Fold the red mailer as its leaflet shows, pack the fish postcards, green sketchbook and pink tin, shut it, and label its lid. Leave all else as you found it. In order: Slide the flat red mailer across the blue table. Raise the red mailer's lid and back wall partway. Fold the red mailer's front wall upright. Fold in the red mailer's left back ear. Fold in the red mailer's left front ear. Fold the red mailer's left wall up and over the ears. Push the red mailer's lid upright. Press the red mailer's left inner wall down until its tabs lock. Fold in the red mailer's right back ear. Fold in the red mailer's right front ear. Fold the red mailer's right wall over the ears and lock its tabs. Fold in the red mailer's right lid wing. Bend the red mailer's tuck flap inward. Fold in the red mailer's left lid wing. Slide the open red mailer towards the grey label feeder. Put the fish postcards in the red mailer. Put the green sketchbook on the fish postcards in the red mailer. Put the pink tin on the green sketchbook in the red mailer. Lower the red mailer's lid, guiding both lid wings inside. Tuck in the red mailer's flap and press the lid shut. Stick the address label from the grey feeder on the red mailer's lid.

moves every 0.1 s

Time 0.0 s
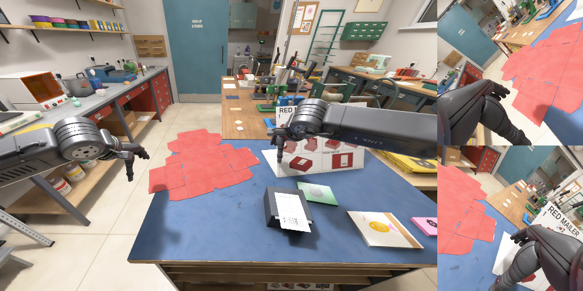C536 R549584353500600500509500600080t513490603i518589604m503590605r489590602l476588586e604536279 L432588337500600500491500400081t513510603i518411604m503410605r489410602l476412586e374550262 E505536

R500499499 L500499499
E490506
E465519
E437534
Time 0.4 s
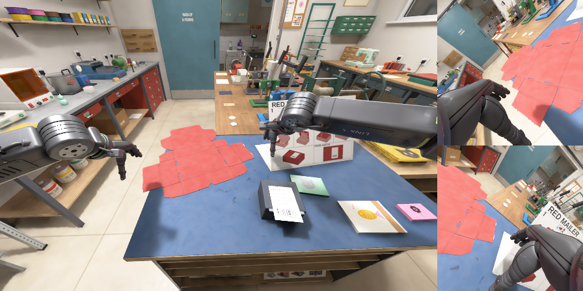C539 R539583357500600500501500600080t513490603i518589604m503590605r489590602l476588586e600535287 L423587331500600500499500400081t513510603i518411604m503410605r489410602l476412586e371549252 E501539

R501500499 E419544
E424541
E448528
hold
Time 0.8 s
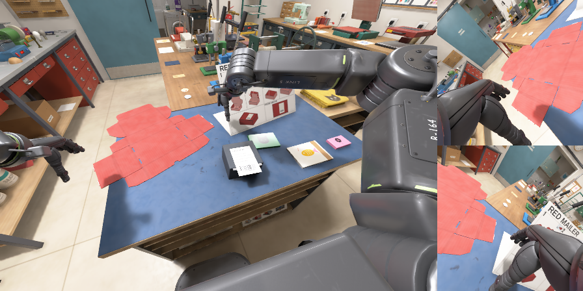C548 R500580365500600500472500596080t513490603i518589604m503590605r489590602l476588586e579532316 L397584307500600500528500404081t513510603i518411604m503410605r489410602l476412586e370546216 E484548

hold
hold
R501499499
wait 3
R501495499e499496500 L501495499e500495501
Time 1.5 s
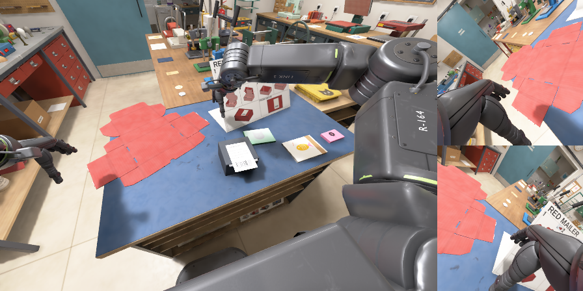C549 R498580365500600500470500595080t513490603i518589604m503590605r489590602l476588586e577531317 L395584305500600500530500405081t513510603i518411604m503410605r489410602l476412586e370545214 E483549

R501487499e499488500 L501487499e500487501
R501477499e499480500 L501477499e500480502
R501471499e499475500 L501470499e500475502
R501470499e499474500 L501470499e500474502
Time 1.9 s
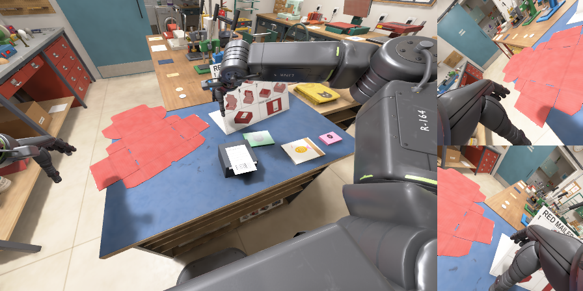C549 R498578365500600500470500595080t513490603i518589604m503590605r489590602l476588586e577531317 L395583305500600500530500405081t513510603i518411604m503410605r489410602l476412586e370545214 E483549

R501472499e499475501 L501472499e500474502
R501473499e499474501 L501473499e500473501
R501475499e499474501 L501475499e500472501
R501480499e499476501 L501480499e500474501
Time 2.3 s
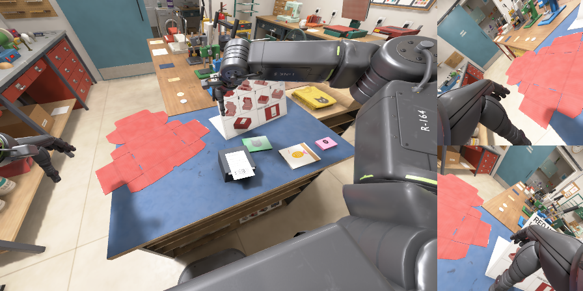C549 R498578365500600500470500595080t513490603i518589604m503590605r489590602l476588586e577531317 L395582305500600500530500405081t513510603i518411604m503410605r489410602l476412586e370545214 E483549

R501488499 L501488499
hold
hold
hold
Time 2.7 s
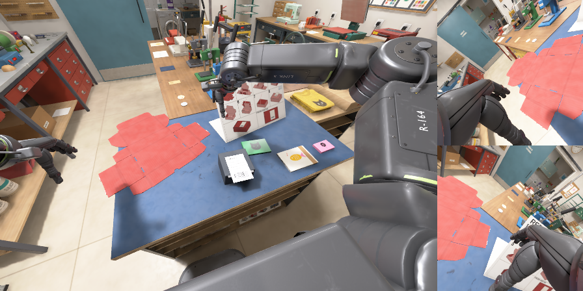C549 R498580365500600500470500595080t513490603i518589604m503590605r489590602l476588586e577531317 L395584305500600500530500405081t513510603i518411604m503410605r489410602l476412586e370545214 E483549

hold
hold
B500501501
B499503501
B499504501
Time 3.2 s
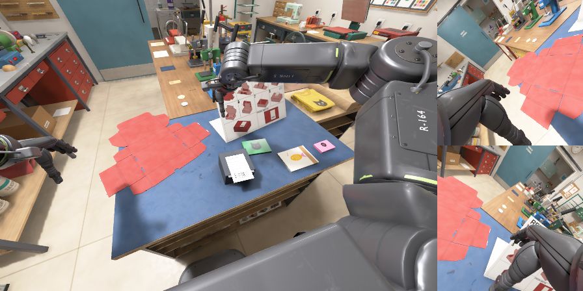C549 R498580365500600500470500595080t513490603i518589604m503590605r489590602l476588586e577531317 L395584305500600500530500405081t513510603i518411604m503410605r489410602l476412586e370545213 E483549

B499504501
B499505502
B499506503
B499506503
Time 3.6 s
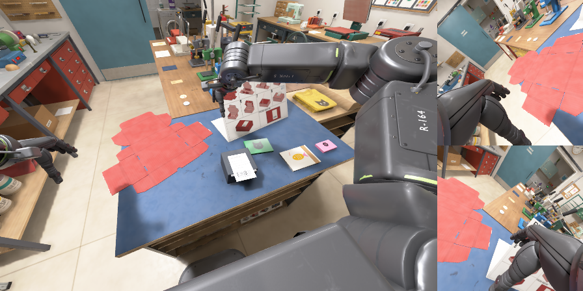C549 R498579365500600500470500595080t513490603i518589604m503590605r489590602l476588586e577531317 L395584305500600500530500405081t513510603i518411604m503410605r489410602l476412586e370545213 E483549

B499507503
B498508503
B498509503
B498509504
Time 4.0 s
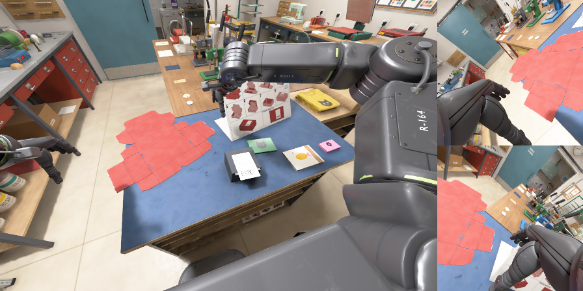C549 R498580365500600500470500595080t513490603i518589604m503590605r489590602l476588586e577531317 L395584305500600500530500405081t513510603i518411604m503410605r489410602l476412586e370545213 E483549

B498509504
B498510504
B498510504
B498510504
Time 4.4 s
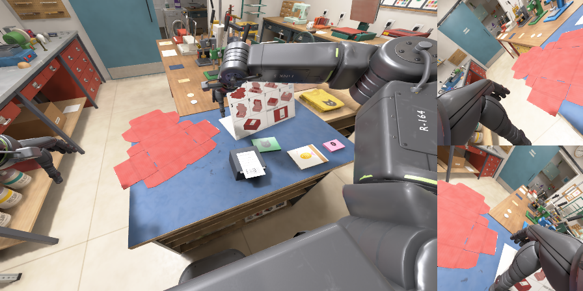C549 R498579365500600500470500595080t513490603i518589604m503590605r489590602l476588586e577531317 L395584305500600500530500405081t513510603i518411604m503410605r489410602l476412586e370545213 E483549

B498510504
B498511504
B498511504
B498510504
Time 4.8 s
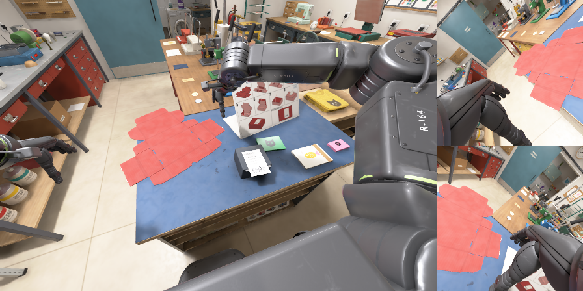C549 R498579365500600500470500595080t513490603i518589604m503590605r489590602l476588586e577531317 L395584305500600500530500405081t513510603i518411604m503410605r489410602l476412586e370545213 E483549

B498510504
B498510504
B498510504
B498509504
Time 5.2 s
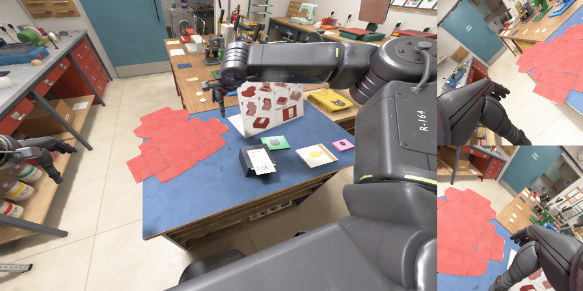C549 R498579365500600500470500595080t513490603i518589604m503590605r489590602l476588586e577531317 L395584305500600500530500405081t513510603i518411604m503410605r489410602l476412586e370545213 E483549

B498509504
B498508503
B498507503
B498507503
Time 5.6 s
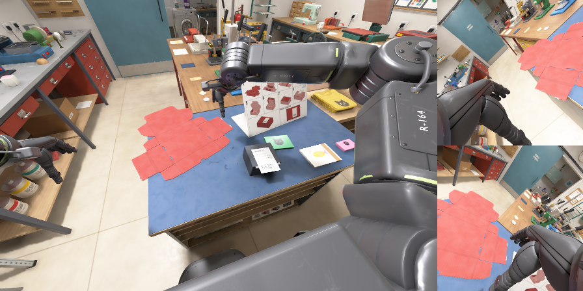C549 R498579365500600500470500595080t513490603i518589604m503590605r489590602l476588586e577531317 L396584305500600500530500405081t513510603i518411604m503410605r489410602l476412586e370545213 E483549

B499506503
B499505502
B499505502
B499504501
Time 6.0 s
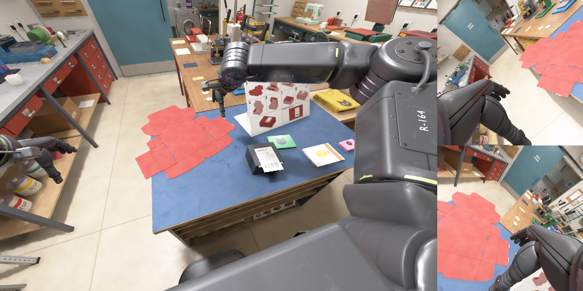C549 R498579365500600500470500595080t513490603i518589604m503590605r489590602l476588586e577531317 L395584305500600500530500405081t513510603i518411604m503410605r489410602l476412586e370545213 E483549

B500502501
B500502501
hold
hold
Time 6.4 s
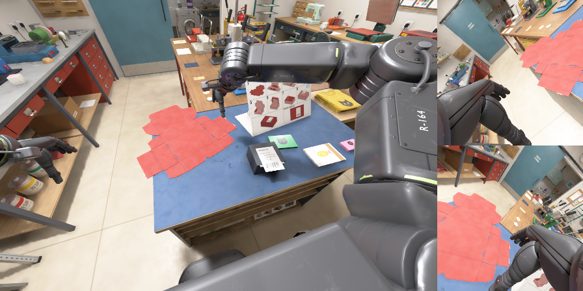C549 R498579365500600500470500595080t513490603i518589604m503590605r489590602l476588586e577531317 L395584305500600500530500405081t513510603i518411604m503410605r489410602l476412586e370545213 E483549

hold
hold
hold
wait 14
L506511512499499500500
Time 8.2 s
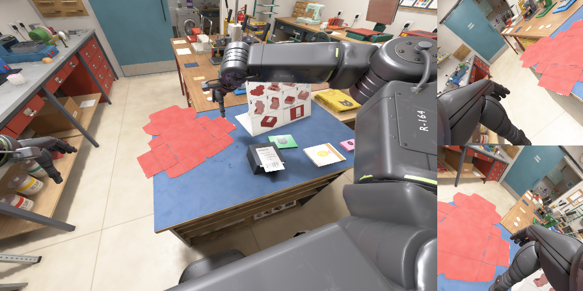C549 R498579365500600500470500595080t513490603i518589604m503590605r489590602l476588586e577531317 L395584305500600500530500405081t513510603i518411604m503410605r489410602l476412586e370545213 E483549

L512523526498497499500
L518535539497496499500
L520541546497496499500
L522544549498496499500
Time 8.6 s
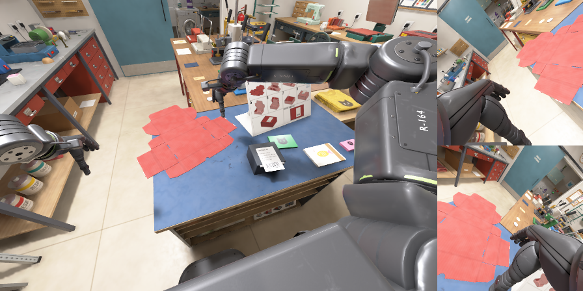C549 R498580365500600500470500595080t513490603i518589604m503590605r489590602l476588586e577531317 L401595318502600496534495406081t513510603i518411604m503410605r489410602l476412586e371541228 E483549

L522545550498495499500e518496569
L523545550498495499500
L522544550498495499500
L522545550498495499500
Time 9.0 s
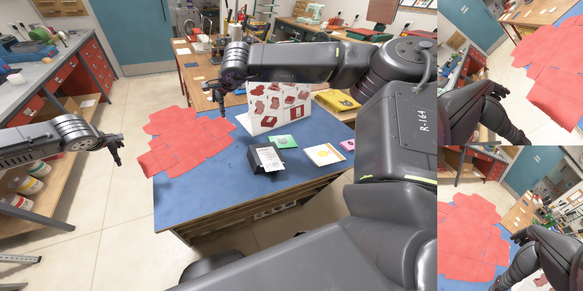C549 R498579365500600500470500595080t513490603i518589604m503590605r489590602l476588586e577531317 L408611335503600492539491408081t513510603i518411604m503410605r489410602l476412586e378541251 E483549

L522544550498495499500
L521542547498495499500
L519536541499496499500
L513525527e525515530
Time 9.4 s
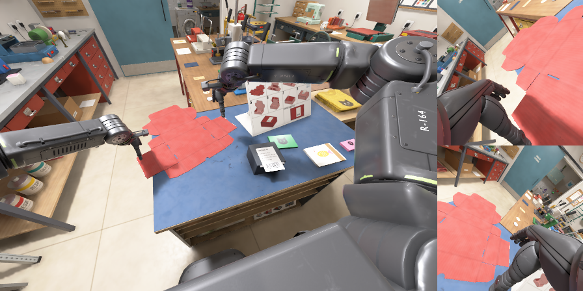C549 R498579364500600500470500595080t513490603i518589604m503590605r489590602l476588586e577531316 L414624350505599488544487411081t513510603i518411604m503410605r489410602l476412586e389548269 E483549

L507512514e515508517
hold
hold
hold
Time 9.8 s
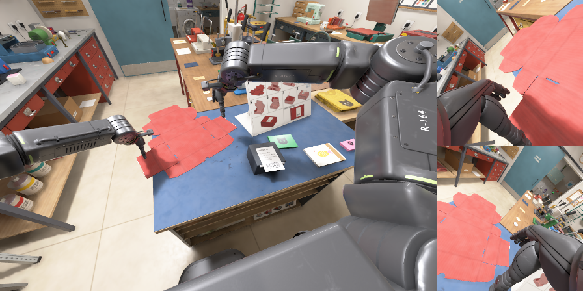C549 R498579364500600500470500595080t513490603i518589604m503590605r489590602l476588586e577531317 L415626352505599489544488411081t513510603i518411604m503410605r489410602l476412586e392550273 E483549

hold
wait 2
L500499498
hold
L500498498
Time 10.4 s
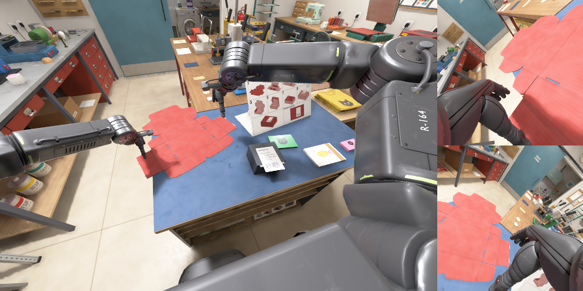C549 R498579364500600500470500595080t513490603i518589604m503590605r489590602l476588586e577531317 L415626352505599489544488411081t513510603i518411604m503410605r489410602l476412586e392550273 E483549

hold
hold
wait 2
Rt515507502i501506498m500503500
Rt540533497i502517491m500513497r499506498l499501499
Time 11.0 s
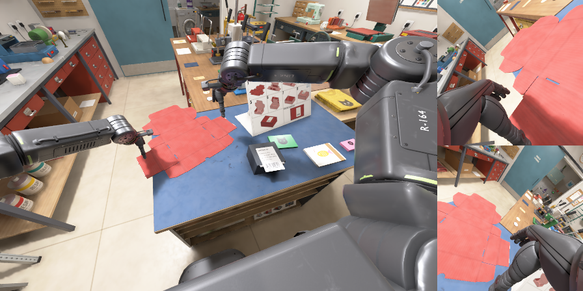C549 R498579364500600500470500595080t515490604i518590604m503590605r489590602l476588586e577531317 L415626352505599489544488411081t513510603i518411604m503410605r489410602l476412586e392550272 E483549

Rt550558483i503524485m500523493r498518492l497505497
Rt533576466i504526480m500529487r497522488l493510492
Rt501569462m500523487r497523484l492513488
Rl493513487
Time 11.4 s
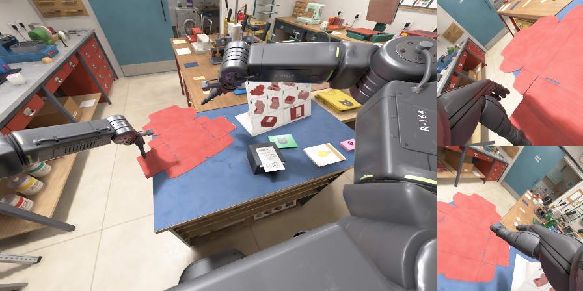C549 R498579364500600500470500595049t568554582i521614589m503617596r487609593l472593582e577531317 L415626352505599489544488411081t513510603i518411604m503410605r489410602l476412586e392550272 E483549

Rt483521488i501503497m501507494r499505496l496505495
Rt492505499i501500500m501496503r500498501l498502498
Rt493496507i501492508m500456517r501479513l500492506
Rt490489512i502486512m500417499r504435510l505462514
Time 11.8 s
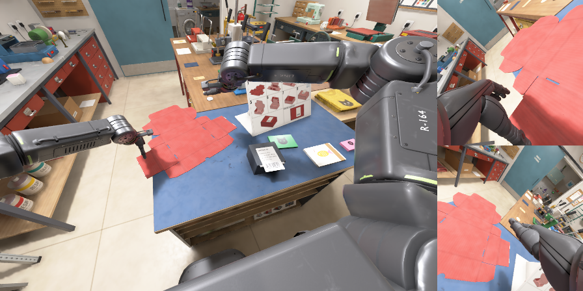C549 R498579364500600500470500595020t549584567i523617586m504615598r486613590l467599576e577531317 L415626352505599489544488411081t513510603i518411604m503410605r489410602l476412586e392550272 E483549

Rt483484513i502481513m501419465r505417477l512435495
Rt482486508i501485509m502450451r504438454l513440468
Ri500491505m501486466r502474456l514468461
Rt494498499i500493504m500498488l506495473
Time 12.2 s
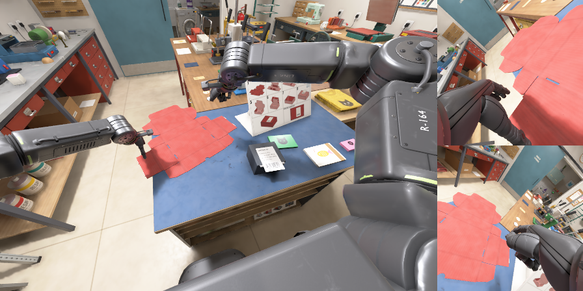C549 R498579364500600500470500595000t529568579i524598599m505533560r491531558l482531557e577531317 L415626352505599489544488411081t513510603i518411604m503410605r489410602l476412586e392550272 E483549

Rt499498501m500500494r500500494l500500490
Rt500498501m500501495r500500498
R497501497498501502500t500498501i500498500r500501496l500500498
R490504494494503508500r500500498
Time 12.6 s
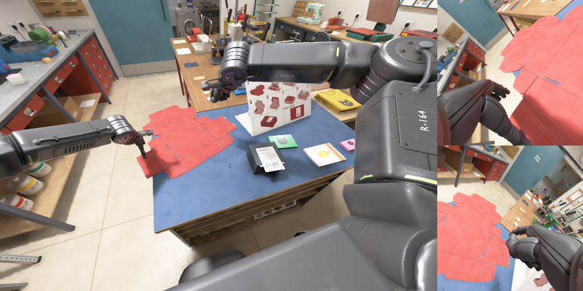C549 R498579364500600500470500595000t528566579i525593602m505534554r491531552l481531547e577531317 L415626352505599489544488411081t513510603i518411604m503410605r489410602l476412586e392550272 E483549

R479508490487507516500r500500498e495507505
R466511485478512526500r500500499e492511507
R453510480469519536500e490516509
R443506478458526544500e488523511
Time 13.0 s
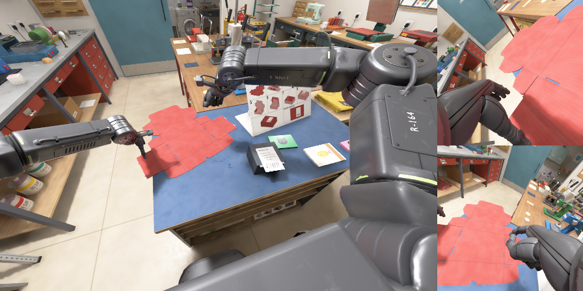C549 R487583359473594480480515597000t528566579i524592602m505534553r492531549l481531546e575534319 L415626352505599489544488411081t513510603i518411604m503410605r489410602l476412586e392550273 E483549

R435497481447534551500e487530512
R433486489436542556500e485534512
R436475506425551560500e485540511
R446468530413558562500e482542510
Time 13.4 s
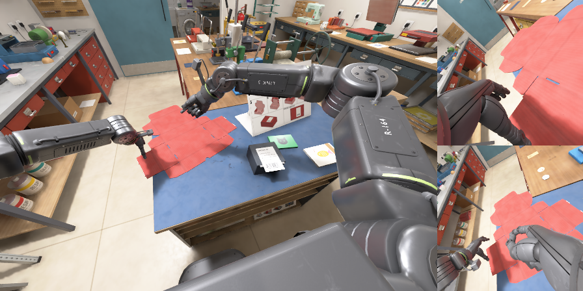C549 R462578354415534460494570572000t528566579i524592602m505534553r492531549l481531546e570544322 L415626352505599489544488411081t513510603i518411604m503410605r489410602l476412586e392550272 E483549

R463467557404562563500
R484474580398562563500
R505488595396560564500
R524509600397557566500
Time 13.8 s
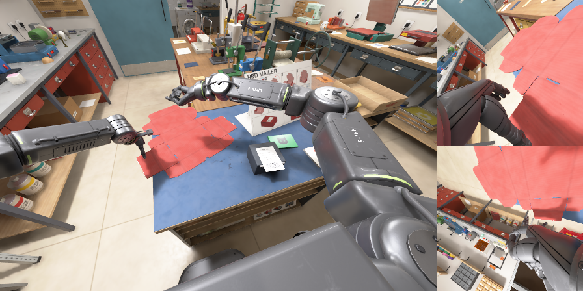C549 R453565380417459539451586486000t528566579i524592602m505534553r492531549l481531546e563558325 L415626352505599489544488411081t513510603i518411604m503410605r489410602l476412586e392549272 E483549

R539532595400554568500
R549555582404552569500e476545496
R555574565410551570500e477542494
R555587547419551568500e477539492
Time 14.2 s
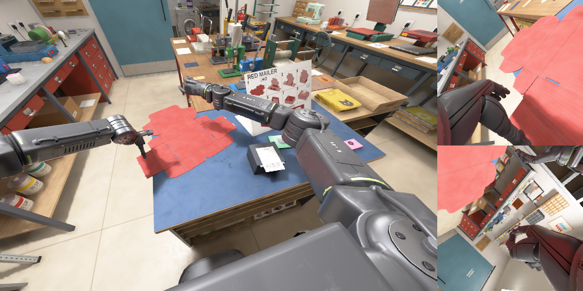C549 R467578409477498597403506477000t528566579i524592602m505534553r492531549l481531546e556572324 L415626352505599489544488411081t513510603i518411604m503410605r489410602l476412586e392549272 E483549

R553593529428550564500e480537490
R547594512437548558500e482533490
R540587500446545550500e483529490
R533577492456540541500e485524491
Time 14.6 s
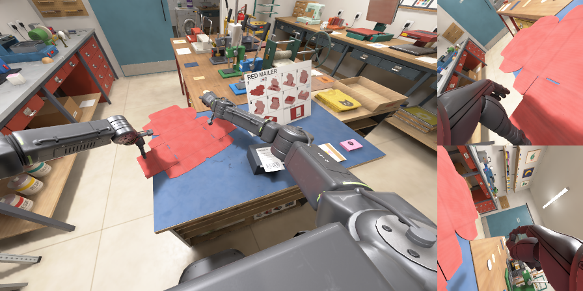C549 R486615418501575566438449559000t528566579i524592602m505534553r492531549l481531546e551584321 L415626352505599489544488411081t513510603i518411604m503410605r489410602l476412586e392550272 E483549

R526562488466534531500e488518492
R518545488476525522500e491512494
R511527491485516513500
R505513494
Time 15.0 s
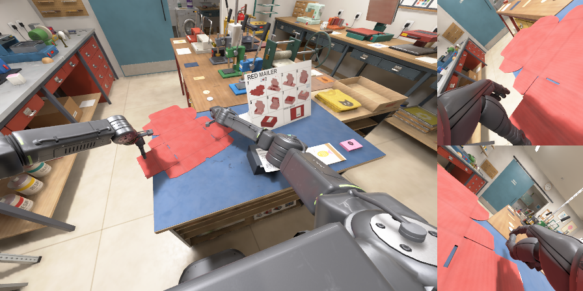C549 R493633414492592539476461589000t528566579i524592602m505534553r492531549l481531546e549589318 L415626352505599489544488411081t513510603i518411604m503410605r489410602l476412586e392550272 E483549

hold
hold
hold
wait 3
R501497498
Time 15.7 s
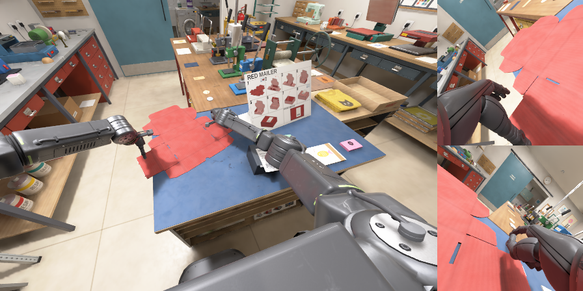C549 R493634414492593537479463590000t528566579i524592602m505534553r492531549l481531546e548589318 L415626352505599489544488411081t513510603i518411604m503410605r489410602l476412586e392550272 E483549

hold
hold
hold
R501511496 L502511497
R502522494 L503520496
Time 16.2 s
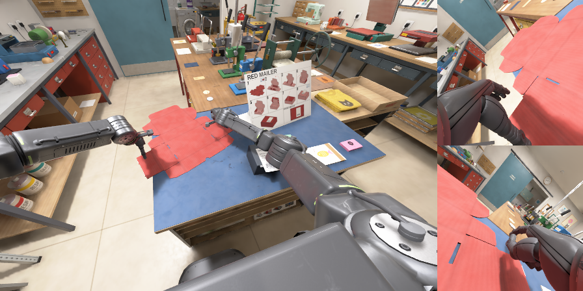C549 R493635414492593537479462590000t528566579i524592602m505534553r492531549l481531546e549590318 L415627352505599489544488411081t513510603i518411604m503410605r489410602l476412586e392550272 E483549

R502525494 L503523496
R501520495 L502518497
R501511496
hold
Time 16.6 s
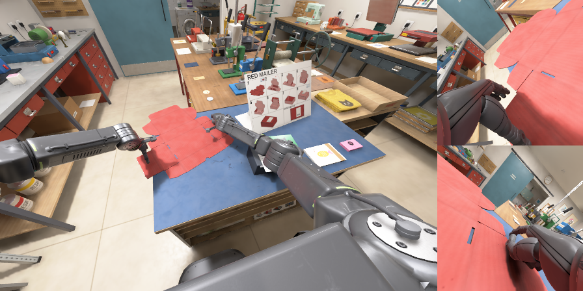C549 R493642412492593537479462590000t528566579i524592602m505534553r492531549l481531546e547593316 L416634351505599489544488411081t513510603i518411604m503410605r489410602l476412586e393554273 E483549

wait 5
R501500499t499499501
hold
hold
R501503498 L502502498
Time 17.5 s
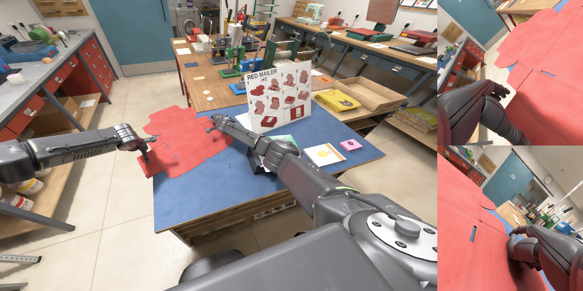C549 R494642412492593537479462590000t527566579i524592602m505534553r492531549l481531546e547593317 L416634351505599489544488411081t513510603i518411604m503410605r489410602l476412586e393554273 E483549

R501505497t500498501 L502504497
R501505496t500498502 L502504497
hold
hold
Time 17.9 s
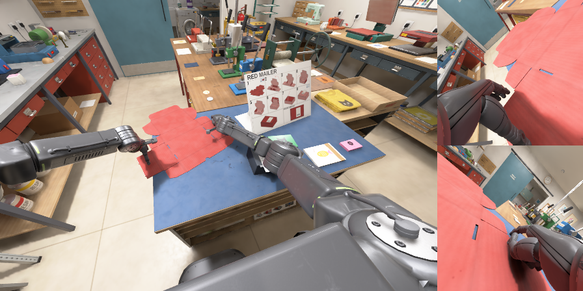C549 R493643412492593537479462590000t527569576i525594601m505534553r492531549l481531546e547594316 L416635351505599489544488411081t513510603i518411604m503410605r489410602l476412586e393555274 E483549

Rt500495506 L501500499
Ri499498501
Rt501494507
Rt501493507i499497502
R500502498t501493508i500496502
R499502494t501492508 L501501499
R499502488t501492508 L501503498
R501502479t501491508 L498503494500503500500
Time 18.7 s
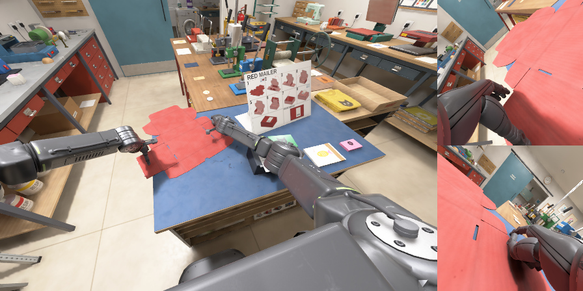C549 R493643411491593537479462590000t527567577i524594602m505534553r492531549l481531546e548594316 L416635350505599489544488411081t513510603i518411604m503410605r489410602l476412586e393555274 E483549

R504502472t501491508 L494503489500505500500
R506503466t501492508 L490502483500509500500
R507503463e530511488 L487501479500511500500
R508504459e531510487 L486500474500512500500
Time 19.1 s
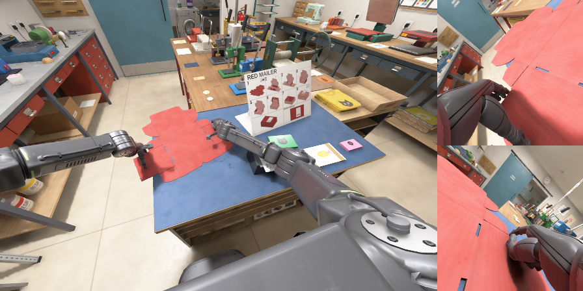C549 R494642402492592537479462590000t528565579i524592602m505534553r492531549l481531546e558598312 L414637347505599489538488408081t513510603i518410604m503410605r489410602l476412586e388555269 E483549

R509504456499500500500t500493507 L486500471500512500500
R510504454t500493507 L489499468500512500500
R510504453e519507489 L492499467499512500500e482494474
R510504452i500497501e527508482 L495500466499511500500e483498472
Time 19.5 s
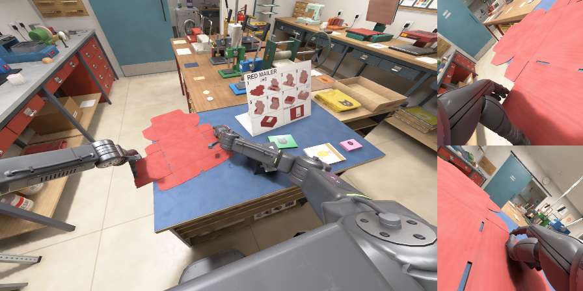C549 R497642387491592537480462590000t528565580i524594602m505534553r492531549l481531546e569601307 L409637336503599489523489403081t513510603i518410604m503410605r489410602l476412586e381554260 E483549

R510504451t499494506e526508482 L498500466499509500500e484503471
R511505451e525508481 L501500465500507500500
R511504452i500496501e523506482 L503499465500506500500
R511504452t500495505e522505481 L505499466500505500500
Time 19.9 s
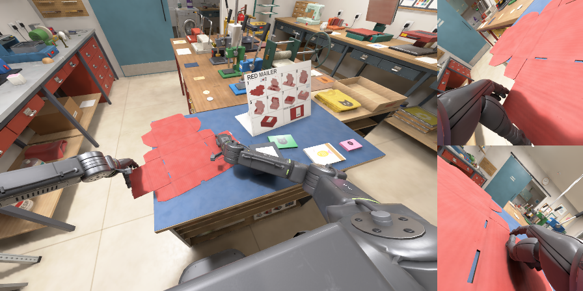C549 R500642373491592537480462590000t527565580i524594602m505534553r492531549l481531546e578603301 L409636326501599489515489402081t513510603i518410604m503410605r489410602l476412586e376554250 E483549

R511505452i500496501e520504482 L507500466499504500500
R511505452i500496501e520503482 L508500467
R512504452e519502482 L510500467
R513504452t500495505e519502481 L511500467
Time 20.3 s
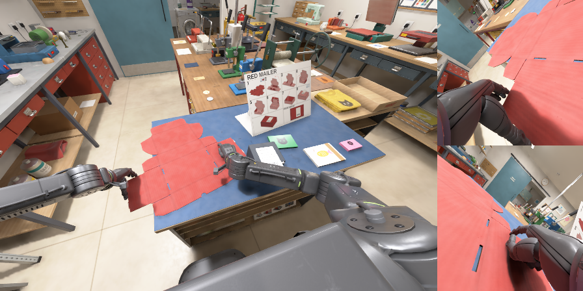C548 R503642357491592537480462590000t527565580i524593601m505534553r492531549l481531546e585604295 L411636315501599488510488401081t513510603i518411604m503410605r489410602l476412586e373555242 E483549

R513504452i500495502e518501481 L511500467
R514504452e518500481 L511500467
R515504452t500495505e517499481 L511499467
R515504453 L511499467e495507475
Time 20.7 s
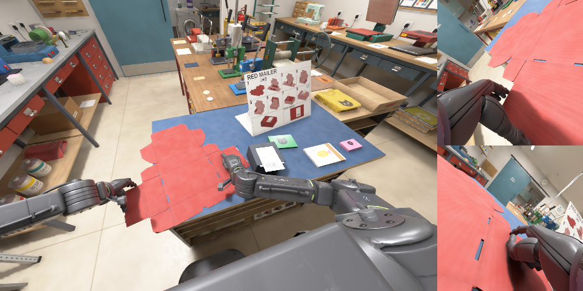C548 R508642340491592537480462590000t527565580i525593601m505534553r492531549l481531546e592604289 L415636302501599488510488401081t513510603i518411604m503410605r489410602l476412586e371556234 E483549

R516504453t500495504i499494502e516501475 L511500466e496510474
R516504453e515506468 L511500467
R516504453e515508462 L511500468
R515504457i499493503e513508462 L509499473
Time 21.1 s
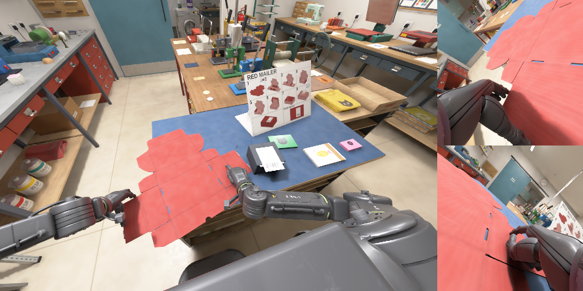C548 R512642327491592537480462590000t527566579i525594601m505534553r492531549l481531546e598605279 L418637293501599488510488401081t513510603i518411604m503410605r489410602l476412586e370559226 E483549

R513503464i498493503e510506465 L507499481
R509501481e506504477 L503498493
R505498498e501503488 L500495505
R501492511i498492502e497504496 L497487513
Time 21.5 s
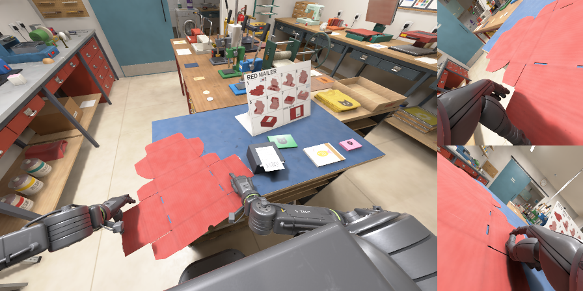C548 R516642317491593537480462590000t528564580i524593602m505534553r492531549l481531546e600606271 L419636287501599488510488401081t513510603i518411604m503410605r489410602l476412586e370559224 E483549

R499487517i499494502e494506499 L496481517
R499488514t500501500i499496501e495505500 L497483513
Rt500504497i500502499e496503500
R500496502t500504496i501505498 L500495501
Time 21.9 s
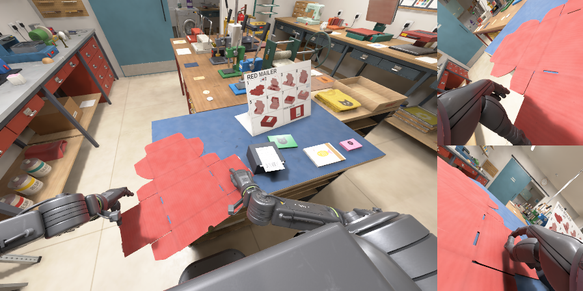C549 R515638321491593536479463591000t528562583i523586604m505534553r492531549l481531546e599607270 L418631292501599488510488401081t513510603i518411604m503410605r489410602l476412586e370557224 E483549

Rt500503497i501506498 L500498499
hold
Rt500501499
hold
hold
R501500500
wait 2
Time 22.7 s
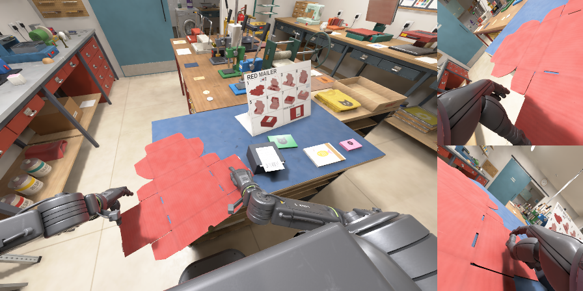C548 R515638322491593536479463590000t527565579i524592602m505534553r492531549l481531546e599608270 L418630292501599488510488401081t513510603i518411604m503410605r489410602l476412586e370557224 E483549

hold
B499500500
B497501500
B496501500
hold
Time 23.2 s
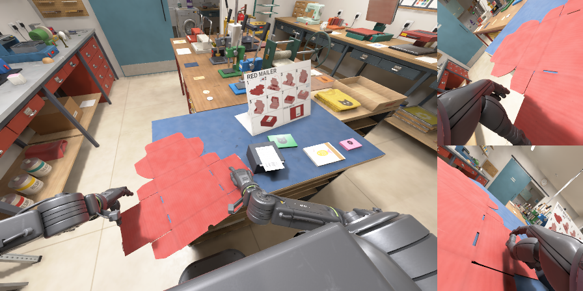C549 R515638322492593536479463590000t527565579i524592602m505534553r492531549l481531546e599607270 L418630292501599488510488401081t513510603i518411604m503410605r489410602l476412586e370557224 E483549

hold
hold
hold
hold
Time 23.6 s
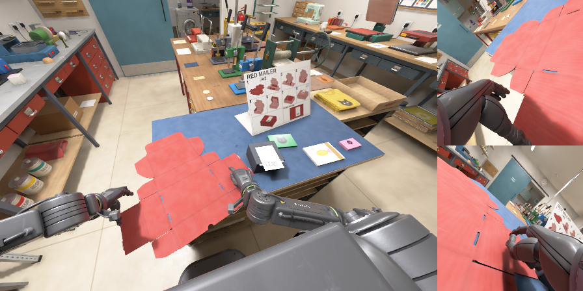C549 R515638322492593536479463591000t527565579i524592602m505534553r492531549l481531546e599608270 L418631292501599488510488401081t513510603i518411604m503410605r489410602l476412586e370557224 E483549

hold
hold
hold
hold
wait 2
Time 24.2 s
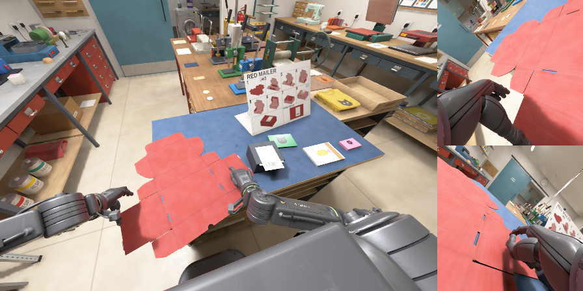C548 R515638322492593536479463590000t527565579i524592602m505534553r492531549l481531546e599608270 L418631292501599488510488401081t513510603i518411604m503410605r489410602l476412586e370557224 E483549

hold
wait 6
R499496506497497498500 L502499498500498500500
R498493514493493497500 L504498496500496500500
R496489523489488495500 L508498493500492500500
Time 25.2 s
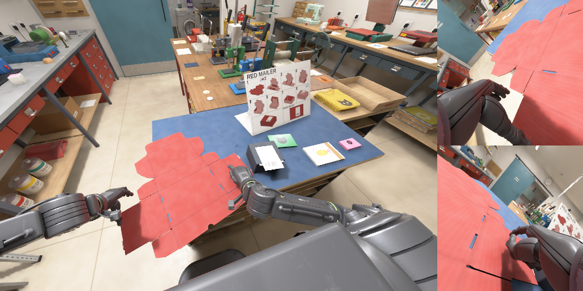C548 R515637325492595532474468591000t527565579i524592602m505534553r492531549l481531546e599607273 L419630292501599488513488402081t513510603i518411604m503410605r489410602l476412586e370557225 E483549

R495487529486486494500 L511497490500489500500
R493484533484484493500 L513497488500487500500
R493483535483483493500 L513497489500486500500
R492482536483483493500 L510498494500487500500
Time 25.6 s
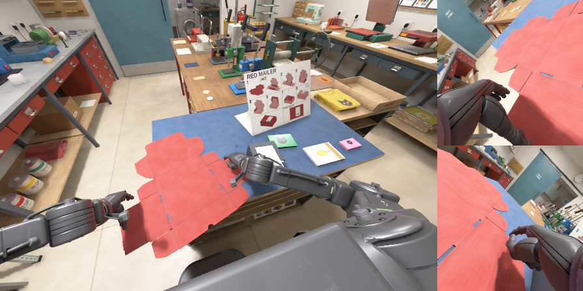C548 R513634334496599515458485590000t527565579i524592602m505534553r492531549l481531546e597600286 L422629288503599488526488404081t513510603i518411604m503410605r489410602l476412586e370558227 E483549

R492482535484483493500 L505500500500489500500
R492484532486485494500e483481537 L500501505
R493486526488488495500e486479533 L496503507
R496490517492492497500e491484522 L496502506
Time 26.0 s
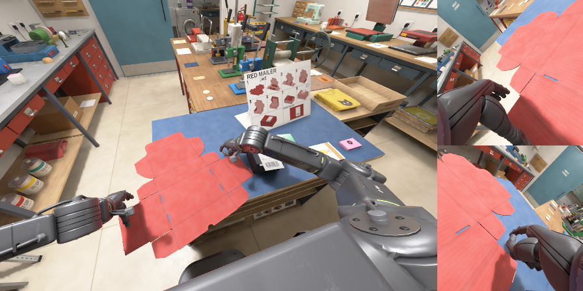C549 R510628345504600496441505581000t527565579i524592602m505534553r492531549l481531546e592594298 L423630290504599488535488407081t513510603i518411604m503410605r489410602l476412586e370559230 E483549

Re496491511
hold
hold
hold
hold
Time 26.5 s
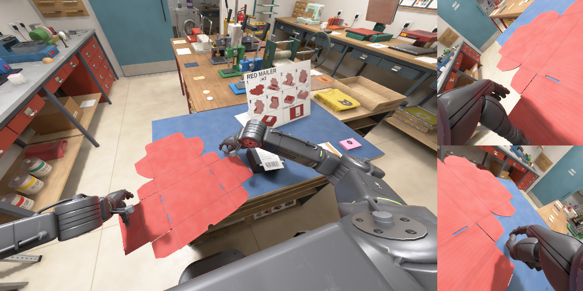C549 R510627346504600494439507579000t527565579i524592602m505534553r492531549l481531546e591592301 L422630290504599488535488407081t513510603i518411604m503410605r489410602l476412586e370559231 E483549

Rt500499502m500499501
Rt499487513i498499501m500498510r500499503l500500501
Rt494460526i496498502m499508535r500499524l501496511
Rt490437524i494497502m499535548r498517547l500505533
Rt488438512m498555540r498548549l497533544
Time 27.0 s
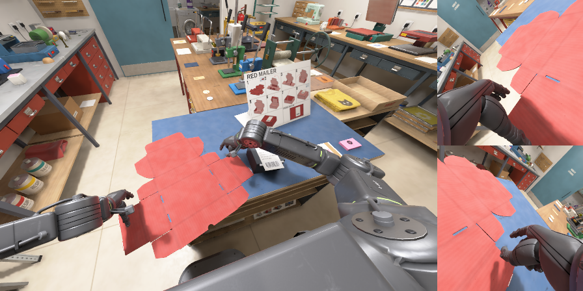C549 R510627346504600494440507579019t523533604i520591603m504539586r492529573l481527559e591592301 L422630290504599488535488407081t513510603i518411604m503410605r489410602l476412586e370559231 E483549

Rt489457500m499549519r498555531l493560528
Rt494479495m500526503l496550509
Rt497491497m500510499r500517499l496528494
Rr500510498l500509496
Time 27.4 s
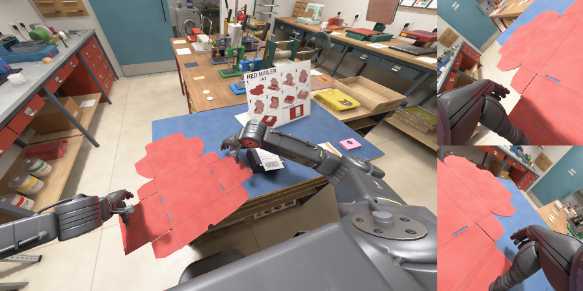C549 R510627346504600494440507579080t513491603i518589604m503587605r490583604l476584588e591592301 L422630290504599488535488407081t513510603i518411604m503410605r489410602l476412586e370559231 E483549

hold
Rr500505499
hold
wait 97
E502500
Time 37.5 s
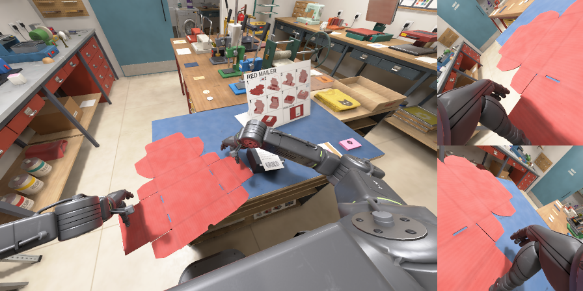C549 R510627346504600494440507579080t513489603i518589604m503589605r489590602l477588586e591592301 L422630290504599488535488407081t513510603i518411604m503410605r489410602l476412586e370559231 E483549

E513501
E534503
E563505
E592508
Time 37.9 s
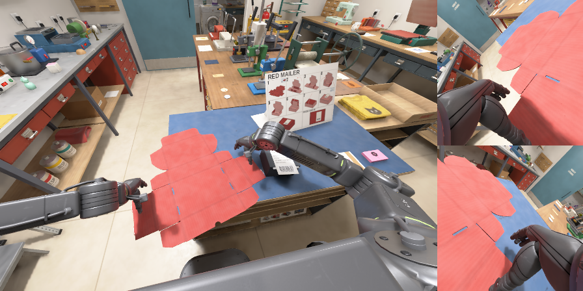C549 R529627343503600494454507588080t513489603i518589604m503589605r489590602l477588586e602592284 L433630302502599488519488403081t513510603i518411604m503410605r489410602l476412586e372558252 E492549

E618510
E640512
E656513
E665514
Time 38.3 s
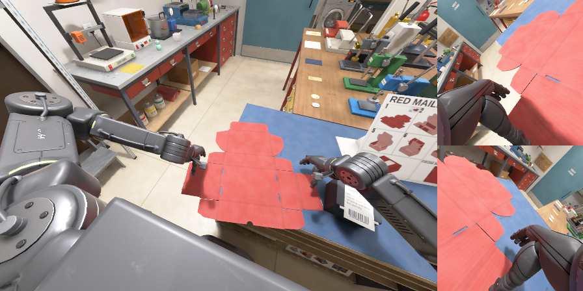C552 R588626305499600493513507599080t513489603i518589604m503589605r489590602l477588586e614591216 L486629327495599489460488409081t513510603i518411604m503410605r489410602l476412586e407557321 E527552

E666514
E660513
E648512
E629511
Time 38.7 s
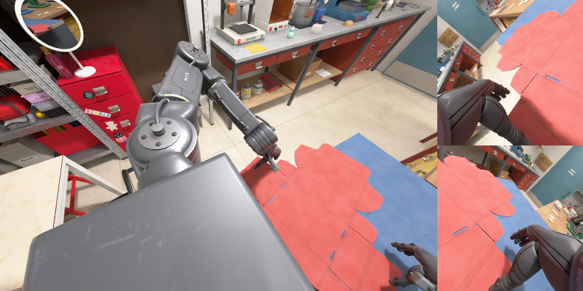C555 R614625232495600495573507568080t513489603i518589604m503589605r489590602l477588586e577590146 L550628313489599495411488456081t513510603i518411604m503410605r489410602l476412586e485556359 E567556

E604509
E575506
E544504
hold
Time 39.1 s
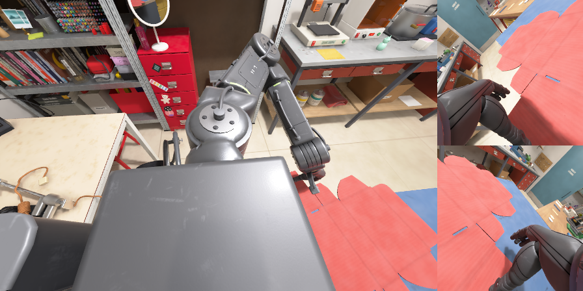C557 R609625196494600497590507542080t513489603i518589604m503589605r489590602l477588586e547589126 L573627293488599499402488486081t513510603i518411604m503410605r489410602l476412586e526556357 E585557

hold
hold
hold
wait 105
L498487500
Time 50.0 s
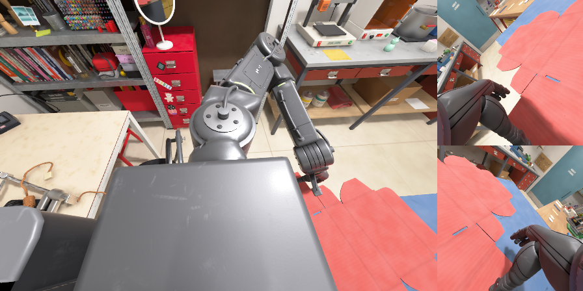C557 R608625194494600497591507541080t513489603i518589604m503589605r489590602l477588586e545589125 L573627292488599499402488487081t513510603i518411604m503410605r489410602l476412586e527556356 E586557

L498476502499501500500
L496469509498507503500
L494470517497514505500
L493477523496519507500
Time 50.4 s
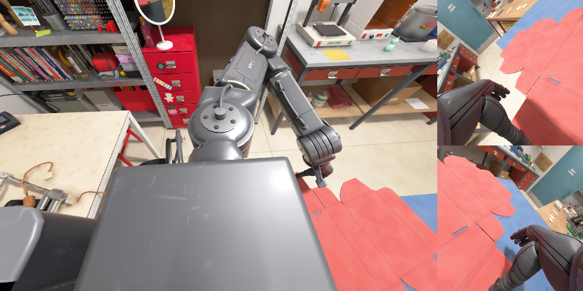C557 R608625194493600497591507541080t513489603i518589604m503589605r489590602l477588586e545589125 L572619295485599498401485494081t513510603i518411604m503410605r489410602l476412586e520553359 E586557

L492484526495521507500
L492489527495522508500
L493491527494523508500
L493491527494523508500
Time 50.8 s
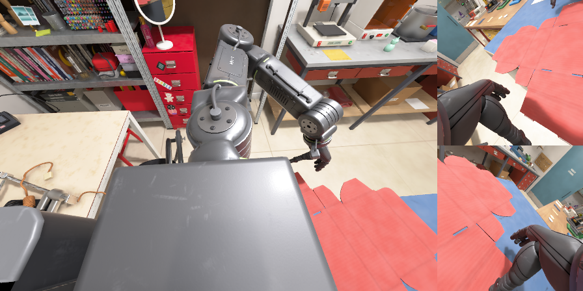C557 R608625194493600497591507541080t513489603i518589604m503589605r489590602l477588586e545589125 L570615303475597497405476520081t513510603i518411604m503410605r489410602l476412586e505552362 E586557

L492492527494523508500
L491492527495523507500
L491492526495523508500
L491492526495523508500
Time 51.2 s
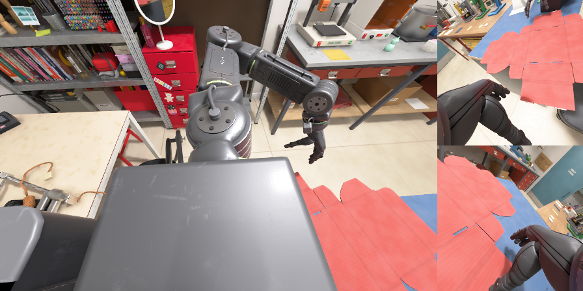C557 R608625194493600497591507541080t513489603i518589604m503589605r489590602l477588586e545589125 L567612313466594499416470546081t513510603i518411604m503410605r489410602l476412586e499553362 E586557

L492492526495523508500
L492493526495523508500
L492493525495523508500
L493493522496520507500
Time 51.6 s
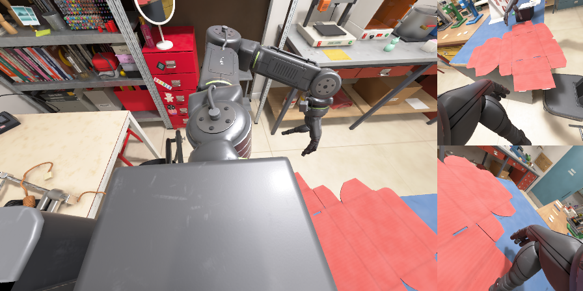C557 R608625194493600497591507541080t513489603i518589604m503589605r489590602l477588586e545589125 L564610322458591503435467568081t513510603i518411604m503410605r489410602l476412586e499553362 E586557

L494494517497516506500
L496496510
hold
hold
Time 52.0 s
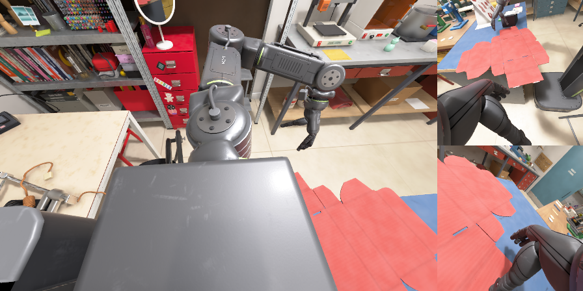C557 R608625194493600497591507541080t513489603i518589604m503589605r489590602l477588586e545589125 L563608327454588507446466577081t513510603i518411604m503410605r489410602l476412586e501552362 E586557

hold
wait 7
E498499
E487498
E466497
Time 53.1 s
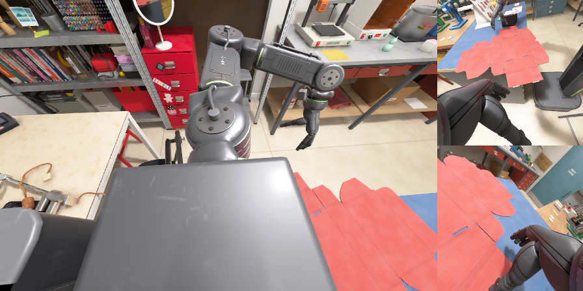C557 R609625195494600497591507542080t513489603i518589604m503589605r489590602l477588586e547589126 L561608328454588506445466576081t513510603i518411604m503410605r489410602l476412586e500552362 E585557

E438495
E408493
E381490
E360488
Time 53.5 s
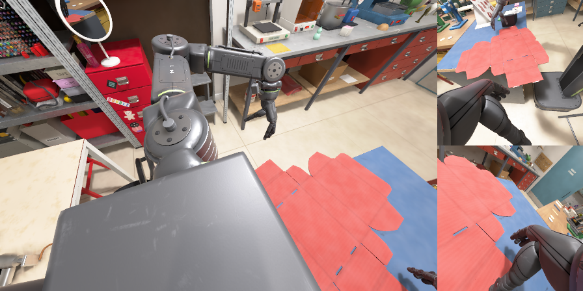C555 R615625234495600495571507570080t513489603i518589604m503589605r489590602l477588586e580590148 L526609343454588490423466554081t513510603i518411604m503410605r489410602l476412586e456553354 E565556

E344487
E336486
E334486
E339487
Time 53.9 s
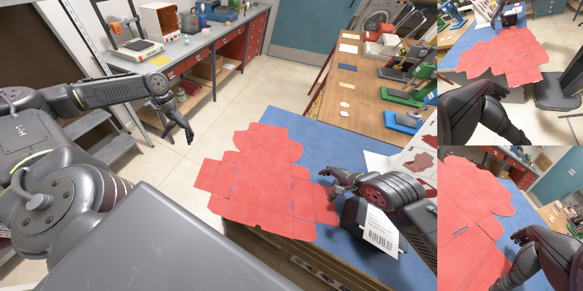C552 R586626308499600493510507599080t513489603i518589604m503589605r489590602l477588586e614591219 L448610334471588463406466492081t513510603i518411604m503410605r489410602l476412586e387554298 E526552

E352488
E371489
E396491
E425494
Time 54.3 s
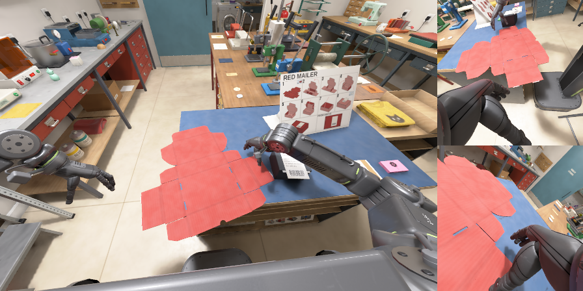C550 R533627342503600494457507590080t513489603i518589604m503589605r489590602l477588586e604592280 L402611293494588453424466445081t513510603i518411604m503410605r489410602l476412586e368555231 E495550

E456496
hold
hold
hold
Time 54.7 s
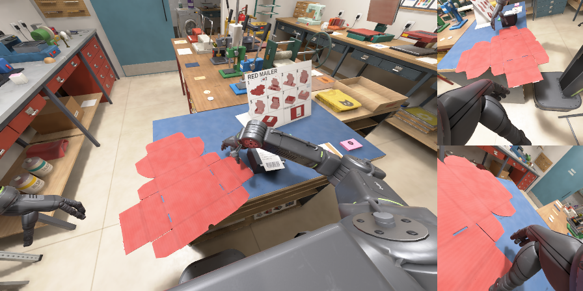C548 R510627346504600494440507580080t513489603i518589604m503589605r489590602l477588586e592592301 L391611272504588453437466430081t513510603i518411604m503410605r489410602l476412586e371555205 E483549

hold
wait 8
B498499501
B490496505
L501499498 B476491511
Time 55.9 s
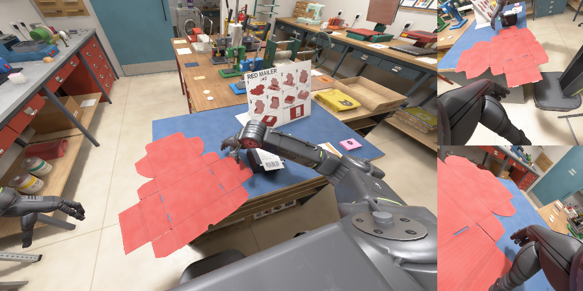C549 R510628346505600494440508579080t513489603i518589604m503589605r489590602l477588586e592592300 L391611271504588453437466430081t513510603i518411604m503410605r489410602l476412586e372555203 E483549

B465486515
B464485516
B472489512
hold
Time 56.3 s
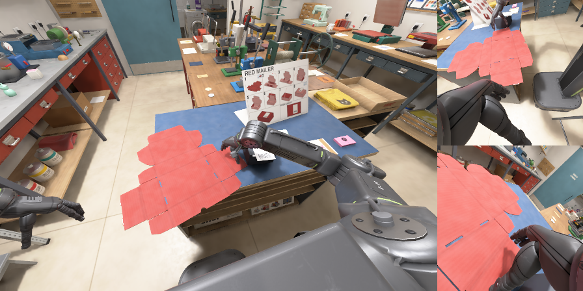C548 R509627347504600495440506579080t513489603i518589604m503589605r489590602l477588586e590592303 L390610272503589454437466430081t513510603i518411604m503410605r489410602l476412586e369555206 E483549

hold
hold
hold
hold
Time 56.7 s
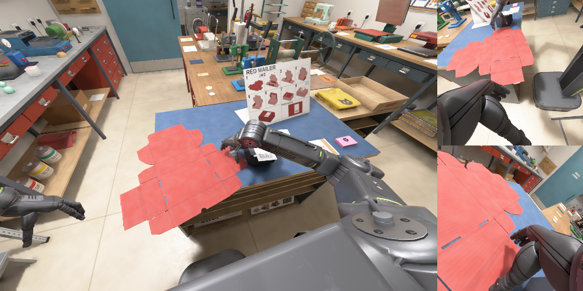C549 R510628346505600494440508579080t513489603i518589604m503589605r489590602l477588586e592592300 L391611272504588453437466430081t513510603i518411604m503410605r489410602l476412586e372555203 E483549

hold
hold
hold
hold
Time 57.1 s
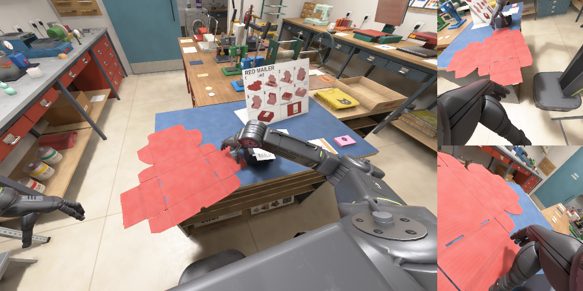C548 R510627347504600494440507579080t513489603i518589604m503589605r489590602l477588586e591592301 L391611272504588453437466430081t513510603i518411604m503410605r489410602l476412586e371555204 E483549

hold
hold
hold
hold
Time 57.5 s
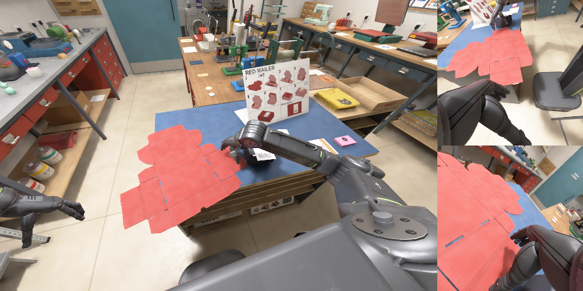C548 R510627346504600494440507579080t513489603i518589604m503589605r489590602l477588586e591592301 L391611272504588453437466430081t513510603i518411604m503410605r489410602l476412586e371555204 E483549

hold
hold
hold
hold
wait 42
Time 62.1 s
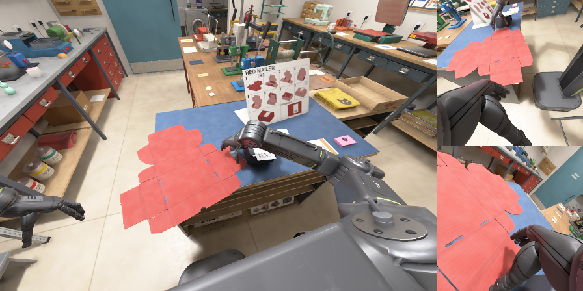C548 R510627347504600494440507579080t513489603i518589604m503589605r489590602l477588586e591592301 L391611272504588453437466430081t513510603i518411604m503410605r489410602l476412586e371555204 E483549

R500500503 L503500502501497501500
R498500506500501500500e497497505 L506501506502494502500
R497501509e496495507 L511503512504488504500
R497501510e495494508 L516505518506483505500
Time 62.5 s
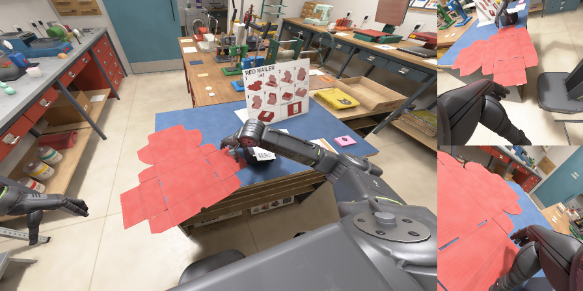C548 R509628349504600494440507580080t513489603i518589604m503589605r489590602l477588586e590591302 L393612275505590456445466424081t513510603i518411604m503410605r489410602l476412586e371555204 E483549

R497501510500501500500e495497507 L520507521507479506500
R498501510 L521508523508478507500
R498501510501502500500 L522508524508478507500
R498501511 L522508525508478507500
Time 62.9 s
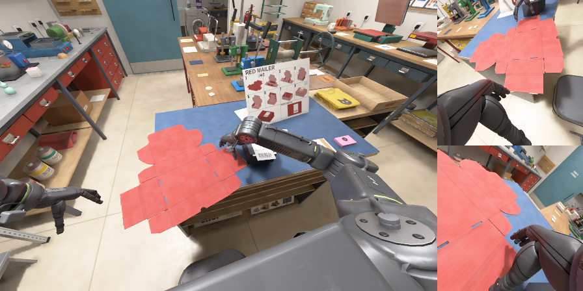C548 R508628352505600494441507581080t513489603i518589604m503589605r489590602l477588586e588590304 L400615283507593465468469410081t513510603i518411604m503410605r489410602l476412586e371555206 E483549

R497501511 L523508526508477507500
R497501510500501501500 L523508527508477507500
R497501510 L523508528508477507500
R497501510500502500500 L523509528509477506500
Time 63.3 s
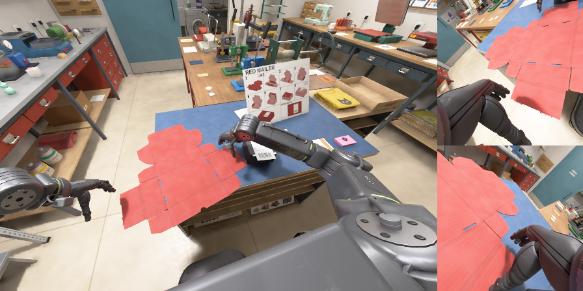C548 R507629356504600494442507581080t513489603i518589604m503589605r489590602l477588586e586591306 L407618293507596474496475403081t513510603i518411604m503410605r489410602l476412586e370555213 E483549

R497501510 L523509529509477507500
R497501509 L523511530509478507500
R499500506 L521516530508479507500e505502552
R500500503 L518522529507482506500e508506551
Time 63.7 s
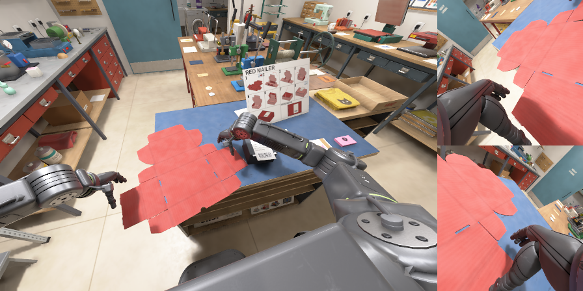C548 R506629359504600494443507582080t513489603i518589604m503589605r489590602l477588586e584592307 L414623303505599485522484404081t513510603i518411604m503410605r489410602l476412586e370555228 E483549

L511525521505488504500
L505524513
L501517505
L500508501501499500500
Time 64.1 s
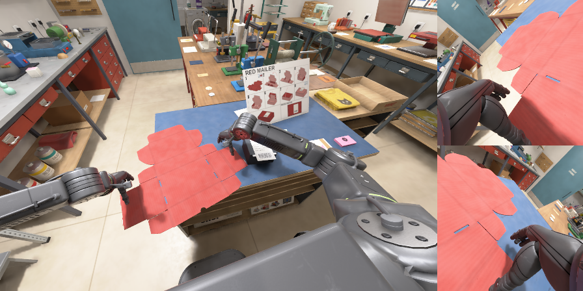C548 R506630359504600494443507582080t513489603i518589604m503589605r489590602l477588586e584592307 L415630308504599488530487405081t513510603i518411604m503410605r489410602l476412586e372558237 E483549

hold
hold
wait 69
R500509496 L502508496
R501518493 L503516493
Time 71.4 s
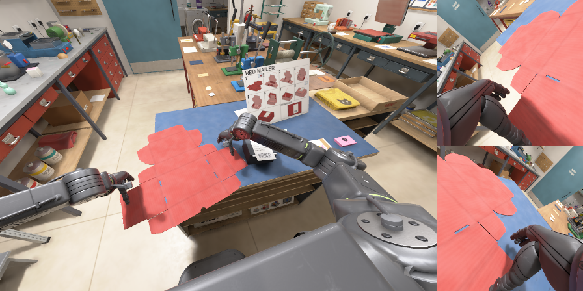C548 R506630359504600494443507582080t513489603i518589604m503589605r489590602l477588586e584592306 L415631308504599488530488405081t513510603i518411604m503410605r489410602l476412586e372559238 E483549

R501520493 L504518492
R501516495 L503515494
R501509497 L502509496
hold
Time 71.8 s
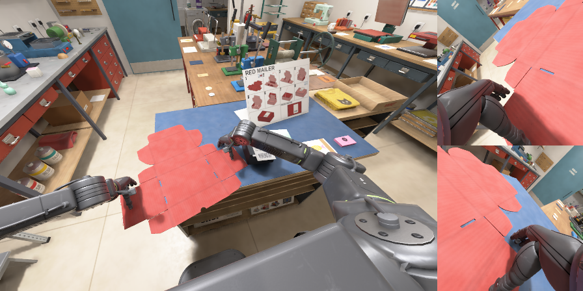C548 R506636358504600495443507582080t513489603i518589604m503589605r489590602l477588586e584594305 L416637306504599488530488405081t513510603i518411604m503410605r489410602l476412586e372562238 E483549

R501503498
Rm501500501
L501500500
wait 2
Rm501500501
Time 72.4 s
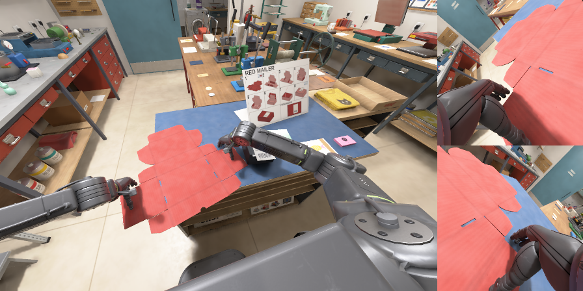C548 R506636358504600496443506582080t513489603i518589604m503590605r489590602l477588586e584594305 L416637306504599488530488405081t513510603i518411604m503410605r489410602l476412586e372562238 E483549

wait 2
R500503499
R500503497m501500501
R500503491 L500500498500501500500
R500503485499501500500 L500500496500503500500
R503502478498502500500 L499500496500505500500
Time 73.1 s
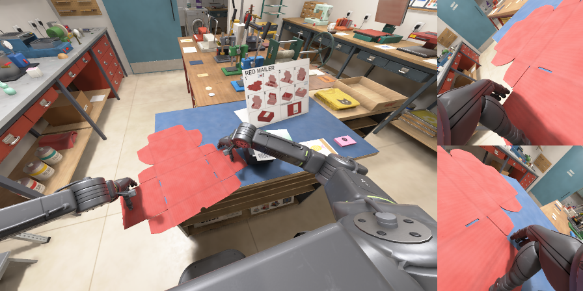C548 R506636355503600496444505583080t513489603i518589604m502594605r489590602l477588586e585594304 L416637305504599488528488405081t513510603i518411604m503410605r489410602l476412586e372562237 E483549

R506502473498502499500m503495501 L498500497500507500500
R509502471498503499500 L497499499500508500500
R511502470499504499500m501492502 L497499499500508500500
R511502470498505499500 L497499500500508500500
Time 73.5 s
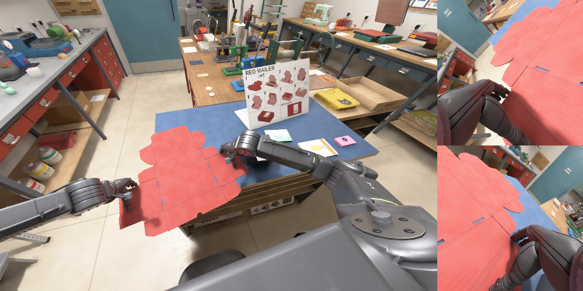C548 R508636346503600496447505585080t513489603i518590604m505593605r489590602l477588586e589595300 L415637305503599488520488403081t513510603i518411604m503410605r489410602l476412586e372561236 E483549

R511502470498505499500m500492502 L497499500500508500500
R511502470498504499500m500492502 L498499501500508500500
R511502469498504500500m500492501 L498500500500508500500
R511503469498504500500m500492501 L498500500500508500500
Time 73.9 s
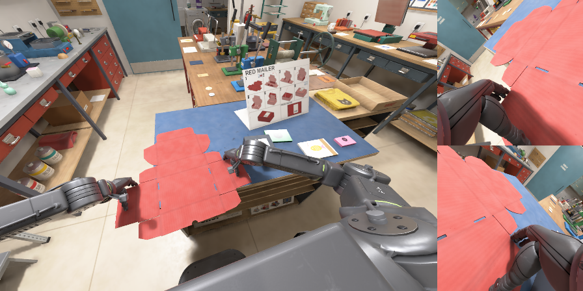C548 R512636336502600496452505587080t513489603i518590604m504590605r489590602l477588586e594594296 L414637305501599487510487401081t513510603i518411604m503410605r489410602l476412586e371561234 E483549

R509503472498504499500m499492501 L499500500500507500500
R507502480498503499500 L499499500
hold
Ri500498500
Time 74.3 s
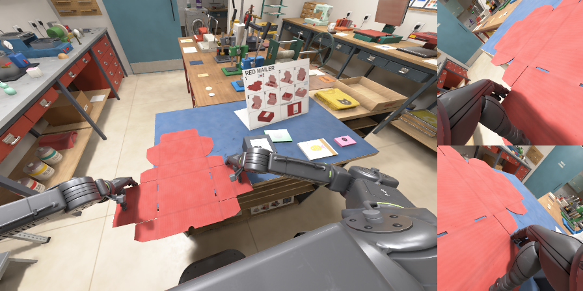C548 R513636331502600495454505589080t513489603i518590604m503589605r489590602l477588586e597594293 L414637305501599487505487401081t513510603i518411604m503410605r489410602l476412586e371560234 E483549

hold
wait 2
Ri500501501
hold
hold
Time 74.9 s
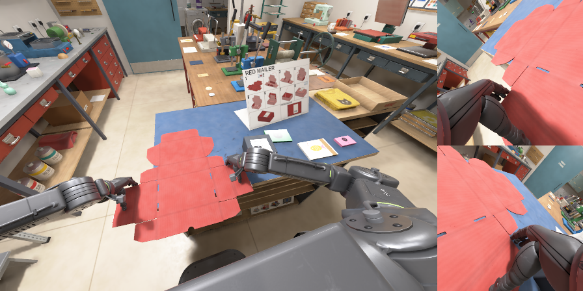C548 R513636331502600495455505589080t513489603i518589604m503589605r489590602l477588586e597594293 L414637305501599487505487401081t513510603i518411604m503410605r489410602l476412586e371560234 E483549

hold
hold
hold
Rm500494502
hold
hold
hold
hold
hold
Rm500495501
hold
hold
hold
hold
hold
hold
hold
hold
hold
hold
hold
hold
hold
Rm500495500
hold
hold
Rm500496501
hold
hold
hold
hold
Rm500495502
hold
hold
hold
hold
hold
hold
hold
hold
Rm500496501
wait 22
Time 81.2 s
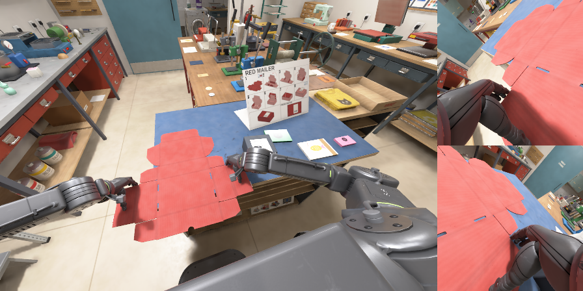C548 R513636331502600495455505589080t513489603i518589604m503590605r489590602l477588586e597594293 L414637305501599487505487401081t513510603i518411604m503410605r489410602l476412586e371560234 E483549

R502495504m500497501e499495506 L499496503
R502486507t500501501i500499501m500495501r500499500e500487512 L498491507501501500500e500493504
R502475505499497500500m500497500e504476515 L497479508503501500500
R500468499500493501500t500502501i500498501m500500499r500499500l500499501e506473513 L497468509504502500500
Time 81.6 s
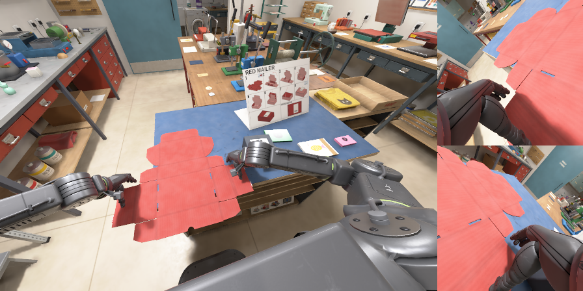C548 R514631332503600494453506588080t513490603i518587605m503585606r489589602l477588586e597590296 L413633307501599489505489401081t513510603i518411604m503410605r489410602l476412586e371558233 E483549

R494473490501486502500m500502499r500499500e505479508 L495465515505507499500
R487482483502481502500t500502500i500499500m500501499r500498500l500498501 L493468525505514498500
R482491480502477503500t500502500 L490475535505519496500
R480496479502476503500t500501500i500499500m500498500r500498500 L489481541505522495500
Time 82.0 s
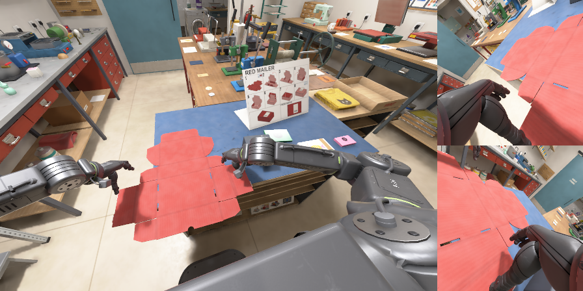C548 R509625327501600497435503576080t513492604i518586605m503587605r490587602l477584588e599585298 L410623317502600494488494401081t513510603i518411604m503410605r489410602l476412586e371554234 E483549

R479498479502476504500t500501500 L487486541505523494500
R480499478502476504500t500502500i500498500m500498500r500498500l499500500 L486490537506523494500
R479498477501476504500t500502501 L485494530508522492500
R479498477502476503500t500503501i500498500m500498500r500498500 L484499523510521491500
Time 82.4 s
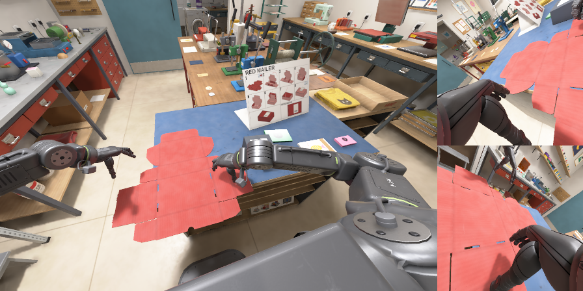C548 R502624320498600499416499555078t513494604i517584605m503584605r490585602l477582589e598586299 L406620329509600498462502407081t513510603i518411604m503410605r489410602l476412586e372554240 E483549

R478499475501475503500i500499500r500498500l500501500 L482504517511520490500
R477499474501475503500t500503500i500498500m500497500r500498500l501500500 L481507514512519489500
R475500471501475502500t500507501i500495501r500498500l501500500 L482510512512518488500
R472500468500476501500t500501500i500497500m500498500l500499501 L483511511512518487500
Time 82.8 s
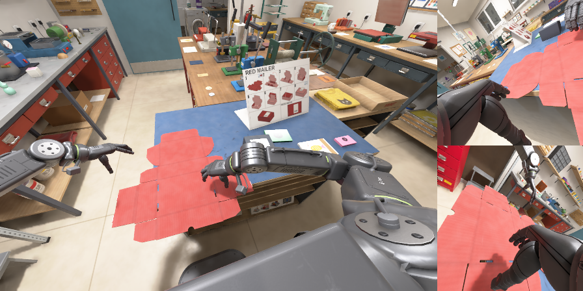C548 R494624311496600500404496528069t513499605i517580606m503582605r490583602l477582589e594588301 L400623334523597507444519419081t513510603i518411604m503410605r489410602l476412586e374563242 E483549

R470501463500476500500t500505501i500497501m500498501r500498500 L485511511512518487500
R467502460499476499500t500514501i500493501m500495501r500497500l499498501 L486510511512518488500
R466503457499475498500t500500499i500501500m500499500 L489509509510514491500e518529526
R465503458499475498500t500508500i500495500m500497500r500497500l500498501 L493506506507510493500e516522522
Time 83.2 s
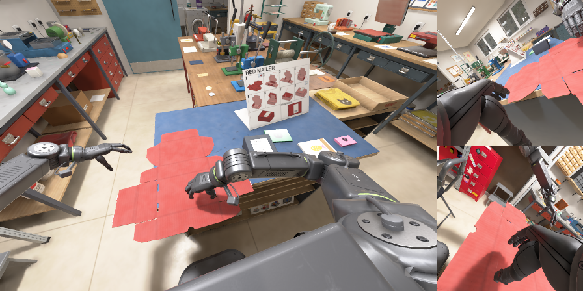C548 R483625298498600498400498500059t513506606i517577606m504579606r490580602l476580590e582594306 L396626338538592513434536434081t513510603i518411604m503410605r489410602l476412586e379573249 E483549

R467502460499477498500t500492499i500503499m500499500l500499500 L497504503e511514514
R471501464499480498500t500504500i500499500m500497500
R480501475499487499500t500495499i500502499m500500499
hold
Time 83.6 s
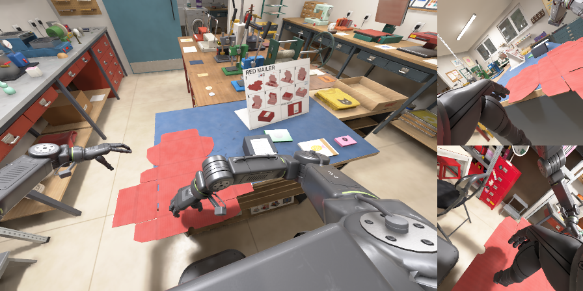C548 R474626287501600497402500479060t513504605i517577606m504577605r490578602l477577591e568598311 L395627339540591513433539437081t513510603i518411604m503410605r489410602l476412586e381577252 E483549

Rm500501500l500502499
L502499499
hold
hold
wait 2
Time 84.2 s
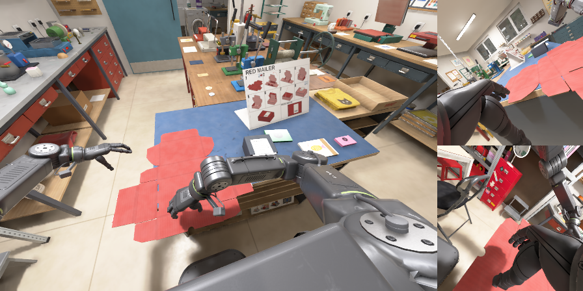C548 R473626287501600497402500478063t513501605i517577605m504578605r490578602l478576591e566598311 L395627339540591513433539437081t513510603i518411604m503410605r489410602l476412586e381577252 E483549

L502499499
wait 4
Lt515493502i501495498m500497500
Lt540467497i502485492m500486497r499494498l499499499
Lt550442483i504474483m500473490r498483492l497495497
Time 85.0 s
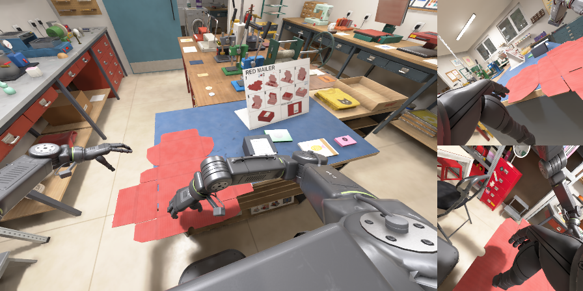C548 R473626287501600497402500478063t513501605i517577605m504578605r490578602l478576591e566598311 L396627339540591513433539437081t520508604i518408603m503409605r489410602l476412586e381577252 E483549

Lt533424466i504475481m500473488r497478488l493490492
Lt501431462i503483486m500475484r497477484l492487488
Lt485455474m500486490r498487491l493487487
Lt483479488i500497496m500492492r499492493l496492492
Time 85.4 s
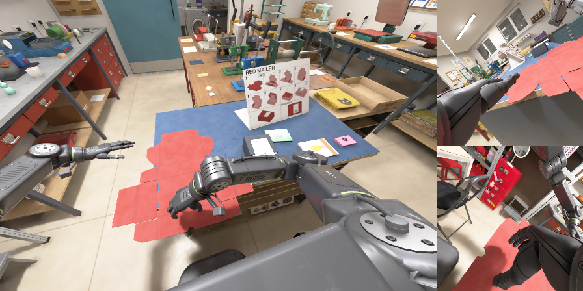C548 R473626287501600497402500478063t513501605i517577605m504578605r490578602l478576591e566598311 L396627339540591513433539437031t558421567i522382585m503374589r486383587l469401577e381577252 E483549

Lt490492497i500498497r499496495
R501501499 L502500499t493497499i500498497m500498497l499499498
R500511498 L502508498m500498497
R499523496 L501518498t499499499r500499499e508514505
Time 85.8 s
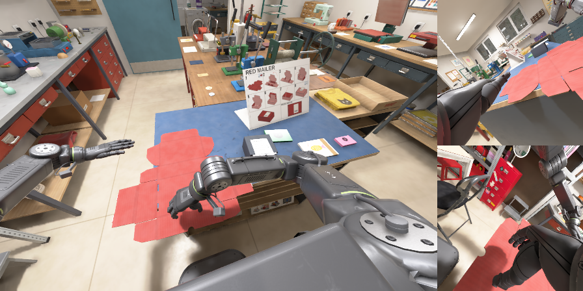C548 R473626287501600497402500478063t513501605i517577605m504578605r490578602l478576591e566598310 L396627339540591513433539437024t548414563i522382585m503373588r485379582l467397572e381577252 E483549

R499530496500499500500 L501530497
R500530496 L500538497
R501523498 L501538497t499499500
R501516499 L502533497
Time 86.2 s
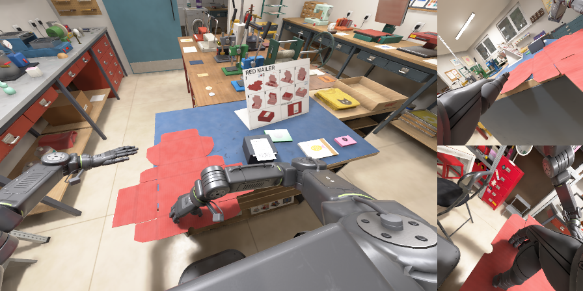C548 R473636286501600496403500477063t513501605i517577605m503577605r490578602l478576591e567602307 L395637338540591513433539437023t548413563i522382585m503373588r485378582l467397571e386584255 E483549

R501509499 L506521499
L512510501t498499500
L524503505t499500500
L535500508t497499500
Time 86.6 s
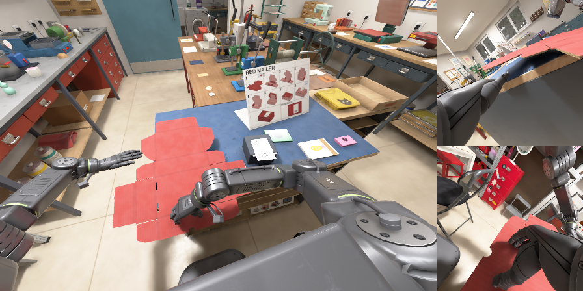C548 R473639286500600497403500477064t513501605i517577605m504578605r490578602l478576591e567603306 L399644339540591513433539437022t546413563i522382585m503373588r485378582l467397571e388587256 E483549

L543499510t499500500
L544499510t501500500
L537499508
R501499500 L526499506
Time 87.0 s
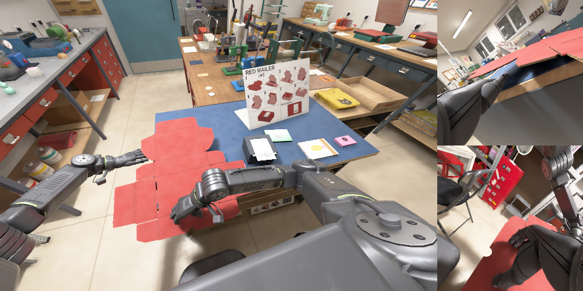C548 R472639286500600497403500477064t513501605i517577605m504578605r490578602l478576591e567603306 L412645342540591513433539437023t546413563i522382585m503373588r485378582l467397571e388588256 E483549

R501490500 L515499503
R501480500500501500500r500499500 Lt501500500
R501475502500505500500
R502477506500509500500
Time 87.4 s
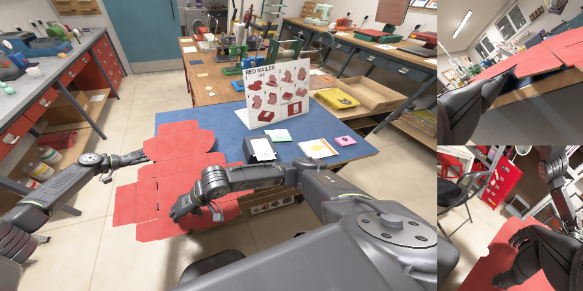C548 R473634286500600497402500479063t513501605i517577605m504578605r490578602l478576591e567601308 L416645343540591513433539437023t548413563i522382585m503373588r485378582l467397571e389589256 E483549

R503483510501514500500 Lt498499500
R505490514501519500500 Lt497499500
R505494516501521500500e506499498 Li501497496
R505496517501522500500e506495501 Lt499500500
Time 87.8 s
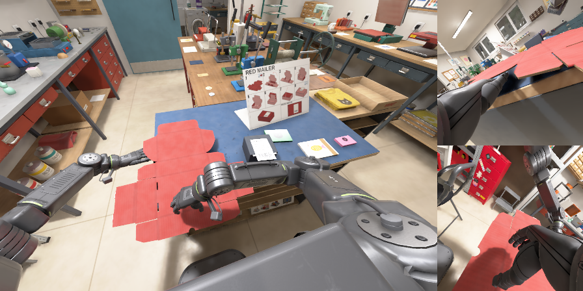C548 R474630290500600497400500495063t513501605i517577605m504578605r490578602l478576591e569601308 L416645343540591513433539437022t546412563i522382585m503373588r485378582l467397571e389589256 E483549

R505497517501523500500e505491505 Lt501500500i501497495
R505497517501523500500e504489507 Li500497495
R505497517501523500500e502488508 Lt501500500i500497495
R505497517501522500500e501488508 Li500497495
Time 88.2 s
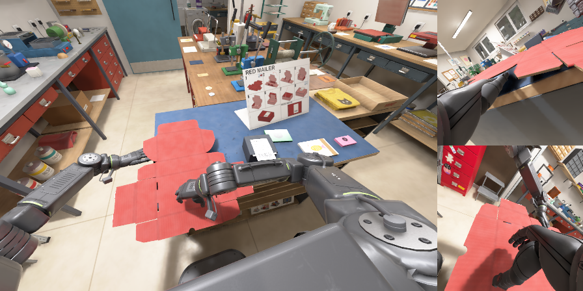C548 R475628297499600498403500525063t513501605i517577605m504578605r490578602l478576591e570598309 L416645343540591513433539437023t546413563i522381583m503373588r485378582l467397571e389589256 E483549

R505497517501522499500e499488509 Lt501500500i500497495
R505497517501522500500e497488509 Li500497495
R505497517501523500500e496488509 Lt501500500i501497494
R505497517501523500500e495488509 Li501497493
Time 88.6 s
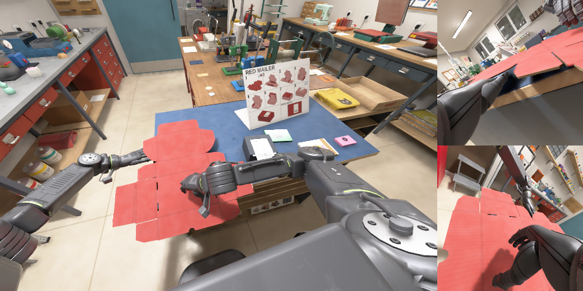C548 R477628303500600499413500549063t513501605i517577605m504578605r490578602l478576591e570594312 L416645343540591513433539437024t547413563i522379581m503373588r485378582l467397571e389589256 E483549

R505499517501522500500e494486510 Lt501500500i501496493
R505504515501520499500e492479514 Li500497493
R504514511501515499500e493481513 Li500501498
R502522507e495486509 Li500500499
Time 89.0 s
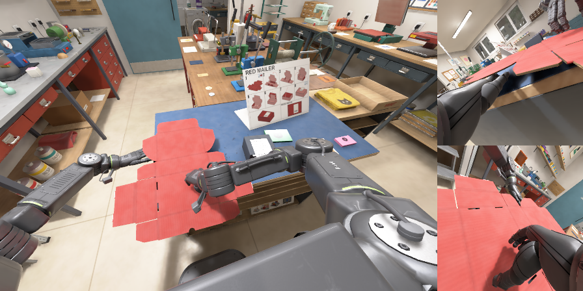C548 R478629308500600500427500568063t513501605i517577605m504578605r490578602l478576591e568588316 L416645343540591513433539437026t548413562i523376574m503373588r485378582l467397571e389589256 E483549

R501525503500504500500e496492505 Lt499499500i500501501
R501523500e498497502 Li500500501
R502517499 Li500500502
Lt501500500i500500501
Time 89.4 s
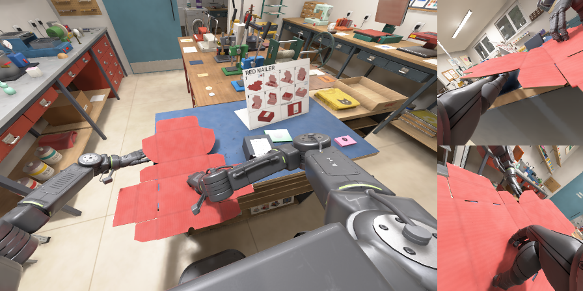C548 R478636309499600501430499571064t513501604i517577605m503578604r490578602l478576591e567586318 L416645343540591513433539437026t547413563i523377576m503373588r485378582l467397571e389589256 E483549

Lt500499499i500501502
Li500503505
Rm500499502 Lt500499498i500503505
Lt502499498i500502503
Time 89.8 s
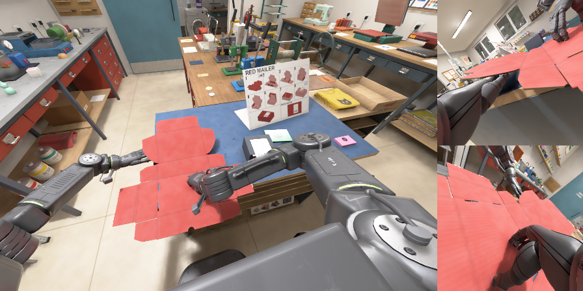C548 R478636309499600501430499571064t513501604i517578605m503578604r490578602l478576591e567586318 L416645343540591513433539437025t546413564i523379580m503373588r485378582l467397571e389589256 E483549

L503496500501500499500t501499497
Ri500500501 L507492500501501498500
Rm500499502 L512486499503501497500t500498497
L518480498504501496500t501499497
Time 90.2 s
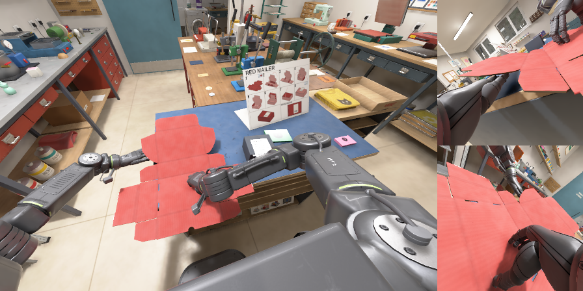C548 R478636309499600501430499571064t513501604i517577606m503578605r490578602l478576591e567586318 L418643343541590514433541438024t545413563i523380581m503373588r485378582l467397571e389589256 E483549

Rt499500500i501501500m500499502 L520473492505501495500t503500497
Rl499503499 L519467481504501495500t502500498
L516463469503501495500t504501498
L515462460t504501499
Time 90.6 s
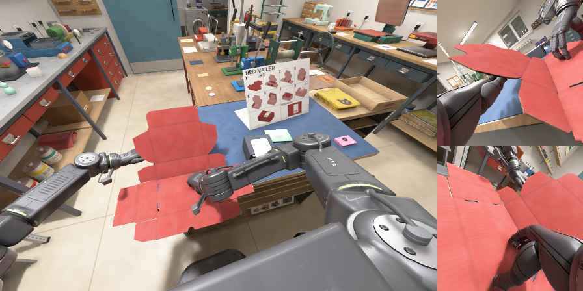C548 R478636309499600501430499571064t513501604i518578606m503577605r490578602l477577591e567586318 L423635340545587518435547440023t544412561i523380581m503372588r485378582l467397571e383587248 E483549

L514465455498502498500
L513469452494504500500t506502500e479474466
L512475450490506501500m500499498e482471471
Rm501500502 L511480448486509503500t505502500
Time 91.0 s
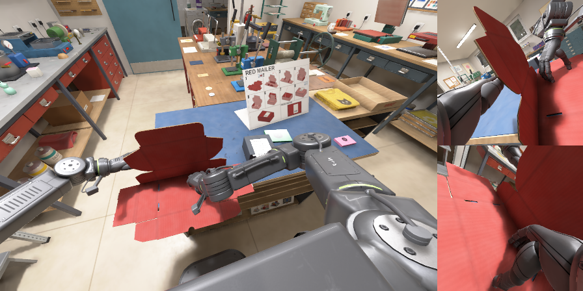C548 R478636310499600501430499571064t512501604i518578606m503578605r490578602l477578591e567586318 L428623323547587513433545440024t547413561i523380581m503372588r485378582l467397571e375579236 E483549

Rt500501500 L510485450483510504500t504502500m500498497
L508490453481512506500m500498497
L506494461482512507500t503501501
Rt499501501i499500500 L504497470484510507500t501501501
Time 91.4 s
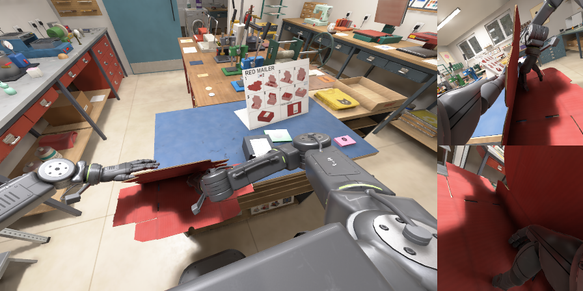C548 R478636310499600501430499571064t513501604i518578606m504578605r490578602l477578591e567586318 L430619308543590493425531441024t549413561i523380581m503373589r485378582l467397571e372572231 E483549

L502500483
Rm500499502 L500501496497502501500t501501501
L499504510505498498500
Rt500505500i500498500m500498500 L498508523512493495500t501500501
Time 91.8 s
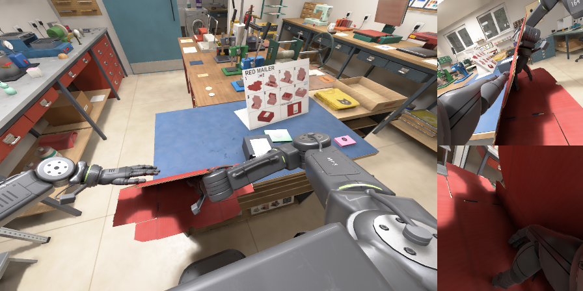C548 R478636310499600501430499571064t513501605i517578606m504578605r490578602l477578591e566586318 L430619303538591481420522443024t549414562i523380581m503374589r485378582l467397571e372571231 E483549

Rt500516500i500493501m500496500 L497513534516490493500t500500501
Rt501527498i500488500m500492499 L495518543519488493500t499500501
Ri500488500 L493522548519489494500t498500501e511526516
Rt501523498i500490500m500493500 L491526551517490496500e514527522
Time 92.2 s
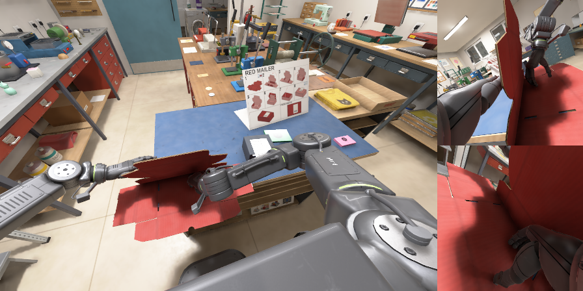C548 R478636310500600500430500571055t512506605i517574606m504572605r490578602l477578591e566586319 L429624317547588504430540441024t548413563i523380581m503374589r485379582l467397571e374578234 E483549

Rt501515499i500493500m500500501 L489527548513492498500t498499501
Rt501507500i500497500m500503501 L488525541509494499500t498499500
Rt501501500i500499500m500504500 L480519527
Rt500499500i500501500m500505500 L467512511t498499500
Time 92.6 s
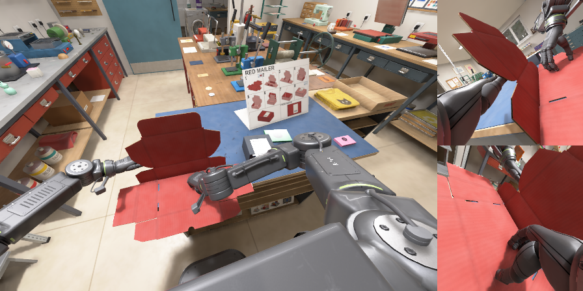C548 R478635309500600499430500571049t513510605i518572606m504571605r490578602l477578591e566586318 L425632331549586518435549441023t546413563i523380581m503374589r485379582l467397571e380586242 E483549

Rt500497500i500502500 L452505498502499501500
Rt500496500i500503500m500503500 L442502489t500500499
Rt500496500i500504500m500502500 L438500483t500500499
Rt500495500m500502500 L439498480500499502500t501500499
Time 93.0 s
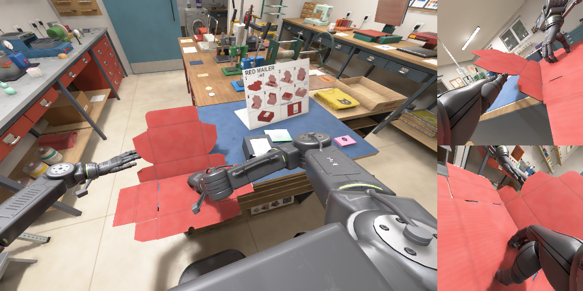C548 R478635310499600500430500571052t513509605i518572606m504575605r490578602l477578591e567586318 L410634330548586519435549442023t545412563i523380581m503374589r485379582l467397571e379586240 E483549

R502502499 L450494472499499504500t502501500
R502490498t500494500i500505500e497488506 L467487461498498509500
R502477498e494473512 L484481449497498513500t501500500
R502466498501501500500r500499500l500499500e492459517 L496475440496498515500
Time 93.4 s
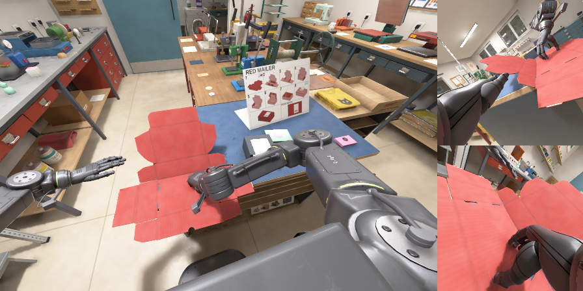C549 R478633309500600500430500571060t512504605i518576606m504577605r490578602l477578591e566582319 L393630317540590519433543440024t546413562i523380581m503373589r485379582l467397571e375579227 E483549

R503468497t500497500i500502500m500501501r500501500l500501500e493462514 L503473434496497516500
R503480498e495475508 L506472433495497517500
Rm500501500r500501500 L507475441496498515500
L506481455496499511500t501500500
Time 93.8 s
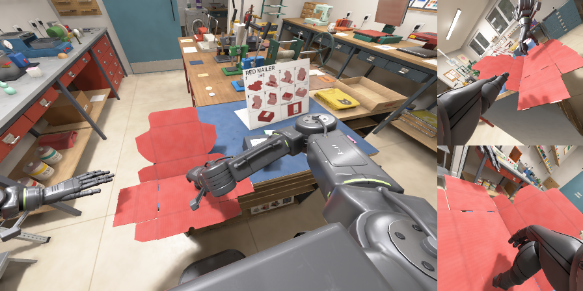C548 R479625309500600500430499572064t512501605i518578606m504578606r490578602l477578591e565573323 L393622296521596516428526435023t547413562i523380581m503373589r485379582l467397571e371561207 E483549

L505488471497499506500
L503494485
L502497494499500501500
Lt499500500
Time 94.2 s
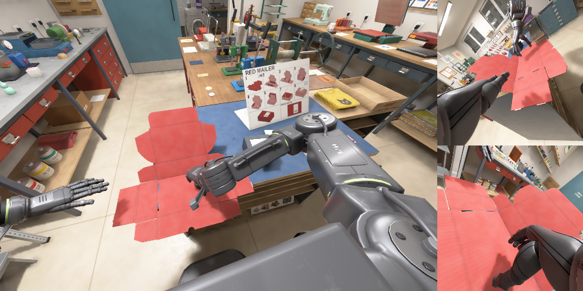C548 R479625309500600500430500572064t512501605i518578606m504578605r490578602l477578591e564572323 L394619288516598514428521434024t548413562i523380581m503373589r485379582l467397571e372554200 E483549

L501499499
hold
hold
Lt498499500
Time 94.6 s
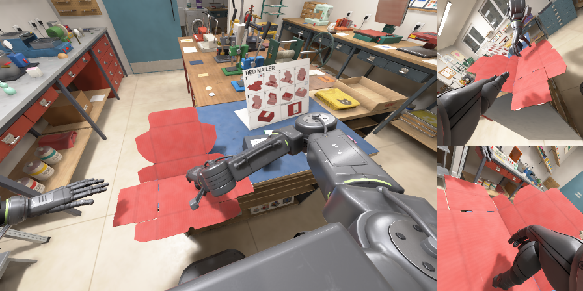C548 R479625309500600500430500572064t512501605i518578606m504578605r490578602l477578591e565573323 L394619288515598513427520434024t547413562i523380581m503373589r485379582l467397571e372554200 E483549

B496500500
Lt501500500 B483500501
Lt501500500 B468500501
B459500501
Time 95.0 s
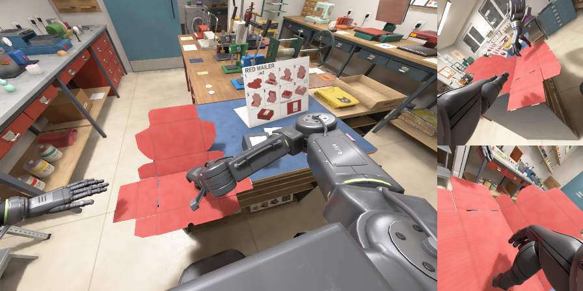C549 R479625307500600500430500572064t512501605i518578606m504578605r490578602l477578591e565572320 L394619287516598513427520434024t547413562i523380581m503373588r485379582l467397571e373554197 E483549

B459500502
Lt501501500 B468500502
B483500501
Lt499500500
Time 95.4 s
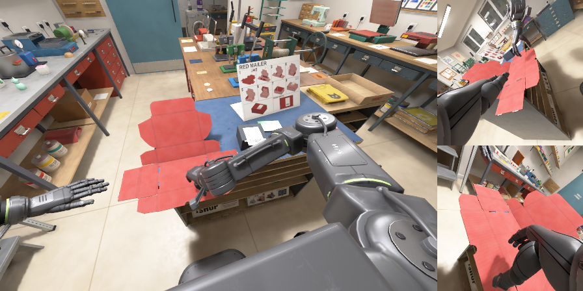C548 R478625310500600501430499572064t512501605i518578606m504578605r490578602l477578591e564573326 L393619289515598514427521434024t547413562i523380581m503373588r485378582l467397571e371555203 E483549

hold
L501500502500500500500
L502498497
hold
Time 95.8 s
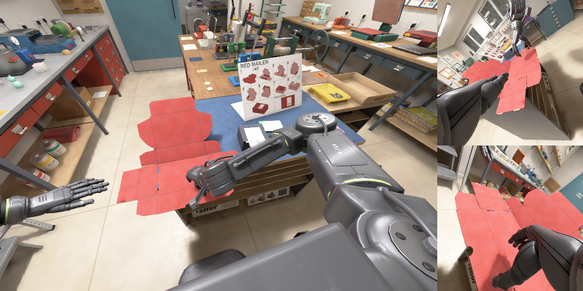C549 R479625309500600500430500572064t512501605i518578606m504578605r490578602l477578591e565572322 L394619288516598514427521434024t546413562i523380581m503373588r485379582l467397571e372554199 E483549

hold
hold
hold
hold
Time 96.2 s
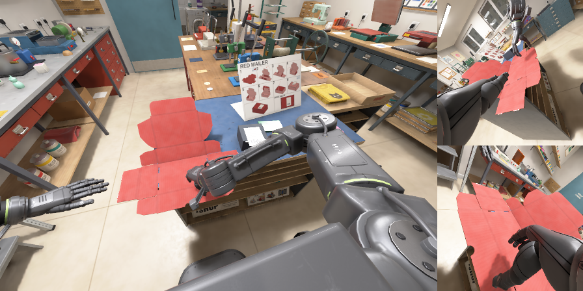C548 R479625309500600500430500572064t512501605i518578606m504578605r490578602l477578591e565573323 L394619288516598514427521434024t546413562i523380581m503373588r485379582l467397571e372554200 E483549

hold
hold
R501496499e500496500 L501496499e500497501
R501489500e500489500 L501488500e500490501
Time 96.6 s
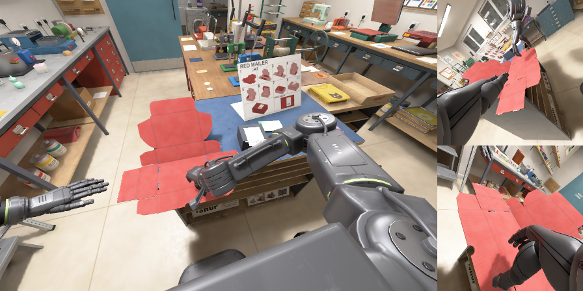C548 R479625309500600500430500572064t512501605i518578606m504578605r490578602l477578591e564573323 L394619288516598514427521434024t546413562i523380581m503373588r485379582l467397571e372554200 E483549

R501479500e500480500 L501479500m500498497e500481501
R501471499e500473500 L501471499e500475500
R501466499e500469501 L501466499e500471500
R501467499e500469501 L501466499e500471500
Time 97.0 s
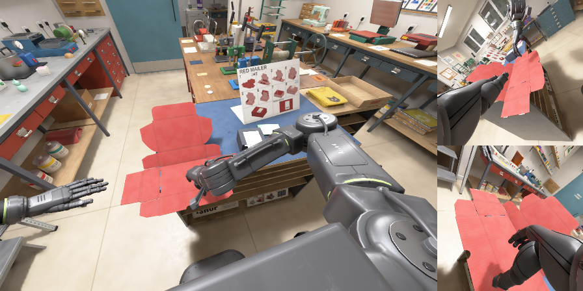C548 R479624309500600500430500572064t512501605i518578606m504578605r490578602l477578591e565572323 L394618288515598514427521434024t546413562i523380581m503373588r485379582l467397571e372554200 E483549

R501470500e500471500 L502469499e500472501
R501476500e500475499 L502476499e500475502
R501485500e500482499 L502485499e499483502
R502493499 Le499492501
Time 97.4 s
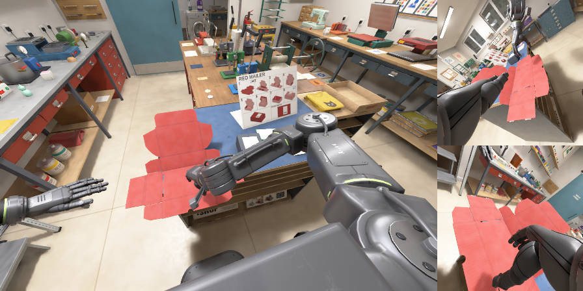C548 R479625309500600500430500572064t512501605i518578606m504578605r490578602l477578591e564572323 L394619288516598514427521434024t546413562i523380581m503373588r485379582l467397571e372554200 E483549

hold
hold
L501498500
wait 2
Lt502501501i500500501
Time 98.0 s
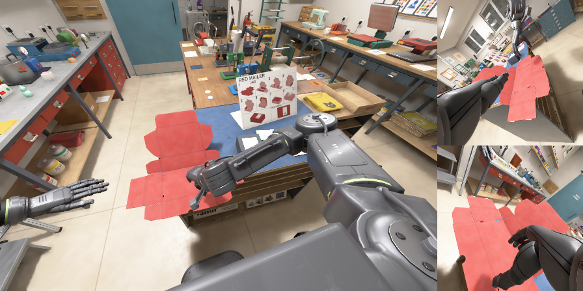C548 R479625309500600500430500572064t512501605i518578606m504578605r490578602l477578591e565573323 L394619288516598514427521434024t546413562i523380581m503373588r485379582l467397571e372555200 E483549

Lt514512507i498506507m500501500r500501501
Lt519535522i497514513m500512509r501507507l501502503
Lt506560535i496526519m500524514r502513512l504505506
Lt472576536i497525516m500529513r503523517l507510511
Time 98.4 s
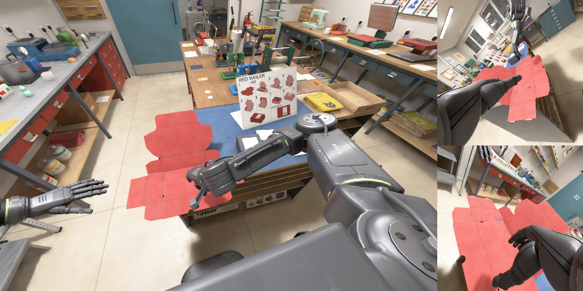C548 R479625309500600500430500572064t512501605i518578606m504578605r490578602l477578591e565573323 L394619288516598514427521434040t564441581i520393594m503385598r486385588l468398574e372555200 E483549

Lt454567522m500525507r503520512l508511510
Lt457543507r502513507
Lt477522498m500507501r501510504
Ll502504503
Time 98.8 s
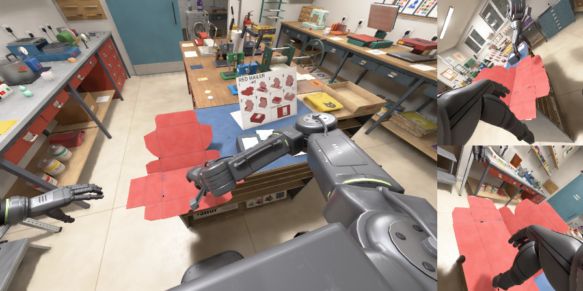C548 R479625309500600500430500572064t512501605i518578606m504578605r490578602l477578591e565573323 L394619288516598514427521434081t518507604i518410604m503409605r489405601l475409584e372555200 E483549

Lt495504499l501503502
hold
hold
hold
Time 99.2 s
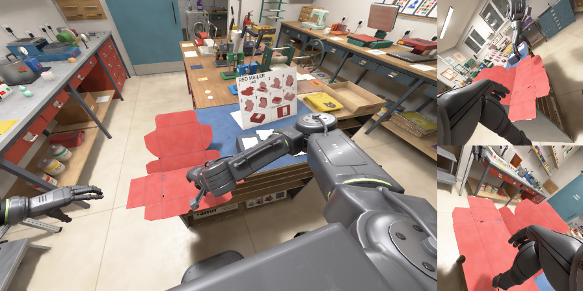C548 R479625309500600500430500572064t512501605i518578606m504578605r490578602l477578591e565573323 L394619288516598514427521434081t513511603i518410604m503410605r489409602l477414587e372555200 E483549

R506505497504500504500t500501500i500501500e506501498 L509503505500501501500t500499500i499501501m500501500r500502500l500499499
R511511495508499508500t500499500e514503496 L519507513499503502500t500497501i499503501m500503500r500503500l499500500
R517517493512499513500t500499500e523513489 L534513524498505503500t500494502i499506502m500504500r500503500l500499500
R521520492515499515500e530523483 L546517532497507504500t500496501i500502501l500501500e497538538
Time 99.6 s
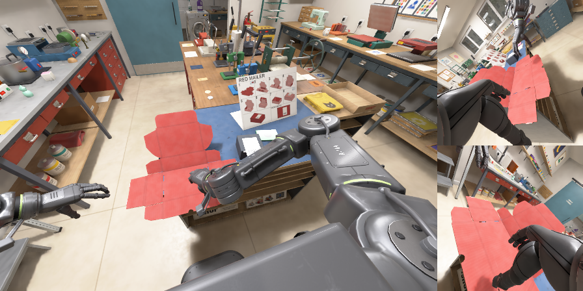C548 R481628308493599508430489571065t512500605i518579606m504578605r490578602l477578591e569574322 L399621292514598512425519436081t513508604i517415606m503413605r489412602l477415588e371559204 E483549

R522522490517499517500e533530477 L553520537497508505500t500495501i500499500m500501500r500503500
R521524488517499518500t500501500i500499500e535538469 L555522539497508506500t500488502i500502501m500502501r500504500l500502501
R517525486518500518500t500506500m500498500e534545462 L556522540498508506500t499499500i500503500m500504500l500499500
R512528484518501517500t500502500r500498500l500499500e528550456 L556522540498508506500t499499499m500505500r500504500l500503502
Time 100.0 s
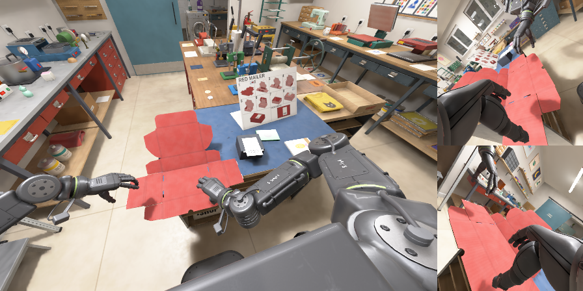C548 R487636305473593526435462566064t512501605i518578606m504578605r490578602l477578591e580586312 L416629305510599507419512443070t513499606i517418606m503415606r489416602l477416588e372573221 E483549

R504530482518503516500t500505500i500498500r500497500e516554454 L556522540498508505500i500502499r500503500l500501500
R496533480517505516500t501517499i500491500m500494500r500495500l500497501e503556453 L556522539497508505500t500495500i500502500r500504500l500504502
R489534479515507514500t500502500i500497500m500497500e492556452 L555522539497508506500t501478500i500511501m500506500r500503500
R486534482513507512500t500501500i500501500m500499500e487550453 L552522537498507506500t500498500i500503500m500503500r500503500l500502501
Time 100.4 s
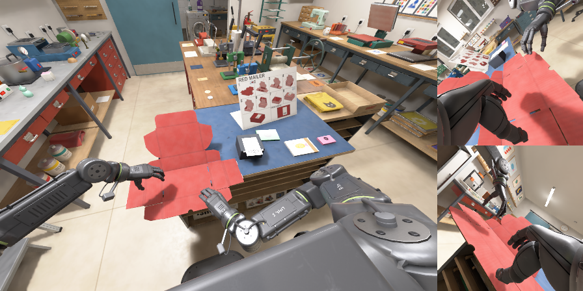C548 R485646300459579545447439559047t513513604i518572606m504573605r490574602l478573592e582604297 L434637318504600502413505451062t513496605i517422606m503420605r489420602l477420590e379584242 E483549

R488534490509506508500t500493500i500501500m500500501e488538461 L542526529498506505500t500495500i500503500
R492532498506504505500m500500501e491525471 L530531519499504503500t500510499i500497499
R496523501m500499500e495513483 L516536510
R499512501t500499500e498505492 L507538503
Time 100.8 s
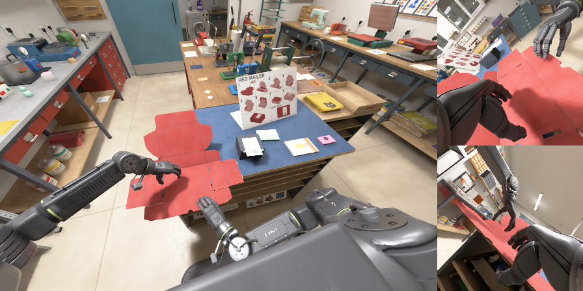C548 R482656299456572554455430556054t513506605i518573606m504573606r490573602l477573592e579614286 L446647327500600500410500456061t513496605i517423606m503422605r489422602l477421590e389591255 E483549

R500504500500500500500e500501498 L501531500
L500521499
L500511499
hold
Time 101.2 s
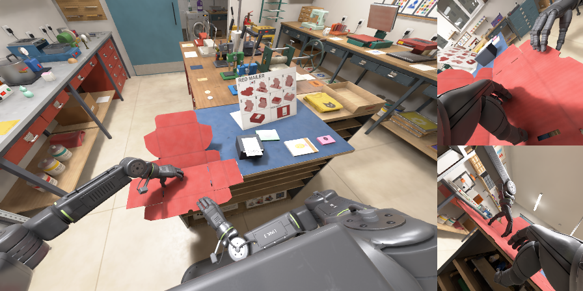C548 R482657299456572554455430556054t513506605i518573606m504572605r490573602l477573592e579615286 L446654328500600501410501456063t513499604i517423605m504423605r489422602l477421590e391594256 E483549

hold
Li501499500
hold
Lm499499501
Li501498500
Lm499498502
R499500501
hold
Lt500499501i500499500
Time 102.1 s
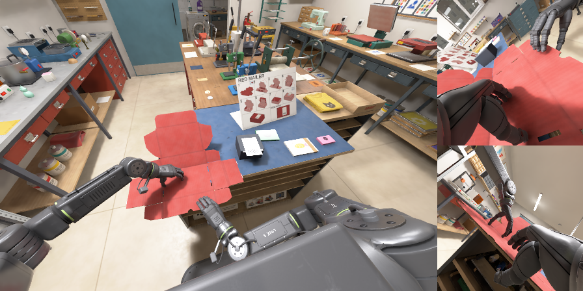C548 R482657300456572554455430556054t513506605i518573606m504572605r490573602l477573592e578615287 L446654328500600501410501456064t513500604i518422605m504423605r489422602l477421590e391594256 E483549

Li499500500
Li499501500m499497502
L498509498
Lm498496501
R499499505 Lt499499500
R497499513e503501498 Lm498496501
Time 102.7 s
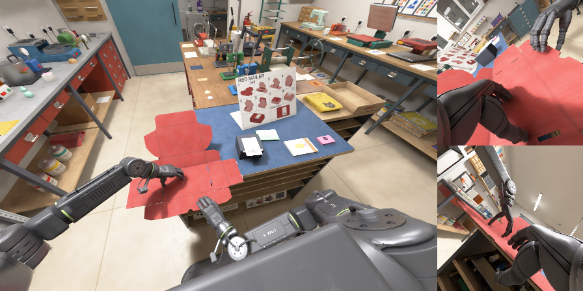C548 R481657300456572554455430556054t513506605i518573606m504572605r490573602l477573592e578615287 L446654328500600501410501456064t513499605i517422605m504423605r489422602l477421590e391594256 E483549

R495497518e504500498
R495493517 Lt500499500m499496502
R497485514 Lm499495502
R498476509
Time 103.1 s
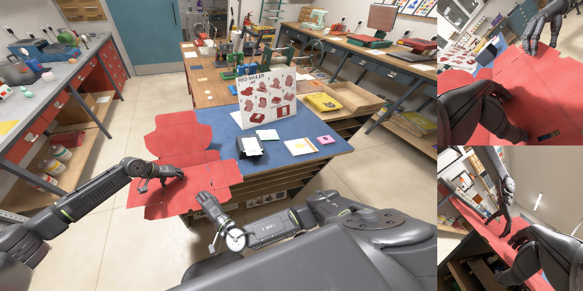C548 R480655306456572554455430556054t513506605i518573606m504572605r490573602l477573592e579614287 L446653328500600501410501456064t512499605i517422605m503423605r489422602l477421590e391594256 E483549

R498469508
R498467509
R496467513m500501500l499502499
R495470518499500499500t499504500e501488516 Lm499495501
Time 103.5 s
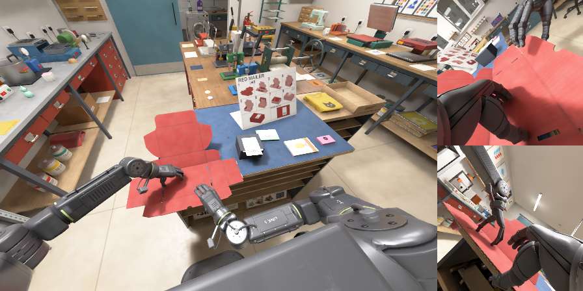C548 R479645308456572554455430556059t513501604i518573606m504573605r490573602l477573592e581612289 L446653328500600501410501456063t513499605i517422605m503423605r489422602l477421590e391594256 E483549

R493475522496500497500t499503500i500503499m500503500r500503500l499504499
R491481526492500494500i500503500
R490488526489500492500t499502501i500505500m500505500r500506500l500506498
R490494524488500490500r500504500l500505498 Lt500501499m500495501
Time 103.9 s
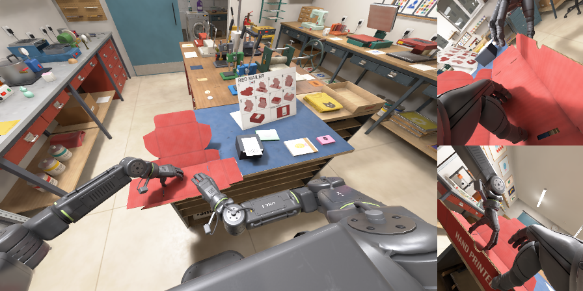C548 R477638316460578549451437561065t513498604i518576606m504576605r490577602l476577591e580608296 L446654328500600501410501455063t513498605i517422605m502422605r489422602l477421590e391594256 E483549

R490500521488500490500t499501501i500505500m500506500r500505500l500505498
R491505518488500490500m500504500 Lm501495501
R492510515487499489500t498503502i500505500m500505500r500505500l500505498
R493513512487499489500
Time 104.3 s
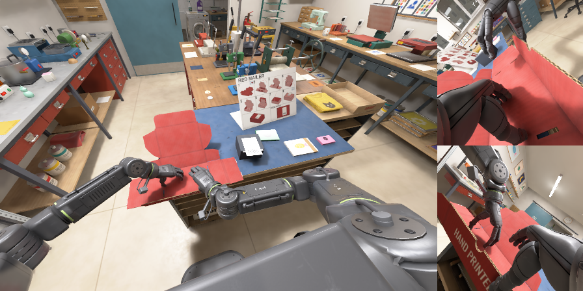C548 R475639321470588537444453569077t513492604i518582606m503582605r490582602l477582589e576605302 L446654328501600502411501455063t513498604i517422605m502422605r489422602l477421590e391594256 E483549

R494516509486500489500t498504501i500505499m500505500r500505500l500504498e484492516 Lt499502501
R495518506485500488500e483492516 Lm501496502
R496519502483500486500t499501500i500504499m500504500r500504500l500503498e481492516
R497519499482500485500m500503500r500503500l500502499
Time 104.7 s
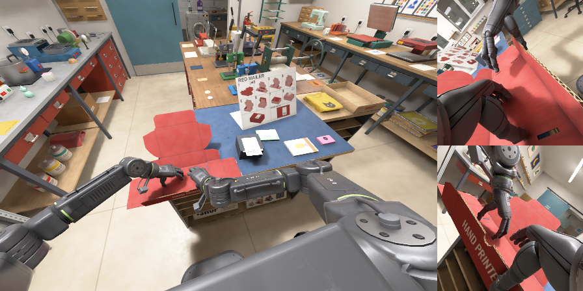C548 R473644323481595523440470574080t512493604i518586605m503586605r490586602l477585587e570602307 L446653328500600501411501455063t513498605i517422605m503422605r489422602l477421590e391594256 E483549

R497519497482500485500t499499500i500502500m500503500r500503500l500503499 Lt499503500m502496501
R498521498483500486500
R498521498487500489500
R499522500492500493500t501502500
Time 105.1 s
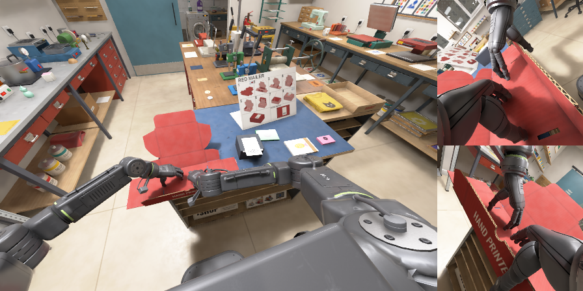C548 R473651321498600502437497577080t511489603i518588605m503589605r489590602l477586587e564601310 L446653329500600501411501455063t513498605i517422605m503422605r489422602l477421590e391594256 E483549

R499517500 L499502497
L499490497t498503499
R501508500 L496479496498499500500t498504499m502496501
Rt501501500 L491471496498496499500t500495500i500504500m500502499
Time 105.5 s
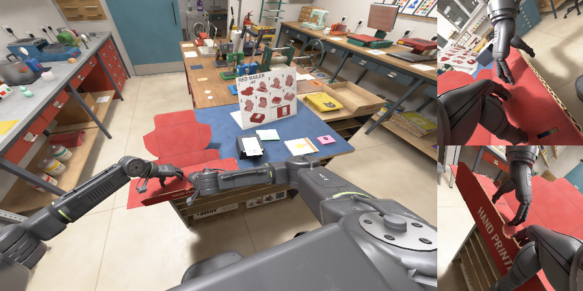C548 R473653321501600500436501577080t512491603i518588605m503589605r489590602l477586587e563601310 L446651327500600500411500455068t512501604i517422605m505419606r489422602l477421590e390593255 E483549

Rt501501500 L482473494496491498500t501481501i500510501m499508499
Rt501502500m500501500 L472480492495485496500t501498500i500499500m499499499
L464486490493481494500t501501500i500498500m499500500
Rt500502500 L459489489492478493500t500509499i500494499m500499500
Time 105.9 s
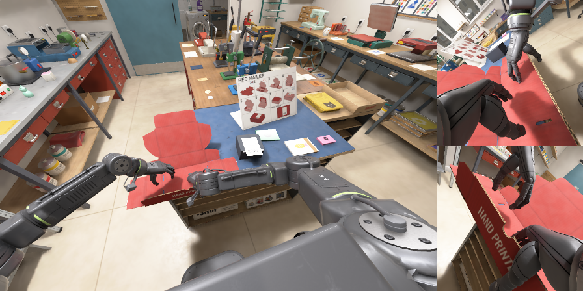C548 R473653321500600500436500577080t513492603i518588605m503589605r489590602l477587586e563601309 L438643325504600495418501442059t513494605i517425606m504421605r489422602l477421590e384589249 E483549

L457491490492478493500
L455493491493477493500m500501500
L452497493493478493500e486488476
L448501495494478493500e488488477
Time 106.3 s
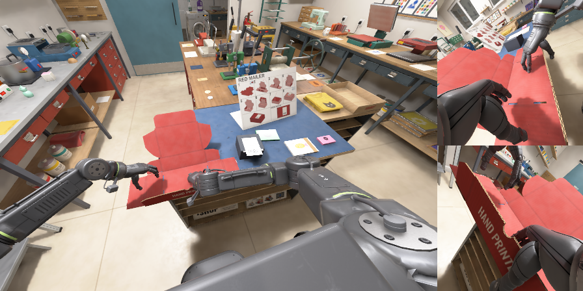C548 R473653321500600500436500577080t513493603i518588605m503589605r489590602l477587586e563601310 L423640322515598489436501423064t512499604i517422605m504422605r489422602l477421590e379585240 E483549

L446504496494478492500
L445506497495477492500
Rm501501501 L449506498495479492500
L457505499496482494500
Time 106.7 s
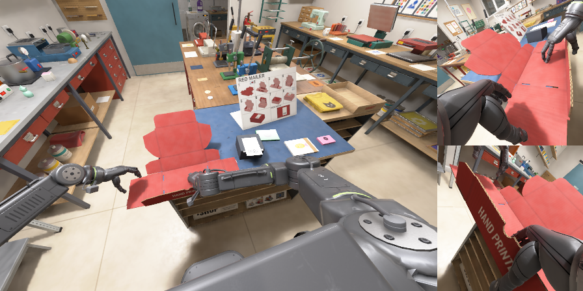C548 R473653321500600500436500577080t513493603i518588605m503589605r489590602l477587586e563601310 L405642321527596489458501409064t512499604i517422605m503422605r489422602l477421590e376583234 E483549

L469504500497487495500
L483502500
R502507500
Rt499500500m501502500
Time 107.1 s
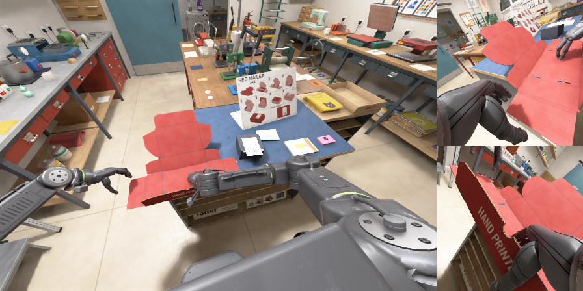C548 R473653321500600500437500577080t513493603i518588605m503589605r489590602l477587586e563602310 L398643320533594489469500405064t512499604i517422605m503422605r489422602l477421590e376583233 E483549

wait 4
L501500501
hold
L500501501
L500500501
hold
hold
L501500500
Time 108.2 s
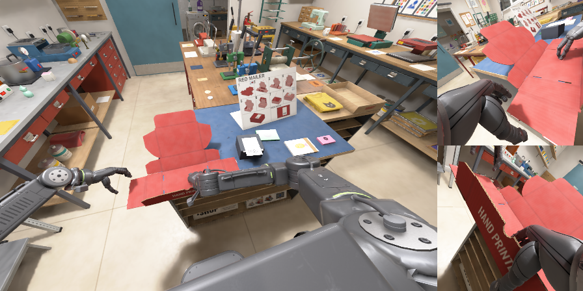C548 R473653321500600500437500577080t513493603i518588605m503590605r489590602l477587586e563602310 L397643321533594489469500405064t512499604i517422605m503422605r489422602l477421590e376583233 E483549

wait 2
Lt511495501i501494499m500498500
Lt535476497i502483496m500485500r500493499l499498499
Lt547453484i503468486m500467494r499484497l496492496
Lt537437468i504469483m500459486r497467488l492483489
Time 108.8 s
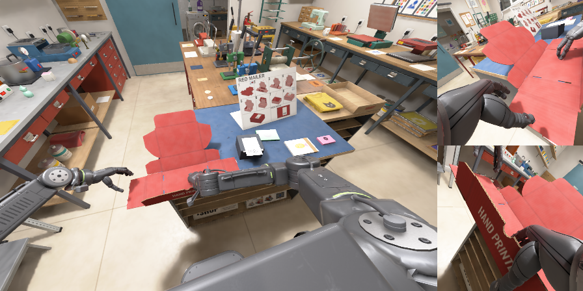C548 R473653321500600500437500577080t513493603i518588605m503590605r489590602l477587586e563602310 L397643321533594489469500405061t545480603i519406601m503407605r489415602l476420590e376583233 E483549

Rt500500501 Lt503434460i503475481m500469485r497469486l491478483
Lt487454470m500484489r497474484l493484486
Lt487477484m500493493r498488491l496490490
Rm501502501 Lt494494496i501501501m500502502r499495495l498494493
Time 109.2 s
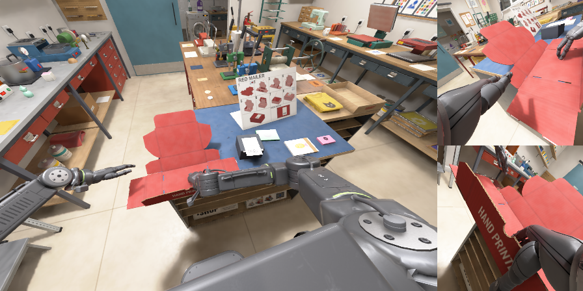C548 R473653321500600500437500577080t513492603i518588605m503590605r489590602l477587586e563602310 L397643321533594489469500405024t551415563i522381583m503376590r486381585l468401577e376583233 E483549

Lt495504507i502507507m500538516r501518512l499500500
Lt491511513i502518515m501581501r504563514l504533513
Lt484517515i501522516m501583467r506586483l512564500
Lt481515509i501517511m501553452r505567454l513565471
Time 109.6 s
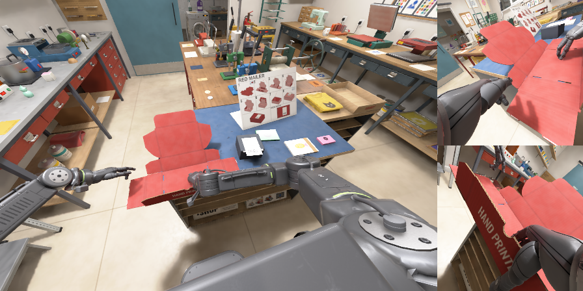C548 R473653321500600501437500577080t513493604i518588605m503589606r489590602l477587586e563602310 L397643321533594489469500405000t541424575i524396596m504451593r489440598l476431589e376583233 E483549

Rm501503500 Lt487509504l506538458
Lt493505501i500505503l504509469
Lt499503501m500500494
Rt501501500 Lm500499495r500500496l501499497
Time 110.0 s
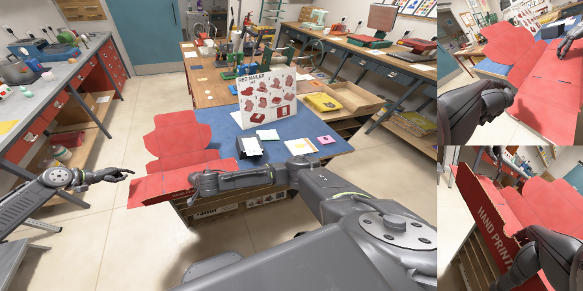C548 R473653321500600501437500577080t513493604i518588605m503590606r489590602l477587586e563602310 L397643321533594489469500405000t528433579i524406602m505467557r492469552l481469547e376583233 E483549

hold
Rm500503499
Lt499500500
hold
Rt499500500
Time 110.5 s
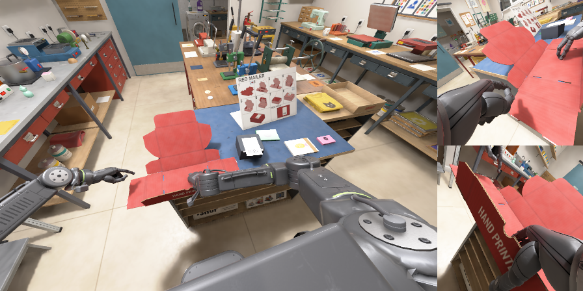C548 R473653321500600500437500577080t514494604i518588605m503590605r489590602l477587586e563602310 L397643321533594489469500405000t527434580i524407602m505466554r492469549l481469546e376583233 E483549

hold
Rm501502500
hold
hold
Rm501502501
hold
Rt499500500
hold
hold
hold
hold
hold
hold
hold
hold
hold
Rm501503500
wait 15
Rm500503499
hold
hold
hold
hold
Rm501502501
Rt500500499
hold
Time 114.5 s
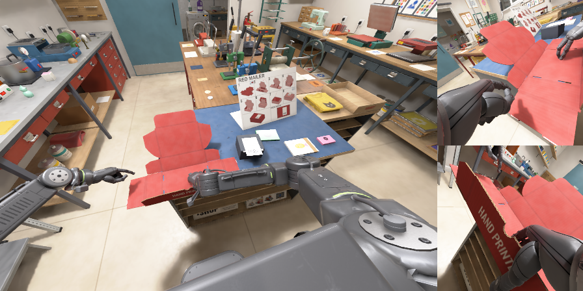C548 R473653321500600500437500577080t513493604i518588605m503590605r489590602l477587586e563602310 L397643321533594489469500405000t527434580i524407602m505466554r492469549l481469546e376583233 E483549

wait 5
Rt500500501
hold
hold
hold
hold
Rt500501500m500501501
hold
hold
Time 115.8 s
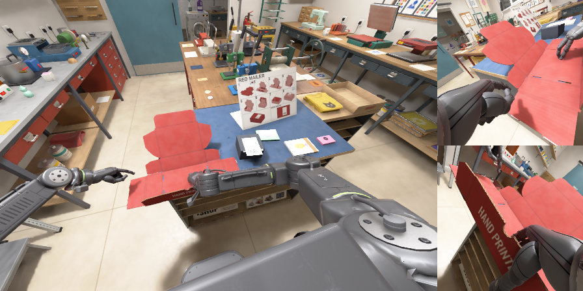C548 R473653321500600501437500577080t514493603i518588605m503590605r489590602l477587586e564602310 L397643321533594489469500405000t527434580i524407602m505466554r492469549l481469546e376583233 E483549

hold
Rm501502500
Rt499500500
hold
Rt499501500
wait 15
Rt500501500
hold
hold
Rm500501500
hold
hold
hold
Rt501500500
hold
hold
Rm501501501
hold
Rt499500500
hold
hold
hold
hold
hold
hold
hold
hold
hold
L502504507500498499500
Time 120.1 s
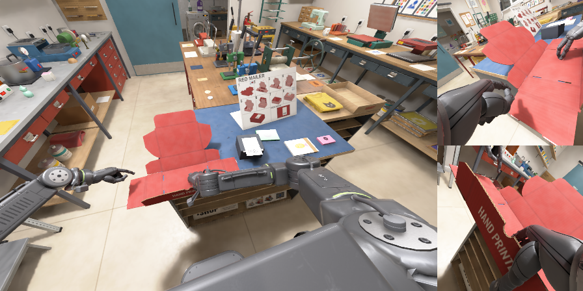C548 R473653321500600501437500577080t513493603i518588605m503590605r489590602l477587586e563602309 L397643321533594489469500405000t527434580i524407602m505466554r492469549l481469546e376583233 E483549

L503510515500497498500
Rt499500500 L506521530499495496500
L509530541498493494500
L513528540498493495500
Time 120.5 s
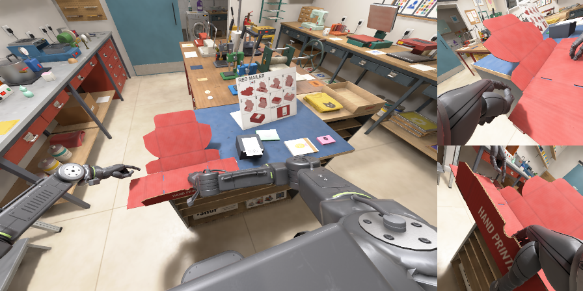C548 R473653321500600501437500577080t513493603i518588605m503590605r489590602l477587586e564602310 L399650331539592490475500403000t527434580i524407602m505466554r492469549l481469546e381588241 E483549

L516521531499495496500
Rm501501500 L521509518
L524499507501498500500
L522489494504500502500
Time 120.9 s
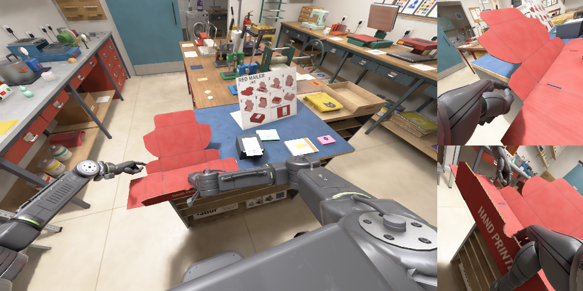C548 R473653321500600501437500577080t513493603i518588605m504590605r489590602l477587586e563602309 L405654337541591491478500403000t527434580i524407602m505466554r492469549l482469546e386592248 E483549

L517481484507501505500e482486474
L518478479512502508500i500501500
L523479478515502511500
Rm500501501 L531485482516502514500
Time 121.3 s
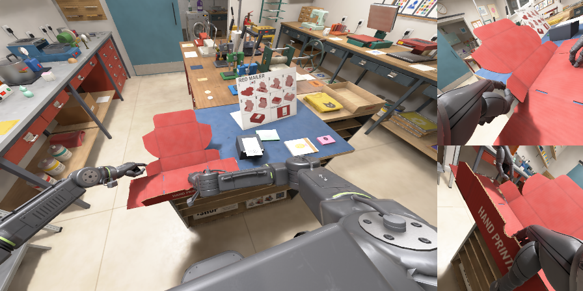C548 R473654321500600500437500577080t513493603i518588605m503590605r489590602l477587586e564602309 L412647331531595504476511404000t527434580i524408602m505466554r492469549l481469546e380588239 E483549

L537490486515502517500i501499499
L544496491514500518500
L547500496512497518500
L546505505511494513500
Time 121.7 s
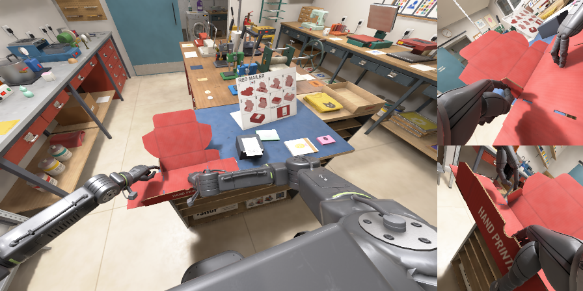C548 R473654321500600500437500577080t513493603i518588605m503590605r489590602l477587586e564602309 L426646328511598518473520406000t527434580i523408602m505466554r492469549l481469546e380590234 E483549

L541510513509493507500
L530512515506494503500i502499500
L518511513503496501500
L508507508
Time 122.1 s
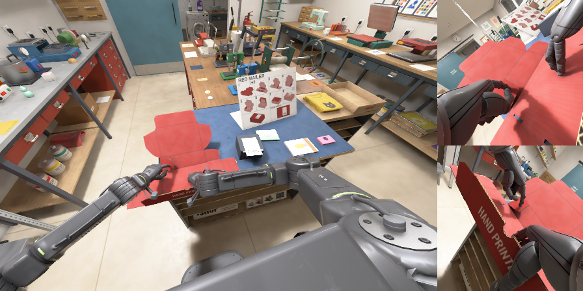C548 R473654321500600501436500577080t513493603i518588605m503590605r489590602l477587586e563602309 L435649333506597525478526406000t527434580i525407602m505466554r492469549l481469546e387601237 E483549

L501503502
L491495494499502500500
Rt500501500m501501500 L481489486497504499500
L467486486494506496500i499500500
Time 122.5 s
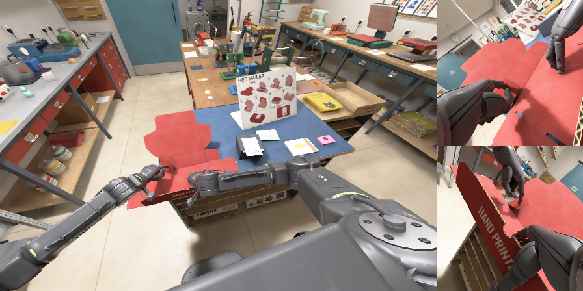C548 R473654321500600501437500577080t513493603i518588605m503590605r489590602l477587586e563602309 L432648330507597523476524406000t527434580i525407602m505466554r492469549l481469546e386599236 E483549

L458487488492506491500i499501500
L458489490492506489500
Rm501500501 L466490488494505489500
L478487474497505494500
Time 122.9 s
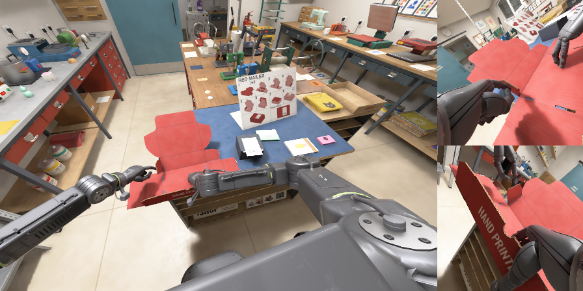C548 R473654321500600500437500577080t513494603i518588605m503590605r489590602l477587586e563602309 L420644326519597515472520406000t527434580i525408602m505466554r492469549l481469546e377586233 E483549

Rt501500501 L489484458501506500500
L497482443503508504500
L503483435504509506500
L507489431505510506500
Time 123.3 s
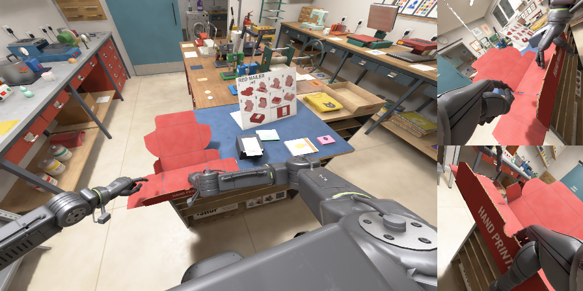C548 R473654321500600501437500577080t514493604i518588605m504590605r489590602l477587586e563602309 L418639307516597517463522410000t527434580i525408602m505466554r492469549l481469546e372576219 E483549

Rt500501500 L510497433506511506500
L511505445505509505500
Rt499500500 L510513461503507503500
Rm500500501 L507524480501504502500
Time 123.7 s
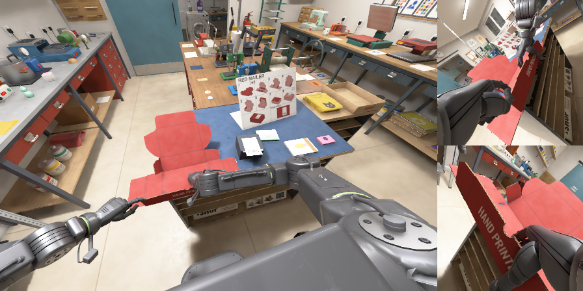C548 R473654321500600501437500577080t514493603i518588605m503590605r489590602l477587586e563602310 L420640291512597521454524415000t527434580i525408602m505466554r492469549l481469546e371567207 E483549

Rt499500500 L504532494
L500525506500502501500
L497511516499502501500
Rm501500500 L496500531497505502500
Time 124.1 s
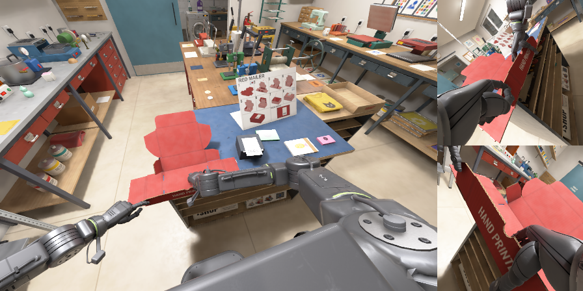C548 R473654321500600501437500577080t513493603i518588605m503590605r489590602l477587586e563602310 L420648293511597521451524416000t527434580i525408602m505466554r492469549l481469546e372572209 E483549

L499495542495508503500e497501543
L508493546493511504500e499503551
L520491543493512505500i499498500e503506552
R502506500m501498501 L533490531492512506500
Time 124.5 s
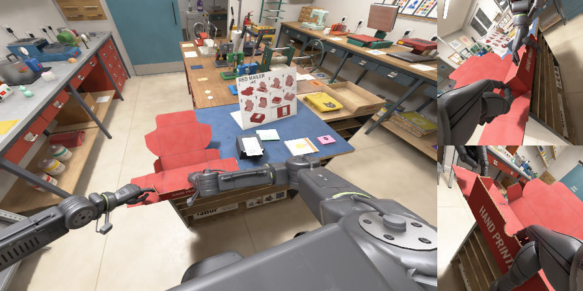C548 R473653321500600501437500577080t513493603i518588605m503591605r489590602l477587586e564602309 L424646306509599512440515421000t527434580i524410603m505466554r492469549l481469546e372573224 E483549

L541490518493511507500i499496499
L540491503493510506500i500497499
L533493494495508505500
Rt499501500m501498502 L521496492497506503500i501497499
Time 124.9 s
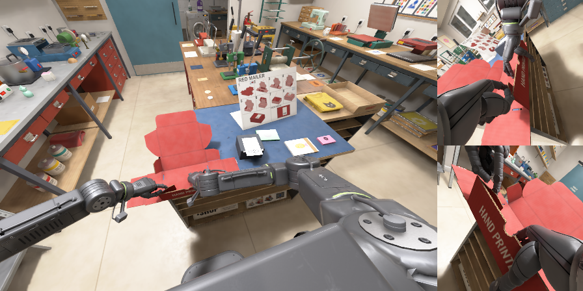C548 R473654321500600501437499577080t513493603i518588605m503591605r489590602l477587586e563602309 L434643308504600504432506427000t527434580i523409603m505466554r492469549l481469546e374576235 E483549

L510498495i502497498
L497500502501499499500i502497498
L485502507502495498500
Rm501497501 L472505506505492496500
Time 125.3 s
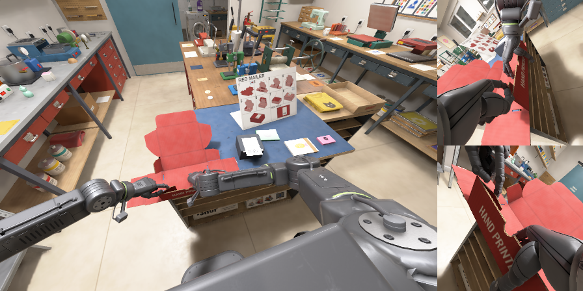C548 R473653321500600501437499577080t513493603i518588605m503591605r489590602l477587586e563602309 L434643308504600505432506427000t527434580i524405601m505466554r492469549l481469546e374576235 E483549

L462507500507490494500
L455509484510489492500
Rm501497501 L455510470512490491500i500502501
L463509467512492492500i499503501
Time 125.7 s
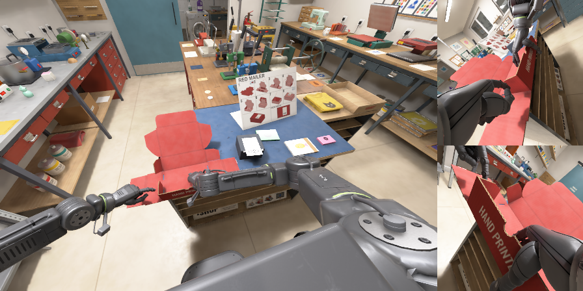C548 R473654321500600501437499577080t513493603i518588605m503590605r489590602l477587586e564602309 L420646303512598517442521421000t527434580i525406601m505466554r492469549l481469546e372572223 E483549

L473508473510494493500
L480508480508495495500
Rm502496502 L484508482508496496500
Rt500501500 L485507482508497496500
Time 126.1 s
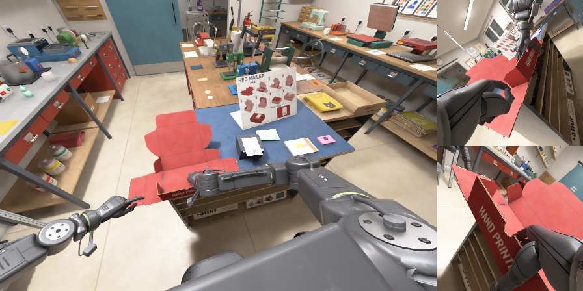C548 R473653321500600501437499577080t513493603i518588605m503590605r489590602l477587586e563602309 L413649296518595527449532421000t527434580i524408601m505466554r492469549l481469546e372573211 E483549

Rm502496502 L486510483510497495500
L486514484512497493500
L486517484514495492500
L485521484517494491500
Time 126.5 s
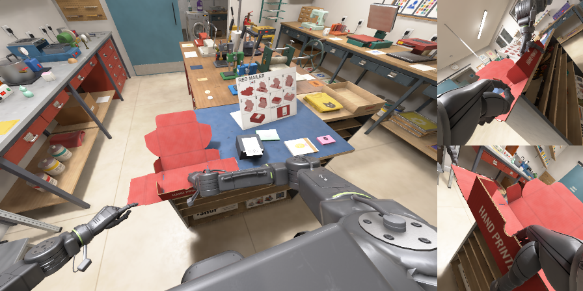C548 R473653321500600501437499577080t513494603i518588605m503590605r489590602l477587586e564602309 L409653291524588540455547424000t527434580i524408601m505466554r492469549l481469546e378582199 E483549

Rm501496501 L484525483519493490500e547558462
L487524485517494491500e548554471
Rm501495501 L491520488513495493500e541543482
Rt501500500 L497512493508497496500
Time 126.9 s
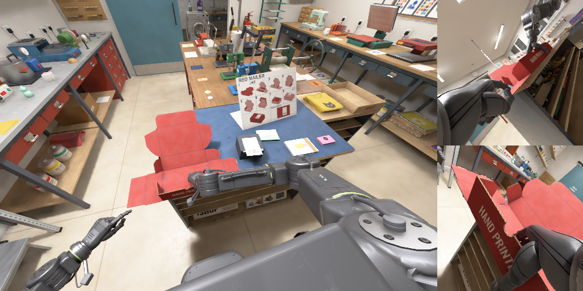C548 R473654321500600501437499577080t513494603i518588605m503590605r489590602l477587586e564602310 L404659288528578556464563431000t527434580i524408601m505466554r492469549l481469546e392599189 E483549

L500506497
hold
hold
Rt499500500
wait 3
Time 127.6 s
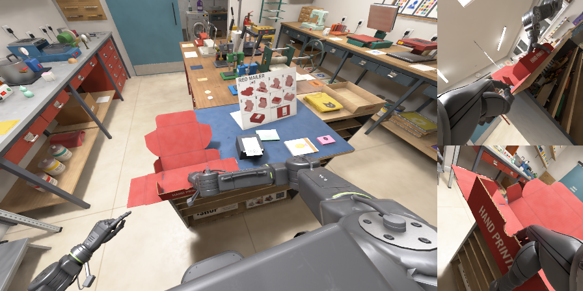C548 R473654321500600501437499577080t514493603i518588605m503590605r489590602l477587586e563602309 L404661287529575559466566433000t527434580i524408601m505466554r492469549l481469546e395602188 E483549

hold
Rm502494501
hold
hold
Rm502494502
Rt499501500
hold
hold
Rt499500500
hold
Rm501493502
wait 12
L500507501
L500517502e512517507
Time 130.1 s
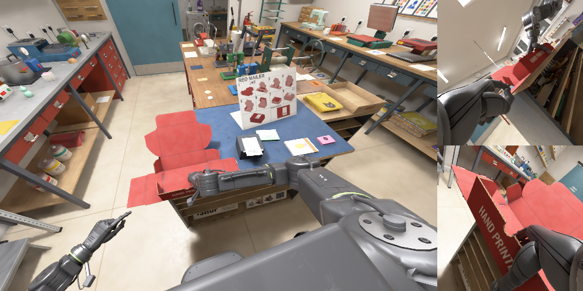C548 R473654321500600501437499577080t513493603i518588605m503590605r489590602l477587586e563602309 L404661287529575559466566433000t527434580i524408601m505466554r492469549l481469546e395602188 E483549

L498529505500501500500e520528514
L497536508e524533522
L496530516e517528528
L495518524
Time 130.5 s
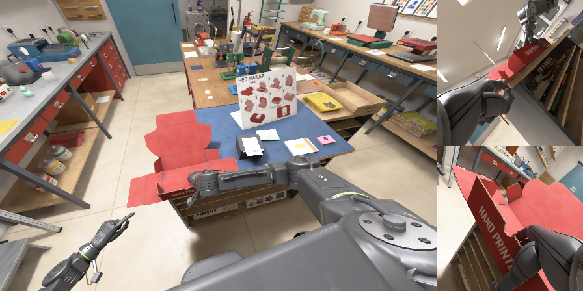C548 R473654321500600501437499577080t513493603i518588605m503590605r489590602l477587586e563602310 L403672290530575559466566433000t527434580i524408601m505466554r492469549l481469546e402612194 E483549

L494504525499501501500
Rm501493502 L494492521497502501500
L494475514495505503500
Rt500500501 L496460508493509505500
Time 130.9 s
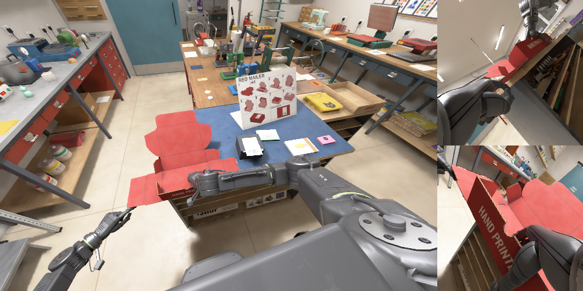C548 R473654321500600501437499577080t513493603i518588605m503590605r489590602l477587586e563602309 L401671297531577556463564432000t527434580i524408601m505466554r492469549l481469546e399612201 E483549

L498450506491512506500e456456499
L501447506489515507500
Rt500501500m502492501 L504448510489517508500i500499501
L507450514489519509500
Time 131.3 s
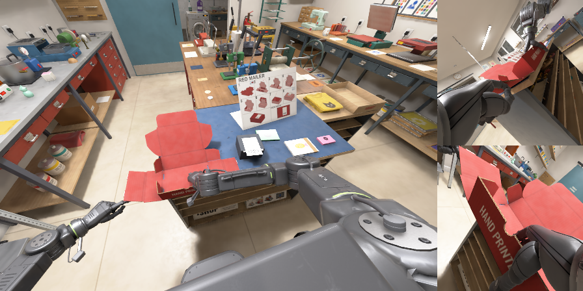C548 R473653322500600501437499577080t513493604i518588605m503590605r489590602l477587586e564602310 L401654299532585542448553433000t527434580i524408602m505466554r492469549l481469546e385597202 E483549

L510454519489520509500
L513458523490520510500
Rm502491502 L515463528491521510500i500499499
L518466531492521511500
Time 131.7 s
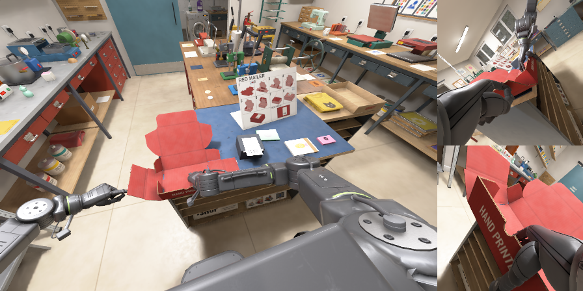C548 R473653321500600501437499578080t514493603i518588605m503590605r489590602l477587586e564602309 L404642304530592527430540441000t527434580i524409603m505466554r492469549l481469546e378589213 E483549

L521470534493521511500
L524473536493521511500i500498499
L527477537494521512500i500497498e510499563
L529480536495520512500e511492564
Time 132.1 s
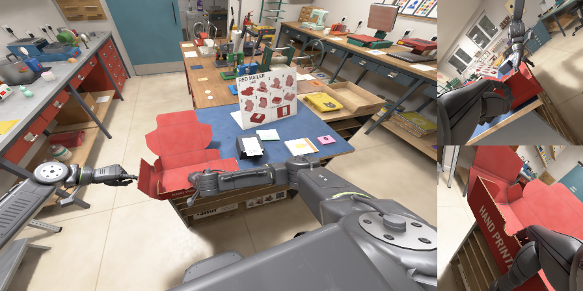C548 R473653321500600501437499577080t514493603i518588605m503590605r489590602l477587586e564602309 L411632317522597510411524460000t527434579i524410603m505466554r492469549l481469546e380590232 E483549

Rt499501500 L525484530497516510500i500496498e509487552
L518489521498511507500i500498499e507488537
L510493511499506504500i500497499
Rm501491502
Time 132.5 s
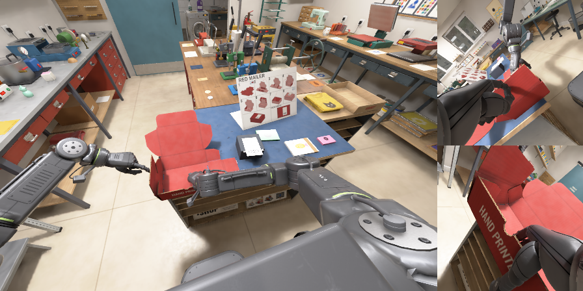C548 R473654321500600501437499577080t513494603i518588605m504590605r489590602l477587586e563602309 L417628325514599504404514474000t527434579i524408602m505466554r492469549l481469546e382586246 E483549

Rm501490502
L502500500i499499500
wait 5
Li501500500
Lt500503503i500500501m500501501
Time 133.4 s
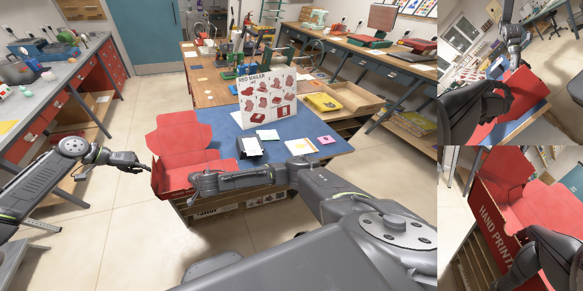C548 R473654321500600501437499577080t513493603i518588605m503590605r489590602l477587586e564602309 L418627325513599504404514475000t527434579i524408602m505466554r492469549l481469546e382586247 E483549

Lt499517515i498501501m500503512r500502506l500501501
Lt493546527i496502502m499487539r499499528l502505513
Rm502489502 Lt489560523m499463549r498470551l499491537
Lt488558510i497501501m499445538r498445546l494460543
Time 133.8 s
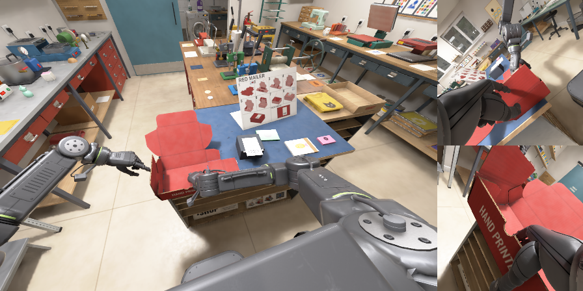C548 R473654321500600501437499577080t513493603i518588605m503590605r489590602l477587586e564602309 L418627325513599504404514475024t523471605i521410604m504458590r491469578l483474561e382586247 E483549

Lt490540498i497501500m499454515r499446525l493441526
Li497500500l496455507
Lm500490499r500485498l499475494
Lm500494499
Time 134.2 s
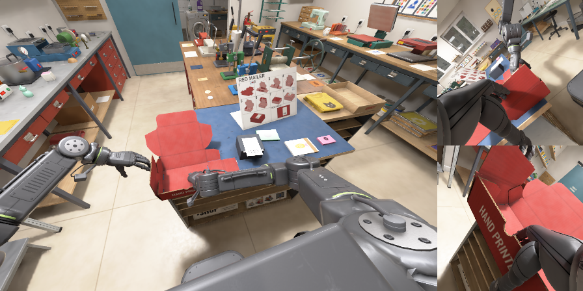C548 R473654321500600501437499577080t513493603i518588605m504590605r489590602l477587586e564602309 L418627325513599504404514475081t513510603i518411604m503414605r490415603l476417589e382586247 E483549

L501499500l500495497
Lm500496499
Lr500499500
Rm501489502
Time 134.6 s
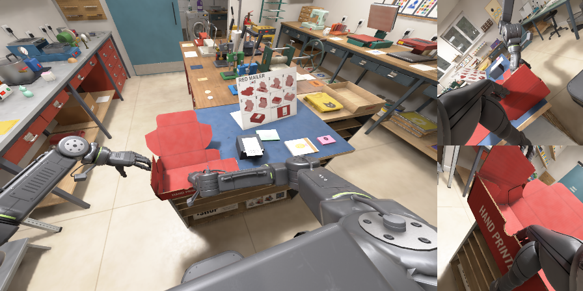C548 R473654321500600501437499577080t513493603i518588605m503590605r489590602l477587586e564602309 L418627325513599504404514475081t513511603i517411604m503409605r490410602l477415587e382586247 E483549

Lm500498500
hold
hold
hold
hold
Lm501500500
hold
hold
hold
hold
Lm499500500
Rm501488502 Lm499501500
hold
hold
hold
Rm502488502 Ll500498499
hold
hold
hold
Lm500499500
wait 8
Rm501488502 Lm501499499
hold
hold
hold
hold
Lm500499500
hold
hold
hold
Lm499499500
hold
hold
hold
Lm500499500
hold
Rm501488501
hold
hold
hold
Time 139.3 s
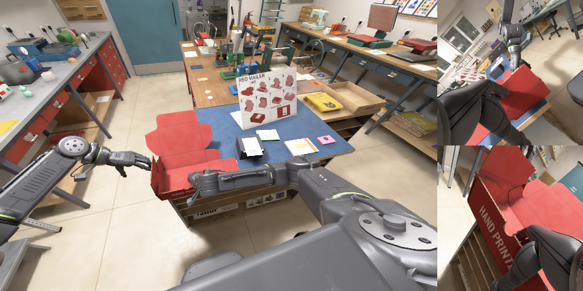C548 R473654321500600501437499577080t513493603i518588605m503589605r489590602l477587586e564602309 L418627325513599504404514475081t513511603i517411604m503410605r490410602l476412586e382586247 E483549

Rm501489502
Rm501490502
hold
hold
hold
hold
Rm501491502
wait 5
Rm501492502
Lm500500501
L504500501
L512499503499502502500e502496509
L521500506499503503500t500499500i500501500m500501499r500501500e503494513
Rm501492502 L529503508e506496516
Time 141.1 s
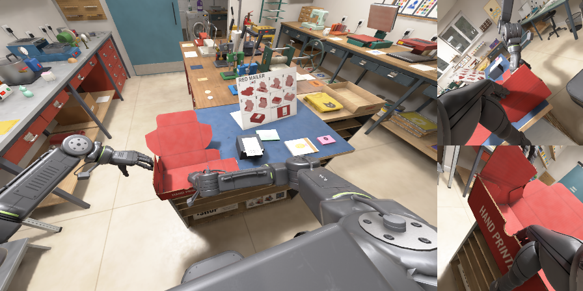C548 R473653321500600501437499577080t513493603i518588605m503589605r489590602l477587586e564602309 L421627326512599503404512476081t513511603i517411604m503411606r490410602l476412586e383585249 E483549

Rm501493502 L533508509500502502500t500497501i500503501m500503499r500503500l500502501
L533514508r500503500
L530517507t500496501i500502500m500503500r500503500l500502501
L524519506r500503500l500502501
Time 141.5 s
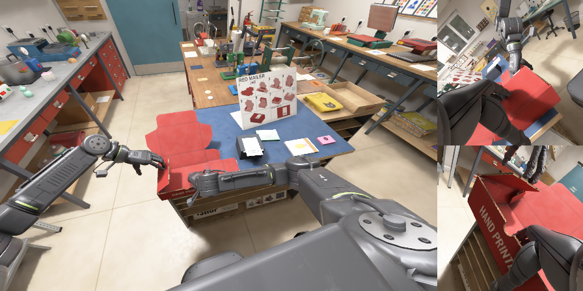C548 R473654321500600501437499577080t513493603i518588605m503589605r489590602l477587586e564602309 L431631329510599503403511478079t513508604i517417606m503416605r490414602l476414587e386587254 E483549

R503505499 L518517504
R503500498 Lm500497500
R503489497498500499500m501493502 L505506500m500495500
R503470496500500501500m501493501e502489508 Lm500494500
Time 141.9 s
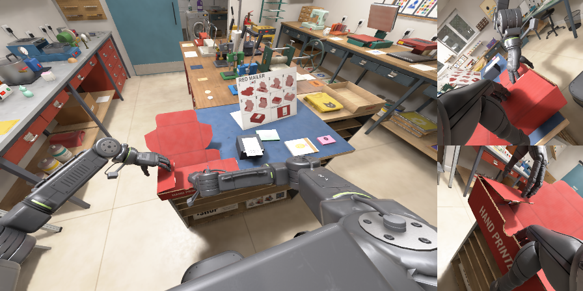C548 R473653321500600501437500577080t513494603i518588605m504588606r489590602l477587586e564601309 L435635330511599503403511478075t513505604i517416605m504420605r490416602l476416588e388589255 E483549

R503450498502501504500t500499500m500501499e506483511 Lm500495500
R506439503502501507500t500497500m499506498e512477512 L501500499
R509438513499501510500t500496500e521474510
R515445529494502513500m499504499e532471506
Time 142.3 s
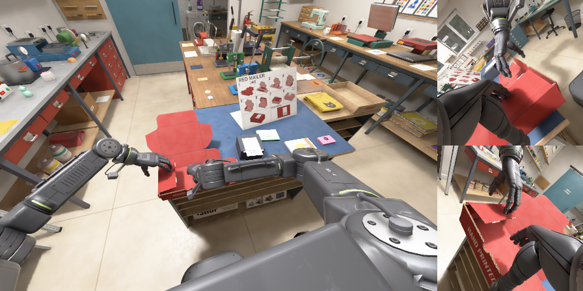C548 R474637321495600502437495578080t513492603i518588605m504587606r489590602l477587586e568595312 L435635330511599503403511478078t513506604i517416605m503415605r490416602l476416588e388589255 E483549

R520452542490503516500e539470501
R523457549487503519500m500501500e541470497
R524459552486503520500e538471495
R523460553486504520500 Lm500500501
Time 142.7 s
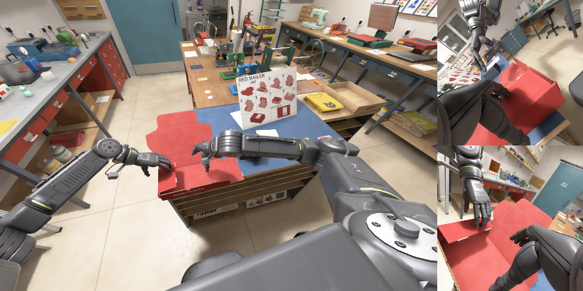C548 R480620336474596489441494581080t513490603i518588605m503589605r489590602l477587586e581585312 L435635330511599503403511478078t513506604i517416605m503414605r490416602l476416588e388589255 E483549

R522462554486505520500
R518468555486506520500
R513478556486508519500
R506491557486511518500
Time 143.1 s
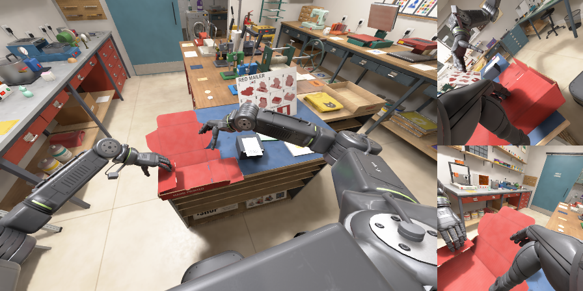C548 R486608354453585476447495585080t513490603i518588605m503589605r489590602l477587586e586579311 L435635330511599503403511478078t513506604i517416605m503415606r490416602l476416588e388589255 E483549

R499504558486513517500
R493515558486515515500 Lm500501499
R489522558487516514500
R487525558487516513500
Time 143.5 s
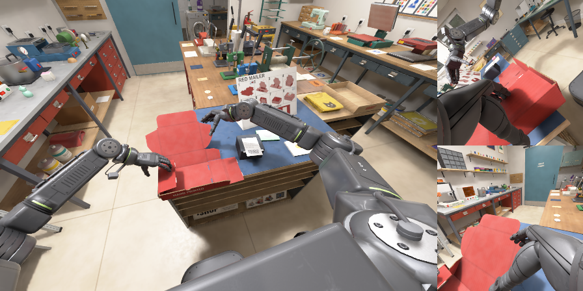C548 R484610374434569471462502592080t513490603i518588605m503589605r489590602l477587586e577584314 L435635329510599503403511478078t513506604i517416605m504415605r490416602l476416588e388589255 E483549

R486525556487516512500
R486523551488515511500
R483519540490513509500 Lm500501501
R477513523493510506500
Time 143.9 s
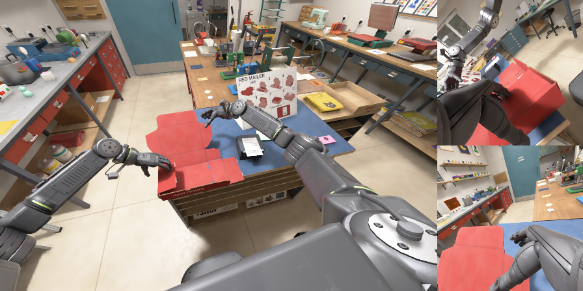C549 R479617393421555474476511596080t513490603i518588605m503589605r489590602l477587586e560588318 L435635329510599503403511478078t513506604i517416605m504415605r490416602l476416588e388589254 E483549

R471506506 Lm499502501
R468501494e480497504
R472495486501500500500 Lm499503501
R485485477502497500500
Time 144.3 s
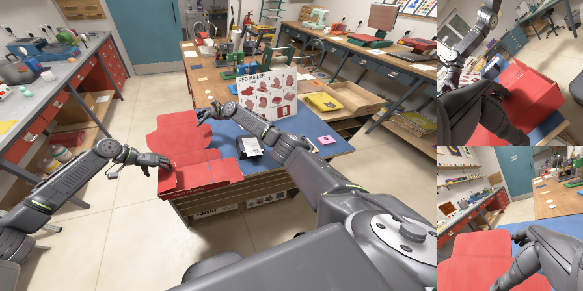C548 R470618394418552476481514597080t513490603i518588605m503589605r489590602l477587586e553587319 L435635329511599503403511478078t513506604i517416605m503415605r490416602l476416588e388589254 E483549

R499476469503493501500
R509469461504491501500i500502499
R514465457504489502500
R516464454505489502500 Lm500502500
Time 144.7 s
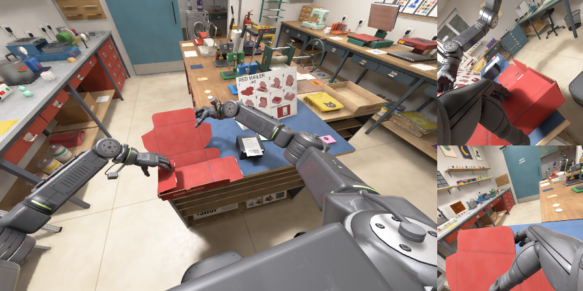C549 R471609383420553472473509596080t513490603i518587605m503589605r489590602l477587586e564586318 L435635329511599503403511478077t513506604i517416605m503416606r490416602l476416588e388589254 E483549

R515465453505489502500
R515469450506492502500e540491488 Lm501501500
R514475447507494502500
R514481443507496503500i500503499
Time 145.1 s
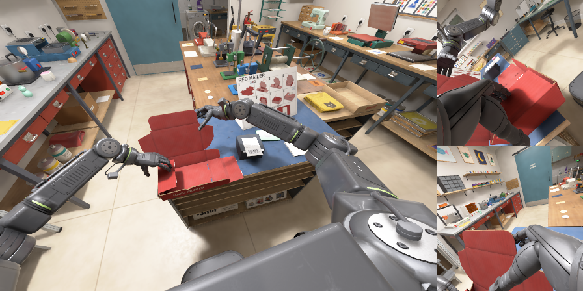C549 R475600369421553469465503594080t513490603i517587605m503589605r489590602l477587586e579583314 L435635329511599503403511478077t513506604i517416605m503416605r490416602l476416588e388589254 E483549

R514486443507498503500
R513491446506498503500 Lm501501500
R511494453505499503500
R507496464
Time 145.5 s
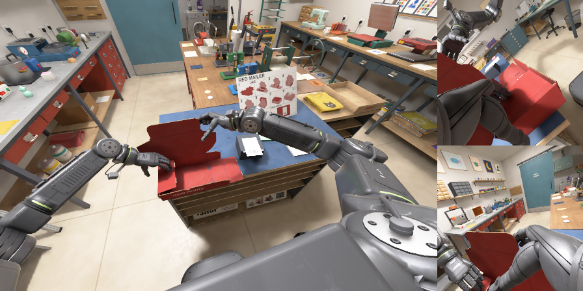C548 R480595350420553472464493593080t513490603i517589604m503589605r489590602l477587586e591583307 L435635329511599503403511478077t513506604i517416605m504416605r490416602l476416588e388589255 E483549

R504498475502499501500i501500500
R502499486
hold
Lm499500500
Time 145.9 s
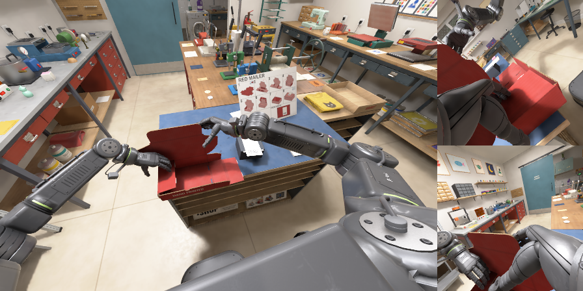C548 R481595344419553473463491593080t513490603i518588604m503589605r489590602l477587586e594583304 L435635330510599503403511478077t513506604i517416605m504416605r490416602l476416588e388589255 E483549

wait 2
Ri500502499
hold
R500499498
hold
R500500497i500503499
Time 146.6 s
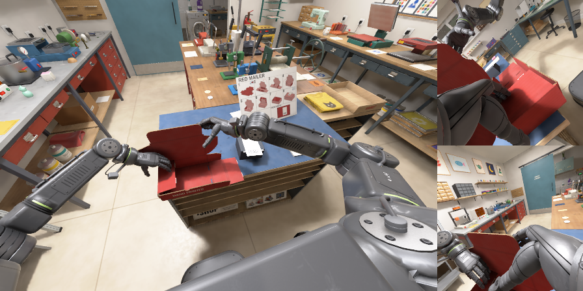C548 R481595344420553473463491592080t513490603i518588605m503589605r489590602l477587586e594583304 L435635330510599503403511478077t513506604i517416605m504416605r490416602l476416588e388589255 E483549

hold
Ri500503499
Ri500502499
Lm499500500
hold
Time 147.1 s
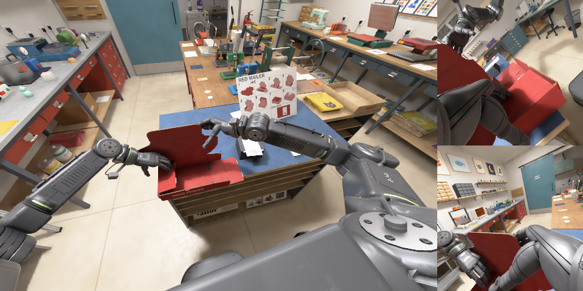C548 R481595344420553473463491592080t513490603i518590604m503589605r489590602l477587586e594583304 L435635330510599503403511478077t513506604i517416605m504416605r490416602l476416588e388589255 E483549

Ri500501500
R499499503 Lm499500501
R496500514499500499500
R494500524498500499500
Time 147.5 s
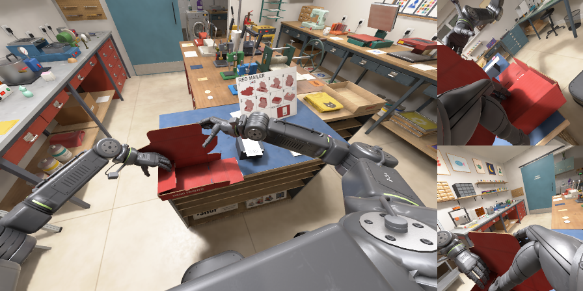C548 R481595344420553473463491592080t513490603i518590604m503589605r489590602l477587586e593583305 L435635330510599503403511478077t513506604i517416605m503416605r490416602l476416588e388589255 E483549

R496500529497500499500i500499500
R504500527
R523501523499500499500
R538501516501499498500t500501501i500498501m500498500r500498500l499500500
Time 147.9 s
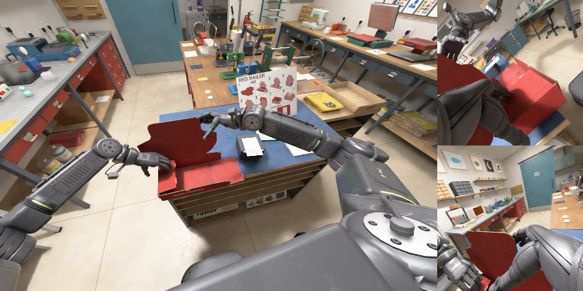C548 R482595354420553470462495592080t513490603i518589604m503589605r489590602l477587586e591582307 L435635329511599503403511478077t513506604i517416605m503416606r490416602l476416588e388589255 E483549

R541504507504495495500
R532507498507490492500t500503501i500496501m500497500r500497500l500499501
R520511491510487488500i500497501 Lm500500499
R511513487511485486500t500503501i500496501m500497500r500497500l500498501 Lm501500499
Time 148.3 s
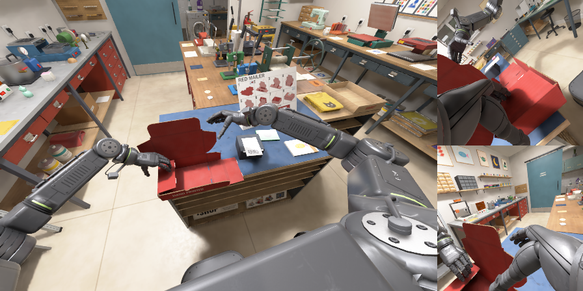C548 R494598356428561468454492588080t513492604i518586605m503587605r490587602l476586587e596579304 L435635330510599503403511478077t513506604i517416605m502416606r490416602l476416588e388589255 E483549

R507514485512484486500t500507502i500497501m500499500
R505514484512483486500t500501500i500499500r500499500l500499500 Lm501500500
R503515484512483486500t500504501i500498500m500499500r500497500l500498501
R500516484512483486500t500513502i500493501m500495500r500496500l500497501e494497507
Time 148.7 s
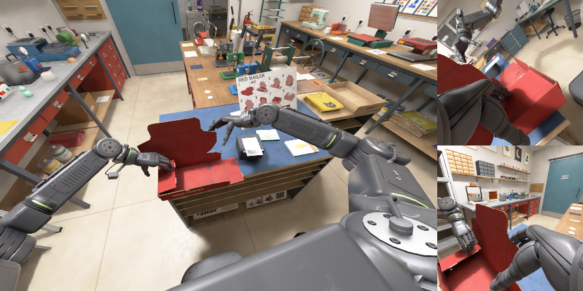C548 R497604350445576465436489576076t513495605i518583606m503585605r490585602l476583588e596578304 L435635330510599503403511478077t513506604i517416605m503416605r490416602l476416588e388589255 E483549

R496517484513483487500t500501500i500498500m500497500r500497500
R492518485513482488500t500500499i500497499m500495500r500496500l500499500
R488519485513482489500t500496498i500499499m500496500l500499501
R485521486513481490500t500500499i500497500m500495500r500496500l500498502 Lm501500501
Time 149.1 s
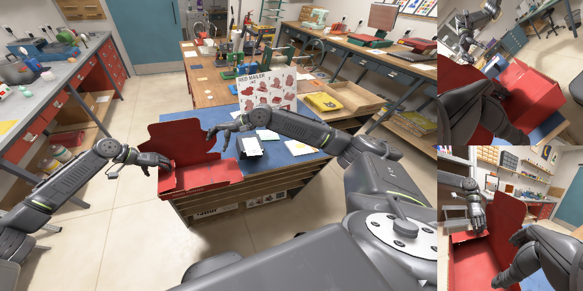C548 R495610346464588468421489560067t513499605i518578605m504580605r490580602l476581589e593578307 L435635330510599503403511478077t513506604i517416605m503416605r490416602l476416588e388589255 E483549

R481522486513481491500t500502499i500498500
R478523487513481492500t500507501i500495500r500497500l501496502
R475524487513481493500t499500500i500501500r500499500
R475524487513480493500t500504500i500498500m500496500r500497500l500497501
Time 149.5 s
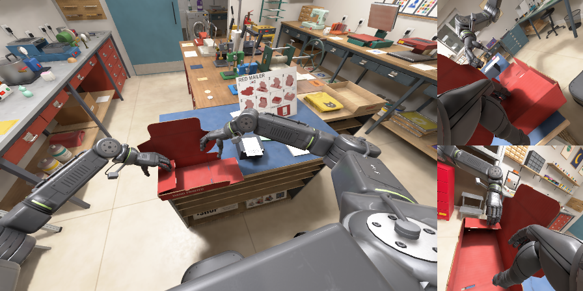C548 R489618342479595476409490539060t513503605i518575605m504577605r490577602l477577591e586582310 L435635330510599503403511478077t513506604i517416605m503416606r490416602l476416588e388589255 E483549

R474524487513480493500t500510500i500495500m500497500
R475525487514481493500t500498500i500501500m500499500r500499500l500499500
R474526486514481493500t500501500i500498500m500498500r500497500
R475530486513481493500t500506499i500496500m500497500r500496500l500499500
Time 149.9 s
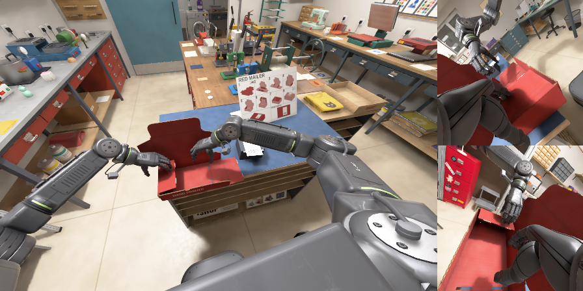C548 R480627338492599488401494516057t513505605i518575606m504574605r490575602l478572592e576585314 L435635329510599503403511478077t513506604i517416605m504416606r490416602l476416588e388589255 E483549

R475539487512482493500t500497499i500501500m500499500r500499500l499501499
R477549489510485494500t500500499i500498500m500498500r500498500l499501499
R482556491t500499500l500499500e474520497
R489555494t500502500l499503499
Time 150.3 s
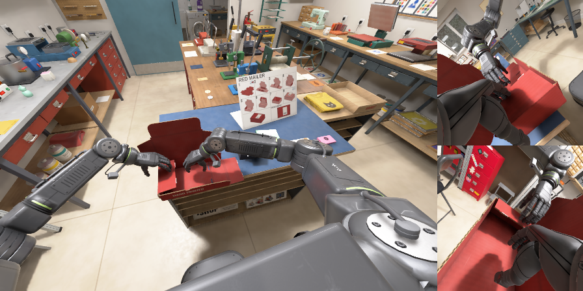C548 R473640335500600498400500498053t513506604i518572606m504572605r490572602l478570593e566591315 L435635329510599503403511478077t513506604i517416605m504415606r490416602l476416588e388589255 E483549

R495544497502499500500
R499529498
R500514499 Lm500501499
hold
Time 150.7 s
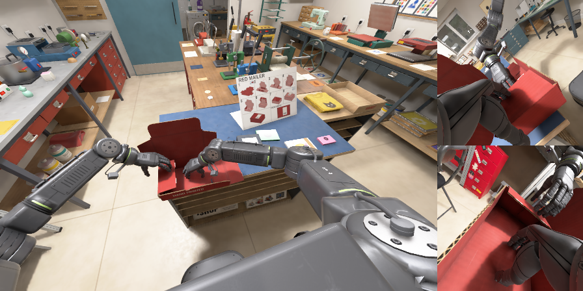C548 R471653335499600500400499496050t512508604i518570605m504571605r490571602l477570593e563595314 L435635330510599503403511478077t513506604i517416605m504416605r490416602l476416588e388589255 E483549

R502508499i500501500
hold
hold
R503496499 Lm500501501
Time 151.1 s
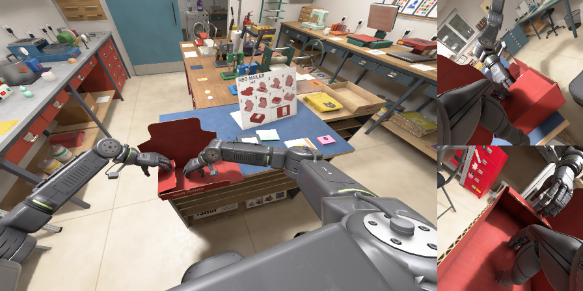C548 R471653335500600501400500496050t512508604i517570605m503570605r490571602l477570593e562596314 L435635330510599503403511478077t513506604i517416605m504416604r490416602l476416588e388589256 E483549

R505483499t501498500i500504500m500503500r500502500l500504499
R506469498499506500500i501504500
R506460495500511500500t500497500i500503500r500503500l500505499
R505464492500516500500t500496500i500503500m500503500r500504500l499505498
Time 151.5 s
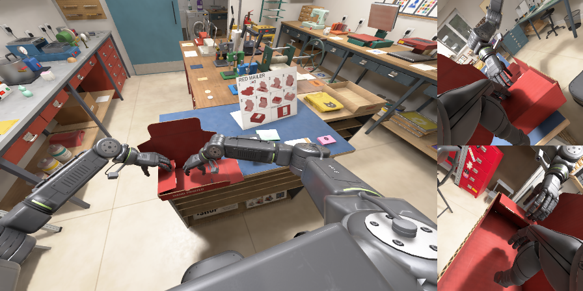C549 R473644334500600500400500504055t513506604i518574605m503573605r490573602l477574592e566593314 L435635329510599503403511478077t513506604i517416605m504416605r490416602l476416588e388589254 E483549

R504472490500518500500t500498500i500501500r500503500
R503479490500519500500t500495500i500504500m500505500r500505500l499506498
R502482489500519500500t500498500i500502500m500502500r500502500l500504499
R503484488500520500500t500494500i500506500m500506500r500506500l500506497
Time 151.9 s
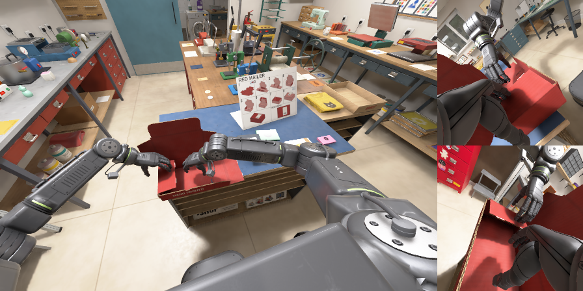C548 R473637331500600500403500523063t513502604i518577605m503577605r490578602l477578591e570592313 L435635330510599503403511478077t513506604i517416605m504416605r490416602l476416588e388589255 E483549

R503486487500521500500t500498500i500502500m500502500r500502500l500502499
R503489486499523500500t500493500i500506500m500506500r500506500l500506497
R503491484499523500500t500498500i500502500m500502500r500502500l500503499e496508496
R502494483500524500500t500494500i500506500m500506500r500506500l500505498e494509496
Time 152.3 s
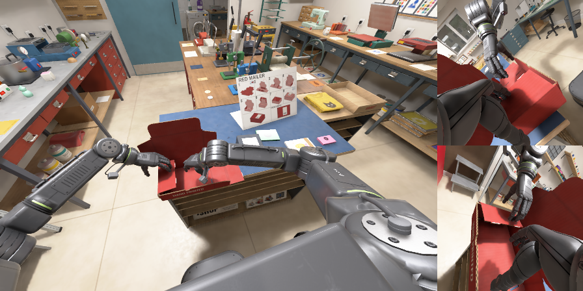C548 R474633326500600499413500550074t513496604i518583605m503582605r490583602l477583588e570594312 L435635330510599503403511478077t513506604i517416605m503416605r490416602l476416588e388589255 E483549

R502497482500524499500t500498500i500502500m500503500r500502500l500502499e491506499 Lm499500500
R502502482500525499500t500494499i500505499m500506500r500506500l500504498e488502503
R501510483499524499500t500498499i500501499m500503500r500503500l500502499e487498506
R501528488500518499500t500496499i500505498m500504500r500504500l500503498e489497506 Lm500500501
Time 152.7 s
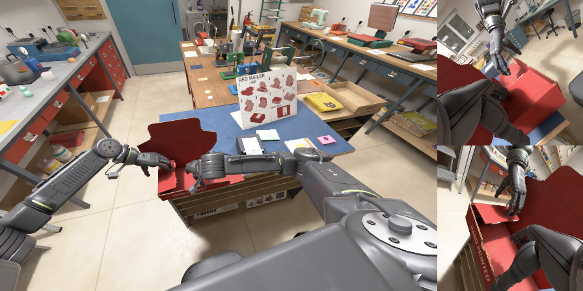C548 R475635321501600499431501572080t513491604i518586605m503588605r490588602l477587586e567596312 L435635330510599503403511478077t513506604i517416605m503416605r490416602l476416588e388589255 E483549

R500544492500512500500i500503499l500501499e492505499
R500551496500506500500e495512493 Lm500500501
R501548498e497515490
R501535499
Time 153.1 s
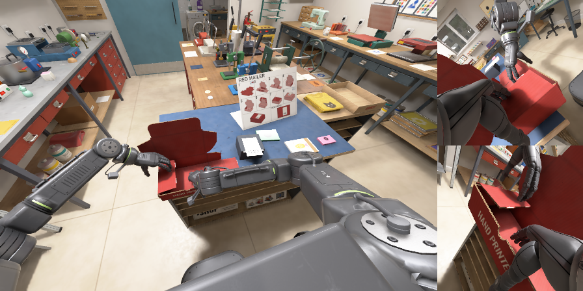C548 R475651319501600499437502577080t513489603i518589604m503590605r490590602l477585587e565598311 L435635330510599503403511478077t513506604i517416605m503416606r490416602l476416588e388589255 E483549

R501523500t500503501i500497501m500498500r500498500l499501499
R500512500t500508502i500496501
R500507501t500508502m500498501r500494500l499499501
R499507503t500510502i500495501m500494501r500495500l500499501 L500501500m500499499
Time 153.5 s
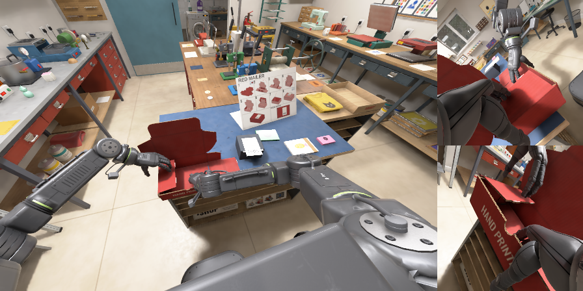C548 R474654320500600500437500577079t513496605i518586605m503589604r490586603l477583588e564600310 L435635330510599503403511478077t513506604i517416605m503416606r490416602l476416588e388589256 E483549

R498506504i500495501m501493501r500493500l500497502 Lm501499499
R498506504t500505501
R499506503
hold
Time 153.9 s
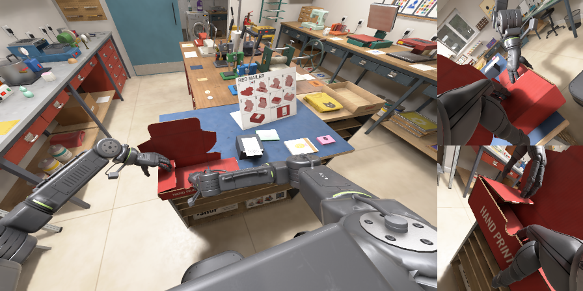C548 R473654321499600501437499577070t513500606i518581606m503584604r490580602l477579590e564600310 L435636330510599503403511478077t513506604i517416605m503416605r490416602l476416588e388589256 E483549

R500506501
hold
hold
Rt500502500i500499500m500497501r500499500 L504506501t500496501i500503501m500502501r500503500
Rt500503500i500498500r500498500l499500500 L507512501t500487502i500507502m500504501r500505500l500504502
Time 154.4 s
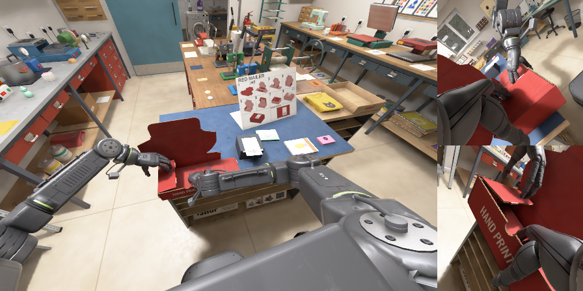C548 R473654321499600501437499577068t513501606i518581606m503584604r490580602l477579590e564600310 L435636330510599503403511478074t513504605i517417605m503417605r490417602l476416588e388589256 E483549

L508515501500499500500t501473501i500515502m500508501
Rt500503500m500497501r500498500 L507515501t501470499i500516501m500508500r500504500l500505502
L505513501t502465493i500520499m500510499r500504500l500504502
Rt500502500i500497500m500496501r500498500l500501500 L502512501t503468487i500527494m500519497r500507500l501506502
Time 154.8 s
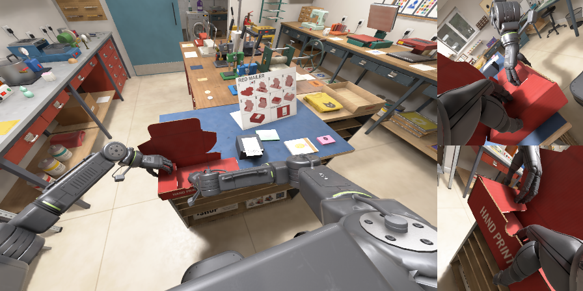C548 R473654322499600501437499577065t513504606i517580606m503583604r490578602l477578591e564601310 L437640331510599503403511477039t513481605i517432607m503428605r490423602l476421590e390592257 E483549

Rt500502500 L502512500t499514498i500498498m500501500r500505500l501504502
Rt500501500l500499500 L504512501t499511499i500499498m500503500r500510500l500509501
Rt500499499i501499500l500499500 L505512501t499519500i500489500m500494501r500503500l500502500
Rt500497499m501498501 L502509500t500506500i500496500m500501500r500504500l500504500
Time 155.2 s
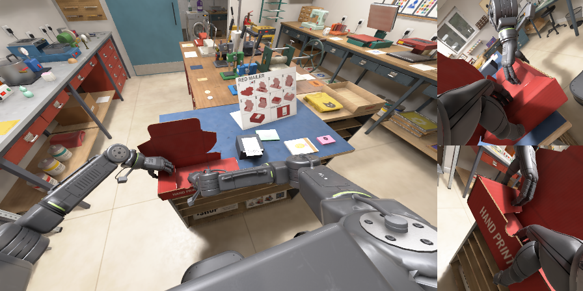C548 R473654321499600501437499577064t513504605i518580605m503582604r490577602l477577591e563601310 L438644331511599503403511477049t512493604i518431605m503431605r490431602l477429592e391593256 E483549

Rt500496499i500500501 L499508499t500499500
L498508499t500496500i500503500m500500501r500503500l500503500
Rt500497500i500501500 L498507499t500494500i500505500r500503500l500503500
L498507499t500495500i500503500m500501500r500504500l500504500
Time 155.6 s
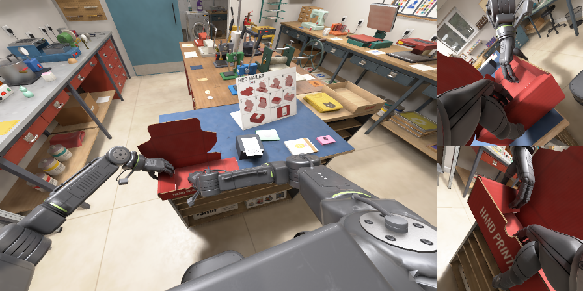C548 R473654321499600501437499577069t513500605i517580606m503583604r490577602l477577591e563601310 L437646331511599503403511477046t512489604i517432605m503430606r490433602l477432592e391594256 E483549

L497506499t501493500i500503500m500503499
L497506499t501493499i500504500m500504499r500504500l500503500
L497506499t500494500i500505500r500501500l500503500
L496505499t500495500m500504500r500501500l500503500
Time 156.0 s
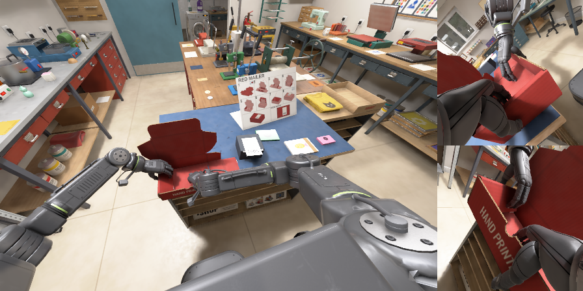C548 R473654321499600501437499577070t513498605i518580605m503583604r490577602l477577591e563601310 L437648330511599503403511477036t513482604i517435605m503434605r490436602l477436592e391595256 E483549

L496505499i500505500r500502500l500503500
L496504499t500496500i500505500m500504500l500503500
L497503499i500505500m500504500l500503500
Rm501498501 L497502499t500497499i500505500m500504500l500503500
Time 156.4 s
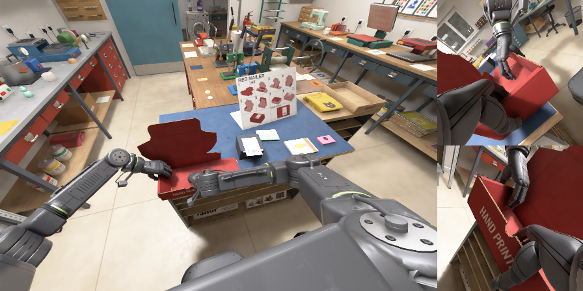C548 R473654321499600501437499577070t513498605i518580605m503583604r490577602l477577591e563601310 L435649330510599503403511477029t513478604i517438605m503437605r490437602l477439592e391595256 E483549

L497502499t500496499i500505500m500504500r500502500l500503500
L497501499t500495499i500506500m500504500l500503500
Rt500499500 L497501499t500494499i500506499m500504499
L497501499t500494499i500507499m500504499r500502499l500502500
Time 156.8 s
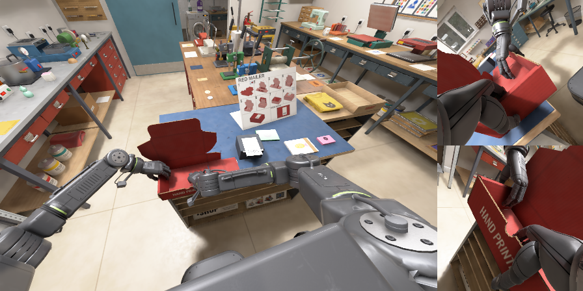C548 R473654321499600501437499577071t513498605i518580605m503583604r490577602l477577591e563601310 L435649330510599503403511477021t513474603i517440605m503440605r490439602l477442592e391595255 E483549

L497500499t501493498i500508498m500505499l500502500
L497500499t501493498i500509498m500505499r500502500l500502500
Lt501492498i500510498m500506499l500502500
Lt501491498r500501500
Lt501490497i500511497m501507498r500502499
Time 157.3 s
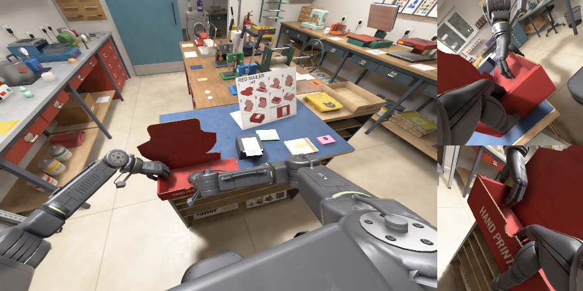C548 R473654321499600501437499577072t513497605i518581605m503583604r490577602l477577591e563601310 L434649329510599503403511477018t513472603i518441605m503441605r490441602l476444592e391595255 E483549

Lt501489496i500512497r500503499l501502500
Lt501488496
Lt501487495i499513497m500507498r500502500
Lt501486495m500508498l500502499
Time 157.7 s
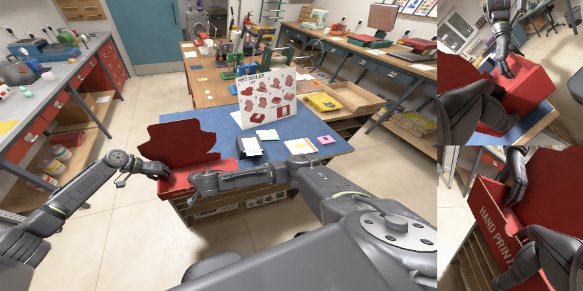C548 R473654321499600501437499577072t513497605i518581605m503583604r490577602l477577591e563601310 L434649329510599503403511477017t513471603i517442605m504441605r490441602l477444592e391595255 E483549

Lt501484494i499515496m500509498
Lt502483493r500503499
hold
Lt502481492i500516495m500509497
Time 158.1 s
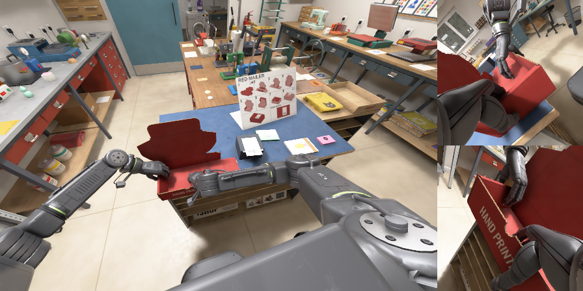C548 R473654321499600501437499577072t513497605i518581605m503583604r490577602l477577591e563600310 L434649329510599503403511477016t513471603i517442605m503442605r490442602l477445591e391595255 E483549

hold
Lt502479491i500517495m500510497
Lt503477489i500518494m501511496
hold
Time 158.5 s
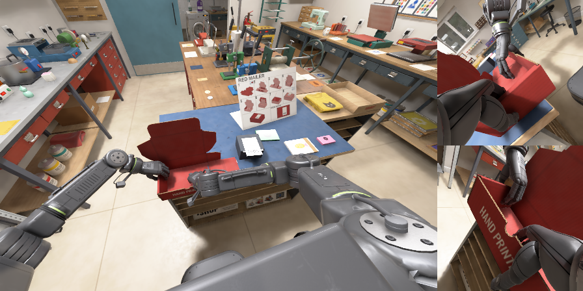C548 R473654321499600501437499577072t513497605i518581605m503583604r490577602l477577591e563600310 L434649329510599503403511477013t513470603i518444605m503444605r490443601l477445591e391595255 E483549

Lt503475488i499519494m501511496r500502500
L499498500
L500496500t503475487i499518494r500502500l500502500
L500495500t504473486i500518493m500510497r500503500l500501500
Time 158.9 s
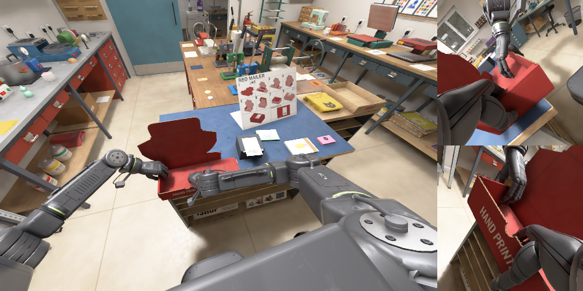C548 R473654321499600501437499577072t513497605i518580605m503583604r490577602l477577591e564600310 L434649329510599503403511477004t513466602i517450604m504449603r490445601l477446591e391595255 E483549

Lt504473485i500516494m500508498
Lt504472484i499516493m500508497r500503500l500501500
Lt504470482i498518492m500510496r500503499
Lt505469481i497519492m500511496r500503499
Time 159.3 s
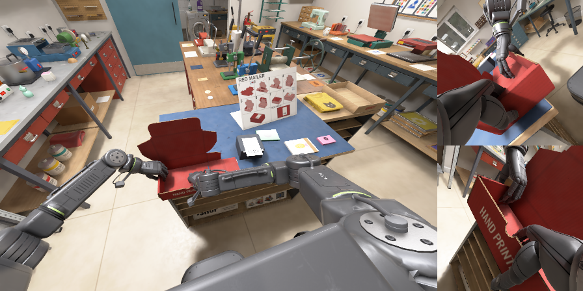C548 R473654321499600501437499577071t513497605i518580605m503583604r490577602l477577591e564600310 L434649329510599503403511477003t514466603i523451605m504450604r490449601l477448591e391595254 E483549

Lt505468480i496520491l500501500
Lt503466478r500502500
hold
Lt505466477i498520490m501511494l500501500
Lr500503499
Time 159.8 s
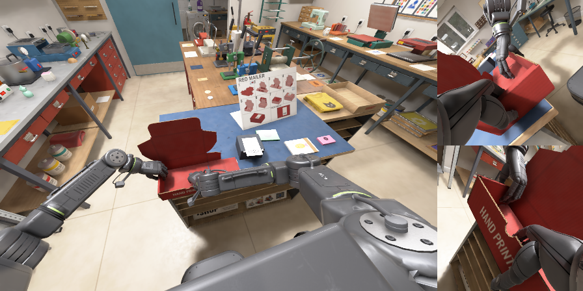C548 R473654321499600501437499577072t513497605i518580605m503583604r490577602l477577591e564600310 L434649329510599503403511477003t513466603i517451605m504450605r490449601l477448591e391595254 E483549

L501499500
L502503500
L502507500
L503511500
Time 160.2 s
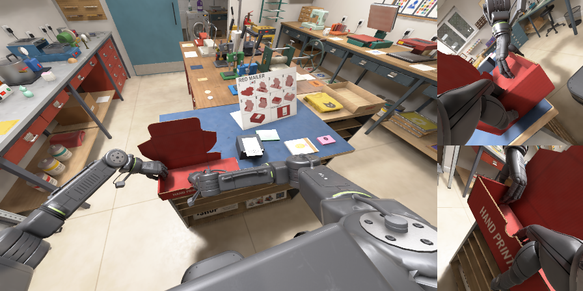C548 R473654321499600501437499578072t513497605i518580605m503583604r490577602l477577591e564601310 L434649329511599503403511477003t513466603i517451605m505451604r489450601l477448591e391595255 E483549

L503513500t504471483i499517493m499509496
L503511500499500501500t503476488i499513495m499507497r501501500
Lt502485494i500508497m500504498
R501506501 L502508501t501497499i502502499m501501500r500501500
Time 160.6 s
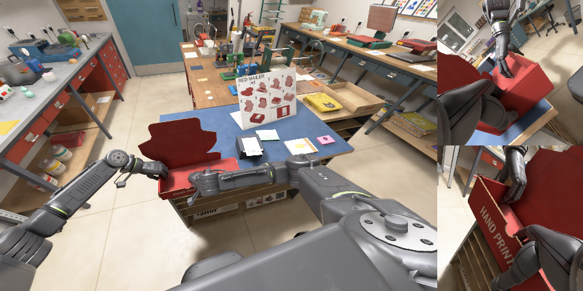C548 R473654322500600501437499578073t513497605i517581605m503584604r490577602l477577591e563601311 L434650330510599504403511477003t512467603i515451605m503451604r490450601l477449591e392595256 E483549

Lt501500500i501499500m501499500r499499500l500499500
L502506500t500501500i501498500m501498500r499498500l500498500
L501502500
L501499499t500499499i501498500m500498500r500498500l500497500
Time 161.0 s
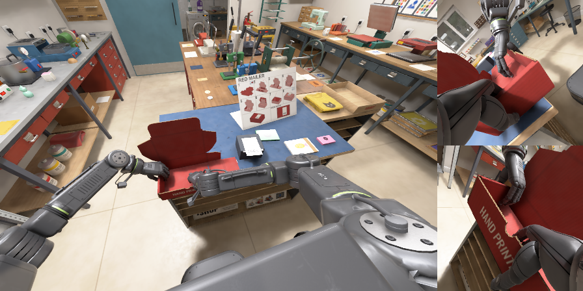C548 R473654322499600501437499577072t513497605i518581605m503583604r490577602l477577591e563601310 L434651330510599503403510477009t513471604i517449605m505449604r489448601l477447591e392596255 E483549

L501493499t500505499i500494500m500494500r500494500l500494500e496494500
L501481498500500501500t500507500m499495501
L501467496499500502500t500508501i500495501m499496501r500495501l500496500
L501458494499500502500t500505501m499498501r500499501
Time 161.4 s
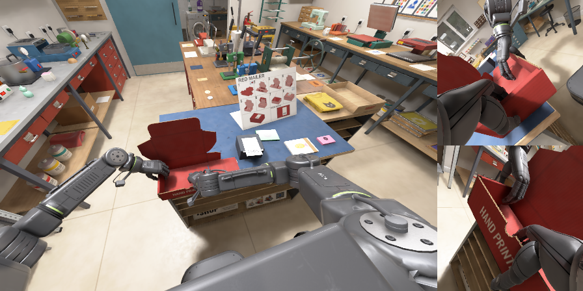C548 R473654321499600501437499577072t513497605i518581605m503583604r490577602l477577591e563601310 L434646329509600503403509477021t513477603i517444605m504444605r489443601l477442591e390593255 E483549

L497459494499500502500t500502501r500500501
L490472494
L487488495
L489504496l500499500
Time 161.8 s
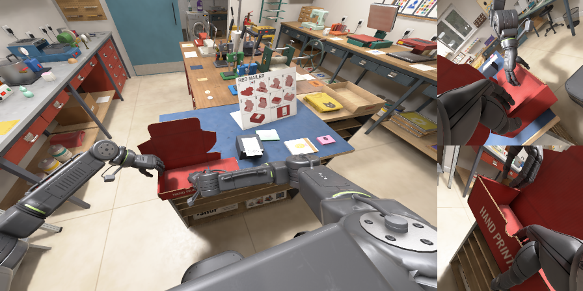C548 R473654321499600501437499577072t513497605i518581605m503583604r490577602l477577591e563601310 L432635327507600502403507477024t513479604i517443606m504443605r489442602l477441591e386588253 E483549

L495513498r500499500
L498516499
L500514500
Lm499498501
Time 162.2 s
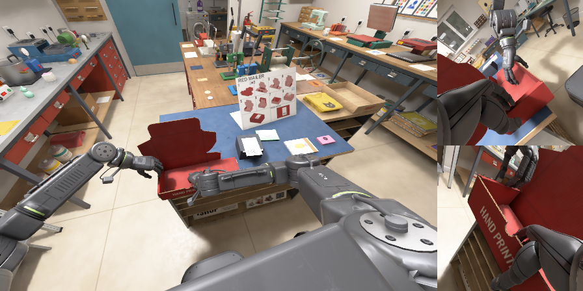C548 R473654322500600501437499577073t513497605i518582605m503584604r490577602l477577591e563601311 L430637327508600503403508477023t513479604i517443605m504444604r489442602l477440591e386589253 E483549

Rm500497501 L499513500
L498512500499500502500i501498501
L498512500m500497503
Lm500496503
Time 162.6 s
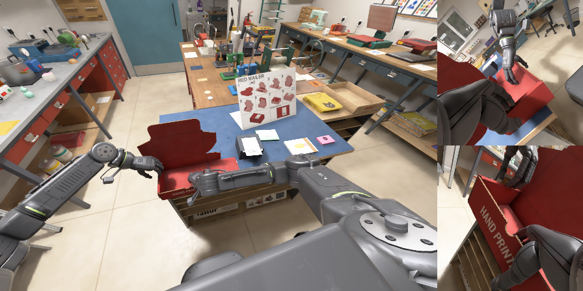C548 R473654322499600501437499577073t513497605i518582605m503584604r490577602l477577591e563601311 L431638327508600503403509477023t513479604i517444605m504444603r489442602l477440591e386590253 E483549

Li501498501
Li501497501m499496504
Rl501498501
R501504500r500501500l501500500 Lm499495504
R502501499t499499500i500501500m500498501r500504500l500503499
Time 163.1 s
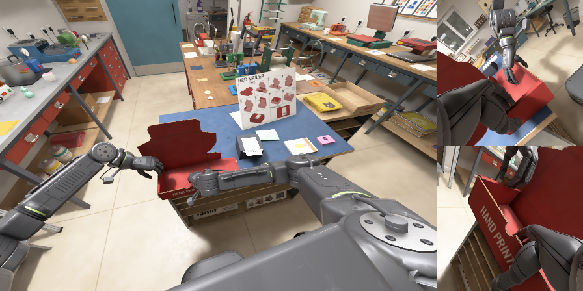C548 R473654322500600501437499577073t513497605i518582605m503585604r490577602l477576591e563601311 L430637327508600503403509477023t513479604i518443605m504444604r489442602l477440591e386590253 E483549

R502497498t499495499i500504500m500502501r500509500l499509496 Li501497501m499495505
R503493498t500498500i500501500m500498501r500506500l499507497 Lt500501500i501496501m499493505l500499500
R503484497t500494499i500505499m501503501r500508500l500508496 L499507500
R502475497t500499500i500501500m500500501r500502500l500502499 L501501500t500502500i501494501m498491505r500498500l500498500
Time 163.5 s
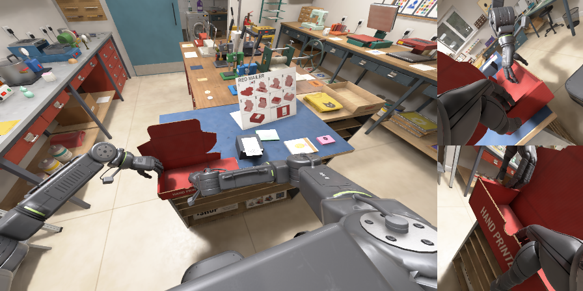C548 R474652321501600499437501577079t513494604i518585605m503585605r490585603l476585588e564600311 L431637327508600503403508477024t513480604i518442605m504443604r489442602l477440591e386589252 E483549

R502461498499499500500t500496499i500504499m500504500r500505499l500503498e503483511 L505493501499499502500t500502500i500493501m498489505l500498500
R503448500e503468520 L512486503499498502500i500497500
R513448508498497502500e515454522 L524484506499496503500t500504500i499498499m499490501r500496500l500496500
R524457519497495504500i500501500e531450516 L534486507499493503500t500501500i499503499m501503497r500499500l500499500e506494515
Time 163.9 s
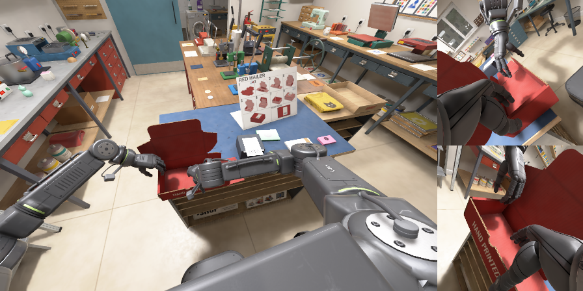C549 R476637320500600498436501577080t512490603i518588604m503589605r490589602l476587586e567591315 L434634327506600502403506475035t512482604i518437606m502433609r489439602l477437591e387588252 E483549

R537471531495493506500e548455502 L542491508499492504500t500505500i499497500m501501497r500495500l500495500
R546480541493492508500e559462489 L544496509499491504500t500502500i500499500m501504498r500498500l500499500
R553489544492494509500e560468480 L541505509499492503500t500506500i500495500m501497499r500494500l500496500
R557496543492496511500 L535517508499493502500l500497500
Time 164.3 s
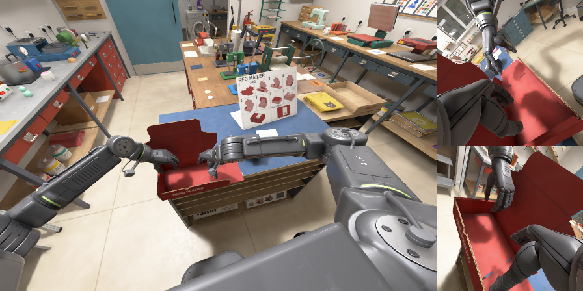C548 R487629330494600492430502571080t513490603i518589604m503589605r490590602l476588586e584577314 L446632330502600501406502467037t512485604i518436605m503435606r489436602l477434591e390587259 E483549

R561503538491499511500 L523535505500495502500
R563508534491501511500 L512551502m500499500l500498500
R558509529491502510500 L504554499
R550509525492503509500 L500548498
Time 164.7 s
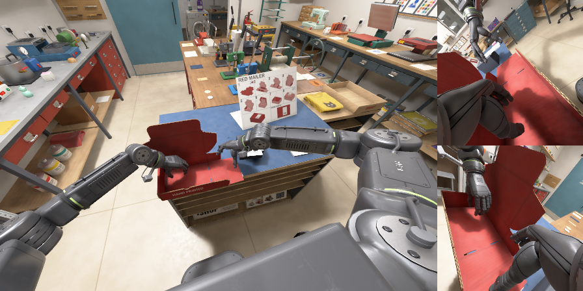C548 R509631344481596480429500570080t513490603i518589604m503589605r490590602l476588586e599571304 L453646332500600500408499462044t512489604i517433605m504432605r489432602l477431591e395594261 E483549

R534506517495502506500 L499534498
L499521499
L499511498
L498510498
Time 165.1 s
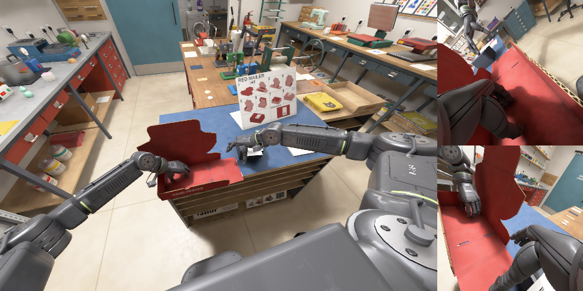C548 R517633349475594476430499571080t513490603i518589604m503589605r490590602l476588586e602570301 L453654333500600501408500461044t512490604i517433605m503433605r489432602l477431591e397597261 E483549

hold
Li500498501m500499501
Lt501499501
Li500498501m500498501
hold
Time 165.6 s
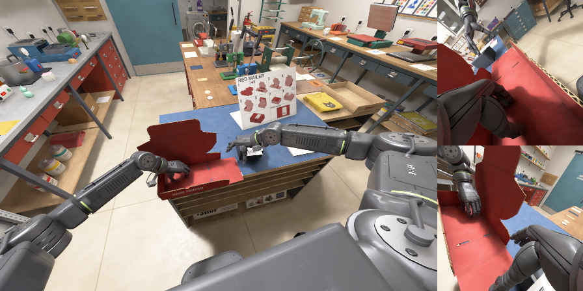C548 R517633349475594476430500571080t513490603i518589604m503589605r490590602l476588586e602570302 L453653333500600501408500461043t512489605i518433605m504433605r489432602l477431591e397597262 E483549

hold
R499500501 Lt501499500i500497500
hold
Lm499498500
hold
R499500500
Lm499498501
Li500497501m500498501
Rt502501500i500501500
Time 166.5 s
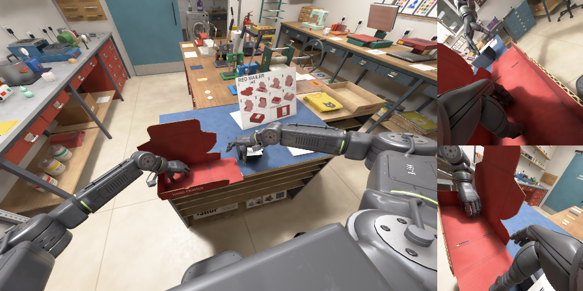C548 R517633349476594476430500571080t513490603i518589604m503589605r490590602l476588586e602570302 L453653333500600501408500462044t513489604i518433605m503432605r489432602l477431591e397597262 E483549

Rt523515502i501505498m500505500r500502500
Rt545540494i502519490m500514497r499508497l499503499
Rt548564478i504527482m500526492r498516493l496507496
Rt523576462i504524482m501532484r497523487l492512490
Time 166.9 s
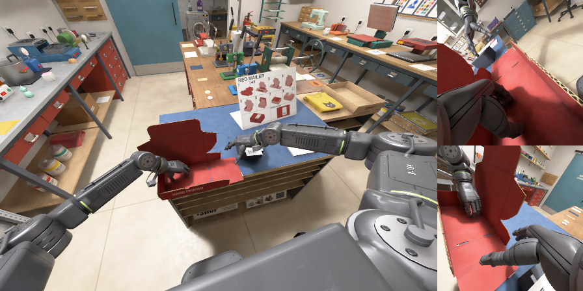C548 R517633349476594476430500571069t556523599i520605596m503603603r489597599l475590584e602570302 L453653333500600501408501462044t513489604i518433605m503432605r489432602l477431591e397597262 E483549

Rt494563464m501522487r496524483l492512489 Li500496500
Ri501505495m501513488l494507492
Rt490513492i500500499m500505495r499507493l498502497
Rt493501503i501495505m500488509r500498502
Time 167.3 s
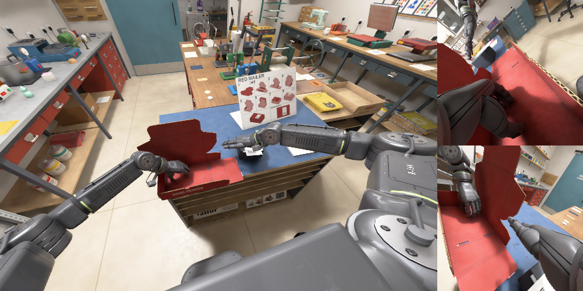C548 R517633349476594476430500571026t552584564i522618585m504627587r485621583l467601574e602570302 L453653333500600501408500461044t513489604i518433605m503432605r489432602l477431591e397597262 E483549

Rt493493510i501487511m500442518r502464519l501488509 Lt501500500
Rt486488513i502482513m500410491r505423506l507451511
Rt480486511i501481512m501425458r506417468l513432487
Rt483489507i501486507m500462449r504446451l512445463
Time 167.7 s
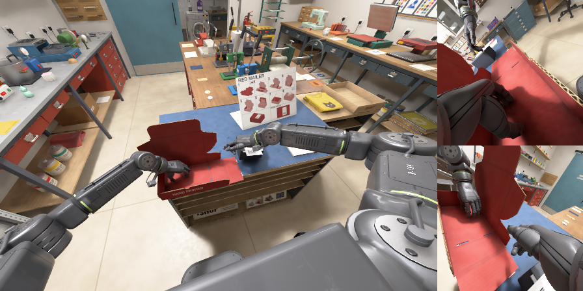C548 R517633349476594476430500571000t538573577i524600598m504541585r490547591l473554586e602570302 L453653333500600501408500462044t513489604i518433605m503432605r489432602l477431591e397597262 E483549

Rt489493502l509477461
Lt501500501i499496501
Rt499497501i500499501m500500497r500500495
R498501503499500500500t500498500r500501496l500500498
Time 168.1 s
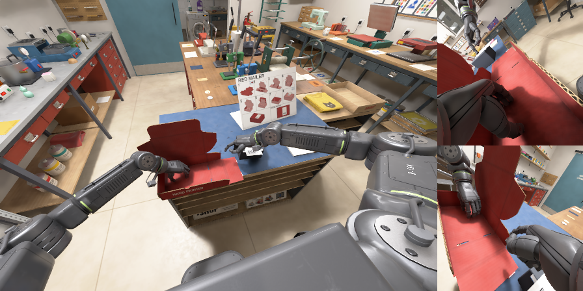C548 R517633349476594476430500571000t527567579i524593602m504534554r491531552l482531547e602570302 L453653333500600501408500462044t513489605i518433605m503432605r489432602l477431591e397597262 E483549

R495503509498501501500 Lm500498501
R489506518497502503500 Li499495500
R483510529496503505500
R479516532496503505500
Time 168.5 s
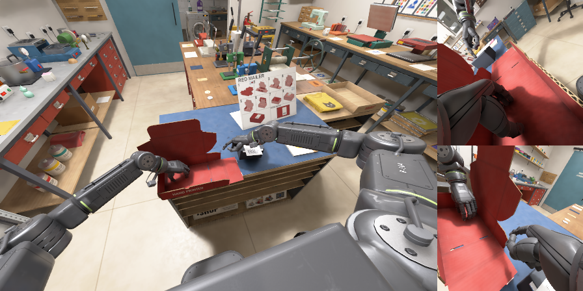C548 R514634354472592474431500572000t528565579i524593602m504534554r492532549l481531546e598572305 L453653333500600501408500462044t512489605i518433606m503432605r489432602l477431591e397597262 E483549

R478526524497502504500e472517518
R480531512
R484532501
R490526491502501500500 Lt501501500
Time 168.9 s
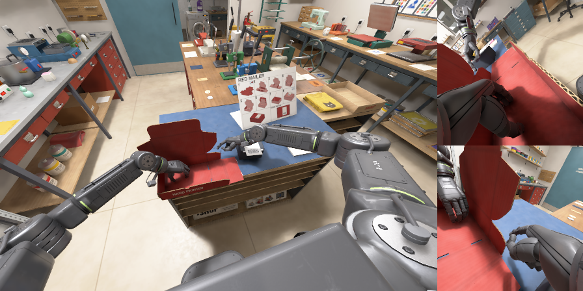C548 R508642360469591471432500573000t528565579i524592602m504534554r492532549l481531546e589578310 L453653333500600501408500462044t513489605i517433605m503432605r489432602l477431591e397597262 E483549

R497516479506500499500
R501507469511499499500
R498501462516498498500
R489499460520497497500
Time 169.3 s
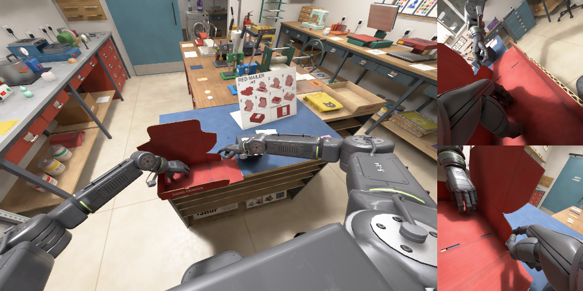C548 R507647352470594481432493573000t528565579i524593602m504534554r492532549l481531546e593578307 L453653333500600501408500462044t513489605i517433605m503432605r489432602l477431591e397597262 E483549

R480498464522497495500 Li500495500
R471497472522499492500i501500500
R464496480522503491500
R459496489519506492500
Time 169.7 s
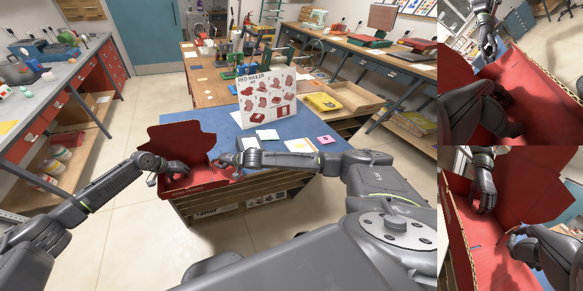C548 R499647341479598504429482568000t528565579i523592602m504534554r492532549l481531546e593587303 L453653333500600501408500462044t513489605i518433605m503432605r489432602l477431591e397597262 E483549

R456498500514508496500i502501499
R460500508509507499500 Lt501501500
R470502511
R481502510503502500500 Lm500499501
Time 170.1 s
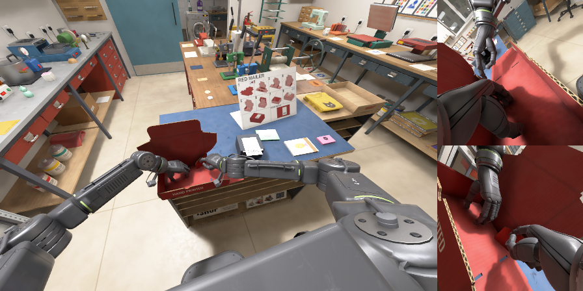C548 R486647343482597518434475571000t528565579i525592602m504534554r492532549l481531546e582597304 L453653333500600501408500462044t513489604i518432605m503432605r489432602l477431591e398597262 E483549

hold
R499500501
R509499495499499499500
R521498491497498499500
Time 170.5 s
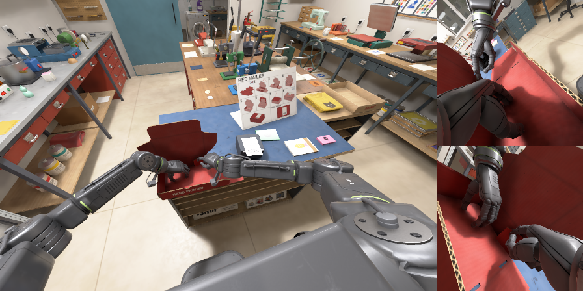C548 R484647344483597519434474571000t528565579i525592602m504534554r492532549l481531546e581598304 L453653333500600501408501462044t513489604i518432605m503432605r489432602l477431591e398597262 E483549

R534498491494495500500
R543499495491493502500i499501500
R543499500488493505500
R539495499488493506500i499500500
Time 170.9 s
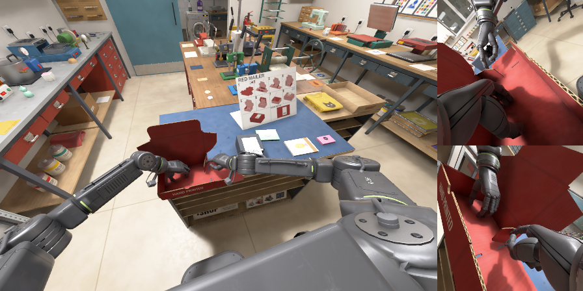C548 R497646341480598509430479568000t528565579i525593602m504534554r492532549l481531546e592590302 L453653333500600501408500462044t513489604i518432605m503432605r489432602l477431591e397597262 E483549

R535485490494493504500
R533478476500492501500i500499500e534464483
R532476460506490498500
R530481449508489497500 Lt500501501
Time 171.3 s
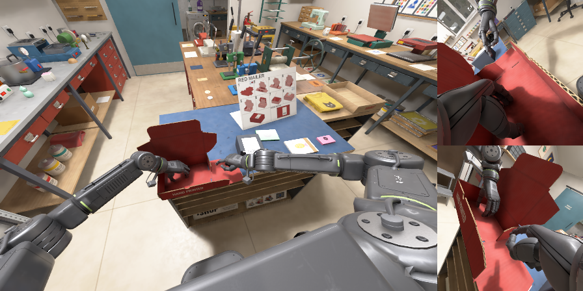C548 R509641334477597505424479562000t528565579i524592602m504534554r492532549l481531546e604579296 L453654333500600501408500462044t513489604i518432605m503432605r489432602l477431591e397597262 E483549

R525490444508489497500
R519501448507490498500
R512513462505493499500 Lm500499501
R506522477503495499500
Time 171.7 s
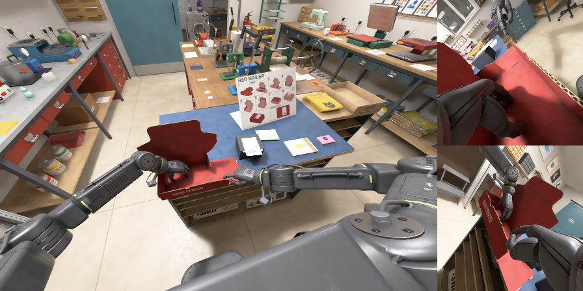C548 R516639319479597511418476552000t528565579i524592602m504534554r492532549l481531546e612573287 L453654333500600501408500461044t513489605i517432605m503432605r489432602l477431591e397597262 E483549

R501529492
R497526504
R494514518499498499500
R489502529498496497500
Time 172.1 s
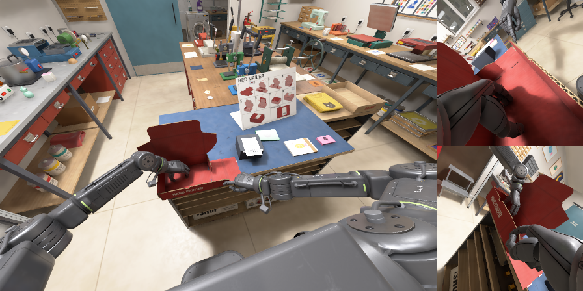C548 R516647317479597512416476549000t528565579i524592602m504534554r492532549l481531546e610578287 L453654333499600501408500461044t513489605i517432605m503432605r489432602l477431591e397597262 E483549

R481495537497492495500
R471492536497490493500 Li500496501
R461491527496488492500i499501500e464495547
R456491513496488491500i499501500e461497544
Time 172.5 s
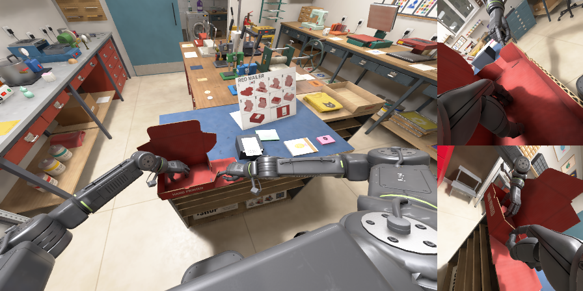C548 R510646328484598508411482542000t528565579i525590602m504534554r492532549l481531546e601577300 L453654333500600501408500461044t513489605i517432605m503432605r489432602l477431591e397597262 E483549

R457491495496488490500i499502500e463498537
R463492483497490491500i500503499e468501527 Lt500501499
R474494479498492493500i501504499
R485496483499495496500 Li500496500
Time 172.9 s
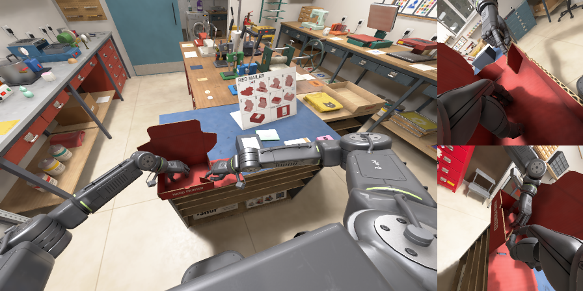C548 R496643325495600502405494529000t528565579i523591602m504534554r492532549l481531546e591577310 L453653333501600501408501461044t513489604i518432606m503432605r489432602l477431591e398597262 E483549

R493498490499497498500i501503499
R499499498500499500500i501503499
R505501509501502502500i502503498 Lt500501501
R513503517501505504500
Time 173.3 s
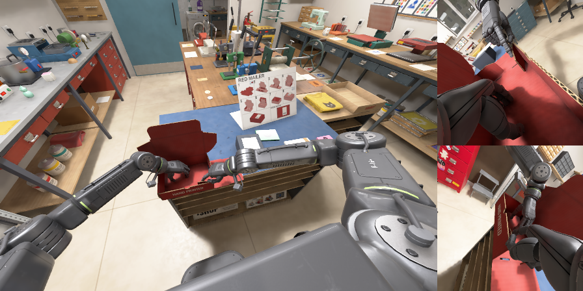C548 R495643324496600502404495528000t528565579i524595601m504534554r492532549l481531546e590577310 L453653333501600501408501461045t513489604i518432605m503432605r489432602l477431591e397597261 E483549

R524506520502508507500
R537508517503510509500i500498501
R551510506505512512500i500497501
R555511496506511514500i499497501
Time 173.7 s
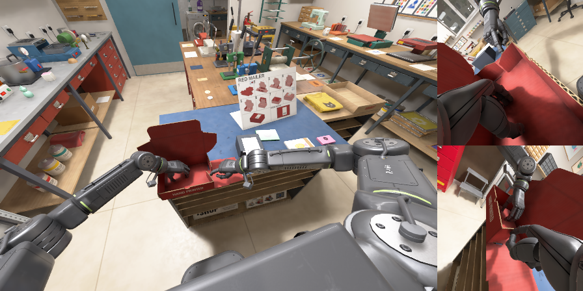C548 R505645329486599506409485538000t528565579i525594601m504534554r492532549l481531546e599576302 L453653333500600501408501461044t513489604i518432605m503432605r489432602l477431591e397597262 E483549

R547510490506508513500
R535509488506504511500
R527508489505503509500
R524508490505503509500 Li501496500
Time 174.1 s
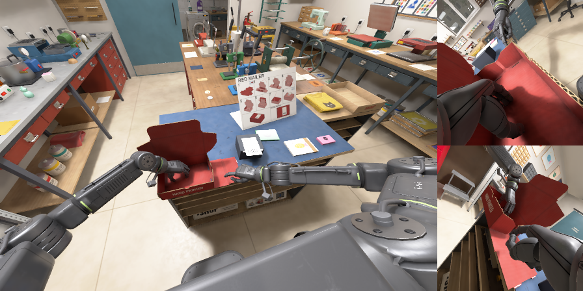C548 R518648327473595514415470543000t528565579i524593601m504534554r492532549l481531546e610576288 L453653333500600501408501461044t513489604i517432605m503432605r489432602l477431591e397597262 E483549

R520510491505503509500 Lt500500501
R517512493505502510500
R516514494506503510500
R517516495506504511500 Li500498500
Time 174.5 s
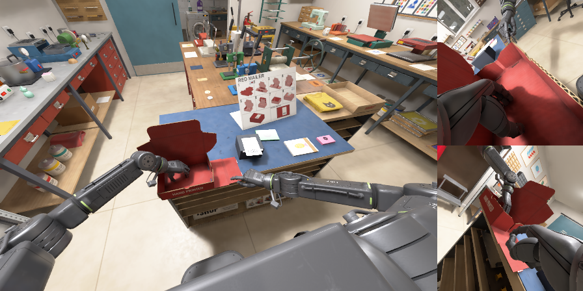C548 R524651324462590520420457543000t528565579i524593601m504534554r492532549l481531546e614583274 L453653333499600501408500461045t513489605i518431605m503433605r489432602l477431591e397597262 E483549

R519521495508506513500e490547432
R521525495510507516500e479553427
R519525495510507515500e474548435 Lt500500499
R515520495508506512500e475537453 Li500499500
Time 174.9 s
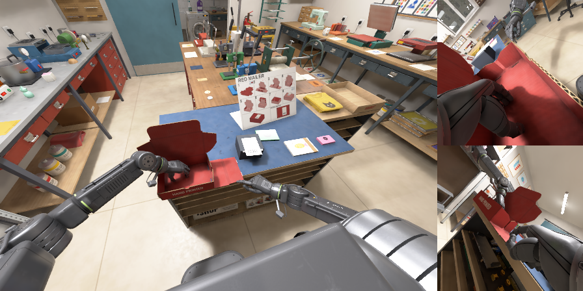C548 R530658323449580531431441542000t528565579i524593601m504534554r492532549l481531546e609599253 L453653333499600501408500461045t513489605i518431605m503433605r489432602l477431591e397597262 E483549

R508513497505504508500e482523472
Re490512487
hold
Li499500500
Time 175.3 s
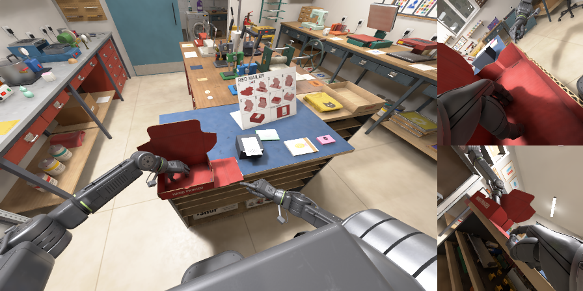C548 R533661322445575536437434542000t528565579i524593601m504534554r492532549l481531546e605604246 L453653333500600501408501461045t512490604i518431605m503433605r489432602l477431591e397597262 E483549

Lm500498501
Lt500499501
R499508500 Lt501499501i500500501
R499526501 Li500501501
R499537503500499500500
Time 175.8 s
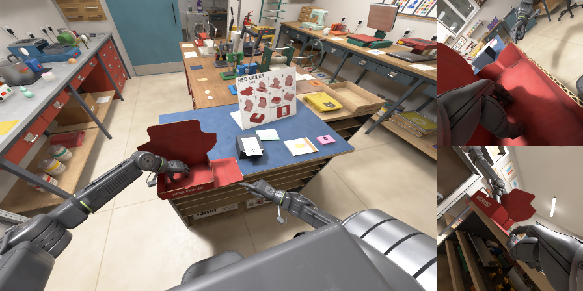C548 R533664322445575536437434542000t528565579i524593601m504534554r492532549l481531546e603606246 L453653333500600501408500461045t512489604i518431605m503432605r489432602l477431591e397597262 E483549

R498535508
R496524515 Lm501498501
R494512523 Li500502500
R493499525499499498500
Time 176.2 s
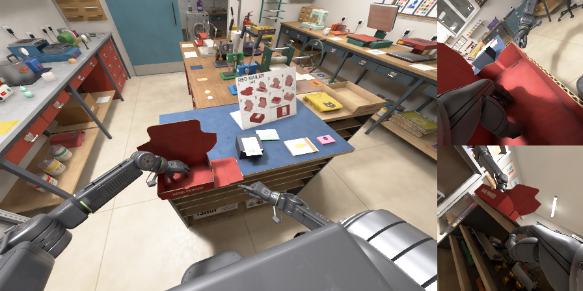C548 R532673326444575536437434541000t528565579i524593601m504534554r492532549l481531546e597612250 L453653333500600501408500461045t513489605i518431606m503432605r489432602l477431591e397597262 E483549

R496482520498496496500
R499467512497493493500
R499456507495490491500 Li499502500
R496450507494487489500i500499501
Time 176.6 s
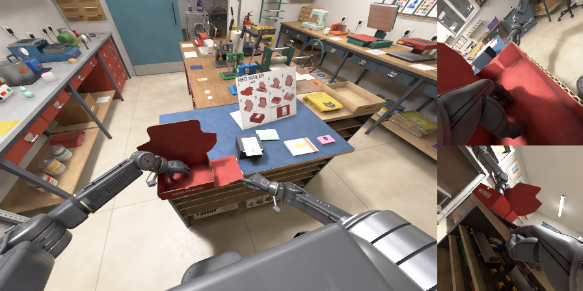C548 R531665332447579530430439538000t528565579i524592601m504534554r492532549l481531546e604604259 L453653333500600501408500461045t513489605i518431605m504433605r489432602l477431591e397597262 E483549

R492448508494484488500 Lt501499500i499503500
R489449510494482487500 Lm500497501
R486453513495480487500 Lt501498500
R482457515496480487500i500501499
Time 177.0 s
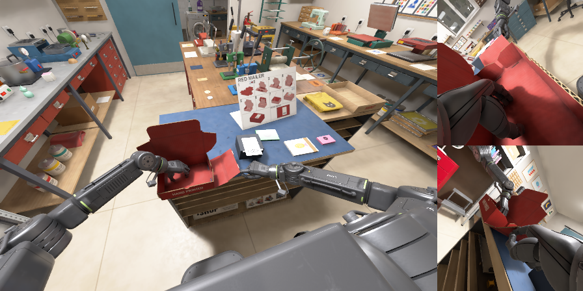C548 R528648334455588515416452526000t528565579i524591603m504534554r492532549l481531546e612584278 L453653333500600501408500461045t512490604i518432605m504433605r489432602l477431591e397597262 E483549

R478461517496479487500i500502499e489480539
R473465518497479486500
R468469520498479486500i500503499
R463473521500480486500 Lt501497500i500503500
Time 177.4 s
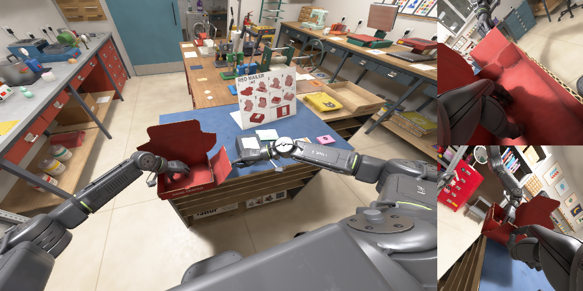C548 R521637338465593504407464508000t528565579i524591602m504534554r492532549l481531546e606580291 L453653333500600501408500461045t512490604i518432605m503433605r489432602l477431591e397597262 E483549

R459476520501480486500i500503499 Lm500496501
R458479519501480487500 Li500504500
R459482517501481488500i500503499
R466487513501485490500
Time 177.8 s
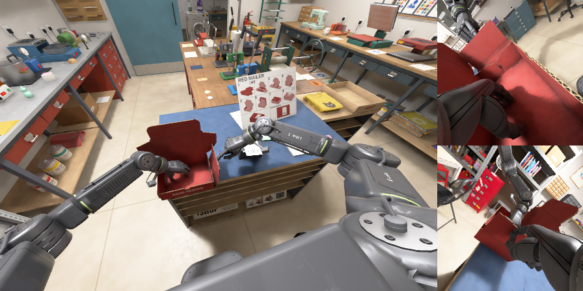C548 R507629346481598497403481483000t528565579i524592602m504534554r492532549l481531546e592583306 L453653333500600501408500461045t513490604i518432605m504433605r489432602l477431591e397597262 E483549

R478492507501491494500
R490496503501496497500 Li499504500
Lt501496500
Li499505500
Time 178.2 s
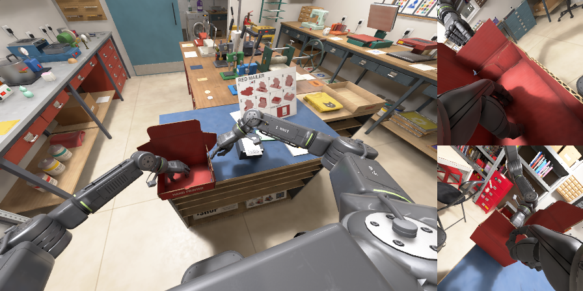C548 R502627347487599496404486474000t528565579i524593602m504534554r492532549l481531546e586583310 L453653333500600501408500462045t512490604i518431605m504433605r489432602l477431591e397597262 E483549

Lt501496501m499496501
Ri500499500
Rt500496506m500499503r500500501
Rt498480518i497499501m500498515r500496507l500500502 Li500506500
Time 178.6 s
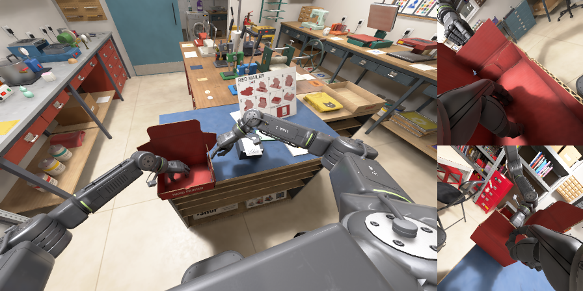C548 R502627347487599497404486474000t528564582i524591602m504533555r492531550l481531546e586583311 L453653333500600501408500462045t512489605i517432605m503432605r489432602l477431591e397597262 E483549

Rt492451527i496498502m500519543r499503533l501498521
Rt489440521i496496503m499546548r498537552l498516541
Rt487443507i497498501m499555534r499554545l495548540
Rt491463497i497500500m499541511r499556521l493556521 Lt502496500
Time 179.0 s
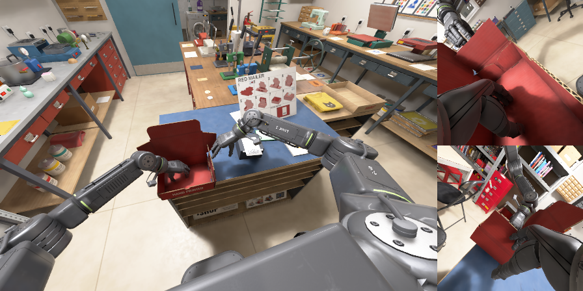C548 R502627347487599496404486474068t516502606i519586605m504577606r491568604l478558592e586583310 L453653333500600501408500462045t512489605i518432605m503432605r489432602l477431591e397597262 E483549

Ri497502499m500520500l497539502 Lm500496502
Rm500508499r499514498l500516495 Lt502496499m500496501
Ri500502499m500506499l501507496
Rr500502499 Li500506499
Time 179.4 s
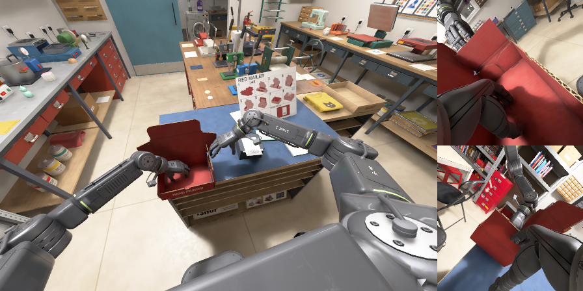C548 R502627347487599496404486475080t513489603i517587605m504589605r489590603l477585587e586583310 L453653333500600501408501462045t513490604i518432605m503432605r489432602l477431591e397597262 E483549

hold
Li500507500
Ri500503499m500502499 Lt501495500m500497502
hold
Li500503500
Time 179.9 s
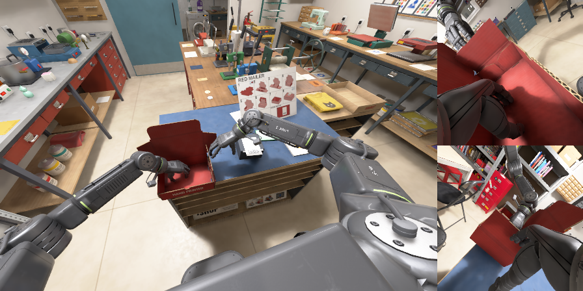C548 R502627347487599496404486475080t513489603i518587605m503591605r490590602l477585587e586583310 L453653333500600501408501461044t513489604i518435605m503432605r489432602l477431591e397597261 E483549

R499500500
Li499502500m500497501
Rm500501500
Li499501500m500498501
Rm499500500
Li499500500
hold
Lt501495500
Rm500500501 Lt501495501i500499501
Rm500499501 Li500499500
Lm501499501
Rm501499500 Li500498500
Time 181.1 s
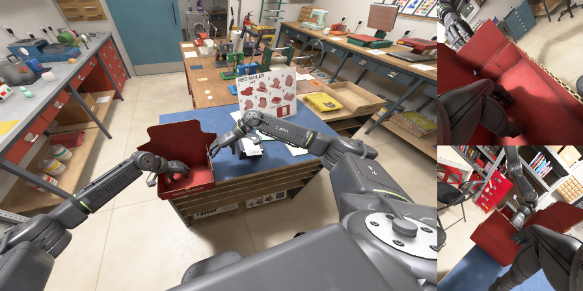C548 R502627347487599497404486475080t513489603i518588605m503589606r490590602l477586587e586583311 L453653333500600501408500461043t513488605i518434605m503431605r489432602l477431591e397597262 E483549

hold
Lm500500501
Li500498500
Rm500501499 Li500497500
Rm500502499 Lm500501501
hold
Lt501496499
hold
Lt500496499m500501501
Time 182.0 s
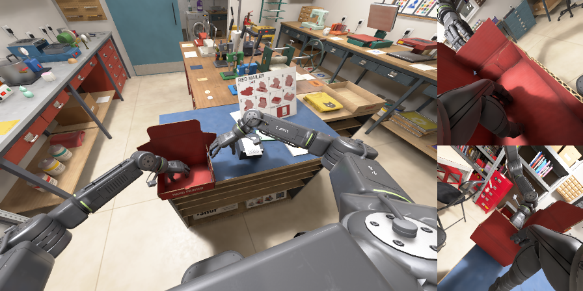C548 R502627347487599496404486475080t513489603i518588605m504589605r490590602l477586587e586583310 L453653333500600501408500462045t513489604i518432605m504431605r489432602l477431591e397597262 E483549

Rm500502500 Li500498501
hold
Lm500502501
Lm500502501
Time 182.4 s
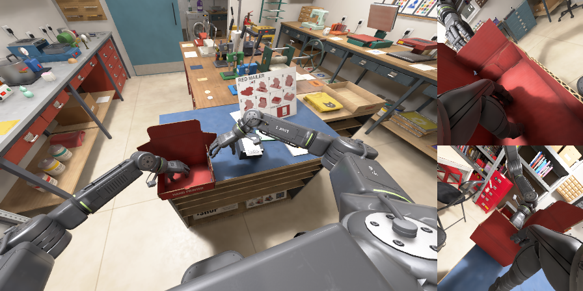C548 R502627347487599496404486475080t513489603i518588605m504590605r490590602l477587586e586583310 L453653333501600501408501461045t513489604i518433606m504431605r489432602l477431591e397597261 E483549

hold
Lt500496500
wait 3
Rm499500500 Lt500495501
Lm500503501
Li500497500
hold
Rm501500500
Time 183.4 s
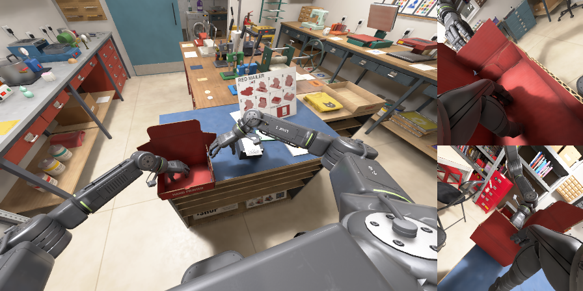C548 R502627347487599497404486475080t513489603i518588605m503590605r490590602l477587586e586583311 L453653333500600501408500461044t513489605i517433606m503432606r489432602l477431591e397597262 E483549

hold
Lt500495499m500503500
hold
Li500499499
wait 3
Li500501501
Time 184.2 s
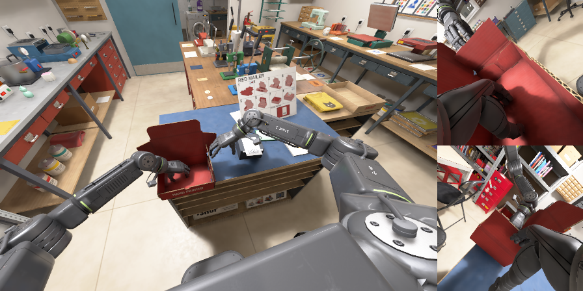C548 R502627347487599496404486475080t513489603i518588605m504590605r490590602l477587586e586583310 L453653333500600501408500461046t513490604i518431605m503432605r489432602l477431591e397597262 E483549

hold
Li500502501
hold
Rm500500499
Lt500494500
Li500502500
Li500503500
Rm499502500
hold
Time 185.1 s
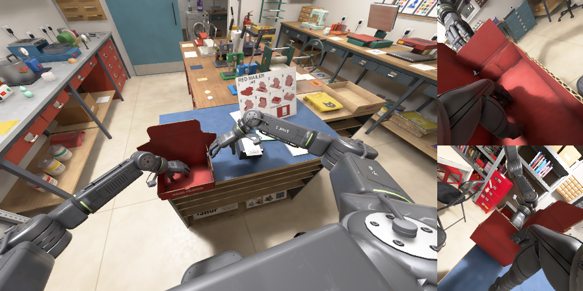C548 R502627347487599496404486475080t513489603i518588605m503590605r490590602l477587586e586583310 L453653333500600501408501461045t513490604i517431605m503432605r489432602l477431591e397597261 E483549

Lt500493500
hold
Rm500501500 Li501503500
Li501504500
hold
hold
Lt500492500
Rm500500501
Li500505500
hold
Rm501500500
hold
hold
Lt499492500
Rm500501499
Li500506500
Lt499491499
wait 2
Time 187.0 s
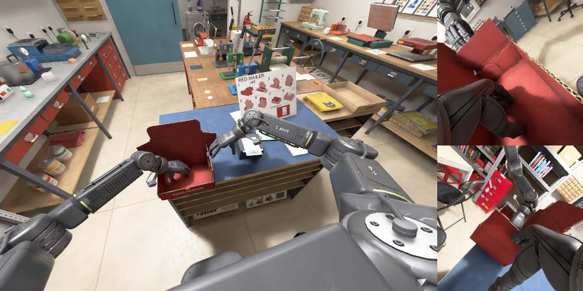C548 R502627347487599496404486475080t513489603i518588605m504589605r490590602l477587586e586583310 L453653333500600501408500461045t512489605i518432605m503432605r489432602l477431591e397597262 E483549

Lt500491499
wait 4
Li500506499
Rm499501499 Lt500494499
hold
Li500503500
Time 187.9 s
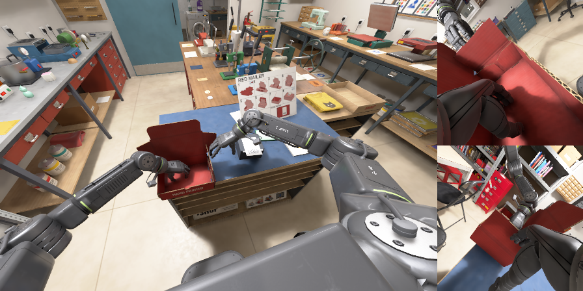C548 R502627347487599496404486475080t513489603i518588605m503590605r490590602l477587586e586583310 L453653333500600501408500461041t512488604i518436605m503432605r489432602l477431591e397597262 E483549

Rm500502500 Lt500495500
Li500501500
Li500500501
Li500499501m500502501
Rm500501500 Lt501496501i500498501
Li500497501
Rm500500501
Lt501498500i500496500
Li500495500
hold
Lt501499500i500494500
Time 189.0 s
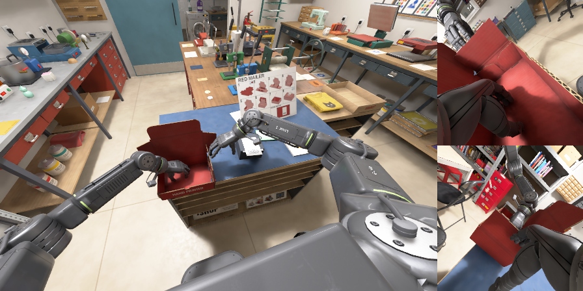C548 R502627347487599496404486475080t513489603i518588605m503590606r490590602l477587586e586583310 L453653333500600501408500462041t512487604i518435605m503432605r489432602l477431591e397597262 E483549

L498510498499500500500
Rm500500499 Lt501500500i500494500
Li500495500
Lm500503501
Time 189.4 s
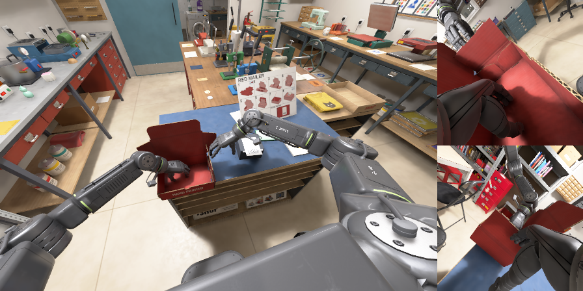C548 R502627347487599496404486475080t513489603i518588605m503589605r490590602l477587586e586583310 L453653333500600501408500462043t513487604i518431605m503432605r489432602l477431591e397597262 E483549

Lt501500501
R494499498 L498510497t501501501i500498501
R485499494501500498500 Li500500501
R475500491501499497500t500501501i500501500m501499500r500499500 Li500503500
R468504489501499497500 Lt501501500i500503500
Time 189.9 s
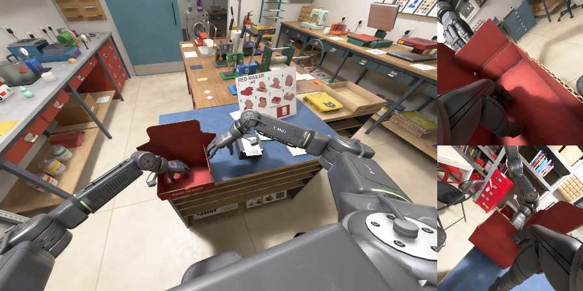C548 R498627346488599497404488474080t513489603i518588605m503589605r490590602l477587586e583583311 L453653333500600501408500462044t512488605i518429606m503433605r489432602l477431591e397597262 E483549

R466510490t500503501i500498501m501497500r500497500l500499501
R467516490 Li500504500m500501501
R471519492t500505501i500498500m500497500r500495500l500497501
R476521493t500512503i500495501m500498500 Lt501501500
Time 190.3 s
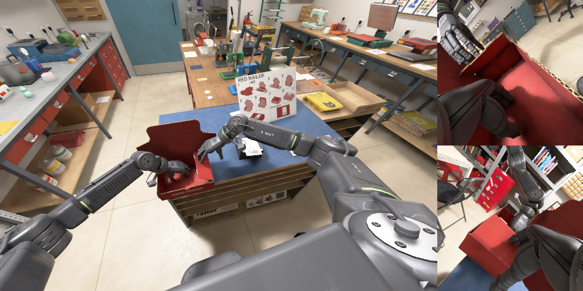C548 R488631343490599497404489474078t513493604i517584606m504582605r490586602l477585587e576586314 L453653333500600501408501462044t512489604i518430606m503434605r489432602l477431591e397597261 E483549

R482522495t500524503i500489502m500495500r500495500l500497502 Li500505499m500500501
R487520497t501538499i500482501m500492500
R491518498t501532497i500486500r500495500l500496502 Lm500499500
R495516499t502530492i500486498m500492500 Li500501500
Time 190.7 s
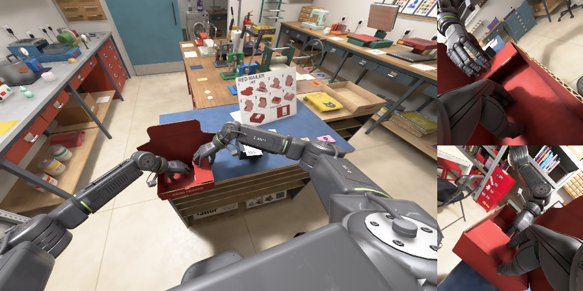C548 R484638342490599497404489474040t513518607i517566609m504575605r490581602l477582589e572589314 L453653333500600501408500462042t512488604i517435605m503433605r489432602l477431591e397597262 E483549

R495515498t501521495i500494498m500496500r500496500 Li500498501
R494514498t503535485i500473490m500476498r500494500l500495502 Lt502502501
R492514497t503530488i500478493m500482499 Li500496501m500499501
R493513497t501513495i500493497m499492499 Lm500498501
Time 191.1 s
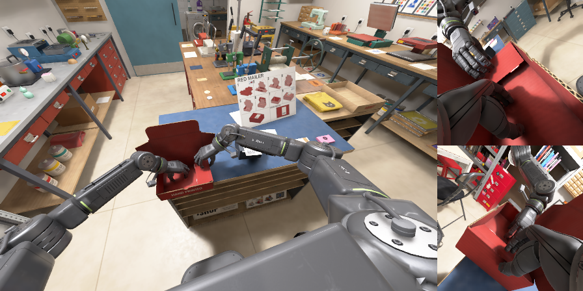C548 R483641342490599498404490474019t513523605i518553605m504556605r490575602l477576591e571591314 L452653333500600501408500461042t512491604i517437605m503434605r489432602l477431591e396597262 E483549

R494514497t500498499i500507500m499505500r500491500l500491501 Li501493501
R495514498t500486500i500518501m500515501r500496500l500498500 Lt502498500i501492501m500497501
R497513499t500495500i500511501m500505501r500491500l500492500 Li501491501
R500510500t500493500i500510500m500505500r500499500l500499499 Lt502498501i501491501m500497502
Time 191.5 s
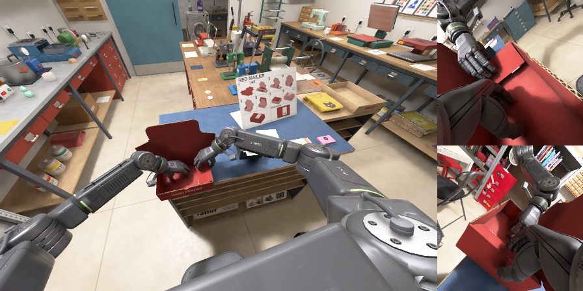C548 R483644341490599497404489474040t512513604i518566605m503566605r490568602l477570592e571592313 L453653333500600501408500462043t513490604i518436605m504433605r489432602l477431591e398597262 E483549

R502507501t501500500i500502500m500498500r500497500l500497500 Li500491501
R503506501t500505500i500498500m500499500r500497500l500498500 Li500491500
R503506501t501510499i500494500m500498500r500494500l500494500 Lt502499500i500492500m499498501
R503506501t500509499m500498500
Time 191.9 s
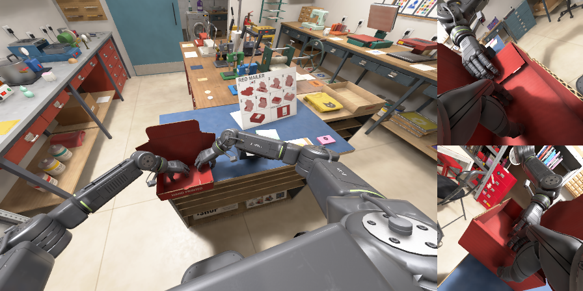C548 R483647342489599497404489474037t513516604i518566605m503566605r490564602l477565592e571593313 L453653333500600501408500462047t513490605i518428606m504433605r489432602l477431591e398597262 E483549

R503506501t500506499i500495500m500497500r500499500l500496500 Lt501497500i500498500m500499501
R504506501i500495500m500497500r500499500l500498500 Lt501484498i500509500m500503500
R504505501t500504500m500497500r500498500l500498500 Lt502472494i499516499m500507499
R504505501t500505499i500494499m500497499l500498500 Lt502468492i499518498m500508498
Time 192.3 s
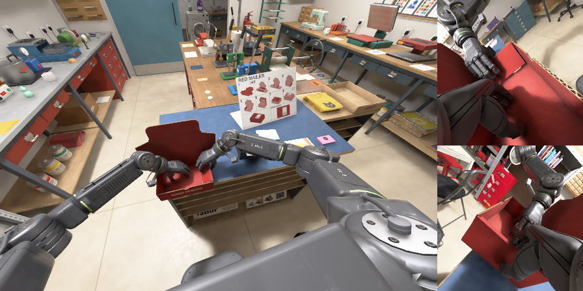C548 R484648342489599497404489474029t513521604i518563605m503563605r490562602l477561592e571594312 L453653333500600501408500462043t513487605i518428606m504434605r489432602l477431591e398597262 E483549

R504504501t500506499i500494499m500496500l500498500 Lt502472492i499518497
Rt501508499i500493499r500498500l500497500 Lt499517503i500504500m500495501r500502500l500501500
R503501501t501507499m500497500 Lt498527506i501502501m500492502r501500500l500499500
R502501500t501507498i499492498m500496499r500498499l500498500
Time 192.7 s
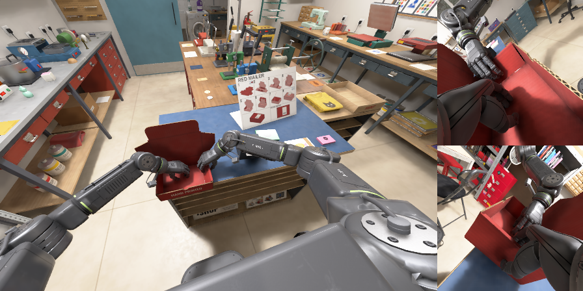C548 R485649342489599497404489474021t513527603i518560605m503561605r490560602l477558592e571594312 L454654333502600501408502461028t513474603i517431605m504437604r489433602l477431591e397597261 E483549

R503501501t501508498i499491498m500495499r500497499l500498500 Lt499517502m500495501r500499500l500499500
R504501501t501509497i499490498m500494499 Lt499516502m500495501
R504501501t501510497i500490498r500498500 Lt499517501i500504500
R504501501t501511497i500489498m500494499 Lt499519501i500505500m499496501
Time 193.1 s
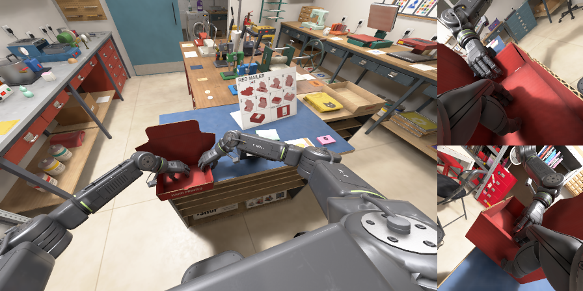C548 R486649342489599497404489474019t513528603i517560605m503560605r490560602l476557592e572594312 L454653333501600501408502461035t513480603i518430605m504433605r489432602l477430591e398597261 E483549

Rt501511496i500488497m501493498r500497500l501498500 Lt499520501
Rt501512496i500487497 Lt499519500
Rt501512495m501492497r500496499 Lt499519500i500506500m500496501
Rt501513495i499485497r500495499 Lt499519500
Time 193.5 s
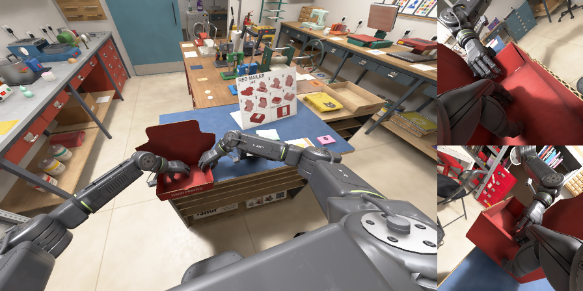C548 R486649342489599497404489473018t513529603i518560605m504560605r489560602l477557592e572594312 L454653333501600501408501461042t513486604i518430605m503433605r489432602l477430591e398597262 E483549

Rt501514494i499485496m500491498l500498500 Lt499516500i500507500
Rt502516494i499484496m500491498
Rt502517493 Lt499512500
Ri500483495m500490497l500497499 Li500507499
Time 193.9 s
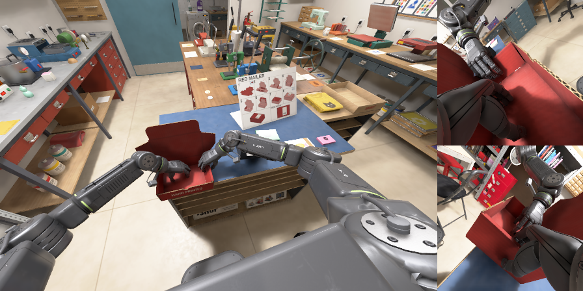C548 R486649342489599497404489473017t513530603i517560606m503560605r489559602l476557592e572594312 L454653333500600501408500461051t513495605i518431606m503432605r489432602l477430591e398597262 E483549

Rt502519492r501495499 Lt499507499
Lt499500499i500508499
Rt502521490i499482494 Lt499497499i500506500
R503499501 Lt499495500
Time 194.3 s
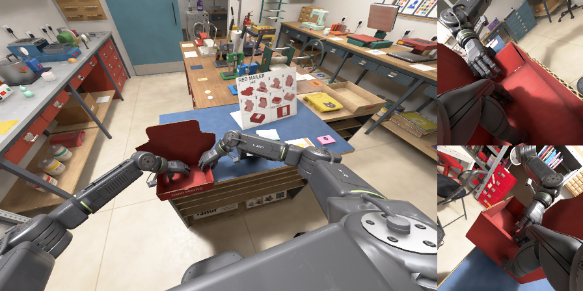C548 R486649342489599497404489473017t513530603i518559605m503560605r490559602l476556592e573594312 L454653333501600501408501461056t512500604i518433605m503431605r489432602l477430591e398597261 E483549

R503497501t503523489i499481494m501489496r500495499 Lt500493500
R503497501 Lt500491500m500499501
R503497501t503526487i499478493m501487496r500494498 Lt500489500
Rt503527486 Lt500489500m499500501
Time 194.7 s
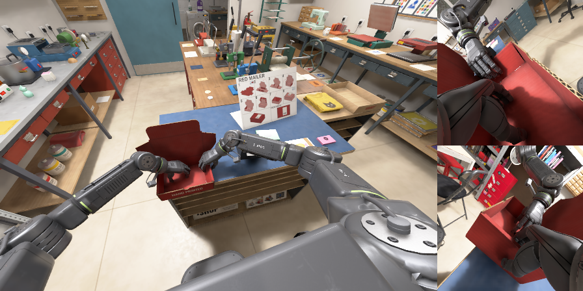C548 R487649342490599497404489473016t513530603i518559605m504559605r489559602l476556591e573594312 L454653333501600501408501461054t512497604i518432605m504430605r489432602l477430591e398597261 E483549

Rt504529485i499477492m500487496 Lt500488500m499501501
Rt504530484m500487496 Lt500487500
Rt504530483i500479492m500488496l500498500 Lt500487500m500502501
Rt504530482i500479492m501489496r500497500 Lt501486500
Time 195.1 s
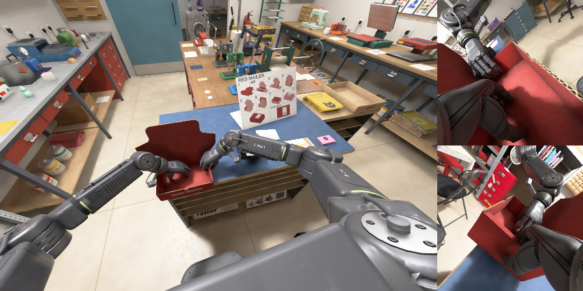C548 R487649342490599497404489474003t513535602i518551604m503551604r490554601l477554591e573593311 L453653333501600501408501461049t512494604i518433605m503431605r489432602l477430591e397597261 E483549

Rt504530481i499481492m501491497
Rt504531480i496480491m500490496r500498500l501498500 Lt501486499
Rt504533478m500490496r500497500 Li499505500m499502501
R499500499 Lt501487499
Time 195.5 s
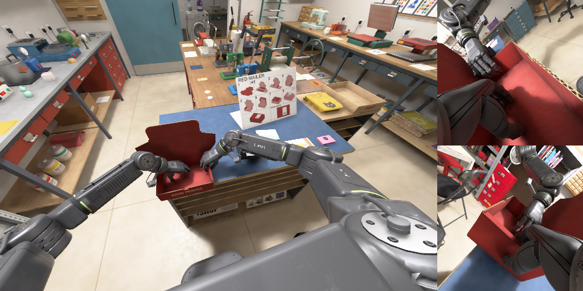C548 R487649342490599497404489474003t513535602i516550604m503551604r490552601l477553591e573593311 L453653333500600501408501462044t512489604i518434605m503431605r489432602l477430591e397597261 E483549

R498504500 Li499504500m499503501
R498508500i501479491m500489496r501496499l500499500 Li500503500
R498512500 Lt502494500m500503501
R498513500t505530481i501481492m500490496r500497499 Lt502495500i500502500
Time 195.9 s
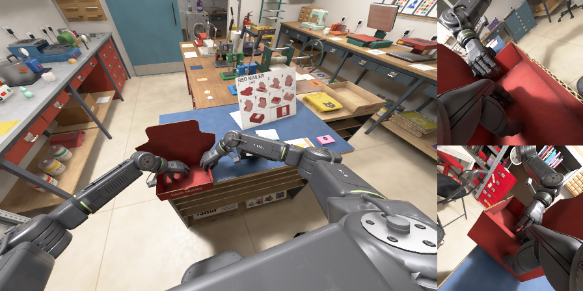C548 R486649343489599498404489474003t513535602i518550605m503550604r490551601l477552592e572594312 L453653333501600501408501461039t512484604i517434605m503431605r489432602l477430591e397597262 E483549

R498512500t504527484i498483493m501492496 Lt502496500
R498510500t502515494i500491497m501496498r500499500 Lt502497500
R498509501t501500500i503499500m500500501r501500500l501500500 Lt503498500i501501500
R498508500t501499500i503501500m500501500r501502500l500502500 Lt503499500
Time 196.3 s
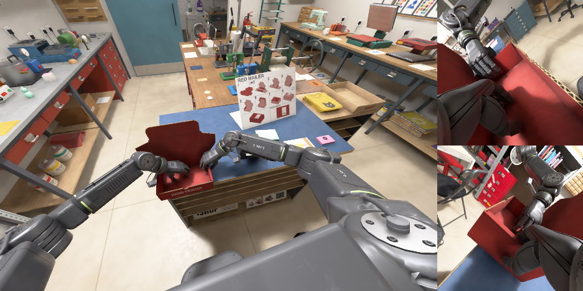C548 R486650343489599498404489473004t513533603i517550605m503551604r490551601l477552592e571594312 L453653334500600501408501461039t512484604i517434605m503431605r489432602l477430591e397597262 E483549

R499507500t500499500i501502500m499502500r500502500l500503500 Lt503500500i501500500m501504500
R499501499i501501500m500501500l499502500 Lt503501501
Rt500501499i501502500m500502500r500502500l500502500 Lt503502501i500499500
R500490498500500499500t500494500i500506500m500505500r500505500l500504500
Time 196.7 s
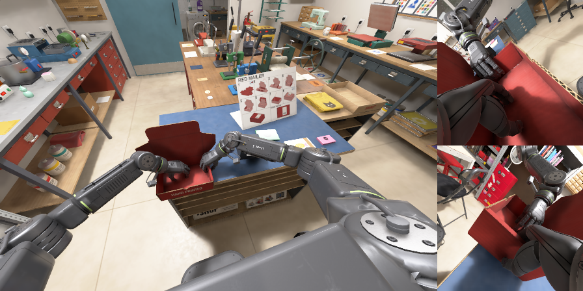C548 R486651342490599497404489474009t513531603i519552605m503552605r490553601l477555592e572594311 L453653333500600501408501462039t513485604i518434605m504432605r489432602l477430591e397597262 E483549

R500478497500500498500t500491500m500504500l500504500 Lt502504501
R500464496t500490501m500504500r500503501l500504500 Li500498501
R501456495501500497500t500495502m501502501 Lt502505501
R506461497t500498501 Lt502506501m500504501
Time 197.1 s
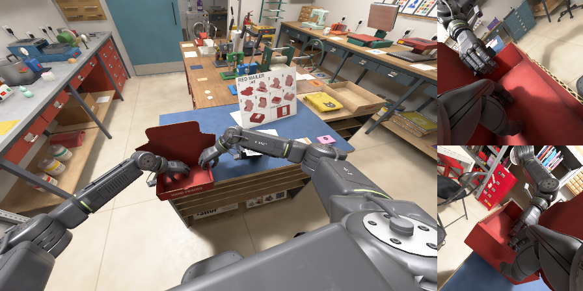C548 R487641341492600498404491474023t513521604i518558605m503557605r490558602l477559592e574590313 L453653333500600501408501462039t513485604i518435606m504433605r489432602l477430591e397597262 E483549

R512475500 Lt502507501i500497500
R514492502i499500500 Lt502508501
R509507502 Lt502509500i499496499m500502500
R504514501 Lt502510500m500501500
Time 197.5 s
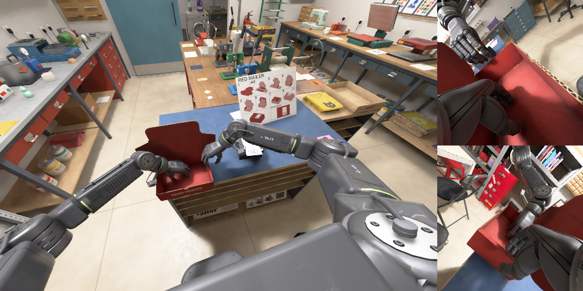C548 R491636341493600498404493474024t513521604i518558605m504558605r490558602l477560592e578587313 L453653333500600501408500462039t513485605i518433605m504434605r489432602l477430591e397597262 E483549

R500515500 Lt502510500i499497500
R499513500i500500501 Lt502510501m500500501
R499513500 Lt502511501m500500501
R500513500500500498500 Lt502512501i500499501m500500501
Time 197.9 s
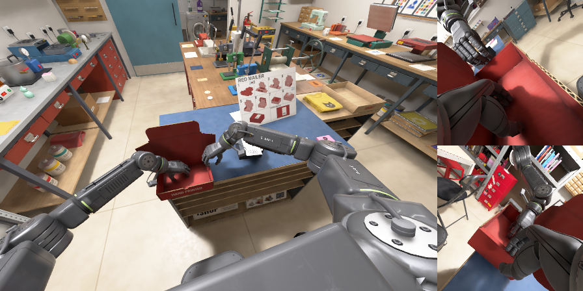C548 R491637342491600498404491474022t513521604i517556604m504556604r490558602l477560592e578588313 L453654334500600501408500461041t513486604i517431605m503434605r489432602l477430591e398597262 E483549

Rm499503501 Li501500500
Ri500502502 Lt502513500m500499500
Rm499504501 Lt502513500i501500500
Ri501503502m500504502 Lt502514500m500498500
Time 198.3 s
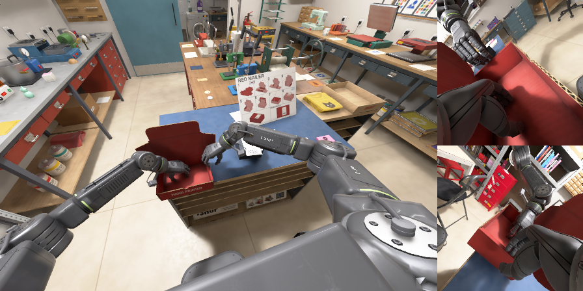C548 R490637342491600498404491474022t513521604i517556604m503556604r490558602l477560592e578588313 L453653334500600501408500461042t513487604i517431605m503434605r489432602l477430591e397597263 E483549

Ri501503502m500504502 Li501501500
Rm500504502 Lm501498501
Rm500504502 Lt502513500
R500512500i500503502 Li501502501m501498501
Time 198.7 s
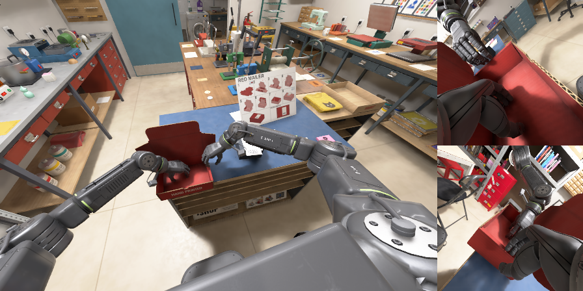C548 R490637342491600498404491474023t513521604i518557605m503557605r490558602l477560592e578588313 L453653334500600501408500461044t513489605i518431605m503433605r489432602l477430591e397597263 E483549

R500505500m500504502
R500498502t500498501i500504502m499506502r499502500l500501500 Lm500497501
R503492505498503500500t500498500i501504501
R508488510495507504500t500498500i501505500m499506501l500502500 Lt500501500i500503500
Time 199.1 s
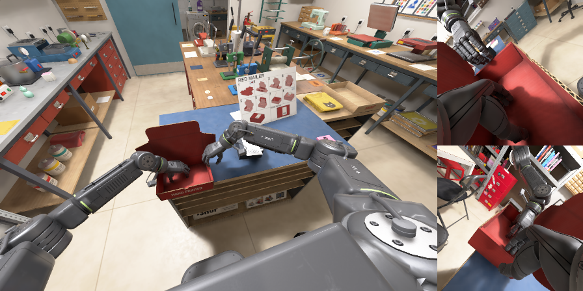C548 R491636342492600497404491475028t513520605i518560607m503561607r489559602l477560592e578587313 L454653333501600501408501461054t515498605i518431606m504433605r489432602l477430591e397597262 E483549

R515487514492512507500t500498500i500502499m500501499r500502500l500502500 Lt499499500
R521491516490515509500t500499500i499499499m501498499r500501500 Lt498497500i500504500
R524494518489517510500t500497500i499500499m501499499r500503500l500503500 Lt498496500
R524496518489518511500 Lt498494500m500497501
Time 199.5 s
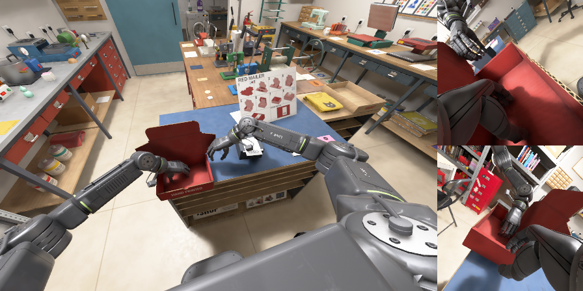C548 R497632347481598489402480491030t513518604i518561606m503562606r489561602l477563592e584587310 L453653333501600501408501461054t514498605i518431606m504433605r489432602l477430591e397597261 E483549

R523496518489519512500t500496500i500503499m500502499r500504500l500504500 Lt498492500i500505500
R522496520489519512500t500498500i500502500r500502500l500502500 Lt497491500
R516496523490518512500t500495500i500505500m500504500r500504500l500504500 Lt497489500i500506500
R510497527492516512500t500498500i500502500m500502500r500502500l500502500 Lt497488499
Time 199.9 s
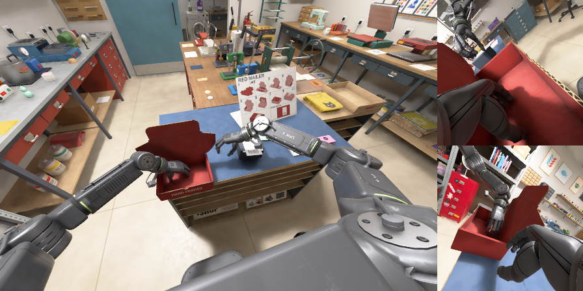C548 R504630353465592482407467516036t512515604i517564605m503564605r489564602l477566592e589588305 L453653333501600501408501461053t514496604i518430606m504432605r489432602l477430591e397597261 E483549

R501497530494515512500t500494500i500506500m500506500r500506500l500505500 Lt497487499i500507499
R495497531496513511500t500498500i500502500m500502500r500502500l500502500 Lt498487499m499498501
R493499526498510508500t500495500i500505500m500505500r500505500l500504500 Lt499489499i499508499
R492499519499507506500 Lt499489499
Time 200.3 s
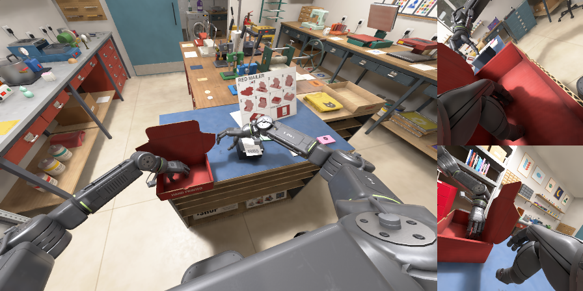C548 R503629363451585483415457532045t512511604i518568605m503568605r489569602l477570592e586591306 L453653333500600501408501461046t512492604i518434605m503431605r489432602l477430591e397597261 E483549

R487499509 Lt499488499
R482499499m500501500 Li500503500
R483500491 Lt500490500m500499502
R487500485 Li500502501
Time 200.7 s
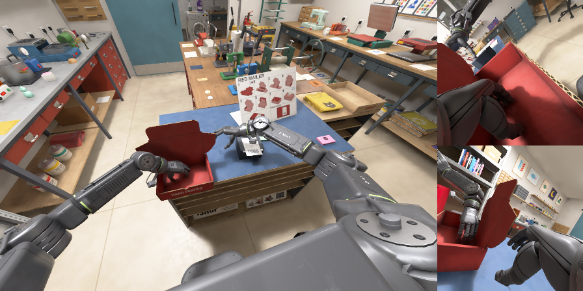C548 R499629365448584485418455535050t512508604i518571605m503571605r489571602l477572592e584593306 L453653333500600501408501461043t511488604i517435605m503431605r489432602l477430591e397597261 E483549

R494500474 Lt501491500
R498500465 Lt501492500i500501501
R493500460 Li500500501m500500501
R484500460500500501500 Lt501494500i500499500
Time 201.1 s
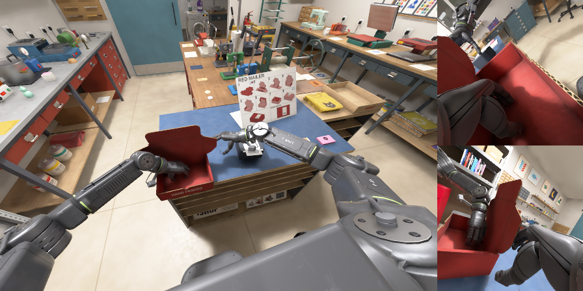C548 R497629355448584486418455535050t512508604i517571605m503571605r489571602l477572592e590592303 L453653333501600501408501462040t511486604i518436606m503432605r489432602l477430591e397597261 E483549

R473500466i501500500 Li500498500
R466500474 Lt502495500i500497500
R468499484 Li500496500
R475500492i502503500 Lt502496500
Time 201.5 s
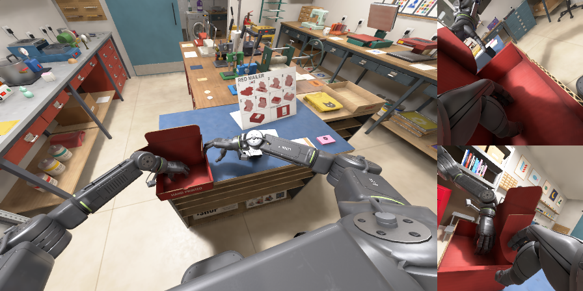C548 R488629346447584486418454535048t512508604i517570605m502567605r489571602l477572592e589592303 L453653333500600501408500462040t512486604i518436605m503432605r489432602l477430591e397597262 E483549

Ri501501500 Li500495500
R493500500m501504501 Lt502497500i500495500
R504501502m501505500 Lt502498500i500495500
R515501504r501501500 Li500496500
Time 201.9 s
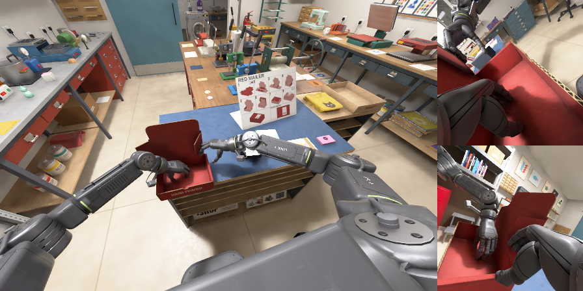C548 R486629345447583486418454535049t512508604i518571605m503569605r489571602l477572592e588592304 L453653333500600501408500462042t512486604i518433605m504432605r489432602l477430591e397597262 E483549

R527500510 Lt503499500
R535500517m500503500 Li500497501
R536500519 Lt503500501i500498501
R531500515500501499500t500499500i500501500m499500500r500501500l500501500 L499509498t503502501i500497501r500499500
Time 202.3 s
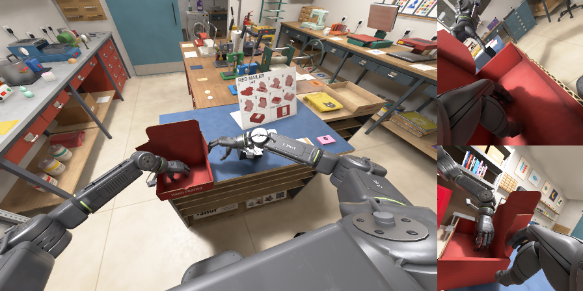C548 R496629349447584486418454535051t512508604i518570605m504573605r490571602l477572592e592591301 L453653333500600501408501462042t512486604i518431605m504432605r489432602l477430591e397597262 E483549

R521499500503507498500 L498505498m500499501
R512497487506513498500 L498501497t503503501i500497500
R505496484506512499500m500499500e523475492 Lt503504501
Re513474502 L498501497t503505500m499499501
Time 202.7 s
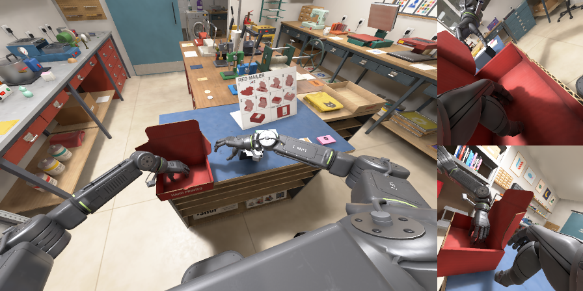C548 R502628347448585495421454541052t512507604i518571605m503572605r490572602l477573592e599586296 L453653332500600500408500462044t513487605i518429606m504432606r489431602l477430591e397597261 E483549

Re505476509 Li500501500
Re500479511 L498501498t501504500i500502500
Re499481511 Lt498500500
Ri500501500l500501500e498482510 Lt498501500i500500499m500498500r500498500l500498500
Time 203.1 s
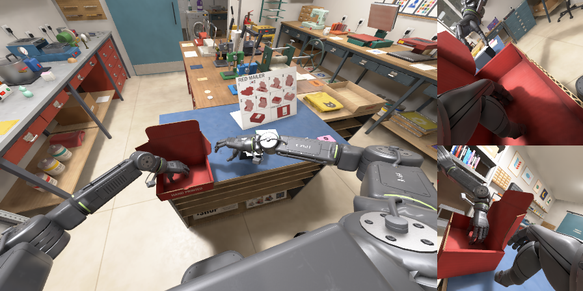C548 R502628347447585497423453542052t512507604i518571605m503572605r490572602l477573592e601578299 L453653332500600500408500462049t515492605i518430606m503431606r489431602l477430591e397597260 E483549

R500499493502504498500t500499500m500501500r500501500 L498492498t498501500i500498500m500497500r500497500l501499501
R501496483506511498500m500500501 L497478496500499500500t499501500i500499500r500498500l500498500
R498493473508516496500t500497500i500503500m500503500r500503500e505463506 L496465494500498500500t499504499i500496500m500495499r500496500l500496500
R496492466509517494500l500501500 L496458491500497500500m500497500
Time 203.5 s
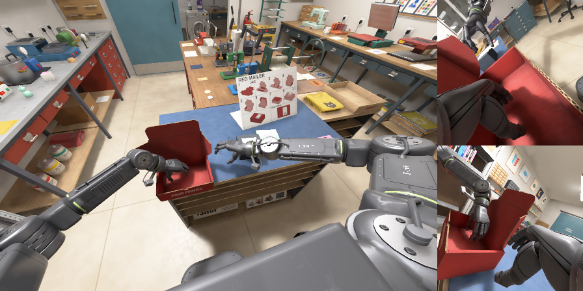C549 R502627342449586507426452547054t512506604i518572605m503573606r490573602l477574592e603569300 L453648331500600500408500461052t513493605i518429605m503427606r489428602l477427592e395594259 E483549

R491494465506514488500t500496500i500504500m500504500r500504500l499504499 L495455489500496500500t500506500i500494500m500496500r500495500l500496499
R484499466502508482500m500503500 L493452488500496499500t500504500i500496500r500496500l500497499e481479494
R475502470498501477500t500496500i500504500m500504500r500504500l500504499e460469538 L488449487501494496500t500504500i500496500m500497499r500496500l500497499
R468504475496495475500e448472541 L479446484501492492500l500496498e484484489
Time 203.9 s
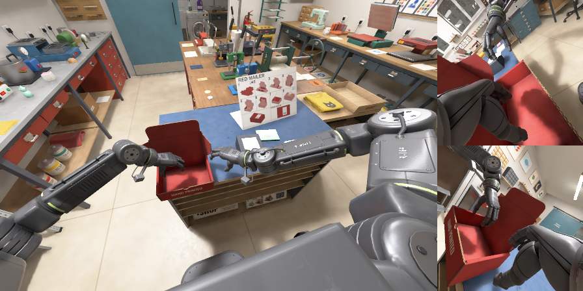C548 R497625332464592516425461554062t512502604i518577605m503577605r490577602l477578591e596558309 L450632328501600501410501456062t513498604i518423605m503423606r489423602l477423591e388588257 E483549

R460505480495491476500t500497500i500503500m500503500r500503500l500503499e438476540 L469446481502490488500t500502500e471480465
R452505487494487479500e428473538 L461450478504489484500i500499500
R446508494493485481500t500498500i500502500m500502500r500502500e418472533 L456454479505488481500m501499500r500499500
R443514500493484483500e412472526 L455458481505488479500l499497499
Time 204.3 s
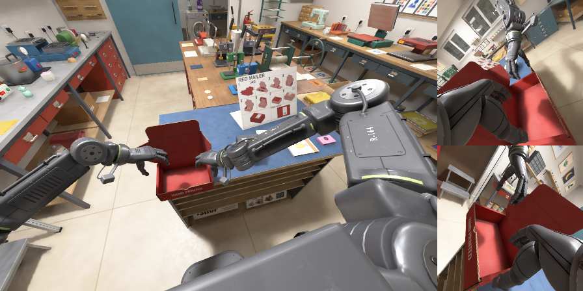C548 R483628328488599507412486545068t512499604i518580605m503580605r490580602l477581589e573549322 L440614322516598506418517446066t513500604i518422605m503422605r489421602l478423591e378581242 E483549

R447524505494485487500e414485517 L458461488505488478500t500502500i500498500m500497500r500498500l499496498
R456539510496487492500e428506510 L465464498505489478500
R468550512498490496500e448528506 L474467510505491477500t500504500i500496500m500496500r500496500l499495498
R480554511499492499500e464538503 L483470522506493477500
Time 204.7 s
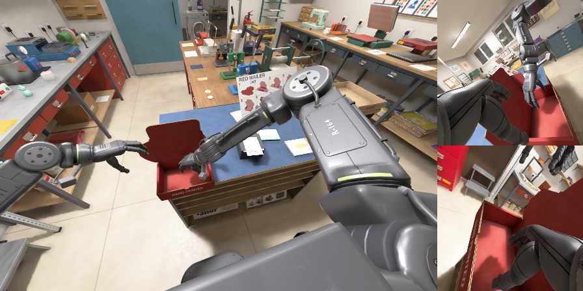C548 R468639330501600500405500530069t512498604i518581605m503581605r490581602l477581589e549548327 L428601320539591515433540438071t513502604i518419605m503419605r489419602l477421590e375578230 E483549

R489550508e478540500 L490472531506494477500t500504500i500496500m500496500r500495500l499494497e505511506
R496542504 L494476536506495477500t500503500i500497500m500496500l500496498e512521523
R500528501 L495476538506495478500t500504499i500496499m500496500r500496500l500497498
L496478538506496478500t500504499i500497499m500496500r500496500l500496498
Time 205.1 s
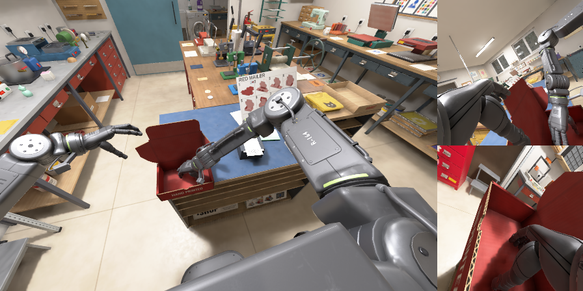C548 R464653332500600500403500526069t512498604i518581605m503580604r490581602l477581589e542559327 L425592332560576524449560438080t513507604i518414605m503414605r489414602l477416588e377583235 E483549

R503509498500500500500 L497481535505496480500i500497499m500496500r500496500l500496498
L498487528504497484500
Rt501499500 L499492519502497490500
Rm501501502 L500496510501498495500i500499500
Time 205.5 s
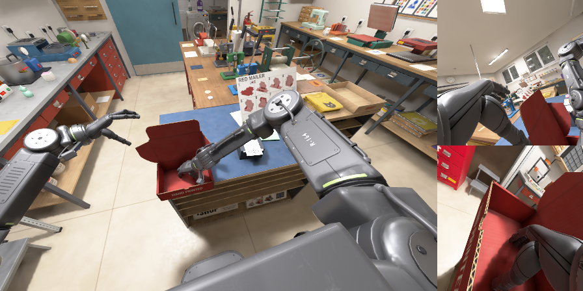C548 R464653333500600501403500526069t512498604i518580605m503580604r490581602l477581589e542560327 L424586342573562529464571439081t513510603i518411604m503410605r489410602l477412586e382589244 E483549

Rt501500500 L500498504
Ri499500500m501502502
Rt501500500
hold
Rm501503502 L502501501
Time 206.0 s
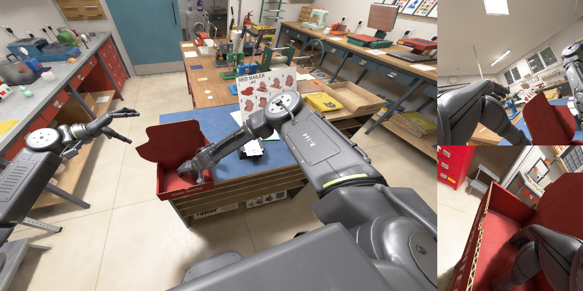C548 R464653333499600501403499526069t512498604i517580605m503579604r490581602l477581589e542560327 L424586343574560530466572439081t513510603i518411604m503410605r489410602l477412586e383589245 E483549

Rt502500500 L506505502
Ri501500500 L511512505
Rm501504502 L520523508
Rt502500501 L528532511
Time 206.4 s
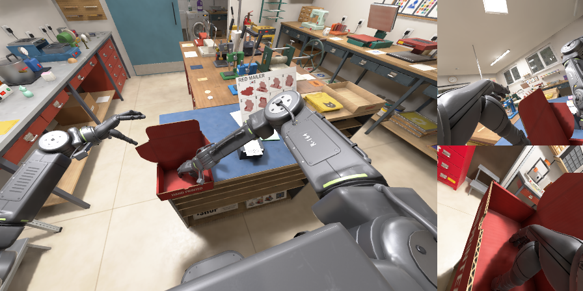C548 R464653333499600501403499526069t512498604i518580605m503579605r490581602l477581589e543560327 L429591345574560530466572439081t513510603i518411604m503410605r489410602l477412586e384591246 E483549

L531534512501502501500
Rm501505502 L530532512503503502500
Rt502500500 L523523508506507505500
L516513504510512508500e513502519
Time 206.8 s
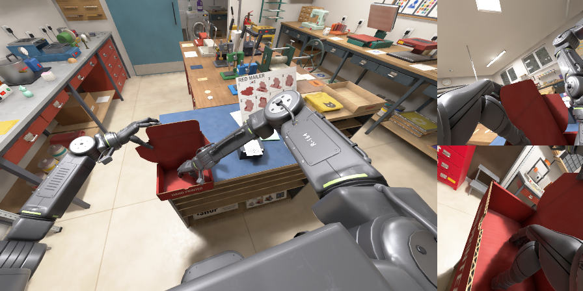C548 R464653333499600501403499526069t513498605i518580605m503580605r490581602l477581589e542560327 L438601348574561529461573444081t513510603i518411604m503410605r489410602l477412586e391597251 E483549

Rm501505502 L510505500513515509500e510496520
Rm501505502 L506501497514517510500
Rt501500500 L505501495515517509500
Rm501506502 L504502494516517508500t499500500
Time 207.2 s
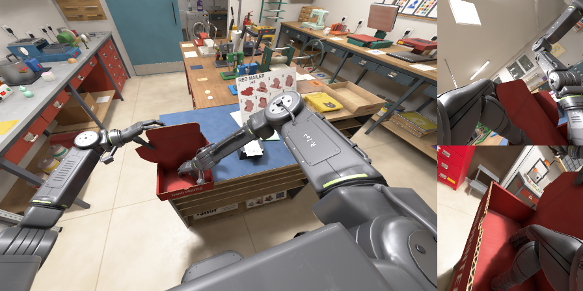C548 R464654333499600501403498526069t513498605i518580605m503579605r490581602l477581589e543561327 L440602347572565525444576466081t515511603i518411604m503410605r489410602l477412586e394596257 E483549

L505503493517517508500
L504505493518516508500t496500500
Rm501507501 L505509492519513509500i500501500
L505514492520510510500t492500499
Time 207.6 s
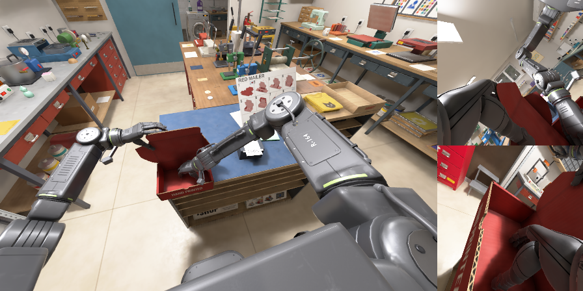C548 R464654334499600501403498526069t513499605i518580605m503580606r490581602l477581589e543561328 L441603345570566527433574492081t519510604i516409603m503410605r489410602l477412586e396596261 E483549

L506521491521507510500t490501499
Rm501507501 L506526492520505511500t488502499
Rt502499500 L504526494515503509500i503506503
L503523498509502506500t485504497i504510504
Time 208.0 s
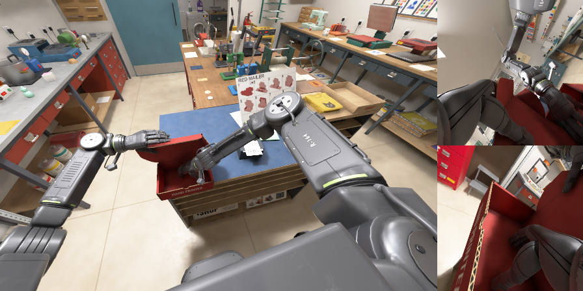C548 R464654334499600502403498526069t512499605i518580605m503580606r490581602l477581589e543561328 L442609342565566537427567509081t518507605i514403600m503410605r489410602l477412586e396599259 E483549

L502517500t485505497i504513505
Rm502508500 Lt486506496i504513505
Lt487506496i504512504
Rt502498499 Lt487506496i505511504m502502501
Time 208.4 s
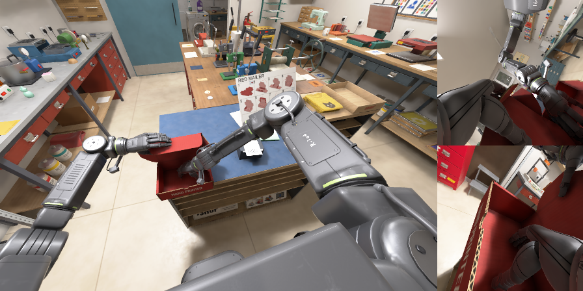C548 R464654334499600501403499526068t513499605i518580605m503581605r490581602l477581589e542561328 L442612342565566538426566510081t514508604i515410603m503409605r489410602l477412586e397600258 E483549

Lt486506495
Lt487507496i505509503m501502501
Rt501497500
Lt491506496m499500500
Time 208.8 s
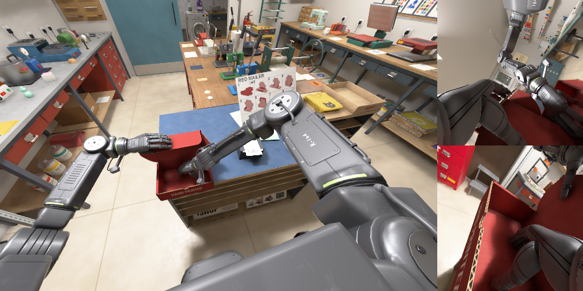C548 R464654333499600501403499526069t513499604i518580605m504581605r490581602l477581589e542560328 L442612342565566538426566511081t507510603i519414605m504411606r489410602l477412586e397600258 E483549

Rm500507501 Lt495506496
Lt496505497i501506501
Rt501496500 L496496500500499502500e494495498
L491485498498496504500t498505498i500506501e486490494
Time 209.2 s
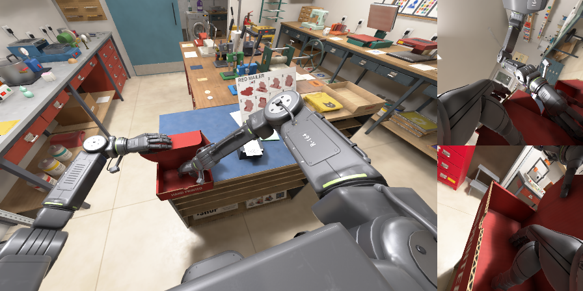C548 R464653333499600501403499526069t513499605i518580605m504581605r490581602l477581589e542560327 L442612342564567538425565510081t507512602i520415605m503411606r489410602l477412586e396600257 E483549

L483473496495493506500t499504498e479484490
Rt501496499 L476465496492490507500t500502499i499506502e475478488
L470463496489488508500t505497502e474473489
L466465497486486508500t506496503i498505501e475470490
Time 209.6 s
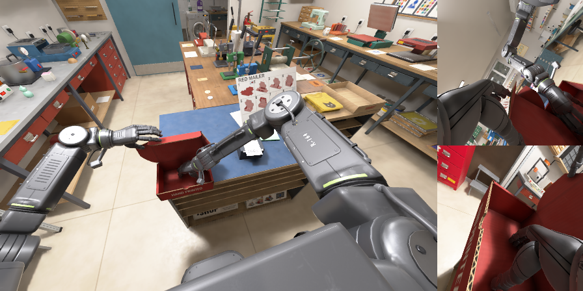C548 R464653333499600501403499526070t513498605i518580605m503580605r490581602l477581589e542560327 L435602341555574538420560498081t507515601i519418606m503411606r489410602l477412586e389593254 E483549

L460474496484485506500t506496503i499500500e477472488
L454488493483485503500t503498501i499492498
L450503489482485499500i500490498
Rt500497500 L448515487482485496500
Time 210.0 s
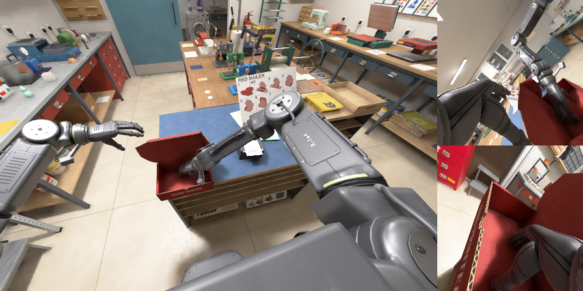C548 R464653333499600501403499526070t513497604i518580605m503580605r490581602l477581589e543561327 L418597338545584530421553470081t513511603i518413605m503411606r489410602l477412586e382585248 E483549

Rt500498500 L452525488481485495500
L459535493482485494500
L470546500482485493500
L481557507483485491500e509514506
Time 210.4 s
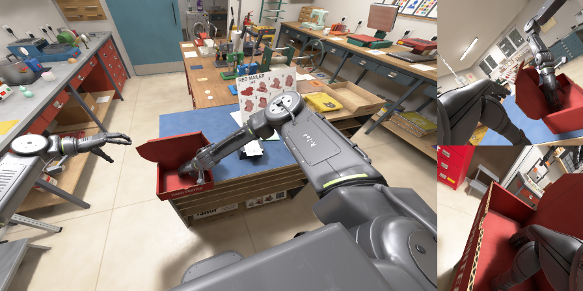C548 R464653333499600501403499526070t513497605i518580605m503580605r490581602l477581589e543561327 L405610335548586520433550446081t513511603i518413605m503411606r489410602l477412586e381586244 E483549

Rm501509501 L490560511484486491500e513516512
L496555512486489493500
Rt500499499 L502543509490492495500
L512529506
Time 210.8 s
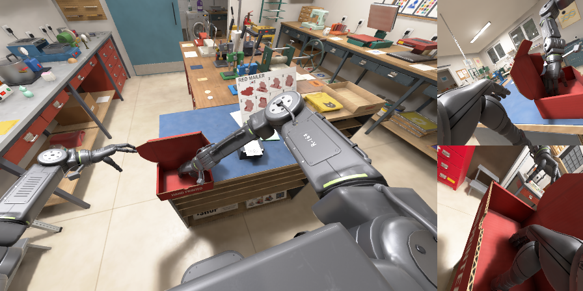C548 R464653333499600501403499526070t513497605i518580605m503580605r490581602l477581589e543561327 L404626338553584513444547432081t513511603i518413605m503411606r489410602l477412586e385591248 E483549

L519518501
L521511496
Rm500509501 L519507488
L518504476
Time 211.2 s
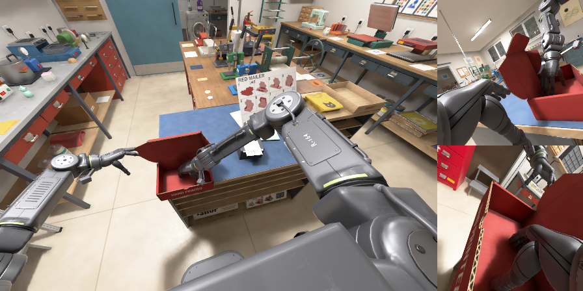C548 R464653333499600501403498526071t513497604i518580605m503580605r490581602l477581589e543561327 L410631337553584513445546430081t513511603i518413605m503411606r489410602l477412586e386594246 E483549

L520501468
Rt500500501 L527500468i500498499e488498465
Rm500510501 L535500476
Rt500501501 L541500487i501497499
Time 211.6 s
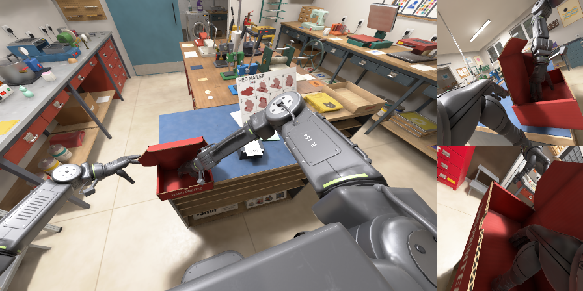C548 R464654333499600501403498526070t512497605i518580605m503580605r490581602l477581589e543561328 L419631327553584514446546429081t513511603i515415605m503411606r489410602l477412586e383594235 E483549

R503509499m501510501 L540500497i503495498
Rm501511501 L532500503i503493498
L521500506i504493498
Rt500501500 L511500505i504493498
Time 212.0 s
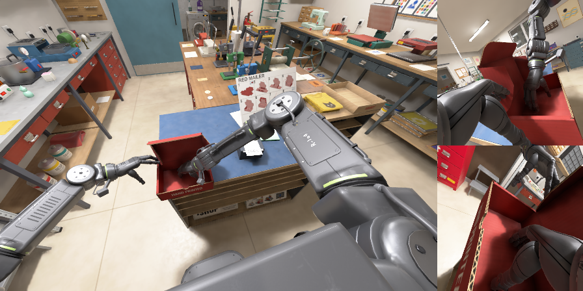C548 R464653333499600501403498526070t513498605i518580605m503580605r490581602l477581589e543561328 L429631328553584513446546430081t513511603i518411604m503411606r489411603l477412586e383596235 E483549

L501500501500500500500
L491500497m501499499
Rm501511500 L479500495r501498499
L466500496i500498499m500499500
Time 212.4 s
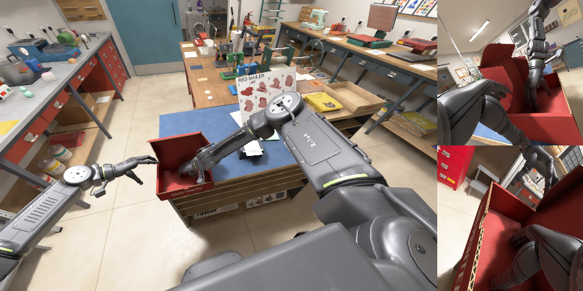C548 R464653333499600501403498526070t513498605i518580605m503581605r490581602l477581589e543561328 L425631327553584513446546430081t513511603i520409603m504411605r489410602l477412586e382595234 E483549

L459500498
L460501499i499500500
R502507499t500499500i500501500m501511500r500501500l500501499 L470501499499499499500i498502501
R502503499 L483503498496495498500i498503501e496495497
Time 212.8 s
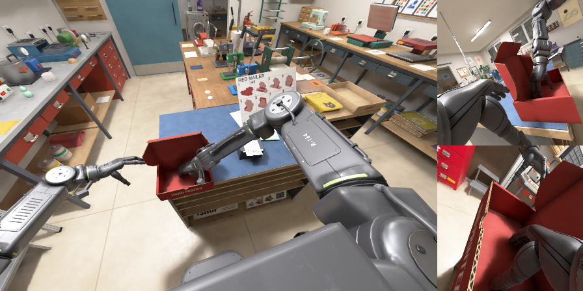C548 R464653333499600501403499526070t513498605i518581605m504581605r490581602l477581589e543560327 L413631326554583513446546429081t513511603i518409603m503410605r490409602l477412586e382594233 E483549

R502493498499501499500t500496499i500504500m501514499r500503500l500503499 L494504497494490496500i499503501
R502478496499502499500t499495499m500514499 L499506496491486494500
R504460491499503499500t500495499i500504500m499505499r500504500l499505498 L503508495489483492500
R510445484500505500500t500497500m499494500 L504508493488481491500
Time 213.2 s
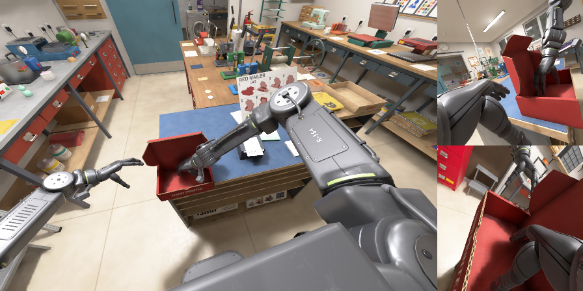C549 R465645331500600500404500528080t513493604i518586605m504594605r490585603l477583588e545555327 L413633324558581513462541417081t513511603i518411604m503410605r490409602l477412586e381593228 E483549

R519442481500508500500t500498500r500503500l500503498e526459497 L506508493489480491500
R532446484500511502500m500494501l500502499 L506509494489480491500
R545458492501513503500 L507511495489481491500
R557473500502515505500 L508512496489481490500
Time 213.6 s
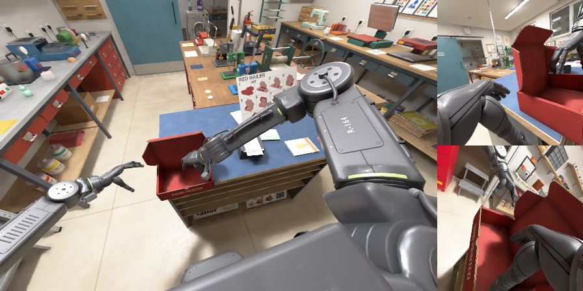C548 R473629327498600502408498538080t512492604i518586605m503587605r490587603l477586587e558544326 L414636323562577516484533407081t513511603i518411604m503410605r490409602l477412586e380591224 E483549

R566485507503516506500m500499500e582514478 L510513495489481490500
R570492510503517507500e584522469 L514514495490480490500
R569495512503519506500t500499500i500501500m500501500e578524462 L518516495491480490500
R563496513503522504500m500501500 L522519495492480489500
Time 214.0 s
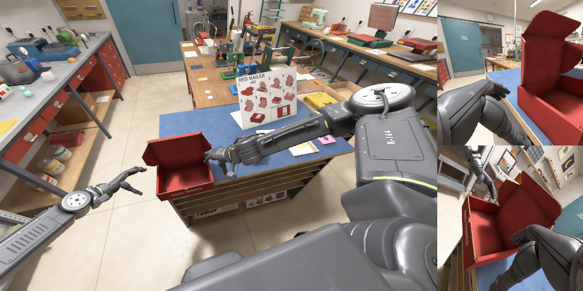C548 R497625331491599507419488558080t512491604i518587605m504587605r490587603l477586587e585550317 L419642322567571523513520403081t513511603i518411604m503410605r490409602l477412586e378590221 E483549

R555495514502524503500t500499500i500502500m500502500r500502500l500501499 L524518497494484490500
R545495514501525501500 L524512499497489493500
R538495514501525501500t500499500i500502499m500502500l500502499 L519506501
R534496514500525500500r500501500
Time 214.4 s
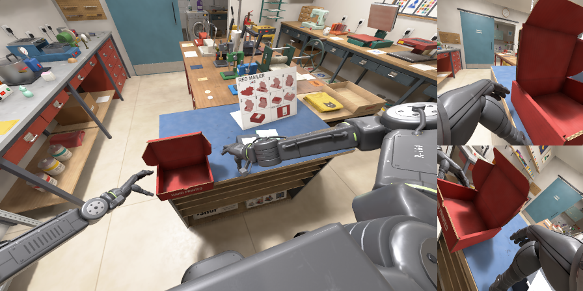C548 R512623336491599511439486578080t512491604i518588604m503589605r490589602l477586587e599554306 L426646322569566529526515405081t513511603i518411604m503410605r490409602l477412586e377586226 E483549

R529496513500522500500t500499500
R522497509500518499500 L502500499499500500500
R514498505501512499500
R507498502
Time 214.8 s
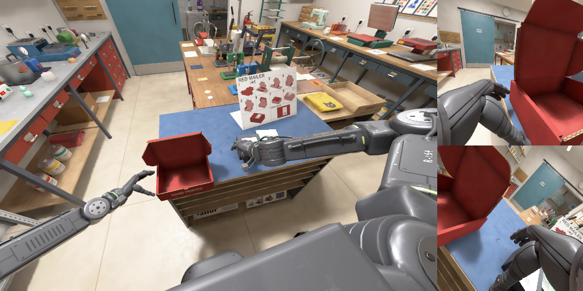C548 R519623340494599512455486588080t512490603i518589604m503589605r490590602l477588586e603555303 L427646322569566529526514404081t513511603i518411604m503410605r490409602l477412586e376584228 E483549

R503499501
L500499499
R501500499500500500500
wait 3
R501499499 L500499499
L500499498
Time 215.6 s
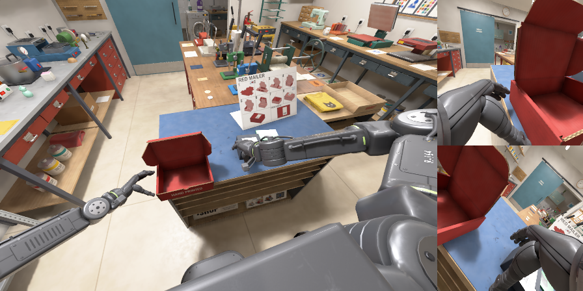C548 R520623340494599513456486589080t512490603i518589604m503589605r490590602l477588586e603555302 L427646322569566528526514404081t513511603i518411604m503410605r490409602l477412586e376584228 E483549

hold
R501499499
hold
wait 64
L503499500
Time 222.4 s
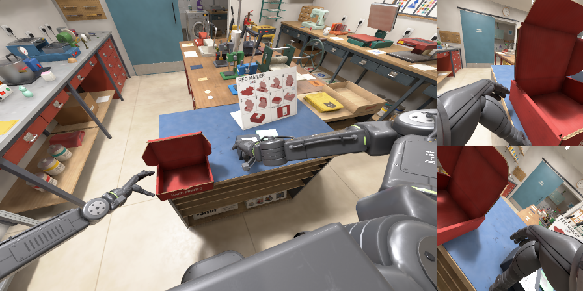C548 R520622340494599513456486589080t512490603i518589604m503589605r490590602l477588586e604555302 L427646322569566528526514404081t513511603i518411604m503410605r490409602l477412586e376584228 E483549

L506499501
L513499505
L519499509
L525499517
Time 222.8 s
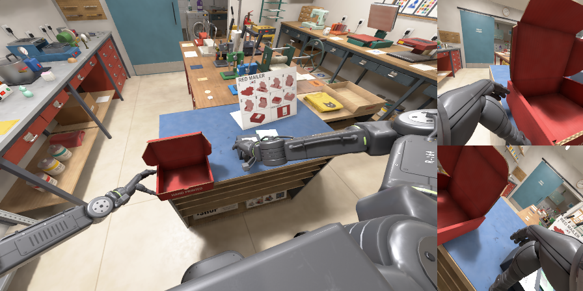C548 R520622340494599513456486589080t512490603i518589604m503589605r490590602l477588586e604555302 L430646323569566529526514405081t513511603i518411604m503410605r490409602l477412586e376582233 E483549

L528500524
L531500528
L531499530
L532499530
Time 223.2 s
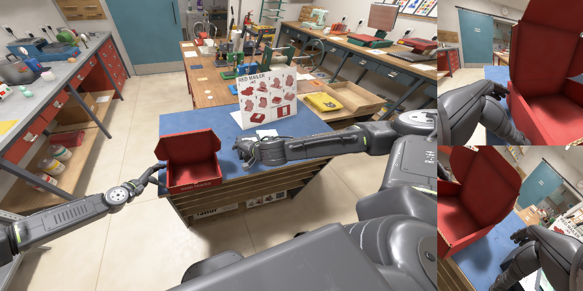C548 R520622340494599513456486589080t512490603i518589604m503589605r490590602l477588586e604555302 L440646332569566528526514404081t512511603i518411604m503410605r490409602l477412586e380581246 E483549

L532499530
L532499530
L530499529
L524499523
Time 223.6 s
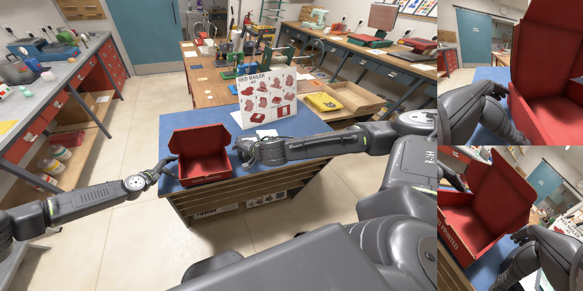C548 R520622340494599513456486589080t512490603i518589604m503589605r490590602l477588586e603555302 L451646343569566528526514404081t512511603i518411604m503410605r490409602l477412586e387580260 E483549

L516499515
L501499506501499500500
L486498498
L468494490501502502500
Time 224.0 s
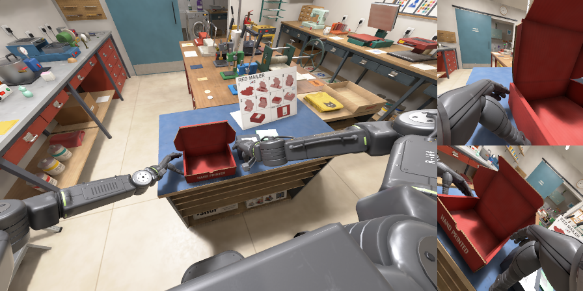C549 R520622340494599512456486589080t512490603i518589604m503589605r490590602l477588586e603555302 L453646346569566529526514405081t512511603i518411604m503410605r490409602l477412586e389581263 E483549

L454487484501505505500
L445481480502509507500
L441477479503511509500
L438475477503512510500
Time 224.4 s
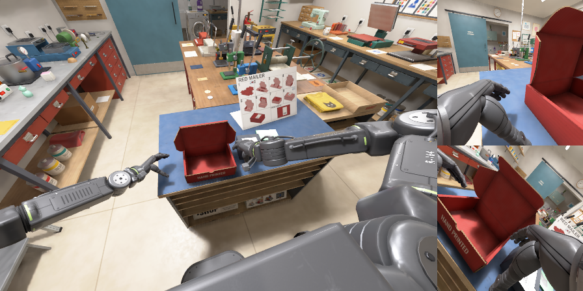C548 R520622340494599513456486589080t512490603i518589604m503589605r490590602l477588586e604555302 L437640341567570525517518403081t512511603i518411604m503410605r490409602l477412586e380578251 E483549

L437474477503513511500e481499451
L437474476503513510500e485496457
L438473477503513510500e488492465
L439473477503513510500
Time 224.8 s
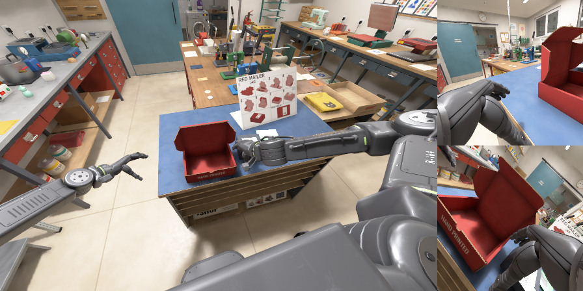C548 R520622340494599513456486589080t512490603i518589604m503589605r490590602l477588586e604555302 L418633334561577519503521402081t512511603i518411604m503410605r490409602l477412586e375576236 E483549

L441473478503513510500
L448477480502511508500
L458481484502509506500
L473488490501506504500
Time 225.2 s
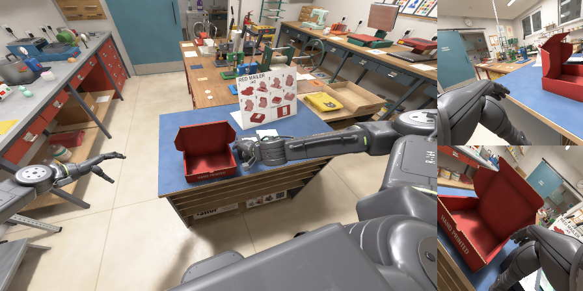C548 R520622340494599513456486589080t512490603i518589604m503589605r490590602l477588586e604555302 L398625327555583513487524404081t512511603i518411604m503410605r490409602l477412586e372573229 E483549

hold
hold
L500499499
hold
hold
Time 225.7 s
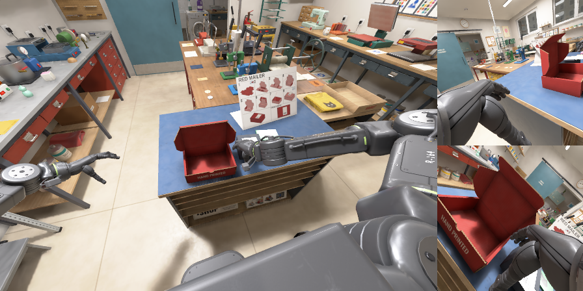C548 R520622340494599513456486589080t512490603i518589604m503589605r490590602l477588586e604555302 L393623326553584511482524405081t512511603i518411604m503410605r490409602l477412586e372572228 E483549

hold
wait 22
B500495499
B499483497
B498469495
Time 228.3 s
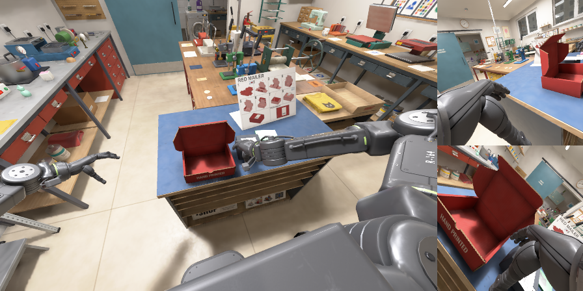C548 R521622340495599513456486589080t512490603i518589604m503589605r490590602l477588586e606555303 L394624326554584511482524405081t512511603i518411604m503410605r490409602l477412586e374572229 E483549

B498457493
B498448492
B497444492
B497445492
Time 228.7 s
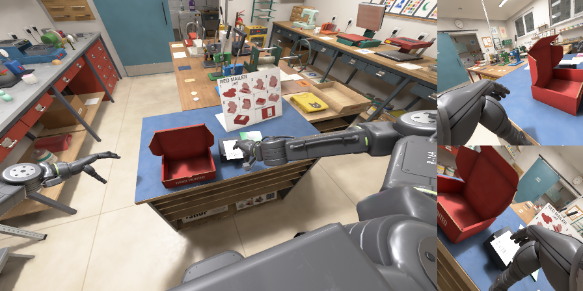C548 R520622340494599512456486589080t512490603i518589604m503589605r490590602l477588586e604555301 L394623326553584511482524405081t512511603i518411604m503410605r490409602l477412586e372572228 E483549

B497450492
B498459493
B499472495
B499487498
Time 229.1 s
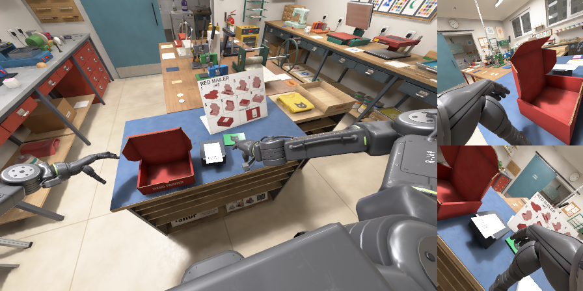C549 R519622340493599512456486589080t512490603i518589604m503589605r490590602l477588586e602555302 L392623325552584511482524405081t512511603i518411604m503410605r490409602l477412586e370572228 E483549

hold
hold
hold
hold
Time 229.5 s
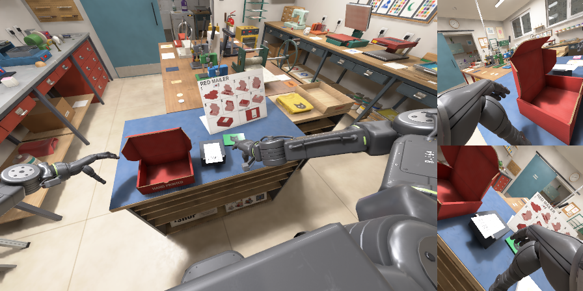C548 R520622340494599513456486589080t512490603i518589604m503589605r490590602l477588586e605555303 L394624326553584511482524405081t512511603i518411604m503410605r490409602l477412586e373572229 E483549

hold
hold
hold
hold
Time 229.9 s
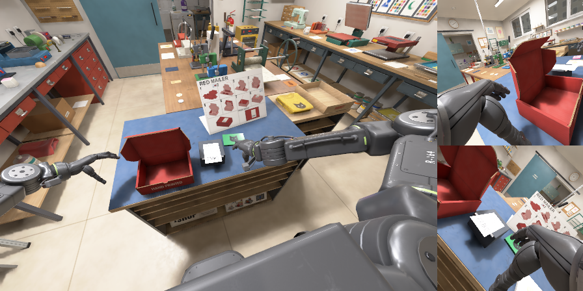C548 R520622340494599513456486589080t512490603i518589604m503589605r490590602l477588586e603555302 L393623325553584511482524405081t512511603i518411604m503410605r490409602l477412586e372572228 E483549

hold
hold
hold
hold
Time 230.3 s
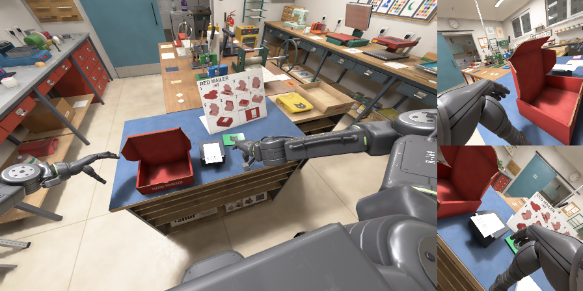C548 R520622340494599513456486589080t512490603i518589604m503589605r490590602l477588586e604555302 L393623326553584511482524405081t512511603i518411604m503410605r490409602l477412586e372572228 E483549

hold
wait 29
Rt500498499i500503499
Rt500493497i500509496m500505497r500503499l500501500
Rt500486492i500516491m500513493r500509495l499505497
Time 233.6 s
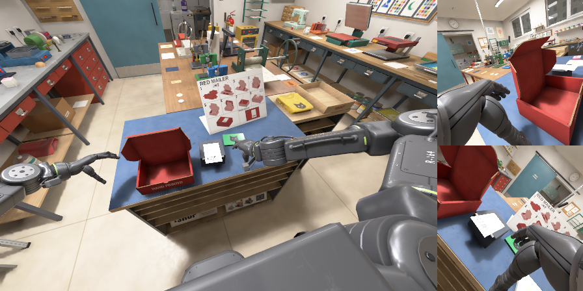C548 R520622340494599513456486589080t512486602i518594602m503592604r490591602l477588586e604555302 L393623326553584511482524405081t512511603i518411604m503410605r490409602l477412586e372572228 E483549

Rt499483489i499517488m500517489r500515491l498511491
Rt500485488i499513489m500516488r500515489l498514488
Ri500507493l498513487
Rr500507494
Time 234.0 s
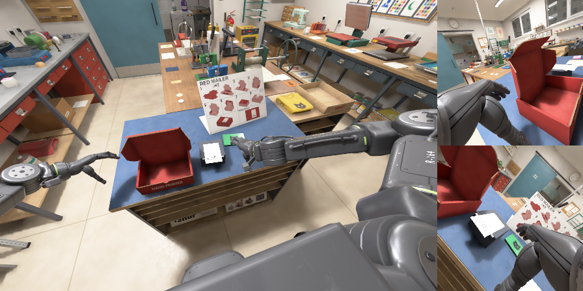C548 R520622340494599513456486589080t512469590i518609590m503609592r490607591l475602574e604555302 L393623326553584511482524405081t512511603i518411604m503410605r490409602l477412586e372572228 E483549

Rr500505496l499505494
hold
hold
hold
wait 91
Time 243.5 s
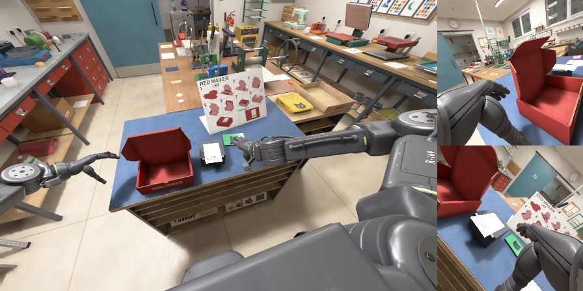C548 R520622340494599513456486589080t512469589i518610590m503610591r490611588l474605571e604555302 L393623326553584511482524405081t512511603i518411604m503410605r490409602l477412586e372572228 E483549

R507502505499501500500r500499500
R515505512498502500500t500501501r500499501l501500500
R529509524497504499500t500504503i500498501m500499500r500499501
R541513534496505498500t500502502i500498502m500498502r500498502l500499501
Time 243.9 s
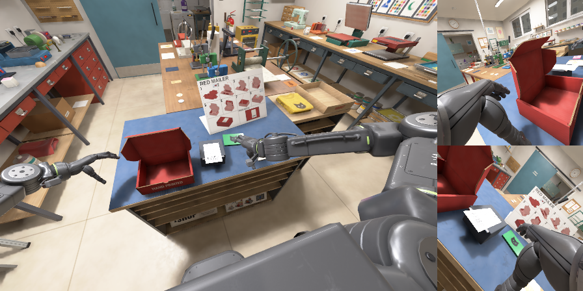C548 R526624345495599510458489590080t512470590i518609590m503610591r490610589l475604571e606555300 L393623326553584511482524405081t512511603i518411604m503410605r490409602l477412586e372572228 E483549

R549516541495506498500t500505504i500497502m500498501
R552517544495507498500t500500501i500499501m500499502r500498501l500499501
R552517545495507498500t500503502m500499500r500499501
R553516545495507498500t500510506i499495503m500497502r500498501l501499501
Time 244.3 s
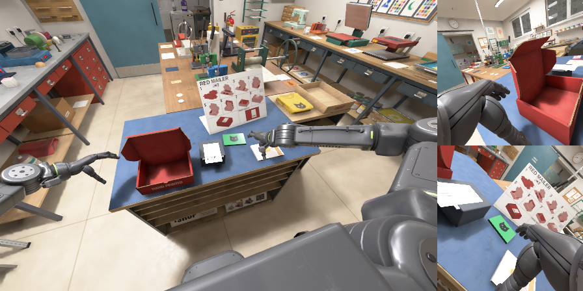C548 R543631360498600503465496594080t512473593i518607591m503608593r490608590l475603572e608556297 L393623326553584511482524405081t512511603i518411604m503410605r490409602l477412586e372572228 E483549

R553516545495507498500t500500501i500501499m500499500
R551516543496507498500t500506504i500497502m500498502r500499501
R542513536497506498500t500495497i500501500m500500501
R530509526498504498500t500501500i500499501l500500501
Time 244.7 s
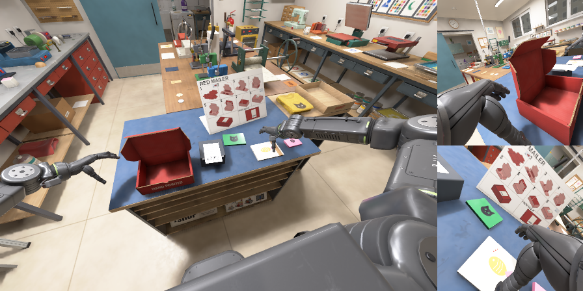C548 R559636373500600498472502596080t512476595i518605593m503606594r490607591l475602573e606556299 L393623325553584511482524405081t512511603i518411604m503410605r490409602l477412586e372572228 E483549

R517504514t501510505i500495504m500496502
R508501506t500497498i500500501m500500501
Ri500501500
Ri500503498m500502499
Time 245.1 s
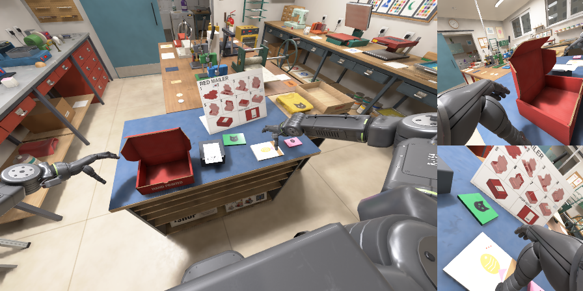C548 R562637376501600497473503596080t512476595i518604595m503606595r490607591l475602573e605556300 L393623325553584511482524405081t512511603i518411604m503410605r490409602l477412586e372572228 E483549

hold
hold
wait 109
R501511498
R501524498
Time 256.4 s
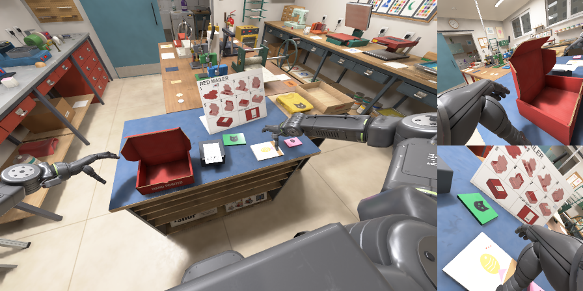C548 R562637376501600497473503596080t512473593i518606593m503606594r490607591l475602573e605556300 L393623325553584511482524405081t512511603i518411604m503410605r490409602l477412586e372572228 E483549

R502541498500501500500
R501550498
R501543498
R500529498500500500500
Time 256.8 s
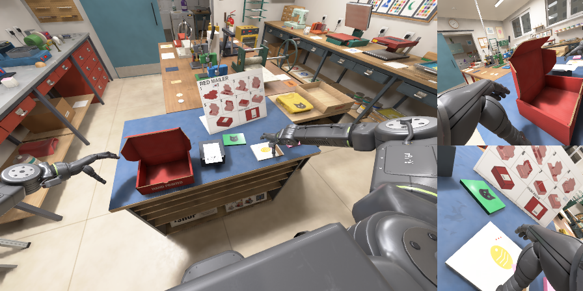C548 R562652376501600497474503596080t512473593i518606593m503606594r490607591l475602573e601562304 L393623325553584511482524405081t512511603i518411604m503410605r490409602l477412586e372572228 E483549

R500514498
hold
hold
Rt500502502i500497502m500497502r500497502l501498502
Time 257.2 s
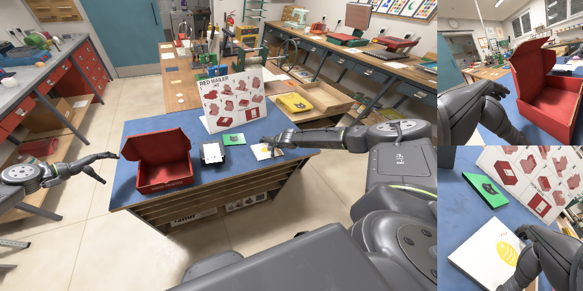C548 R562656376501600497474503596080t512473593i518606593m503606594r490607591l475602573e600564305 L393623325553584511482524405081t512511603i518411604m503410605r490409602l477412586e372572228 E483549

Rt500503502i500498501m500499500
Rt501513507i500493504m500496502
Rt500502501i500499500m500499500
Rt501510505i500494503m500496502
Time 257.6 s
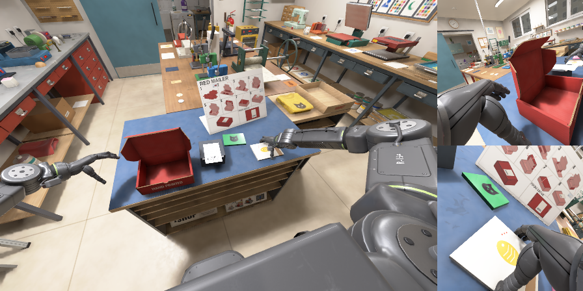C548 R562656376501600497474503596080t513479597i518601596m503603596r490604593l476600575e600564305 L393623325553584511482524405081t512511603i518411604m503410605r490409602l477412586e372572228 E483549

Rt500504502i500498501m500498501r500495503l501496504
Rr500497502l500498502
Rt500501500m500499501r500495504l500496504
Rt500501501i500498502m500498502r500496503l500497503
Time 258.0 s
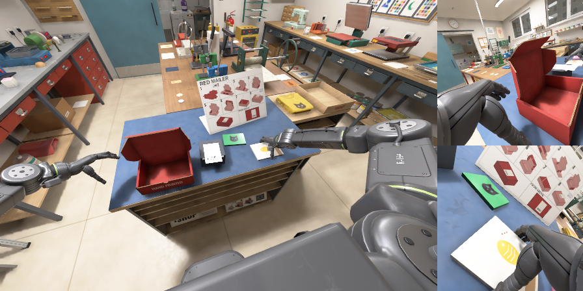C548 R562656376501600497474503596080t513482598i518600597m503602597r490600596l476597579e600564305 L393623325553584511482524405081t512511603i518411604m503410605r490409602l477412586e372572228 E483549

Rt500503501i500497502l500497503
Rt500505502i500495502m500497502l500497502
Rt500507503i500494503m500496502r500498501l500497502
Rt500508503m500495502
Rt500509503i500494503r500497501
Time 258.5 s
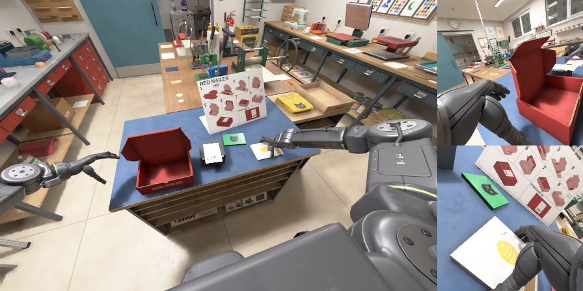C548 R562655376501600498474502596080t513483599i518598598m503601598r490598598l476593582e600564305 L393623326553584511482524405081t512511603i518411604m503410605r490409602l477412586e372572228 E483549

Rt500511504i500493503m500494503
Rt500512504i500492504m500494503l500499501
Rt500513504i500491504m500493503
Rt500515504i500490504
Rt500517505i500489505m500492503r500497501l500499501
Rt500518505i500488505l500499501
hold
Rt500521505i499485505m500492503r500496502l500498501
Rt500522505m500491503r500495502
Rt500524505i499484505
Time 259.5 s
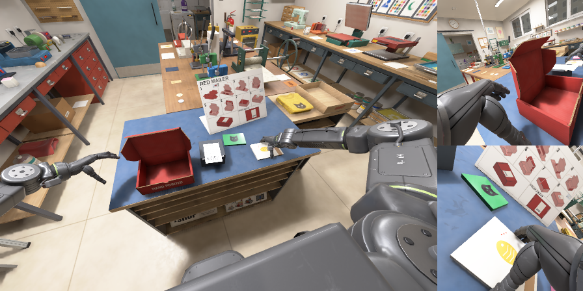C548 R562655376500600498473502596080t513485600i517598599m503599600r490598598l476589584e600564305 L393623326553584511482524405081t512511603i518411604m503410605r490409602l477412586e372572228 E483549

hold
Rt500526505i500483506r500494502
Rt500528505m501491503
hold
Rt500530505i500481506m501490503r501493502
Rt500531505
R501501497t500533504i499480505
R500496496
R500486495t501535504i499479506m500490503r500493503
R501468492t501536504i500479506m500490502
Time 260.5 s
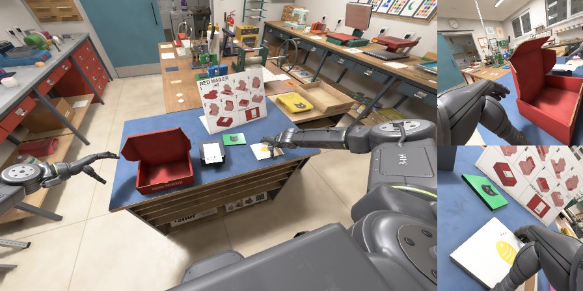C548 R562654375501600497474503596080t513485600i517597599m504597601r490597598l476590584e601563304 L393623325553584511482524405081t512511603i518411604m503410605r490409602l477412586e372572228 E483549

R502450490t500538504i500478506r500493503
R502441487t500539503r500491503
R496442485t499540503i499477506
R482456481t499542503i499476506m500490502r501490503e512487487
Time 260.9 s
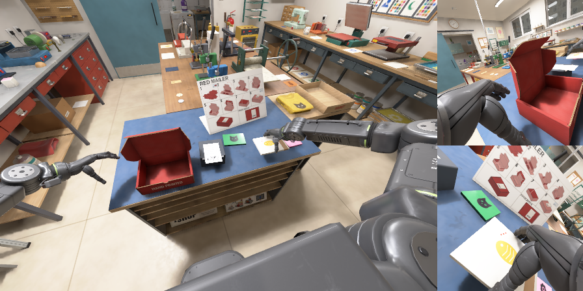C548 R563637372501600498474503596080t514485601i517597599m503597600r489597598l476590584e608557297 L393623325553584511482524405081t512511603i518411604m503410605r490409602l477412586e372572228 E483549

R466472478e502491498
R451486475t499539503i500477506m501491502
R442494472t499537503i500479506m501492502r501491503
R437497471t498535504i500480506
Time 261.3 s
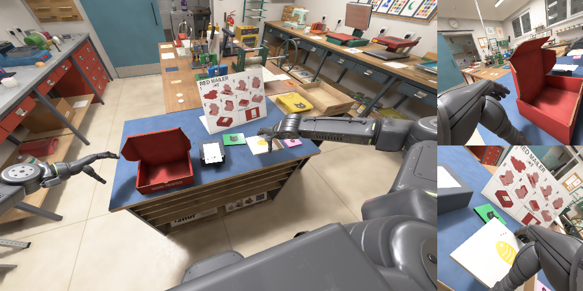C548 R549630364501600497474503596080t513485601i517597599m503597600r490597598l476590584e607555297 L393623326553584511482524405081t512511603i518411604m503410605r490409602l477412586e372572228 E483549

R435498470t498533504i500481506m500493502
R435498469t498531504m500493501e469501532
R435498470t498530504i500483505m500494501e464499534
R435498470t498528504m500495501
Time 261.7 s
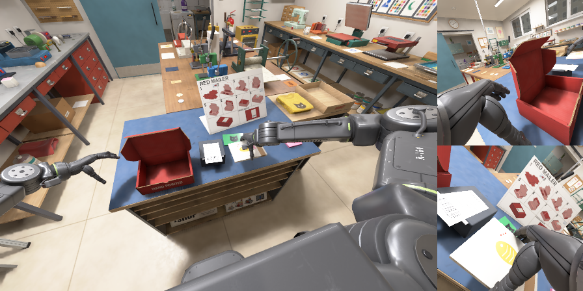C548 R530629356501600497474503596080t513485601i518597599m503597600r490597598l476590584e598556307 L393623325553584511482524405081t512511603i518411604m503410605r490409602l477412586e372572228 E483549

R435499470t497527504i500484505
R436499470
R436499469t498529504i500483505e444505531
R436499470
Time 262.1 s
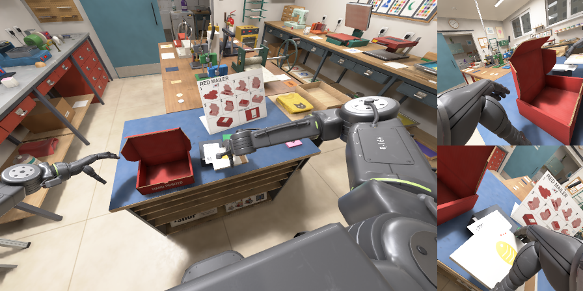C548 R505630345501600497474503596080t512485601i518597599m503598600r490597598l476590584e582558318 L393623325553584511482524405081t512511603i518411604m503410605r490409602l477412586e372572228 E483549

R435499471t499530504i500482505e434503525
R434501473t499531504r501490503e426496521
R434502475t499532504m500494501e425492516
R434504477t499533504i499481506e425498509
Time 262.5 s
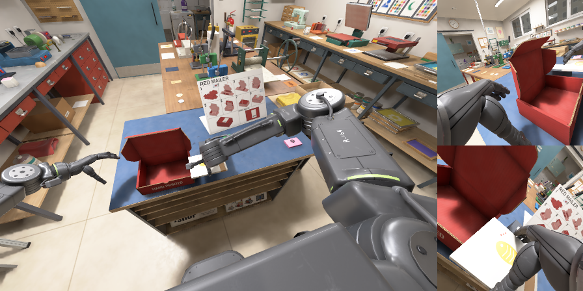C548 R483630336501600497474503596080t513485601i518597599m503598600r490597598l476590584e558557326 L393624325553584511482524405081t512511603i518411604m503410605r490409602l477412586e372572228 E483549

R434505480e427506502
R433506484t499534504r500489504e430513496
R433506491t499533504e434515491
R433505501e438514487
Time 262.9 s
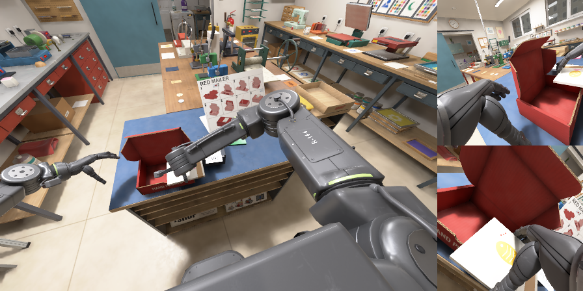C548 R460632330502600497474503596080t513485601i517597600m503598600r489597599l476590584e535560326 L394623325553584511482524405081t512511603i518411604m503410605r490409602l477412586e373572228 E483549

R437505510t499531504i500482505m501495501e443513484
R447503514e453511484
R462502514e468508487
R479500509r501488504
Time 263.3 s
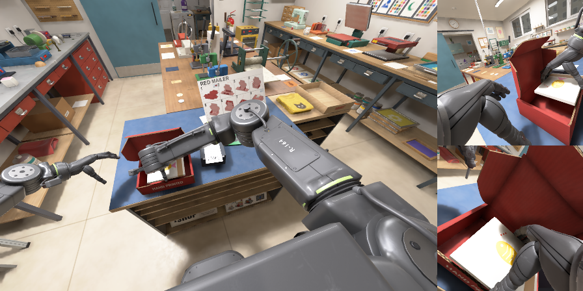C548 R441634334502600496474504596080t513485601i517597599m504598600r489597599l476590584e518563321 L394623325553584511482524405081t512511603i518411604m503410605r490409602l477412586e373572228 E483549

Rt499533504i500481506
hold
hold
hold
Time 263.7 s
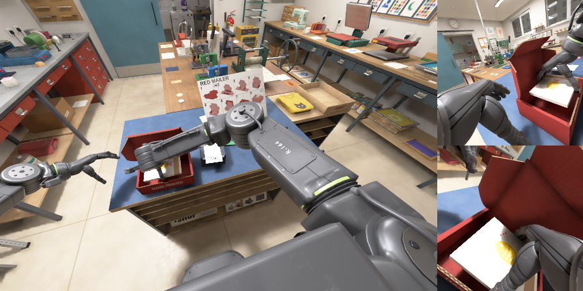C548 R438634335501600497474503596080t513485601i518597600m504598600r490597599l476590584e516564320 L394623325553584511482524405081t512511603i518411604m503410605r490409602l477412586e373572228 E483549

R501499500
Rt499531504i500482505r501487504
hold
hold
hold
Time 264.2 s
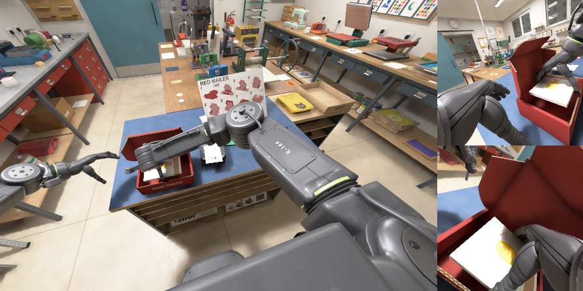C548 R438634335501600497474503596080t513485601i518597599m504598600r490596599l476590584e516564320 L394623325553584511482524405081t512511603i518411604m503410605r490409602l477412586e373572228 E483549

Rt498533504i499481506
hold
hold
hold
Rt498532504i500482505m500496500r501486504
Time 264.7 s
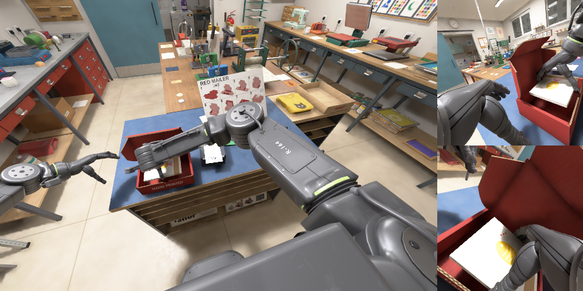C548 R438634335501600497474503596080t513485601i517597600m504598600r490596599l476590584e516564320 L394623325553584511482524405081t512511603i518411604m503410605r490409602l477412586e373572228 E483549

hold
Rt498530504
hold
Rt498534504i500480506m500495501
Rt498536503
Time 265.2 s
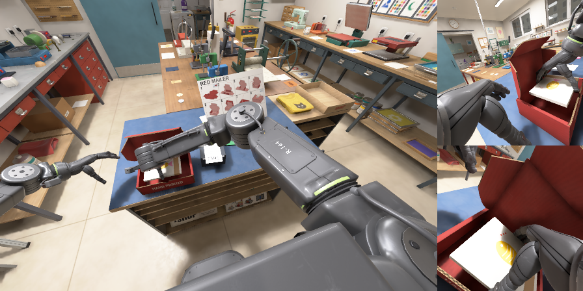C548 R438634335501600497474503596080t513485601i518597600m503597599r490596599l476590584e516564320 L394623325553584511482524405081t512511603i518411604m503410605r490409602l477412586e373572228 E483549

Rt498537503i500479505r501485504
hold
Rt498536503
hold
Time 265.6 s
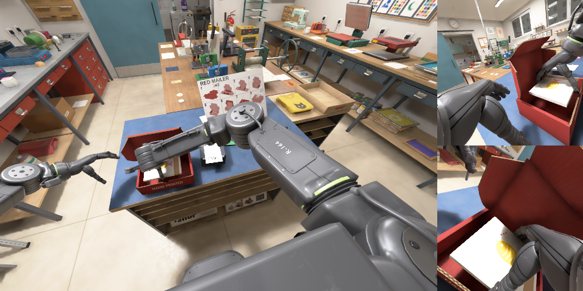C548 R438634335501600497474503596080t513485601i518597599m503598599r490596599l476590584e516564320 L394623325553584511482524405081t512511603i518411604m503410605r490409602l477412586e373572228 E483549

Rt498538503i500478506m500494501
hold
hold
Rt498537503i500479506m500495501
hold
hold
Rt498535503
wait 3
Rt497534504i500480506m500496501
hold
hold
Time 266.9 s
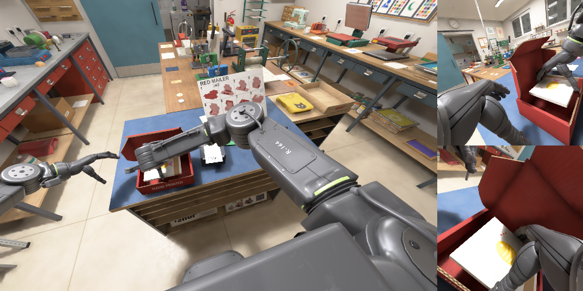C548 R438634335501600497474503596080t513485601i518597599m503598599r490596599l476590584e516564320 L394623325553584511482524405081t512511603i518411604m503410605r490409602l477412586e373572228 E483549

Rt498533504i500481506
Rt498532504i500482505
Rt498532504m500497501
hold
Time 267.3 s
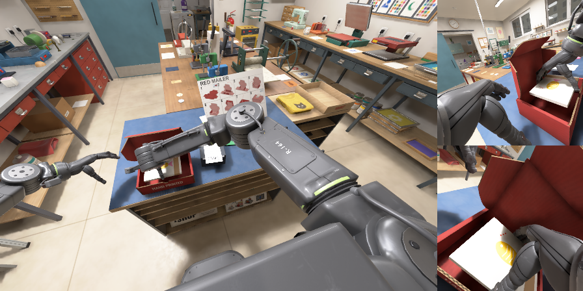C548 R438634335501600497474503596080t512484601i518597600m503597600r490596599l476590584e516564320 L394623325553584511482524405081t512511603i518411604m503410605r490409602l477412586e373572228 E483549

Rt498533504
Rt499534504i499481505
hold
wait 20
R501514502e500518497
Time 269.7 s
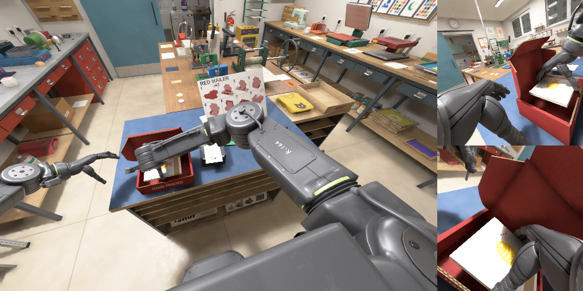C548 R438634335501600497474503596080t513484601i517597600m503597600r490596599l476590584e516564320 L394623325553584511482524405081t512511603i518411604m503410605r490409602l477412586e373572228 E483549

R500530504500499500500e500535493
R500543506e500549488
R500547506e499550484
R501541504e499544484
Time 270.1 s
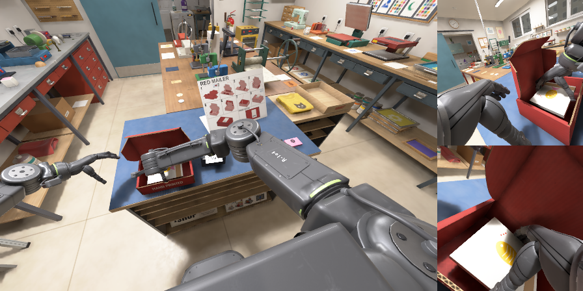C548 R438646337501600496473504596080t513484601i517597600m503597600r490596599l476590584e517577317 L394623325553584511482524405081t512511603i518411604m503410605r490409602l477412586e373572228 E483549

R501530502t499526504i500486504r500491503e500534486
R501517500t499509502i500495502m500499500r500496501e500522490
Rt500499500i500501500m500501500r500501500e500512494
Rt499498499i500501500m500501499r500501499l500502499
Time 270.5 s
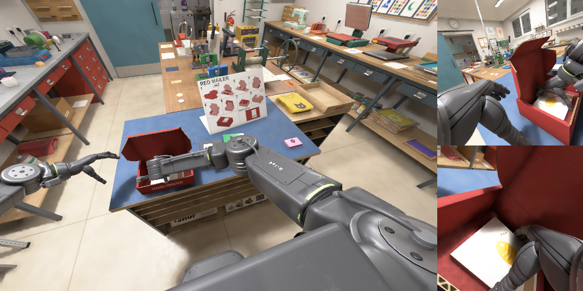C548 R438654338501600497473503596080t514484601i517599599m503599599r489598599l476590584e517586313 L394623325553584511482524405081t512511603i518411604m503410605r490409602l477412586e373572228 E483549

R502500499t499498498i500501499m500502498r500501499l500502498
Ri500500499m500501499
Rl500501499
Rm500499501
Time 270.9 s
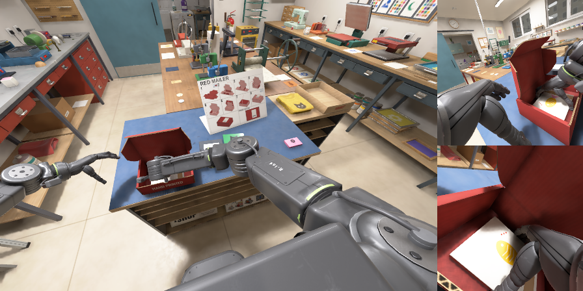C548 R438654338501600497473503596080t513482599i517600598m503600598r489599598l476591583e517586313 L394623325553584511482524405081t512511603i518411604m503410605r490409602l477412586e373572228 E483549

Rt499497499i500502499m500501500r500503498l500503498
Rt500497499m500499500
Rt500497499i500503498m500501499r500504497l500504497
Rt498495496i500503498m500503498r500505496l499506495
Rm500504498r500503497l499506495
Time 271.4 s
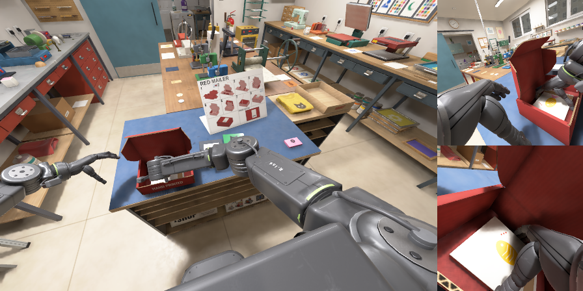C548 R438654338501600497473503596080t512478597i517603596m503601598r489603594l476597579e517586313 L394623325553584511482524405081t512511603i518411604m503410605r490409602l477412586e373572228 E483549

Rt499497497
Rt502498499
Rt502498499m500502499
Rt503498499
hold
Rt502497498m500503499
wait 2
Rm500503499
hold
R502498500t501496497m500503498
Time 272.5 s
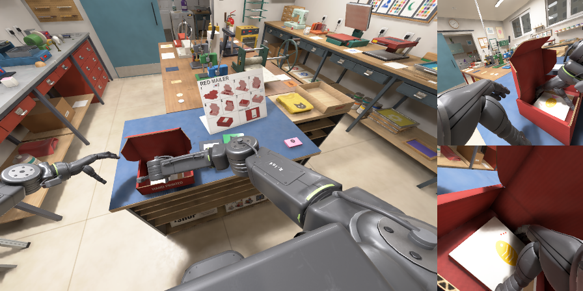C548 R438654338501600497473503596080t513476595i517604595m503603597r489605593l475601575e517586313 L394623325553584511482524405081t512511603i518411604m503410605r490409602l477412586e373572228 E483549

Rm500503498
Rm500504498
Rt500496497
Ri500499500m500503498
Rt499501501i500497502m500500499
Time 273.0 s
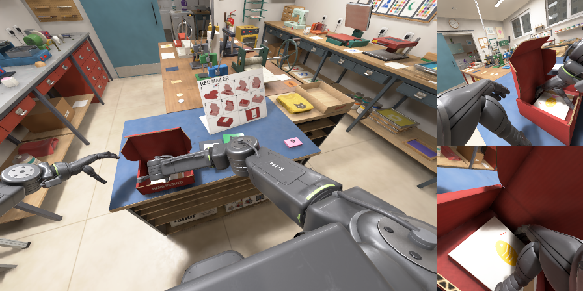C548 R438654338501600497473503596080t513476595i517604595m504603597r489605593l475601575e517586313 L394623325553584511482524405081t512511603i518411604m503410605r490409602l477412586e373572228 E483549

Rt500506504i500495503m500498501
Rt500512506i500492504m500497501
Rt500498498i500502498m500502499
Rt500494496m500503499
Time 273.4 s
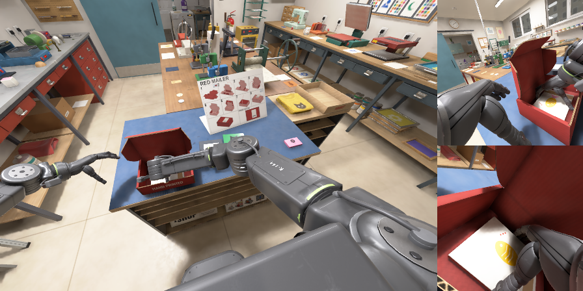C548 R438654338501600497473503596080t513482598i517598598m504601597r489605593l475601575e517586314 L394623325553584511482524405081t512511603i518411604m503410605r490409602l477412586e373572228 E483549

Rt500492495i500506496
Rt500496498i500503499
R501495499t500498499
R501488498
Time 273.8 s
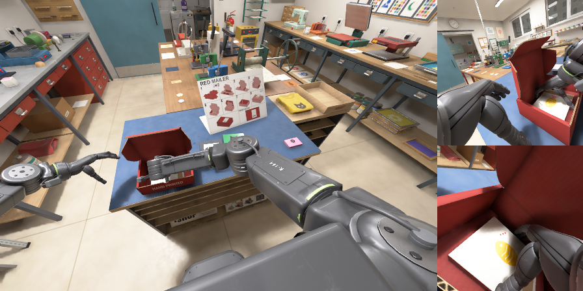C548 R438654338501600497473503596080t513476595i517604595m504603597r489605593l475601575e517586313 L394623325553584511482524405081t512511603i518411604m503410605r490409602l477412586e373572228 E483549

R502473497t500498499m499502499
R502455495t500497498i500499500e506477512
R505447494e506465516
R508451493m500502499e506461516
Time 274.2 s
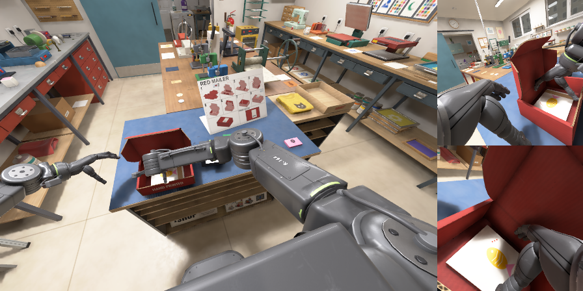C548 R438644337501600497473503596080t513476595i517604595m503604596r489605593l475601575e519580317 L394623325553584511482524405081t512511603i518411604m503410605r490409602l477412586e373572228 E483549

R518462489e513458517
R534475484t500500501m501500500e523456518
R550483482t500501501e532453518
R563488484e541456516
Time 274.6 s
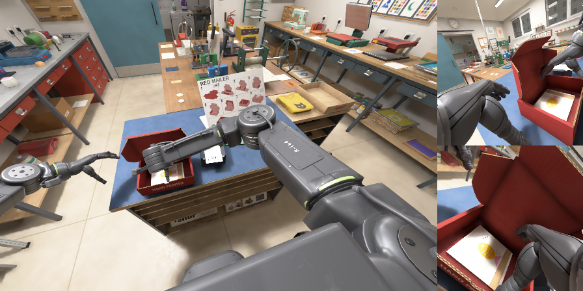C548 R445632333500600498472502596080t513474594i517603595m503605596r489605593l475601575e526565323 L394623325553584511482524405081t512511603i518411604m503410605r490409602l477412586e373572228 E483549

R570491493e551466513
R572492504m500499500e559477509
R568494517499501499500e562484506
R563495529499502499500e560489500
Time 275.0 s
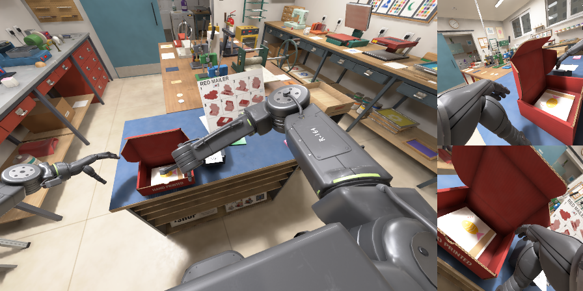C548 R469629333500600498473502596080t513475595i517603595m504604596r489605593l475601575e545556327 L394623325553584511482524405081t512511603i518411604m503410605r490409602l477412586e373572228 E483549

R556497541499503499500e556490497
R549497550499504499500e545492495
R543498556500505500500e535495494
R540499559500505500500e529496494
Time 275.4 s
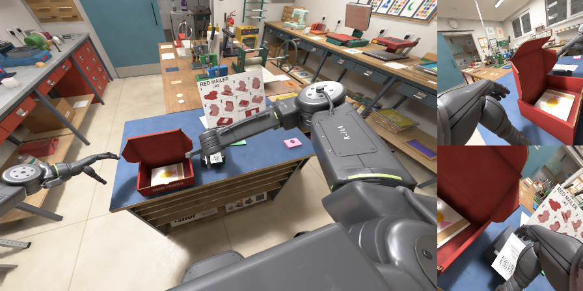C548 R486629349501600497477503597080t513475595i517603595m504604596r489605593l475601575e561553326 L393624325553584511482524405081t512511603i518411604m503410605r490409602l477412586e372573228 E483549

R539499559500505500500e522499495
R539498560500505500500e519500495
R539498560501505500500e514501496
R539499560501505500500e507502498
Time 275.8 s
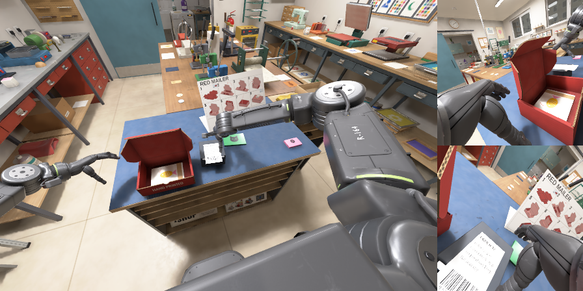C548 R499628369501600496482504598080t513475595i517603595m504604596r489605593l475601575e569552324 L393624325553584511482524405081t512511603i518411604m503410605r490409602l477412586e372572228 E483549

R539499559501505500500t500502501r500499501e503502499
R538501557501505500500t500507504i500498502m500499501
R534506548501505500500t500504502i500497503m500497503r500496503l501497503
R528511535t500509504i500496502m500497501
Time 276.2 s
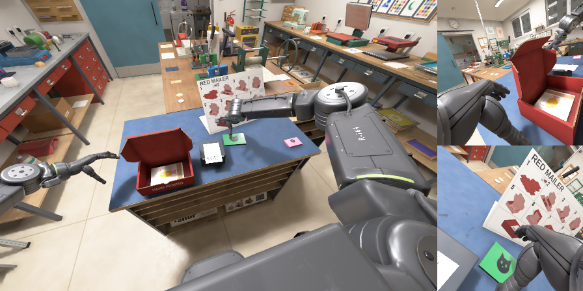C548 R511628388500600496488504599080t513479597i517602596m504603597r489603594l475600576e569553324 L393623325553584511482524405081t512511603i518411604m503410605r490409602l477412586e372572228 E483549

R521515522t500498499i500498501m500499501r500499501l501498502
R516517514t500500501i500496503m500496503r500497503l500497503
R513516509t500499500r500496503l500496503
R510514506t500502501i500496503m500495503
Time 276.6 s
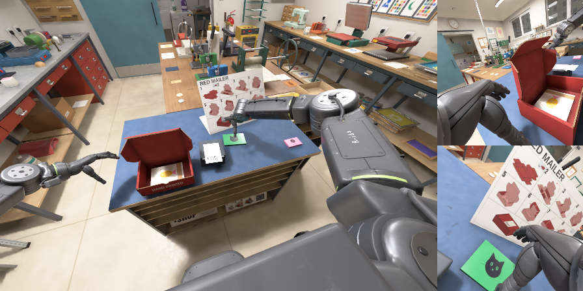C548 R517634395500600496489504599080t513480598i517598599m504599600r489599597l476596580e569557324 L393623325553584511482524405081t512511603i518411604m503410605r490409602l477412586e372572228 E483549

R507510503t500504502m500499500
R504505501t500513505i500491503m500496501
Rt500501501i501500500m500499501
Rt500506502i500495502m500497501
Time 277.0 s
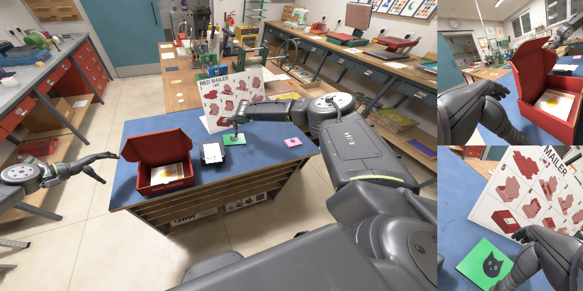C548 R519636396500600496489504599080t513488601i517592602m504596601r489597598l476594581e568559324 L393623325553584511482524405081t512511603i518411604m503410605r490409602l477412586e372572228 E483549

Rt500493497i500504498m500501500
Rt500496498
hold
hold
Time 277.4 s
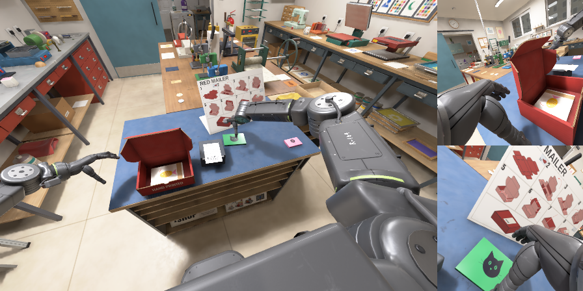C548 R519636396500600497489503599080t513483600i517595600m504596601r489597598l476594581e568559324 L393623325553584511482524405081t512511603i518411604m503410605r490409602l477412586e372572228 E483549

hold
R500500499
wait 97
R502509498
R503521498
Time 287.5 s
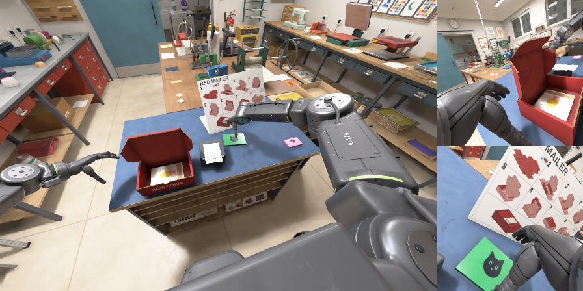C548 R519638396500600497489503599080t513483599i517596600m504596601r489597598l476594581e568560324 L393623325553584511482524405081t512511603i518411604m503410605r490409602l477412586e372572228 E483549

R504538498e487521501
R504547499e482527501
R504541499
R502527499
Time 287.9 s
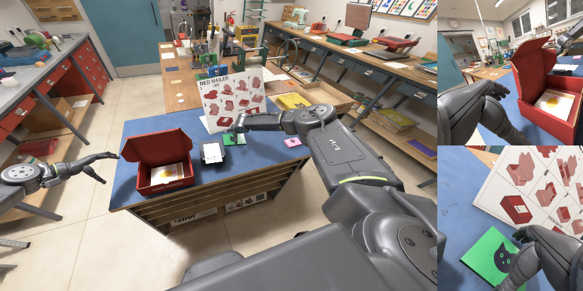C549 R520652396500600496489504599080t513483599i517596600m504596601r489597598l476594581e564567324 L393623325553584511482524405081t512511603i518411604m503410605r490409602l477412586e372572228 E483549

hold
R501505498
hold
Rt500502502i500499501m500498502r500497502l500498502
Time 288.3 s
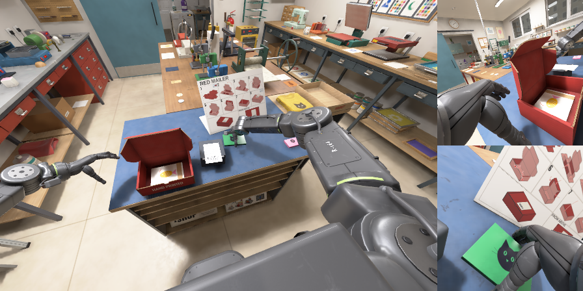C548 R520654396500600497489503599080t513483599i517596600m504596601r489597598l476594581e563569324 L393623325553584511482524405081t512511603i518411604m503410605r490409602l477412586e372572228 E483549

Rt500504502i501500500m500499500
Rt500517505i500493503m500495501
Rt501534504i500484505m500489502
Rt501535503i499482505m500489503
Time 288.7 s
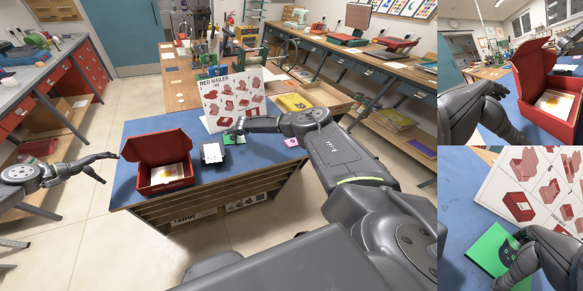C548 R520654396500600497489503599080t513498604i518591602m504592602r489594600l476592583e563569324 L393623325553584511482524405081t512511603i518411604m503410605r490409602l477412586e372572228 E483549

Rt501522501i499488503m500491502r500496502l500496503
Rt501516501m500494502
Rt501513501i499488503
Rt501528499i499481504m500490502r500494502
Rt501534498i499478504m500489502r500493502
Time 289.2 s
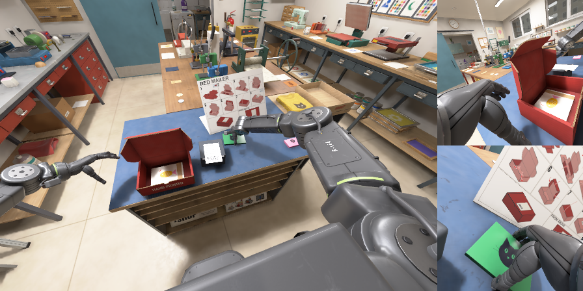C548 R520654396500600497489503599080t513499605i517591602m504592603r489591602l476588586e563569324 L393623325553584511482524405081t512511603i518411604m503410605r490409602l477412586e372572228 E483549

Rt501536497i500477504m500488502
Ri500476504m500488502l500499501
hold
Rt501534497i499477504
Rt501536497i499476504
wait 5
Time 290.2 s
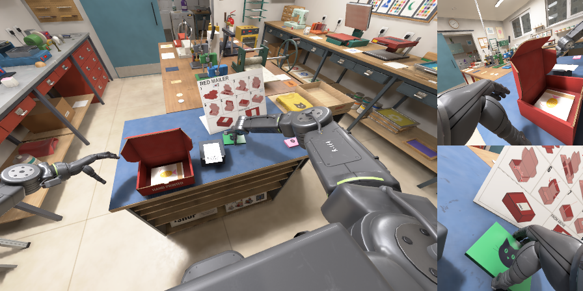C548 R520654396500600497489503599079t513499605i517590603m503591603r489591602l476587586e563569324 L393623325553584511482524405081t512511603i518411604m503410605r490409602l477412586e372572228 E483549

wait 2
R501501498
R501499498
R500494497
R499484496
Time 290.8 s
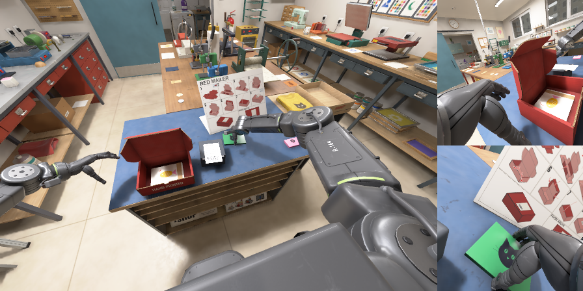C548 R520653396500600497489503599079t513498605i517590603m503590604r489590602l476587586e563569324 L393623325553584511482524405081t512511603i518411604m503410605r490409602l477412586e372572228 E483549

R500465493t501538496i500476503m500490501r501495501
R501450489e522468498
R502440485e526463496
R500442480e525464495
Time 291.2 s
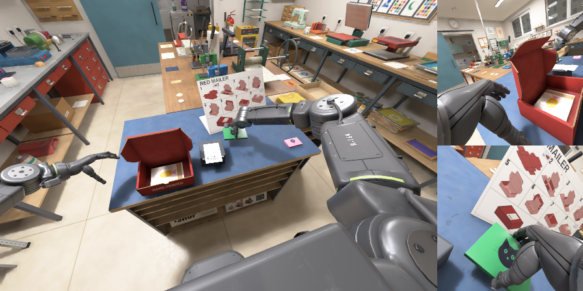C548 R520637392500600497489503599079t513498605i518590603m503590604r490590602l476587586e570560323 L393623325553584511482524405081t512511603i518411604m503410605r490409602l477412586e372572228 E483549

R491456469500498500500
R481473458499497500500
R472487448499495500500t503534493i499476502m500483501r500494501l500499501
R466495443499495500500t499478502i500503500m500490501r499488500l500487505
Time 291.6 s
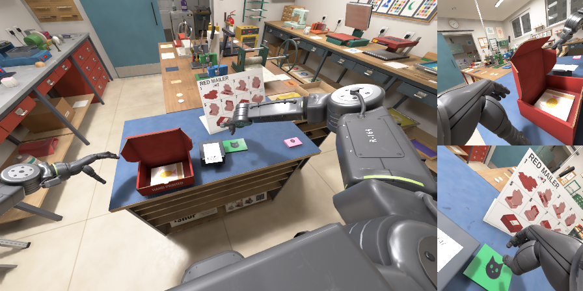C548 R513628379501600497486503599019t514538601i517563607m503576605r490584603l476586587e576553321 L393623325553584511482524405081t512511603i518411604m503410605r490409602l477412586e372572228 E483549

R465498443499495500500t499466503i500512499m500499500r499495499l500493503e495498502
R475499458t498460503i501520499m500510500r500502499l500499500e495497502
hold
Ri500507499
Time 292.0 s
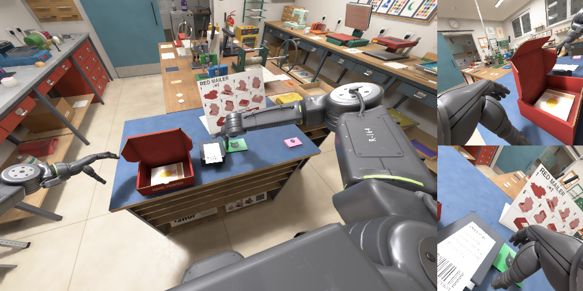C548 R505628367501600497482503598073t512497605i518582606m503582605r490583602l477579590e576552322 L393623325553584511482524405081t512511603i518411604m503410605r490409602l477412586e373572228 E483549

Rl499505498
R501500499500499500500m500501500
Ri500501500
hold
hold
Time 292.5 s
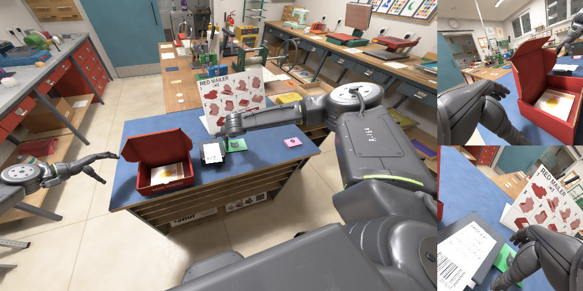C548 R505628366501600497481503598076t512495605i517584605m503584605r490584602l476584588e575552322 L393623325553584511482524405081t512511603i518411604m503410605r490409602l477412586e372572228 E483549

hold
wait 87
R507500507t500498500i500502500m500502500r500503500l500502499
R513500515t500497499i500503500m500503500r500504500
R519501523t500496499i500504499m500505500r500505500l500503498
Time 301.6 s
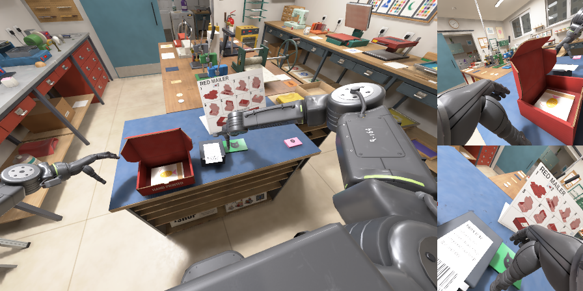C548 R508628369501600497481503598080t512493604i517587605m503586605r490587602l476585587e576552321 L393623325553584511482524405081t512511603i518411604m503410605r490409602l477412586e372572228 E483549

R522502527i500502499m500503500r500502500l500502499
R522503528t500496498i500503498m500505499r500504499l500504497
R522504527t500497499i500504499m500503500l500503498
R519509523t500494497i500508496m500506498r500506498l500504498
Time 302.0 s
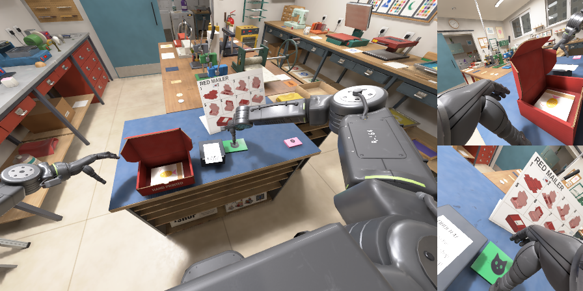C548 R514630379501600497481504598080t512489603i517588605m503591605r490591602l477586587e578553321 L393623325553584511482524405081t512511603i518411604m503410605r490409602l477412586e372572228 E483549

R516514518t500496498i500506497m500503498r500503499l500502499e496506502
R512518512t500495497i500506496m500505497r500505497l499508495
R509518508l499506496
R505513504
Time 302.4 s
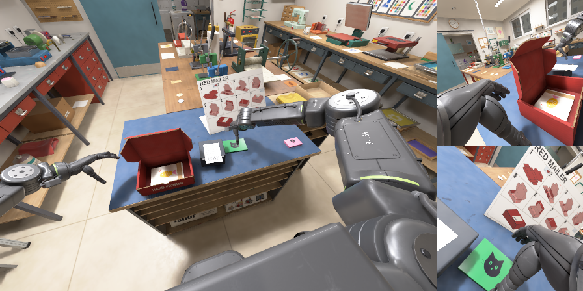C548 R518636383501600497481503598080t512484600i517595601m503596602r490596599l476593582e577556321 L393623325553584511482524405081t512511603i518411604m503410605r490409602l477412586e372572228 E483549

hold
R501502500i500501500l500501499
hold
hold
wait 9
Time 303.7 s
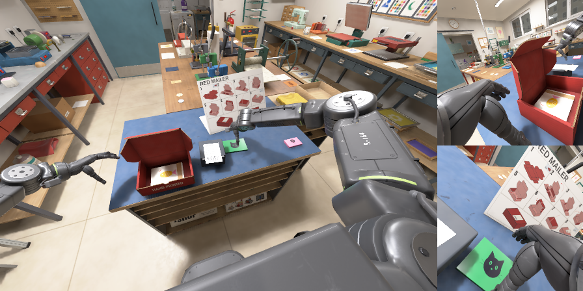C548 R519637384501600497481503598080t512483600i517596600m503596602r489597598l476593582e576557321 L393623325553584511482524405081t512511603i518411604m503410605r490409602l477412586e372572228 E483549

R502509499
R503521499
R504538500
R504547500
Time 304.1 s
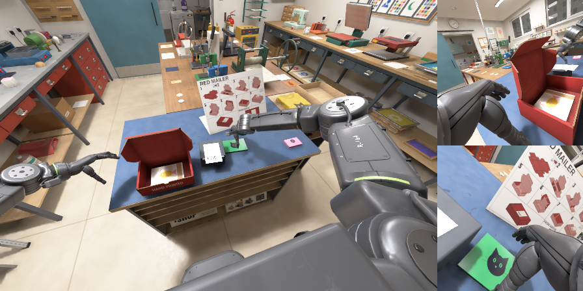C548 R519645384501600497481503598080t512483600i517596600m503596602r489597598l476593582e575560322 L393623325553584511482524405081t512511603i518411604m503410605r490409602l477412586e372572228 E483549

R503541499e485523503
R502528498
R501513498
hold
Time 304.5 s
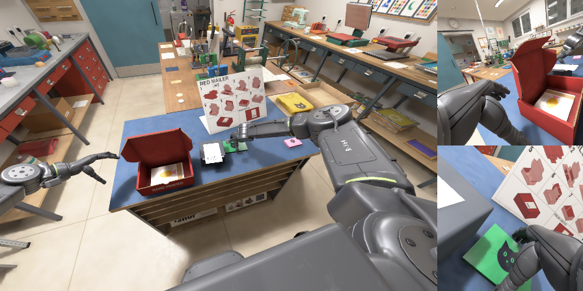C548 R520654384501600497481503598080t512483600i517596600m503596602r489597598l476593582e572566322 L393623325553584511482524405081t512511603i518411604m503410605r490409602l477412586e372572228 E483549

hold
Rt500502502i500497502m500497502r500498502l500498501
Rt500508503i500496502m500497501
Rt501521505i500489504m500493502r500498501
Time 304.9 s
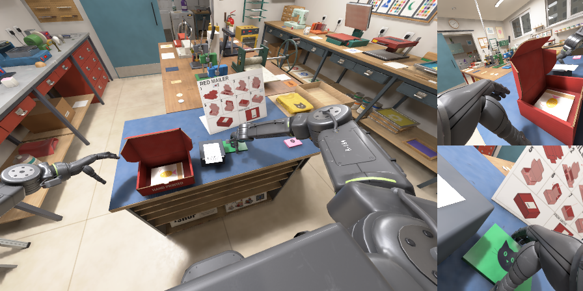C548 R520654384501600497481503598080t512487602i517593602m503595603r490595600l477590585e572566322 L393623325553584511482524405081t512511603i518411604m503410605r490409602l477412586e372572228 E483549

Rt501500500i500499500m500498501
Rt500494498i500500501m500497502r500497501l499500500
Rt500499499i500499500m500498500r500495502l499498501
Rt500522503i500488503m500493501r500498501l499501500
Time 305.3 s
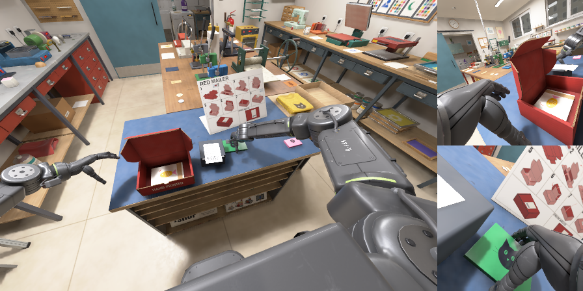C548 R520654384501600497481503598080t513490602i517590603m503593603r490591601l477586587e572566322 L393623325553584511482524405081t512511603i518411604m503410605r490409602l477412586e372572228 E483549

R501501499t501541502i500479504m500487502
Ri500482503m500488502r500497501l500501500
Ri499479504
Rt502534498i499476503m500489501r500496501
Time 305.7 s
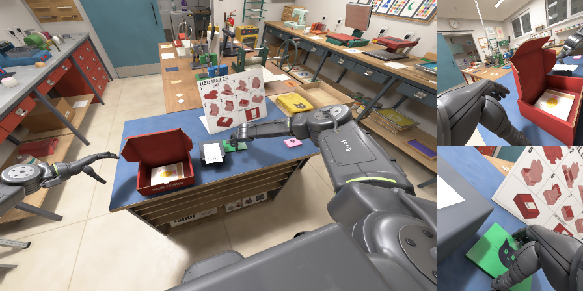C548 R520654384501600497481503598080t512498605i518590603m503590604r490591601l477587586e572566322 L393623325553584511482524405081t512511603i518411604m503410605r490409602l477412586e372572228 E483549

Rt503536497i499474503r500495501
Rt503540497i499469504m500482502l500498501
Rt503535500i499476504m500486502r500493502l500495503
Rt502528502i499480505m500488503r500495501
Rt502528502i499479504m500490502
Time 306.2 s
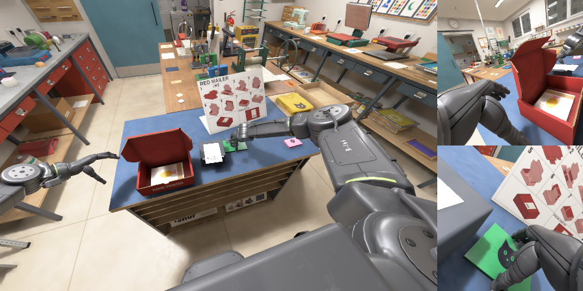C548 R520654384501600497481503598080t512495605i518589604m503588605r489588602l477582589e572566322 L393623325553584511482524405081t512511603i518411604m503410605r490409602l477412586e372572228 E483549

Rt502524502i499483503m501492501r500498501
Rt503538500i499474504m501489501r500496501
Rt503543498i499473503m501488500
Rt503542499m500487501r500497501
Rt502540499l500499500
Rt502538500i499474503m500488501
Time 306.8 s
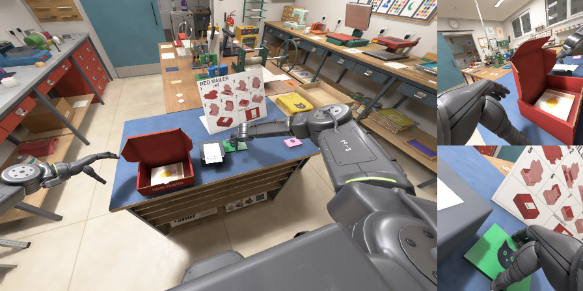C548 R520654384501600497481503598080t513495605i518587605m503587605r489588602l477581589e572566322 L393623325553584511482524405081t512511603i518411604m503410605r490409602l477412586e372572228 E483549

Rt502537500i499475503m500489500
Rt502536500i499476503r501498500
Rt502536501
Rt502535501m501490501
Rt502533501i499477503r500497501
Rt502532501i499478503m501491501
hold
Rr500498500
hold
Rt502531502
Rt502530502r500497501
Ri499479503
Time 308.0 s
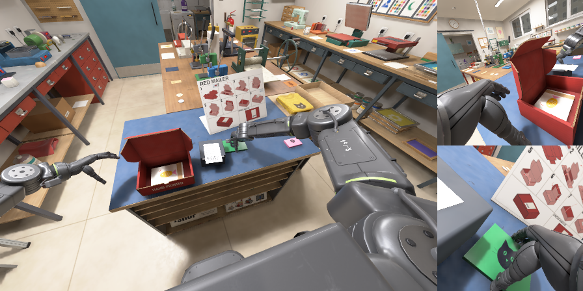C548 R520654384501600497481503598080t513494605i517587605m503587605r489588602l477581589e572566322 L393623325553584511482524405081t512511603i518411604m503410605r490409602l477412586e372572228 E483549

Rt502531502
Rt502532502i499479503r500498500
hold
hold
hold
Rr501497501
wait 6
Rt501519503i499487503m500495501r500499500
Rt500503501i500498501m500499500r500499500
Rt500499500i500501500m500501500r500501500l500501500
Rt500499500i500501500m500502500r500502500l500502500
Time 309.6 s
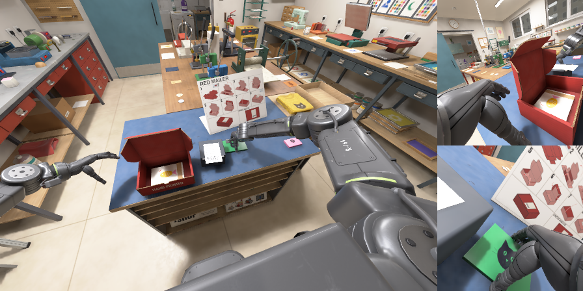C548 R520654384501600497481503598080t513492604i518589604m503588605r490589602l477582589e572566322 L393623325553584511482524405081t512511603i518411604m503410605r490409602l477412586e372572228 E483549

Rt500499500r500502500
Rt500499500i500501500m500503500r500503499l500502499
Rt500499499i500502499m500504499r500501500
Rm500505499
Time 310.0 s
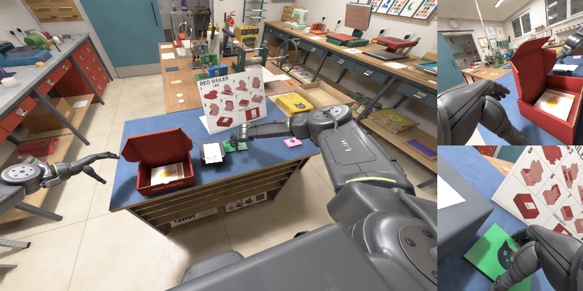C548 R520654384501600498481502598080t513491604i518590604m503589604r490591602l477583588e572566322 L393623326553584511482524405081t512511603i518411604m503410605r490409602l477412586e372572228 E483549

Rt500499500r500499500l500502499
Rm500504500r500499500
hold
Ri500499500m500503500
R501501499500500500500
R501501500502500501500
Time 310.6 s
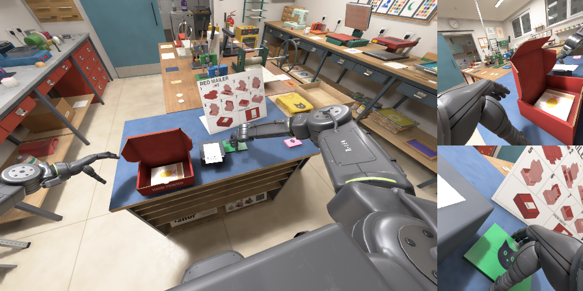C548 R520654384501600498481502598080t513490603i518590603m503592604r490590602l477585588e572567322 L393623326553584511482524405081t512511603i518411604m503410605r490409602l477412586e372572228 E483549

R501501500503500501500t500501500i500497501m500496501r500498500l499502499
Rt500508502m500497501
Rt500524504i500490503m500493501r500497500l500501499
Rt500500501i500501500m500496501r500500501l500501499
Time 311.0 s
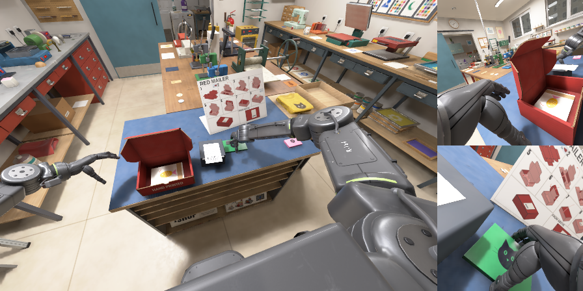C548 R520654384500600501481499598080t513493604i518589604m503591604r490588602l476586587e573567321 L393623325553584511482524405081t512511603i518411604m503410605r490409602l477412586e372572228 E483549

Ri500499501m500496501
Rt500496499r500499501
Rt500503501i500499501m500497501l500503499
Rt500522504i500492502m500494501r500495500l500498501
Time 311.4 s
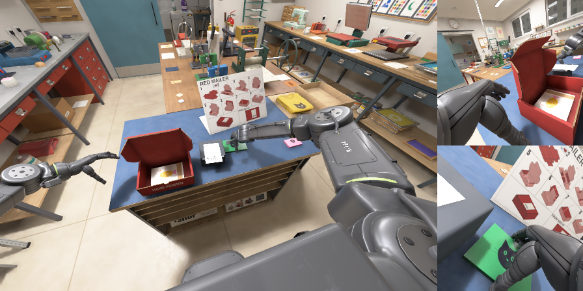C548 R520654384500600501481499598080t512490604i518589604m503588605r490588603l476587586e573567321 L393623325553584511482524405081t512511603i518411604m503410605r490409602l477412586e372572228 E483549

Rt501539502i500484503m500490501l500496502
R501501498500500500500t502544500i499481504m500488501r500496501
Rt502540500i499482503r500495501
Rt501535501i500483504l500499501
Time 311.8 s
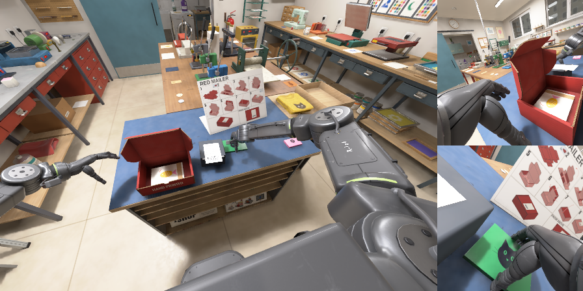C548 R520654384500600501481499598080t512494605i517589604m503588605r490588602l476584588e573567322 L393623325553584511482524405081t512511603i518411604m503410605r490409602l477412586e372572228 E483549

hold
R501502499t502547497i500477504m501485500r500493501
Rt502549497i499476504
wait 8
R501499499
R502494499
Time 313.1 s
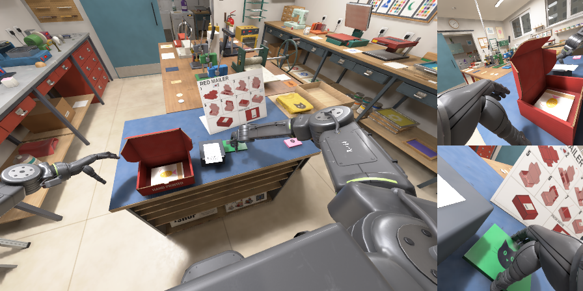C548 R520654384500600501481499598080t512494605i517588605m503587605r489587602l476583588e573567322 L393623325553584511482524405081t512511603i518411604m503410605r490409602l477412586e372572228 E483549

R503484498
R504474498i500478503m500486500r501493501
R505464496
R505458495e515475496
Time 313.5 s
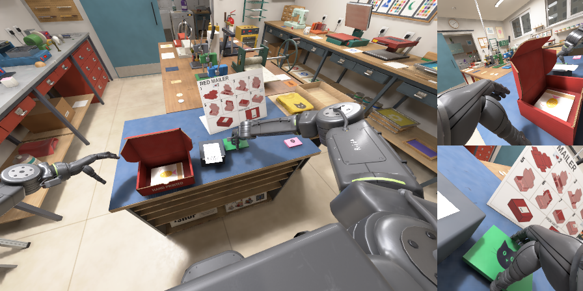C549 R521647384500600501481499598080t513494605i518587605m503586605r490587602l476583588e576563320 L393623325553584511482524405081t512511603i518411604m503410605r490409602l477412586e372572228 E483549

R505453494e516474495
R505453493e515474495
R503457492e514477493
R499464489e511481494
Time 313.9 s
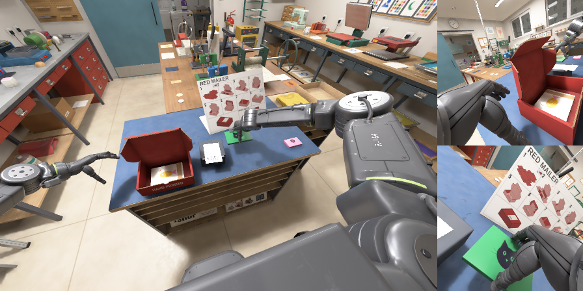C548 R522632382500600501482499598080t513494605i518587605m503586605r490587602l476583588e582555318 L393623325553584511482524405081t512511603i518411604m503410605r490409602l477412586e372572228 E483549

R489475480500499500500e505487497
R479485470500498500500
R470494461500498500500
R465498455500497500500r500492501
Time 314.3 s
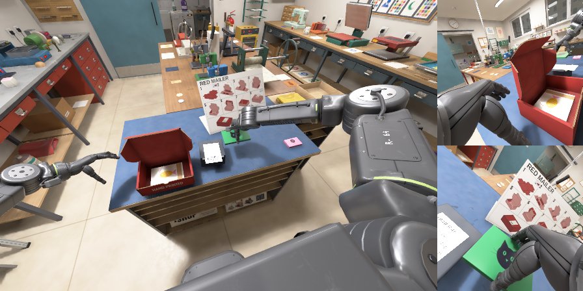C548 R516625374500600501480499598080t513494605i518587605m503586605r490587602l476583588e583551318 L393623325553584511482524405081t512511603i518411604m503410605r490409602l477412586e372572228 E483549

R463500452499497500500
R462500451499497500500e482501509
R462500451499497500500e476499511
R461500450500497500500
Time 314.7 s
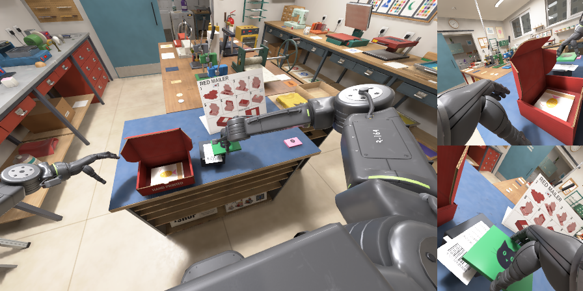C548 R503626358500600501477499597080t513494605i518587605m503586605r489586602l476583588e578552320 L393623325553584511482524405081t512511603i518411604m503410605r490409602l477412586e372572228 E483549

R461500451500497500500
R460500452
R457502456499497501500e457504511
R453504461e446495512
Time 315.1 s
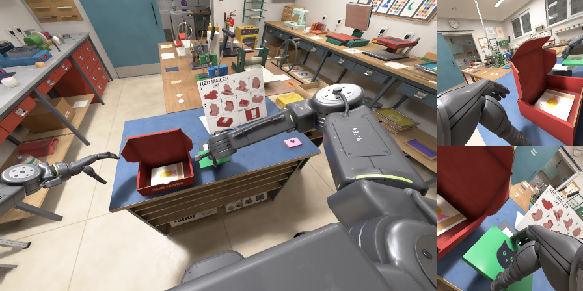C548 R490626342500600501474499597080t513494605i517587605m503586605r489586602l476583588e567554325 L393624325553584511482524405081t512511603i518411604m503410605r490409602l477412586e372572228 E483549

R448505468t501550496i500480503r501491502e433490509
R445506475500499500500e429491505
R443507480e434502501
R443507484e439513498
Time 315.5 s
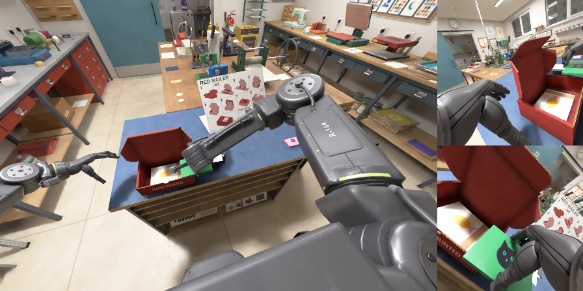C548 R472628333500600501473499596080t513494605i518587605m503586605r490587603l476583588e545551327 L394623325553584511482524405081t512511603i518411604m503410605r490409602l477412586e373572228 E483549

R444508489e444518493
R444508496e447517490
R445506505
R448506511
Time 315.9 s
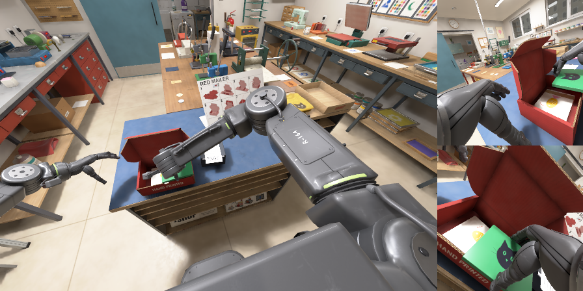C548 R452631331501600500473500596080t513494605i518587605m503586605r490587603l476583588e526557324 L394623325553584511482524405081t512511603i518411604m503410605r490409602l477412586e373572228 E483549

R456504514
R466503513
R480501509
Rt500549496m501486500r500492502
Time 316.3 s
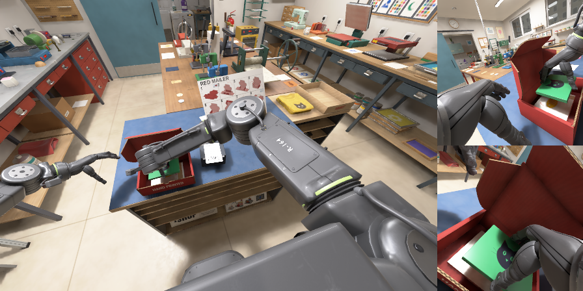C548 R440633334501600500473500596080t513494605i518587605m503586605r490587603l476583588e516560320 L394623325553584511482524405081t512511603i518411604m503410605r490409602l477412586e373572228 E483549

hold
hold
hold
hold
hold
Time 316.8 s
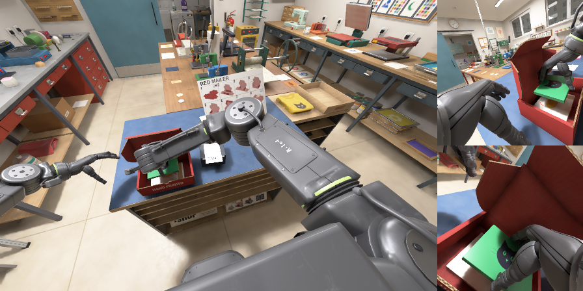C548 R438633335500600501473499596080t512494604i518587605m503587605r490587603l476583588e516561320 L394623325553584511482524405081t512511603i518411604m503410605r490409602l477412586e373572228 E483549

hold
hold
R502498500
hold
hold
hold
hold
hold
hold
Ri499481503
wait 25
Rt501550496i500482503
hold
hold
hold
hold
hold
hold
hold
hold
hold
hold
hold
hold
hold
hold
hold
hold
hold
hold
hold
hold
Rt502550496i499483503r501491502
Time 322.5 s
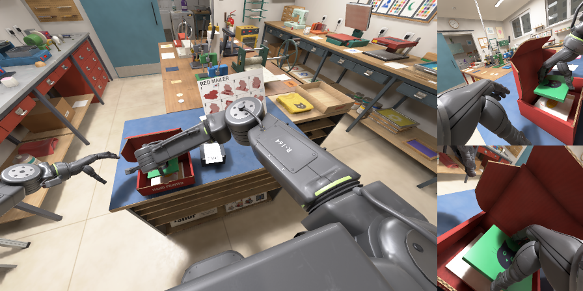C548 R438633336500600501473499596080t512494605i518587605m503587605r489587603l476583588e516561320 L394623325553584511482524405081t512511603i518411604m503410605r490409602l477412586e373572228 E483549

hold
hold
hold
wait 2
R501512499e502521498
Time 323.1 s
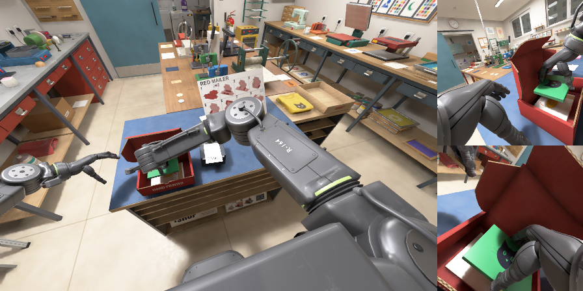C548 R438633336500600501473499596080t513494605i517587605m503587605r490587603l476583588e516561320 L394623325553584511482524405081t512511603i518411604m503410605r490409602l477412586e373572228 E483549

R502526500e502533496
R502539501e501545492
R502543502e501546489
R502537501e500540489
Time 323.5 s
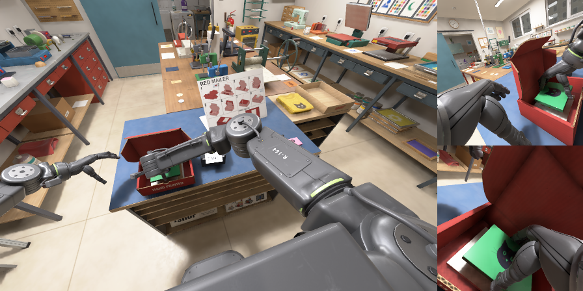C548 R438643336500600500472500596080t513494605i517587605m503587605r490587603l476583588e517573318 L394623325553584511482524405081t512511603i518411604m503410605r490409602l477412586e373572228 E483549

R502526500t500546498i500486503m500487500r500492502e500529491
R502514499t500539500i500490503m500489500r500493501
Rt499527502i500493502m500493500r500495501
Rt500509502i500497501m500497500r500498500
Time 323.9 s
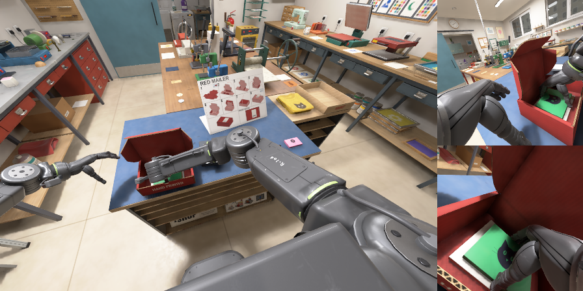C548 R438650336500600501472499596080t513494605i517589604m503587605r489587603l476583588e517580316 L394623325553584511482524405081t512511603i518411604m503410605r490409602l477412586e373572228 E483549

Rt500499500i500499500m501500500r501500500
Rt500499500i500501500m500501500r500501500l500501499
Rt500499500i500502499m500502500r500502499l500502499
Ri500503499m500502500r500502499
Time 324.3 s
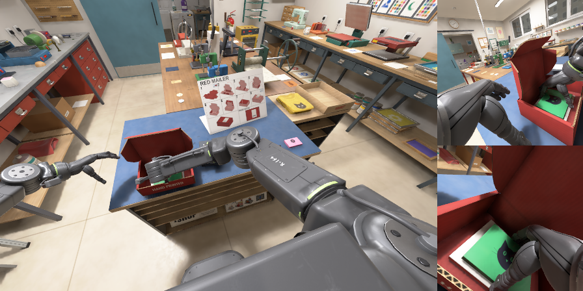C548 R438650336500600501473499596080t513490603i517589604m503589605r490588603l476585588e517580316 L394623325553584511482524405081t512511603i518411604m503410605r490409602l477412586e373572228 E483549

R501499500r500501500l500502499
Rm500501500r500499501
Rt500499500i500502499m500502500r500499500l500501499
R501499499t500498499i500502499m500503499r500501499l500503499
hold
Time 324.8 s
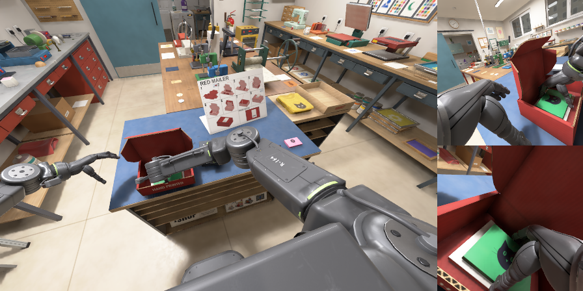C548 R438650337500600501473499596080t512489603i517590604m503591605r490588602l477585587e517580316 L394623325553584511482524405081t512511603i518411604m503410605r490409602l477412586e373572228 E483549

Rt500498499r500503499l499505497
Rm500501499r500503499l500504497
Rt500498499l500503498
Rr500502499
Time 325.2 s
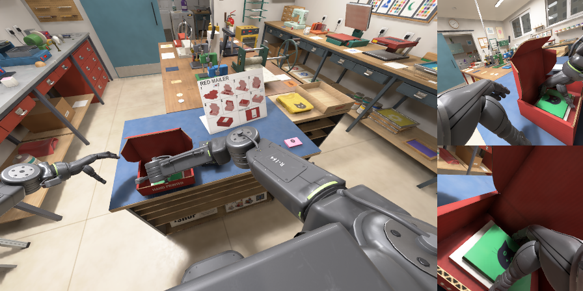C548 R438650336500600501473499596080t512488602i517590604m503592604r489592601l476589584e517580316 L394623325553584511482524405081t512511603i518411604m503410605r490409602l477412586e373572228 E483549

hold
hold
hold
hold
hold
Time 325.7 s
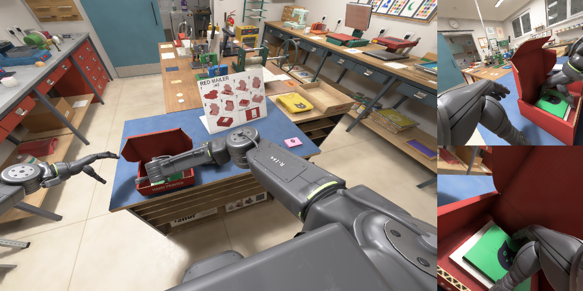C548 R438650336500600501473499596080t513487602i517590604m503593603r489593601l477591584e517580316 L394623325553584511482524405081t512511603i518411604m503410605r490409602l477412586e373572228 E483549

Rt500498499i501504498m500502499r500502499l500502499
Rt500497498i501505497r500503498l500503498
Rm500502499
Rr500501499
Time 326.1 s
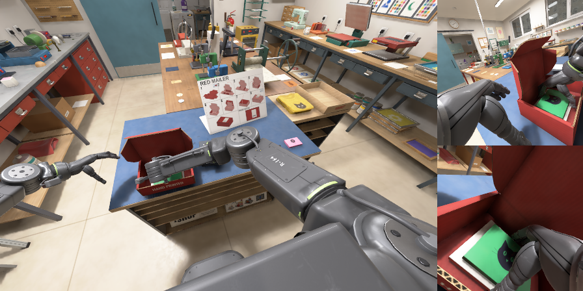C548 R438650336500600501473499596080t512484600i518592603m503595602r489596599l476593582e517580316 L394623325553584511482524405081t512511603i518411604m503410605r490409602l477412586e373572228 E483549

Rt500498499i500506497m500502499r500501499l500501499
Rt500497499i500507496m500503498r500502499l500502498
Ri500507496
hold
Rl499503498
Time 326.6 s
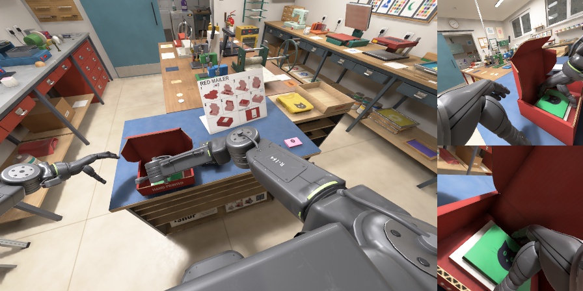C548 R438650336500600501473499596080t512481599i518596601m503598601r489597598l477593582e517580316 L394623325553584511482524405081t512511603i518411604m503410605r490409602l477412586e373572228 E483549

hold
hold
hold
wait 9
R501494499
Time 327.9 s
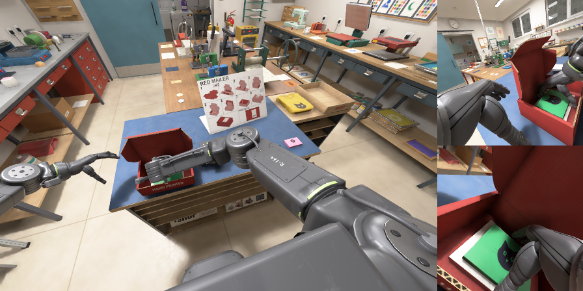C548 R438650336500600501473499596080t513481599i518596601m503598601r489598598l476596580e517580316 L394623325553584511482524405081t512511603i518411604m503410605r490409602l477412586e373572228 E483549

R502486498
R502469497
R503455495e506471511
R507454493e505464512
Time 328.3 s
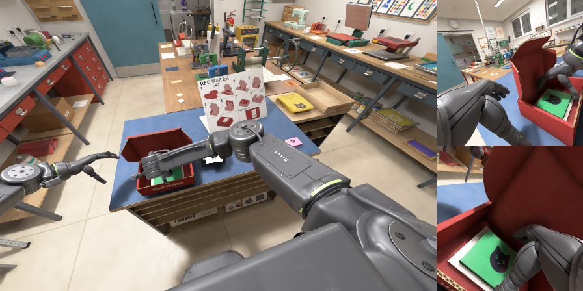C548 R439640335499600501473499596080t513481599i518596601m503598600r489598598l476596580e519576318 L394623325553584511482524405081t512511603i518411604m503410605r490409602l477412586e373572228 E483549

R514463490e507461512
R531475485e518459514
R548483481e527452515
R562488483e537454515
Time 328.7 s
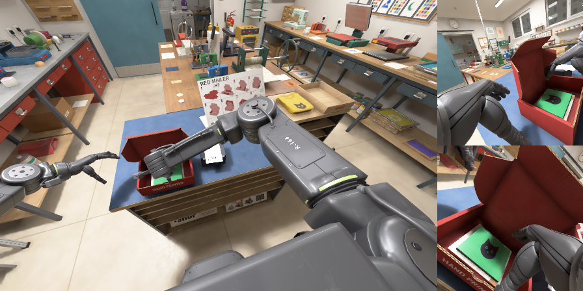C548 R449631331499600502472498596080t513481599i518596601m503598600r489598598l476596580e524562323 L394623325553584511482524405081t512511603i518411604m503410605r490409602l477412586e373572228 E483549

R570490490e542457511
R572492501e551462509
R571493510e556470505
R570494517e564481502
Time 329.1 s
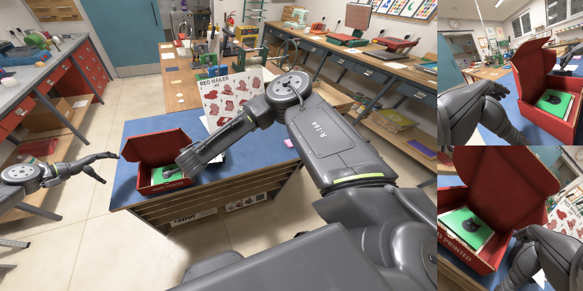C548 R472629331499600501472498596080t513481599i518596601m503598600r489598598l476596580e540549327 L394623325553584511482524405081t512511603i518411604m503410605r490409602l477412586e373572228 E483549

R569496522e571491498
R569497525e571496492
R568499526e572502487
R567500526e575510480
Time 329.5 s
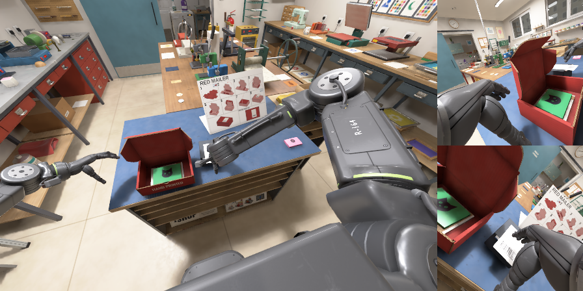C548 R494628340499600501472499596080t513481599i518596601m503598600r489598598l476596580e564546325 L393623325553584511482524405081t512511603i518411604m503410605r490409602l477412586e372572228 E483549

R567499527e574514474
R567500527e569513469
R567499528500499500500e564513464
R567500527
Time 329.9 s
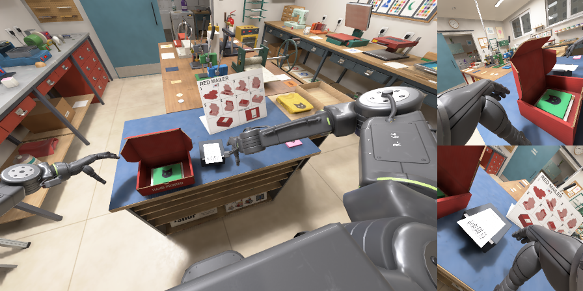C548 R513628348499600500472499596080t513481599i518596601m503598600r489598598l476596580e588551315 L393623325553584511482524405081t512511603i518411604m503410605r490409602l477412586e372572228 E483549

R566500527e550510461
R566499527e541509463
R566499528
R566499528
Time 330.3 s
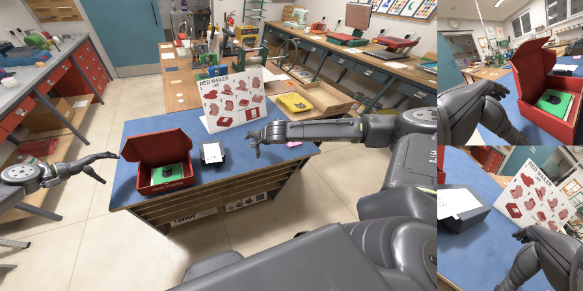C548 R535628358499600500471500596080t513481599i518596601m503598600r489598598l476596580e604554302 L393623325553584511482524405081t512511603i518411604m503410605r490409602l477412586e372572228 E483549

R566499528
R565499527
R566498527501500499500
R566499527
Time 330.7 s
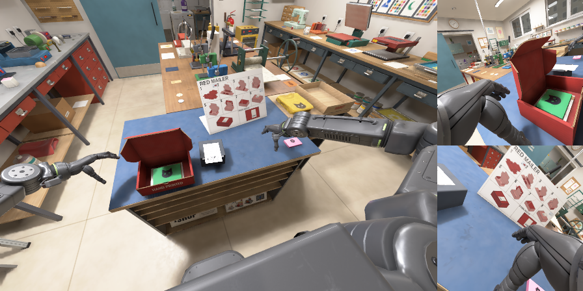C548 R560628369499600500471500596080t513481599i518596601m503598600r489598598l476596580e611555293 L393623326553584511482524405081t512511603i518411604m503410605r490409602l477412586e372572228 E483549

R566499527501499499500
R565499528
R565498528t500501501i500502499m500499501r500499500l500498501
R562499527
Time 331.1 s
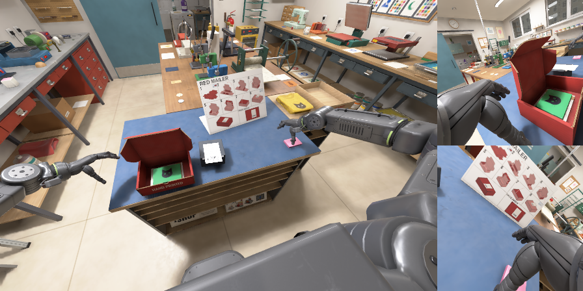C548 R582628379500600500470500595080t513481599i518596601m503598601r489597598l476594581e612555291 L393623326553584511482524405081t512511603i518411604m503410605r490409602l477412586e372572228 E483549

R556501524t500504502i500497501m500497502r500498502
R543504519m500496502r500497502l500498502
R528506514t500506502i500495502r500499501l500497503
R517507510i500497501m500499500r500496502l500496504
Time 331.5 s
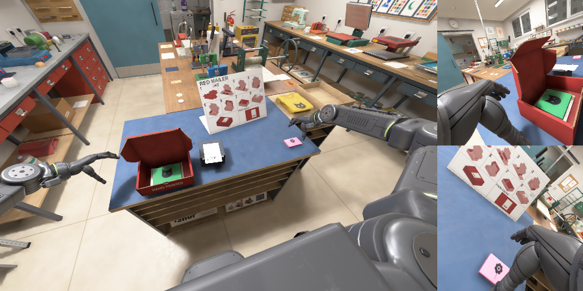C548 R596629385500600500470500595080t512486601i517589604m503594603r489595600l476592583e610557294 L393623325553584511482524405081t512511603i518411604m503410605r490409602l477412586e372572228 E483549

R511508507t500512503i500493502m500498500r500494503l500494504
R508508505t500503501i501500500m500495502r500495502
R506509504t500500501i501500500m500496503r500495501l500496502
R505509504500500500500t500497500i500503499r500496500
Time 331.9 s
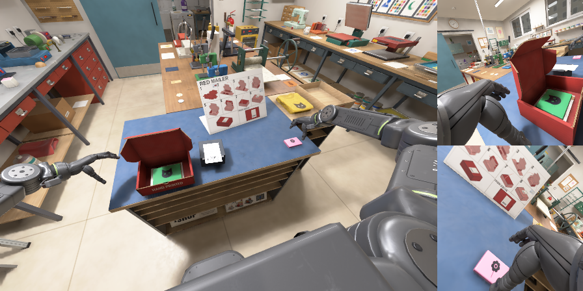C548 R599633387500600501470499595080t512490603i518584606m503590605r490588602l476586587e608559297 L393623325553584511482524405081t512511603i518411604m503410605r490409602l477412586e372572228 E483549

R505508504t500500501i500499500m500496501r500494500
R504508505t500503501i500499499m500495500l500501500
R504508504t500504501i500500499r500496500l500499501
R504506503t500505501i500502499m500495500l500505497e493504508
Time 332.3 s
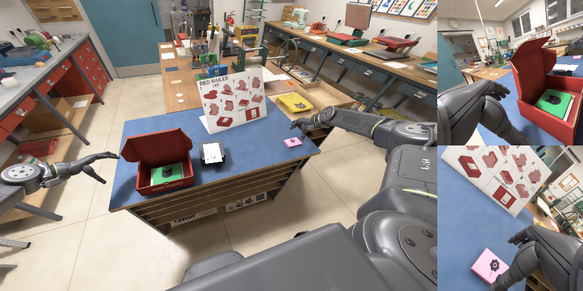C548 R600636389500600500470500595077t512493604i518579607m503585605r490583602l476586587e605561299 L393623325553584511482524405081t512511603i518411604m503410605r490409602l477412586e372572228 E483549

R503504502t500506501i500506498m500499500l500502499e494503507
Rt500515502i500499500m500496500e496501504
Rt500501500i500506498m500498500l500499501
Rt500498499i500503498l500496502
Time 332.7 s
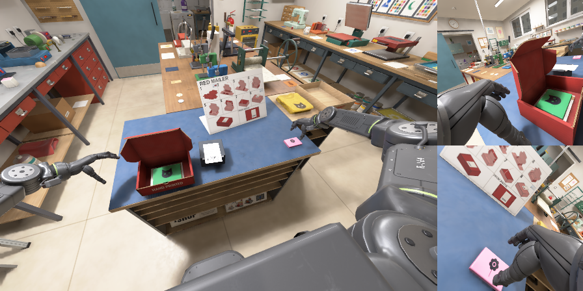C548 R601637390500600500470500595066t512501606i517579607m503582605r490582602l476588586e604562301 L393623325553584511482524405081t512511603i518411604m503410605r490409602l477412586e372572228 E483549

Ri500505498
Ri500503498
Ri500503498l500501500
Ri500503498l500498502
Rt500506501i500505499m500498500
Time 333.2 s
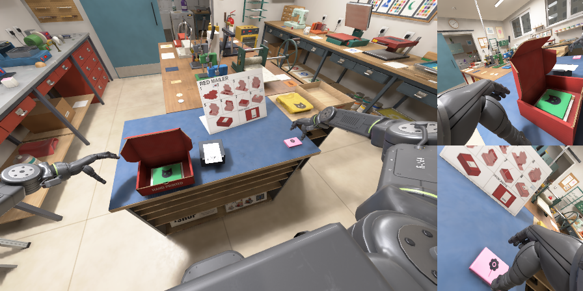C548 R601637390500600500470500595071t512497604i517579607m503582605r490582602l476586587e604562301 L393623325553584511482524405081t512511603i518411604m503410605r490409602l477412586e372572228 E483549

R498499498t501521501i500498500m500495500
Rt500499500i501503498m500501500
Rt500494499m500502500
Ri500503499
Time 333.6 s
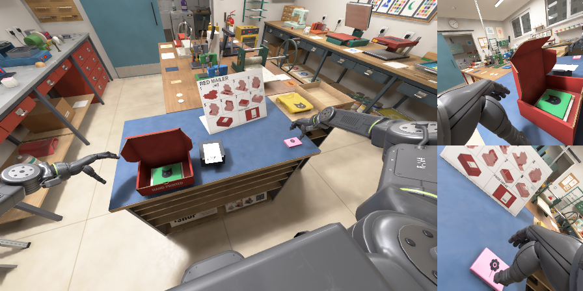C548 R601637390500600500470500595066t512502605i518581606m503581605r490582602l477581589e604562301 L393623325553584511482524405081t512511603i518411604m503410605r490409602l477412586e372572228 E483549

hold
hold
hold
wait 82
R501509499
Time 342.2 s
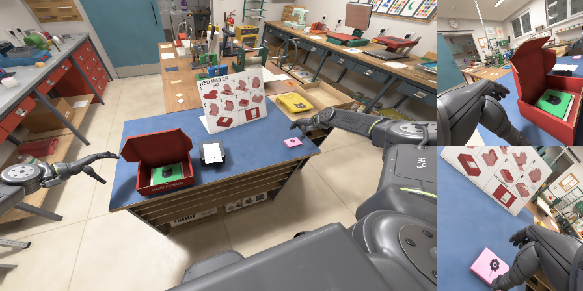C548 R601637390500600500470500595072t512497604i517582606m503582605r490582602l477581589e604562301 L393623325553584511482524405081t512511603i518411604m503410605r490409602l477412586e372572228 E483549

R503520499
R503536499
R503545499
R502540499500501500500
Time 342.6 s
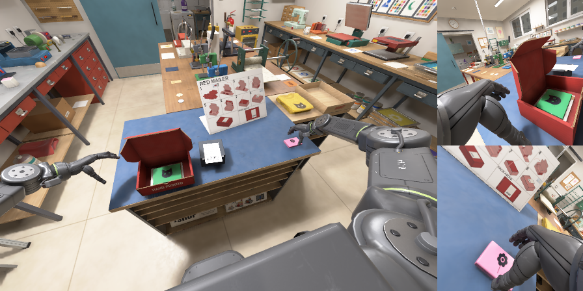C548 R601646390499600500470500595072t512497604i517582606m503582605r490582602l477581589e601568303 L393623325553584511482524405081t512511603i518411604m503410605r490409602l477412586e372572228 E483549

R501528498
hold
R500505498
R500501498500500499500
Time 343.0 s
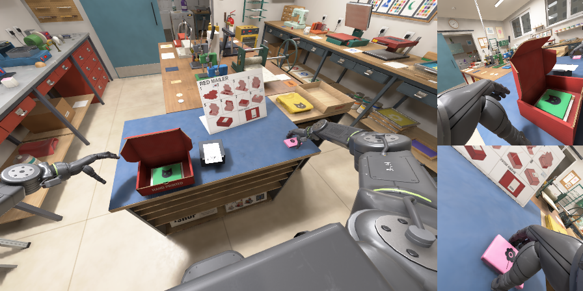C548 R602654390499600500471500596072t512497604i517582606m503582605r490582602l477581589e597574305 L393623325553584511482524405081t512511603i518411604m503410605r490409602l477412586e372572228 E483549

Rt500503500i500499499m500497500r500497500l500499500
Rt500505501i501500500m500499500
Rt501517501i500494501m500495500
Rt501528498i500487501m500491500
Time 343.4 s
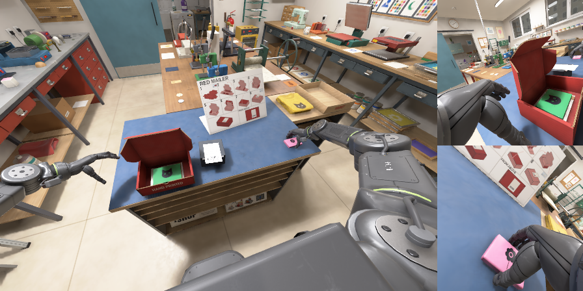C548 R602654390500600500471500596061t513505605i518579606m503580605r490579602l477578591e597574305 L393623325553584511482524405081t512511603i518411604m503410605r490409602l477412586e372572228 E483549

Rt501526498i499486501
Rt503536490i500480498m500488499r500494500l499499501
Rt502526494i500484499m500491499l499497501
Rt501513498i500492500m500496500r500498500l500499500
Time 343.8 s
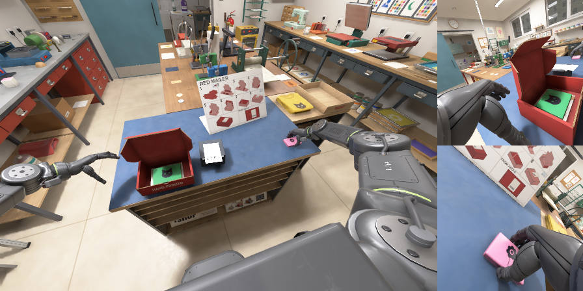C548 R602654390500600500471500596049t513513605i518575606m503576605r490576602l477575591e597574305 L393623326553584511482524405081t512511603i518411604m503410605r490409602l477412586e372572228 E483549

Rt500499500i500501500m500501500r500503500l501501499
Rl501500500
Rl501498501
Rl500498501
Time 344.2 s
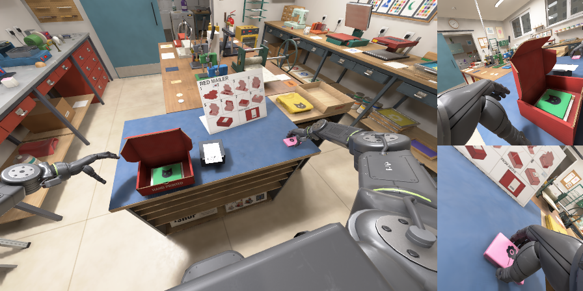C548 R602654390500600500471500596053t513512605i518577606m503577605r490579602l478575591e597574305 L393623325553584511482524405081t512511603i518411604m503410605r490409602l477412586e372572228 E483549

Rr500498500l500499500
Rt501512498i500496500m500496500r500494500l499500500
Rt502526493i500487500m500492499
Rt503538486i499480499m501488499
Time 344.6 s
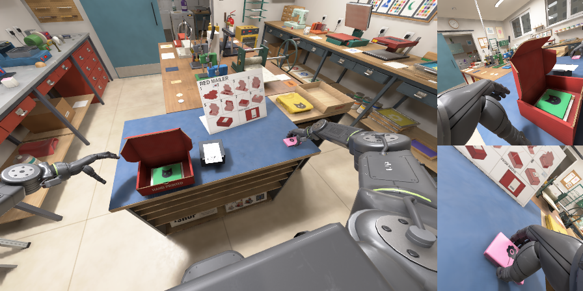C548 R602654390500600500471500596050t513514604i518577606m503577605r489577602l478573592e597574305 L393623325553584511482524405081t512511603i518411604m503410605r490409602l477412586e372572228 E483549

Rt502533489i499482500m501489499r500494500
Rt502535487i500478498m501486498l499500500
Rt502535487
Rt502537485i500476498r501493500
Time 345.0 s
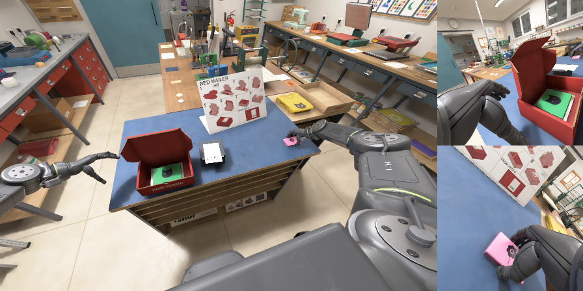C548 R602654390500600500471500596049t514515604i518576606m503576605r490576602l477572593e597574305 L393623325553584511482524405081t512511603i518411604m503410605r490409602l477412586e372572228 E483549

Rt503540483m500485498
Ri499476498r501493500
Rt503539484
Rt502538485i500477498
R500499499t502536486m501486499l500501499
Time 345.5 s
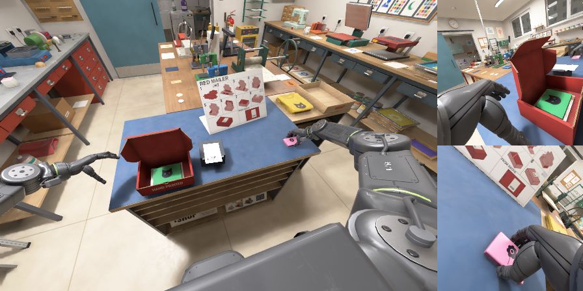C548 R602654390500600500471500596049t514515605i517576606m503576605r490576602l477572593e597574305 L393623325553584511482524405081t512511603i518411604m503410605r490409602l477412586e372572228 E483549

Rt502535487i500478499m501487499
hold
Rt501534488i500480499r500494500
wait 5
R499490497
R499479496
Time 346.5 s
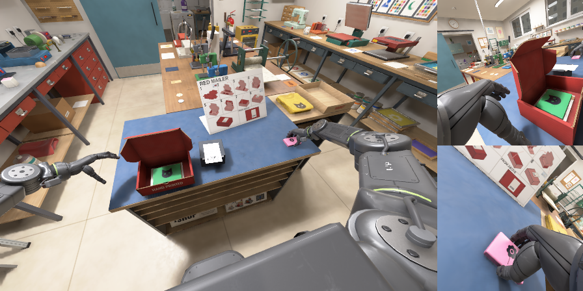C548 R602653390500600500471500596049t514515605i518576606m503576605r489576602l478570593e598573304 L393623325553584511482524405081t512511603i518411604m503410605r490409602l477412586e372572228 E483549

R501460492
R503446488
R501441485
R495445483
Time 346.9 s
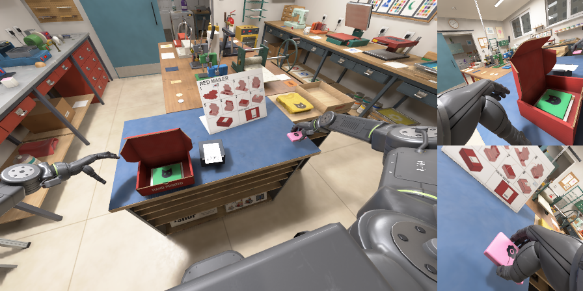C548 R602638387501600500471500596049t514515605i518576606m503576605r489576602l478570593e606562298 L393623325553584511482524405081t512511603i518411604m503410605r490409602l477412586e372572228 E483549

R478460481
R461476478
R446489475t500534488r501494500l499502499
R438494473
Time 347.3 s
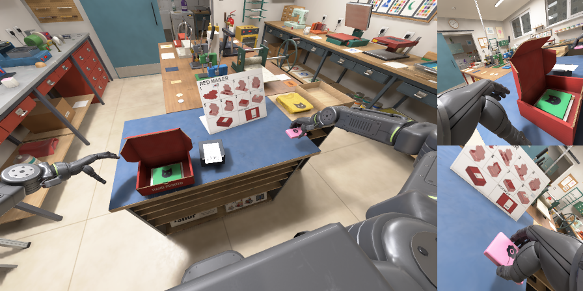C548 R592628380501600500471500596049t514515605i518576606m503576605r490576602l478571593e612557290 L393623326553584511482524405081t512511603i518411604m503410605r490409602l477412586e372572228 E483549

R434497471
R433498470
R433498471500500501500e498498506
R434499471e493497512
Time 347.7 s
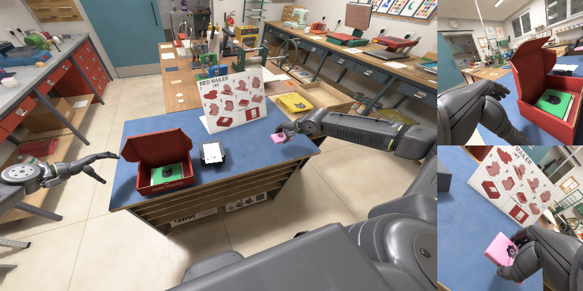C548 R570628371501600500471500596049t513515605i518576606m503577605r490577602l478570593e613557289 L393623326553584511482524405081t512511603i518411604m503410605r490409602l477412586e372572228 E483549

R434499472
R435499471
R434499471500501501500
R434499471
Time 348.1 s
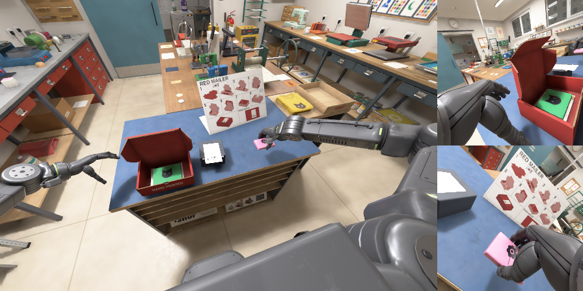C548 R548628362501600500472500596049t513515605i518576606m503577605r490577602l477570593e610556294 L393623326553584511482524405081t512511603i518411604m503410605r490409602l477412586e372572228 E483549

R434499471e473499534
R435499471
R435498472
R435499471
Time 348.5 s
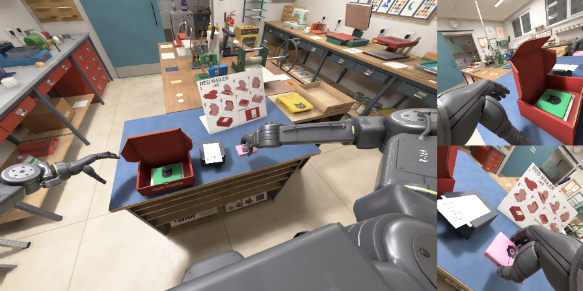C548 R529627353500600501472500596049t513515605i518576606m503577605r490577602l477570593e600557306 L393623326553584511482524405081t512511603i518411604m503410605r490409602l477412586e372572228 E483549

R435499471
R435499471e445507536
R435499471e439505534
R435500472e433501531
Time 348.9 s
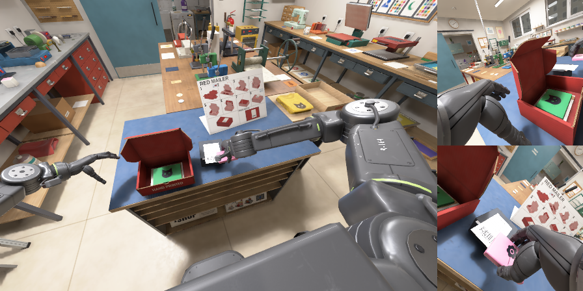C548 R504627343500600500472500596049t513515605i518576606m503577605r490577602l477571593e583559318 L393623325553584511482524405081t512511603i518411604m503410605r490409602l477412586e372572228 E483549

R434501473499500501500e426490528
R434502474e418481523
R434503476e413476515
R434504478e416483507
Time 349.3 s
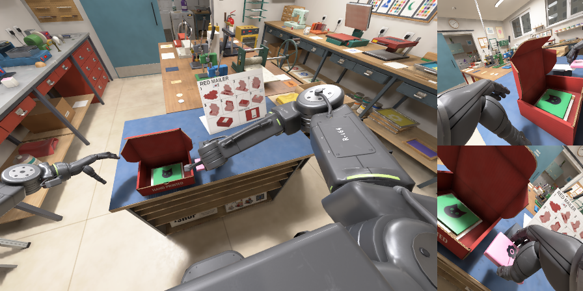C548 R481629334500600499473500596049t513515605i518576606m503577605r490577602l477571593e557554326 L393624325553584511482524405081t512511603i518411604m503410605r490409602l477412586e372572228 E483549

R434505481501500500500e423499500
R434506485e430510495
R433506494
R434505503
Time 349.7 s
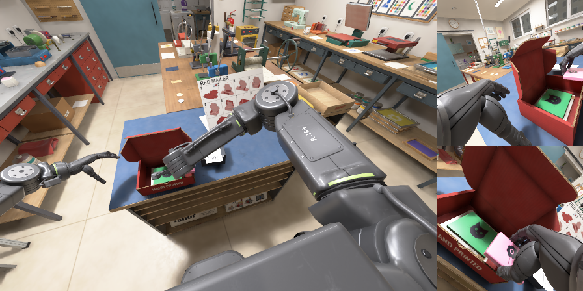C548 R459630330501600500473500596049t513515605i518576606m503577605r490577602l477571593e532554326 L394623325553584511482524405081t512511603i518411604m503410605r490409602l477412586e373572228 E483549

R439504512
R447503515
R466502512
R484500507
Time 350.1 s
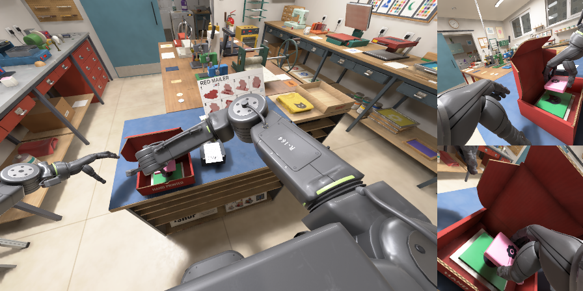C548 R440632333501600500473501596049t513515605i518576606m503577605r490577602l477572593e517559321 L394623325553584511482524405081t512511603i518411604m503410605r490409602l477412586e373572228 E483549

hold
hold
hold
hold
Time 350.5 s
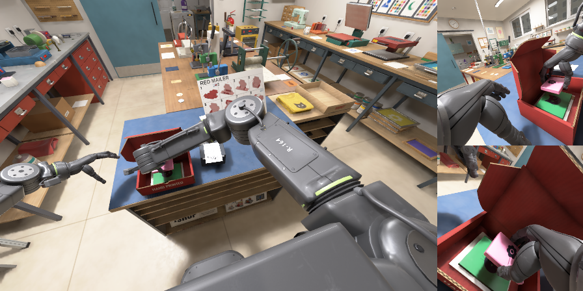C548 R438632334500600500473500596049t513515605i518576606m503577605r490577602l477572593e516560320 L394623325553584511482524405081t512511603i518411604m503410605r490409602l477412586e372572228 E483549

hold
hold
R503499500
hold
hold
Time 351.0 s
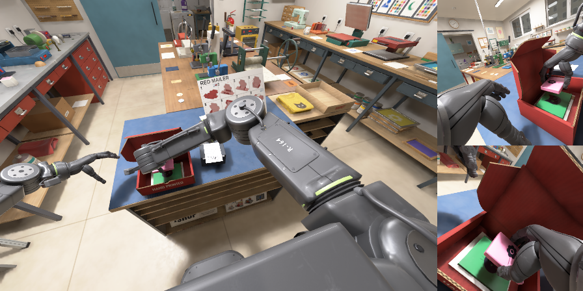C548 R439632334500600500473500596049t513515605i518576606m503577605r490577602l477572593e516560320 L394623325553584511482524405081t512511603i518411604m503410605r490409602l477412586e373572228 E483549

hold
hold
hold
hold
hold
hold
hold
hold
Rt502534488i499480499l500501499
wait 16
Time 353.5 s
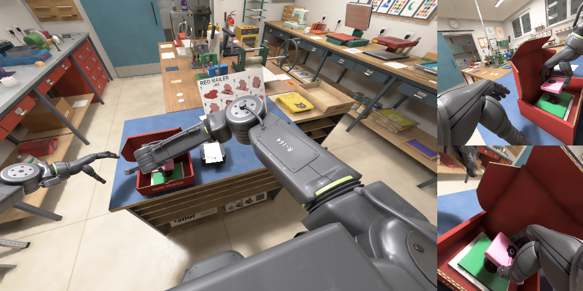C548 R439632334500600500473500596049t513515605i518576606m503577605r490577602l478571593e516560320 L394623325553584511482524405081t512511603i518411604m503410605r490409602l477412586e373572228 E483549

hold
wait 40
R501509502
R501520505e500521497
R501532506e500538494
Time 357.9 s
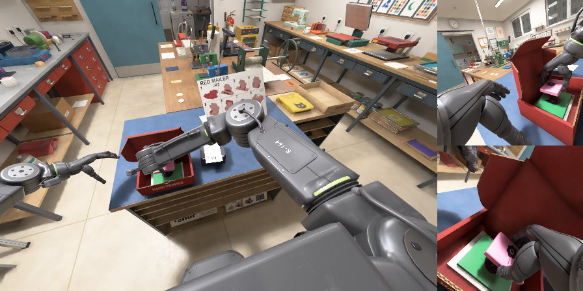C548 R439634335500600500472500596049t513515605i518576606m503577605r490577602l477571593e516562320 L394623325553584511482524405081t512511603i518411604m503410605r490409602l477412586e373572228 E483549

R501537506e502544492
R501533504e501539491
R502523501t501526493i500485500m500490499r499496500l499503499e501528493
R501511499t500509499i500495501m500497500r500499500l500501500e500516495
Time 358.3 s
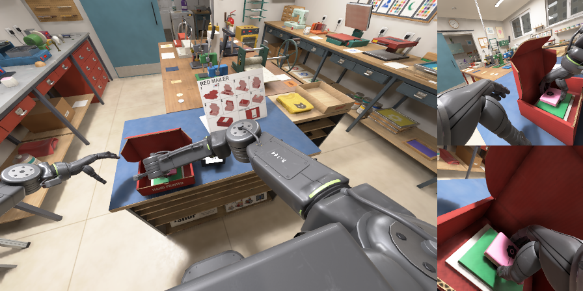C548 R438646337500600500472500596049t513515605i518576606m503577605r489577602l477572593e517575318 L394623325553584511482524405081t512511603i518411604m503410605r490409602l477412586e373572228 E483549

Rt500499500i500501500m500501500r500501500
Rt500499500r501502500l500501500
Ri500501500m500501500
R502499500500500500500t500500499i500502500m500502500r500502500l500502499
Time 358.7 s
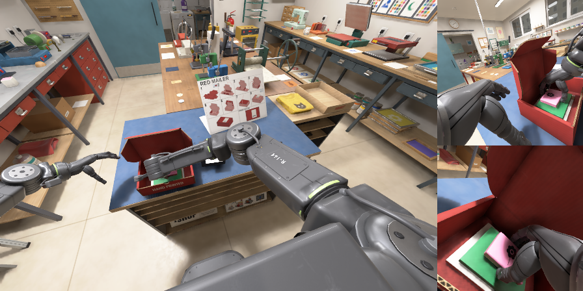C548 R438647337500600500473500596054t513512605i518578606m503578605r490578602l477573592e517577317 L394623325553584511482524405081t512511603i518411604m503410605r490409602l477412586e373572228 E483549

Rt500494499i500507500m500506500r500506500l500506498
Rt500488499m500506500r500504500l499507498
R501499499t500489500m500504500r500501500l499506498
Rt500494500i500499500m500499500r500497500
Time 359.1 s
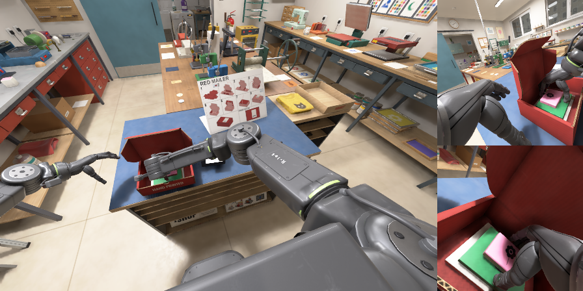C548 R439647337500600500472500596070t513502604i518585606m503584605r490582602l477578591e517577317 L394623325553584511482524405081t512511603i518411604m503410605r490409602l477412586e373572228 E483549

Ri500497500m500497500r500496500l499500500
Rt500501500i500497499m500496500r499496500l500499500
Ri500497499m500496500
Ri500496500m500495500r500498500
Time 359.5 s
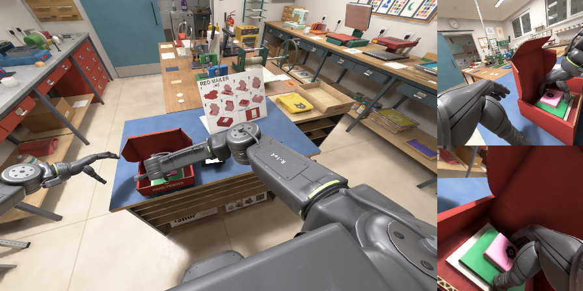C548 R439647337500600500472500596065t513502604i518581605m503579605r489578602l477575592e517577317 L394623325553584511482524405081t512511603i518411604m503410605r490409602l477412586e373572228 E483549

Rt500498500i500499500m500499500r500501500l499505498
Ri500499500
Rl499505498
hold
Rt500498500i500501500m500501500r500502500l500504499
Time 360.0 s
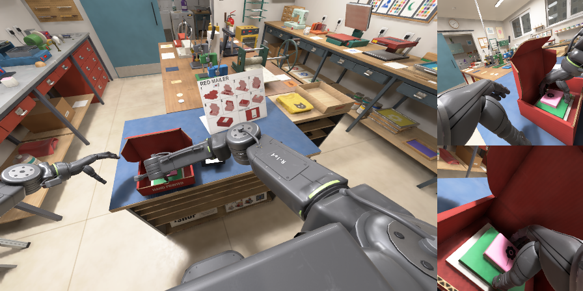C548 R439647337500600500472500596066t513500604i518579605m503579605r489579602l477578591e517577317 L394623325553584511482524405081t512511603i518411604m503410605r490409602l477412586e373572228 E483549

Rt500497500i500503500m500503500r500503500l500505498
hold
hold
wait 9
R501494499 L501497503499498498500t500497501i500502501m500503500r500503500l500502501
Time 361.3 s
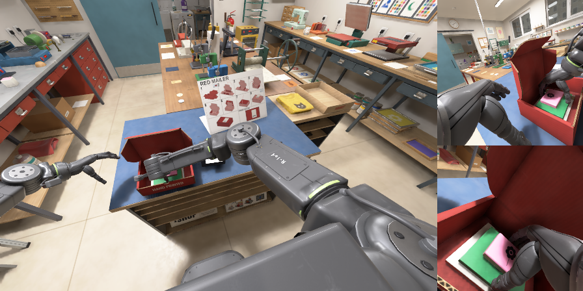C548 R439647337500600500472500596072t513497604i518582605m503582605r489582602l477582589e517577317 L394623325553584511482524405081t512511603i518411604m503410605r490409602l477412586e373572228 E483549

R502487498 L501496506497497495500t500495502i500505502
R503472496 L501495509496496493500i500505501m500505500r500505500l500503502
R505460494e505475509 L502494510496495493500t500492502m500501500r500506500l500504502
R512461490e510465512 L502494510496495493500t500479503i499509502m500503501
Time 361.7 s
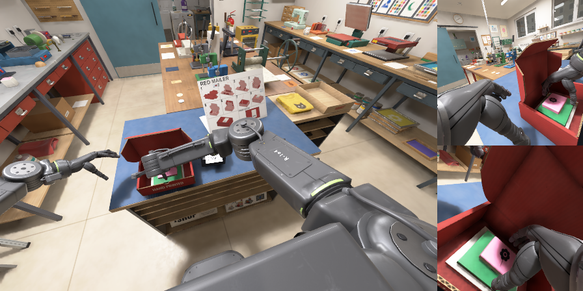C548 R439640336500600500473500596072t513497604i518582605m503582605r489582602l477582589e519573319 L394622328558581510488521403077t513505605i518418606m503414605r490415602l477415587e373573230 E483549

R522470487e515462513 L501494509497495493500t500497500i500500499m500504500r500504500l500501500
R539480483500499501500e527460515 L501494509497495493500t500501499i500497499r500504500l500500501
R554485483499498503500t500501500i500498500m500498500r500499500l500499501e543465516 L501494510496494493500t500507498i500497498m500503500r500506500l500503502
R564487489498495507500e563470516 L501494510496494493500t500502499i500502498m500504500l500505502
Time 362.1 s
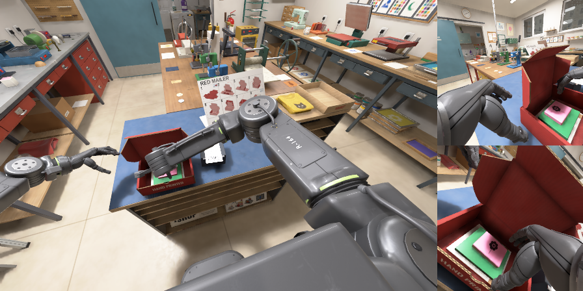C548 R447632332498600501472499596072t513497604i518582605m503582605r489582602l477582589e527560324 L394620331563577511494518402067t513499605i517422607m503418605r490420602l477416588e374573233 E483549

R566488498497493513500t500503500i500497500m500497500r500498500l500498501e579479512 L502494510496494493500t500498499m500505500r500505500l500504502
R562488507496490517500 L502494510496495493500t500497500l500503501
R555489513495489520500t500503500i500497500m500497500r500497500l499500500 L501494510496495493500t500497500i500504499m500505500r500505500l500506502
R551489516495488521500i500498500m500498500l500498501 L500494510496495493500t500496500i500503500m500505500
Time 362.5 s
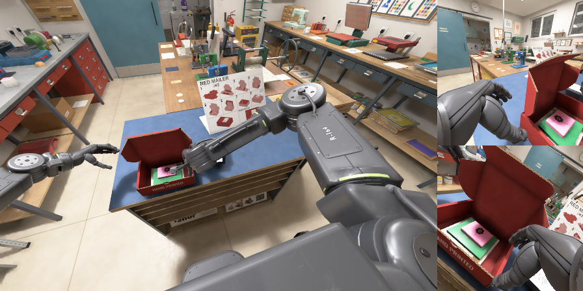C548 R469627333480598497462496593065t513500604i518578605m503578605r489579602l477580590e555555327 L394618335570571511503513401061t513498605i517425605m503423605r490426602l477423591e374573236 E483549

R548490518495489521500t500503500i500497500m500497500r500497500e584503479 L500495509497495493500i500504500m500505500r499505500l500506501
R542489522495490522500t500506500i500497500m500499500r500497500l500497501 L501495509497495493500t500496500i500504500m500505500l500504500
R535489526494492522500t500514500i500493500m500497500r500495500l500495501 L501494509496494493500t500496500i500504500m500505500r500505500l500504500
R524489529493495521500t500503500i500496500m500496500l500496501 L501494510496494493500t500496500i500504500m500505500l500503500
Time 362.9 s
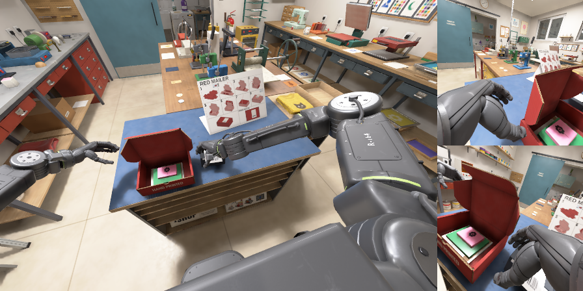C548 R480624339460591488454491588059t513504604i518575605m503576605r489576602l477577591e580557319 L393617338574566512509509401053t513494605i517430605m503429605r489430602l477430592e375574239 E483549

R513488532491498519500t500512500i500493500m500495500r500494500l500495501 L500494510496495493500t500494500i500504500m500505500r500505500l500504500
R501488533490501517500t500499500i500498500m500498500r500498500 L500495510496495493500t500496500i500505500m500505500r500504500l500504500
R492489534489503515500t500502500i500496500m500495500r500495500l500495500 L500495509497495493500t500496500i500504500m500505500
R486489534489504514500m500495500 L500496506498496495500t500496500
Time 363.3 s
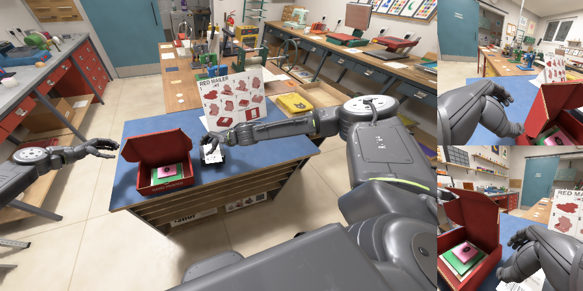C548 R483620351441577477454491589045t513512604i518569605m503572605r489571602l477571592e584557318 L394615342579559514516502401041t513489605i517436606m503435606r490436602l477434592e376574242 E483549

R484489533490504513500t500503500i500495500r500495500l500496500 Lt500498500m500501500
R483489533490505513500m500495500r500496500l500497500 Lt501489498i500507499m500503499
R483489531490505512500t500508500i500496500m500498500r500496500l500496500 L501499499t500498500i501501500m500500499
R486491526491504510500t500501500i500498500m500498500r500498500l500499500
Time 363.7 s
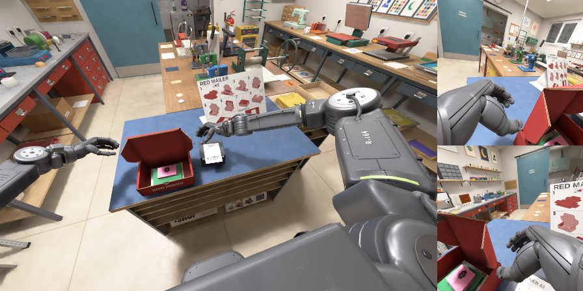C548 R477616362429564471460496591037t513515604i518564605m503565605r489565602l477566592e575555321 L394614343580558515518501402029t513481604i517440605m503438605r490436602l477435592e376574242 E483549

R490493519494503507500t500506499i500496500m500498500r500498500l500499500 Lm500499500
R495496510497502504500t501519495i500489498m500493499
Rt500499500i500500501m500498500
Ri500503500
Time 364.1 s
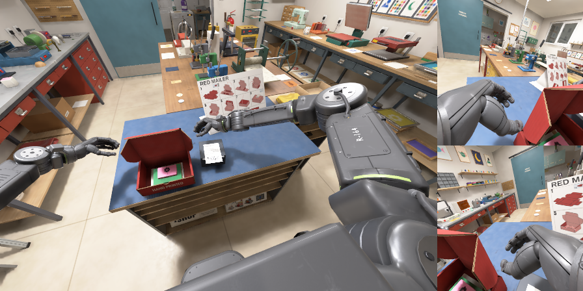C549 R474614367424558469462499592018t513528602i518557604m503561605r489563602l477565592e571554323 L394614343580558515518501402034t513484605i518438606m503437605r490436602l477435592e376574242 E483549

Ri500506501
hold
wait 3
R501500498
hold
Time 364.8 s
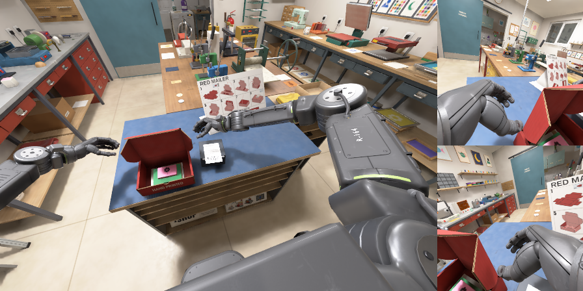C548 R474614367424558470462499593033t513516604i518563605m503563605r489563602l477565592e571554323 L394614343580558515518501402034t513484605i518438606m503437605r490436602l477435592e376574242 E483549

hold
hold
R491500495t500503500i500498500m500499500r500497500l499497500 L511499501t500498500i500501500r500503500l500503500
R481500490t501513498i500493499m500497499 L522499502t500490498i499505499m500502500
R472499485t500503500i500498500m500499500 L532499503t500498500i500502500m500501501r500502500l500501500
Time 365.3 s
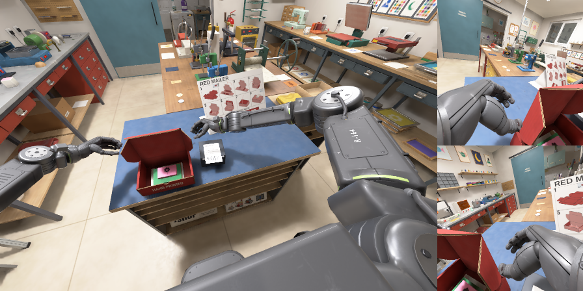C548 R470615365424558470462499593024t513523604i518559605m503561605r489561602l477563592e570555323 L398615344580558515518501402028t513479604i518440605m503438605r490439602l477437592e376574242 E483549

R468499483t501511498i500494499m500496500r500498500l500498500 L536499504t500494499i500504499m500501500r500502500l500502500
R467499484t499495501i500501500m500498500 L537499504t501487497i500508499m500504499
R468499485t499498501i500498500m500498500r500498500l500497500 L536499505t500499500i500503500m500505500r500504500l500504500
R474499489t500498501r500497500l500497500 L529499505t501497500i500501500m500502500
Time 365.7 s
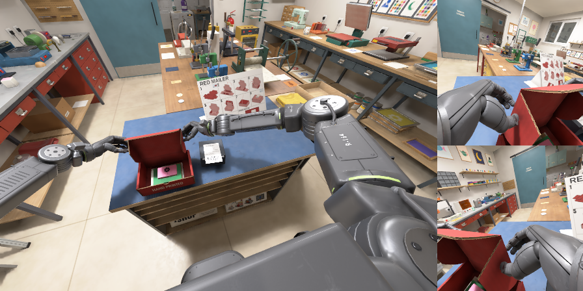C548 R459614360424558469462499592023t511523604i518557605m503559605r489559602l477561592e566561324 L409615346580558515518501402017t511473603i518445605m503442605r490442602l477440592e376574243 E483549

R480500493t502509498i500495499m500498500r500495500l500495500 L522499505t502492498i500504499m500503500r500506500l500506500
R487500496501501501500t504518495i500491498m500496499r500495500l500495500 L515499504501501500500t503488497i500507498m500503499r500503500l500504500
R492499498t503509498i500496499m500498499 L510499503t503494498i500504499m500502499r500504500l500504500
R495499499t502504499i500496499m500498499r500497500l500497500 L508499502t502497500i500505500m500502500r500503500l500503500
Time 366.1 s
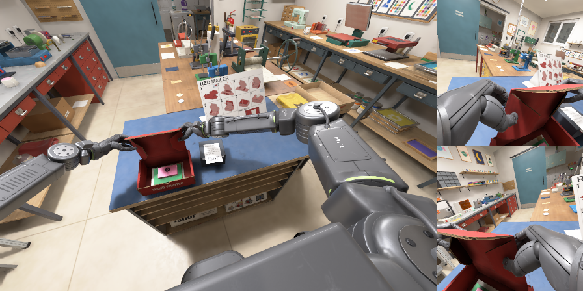C549 R455615359424558470463498593010t511532602i518553604m503556604r489554602l477555592e563565324 L413615347580558515517502402012t511470602i518446604m503445604r490446602l477445592e377574244 E483549

R497499499502500501500t502502500i500496499m500498500r500497500l500497500 L506499501501500500500t502496499i500505499
R498499498t502504499i500495499 L505499500502500501500t502495499i500506499
R499499499502500501500t502506498 L504499500t503491497i500507498m500502499r500502500l500502500
R499499499t502508498i500495499m500498500r500499500l500499500 L504499500502500501500t503490497m500503499r500502500
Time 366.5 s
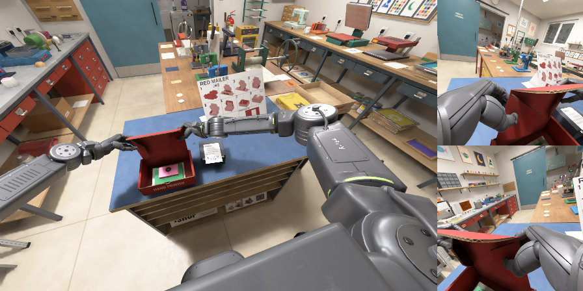C548 R454615359424558471463497593007t511532602i518551604m503554604r490551602l477553592e563567324 L414615348580558516518503402010t511470603i518448605m504446604r490448602l477447592e377575245 E483549

R499500498503500501500t502509498i500495499m500498500l500499500 L504499500503500501500t503489496i499507498
R500501492508499503500t502509497i500494498m500497499r500499500 L505500495509500502500t502488497i499508498m500502500r500502499
R502502486515499505500t502510497i499493498m500497499r500498500l500498500 L506502488515500504500t502488496i499508498m500502500r500503499l500501500
R504503483520499506500t502510496i499491497m500497499l500498500e516554479 L507503484520500505500t502488496i500508498m500502500
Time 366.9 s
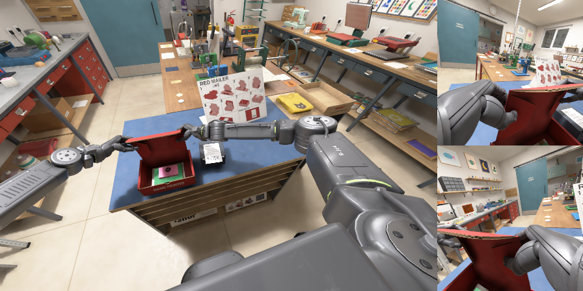C549 R454615357422558477462486591003t512535602i517550604m503551603r490550602l477551592e565574322 L415615346578558523518515403004t512466602i517450604m504449604r489451601l477448592e377577242 E483549

R505505483522500507500t502511496 L507504482522500506500t502487495i500509497m500503499l500502500
R504507484522500507500t502512495i500489497m500497500r500499500l500499500 L506506482522500506500t502487495i500510497m500503499l500502500
R504509484522500507500t502514494i500489496 L506508483522500507500i500511496m500503499r500501500e515545473
R504510484523500507500t502515494i500488496m501497499r500499500l500499500 L506510484522500507500t502486494i500513495m500504499l500502500
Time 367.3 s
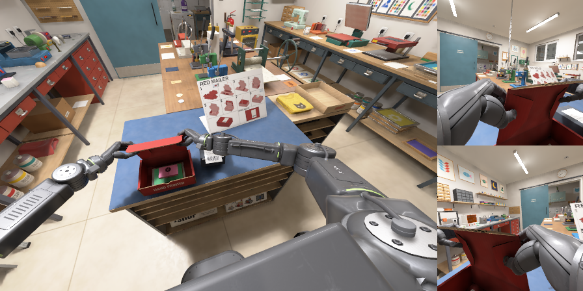C548 R455616353418556491464460584002t512535602i517550604m503549604r490548602l477550592e569592313 L416616341574556538515540410001t512464602i517450604m503451603r489452601l477450592e378588233 E483549

R504512485523500507500t502516493i500486495m501496499r500498500 L506512484522500506500t502485493i500514495
R504514486523500507500t501517492m500496498l500498500 L506514485523500506500t502484493i500515495m500504499r500502500
R503516487522499507500t501518491i499484494m500495498 L506516486523500506500t501483492i499516494l500501500e541555481
R502518489522499507500t501520491r500499500 L505518487522499507500t501482491i499517493m500505498e545552485
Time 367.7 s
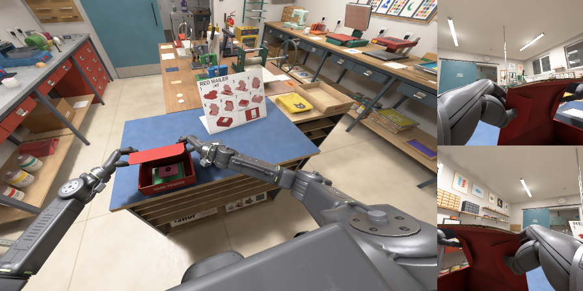C548 R456619349413550505468437571001t513535602i519550605m503549604r489547602l477548592e569609300 L417619337570550552512563423000t513463602i518450605m503451604r489453601l477452592e388604226 E483549

R502520490522500507500t501520490i498483493 L505520489522499507500t500480490i498518492m500506498r501502499l500502500e547546489
R502520490522500507500t501522489i498482492m500494497r501496498l500499500 L504520490522499507500t501479489i498519492r501503499e545538495
R502520490521500506500 L504519490521499506500t500478488
R501515492515500504500t502524487i499481492m500493497r501495498 L503515493515499504500t501476487i498519492m501507497
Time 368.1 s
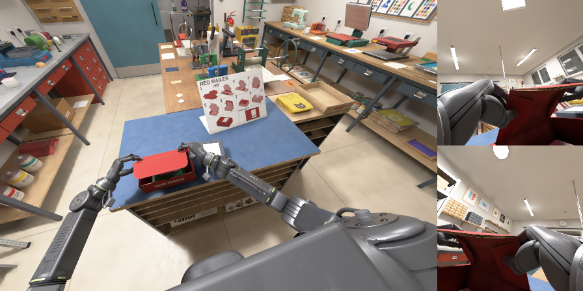C548 R457625346410540515473419552001t511535602i514549604m503549604r490547602l477547592e561622284 L418625334566541564507581441000t513464602i518451605m503452604r490453602l476454592e402617222 E483549

L502509496t501475486i498520491
Rt504526486i503480492m501492497 L501505499503500501500t502473485m501508497l500501500
R500503500501500500500t504527485i503480491 Lt502472484i498521490m501508496
Rt504528484i503480490m501492496 L501501500t502471483r500504498
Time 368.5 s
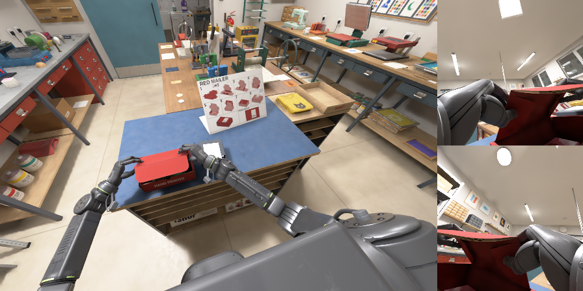C548 R457626346409538518474417549001t511535603i517549605m503548604r490547602l477547592e558625280 L418626334565538566506583445000t513464603i518452605m504452604r490453602l476455592e406620223 E483549

Rt504529483 Lt502470482m500509496
Lt503469481i498521489
Rt502526486i499483492m501493496 Lt503468480i498522489
R501500499t501519491i500487494m500495497r500496498
R502500499499500500500t500510496i499493498m500497499r500498499 Lt503467479i498523488m501510495
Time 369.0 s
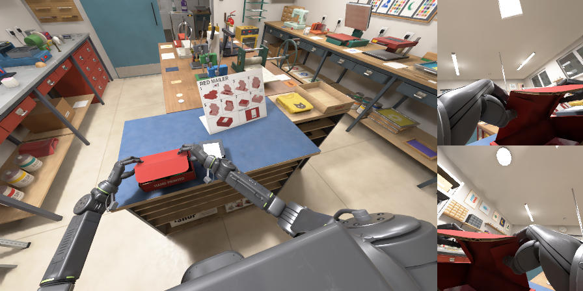C548 R458626346409538518474417549002t512534603i520548605m504548604r490547602l477547592e559625279 L419626333565538566506583445000t512464603i518452605m503453604r490453601l476455592e406620222 E483549

R502500498t499501500i496500500m499500500r500501500
R504500499499500499500t499500500i498501500m500501500l500501500
R505500500499499499500t499499500i499501500m500501500r500502500l500502500
R506500501t500501499i500499499r500499500l500501500 Lt501473485i498519491m500508496
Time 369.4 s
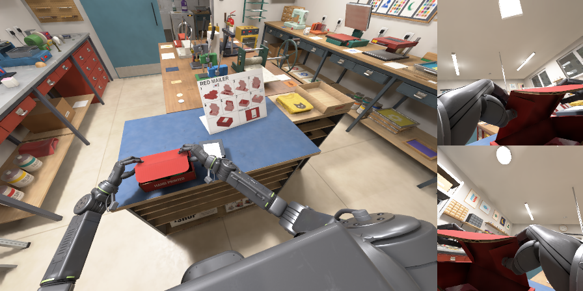C548 R459626346410539517473417550007t512531604i518552606m503551605r490550602l477548592e560625279 L419626333565538566506583445000t512464603i518452605m504453604r490453601l476455592e407620222 E483549

R506500501499500500500t500501499i500499499r500500499l500502500 Lt501476487i498518492m500507496r501503499
R507500501499500500500t500496499i499504499m500505499r500505500l500507500 Lt502472483i498520490m500508495
R508501501t500490500i499509500m500510500r500509499l500512500 Lt503469480i498522489m500509495r501504498
R511500501499500500500i500507500m500508500l500507500 Lt503468479i497523488m500510495
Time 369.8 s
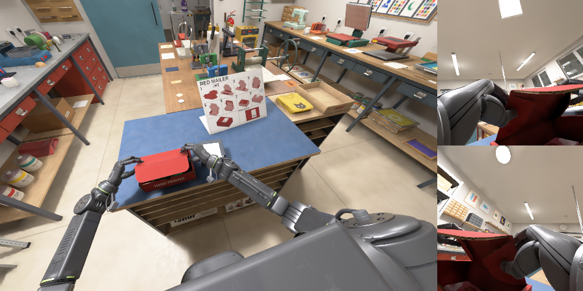C548 R461627346410540516473418551021t512523604i517557605m503557604r490556602l477557592e562624280 L419626333565538565506583445000t512464603i517452605m504452604r490453602l476455592e406620222 E483549

R515500503t501488500i500508500m500508501r500509500l500509500
R521499505t501491500l500506500
R528497508499500500500t501493500i500503500l500506500
R529493506496502498500t500498500i500502500r500503500l500504500
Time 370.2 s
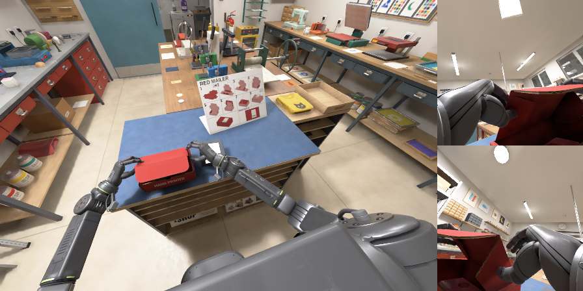C548 R468626348410540516473419552037t513513604i517563605m503563605r490563602l477564592e566623280 L419626333565538565506583445000t512464603i518452605m504452604r490453601l476455592e406620222 E483549

R522488500492504495500t500501500m500501500
R514483492487506493500t500501500m500501500l500502500
R507480486484508491500t500501501m500501500
R505478482482509490500t500500501i500501500m500502500r500501500l500501500
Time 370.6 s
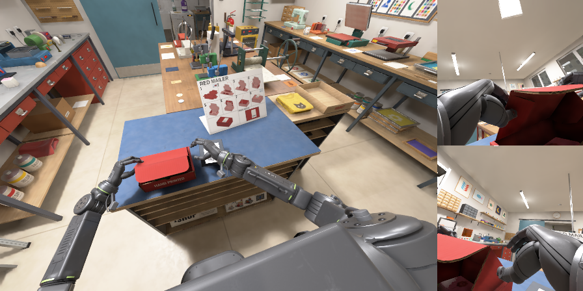C548 R472621346415550516471430565037t513514604i517564605m503564605r490564602l477566592e578616284 L419626333565538565506583445000t512464603i518452605m504452604r490453601l476455592e406620222 E483549

R505479481481510490500m500501500e530458534
R504480481480510489500t500499500i500502500m500502500r500502500l500501500e521459535
R501482482481509488500l500501500e510464533
R492485482481508487500t500497500i500503500m500503500r500503500l500503500e494474533
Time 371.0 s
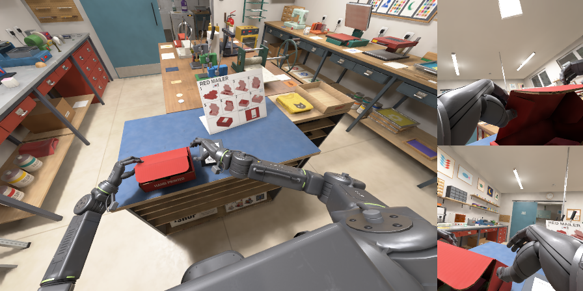C548 R473615340423563513473450582039t513513604i517566605m503566605r490566602l477567592e586604295 L419626333565538566506583445000t512464603i518452605m504452604r490453601l476455592e406620222 E483549

R479490483483507486500m500502500r500502500e475484534
R465495485484505484500t500496500i500503500m500503500r500503500l500504500 Lt502469480i498523487m500511494
R453499486484504482500
R444501485486503483500t500497500i500502500m500502500r500503500
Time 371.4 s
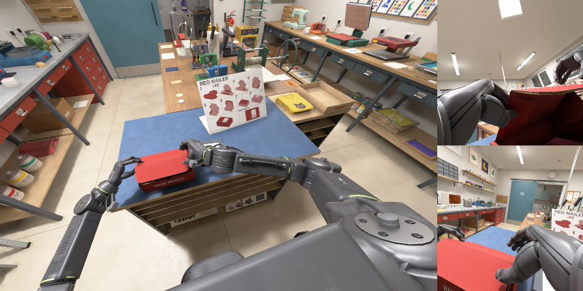C548 R461614335437577504472472592046t512510604i517569605m503569605r490569602l477572592e574600306 L419626333565538566506583445000t512464603i518452605m504453604r490453601l476455592e406620222 E483549

R439501483490502486500
R439500482494501491500r500501500e426502513
R444500482e436501506
R458503485501501499500t500504500i500498500m500499500r500497500l500497500e455503499
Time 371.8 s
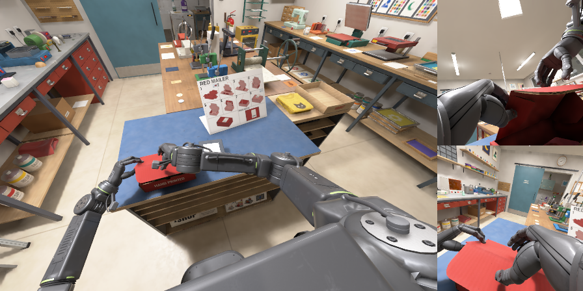C548 R442615329445584498470482594048t512509605i517569605m503570605r490571602l477572592e549601312 L419626333565538565506583445000t512464603i518452605m504453604r490453601l476455592e407620222 E483549

R475509490504500501500t501515499i500493500m500496500
R490511495505500502500t500504500i500498500m500499500 Lt500483492i499512495m500506497r500502499
Rt501515497i500492499m500495499 L502500500t499500500i500501500m500501500r500501500
Rt500494500i500502500m501500500 L502500500499500500500t500501500i500499500m500499500r500499500l500499500
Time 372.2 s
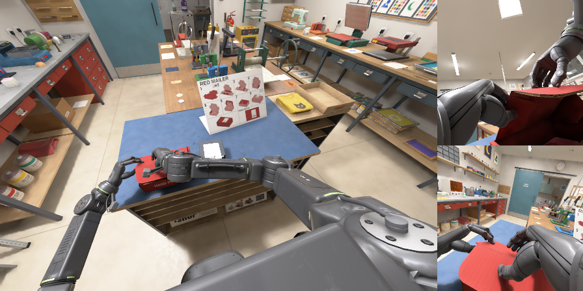C548 R437618328444583502471478593032t513520604i517563604m503566605r490568602l477569592e543603310 L419626333565538565506583445002t512466603i518451605m504452604r490453602l476455592e407620222 E483549

Rt499493500 L503500500t500501500i500498500m500498500r500498500l500498500
Rt499488501m500502501 L503500500499500500500t500499499i500500499m500500499r500499500l500499500
Rt499491500 L503499500499500500500t500499500i500500499m500499500r500499500l500498500
Rt499494500 Lt500506500i500495500m500494500r500494500l500493500
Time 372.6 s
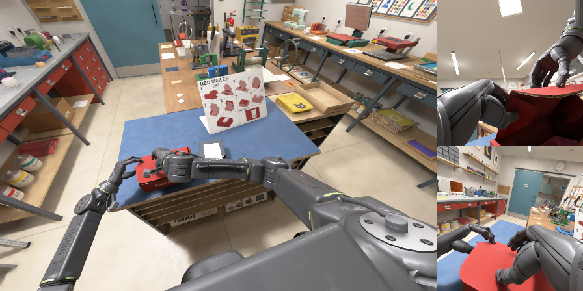C548 R438618328444583502471478593044t513510604i517567605m503567605r490568602l477569592e544603310 L419627333565539565506583444006t512468604i518449605m504450604r490451602l476453592e407620222 E483549

L502499499499500500500t500510500i500492500m500491500r500493500l500489500
Rt499499501 Lt501510500i499492500m500492500r500493500l500490500
Rt499501501 L500500498499500500500t501511500i500494500m500495501r500494500l500492500
L498500498t502510500i500496500m499496501r500495500l500494500
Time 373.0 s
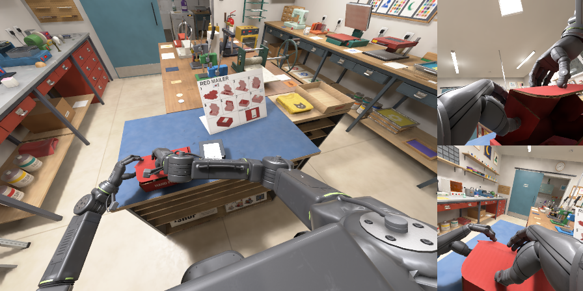C548 R438618328444583502471478593047t513508605i517567605m503568606r490568602l477569592e544603310 L419627333565540564506582443027t512480604i518440605m504441605r490442602l476441592e406620221 E483549

Rt499502500 L494500496t502510500r500495500l500495500
Rt499503500 L487500494t501508500i500498500m500497500r499496500l500495500
Rt500510499i500494500m500496499 L476499492t500503501m500498500e497499499
Rt501521497i500488499m500493499 L472498493499500501500i500496501m500496500r500496500l500496500e494497502
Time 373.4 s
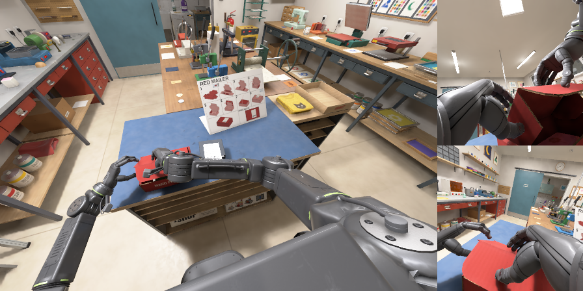C548 R437618328444583502471478593040t513512605i517564605m503566605r490568602l477569592e543603310 L414627331565540564506582443039t513489604i518438605m503437605r489438602l476435592e405619221 E483549

Rt501515498i500493500m500496499r500498500 L473499497498501504500t500498500i500497500m500497500
Rt500506499i500495500m500495500r500499500l500489500 L481500503496502508500t500501500i500495500m500495500r500495500l500495500
Rt499497500i501500500 L488502508495503511500m500497500
Rr500499500 L494503511494504513500t499504500i500495500m500495500r500495500l500495500
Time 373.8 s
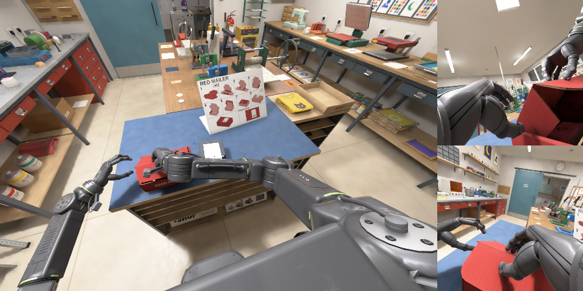C548 R438618328444583502471478593025t514521604i518557605m503561605r490567602l477561592e544603310 L407627332563548561498579439044t513489604i518433605m503433605r489433602l476430592e401616223 E483549

Ri500503500m500499500l500507500 L496503512494504515500
Rt499498500i500506500m500505500 L497503512494505515500t500504500i500496500m500496500r500495500l501496500
Rt499500500i500504500m500503500l500505500 L497503512494505515500t500504500i500496500m500497500
Rt499497501i500505501m500505500r500501500l500503499 L497503513494505515500t500504500i500496500m500496500r500496500l501498500
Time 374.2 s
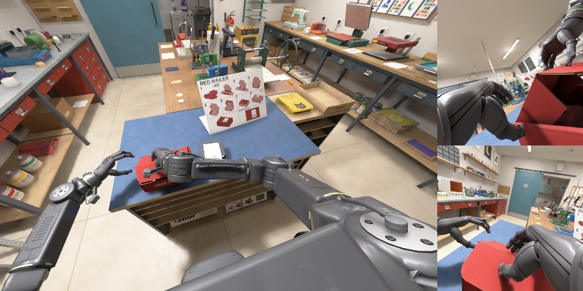C548 R438618328444583502471478593030t513520604i518562605m503563605r490566602l477567592e544603310 L406629337557562553481573434053t513493604i518428605m503428605r489428602l477426592e396612228 E483549

Rt499491501i500505501m500504500 L498503513493504515500t500504500i500496500m500496500r500496500l500497499
Rt499489501 L498502513494504515500t500504500i500496500m500496500r500496500l500496499
Rt499490500r500501500 L499501509495503511500t500505500i500496500m500496500r500496500l499495498
Rt499493500 Lm500497500r500497500
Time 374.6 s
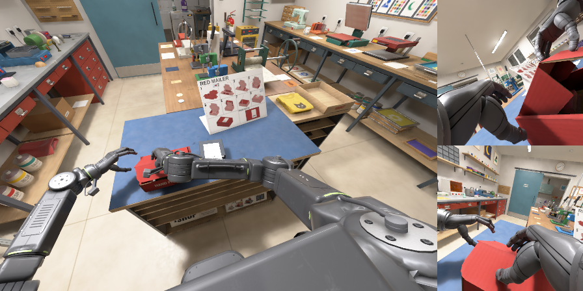C548 R438618328444583502471478593044t513510605i518567606m503567605r490567602l477569591e544603310 L404631340550573547469565431061t512497604i518424605m503424605r489423602l477422591e392607234 E483549

L501499500499500502500t500502500
Rt499498500
Rt499500500 L501499499
Rt500502500 Ll500501500
hold
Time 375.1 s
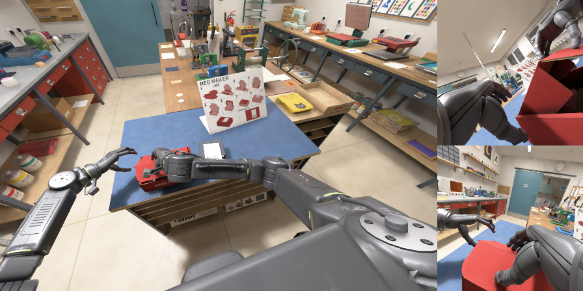C548 R438618327444583502471478593047t512507605i518567606m503567605r490568602l477569591e544603310 L404631340548574546467564431065t512500604i518422605m503422605r489422602l477421590e392606234 E483549

Rt500503500 Ll501500500
Rt500504500 Ll500499500
hold
Rt500505500 L501499500500501501500
L501500503498502504500
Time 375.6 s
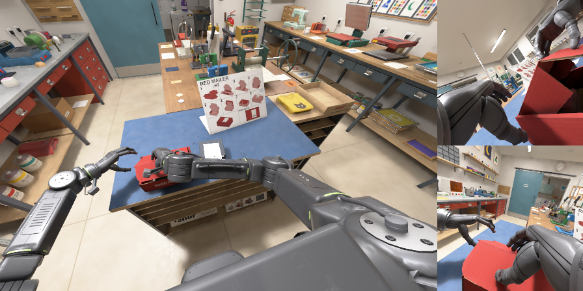C548 R438618328444583502471478593045t513510605i518567606m503567605r490568602l477569591e544603310 L404631341548574546467564431065t512500604i518422605m503422605r489422602l477420590e392606235 E483549

R501500500 L500501507497503508500t500503500i500497500m500497500r500497500l500498499
Rt499503500 L500502511495503511500
Rt499503500r499499500 L499501513495504513500m500497500
L499501514494504514500t500503500i500496500m500496500r500497500l500498499
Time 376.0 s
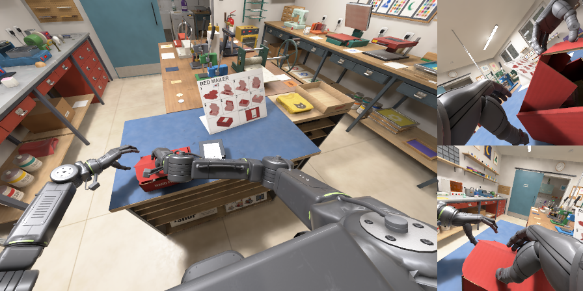C548 R438618328444583502471478593043t513511605i518567606m503567605r490568602l477569591e544603310 L404632343543580542460558430070t512502604i518420605m503420605r489419602l477419589e391603239 E483549

L499502514494504515500r500497500
Rr500499500 L501502514494504515500t500504500i500495500m500495500r500495500l500497499
Rt499502499 L502503514494505515500i500498500m500497500r500497500
L505505515494505515500t500505499i500496499m500495500r500495500l500496498
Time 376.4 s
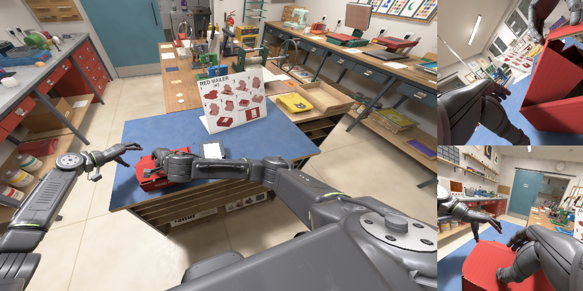C548 R438618328444583502471478593042t513512605i518567606m503567605r489568602l477569591e544603310 L403633348529590533446544428080t512507604i518414605m503415605r489414602l476416588e390599247 E483549

L509510514494504515500t500503499i500498499r500497500
L519520511495503512500t500503499i500497499m500497500r500496500l500497498
Rt499501500 L528527506496502509500
L526527498m500499500
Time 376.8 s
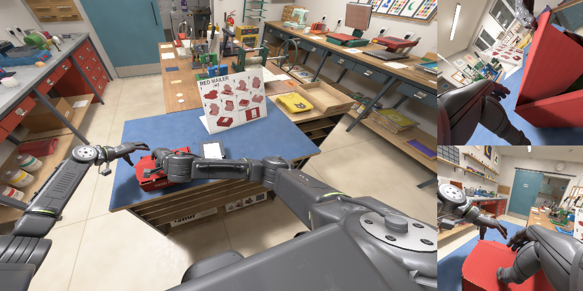C548 R438618328444583502471478593042t513513604i518567606m503567605r489568602l477569591e544603309 L407640352517595526437531428081t512510603i518411604m503411606r489410602l477414587e393598253 E483549

R501500501502500501500t499498500i500502499m500502500r500501500l500502500 L520520493
R499503506507500503500t499497500 L510511493
R498507511513500504500t499498500i500501500m500501500l500501500 L505505495
R497514511517500506500
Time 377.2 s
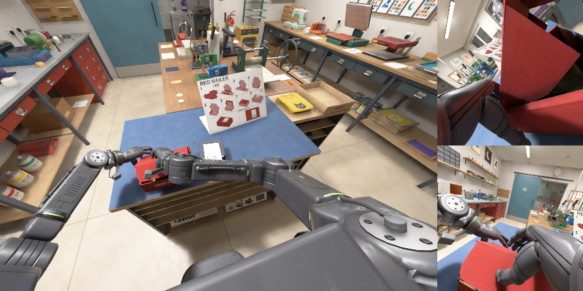C548 R437619330442581508471471591047t513508604i518569605m503569605r489568602l477571591e544604309 L412645351515596525437529428081t512510603i517410604m503411606r489410602l477414587e394600252 E483549

R498518508518500506500
R500515504514500504500t498503501
Rt498504501
Rt498506501 Li501502501
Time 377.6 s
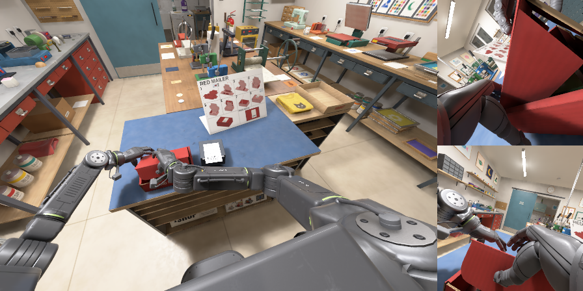C548 R436623332438576520473456585050t513506605i518568605m503569605r489569602l477570591e545608305 L412645351516596525437529428081t512510603i517409604m503411606r489410602l477414587e394600252 E483549

Rt498507500
R500501501t498507500 Li502503501
Rt498507499
Rt497507499 Li502504502
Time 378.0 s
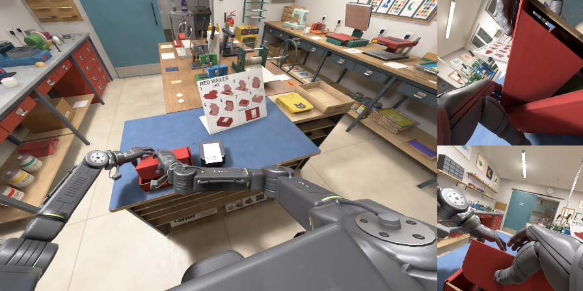C548 R436623332438576521473455585048t513508605i518568605m503569605r489569602l477570591e545609305 L412645351516596525437529428081t512511603i517410604m503411606r489410602l477414587e394600252 E483549

Rt497507499
Rt497507500 Li503503501
hold
Rt497506500
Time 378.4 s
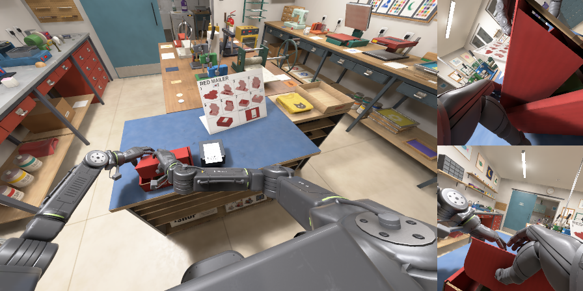C548 R436624332438576521473455585045t513510605i518568605m503569605r489569602l477570591e545609305 L412645351516596525437529428081t512511603i517411604m503411606r489410602l477414587e394600252 E483549

hold
Li502503501
hold
Li502504501
Li502505502
Rt497505499 Li502506502
Li502507502
Rt497504499 Li502508502
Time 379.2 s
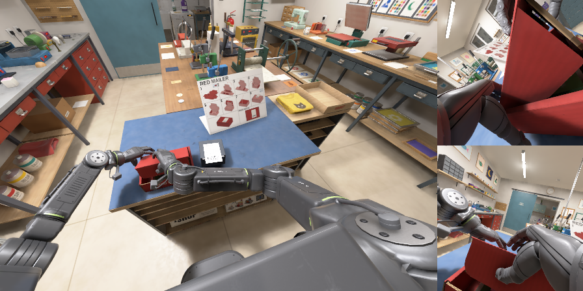C548 R436623332438576521473455585044t513512604i518568605m503569605r489569602l477570591e545609305 L412645351516595525437529428081t512511603i517413605m503411606r489410602l477414587e394600252 E483549

Li502508502
hold
Rt497503500 Li502508502
hold
Rt496503500 Li502509502
Rt496503500
Li502509502
hold
Rt496503500
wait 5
Rt497503500
hold
hold
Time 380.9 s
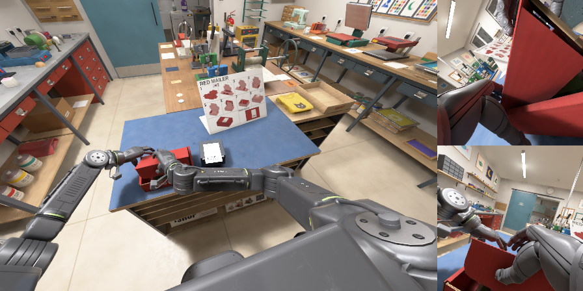C548 R436623332438576521473455585046t512510605i518568605m503569605r489569602l477570591e545609305 L412645351516595525437529428081t512511603i517416605m503411606r489410602l477413586e394600252 E483549

hold
hold
Rt497504499
hold
hold
hold
hold
hold
hold
Rt497503500
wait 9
Rt497503500 Li503508502
hold
hold
hold
Li502509502
hold
Rt497504500
hold
Li501508502
hold
hold
hold
hold
hold
Li502508501
hold
Li502507501
hold
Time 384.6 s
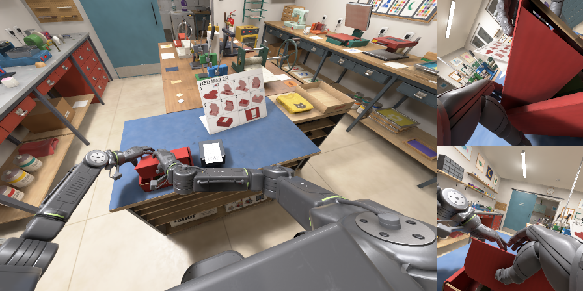C548 R436623332438576521473455585046t513510605i518568605m503569605r489569602l477570591e545609305 L412645351516595525437529428081t512511603i518416606m503411606r489410602l477413586e394600252 E483549

Li502507502
Li502508502
hold
hold
hold
Rt497504499
hold
Li501508502
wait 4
Rt497503500
hold
Li502508501
hold
R501504500503500501500t497502500i500501500m500501500r500501500l500501500 Li502507501
R503513498508501503500e504508492
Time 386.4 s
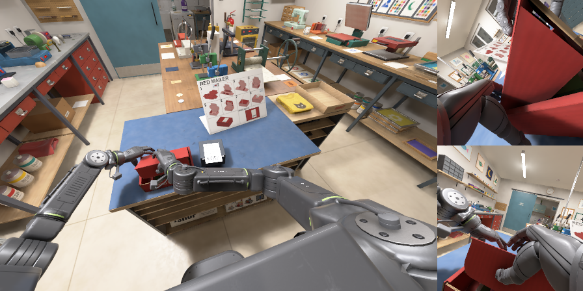C548 R436624332438576521473454585046t513510604i518568605m503569605r489569602l477571591e545609305 L412645351516595525437529428081t512511603i517418605m503411606r489410602l477413586e394600252 E483549

R504522495512501504500t497501500i500502500m500502500r500502500l500502500 Li502508502
R504526494512500504500t497501500r500502500
R503522493507500501500t496498500i500504500m500504500r500504500l500503500 Li502508502
R502512494497501497500
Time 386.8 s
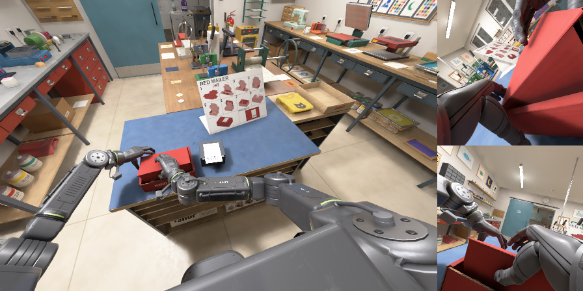C548 R437631331436570530475444579050t513508604i518571605m503571605r489571602l477573591e547613300 L412645351516595525437529428081t512511603i517417606m503411606r489410602l477413586e394600252 E483549

R500503494489503493500t496497500i500504500m500504500r500504500
R499497495484503490500t497497500i500504500m500503500r500504500
R499496494483503487500t498495500i500505500m500504500r500505500l500502500
R499497492483503486500t500495500m500504500r500505500l500503499e483486513 L501501498500501501500
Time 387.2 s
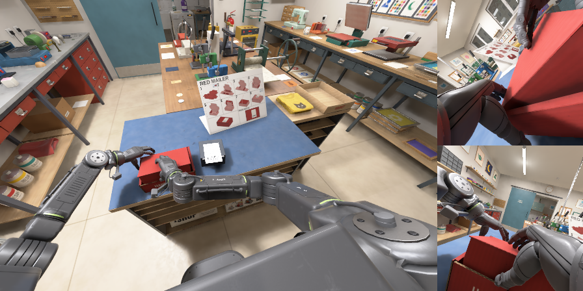C548 R437632329444580521474459587060t509503605i518576606m503575605r489577602l477575591e544612301 L412645351516595525437529428081t512511603i518419606m503411606r489410602l477413586e394600251 E483549

R500501491484503485500t502495500i500504500m500505500r500505500l500505498 L501501498i501506501
R500506491486502485500t503497500i500503500r500503500l500505498
R500512492489502486500t502497500i500503500m500503500r500503500 Li501504501
R500516493491502488500
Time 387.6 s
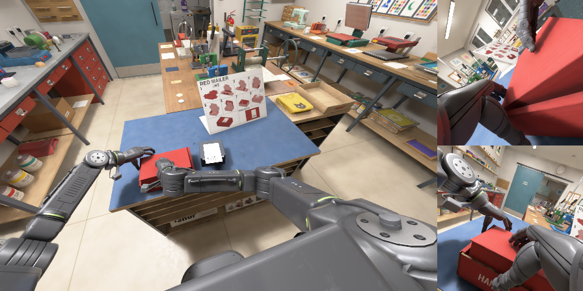C548 R437634326459591508471478593070t512498605i518580606m503582605r489584602l477581589e538609304 L412645351516596525437529428081t512511603i518421607m503411606r489410602l477413586e394600251 E483549

R500516495494501491500t501499500l500501500 Li501503501
R501511497r500499501 Li500503500
R501505498r500498501 Li500502500
Rm500498501r500496501 Li500501500
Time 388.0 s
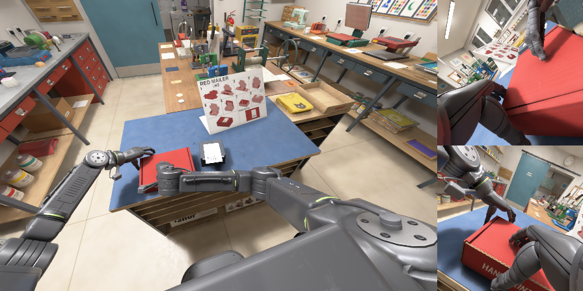C548 R438638325466594504471485594073t513497605i518581605m503584605r490586602l477581589e535609304 L412645351516596525436529428081t512511603i518421607m503411606r489410602l477413586e394600251 E483549

hold
Rm500497501r500494501
Li500501500
Rm500496501r500495501
Rr500494501
Rm500496500
hold
Rr499495500
Rr499494500
hold
hold
Rm499498500
hold
hold
hold
Rm500499500
Rr500496501
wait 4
Rm500500501
Rr499496501
hold
hold
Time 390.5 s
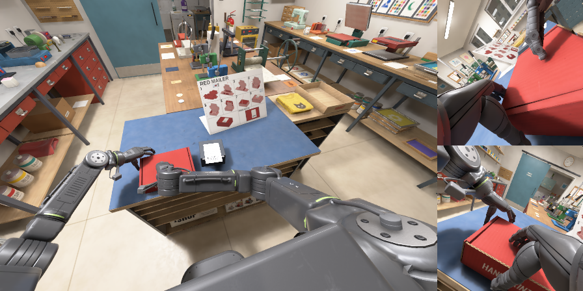C548 R438638325466594504471485594071t513497605i518581605m503581606r490582602l477581589e535609304 L412645351515596525436529429081t512511603i517419606m503411606r489410602l477413586e394600252 E483549

Rm500501500
Li501501501
hold
Li501501500
hold
Li501501500
Rm500501499 Li501499500
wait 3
Rm500500501
Rr499497501
hold
R501500499 L500498500t500499500i500501500m500501500r500501500
R501492499 L497492502m500500499
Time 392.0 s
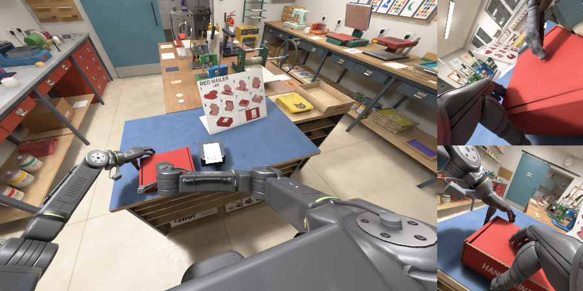C548 R438638324467594504471485594072t513497605i518581605m503582606r489582602l477581589e535609304 L412645351515596525436529429081t512510603i518418606m503411606r489410602l477413586e394600252 E483549

R502483500m500501500r500498500 L494485505500501501500t500497501i500503501m500503500r500503500l500501501
R506475500m500499500 L493480505499502501500t500498501i500499500
R515475500t500502500i500498500m500498500r501500499l500499500e511492510 L493479503498504502500t500496501m500503500r500503500l500502501
R532480500501498501500t500505501m500499500e530494511 L495481501497504503500t500494501i500498499m500501500r500503500l500502501
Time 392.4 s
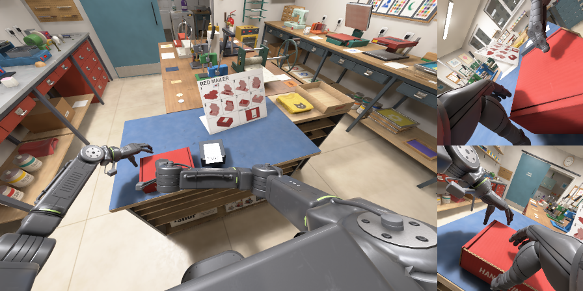C548 R439631324466594504471486595071t513497605i518581606m503581606r489580602l477581590e537607305 L410640352515596524434528430079t512508604i518419606m503413605r489413602l477414587e393597254 E483549

R550486501502496502500t500517501i499492501m500497500r500498500l500498501e551496508 L496484500496505503500t500486502i500503500m500502500r500506500l500504502
R563490502503495502500t500502500i500498500m500497500e567496504 L498486499496505504500t500497500i500501499m500504500r500504500l500501501
R570492502504495503500t500509500i500495500r500497500l499500500e576492499 L498487498496505504500t500493501i500502500m500503500r500505500l500504502
R572493501504495503500t500494499i500502499e580486494 L498488498496504503500t501480500i500509501m500507500r500504500
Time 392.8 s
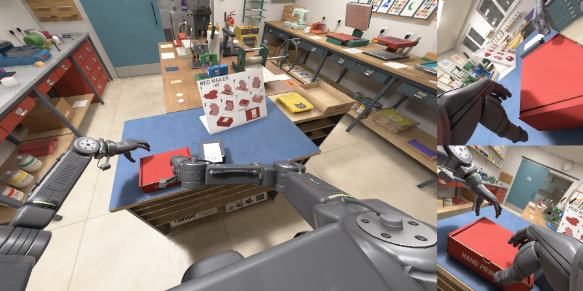C548 R457627325464593505467482593058t513506605i518576606m503578606r490578602l477578591e556605307 L408635352512597518429522432068t513499605i518420606m503417605r489418602l477417588e392593256 E483549

R572494501504495503500t500499499i500498499m500495499r500496500l500498501e581480489 L498488498496504503500t500499499i500503500m500504500r500505500l500502501
R572495501504496503500t500504500i500497500m500497500l500498501 L498489498496504503500i500502499m500505500r500504500l500503501
R572496503506497503500t501519498i500490500m500495499r500496500l500496501 L498489498496505503500t500507499i500499499m500505500r500505500l500505502
R572499507510500504500t500502500i500497500m500497500 L498489498497505503500t500501499i500502499m500505500r500504500l500504501
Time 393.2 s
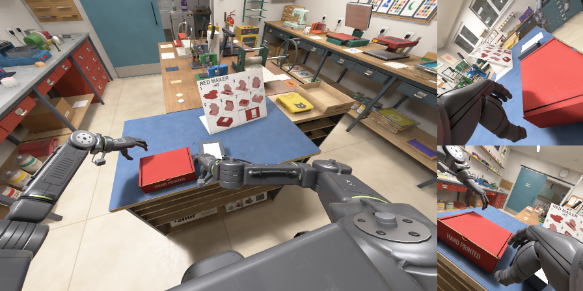C548 R481625326460591509463475590049t513511605i518572605m503575605r490574602l477575592e583598302 L407632351510599513426516435060t513496605i518424605m503423605r489424602l477422591e392590259 E483549

R568503511515503506500t500505499i500494500m500495500r500496500l500496500 L498488498497505503500t500496500i500505500m500505500r500505500l500505501
R552506510518505507500t499493500i500501500 L497489498496504504500i500505500m500505500r500504500l500504501
R533508507521506506500t500498500i500498500e526497470 L497489498496504504500t500490500i500506500r500505500l500504500
R513509504522507506500m500497500r500497500l500498500e506514478 L497489498496504503500t501476496i500512499m500507499r500504500l499502499
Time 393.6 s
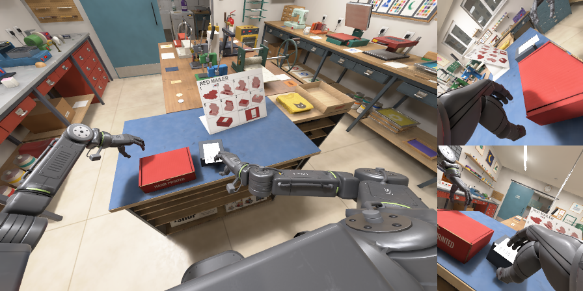C548 R499626331454585527470456585045t513512604i518568605m503570605r490570602l477571592e601592290 L405628351506599509422510439049t513491605i518430605m503429605r489429602l478430593e391587262 E483549

R499510502523507506500t500502500i500497500l500497500 L497489498496505503500t500498500i500504500m500504500r500504500l499499499
R491511501523507506500t500504500i500498500m500499500r500496500l500497500 L497489498496505503500t500501500i500502500m500505500r500504500e500486509
R489510500523507506500t501515497i500492499m500497499r500495500l500496500 L498489498496505503500t500496500i500504500r500506500l500502499e500484509
R488510500523507506500t500502500i500497500m500496500r500496500 L497489498497504503500t502479495i500512498m500505499l500506499e499484509
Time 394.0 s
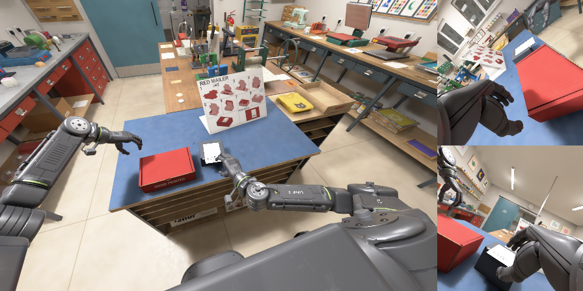C548 R498629333452571552480434572037t513516604i518565605m503568605r490566602l477568592e598601284 L405625350503600504418505443036t513483604i518436605m503434605r489435602l477431592e391583264 E483549

R488510499523507506500t500509499i500494500m500496500r500497500l500497500 L497489497497504503500t500499500i500503500m500504500l500502500e500486508
R489508499519506505500t499495501i500501500m500499500 L498491497497504503500t500499500i500502500r500502500l500504500e500487507
R491506499514504504500i500501500m500498500 L499493498t499511502i500496501m500502500e500489507
R495503499508502503500 Lm500501500
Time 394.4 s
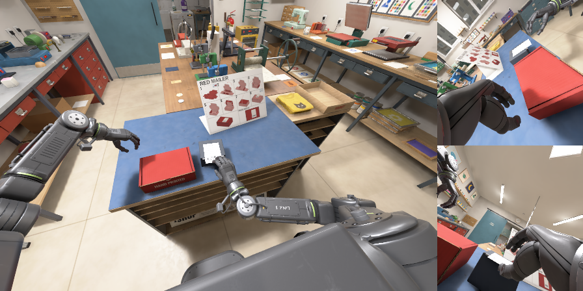C548 R494631333453554569489418556032t512518604i518562605m503564605r490563602l477565592e591610279 L404622350500600501416501447024t513477604i518441605m503438605r490438602l477436592e391578266 E483549

L500497499
hold
R500500499501500500500
hold
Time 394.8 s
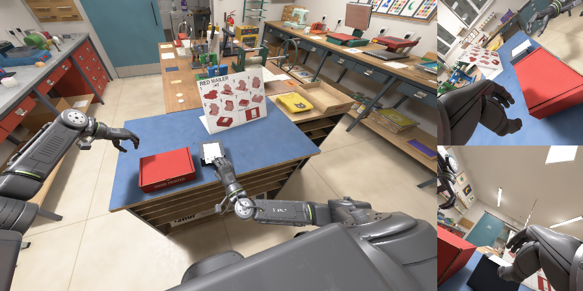C548 R494632334452551572491416554034t512516604i518563605m503563605r490563602l477565592e590612279 L403621350500600500415500447029t513481604i518440605m503439605r490439602l477437592e391578266 E483549

hold
hold
R499504506
R498510514t500502500i500498500m500498500r500498500l500498500
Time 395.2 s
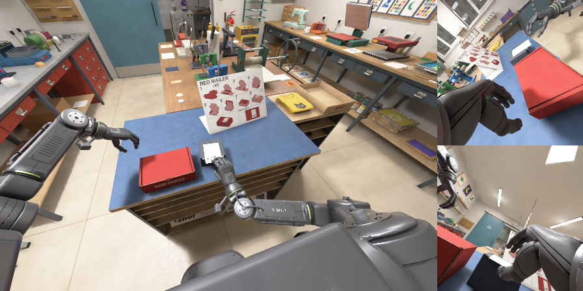C548 R493633335452551572491416553034t512516604i518563605m503563605r490563602l477565592e589612279 L403621350500600500415500447029t513481604i518440605m503439605r490439602l477437592e391578267 E483549

R497513522t501509499i500496500
R497513526t500502500i500498500r500498500
R496509525t500502500i500499500r500496500l499496500
R497505522t501511498i500493499m500496500r500496500l499495500
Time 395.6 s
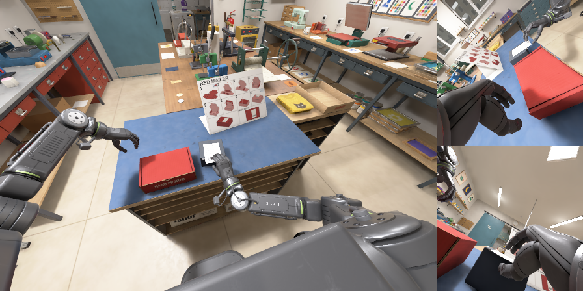C548 R492637343452551572491416553027t513520604i518560605m503561605r490560602l477562592e586613281 L403621350500600500415500447029t513481604i518440605m503439605r490439602l477437592e391578266 E483549

R498502516t500500501i500498500m500498500r500498500l500498500
R499500510t500504500i500498500r500498500l500498500
R499499505t501516495i500491498m500495499
R500499502t500503499i500498500m500499500
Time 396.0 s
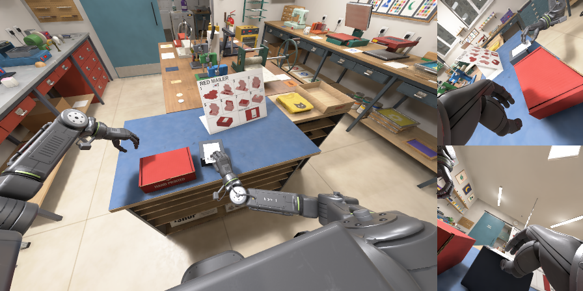C548 R491637347452551572491416553010t513532602i518552604m504556605r490557602l477559592e584613283 L403621350500600500415500447029t513481604i518440605m503439605r490439602l477437592e391578266 E483549

Rt500495501i500501501m500499501
Rt499491503i500503501m500499501r500497500l500497500
Rt500498501m499500500
Rt501511497i500494498m500497499r500495500l500495500
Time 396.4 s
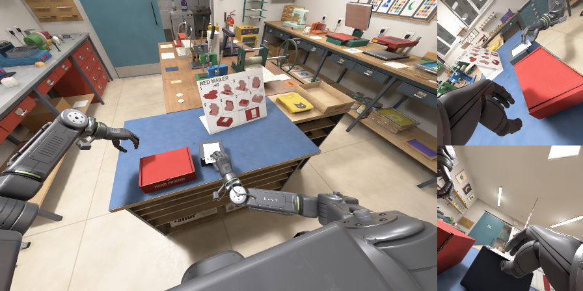C548 R491637347452551572491416553016t513526604i518554605m503556605r490554602l477556592e584613283 L403621350500600500415500447029t513481604i518440605m503439605r490439602l477437592e391578266 E483549

Rt500502500i500497500m500495500
Rt501511497i500494499m501496499
Rt499496502i500502501m500499500
Rt500503499i500498499m500498499
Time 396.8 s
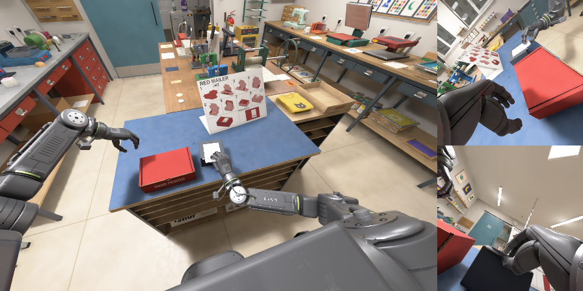C548 R491637347452551572491416553004t513534603i518550604m504552604r490552602l477553592e584613283 L403621350500600500415500447029t513481604i518440605m503439605r490439602l477437592e391578266 E483549

Rt501514494i499492497m500495498
Rt500499501i500497501m500496501r500497500l500497500
Rt500502499i500500501m500501500r500496500l500496500
Rt502515493i500493497m500497499r500496499
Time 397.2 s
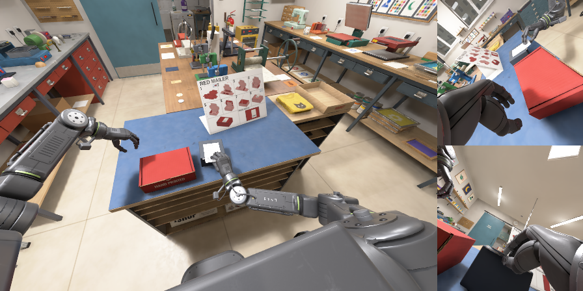C548 R491637347452551572491416553002t513535603i517548605m503550605r490550603l477550592e584613283 L403621350500600500415500447029t513481604i518440605m503439605r490439602l477437592e391578266 E483549

Rt505529482i499486492m500493496r500494498
Ri499485492r501493497
Rt504526483i500483492m501491496
Rt505526483i502481491m501489495r501492497l500498500
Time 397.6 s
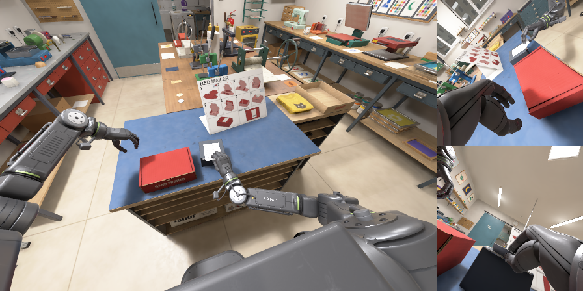C548 R491637347452551572491416553000t513540600i514548603m503549604r490550602l477550592e584613284 L404621350500600500415500447029t513481604i518440605m503439605r490439602l477437592e391578267 E483549

Ri503480490
Rt505526483m500489495l500498500
Rl501497499
hold
hold
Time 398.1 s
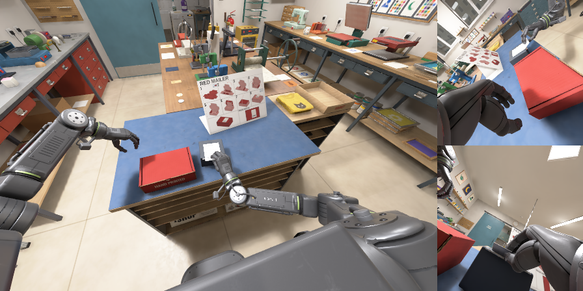C548 R491636347452550572490416553000t513540601i517548604m503549604r489549602l477548592e584613284 L403621350500600500415500447029t513481604i518440605m503439605r490439602l477437592e391578267 E483549

R501498497501500500500
R501493496502500501500
R501485494504500501500e503497502
R502476492505501502500e505495503
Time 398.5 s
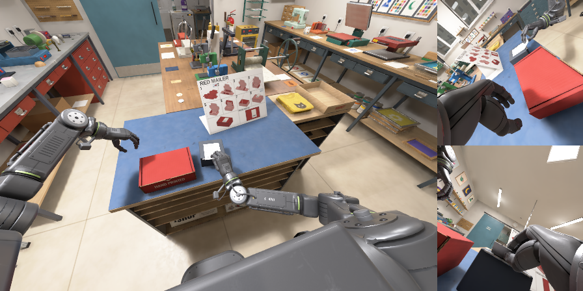C549 R491635347452549573490415551000t513541601i517547604m503548604r490548602l477547591e585612283 L404621350500600500415500447029t513481604i518440605m503439605r490439602l477437592e391578266 E483549

R502469491505501501500t503525483i499478489
R502465492504500501500t502522485i499476488m501490495r500499500
R501460491
R502457489t501519488i498478489m501491495
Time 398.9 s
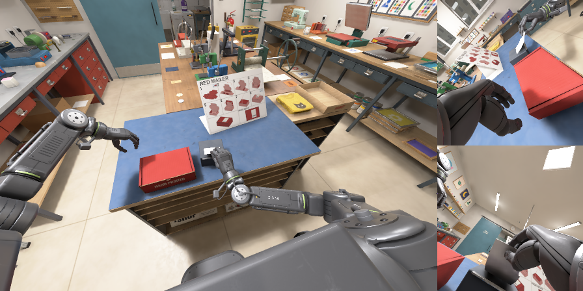C548 R492623344452545575492412547000t515543600i518549605m503547604r490543600l478546591e588610284 L403621350500600500415500447029t513481604i518440605m503439605r490439602l477437592e391578266 E483549

R503459488t500516491i498480490m501492496
R503466488t499512494i498483492m501493496l500501500
R502478492
Ri497484492
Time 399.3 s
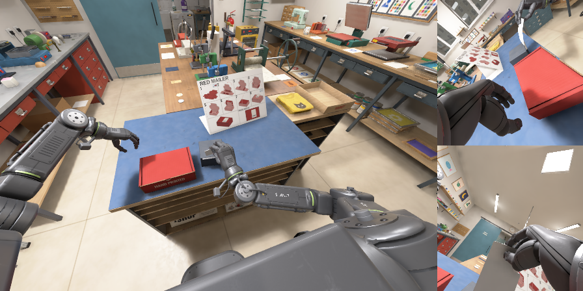C548 R493612341452545575492412547000t515541601i524546604m504549605r490543600l478547591e591608285 L403621350500600500415500447029t513481604i518440605m503439605r490439602l477437592e391578266 E483549

Rt499515492i493488494m500491495
Rt502515492m500489495r500499500
R500499499t504516492i493489495m501487494
Rt506516492i497486494m502486493
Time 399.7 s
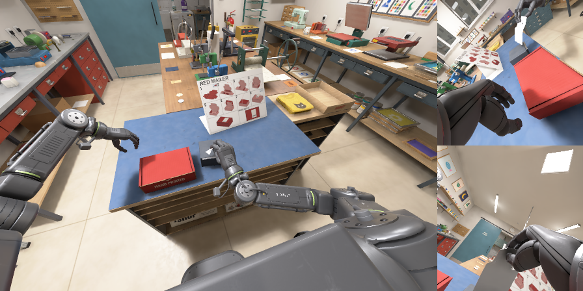C548 R493611341452544575492412547000t510541601i517545604m503550606r490543601l478547591e591607285 L403621350500600500415500447029t513481604i518440605m503439605r490439602l477437592e391578266 E483549

Rt505511495i500490496m501490495l499501501
Rt505505498i502494497m500493496r500501501
Rt505503499i502496498
Rt505501500r500502501l500499500
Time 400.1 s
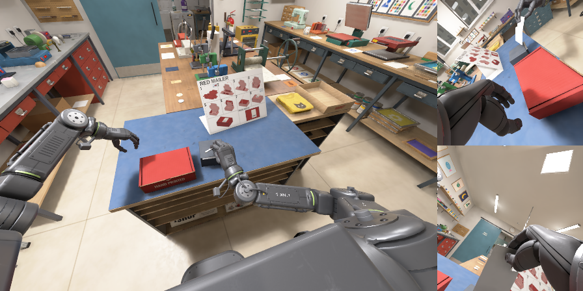C548 R492611341452544576492412546000t511540601i518546604m504549605r490543601l477548592e591607285 L403621350500600500415500447029t513481604i518440605m503439605r490439602l477437592e391578266 E483549

Rt504500500
Rt504500501i499496499m500494497
Ri499497499
Rt503501500m499496498
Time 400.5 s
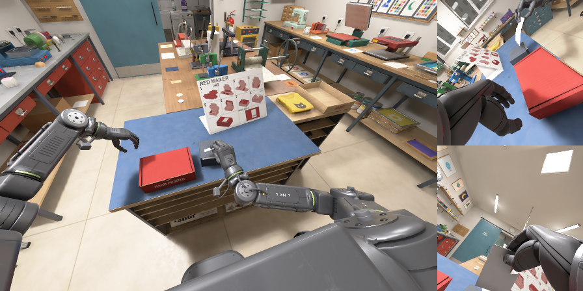C548 R492611341452544576492412546000t513537603i517546604m504547604r490543601l477547592e591607285 L403621350500600500415500447029t513481604i518440605m503439605r490439602l477437592e391578266 E483549

Ri500498499m499499499
Rt501504499
hold
Rt500503499
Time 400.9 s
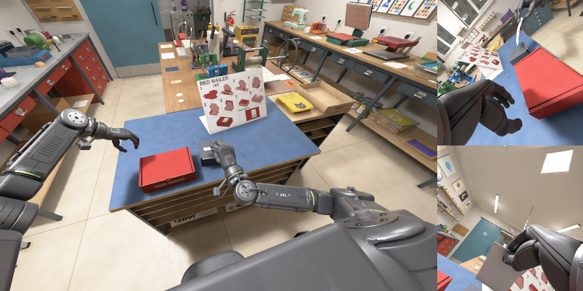C548 R492611341452544576492412546000t514536603i517547604m503546603r490544601l477547592e591607285 L403621350500600500415500447029t513481604i518440605m503439605r490439602l477437592e391578266 E483549

Rm500499500r500501500
R500499500
hold
hold
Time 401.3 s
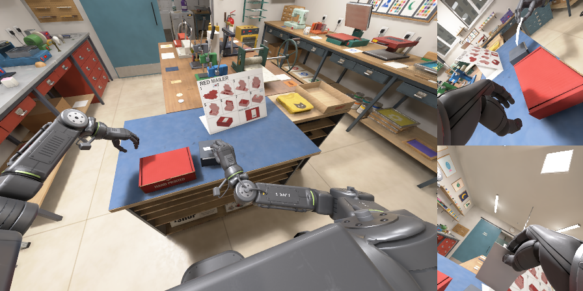C548 R492611341452544576492412546000t513536603i517547604m503546604r490545601l477547592e590607285 L403621350500600500415500447029t513481604i518440605m503439605r490439602l477437592e391578266 E483549

hold
R489499501501500500500e489504506 L518503501e502498503
R476500503501499499500e477510510 L536508503e504501504
R457501507502498499500m501500500e461517514 L550511505500499500500
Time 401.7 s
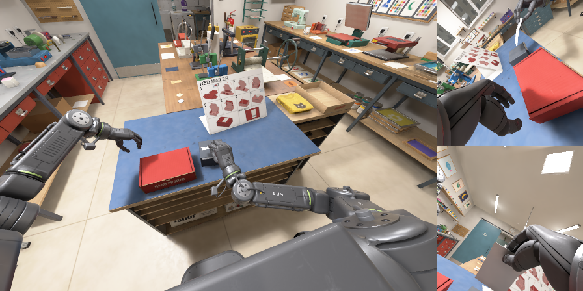C548 R489611341452544576492412546000t513536603i517547604m503546604r490545601l477547592e587609286 L408622351500600500415500447030t513481604i518440605m503439605r490439602l477437592e391578267 E483549

R444502510502497498500t500503499e448520517 L551512505
R435502511502496498500t500505498e440519518 L537508504500499500500
R432502510502496498500i500497499m500499500e437515517 L520503501
R433503507502497498500t500506498i500496499e437511514
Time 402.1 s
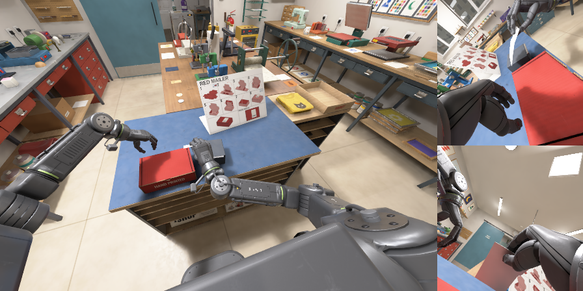C548 R472612345450543575489411544000t513537603i517547604m504547604r490545601l477547592e569615291 L421625352499600500416499446030t513481604i518440605m503439605r490439602l477437592e393580268 E483549

R436505503503497499500e440508510
R443509496503498500500e446507503
R452514489503498500500m500498499e453506497
R468518484504499501500e467506492
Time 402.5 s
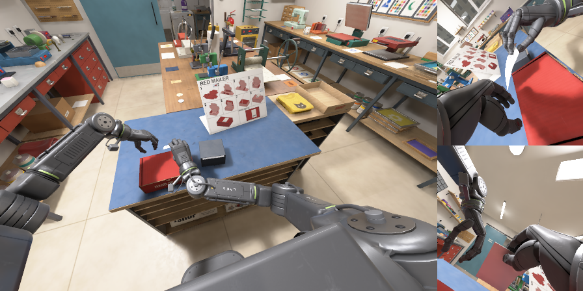C548 R449615345448541575487409540000t513537603i518547605m504547604r490545601l477547592e551618293 L422625352500600500416500446030t513481604i518440605m503439605r490439602l477437592e394580268 E483549

R482521481505499501500e480506490
R496524480506500502500t501504499e492507489
R503526479505500502500t500503499i500497499m500499500
R507527479504500501500
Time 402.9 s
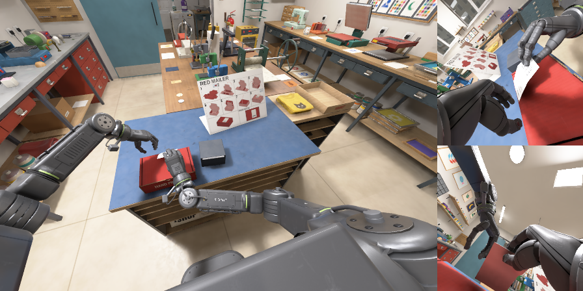C548 R445622339448535578488407534000t513537603i518547605m504547604r490545601l477547592e546621289 L422626352500600500416500446030t513481604i518440605m503439605r490439602l477437592e394580268 E483549

R506525480
R506520484
R504515488
hold
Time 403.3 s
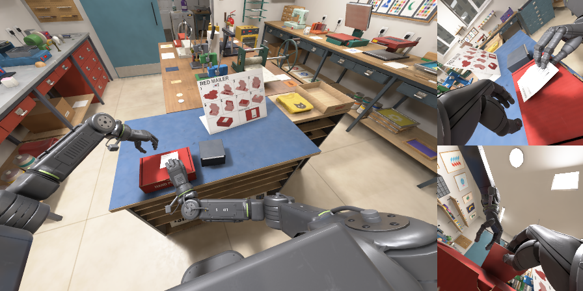C548 R447630334447533578488406532000t513537603i518547605m504547605r490545601l477547592e547623286 L422626352500600500416500446030t513481604i518440605m503439605r490439602l477437592e393580268 E483549

R502504497
hold
hold
hold
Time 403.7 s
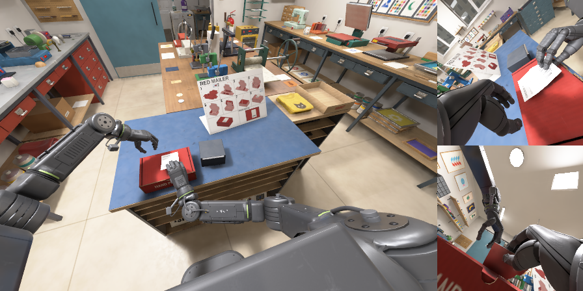C548 R447631333448533578488406532000t513537603i518547605m504547605r490545601l477547592e547623285 L422626352500600500416500446030t513481604i518440605m503439605r490439602l477437592e394580268 E483549

R501499499
hold
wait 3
L519503500
L537507500
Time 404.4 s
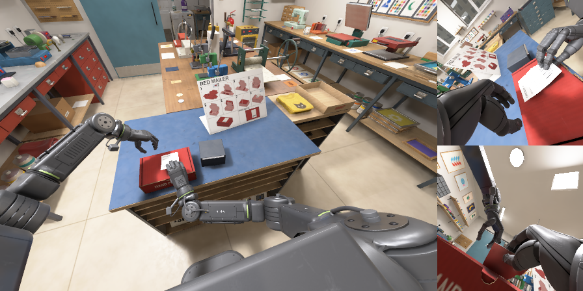C548 R447631333448533578488406532000t513537603i518547605m504547605r490545601l477547592e547623286 L423626352500600500416500446030t513481604i518440605m503439605r490439602l477437592e394580268 E483549

L550511500
Rt501504498i499498499 L550514500
L539518500
L525522500
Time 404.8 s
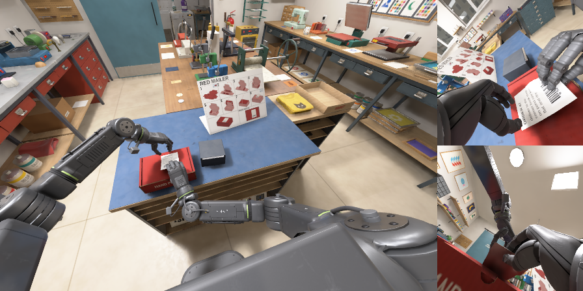C548 R447631333448533578488406532000t513537603i517547605m504547605r490545601l477547592e547623285 L438631353499600500416499446030t513481604i518440605m503439605r490439602l477437592e398583271 E483549

L513522499
Rt501503499i500498500 L505518499
Rt500501500i500499500m500499500 L502511499
Rt500499500i500501500m500501500r500501500l500501500
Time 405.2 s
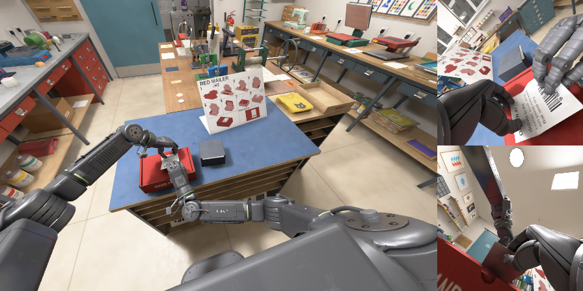C548 R447631333448533578488406532000t513536603i517547605m504547605r490545601l477547592e547623286 L442636353500600500416500446029t513482604i518441605m503439604r490439602l477437592e401586272 E483549

Rt500499500i500502500m500502500r500502500l500502500 L500505499m500500501
Rt500498500i500503500m500503500r500503500l500503500 Lt500500501i500498501
Ri500502500
Ri500500499 Lt500500501i500497501
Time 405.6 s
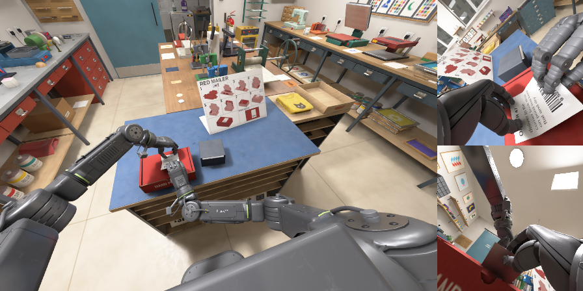C548 R447631333447533578488406532002t513534603i517549605m504549605r490548601l477550592e546623286 L441636354500600500416500446029t513482604i518441605m503440605r490439602l477437592e401586272 E483549

Ri500499500 Lm500499501
Rt501498499i500501500m500501500r500502500l500502500
Rt501496499i500503500m500503500r500503500l500503500 Lt500501500i500496501
hold
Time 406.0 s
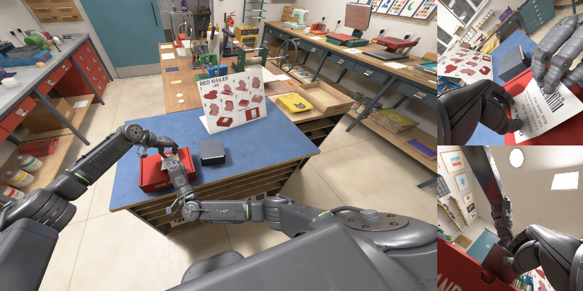C548 R447631334448533578488406532006t513532603i517550605m504551605r490550601l477552592e546623286 L441636354500600500416500446029t513482605i518441605m503440605r490439602l477437592e401586272 E483549

Rt501497500 Lm500499501
Rt500495500i500503500m500503500r500504500l500505500 Li500495500
Rt500492501i500504501m500503500r500505500l500505500
R500498500t500490501i500504501m500504500r500505501l500505500
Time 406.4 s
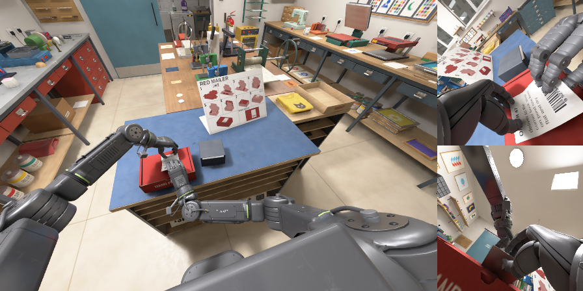C548 R447631334447533578488406532015t513526603i517553605m504554605r490554601l477556592e546623286 L441636354500600500416500446030t513482605i518439605m503440605r490439602l477437592e401586272 E483549

Rt500489502i500505501m500504501r500505501l500505500 Li500496501
R501497499t500491501m500504500r500504500 Li500498501m500498502
R502498497t500493501i500503500m500503500r500503500
R503498494t501495500i500503500m500503500r500503500l500502500 Lt499501500
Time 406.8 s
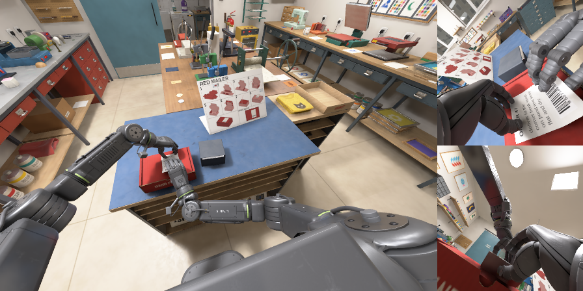C548 R447630333447533578488406532031t513515605i517558605m504559605r490559602l477561592e547623286 L442636354500600501416501446030t513482605i518438606m503440605r490439602l477437592e401587272 E483549

R504497487 Li500498500m500497501
R507495480i500502500m500502500r500502500l500502500
R514490469499499500500t502501500 Lt499500500i500498500m500496501
R522486464497499500500t502500500i500504500m500503500r500504500l500504500
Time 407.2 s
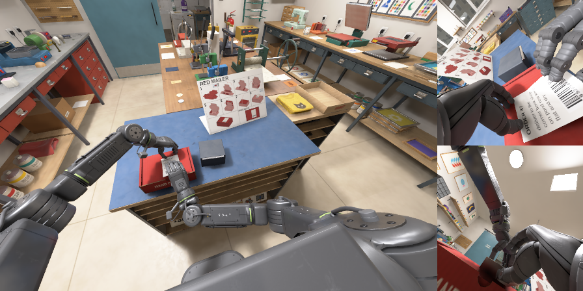C548 R449629328447534578488406532037t512511605i517561605m504561605r490561602l477563592e550624283 L442636353500600500416500446032t514483605i518437605m504440605r490439602l477437592e401586272 E483549

R535483470493498500500t502501499r500503500e540500491 Li500501500
R547484481490498499500t501499499i500504500m500504500r500504500l500504500e552493496
R555484491487497498500t500498499i500503500m500504500r500503500l499503500 Li500502500
R559485495486497498500t500497500i500503500m500504500r500503500l499503500 Lm500497502
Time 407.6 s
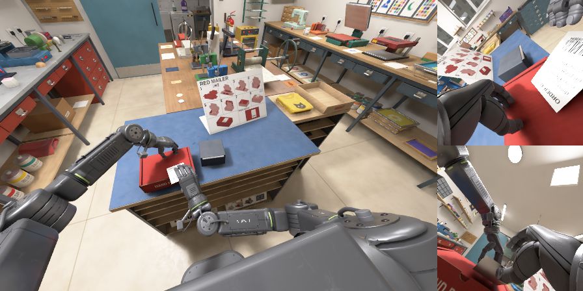C548 R462624320446542573486410542041t514512604i517565605m504565605r490565602l477567592e565623281 L442636354500600501416501446032t513483605i518437605m504440605r490439602l477437592e401587272 E483549

R560485497486497498500t499495500i500504500m500504500r500505500l500504500 Lt498499500i500503500
R557485497486497498500r500503500l500503500 Lm500496502
R548487498488497498500t499496500i500504500m500503500r500504500l500503500e551468503
R536490498491498499500l500502500e538472503 Li500503500
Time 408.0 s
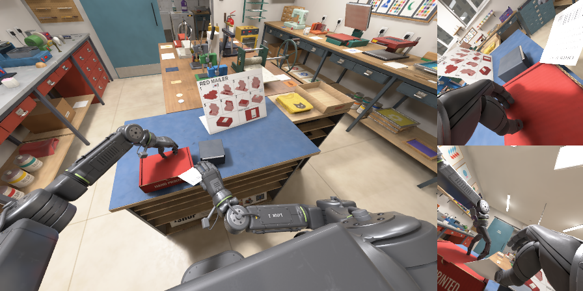C548 R481619318445555563482419555049t513507604i517569605m504569605r490570602l477571592e586613281 L441636354500600501416500446031t513483605i518438606m503440605r490439602l477437592e400587272 E483549

R522494499 Lm500495502
Rm500501500 Lt499498500
Lt499498499i499504499
Rt500501501 Lm500494501
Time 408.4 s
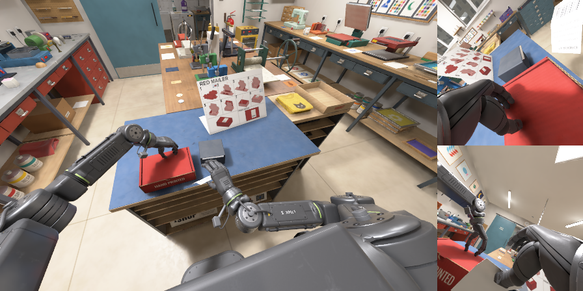C548 R487618318444558560481421558052t513506604i517571605m503570605r490571602l477573592e591609281 L441636354500600501416501446031t512482605i518438606m503441605r490439602l477437592e400587272 E483549

hold
Lt500499500i500502500
Rt500502500 Lm500494502
Li501501500
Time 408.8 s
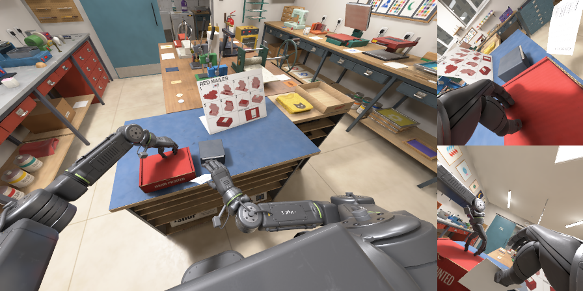C548 R487618318444557560481421558051t513507605i517571605m503571605r490571602l477573592e591609281 L441637354500600501416500446029t512482604i517441605m503440605r490439602l477437592e400587272 E483549

R500500500
Rt500501500
R500500501
Li500500501m499494503
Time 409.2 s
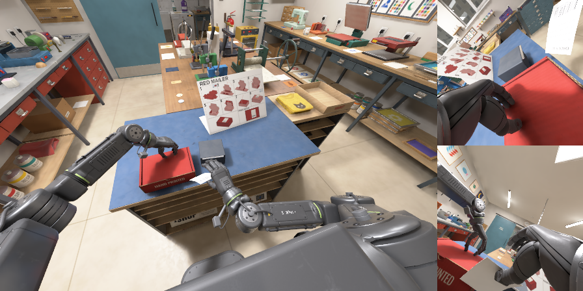C548 R487618318444557560481421558050t513508605i517571605m503571605r490571602l477573592e592609281 L441637354500600501416500446029t512481604i518441605m504439605r490439602l477437592e401587272 E483549

Lt501500501i500499501
hold
Lt501501500
Li500498500
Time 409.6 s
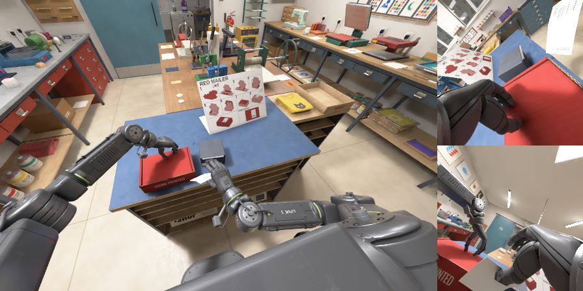C548 R487618319444557560481421558050t513508605i517571605m503571605r490571602l477573592e591609282 L441636354500600501416500446028t512481605i518441606m503440605r490439602l477437592e400587272 E483549

hold
Li500497500
R499499500 L499504499
R498490500501501500500 L499498499i500497500
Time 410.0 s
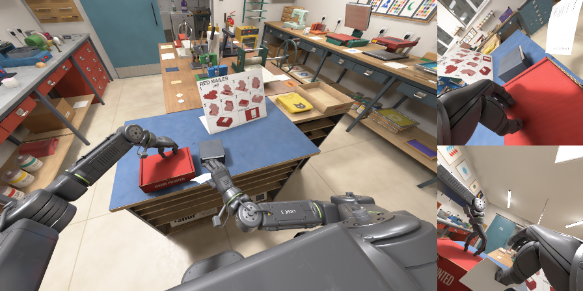C548 R487618319444557560481421558050t513508605i517571605m503571605r490571602l477573592e591609282 L441636354500600501416501446030t513482604i518440605m503440605r490439602l477437592e400587272 E483549

R497480501503502499500 L498491500m500493502
R497471502505503499500 L495483500i500499500
R495467503507504499500t499499500 L489477499i500501500m500498500
R490466506508504500500 L472476497m500504499e487485496
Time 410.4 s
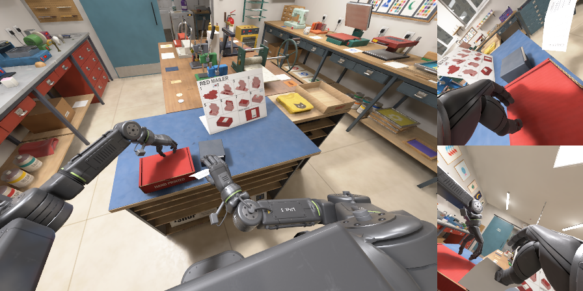C549 R486610319447555564482419555050t513508605i517571605m503571605r490571602l477573592e589610282 L440632353500600500416500446034t513482604i518438605m503433607r490439602l477437592e399585271 E483549

R483469509509505500500 L455478496m500506498
R474478514508506499500t500500499e463514516 L449482497
R467488518508506499500e456516516 L456486497
R464496521507506499500e454515514 L473491498
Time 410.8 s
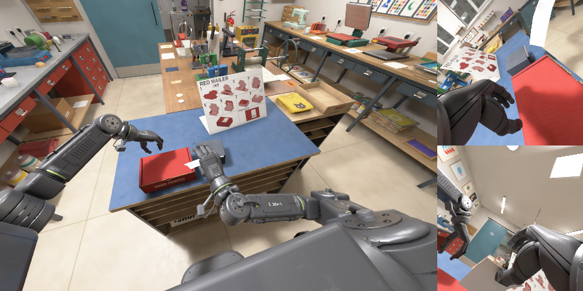C548 R479602324452549572485414548050t512508604i517571605m503571605r490571602l477573592e579614287 L425626353500600500416500446031t513482604i518439605m503439605r490439602l477437592e394580269 E483549

R463500521507506499500e454513511
R464502521507506499500e454510510 L497498499
R463503520507506499500e454508509
R463505520506506499500t501500501e455508504
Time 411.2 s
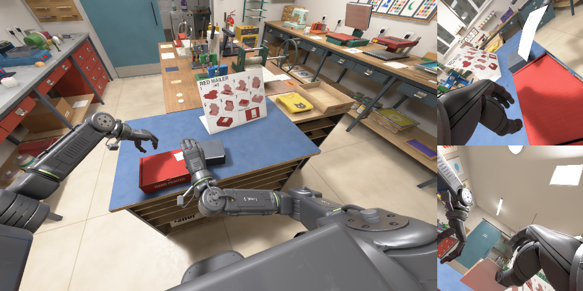C548 R466602332458543580487410542050t512508604i517571605m503571605r490571602l477573592e563618290 L422625352500600500416500446031t513482604i518439605m503439605r490439602l477437592e393580268 E483549

R464507518506506499500e455510495
R466511514505506499500e458509491
R469515510505506499500
R472519505505505499500
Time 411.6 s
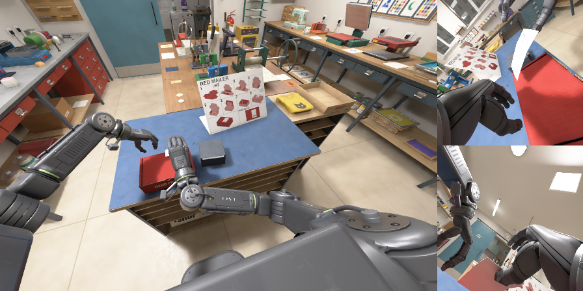C548 R455605338464539585489408537050t513508605i517571605m503571605r490571602l477573592e549621288 L422625352500600500416500446031t513482604i518439605m503439605r490439602l477437592e394580268 E483549

R475521503504505499500
R477521500504505499500
R481518499503504499500
R487512498
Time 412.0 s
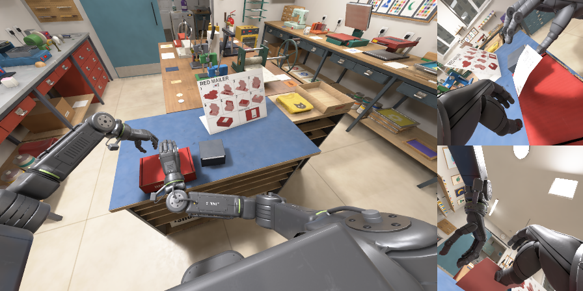C548 R446612339470534589490406533050t513508605i517571605m503571605r490571602l477573592e538622286 L422625352500600500416500446031t513482604i518439605m503439605r490439602l477437592e394580268 E483549

hold
hold
R501500499500500500500
hold
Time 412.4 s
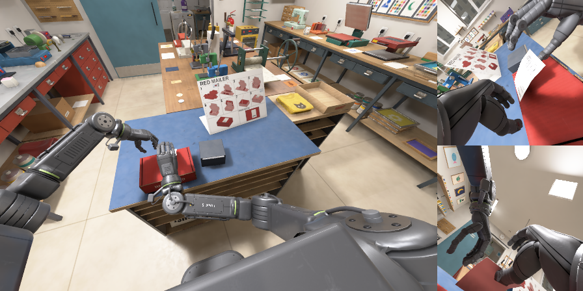C548 R445614338471534589490406532050t513508605i517571605m503571605r490571602l477573592e536622286 L422625352500600500416500446031t513482604i518439605m503439605r490439602l477437592e394580268 E483549

hold
R502505499500501500500t499500500
R503511498500503500500
R504515496e497505490
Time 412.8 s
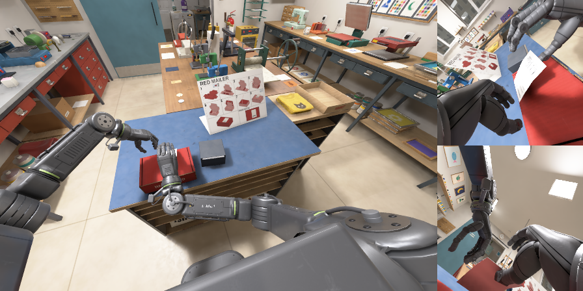C548 R445615338472534590490406533050t512508605i517571605m503571605r490571602l477573592e536622285 L422625352500600500416500446031t513482604i518439605m503439605r490439602l477437592e394580268 E483549

R505516494499503500500e498508485
R505516492e499508485
R505516491e500506488
R504515491499500500500t500501499
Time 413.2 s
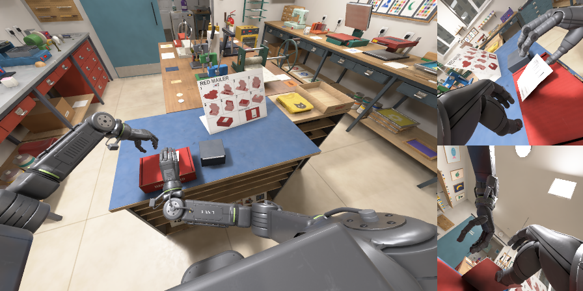C548 R446621336474535590491406534050t512508605i517571605m503571605r490571602l477573592e536624280 L422625352500600500416500446031t513482604i518439605m503439605r490439602l477437592e394579268 E483549

R503515492498500499500 L501499499
R503515493t501500499
R503515494498500499500
R502510496
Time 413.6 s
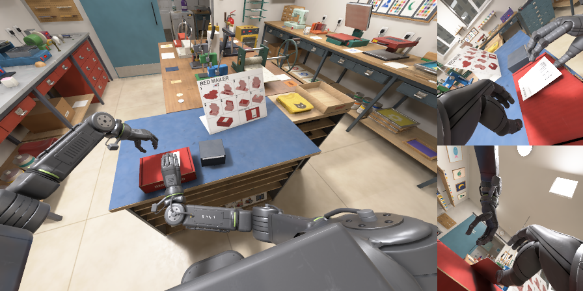C548 R447626334475537589490407535050t513508604i517571605m503571605r490571602l477573592e536625278 L422625352500600500416500446031t513482604i518439605m503439605r490439602l477437592e394579268 E483549

R502505498t500500501
Rt500500501
hold
hold
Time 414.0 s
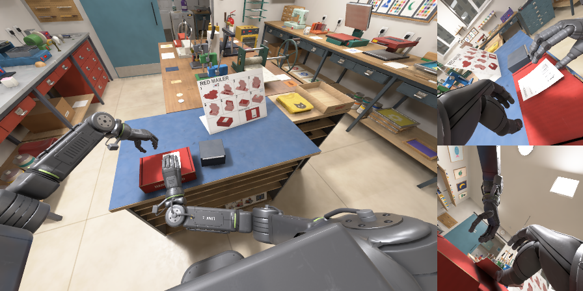C548 R447628334475538589489407536050t513508604i517571605m503571605r490571602l477573592e536625278 L422625352500600500416500446031t513482604i518439605m503439605r490439602l477437592e394579268 E483549

hold
hold
hold
R502499499
hold
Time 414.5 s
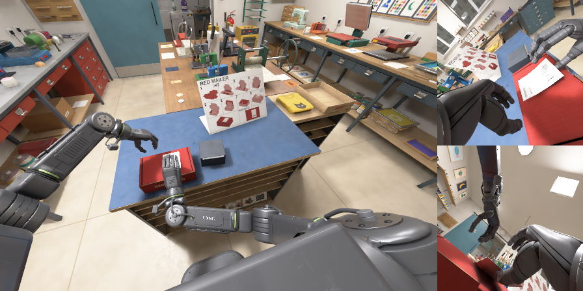C548 R447628334475538589489407536050t513508605i517571605m503571605r490571602l477573592e536626278 L422625352500600500416500446031t513482604i518439605m503439605r490439602l477437592e394579268 E483549

hold
R501499499t499500500
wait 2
R499499499 L514502499
R498500498 L529506500
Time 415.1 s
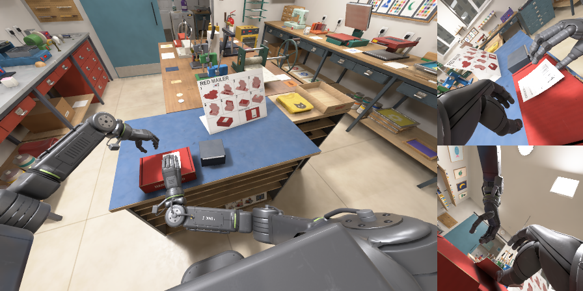C548 R447628334475538589489407536050t512508605i517571605m503571605r490571602l477573592e536626278 L424625352500600500416500446031t513482604i518439605m503439605r490439602l477437592e394580269 E483549

R498500498 L544511501
L551513501
Rt501500500 L544516500
L531517500
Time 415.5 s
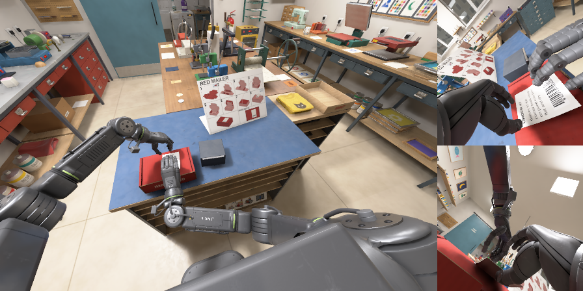C548 R446628333475538589489407536050t512508605i517571605m503571605r490571602l477573592e535625277 L439630353500600500416499446030t513482604i518439605m503439605r490439602l477437592e398583271 E483549

L517517499
L508515499
L503513499
L501512499
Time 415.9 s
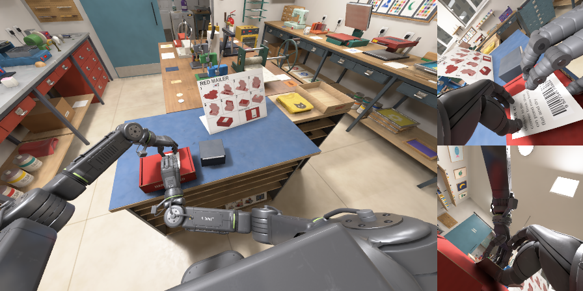C548 R446628333475538589489407536050t513508605i517571605m503571605r490571602l477573592e535625277 L442635353500600500416500446030t513482604i518439605m503439605r490439602l477437592e401586272 E483549

L501509499
Rt500499500 L501503499e501498501
L500497498
L501491496
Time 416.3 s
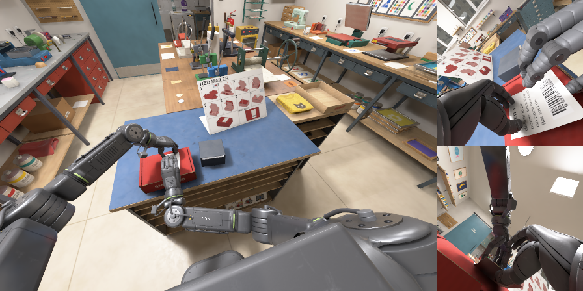C548 R446628333475537589489407536050t513508605i517571605m503571605r490571602l477573592e535625278 L442636353500600500416500446030t513482604i518439605m503440605r490439602l477437592e401586272 E483549

L504488487
L508489478
Rt499500500 L508497477
L506506483
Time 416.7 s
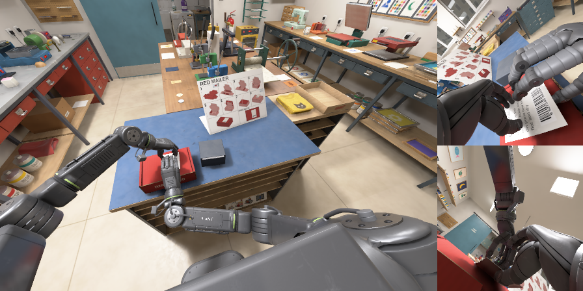C548 R446628333475537589489407536051t513507605i517571605m503571605r490571602l477573592e535625277 L443634347500600500416500446030t513482604i518439605m503439605r490439602l477437592e396585268 E483549

L503511491
Rt500501500 L502512496
L501508498
L501505498
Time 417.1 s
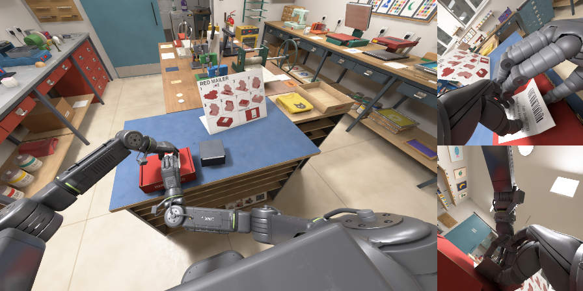C548 R446628333475537589489407536051t512507605i517571605m503571605r490571602l477573592e535625277 L444636346500600500416500446031t513483604i518440605m503440605r490439602l477437592e396587267 E483549

L501505498t499499500
hold
Rt500502499 Lm501499501
hold
Rt500502500
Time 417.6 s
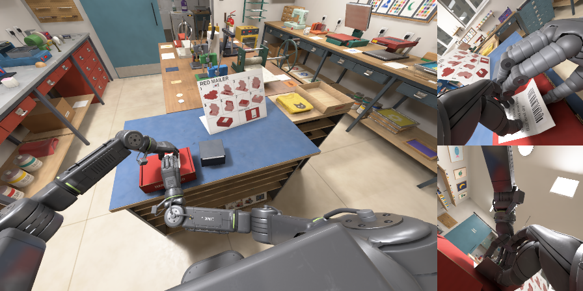C548 R446628334475537589489407536051t512507604i517571605m503571605r490571602l477573592e535625278 L444636346500600500416500446030t513483604i517440605m504440605r490439602l477437592e396587267 E483549

hold
R501499498t500501500 Lt499498500
R502501496
R503501493t500499500
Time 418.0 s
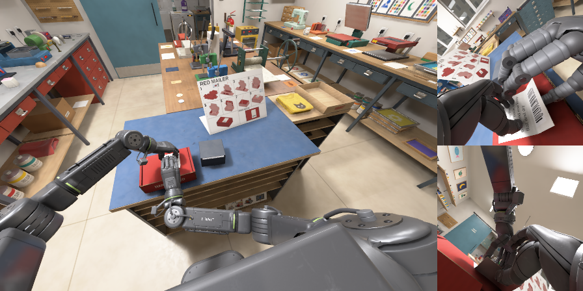C548 R446628333475537589489407536049t513509604i517571605m503571605r490571602l477573592e535626278 L444636346500600500416500445030t513482604i517439605m504440605r490439602l477437592e396587267 E483549

R504501491e503504492
R504501490e503505489
R504500490e503506487 Lm500498502
R503500492e502504489
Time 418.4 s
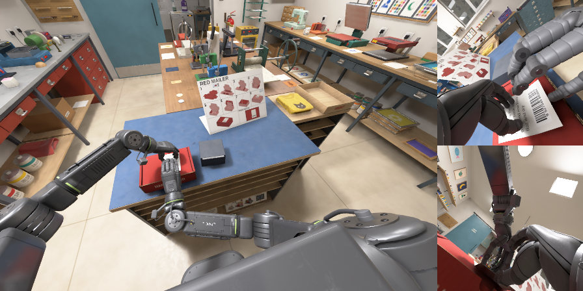C548 R447628330475538589489407536050t512508604i517571605m503571605r490571602l477573592e536627274 L444636346500600500416500445030t513482604i517439605m504440605r490439602l477437592e396587267 E483549

R503500495 Li501500501
hold
Li501500500
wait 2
R505496492499500500500 Li500499500m500497501
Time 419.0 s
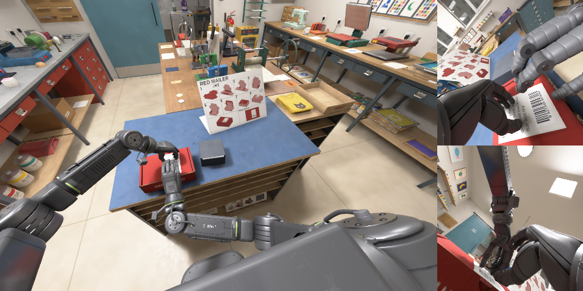C548 R448628329475537589489407536050t512508604i517571605m503571605r490571602l477573592e537628273 L444636346500600501416501446029t512482604i519440605m503440605r490439602l477437592e396587267 E483549

R511492485498499500500 L501504498i499500500m500496502
R525487479495497501500 L501500498
R540483478491493502500 L501495497
R554483485488489503500 L503491491
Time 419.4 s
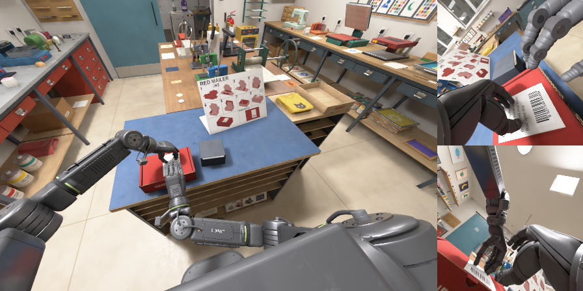C548 R453626324473541587489409539050t512508604i517571605m503571605r490571602l477573592e546629269 L444636346500600500416500446029t512481604i518439605m503439606r490439602l477437592e396587267 E483549

R563483492487485505500 L506489486t501501500m500497501
R568483497486483506500e590477511 L506495485m500501499
R567484499486482506500e591465515 L505504487m500502498
R557486500487484505500e579460515 L503510492m500503498
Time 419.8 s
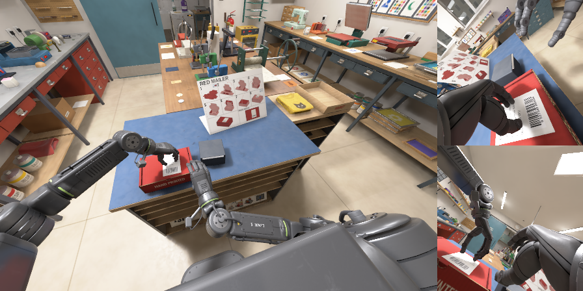C548 R475620321454553571485417553050t512508604i517571605m503571605r490571602l477573592e574623271 L445634342500600500416500446031t513482604i518440605m503438606r490439602l477437592e393587264 E483549

R545489500490488504500e562462511 L502511496
R528492500494493502500 L501508498
L500503498
L500497498
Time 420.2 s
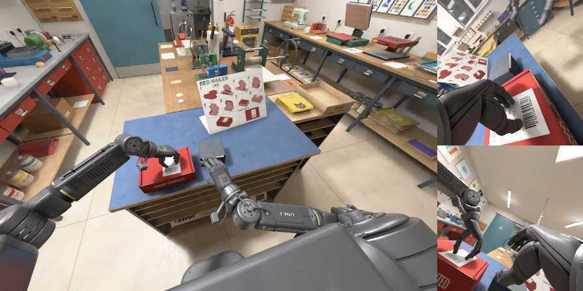C548 R486617320445558560481421559050t512508604i517571605m503571605r490571602l477573592e590613274 L445637341500600500416500446030t513482604i517440605m503440605r490439602l477437592e393588263 E483549

L500491496
R500500499 L503488489
L505489482e490494492
L506497481
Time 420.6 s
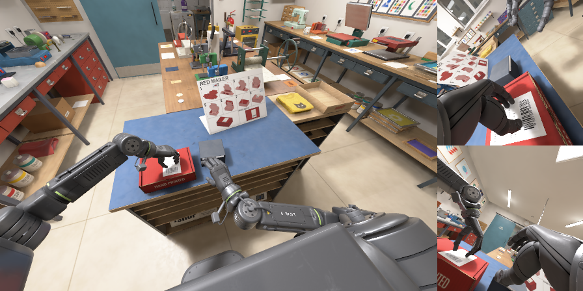C548 R486617320445558560481421559050t512508604i517571605m503571605r490571602l477573592e591613274 L446634338500600500416500446030t513482604i517440605m503440605r490439602l477437592e391587262 E483549

L505505484
L503510491
L501511495
L501508498
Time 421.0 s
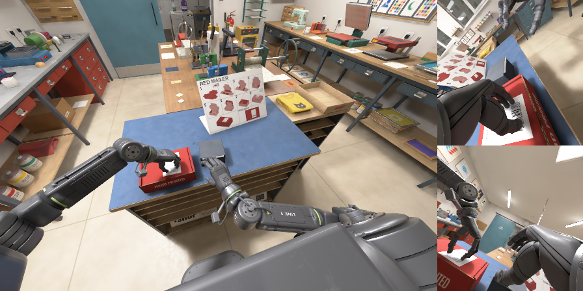C548 R486617320445558560481421559050t512508604i517571605m503571605r490571602l477573592e591613274 L447636334500600500416500446030t513482604i517440605m503440605r490439602l477437592e390587260 E483549

hold
hold
Lm500499501
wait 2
Li501499500
hold
R500500499
R499500499 Li500499500
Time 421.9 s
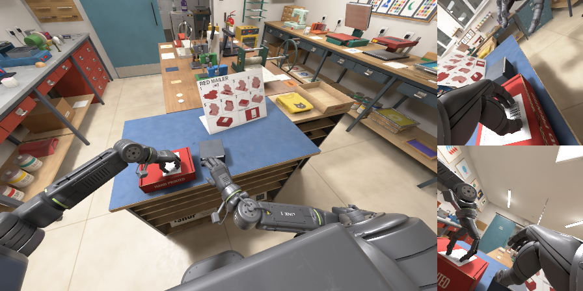C548 R486617320445558560481421559050t512508604i517571605m503571605r490571602l477573592e591613274 L448637334500600500416500446029t513482604i518440605m503440605r490439602l477437592e390588260 E483549

Li500499500m500498501
hold
hold
L499488498
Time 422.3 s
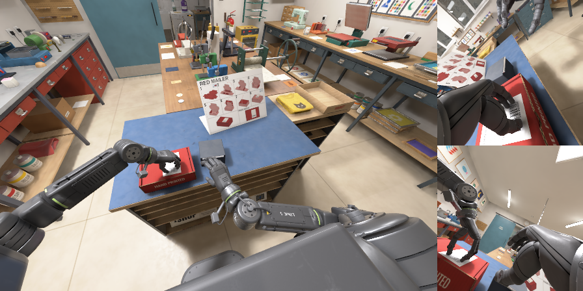C548 R486618320445558560481421559050t512508604i517571605m503571605r490571602l477573592e590613274 L448637334500600500416500446030t513482604i518439605m503440605r490439602l477437592e390588260 E483549

L497476498t500502500i499497500m500496501r500498500l500498500
L488470495500498499500i499498500
L478473491500495497500t500503500i500498500r500497500l500497500
L466478486501493496500t500504500i500498500m500498499r500497500l500497500
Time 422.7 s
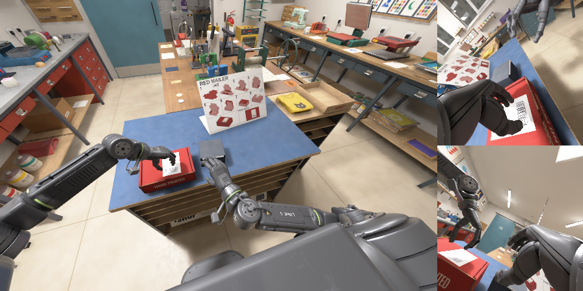C548 R486618320445558560481421559050t512508604i517571605m503571605r490571602l477573592e590613274 L443628332501600500418501443035t513484604i518437605m503436606r489436602l477435592e387584257 E483549

L458480483501491496500t500503500l500497500
L453482481501490495500t500505500i500496500m500496499r500496500l500495500
L452483480500489495500t500502500i500498500m500498500r500498500l500498500
L452483480500489495500t500505500i500494500m500495500r500495500l500496500e480484461
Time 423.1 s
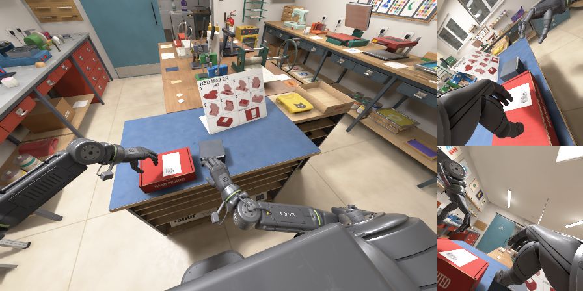C548 R486618320445558560481421559050t512508604i517571605m503571605r490571602l477573592e591613274 L430623327506600502424506435042t513488604i518434605m503433605r489433602l477431592e379581245 E483549

L452483480500489495500t500502500i500498500m500498500r500498500l500498500e482482462
L452482480501490495500t500506500i500494500m500494500r500494500l500494500e484480462
L452482481501490495500t500502500i500498500m500498500r500498500l500498500
L455484482501490496500t500506500i500494500m500494500r500494500l500497500
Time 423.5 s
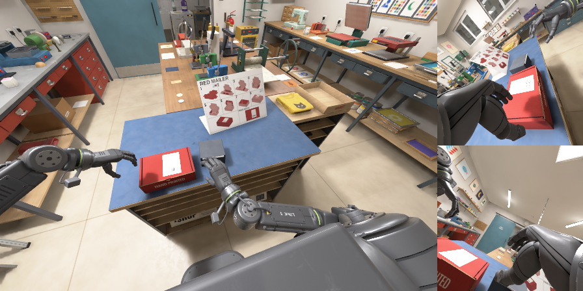C548 R486618320445558560481421559050t512508604i517571605m503571605r490571602l477573592e591613274 L413617321512599504433511426051t512492604i518429605m503428605r489428602l477426592e373574232 E483549

L462487485500491496500l500497499
L475491490t500504500
hold
hold
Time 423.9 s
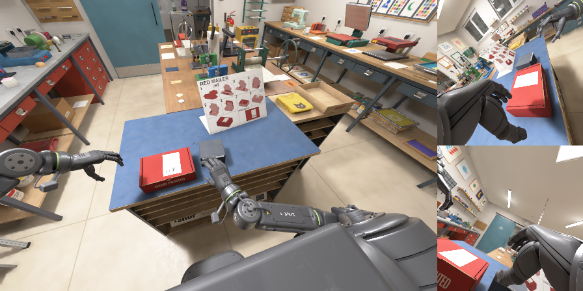C548 R486618321445558560481421559050t512508604i517571605m503571605r490571602l477573592e591613274 L403613318515599505440514421059t512497604i518425605m503425605r489424602l477423591e372571225 E483549

L500499499
hold
hold
hold
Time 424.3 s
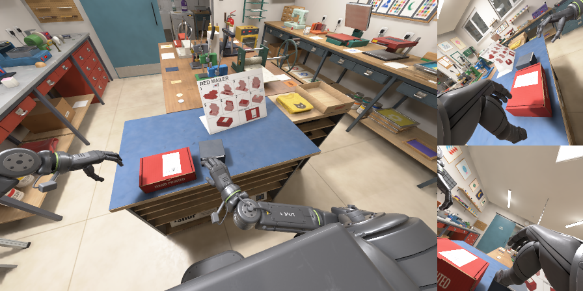C548 R486618320445558560481421559050t512508604i517571605m503571605r490571602l477573592e591613274 L403613317515599505440513421060t512497604i518425605m503424605r489424602l477423591e372571225 E483549

L501499499
hold
hold
hold
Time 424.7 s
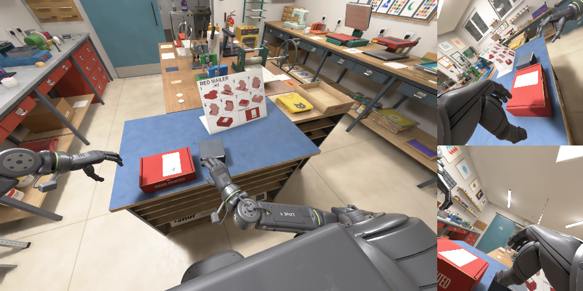C548 R486618320445558560481421559050t512508604i517571605m503571605r490571602l477573592e591613274 L403613317515599505440513421060t512497604i518425605m503424605r489424602l477423591e372571225 E483549

done
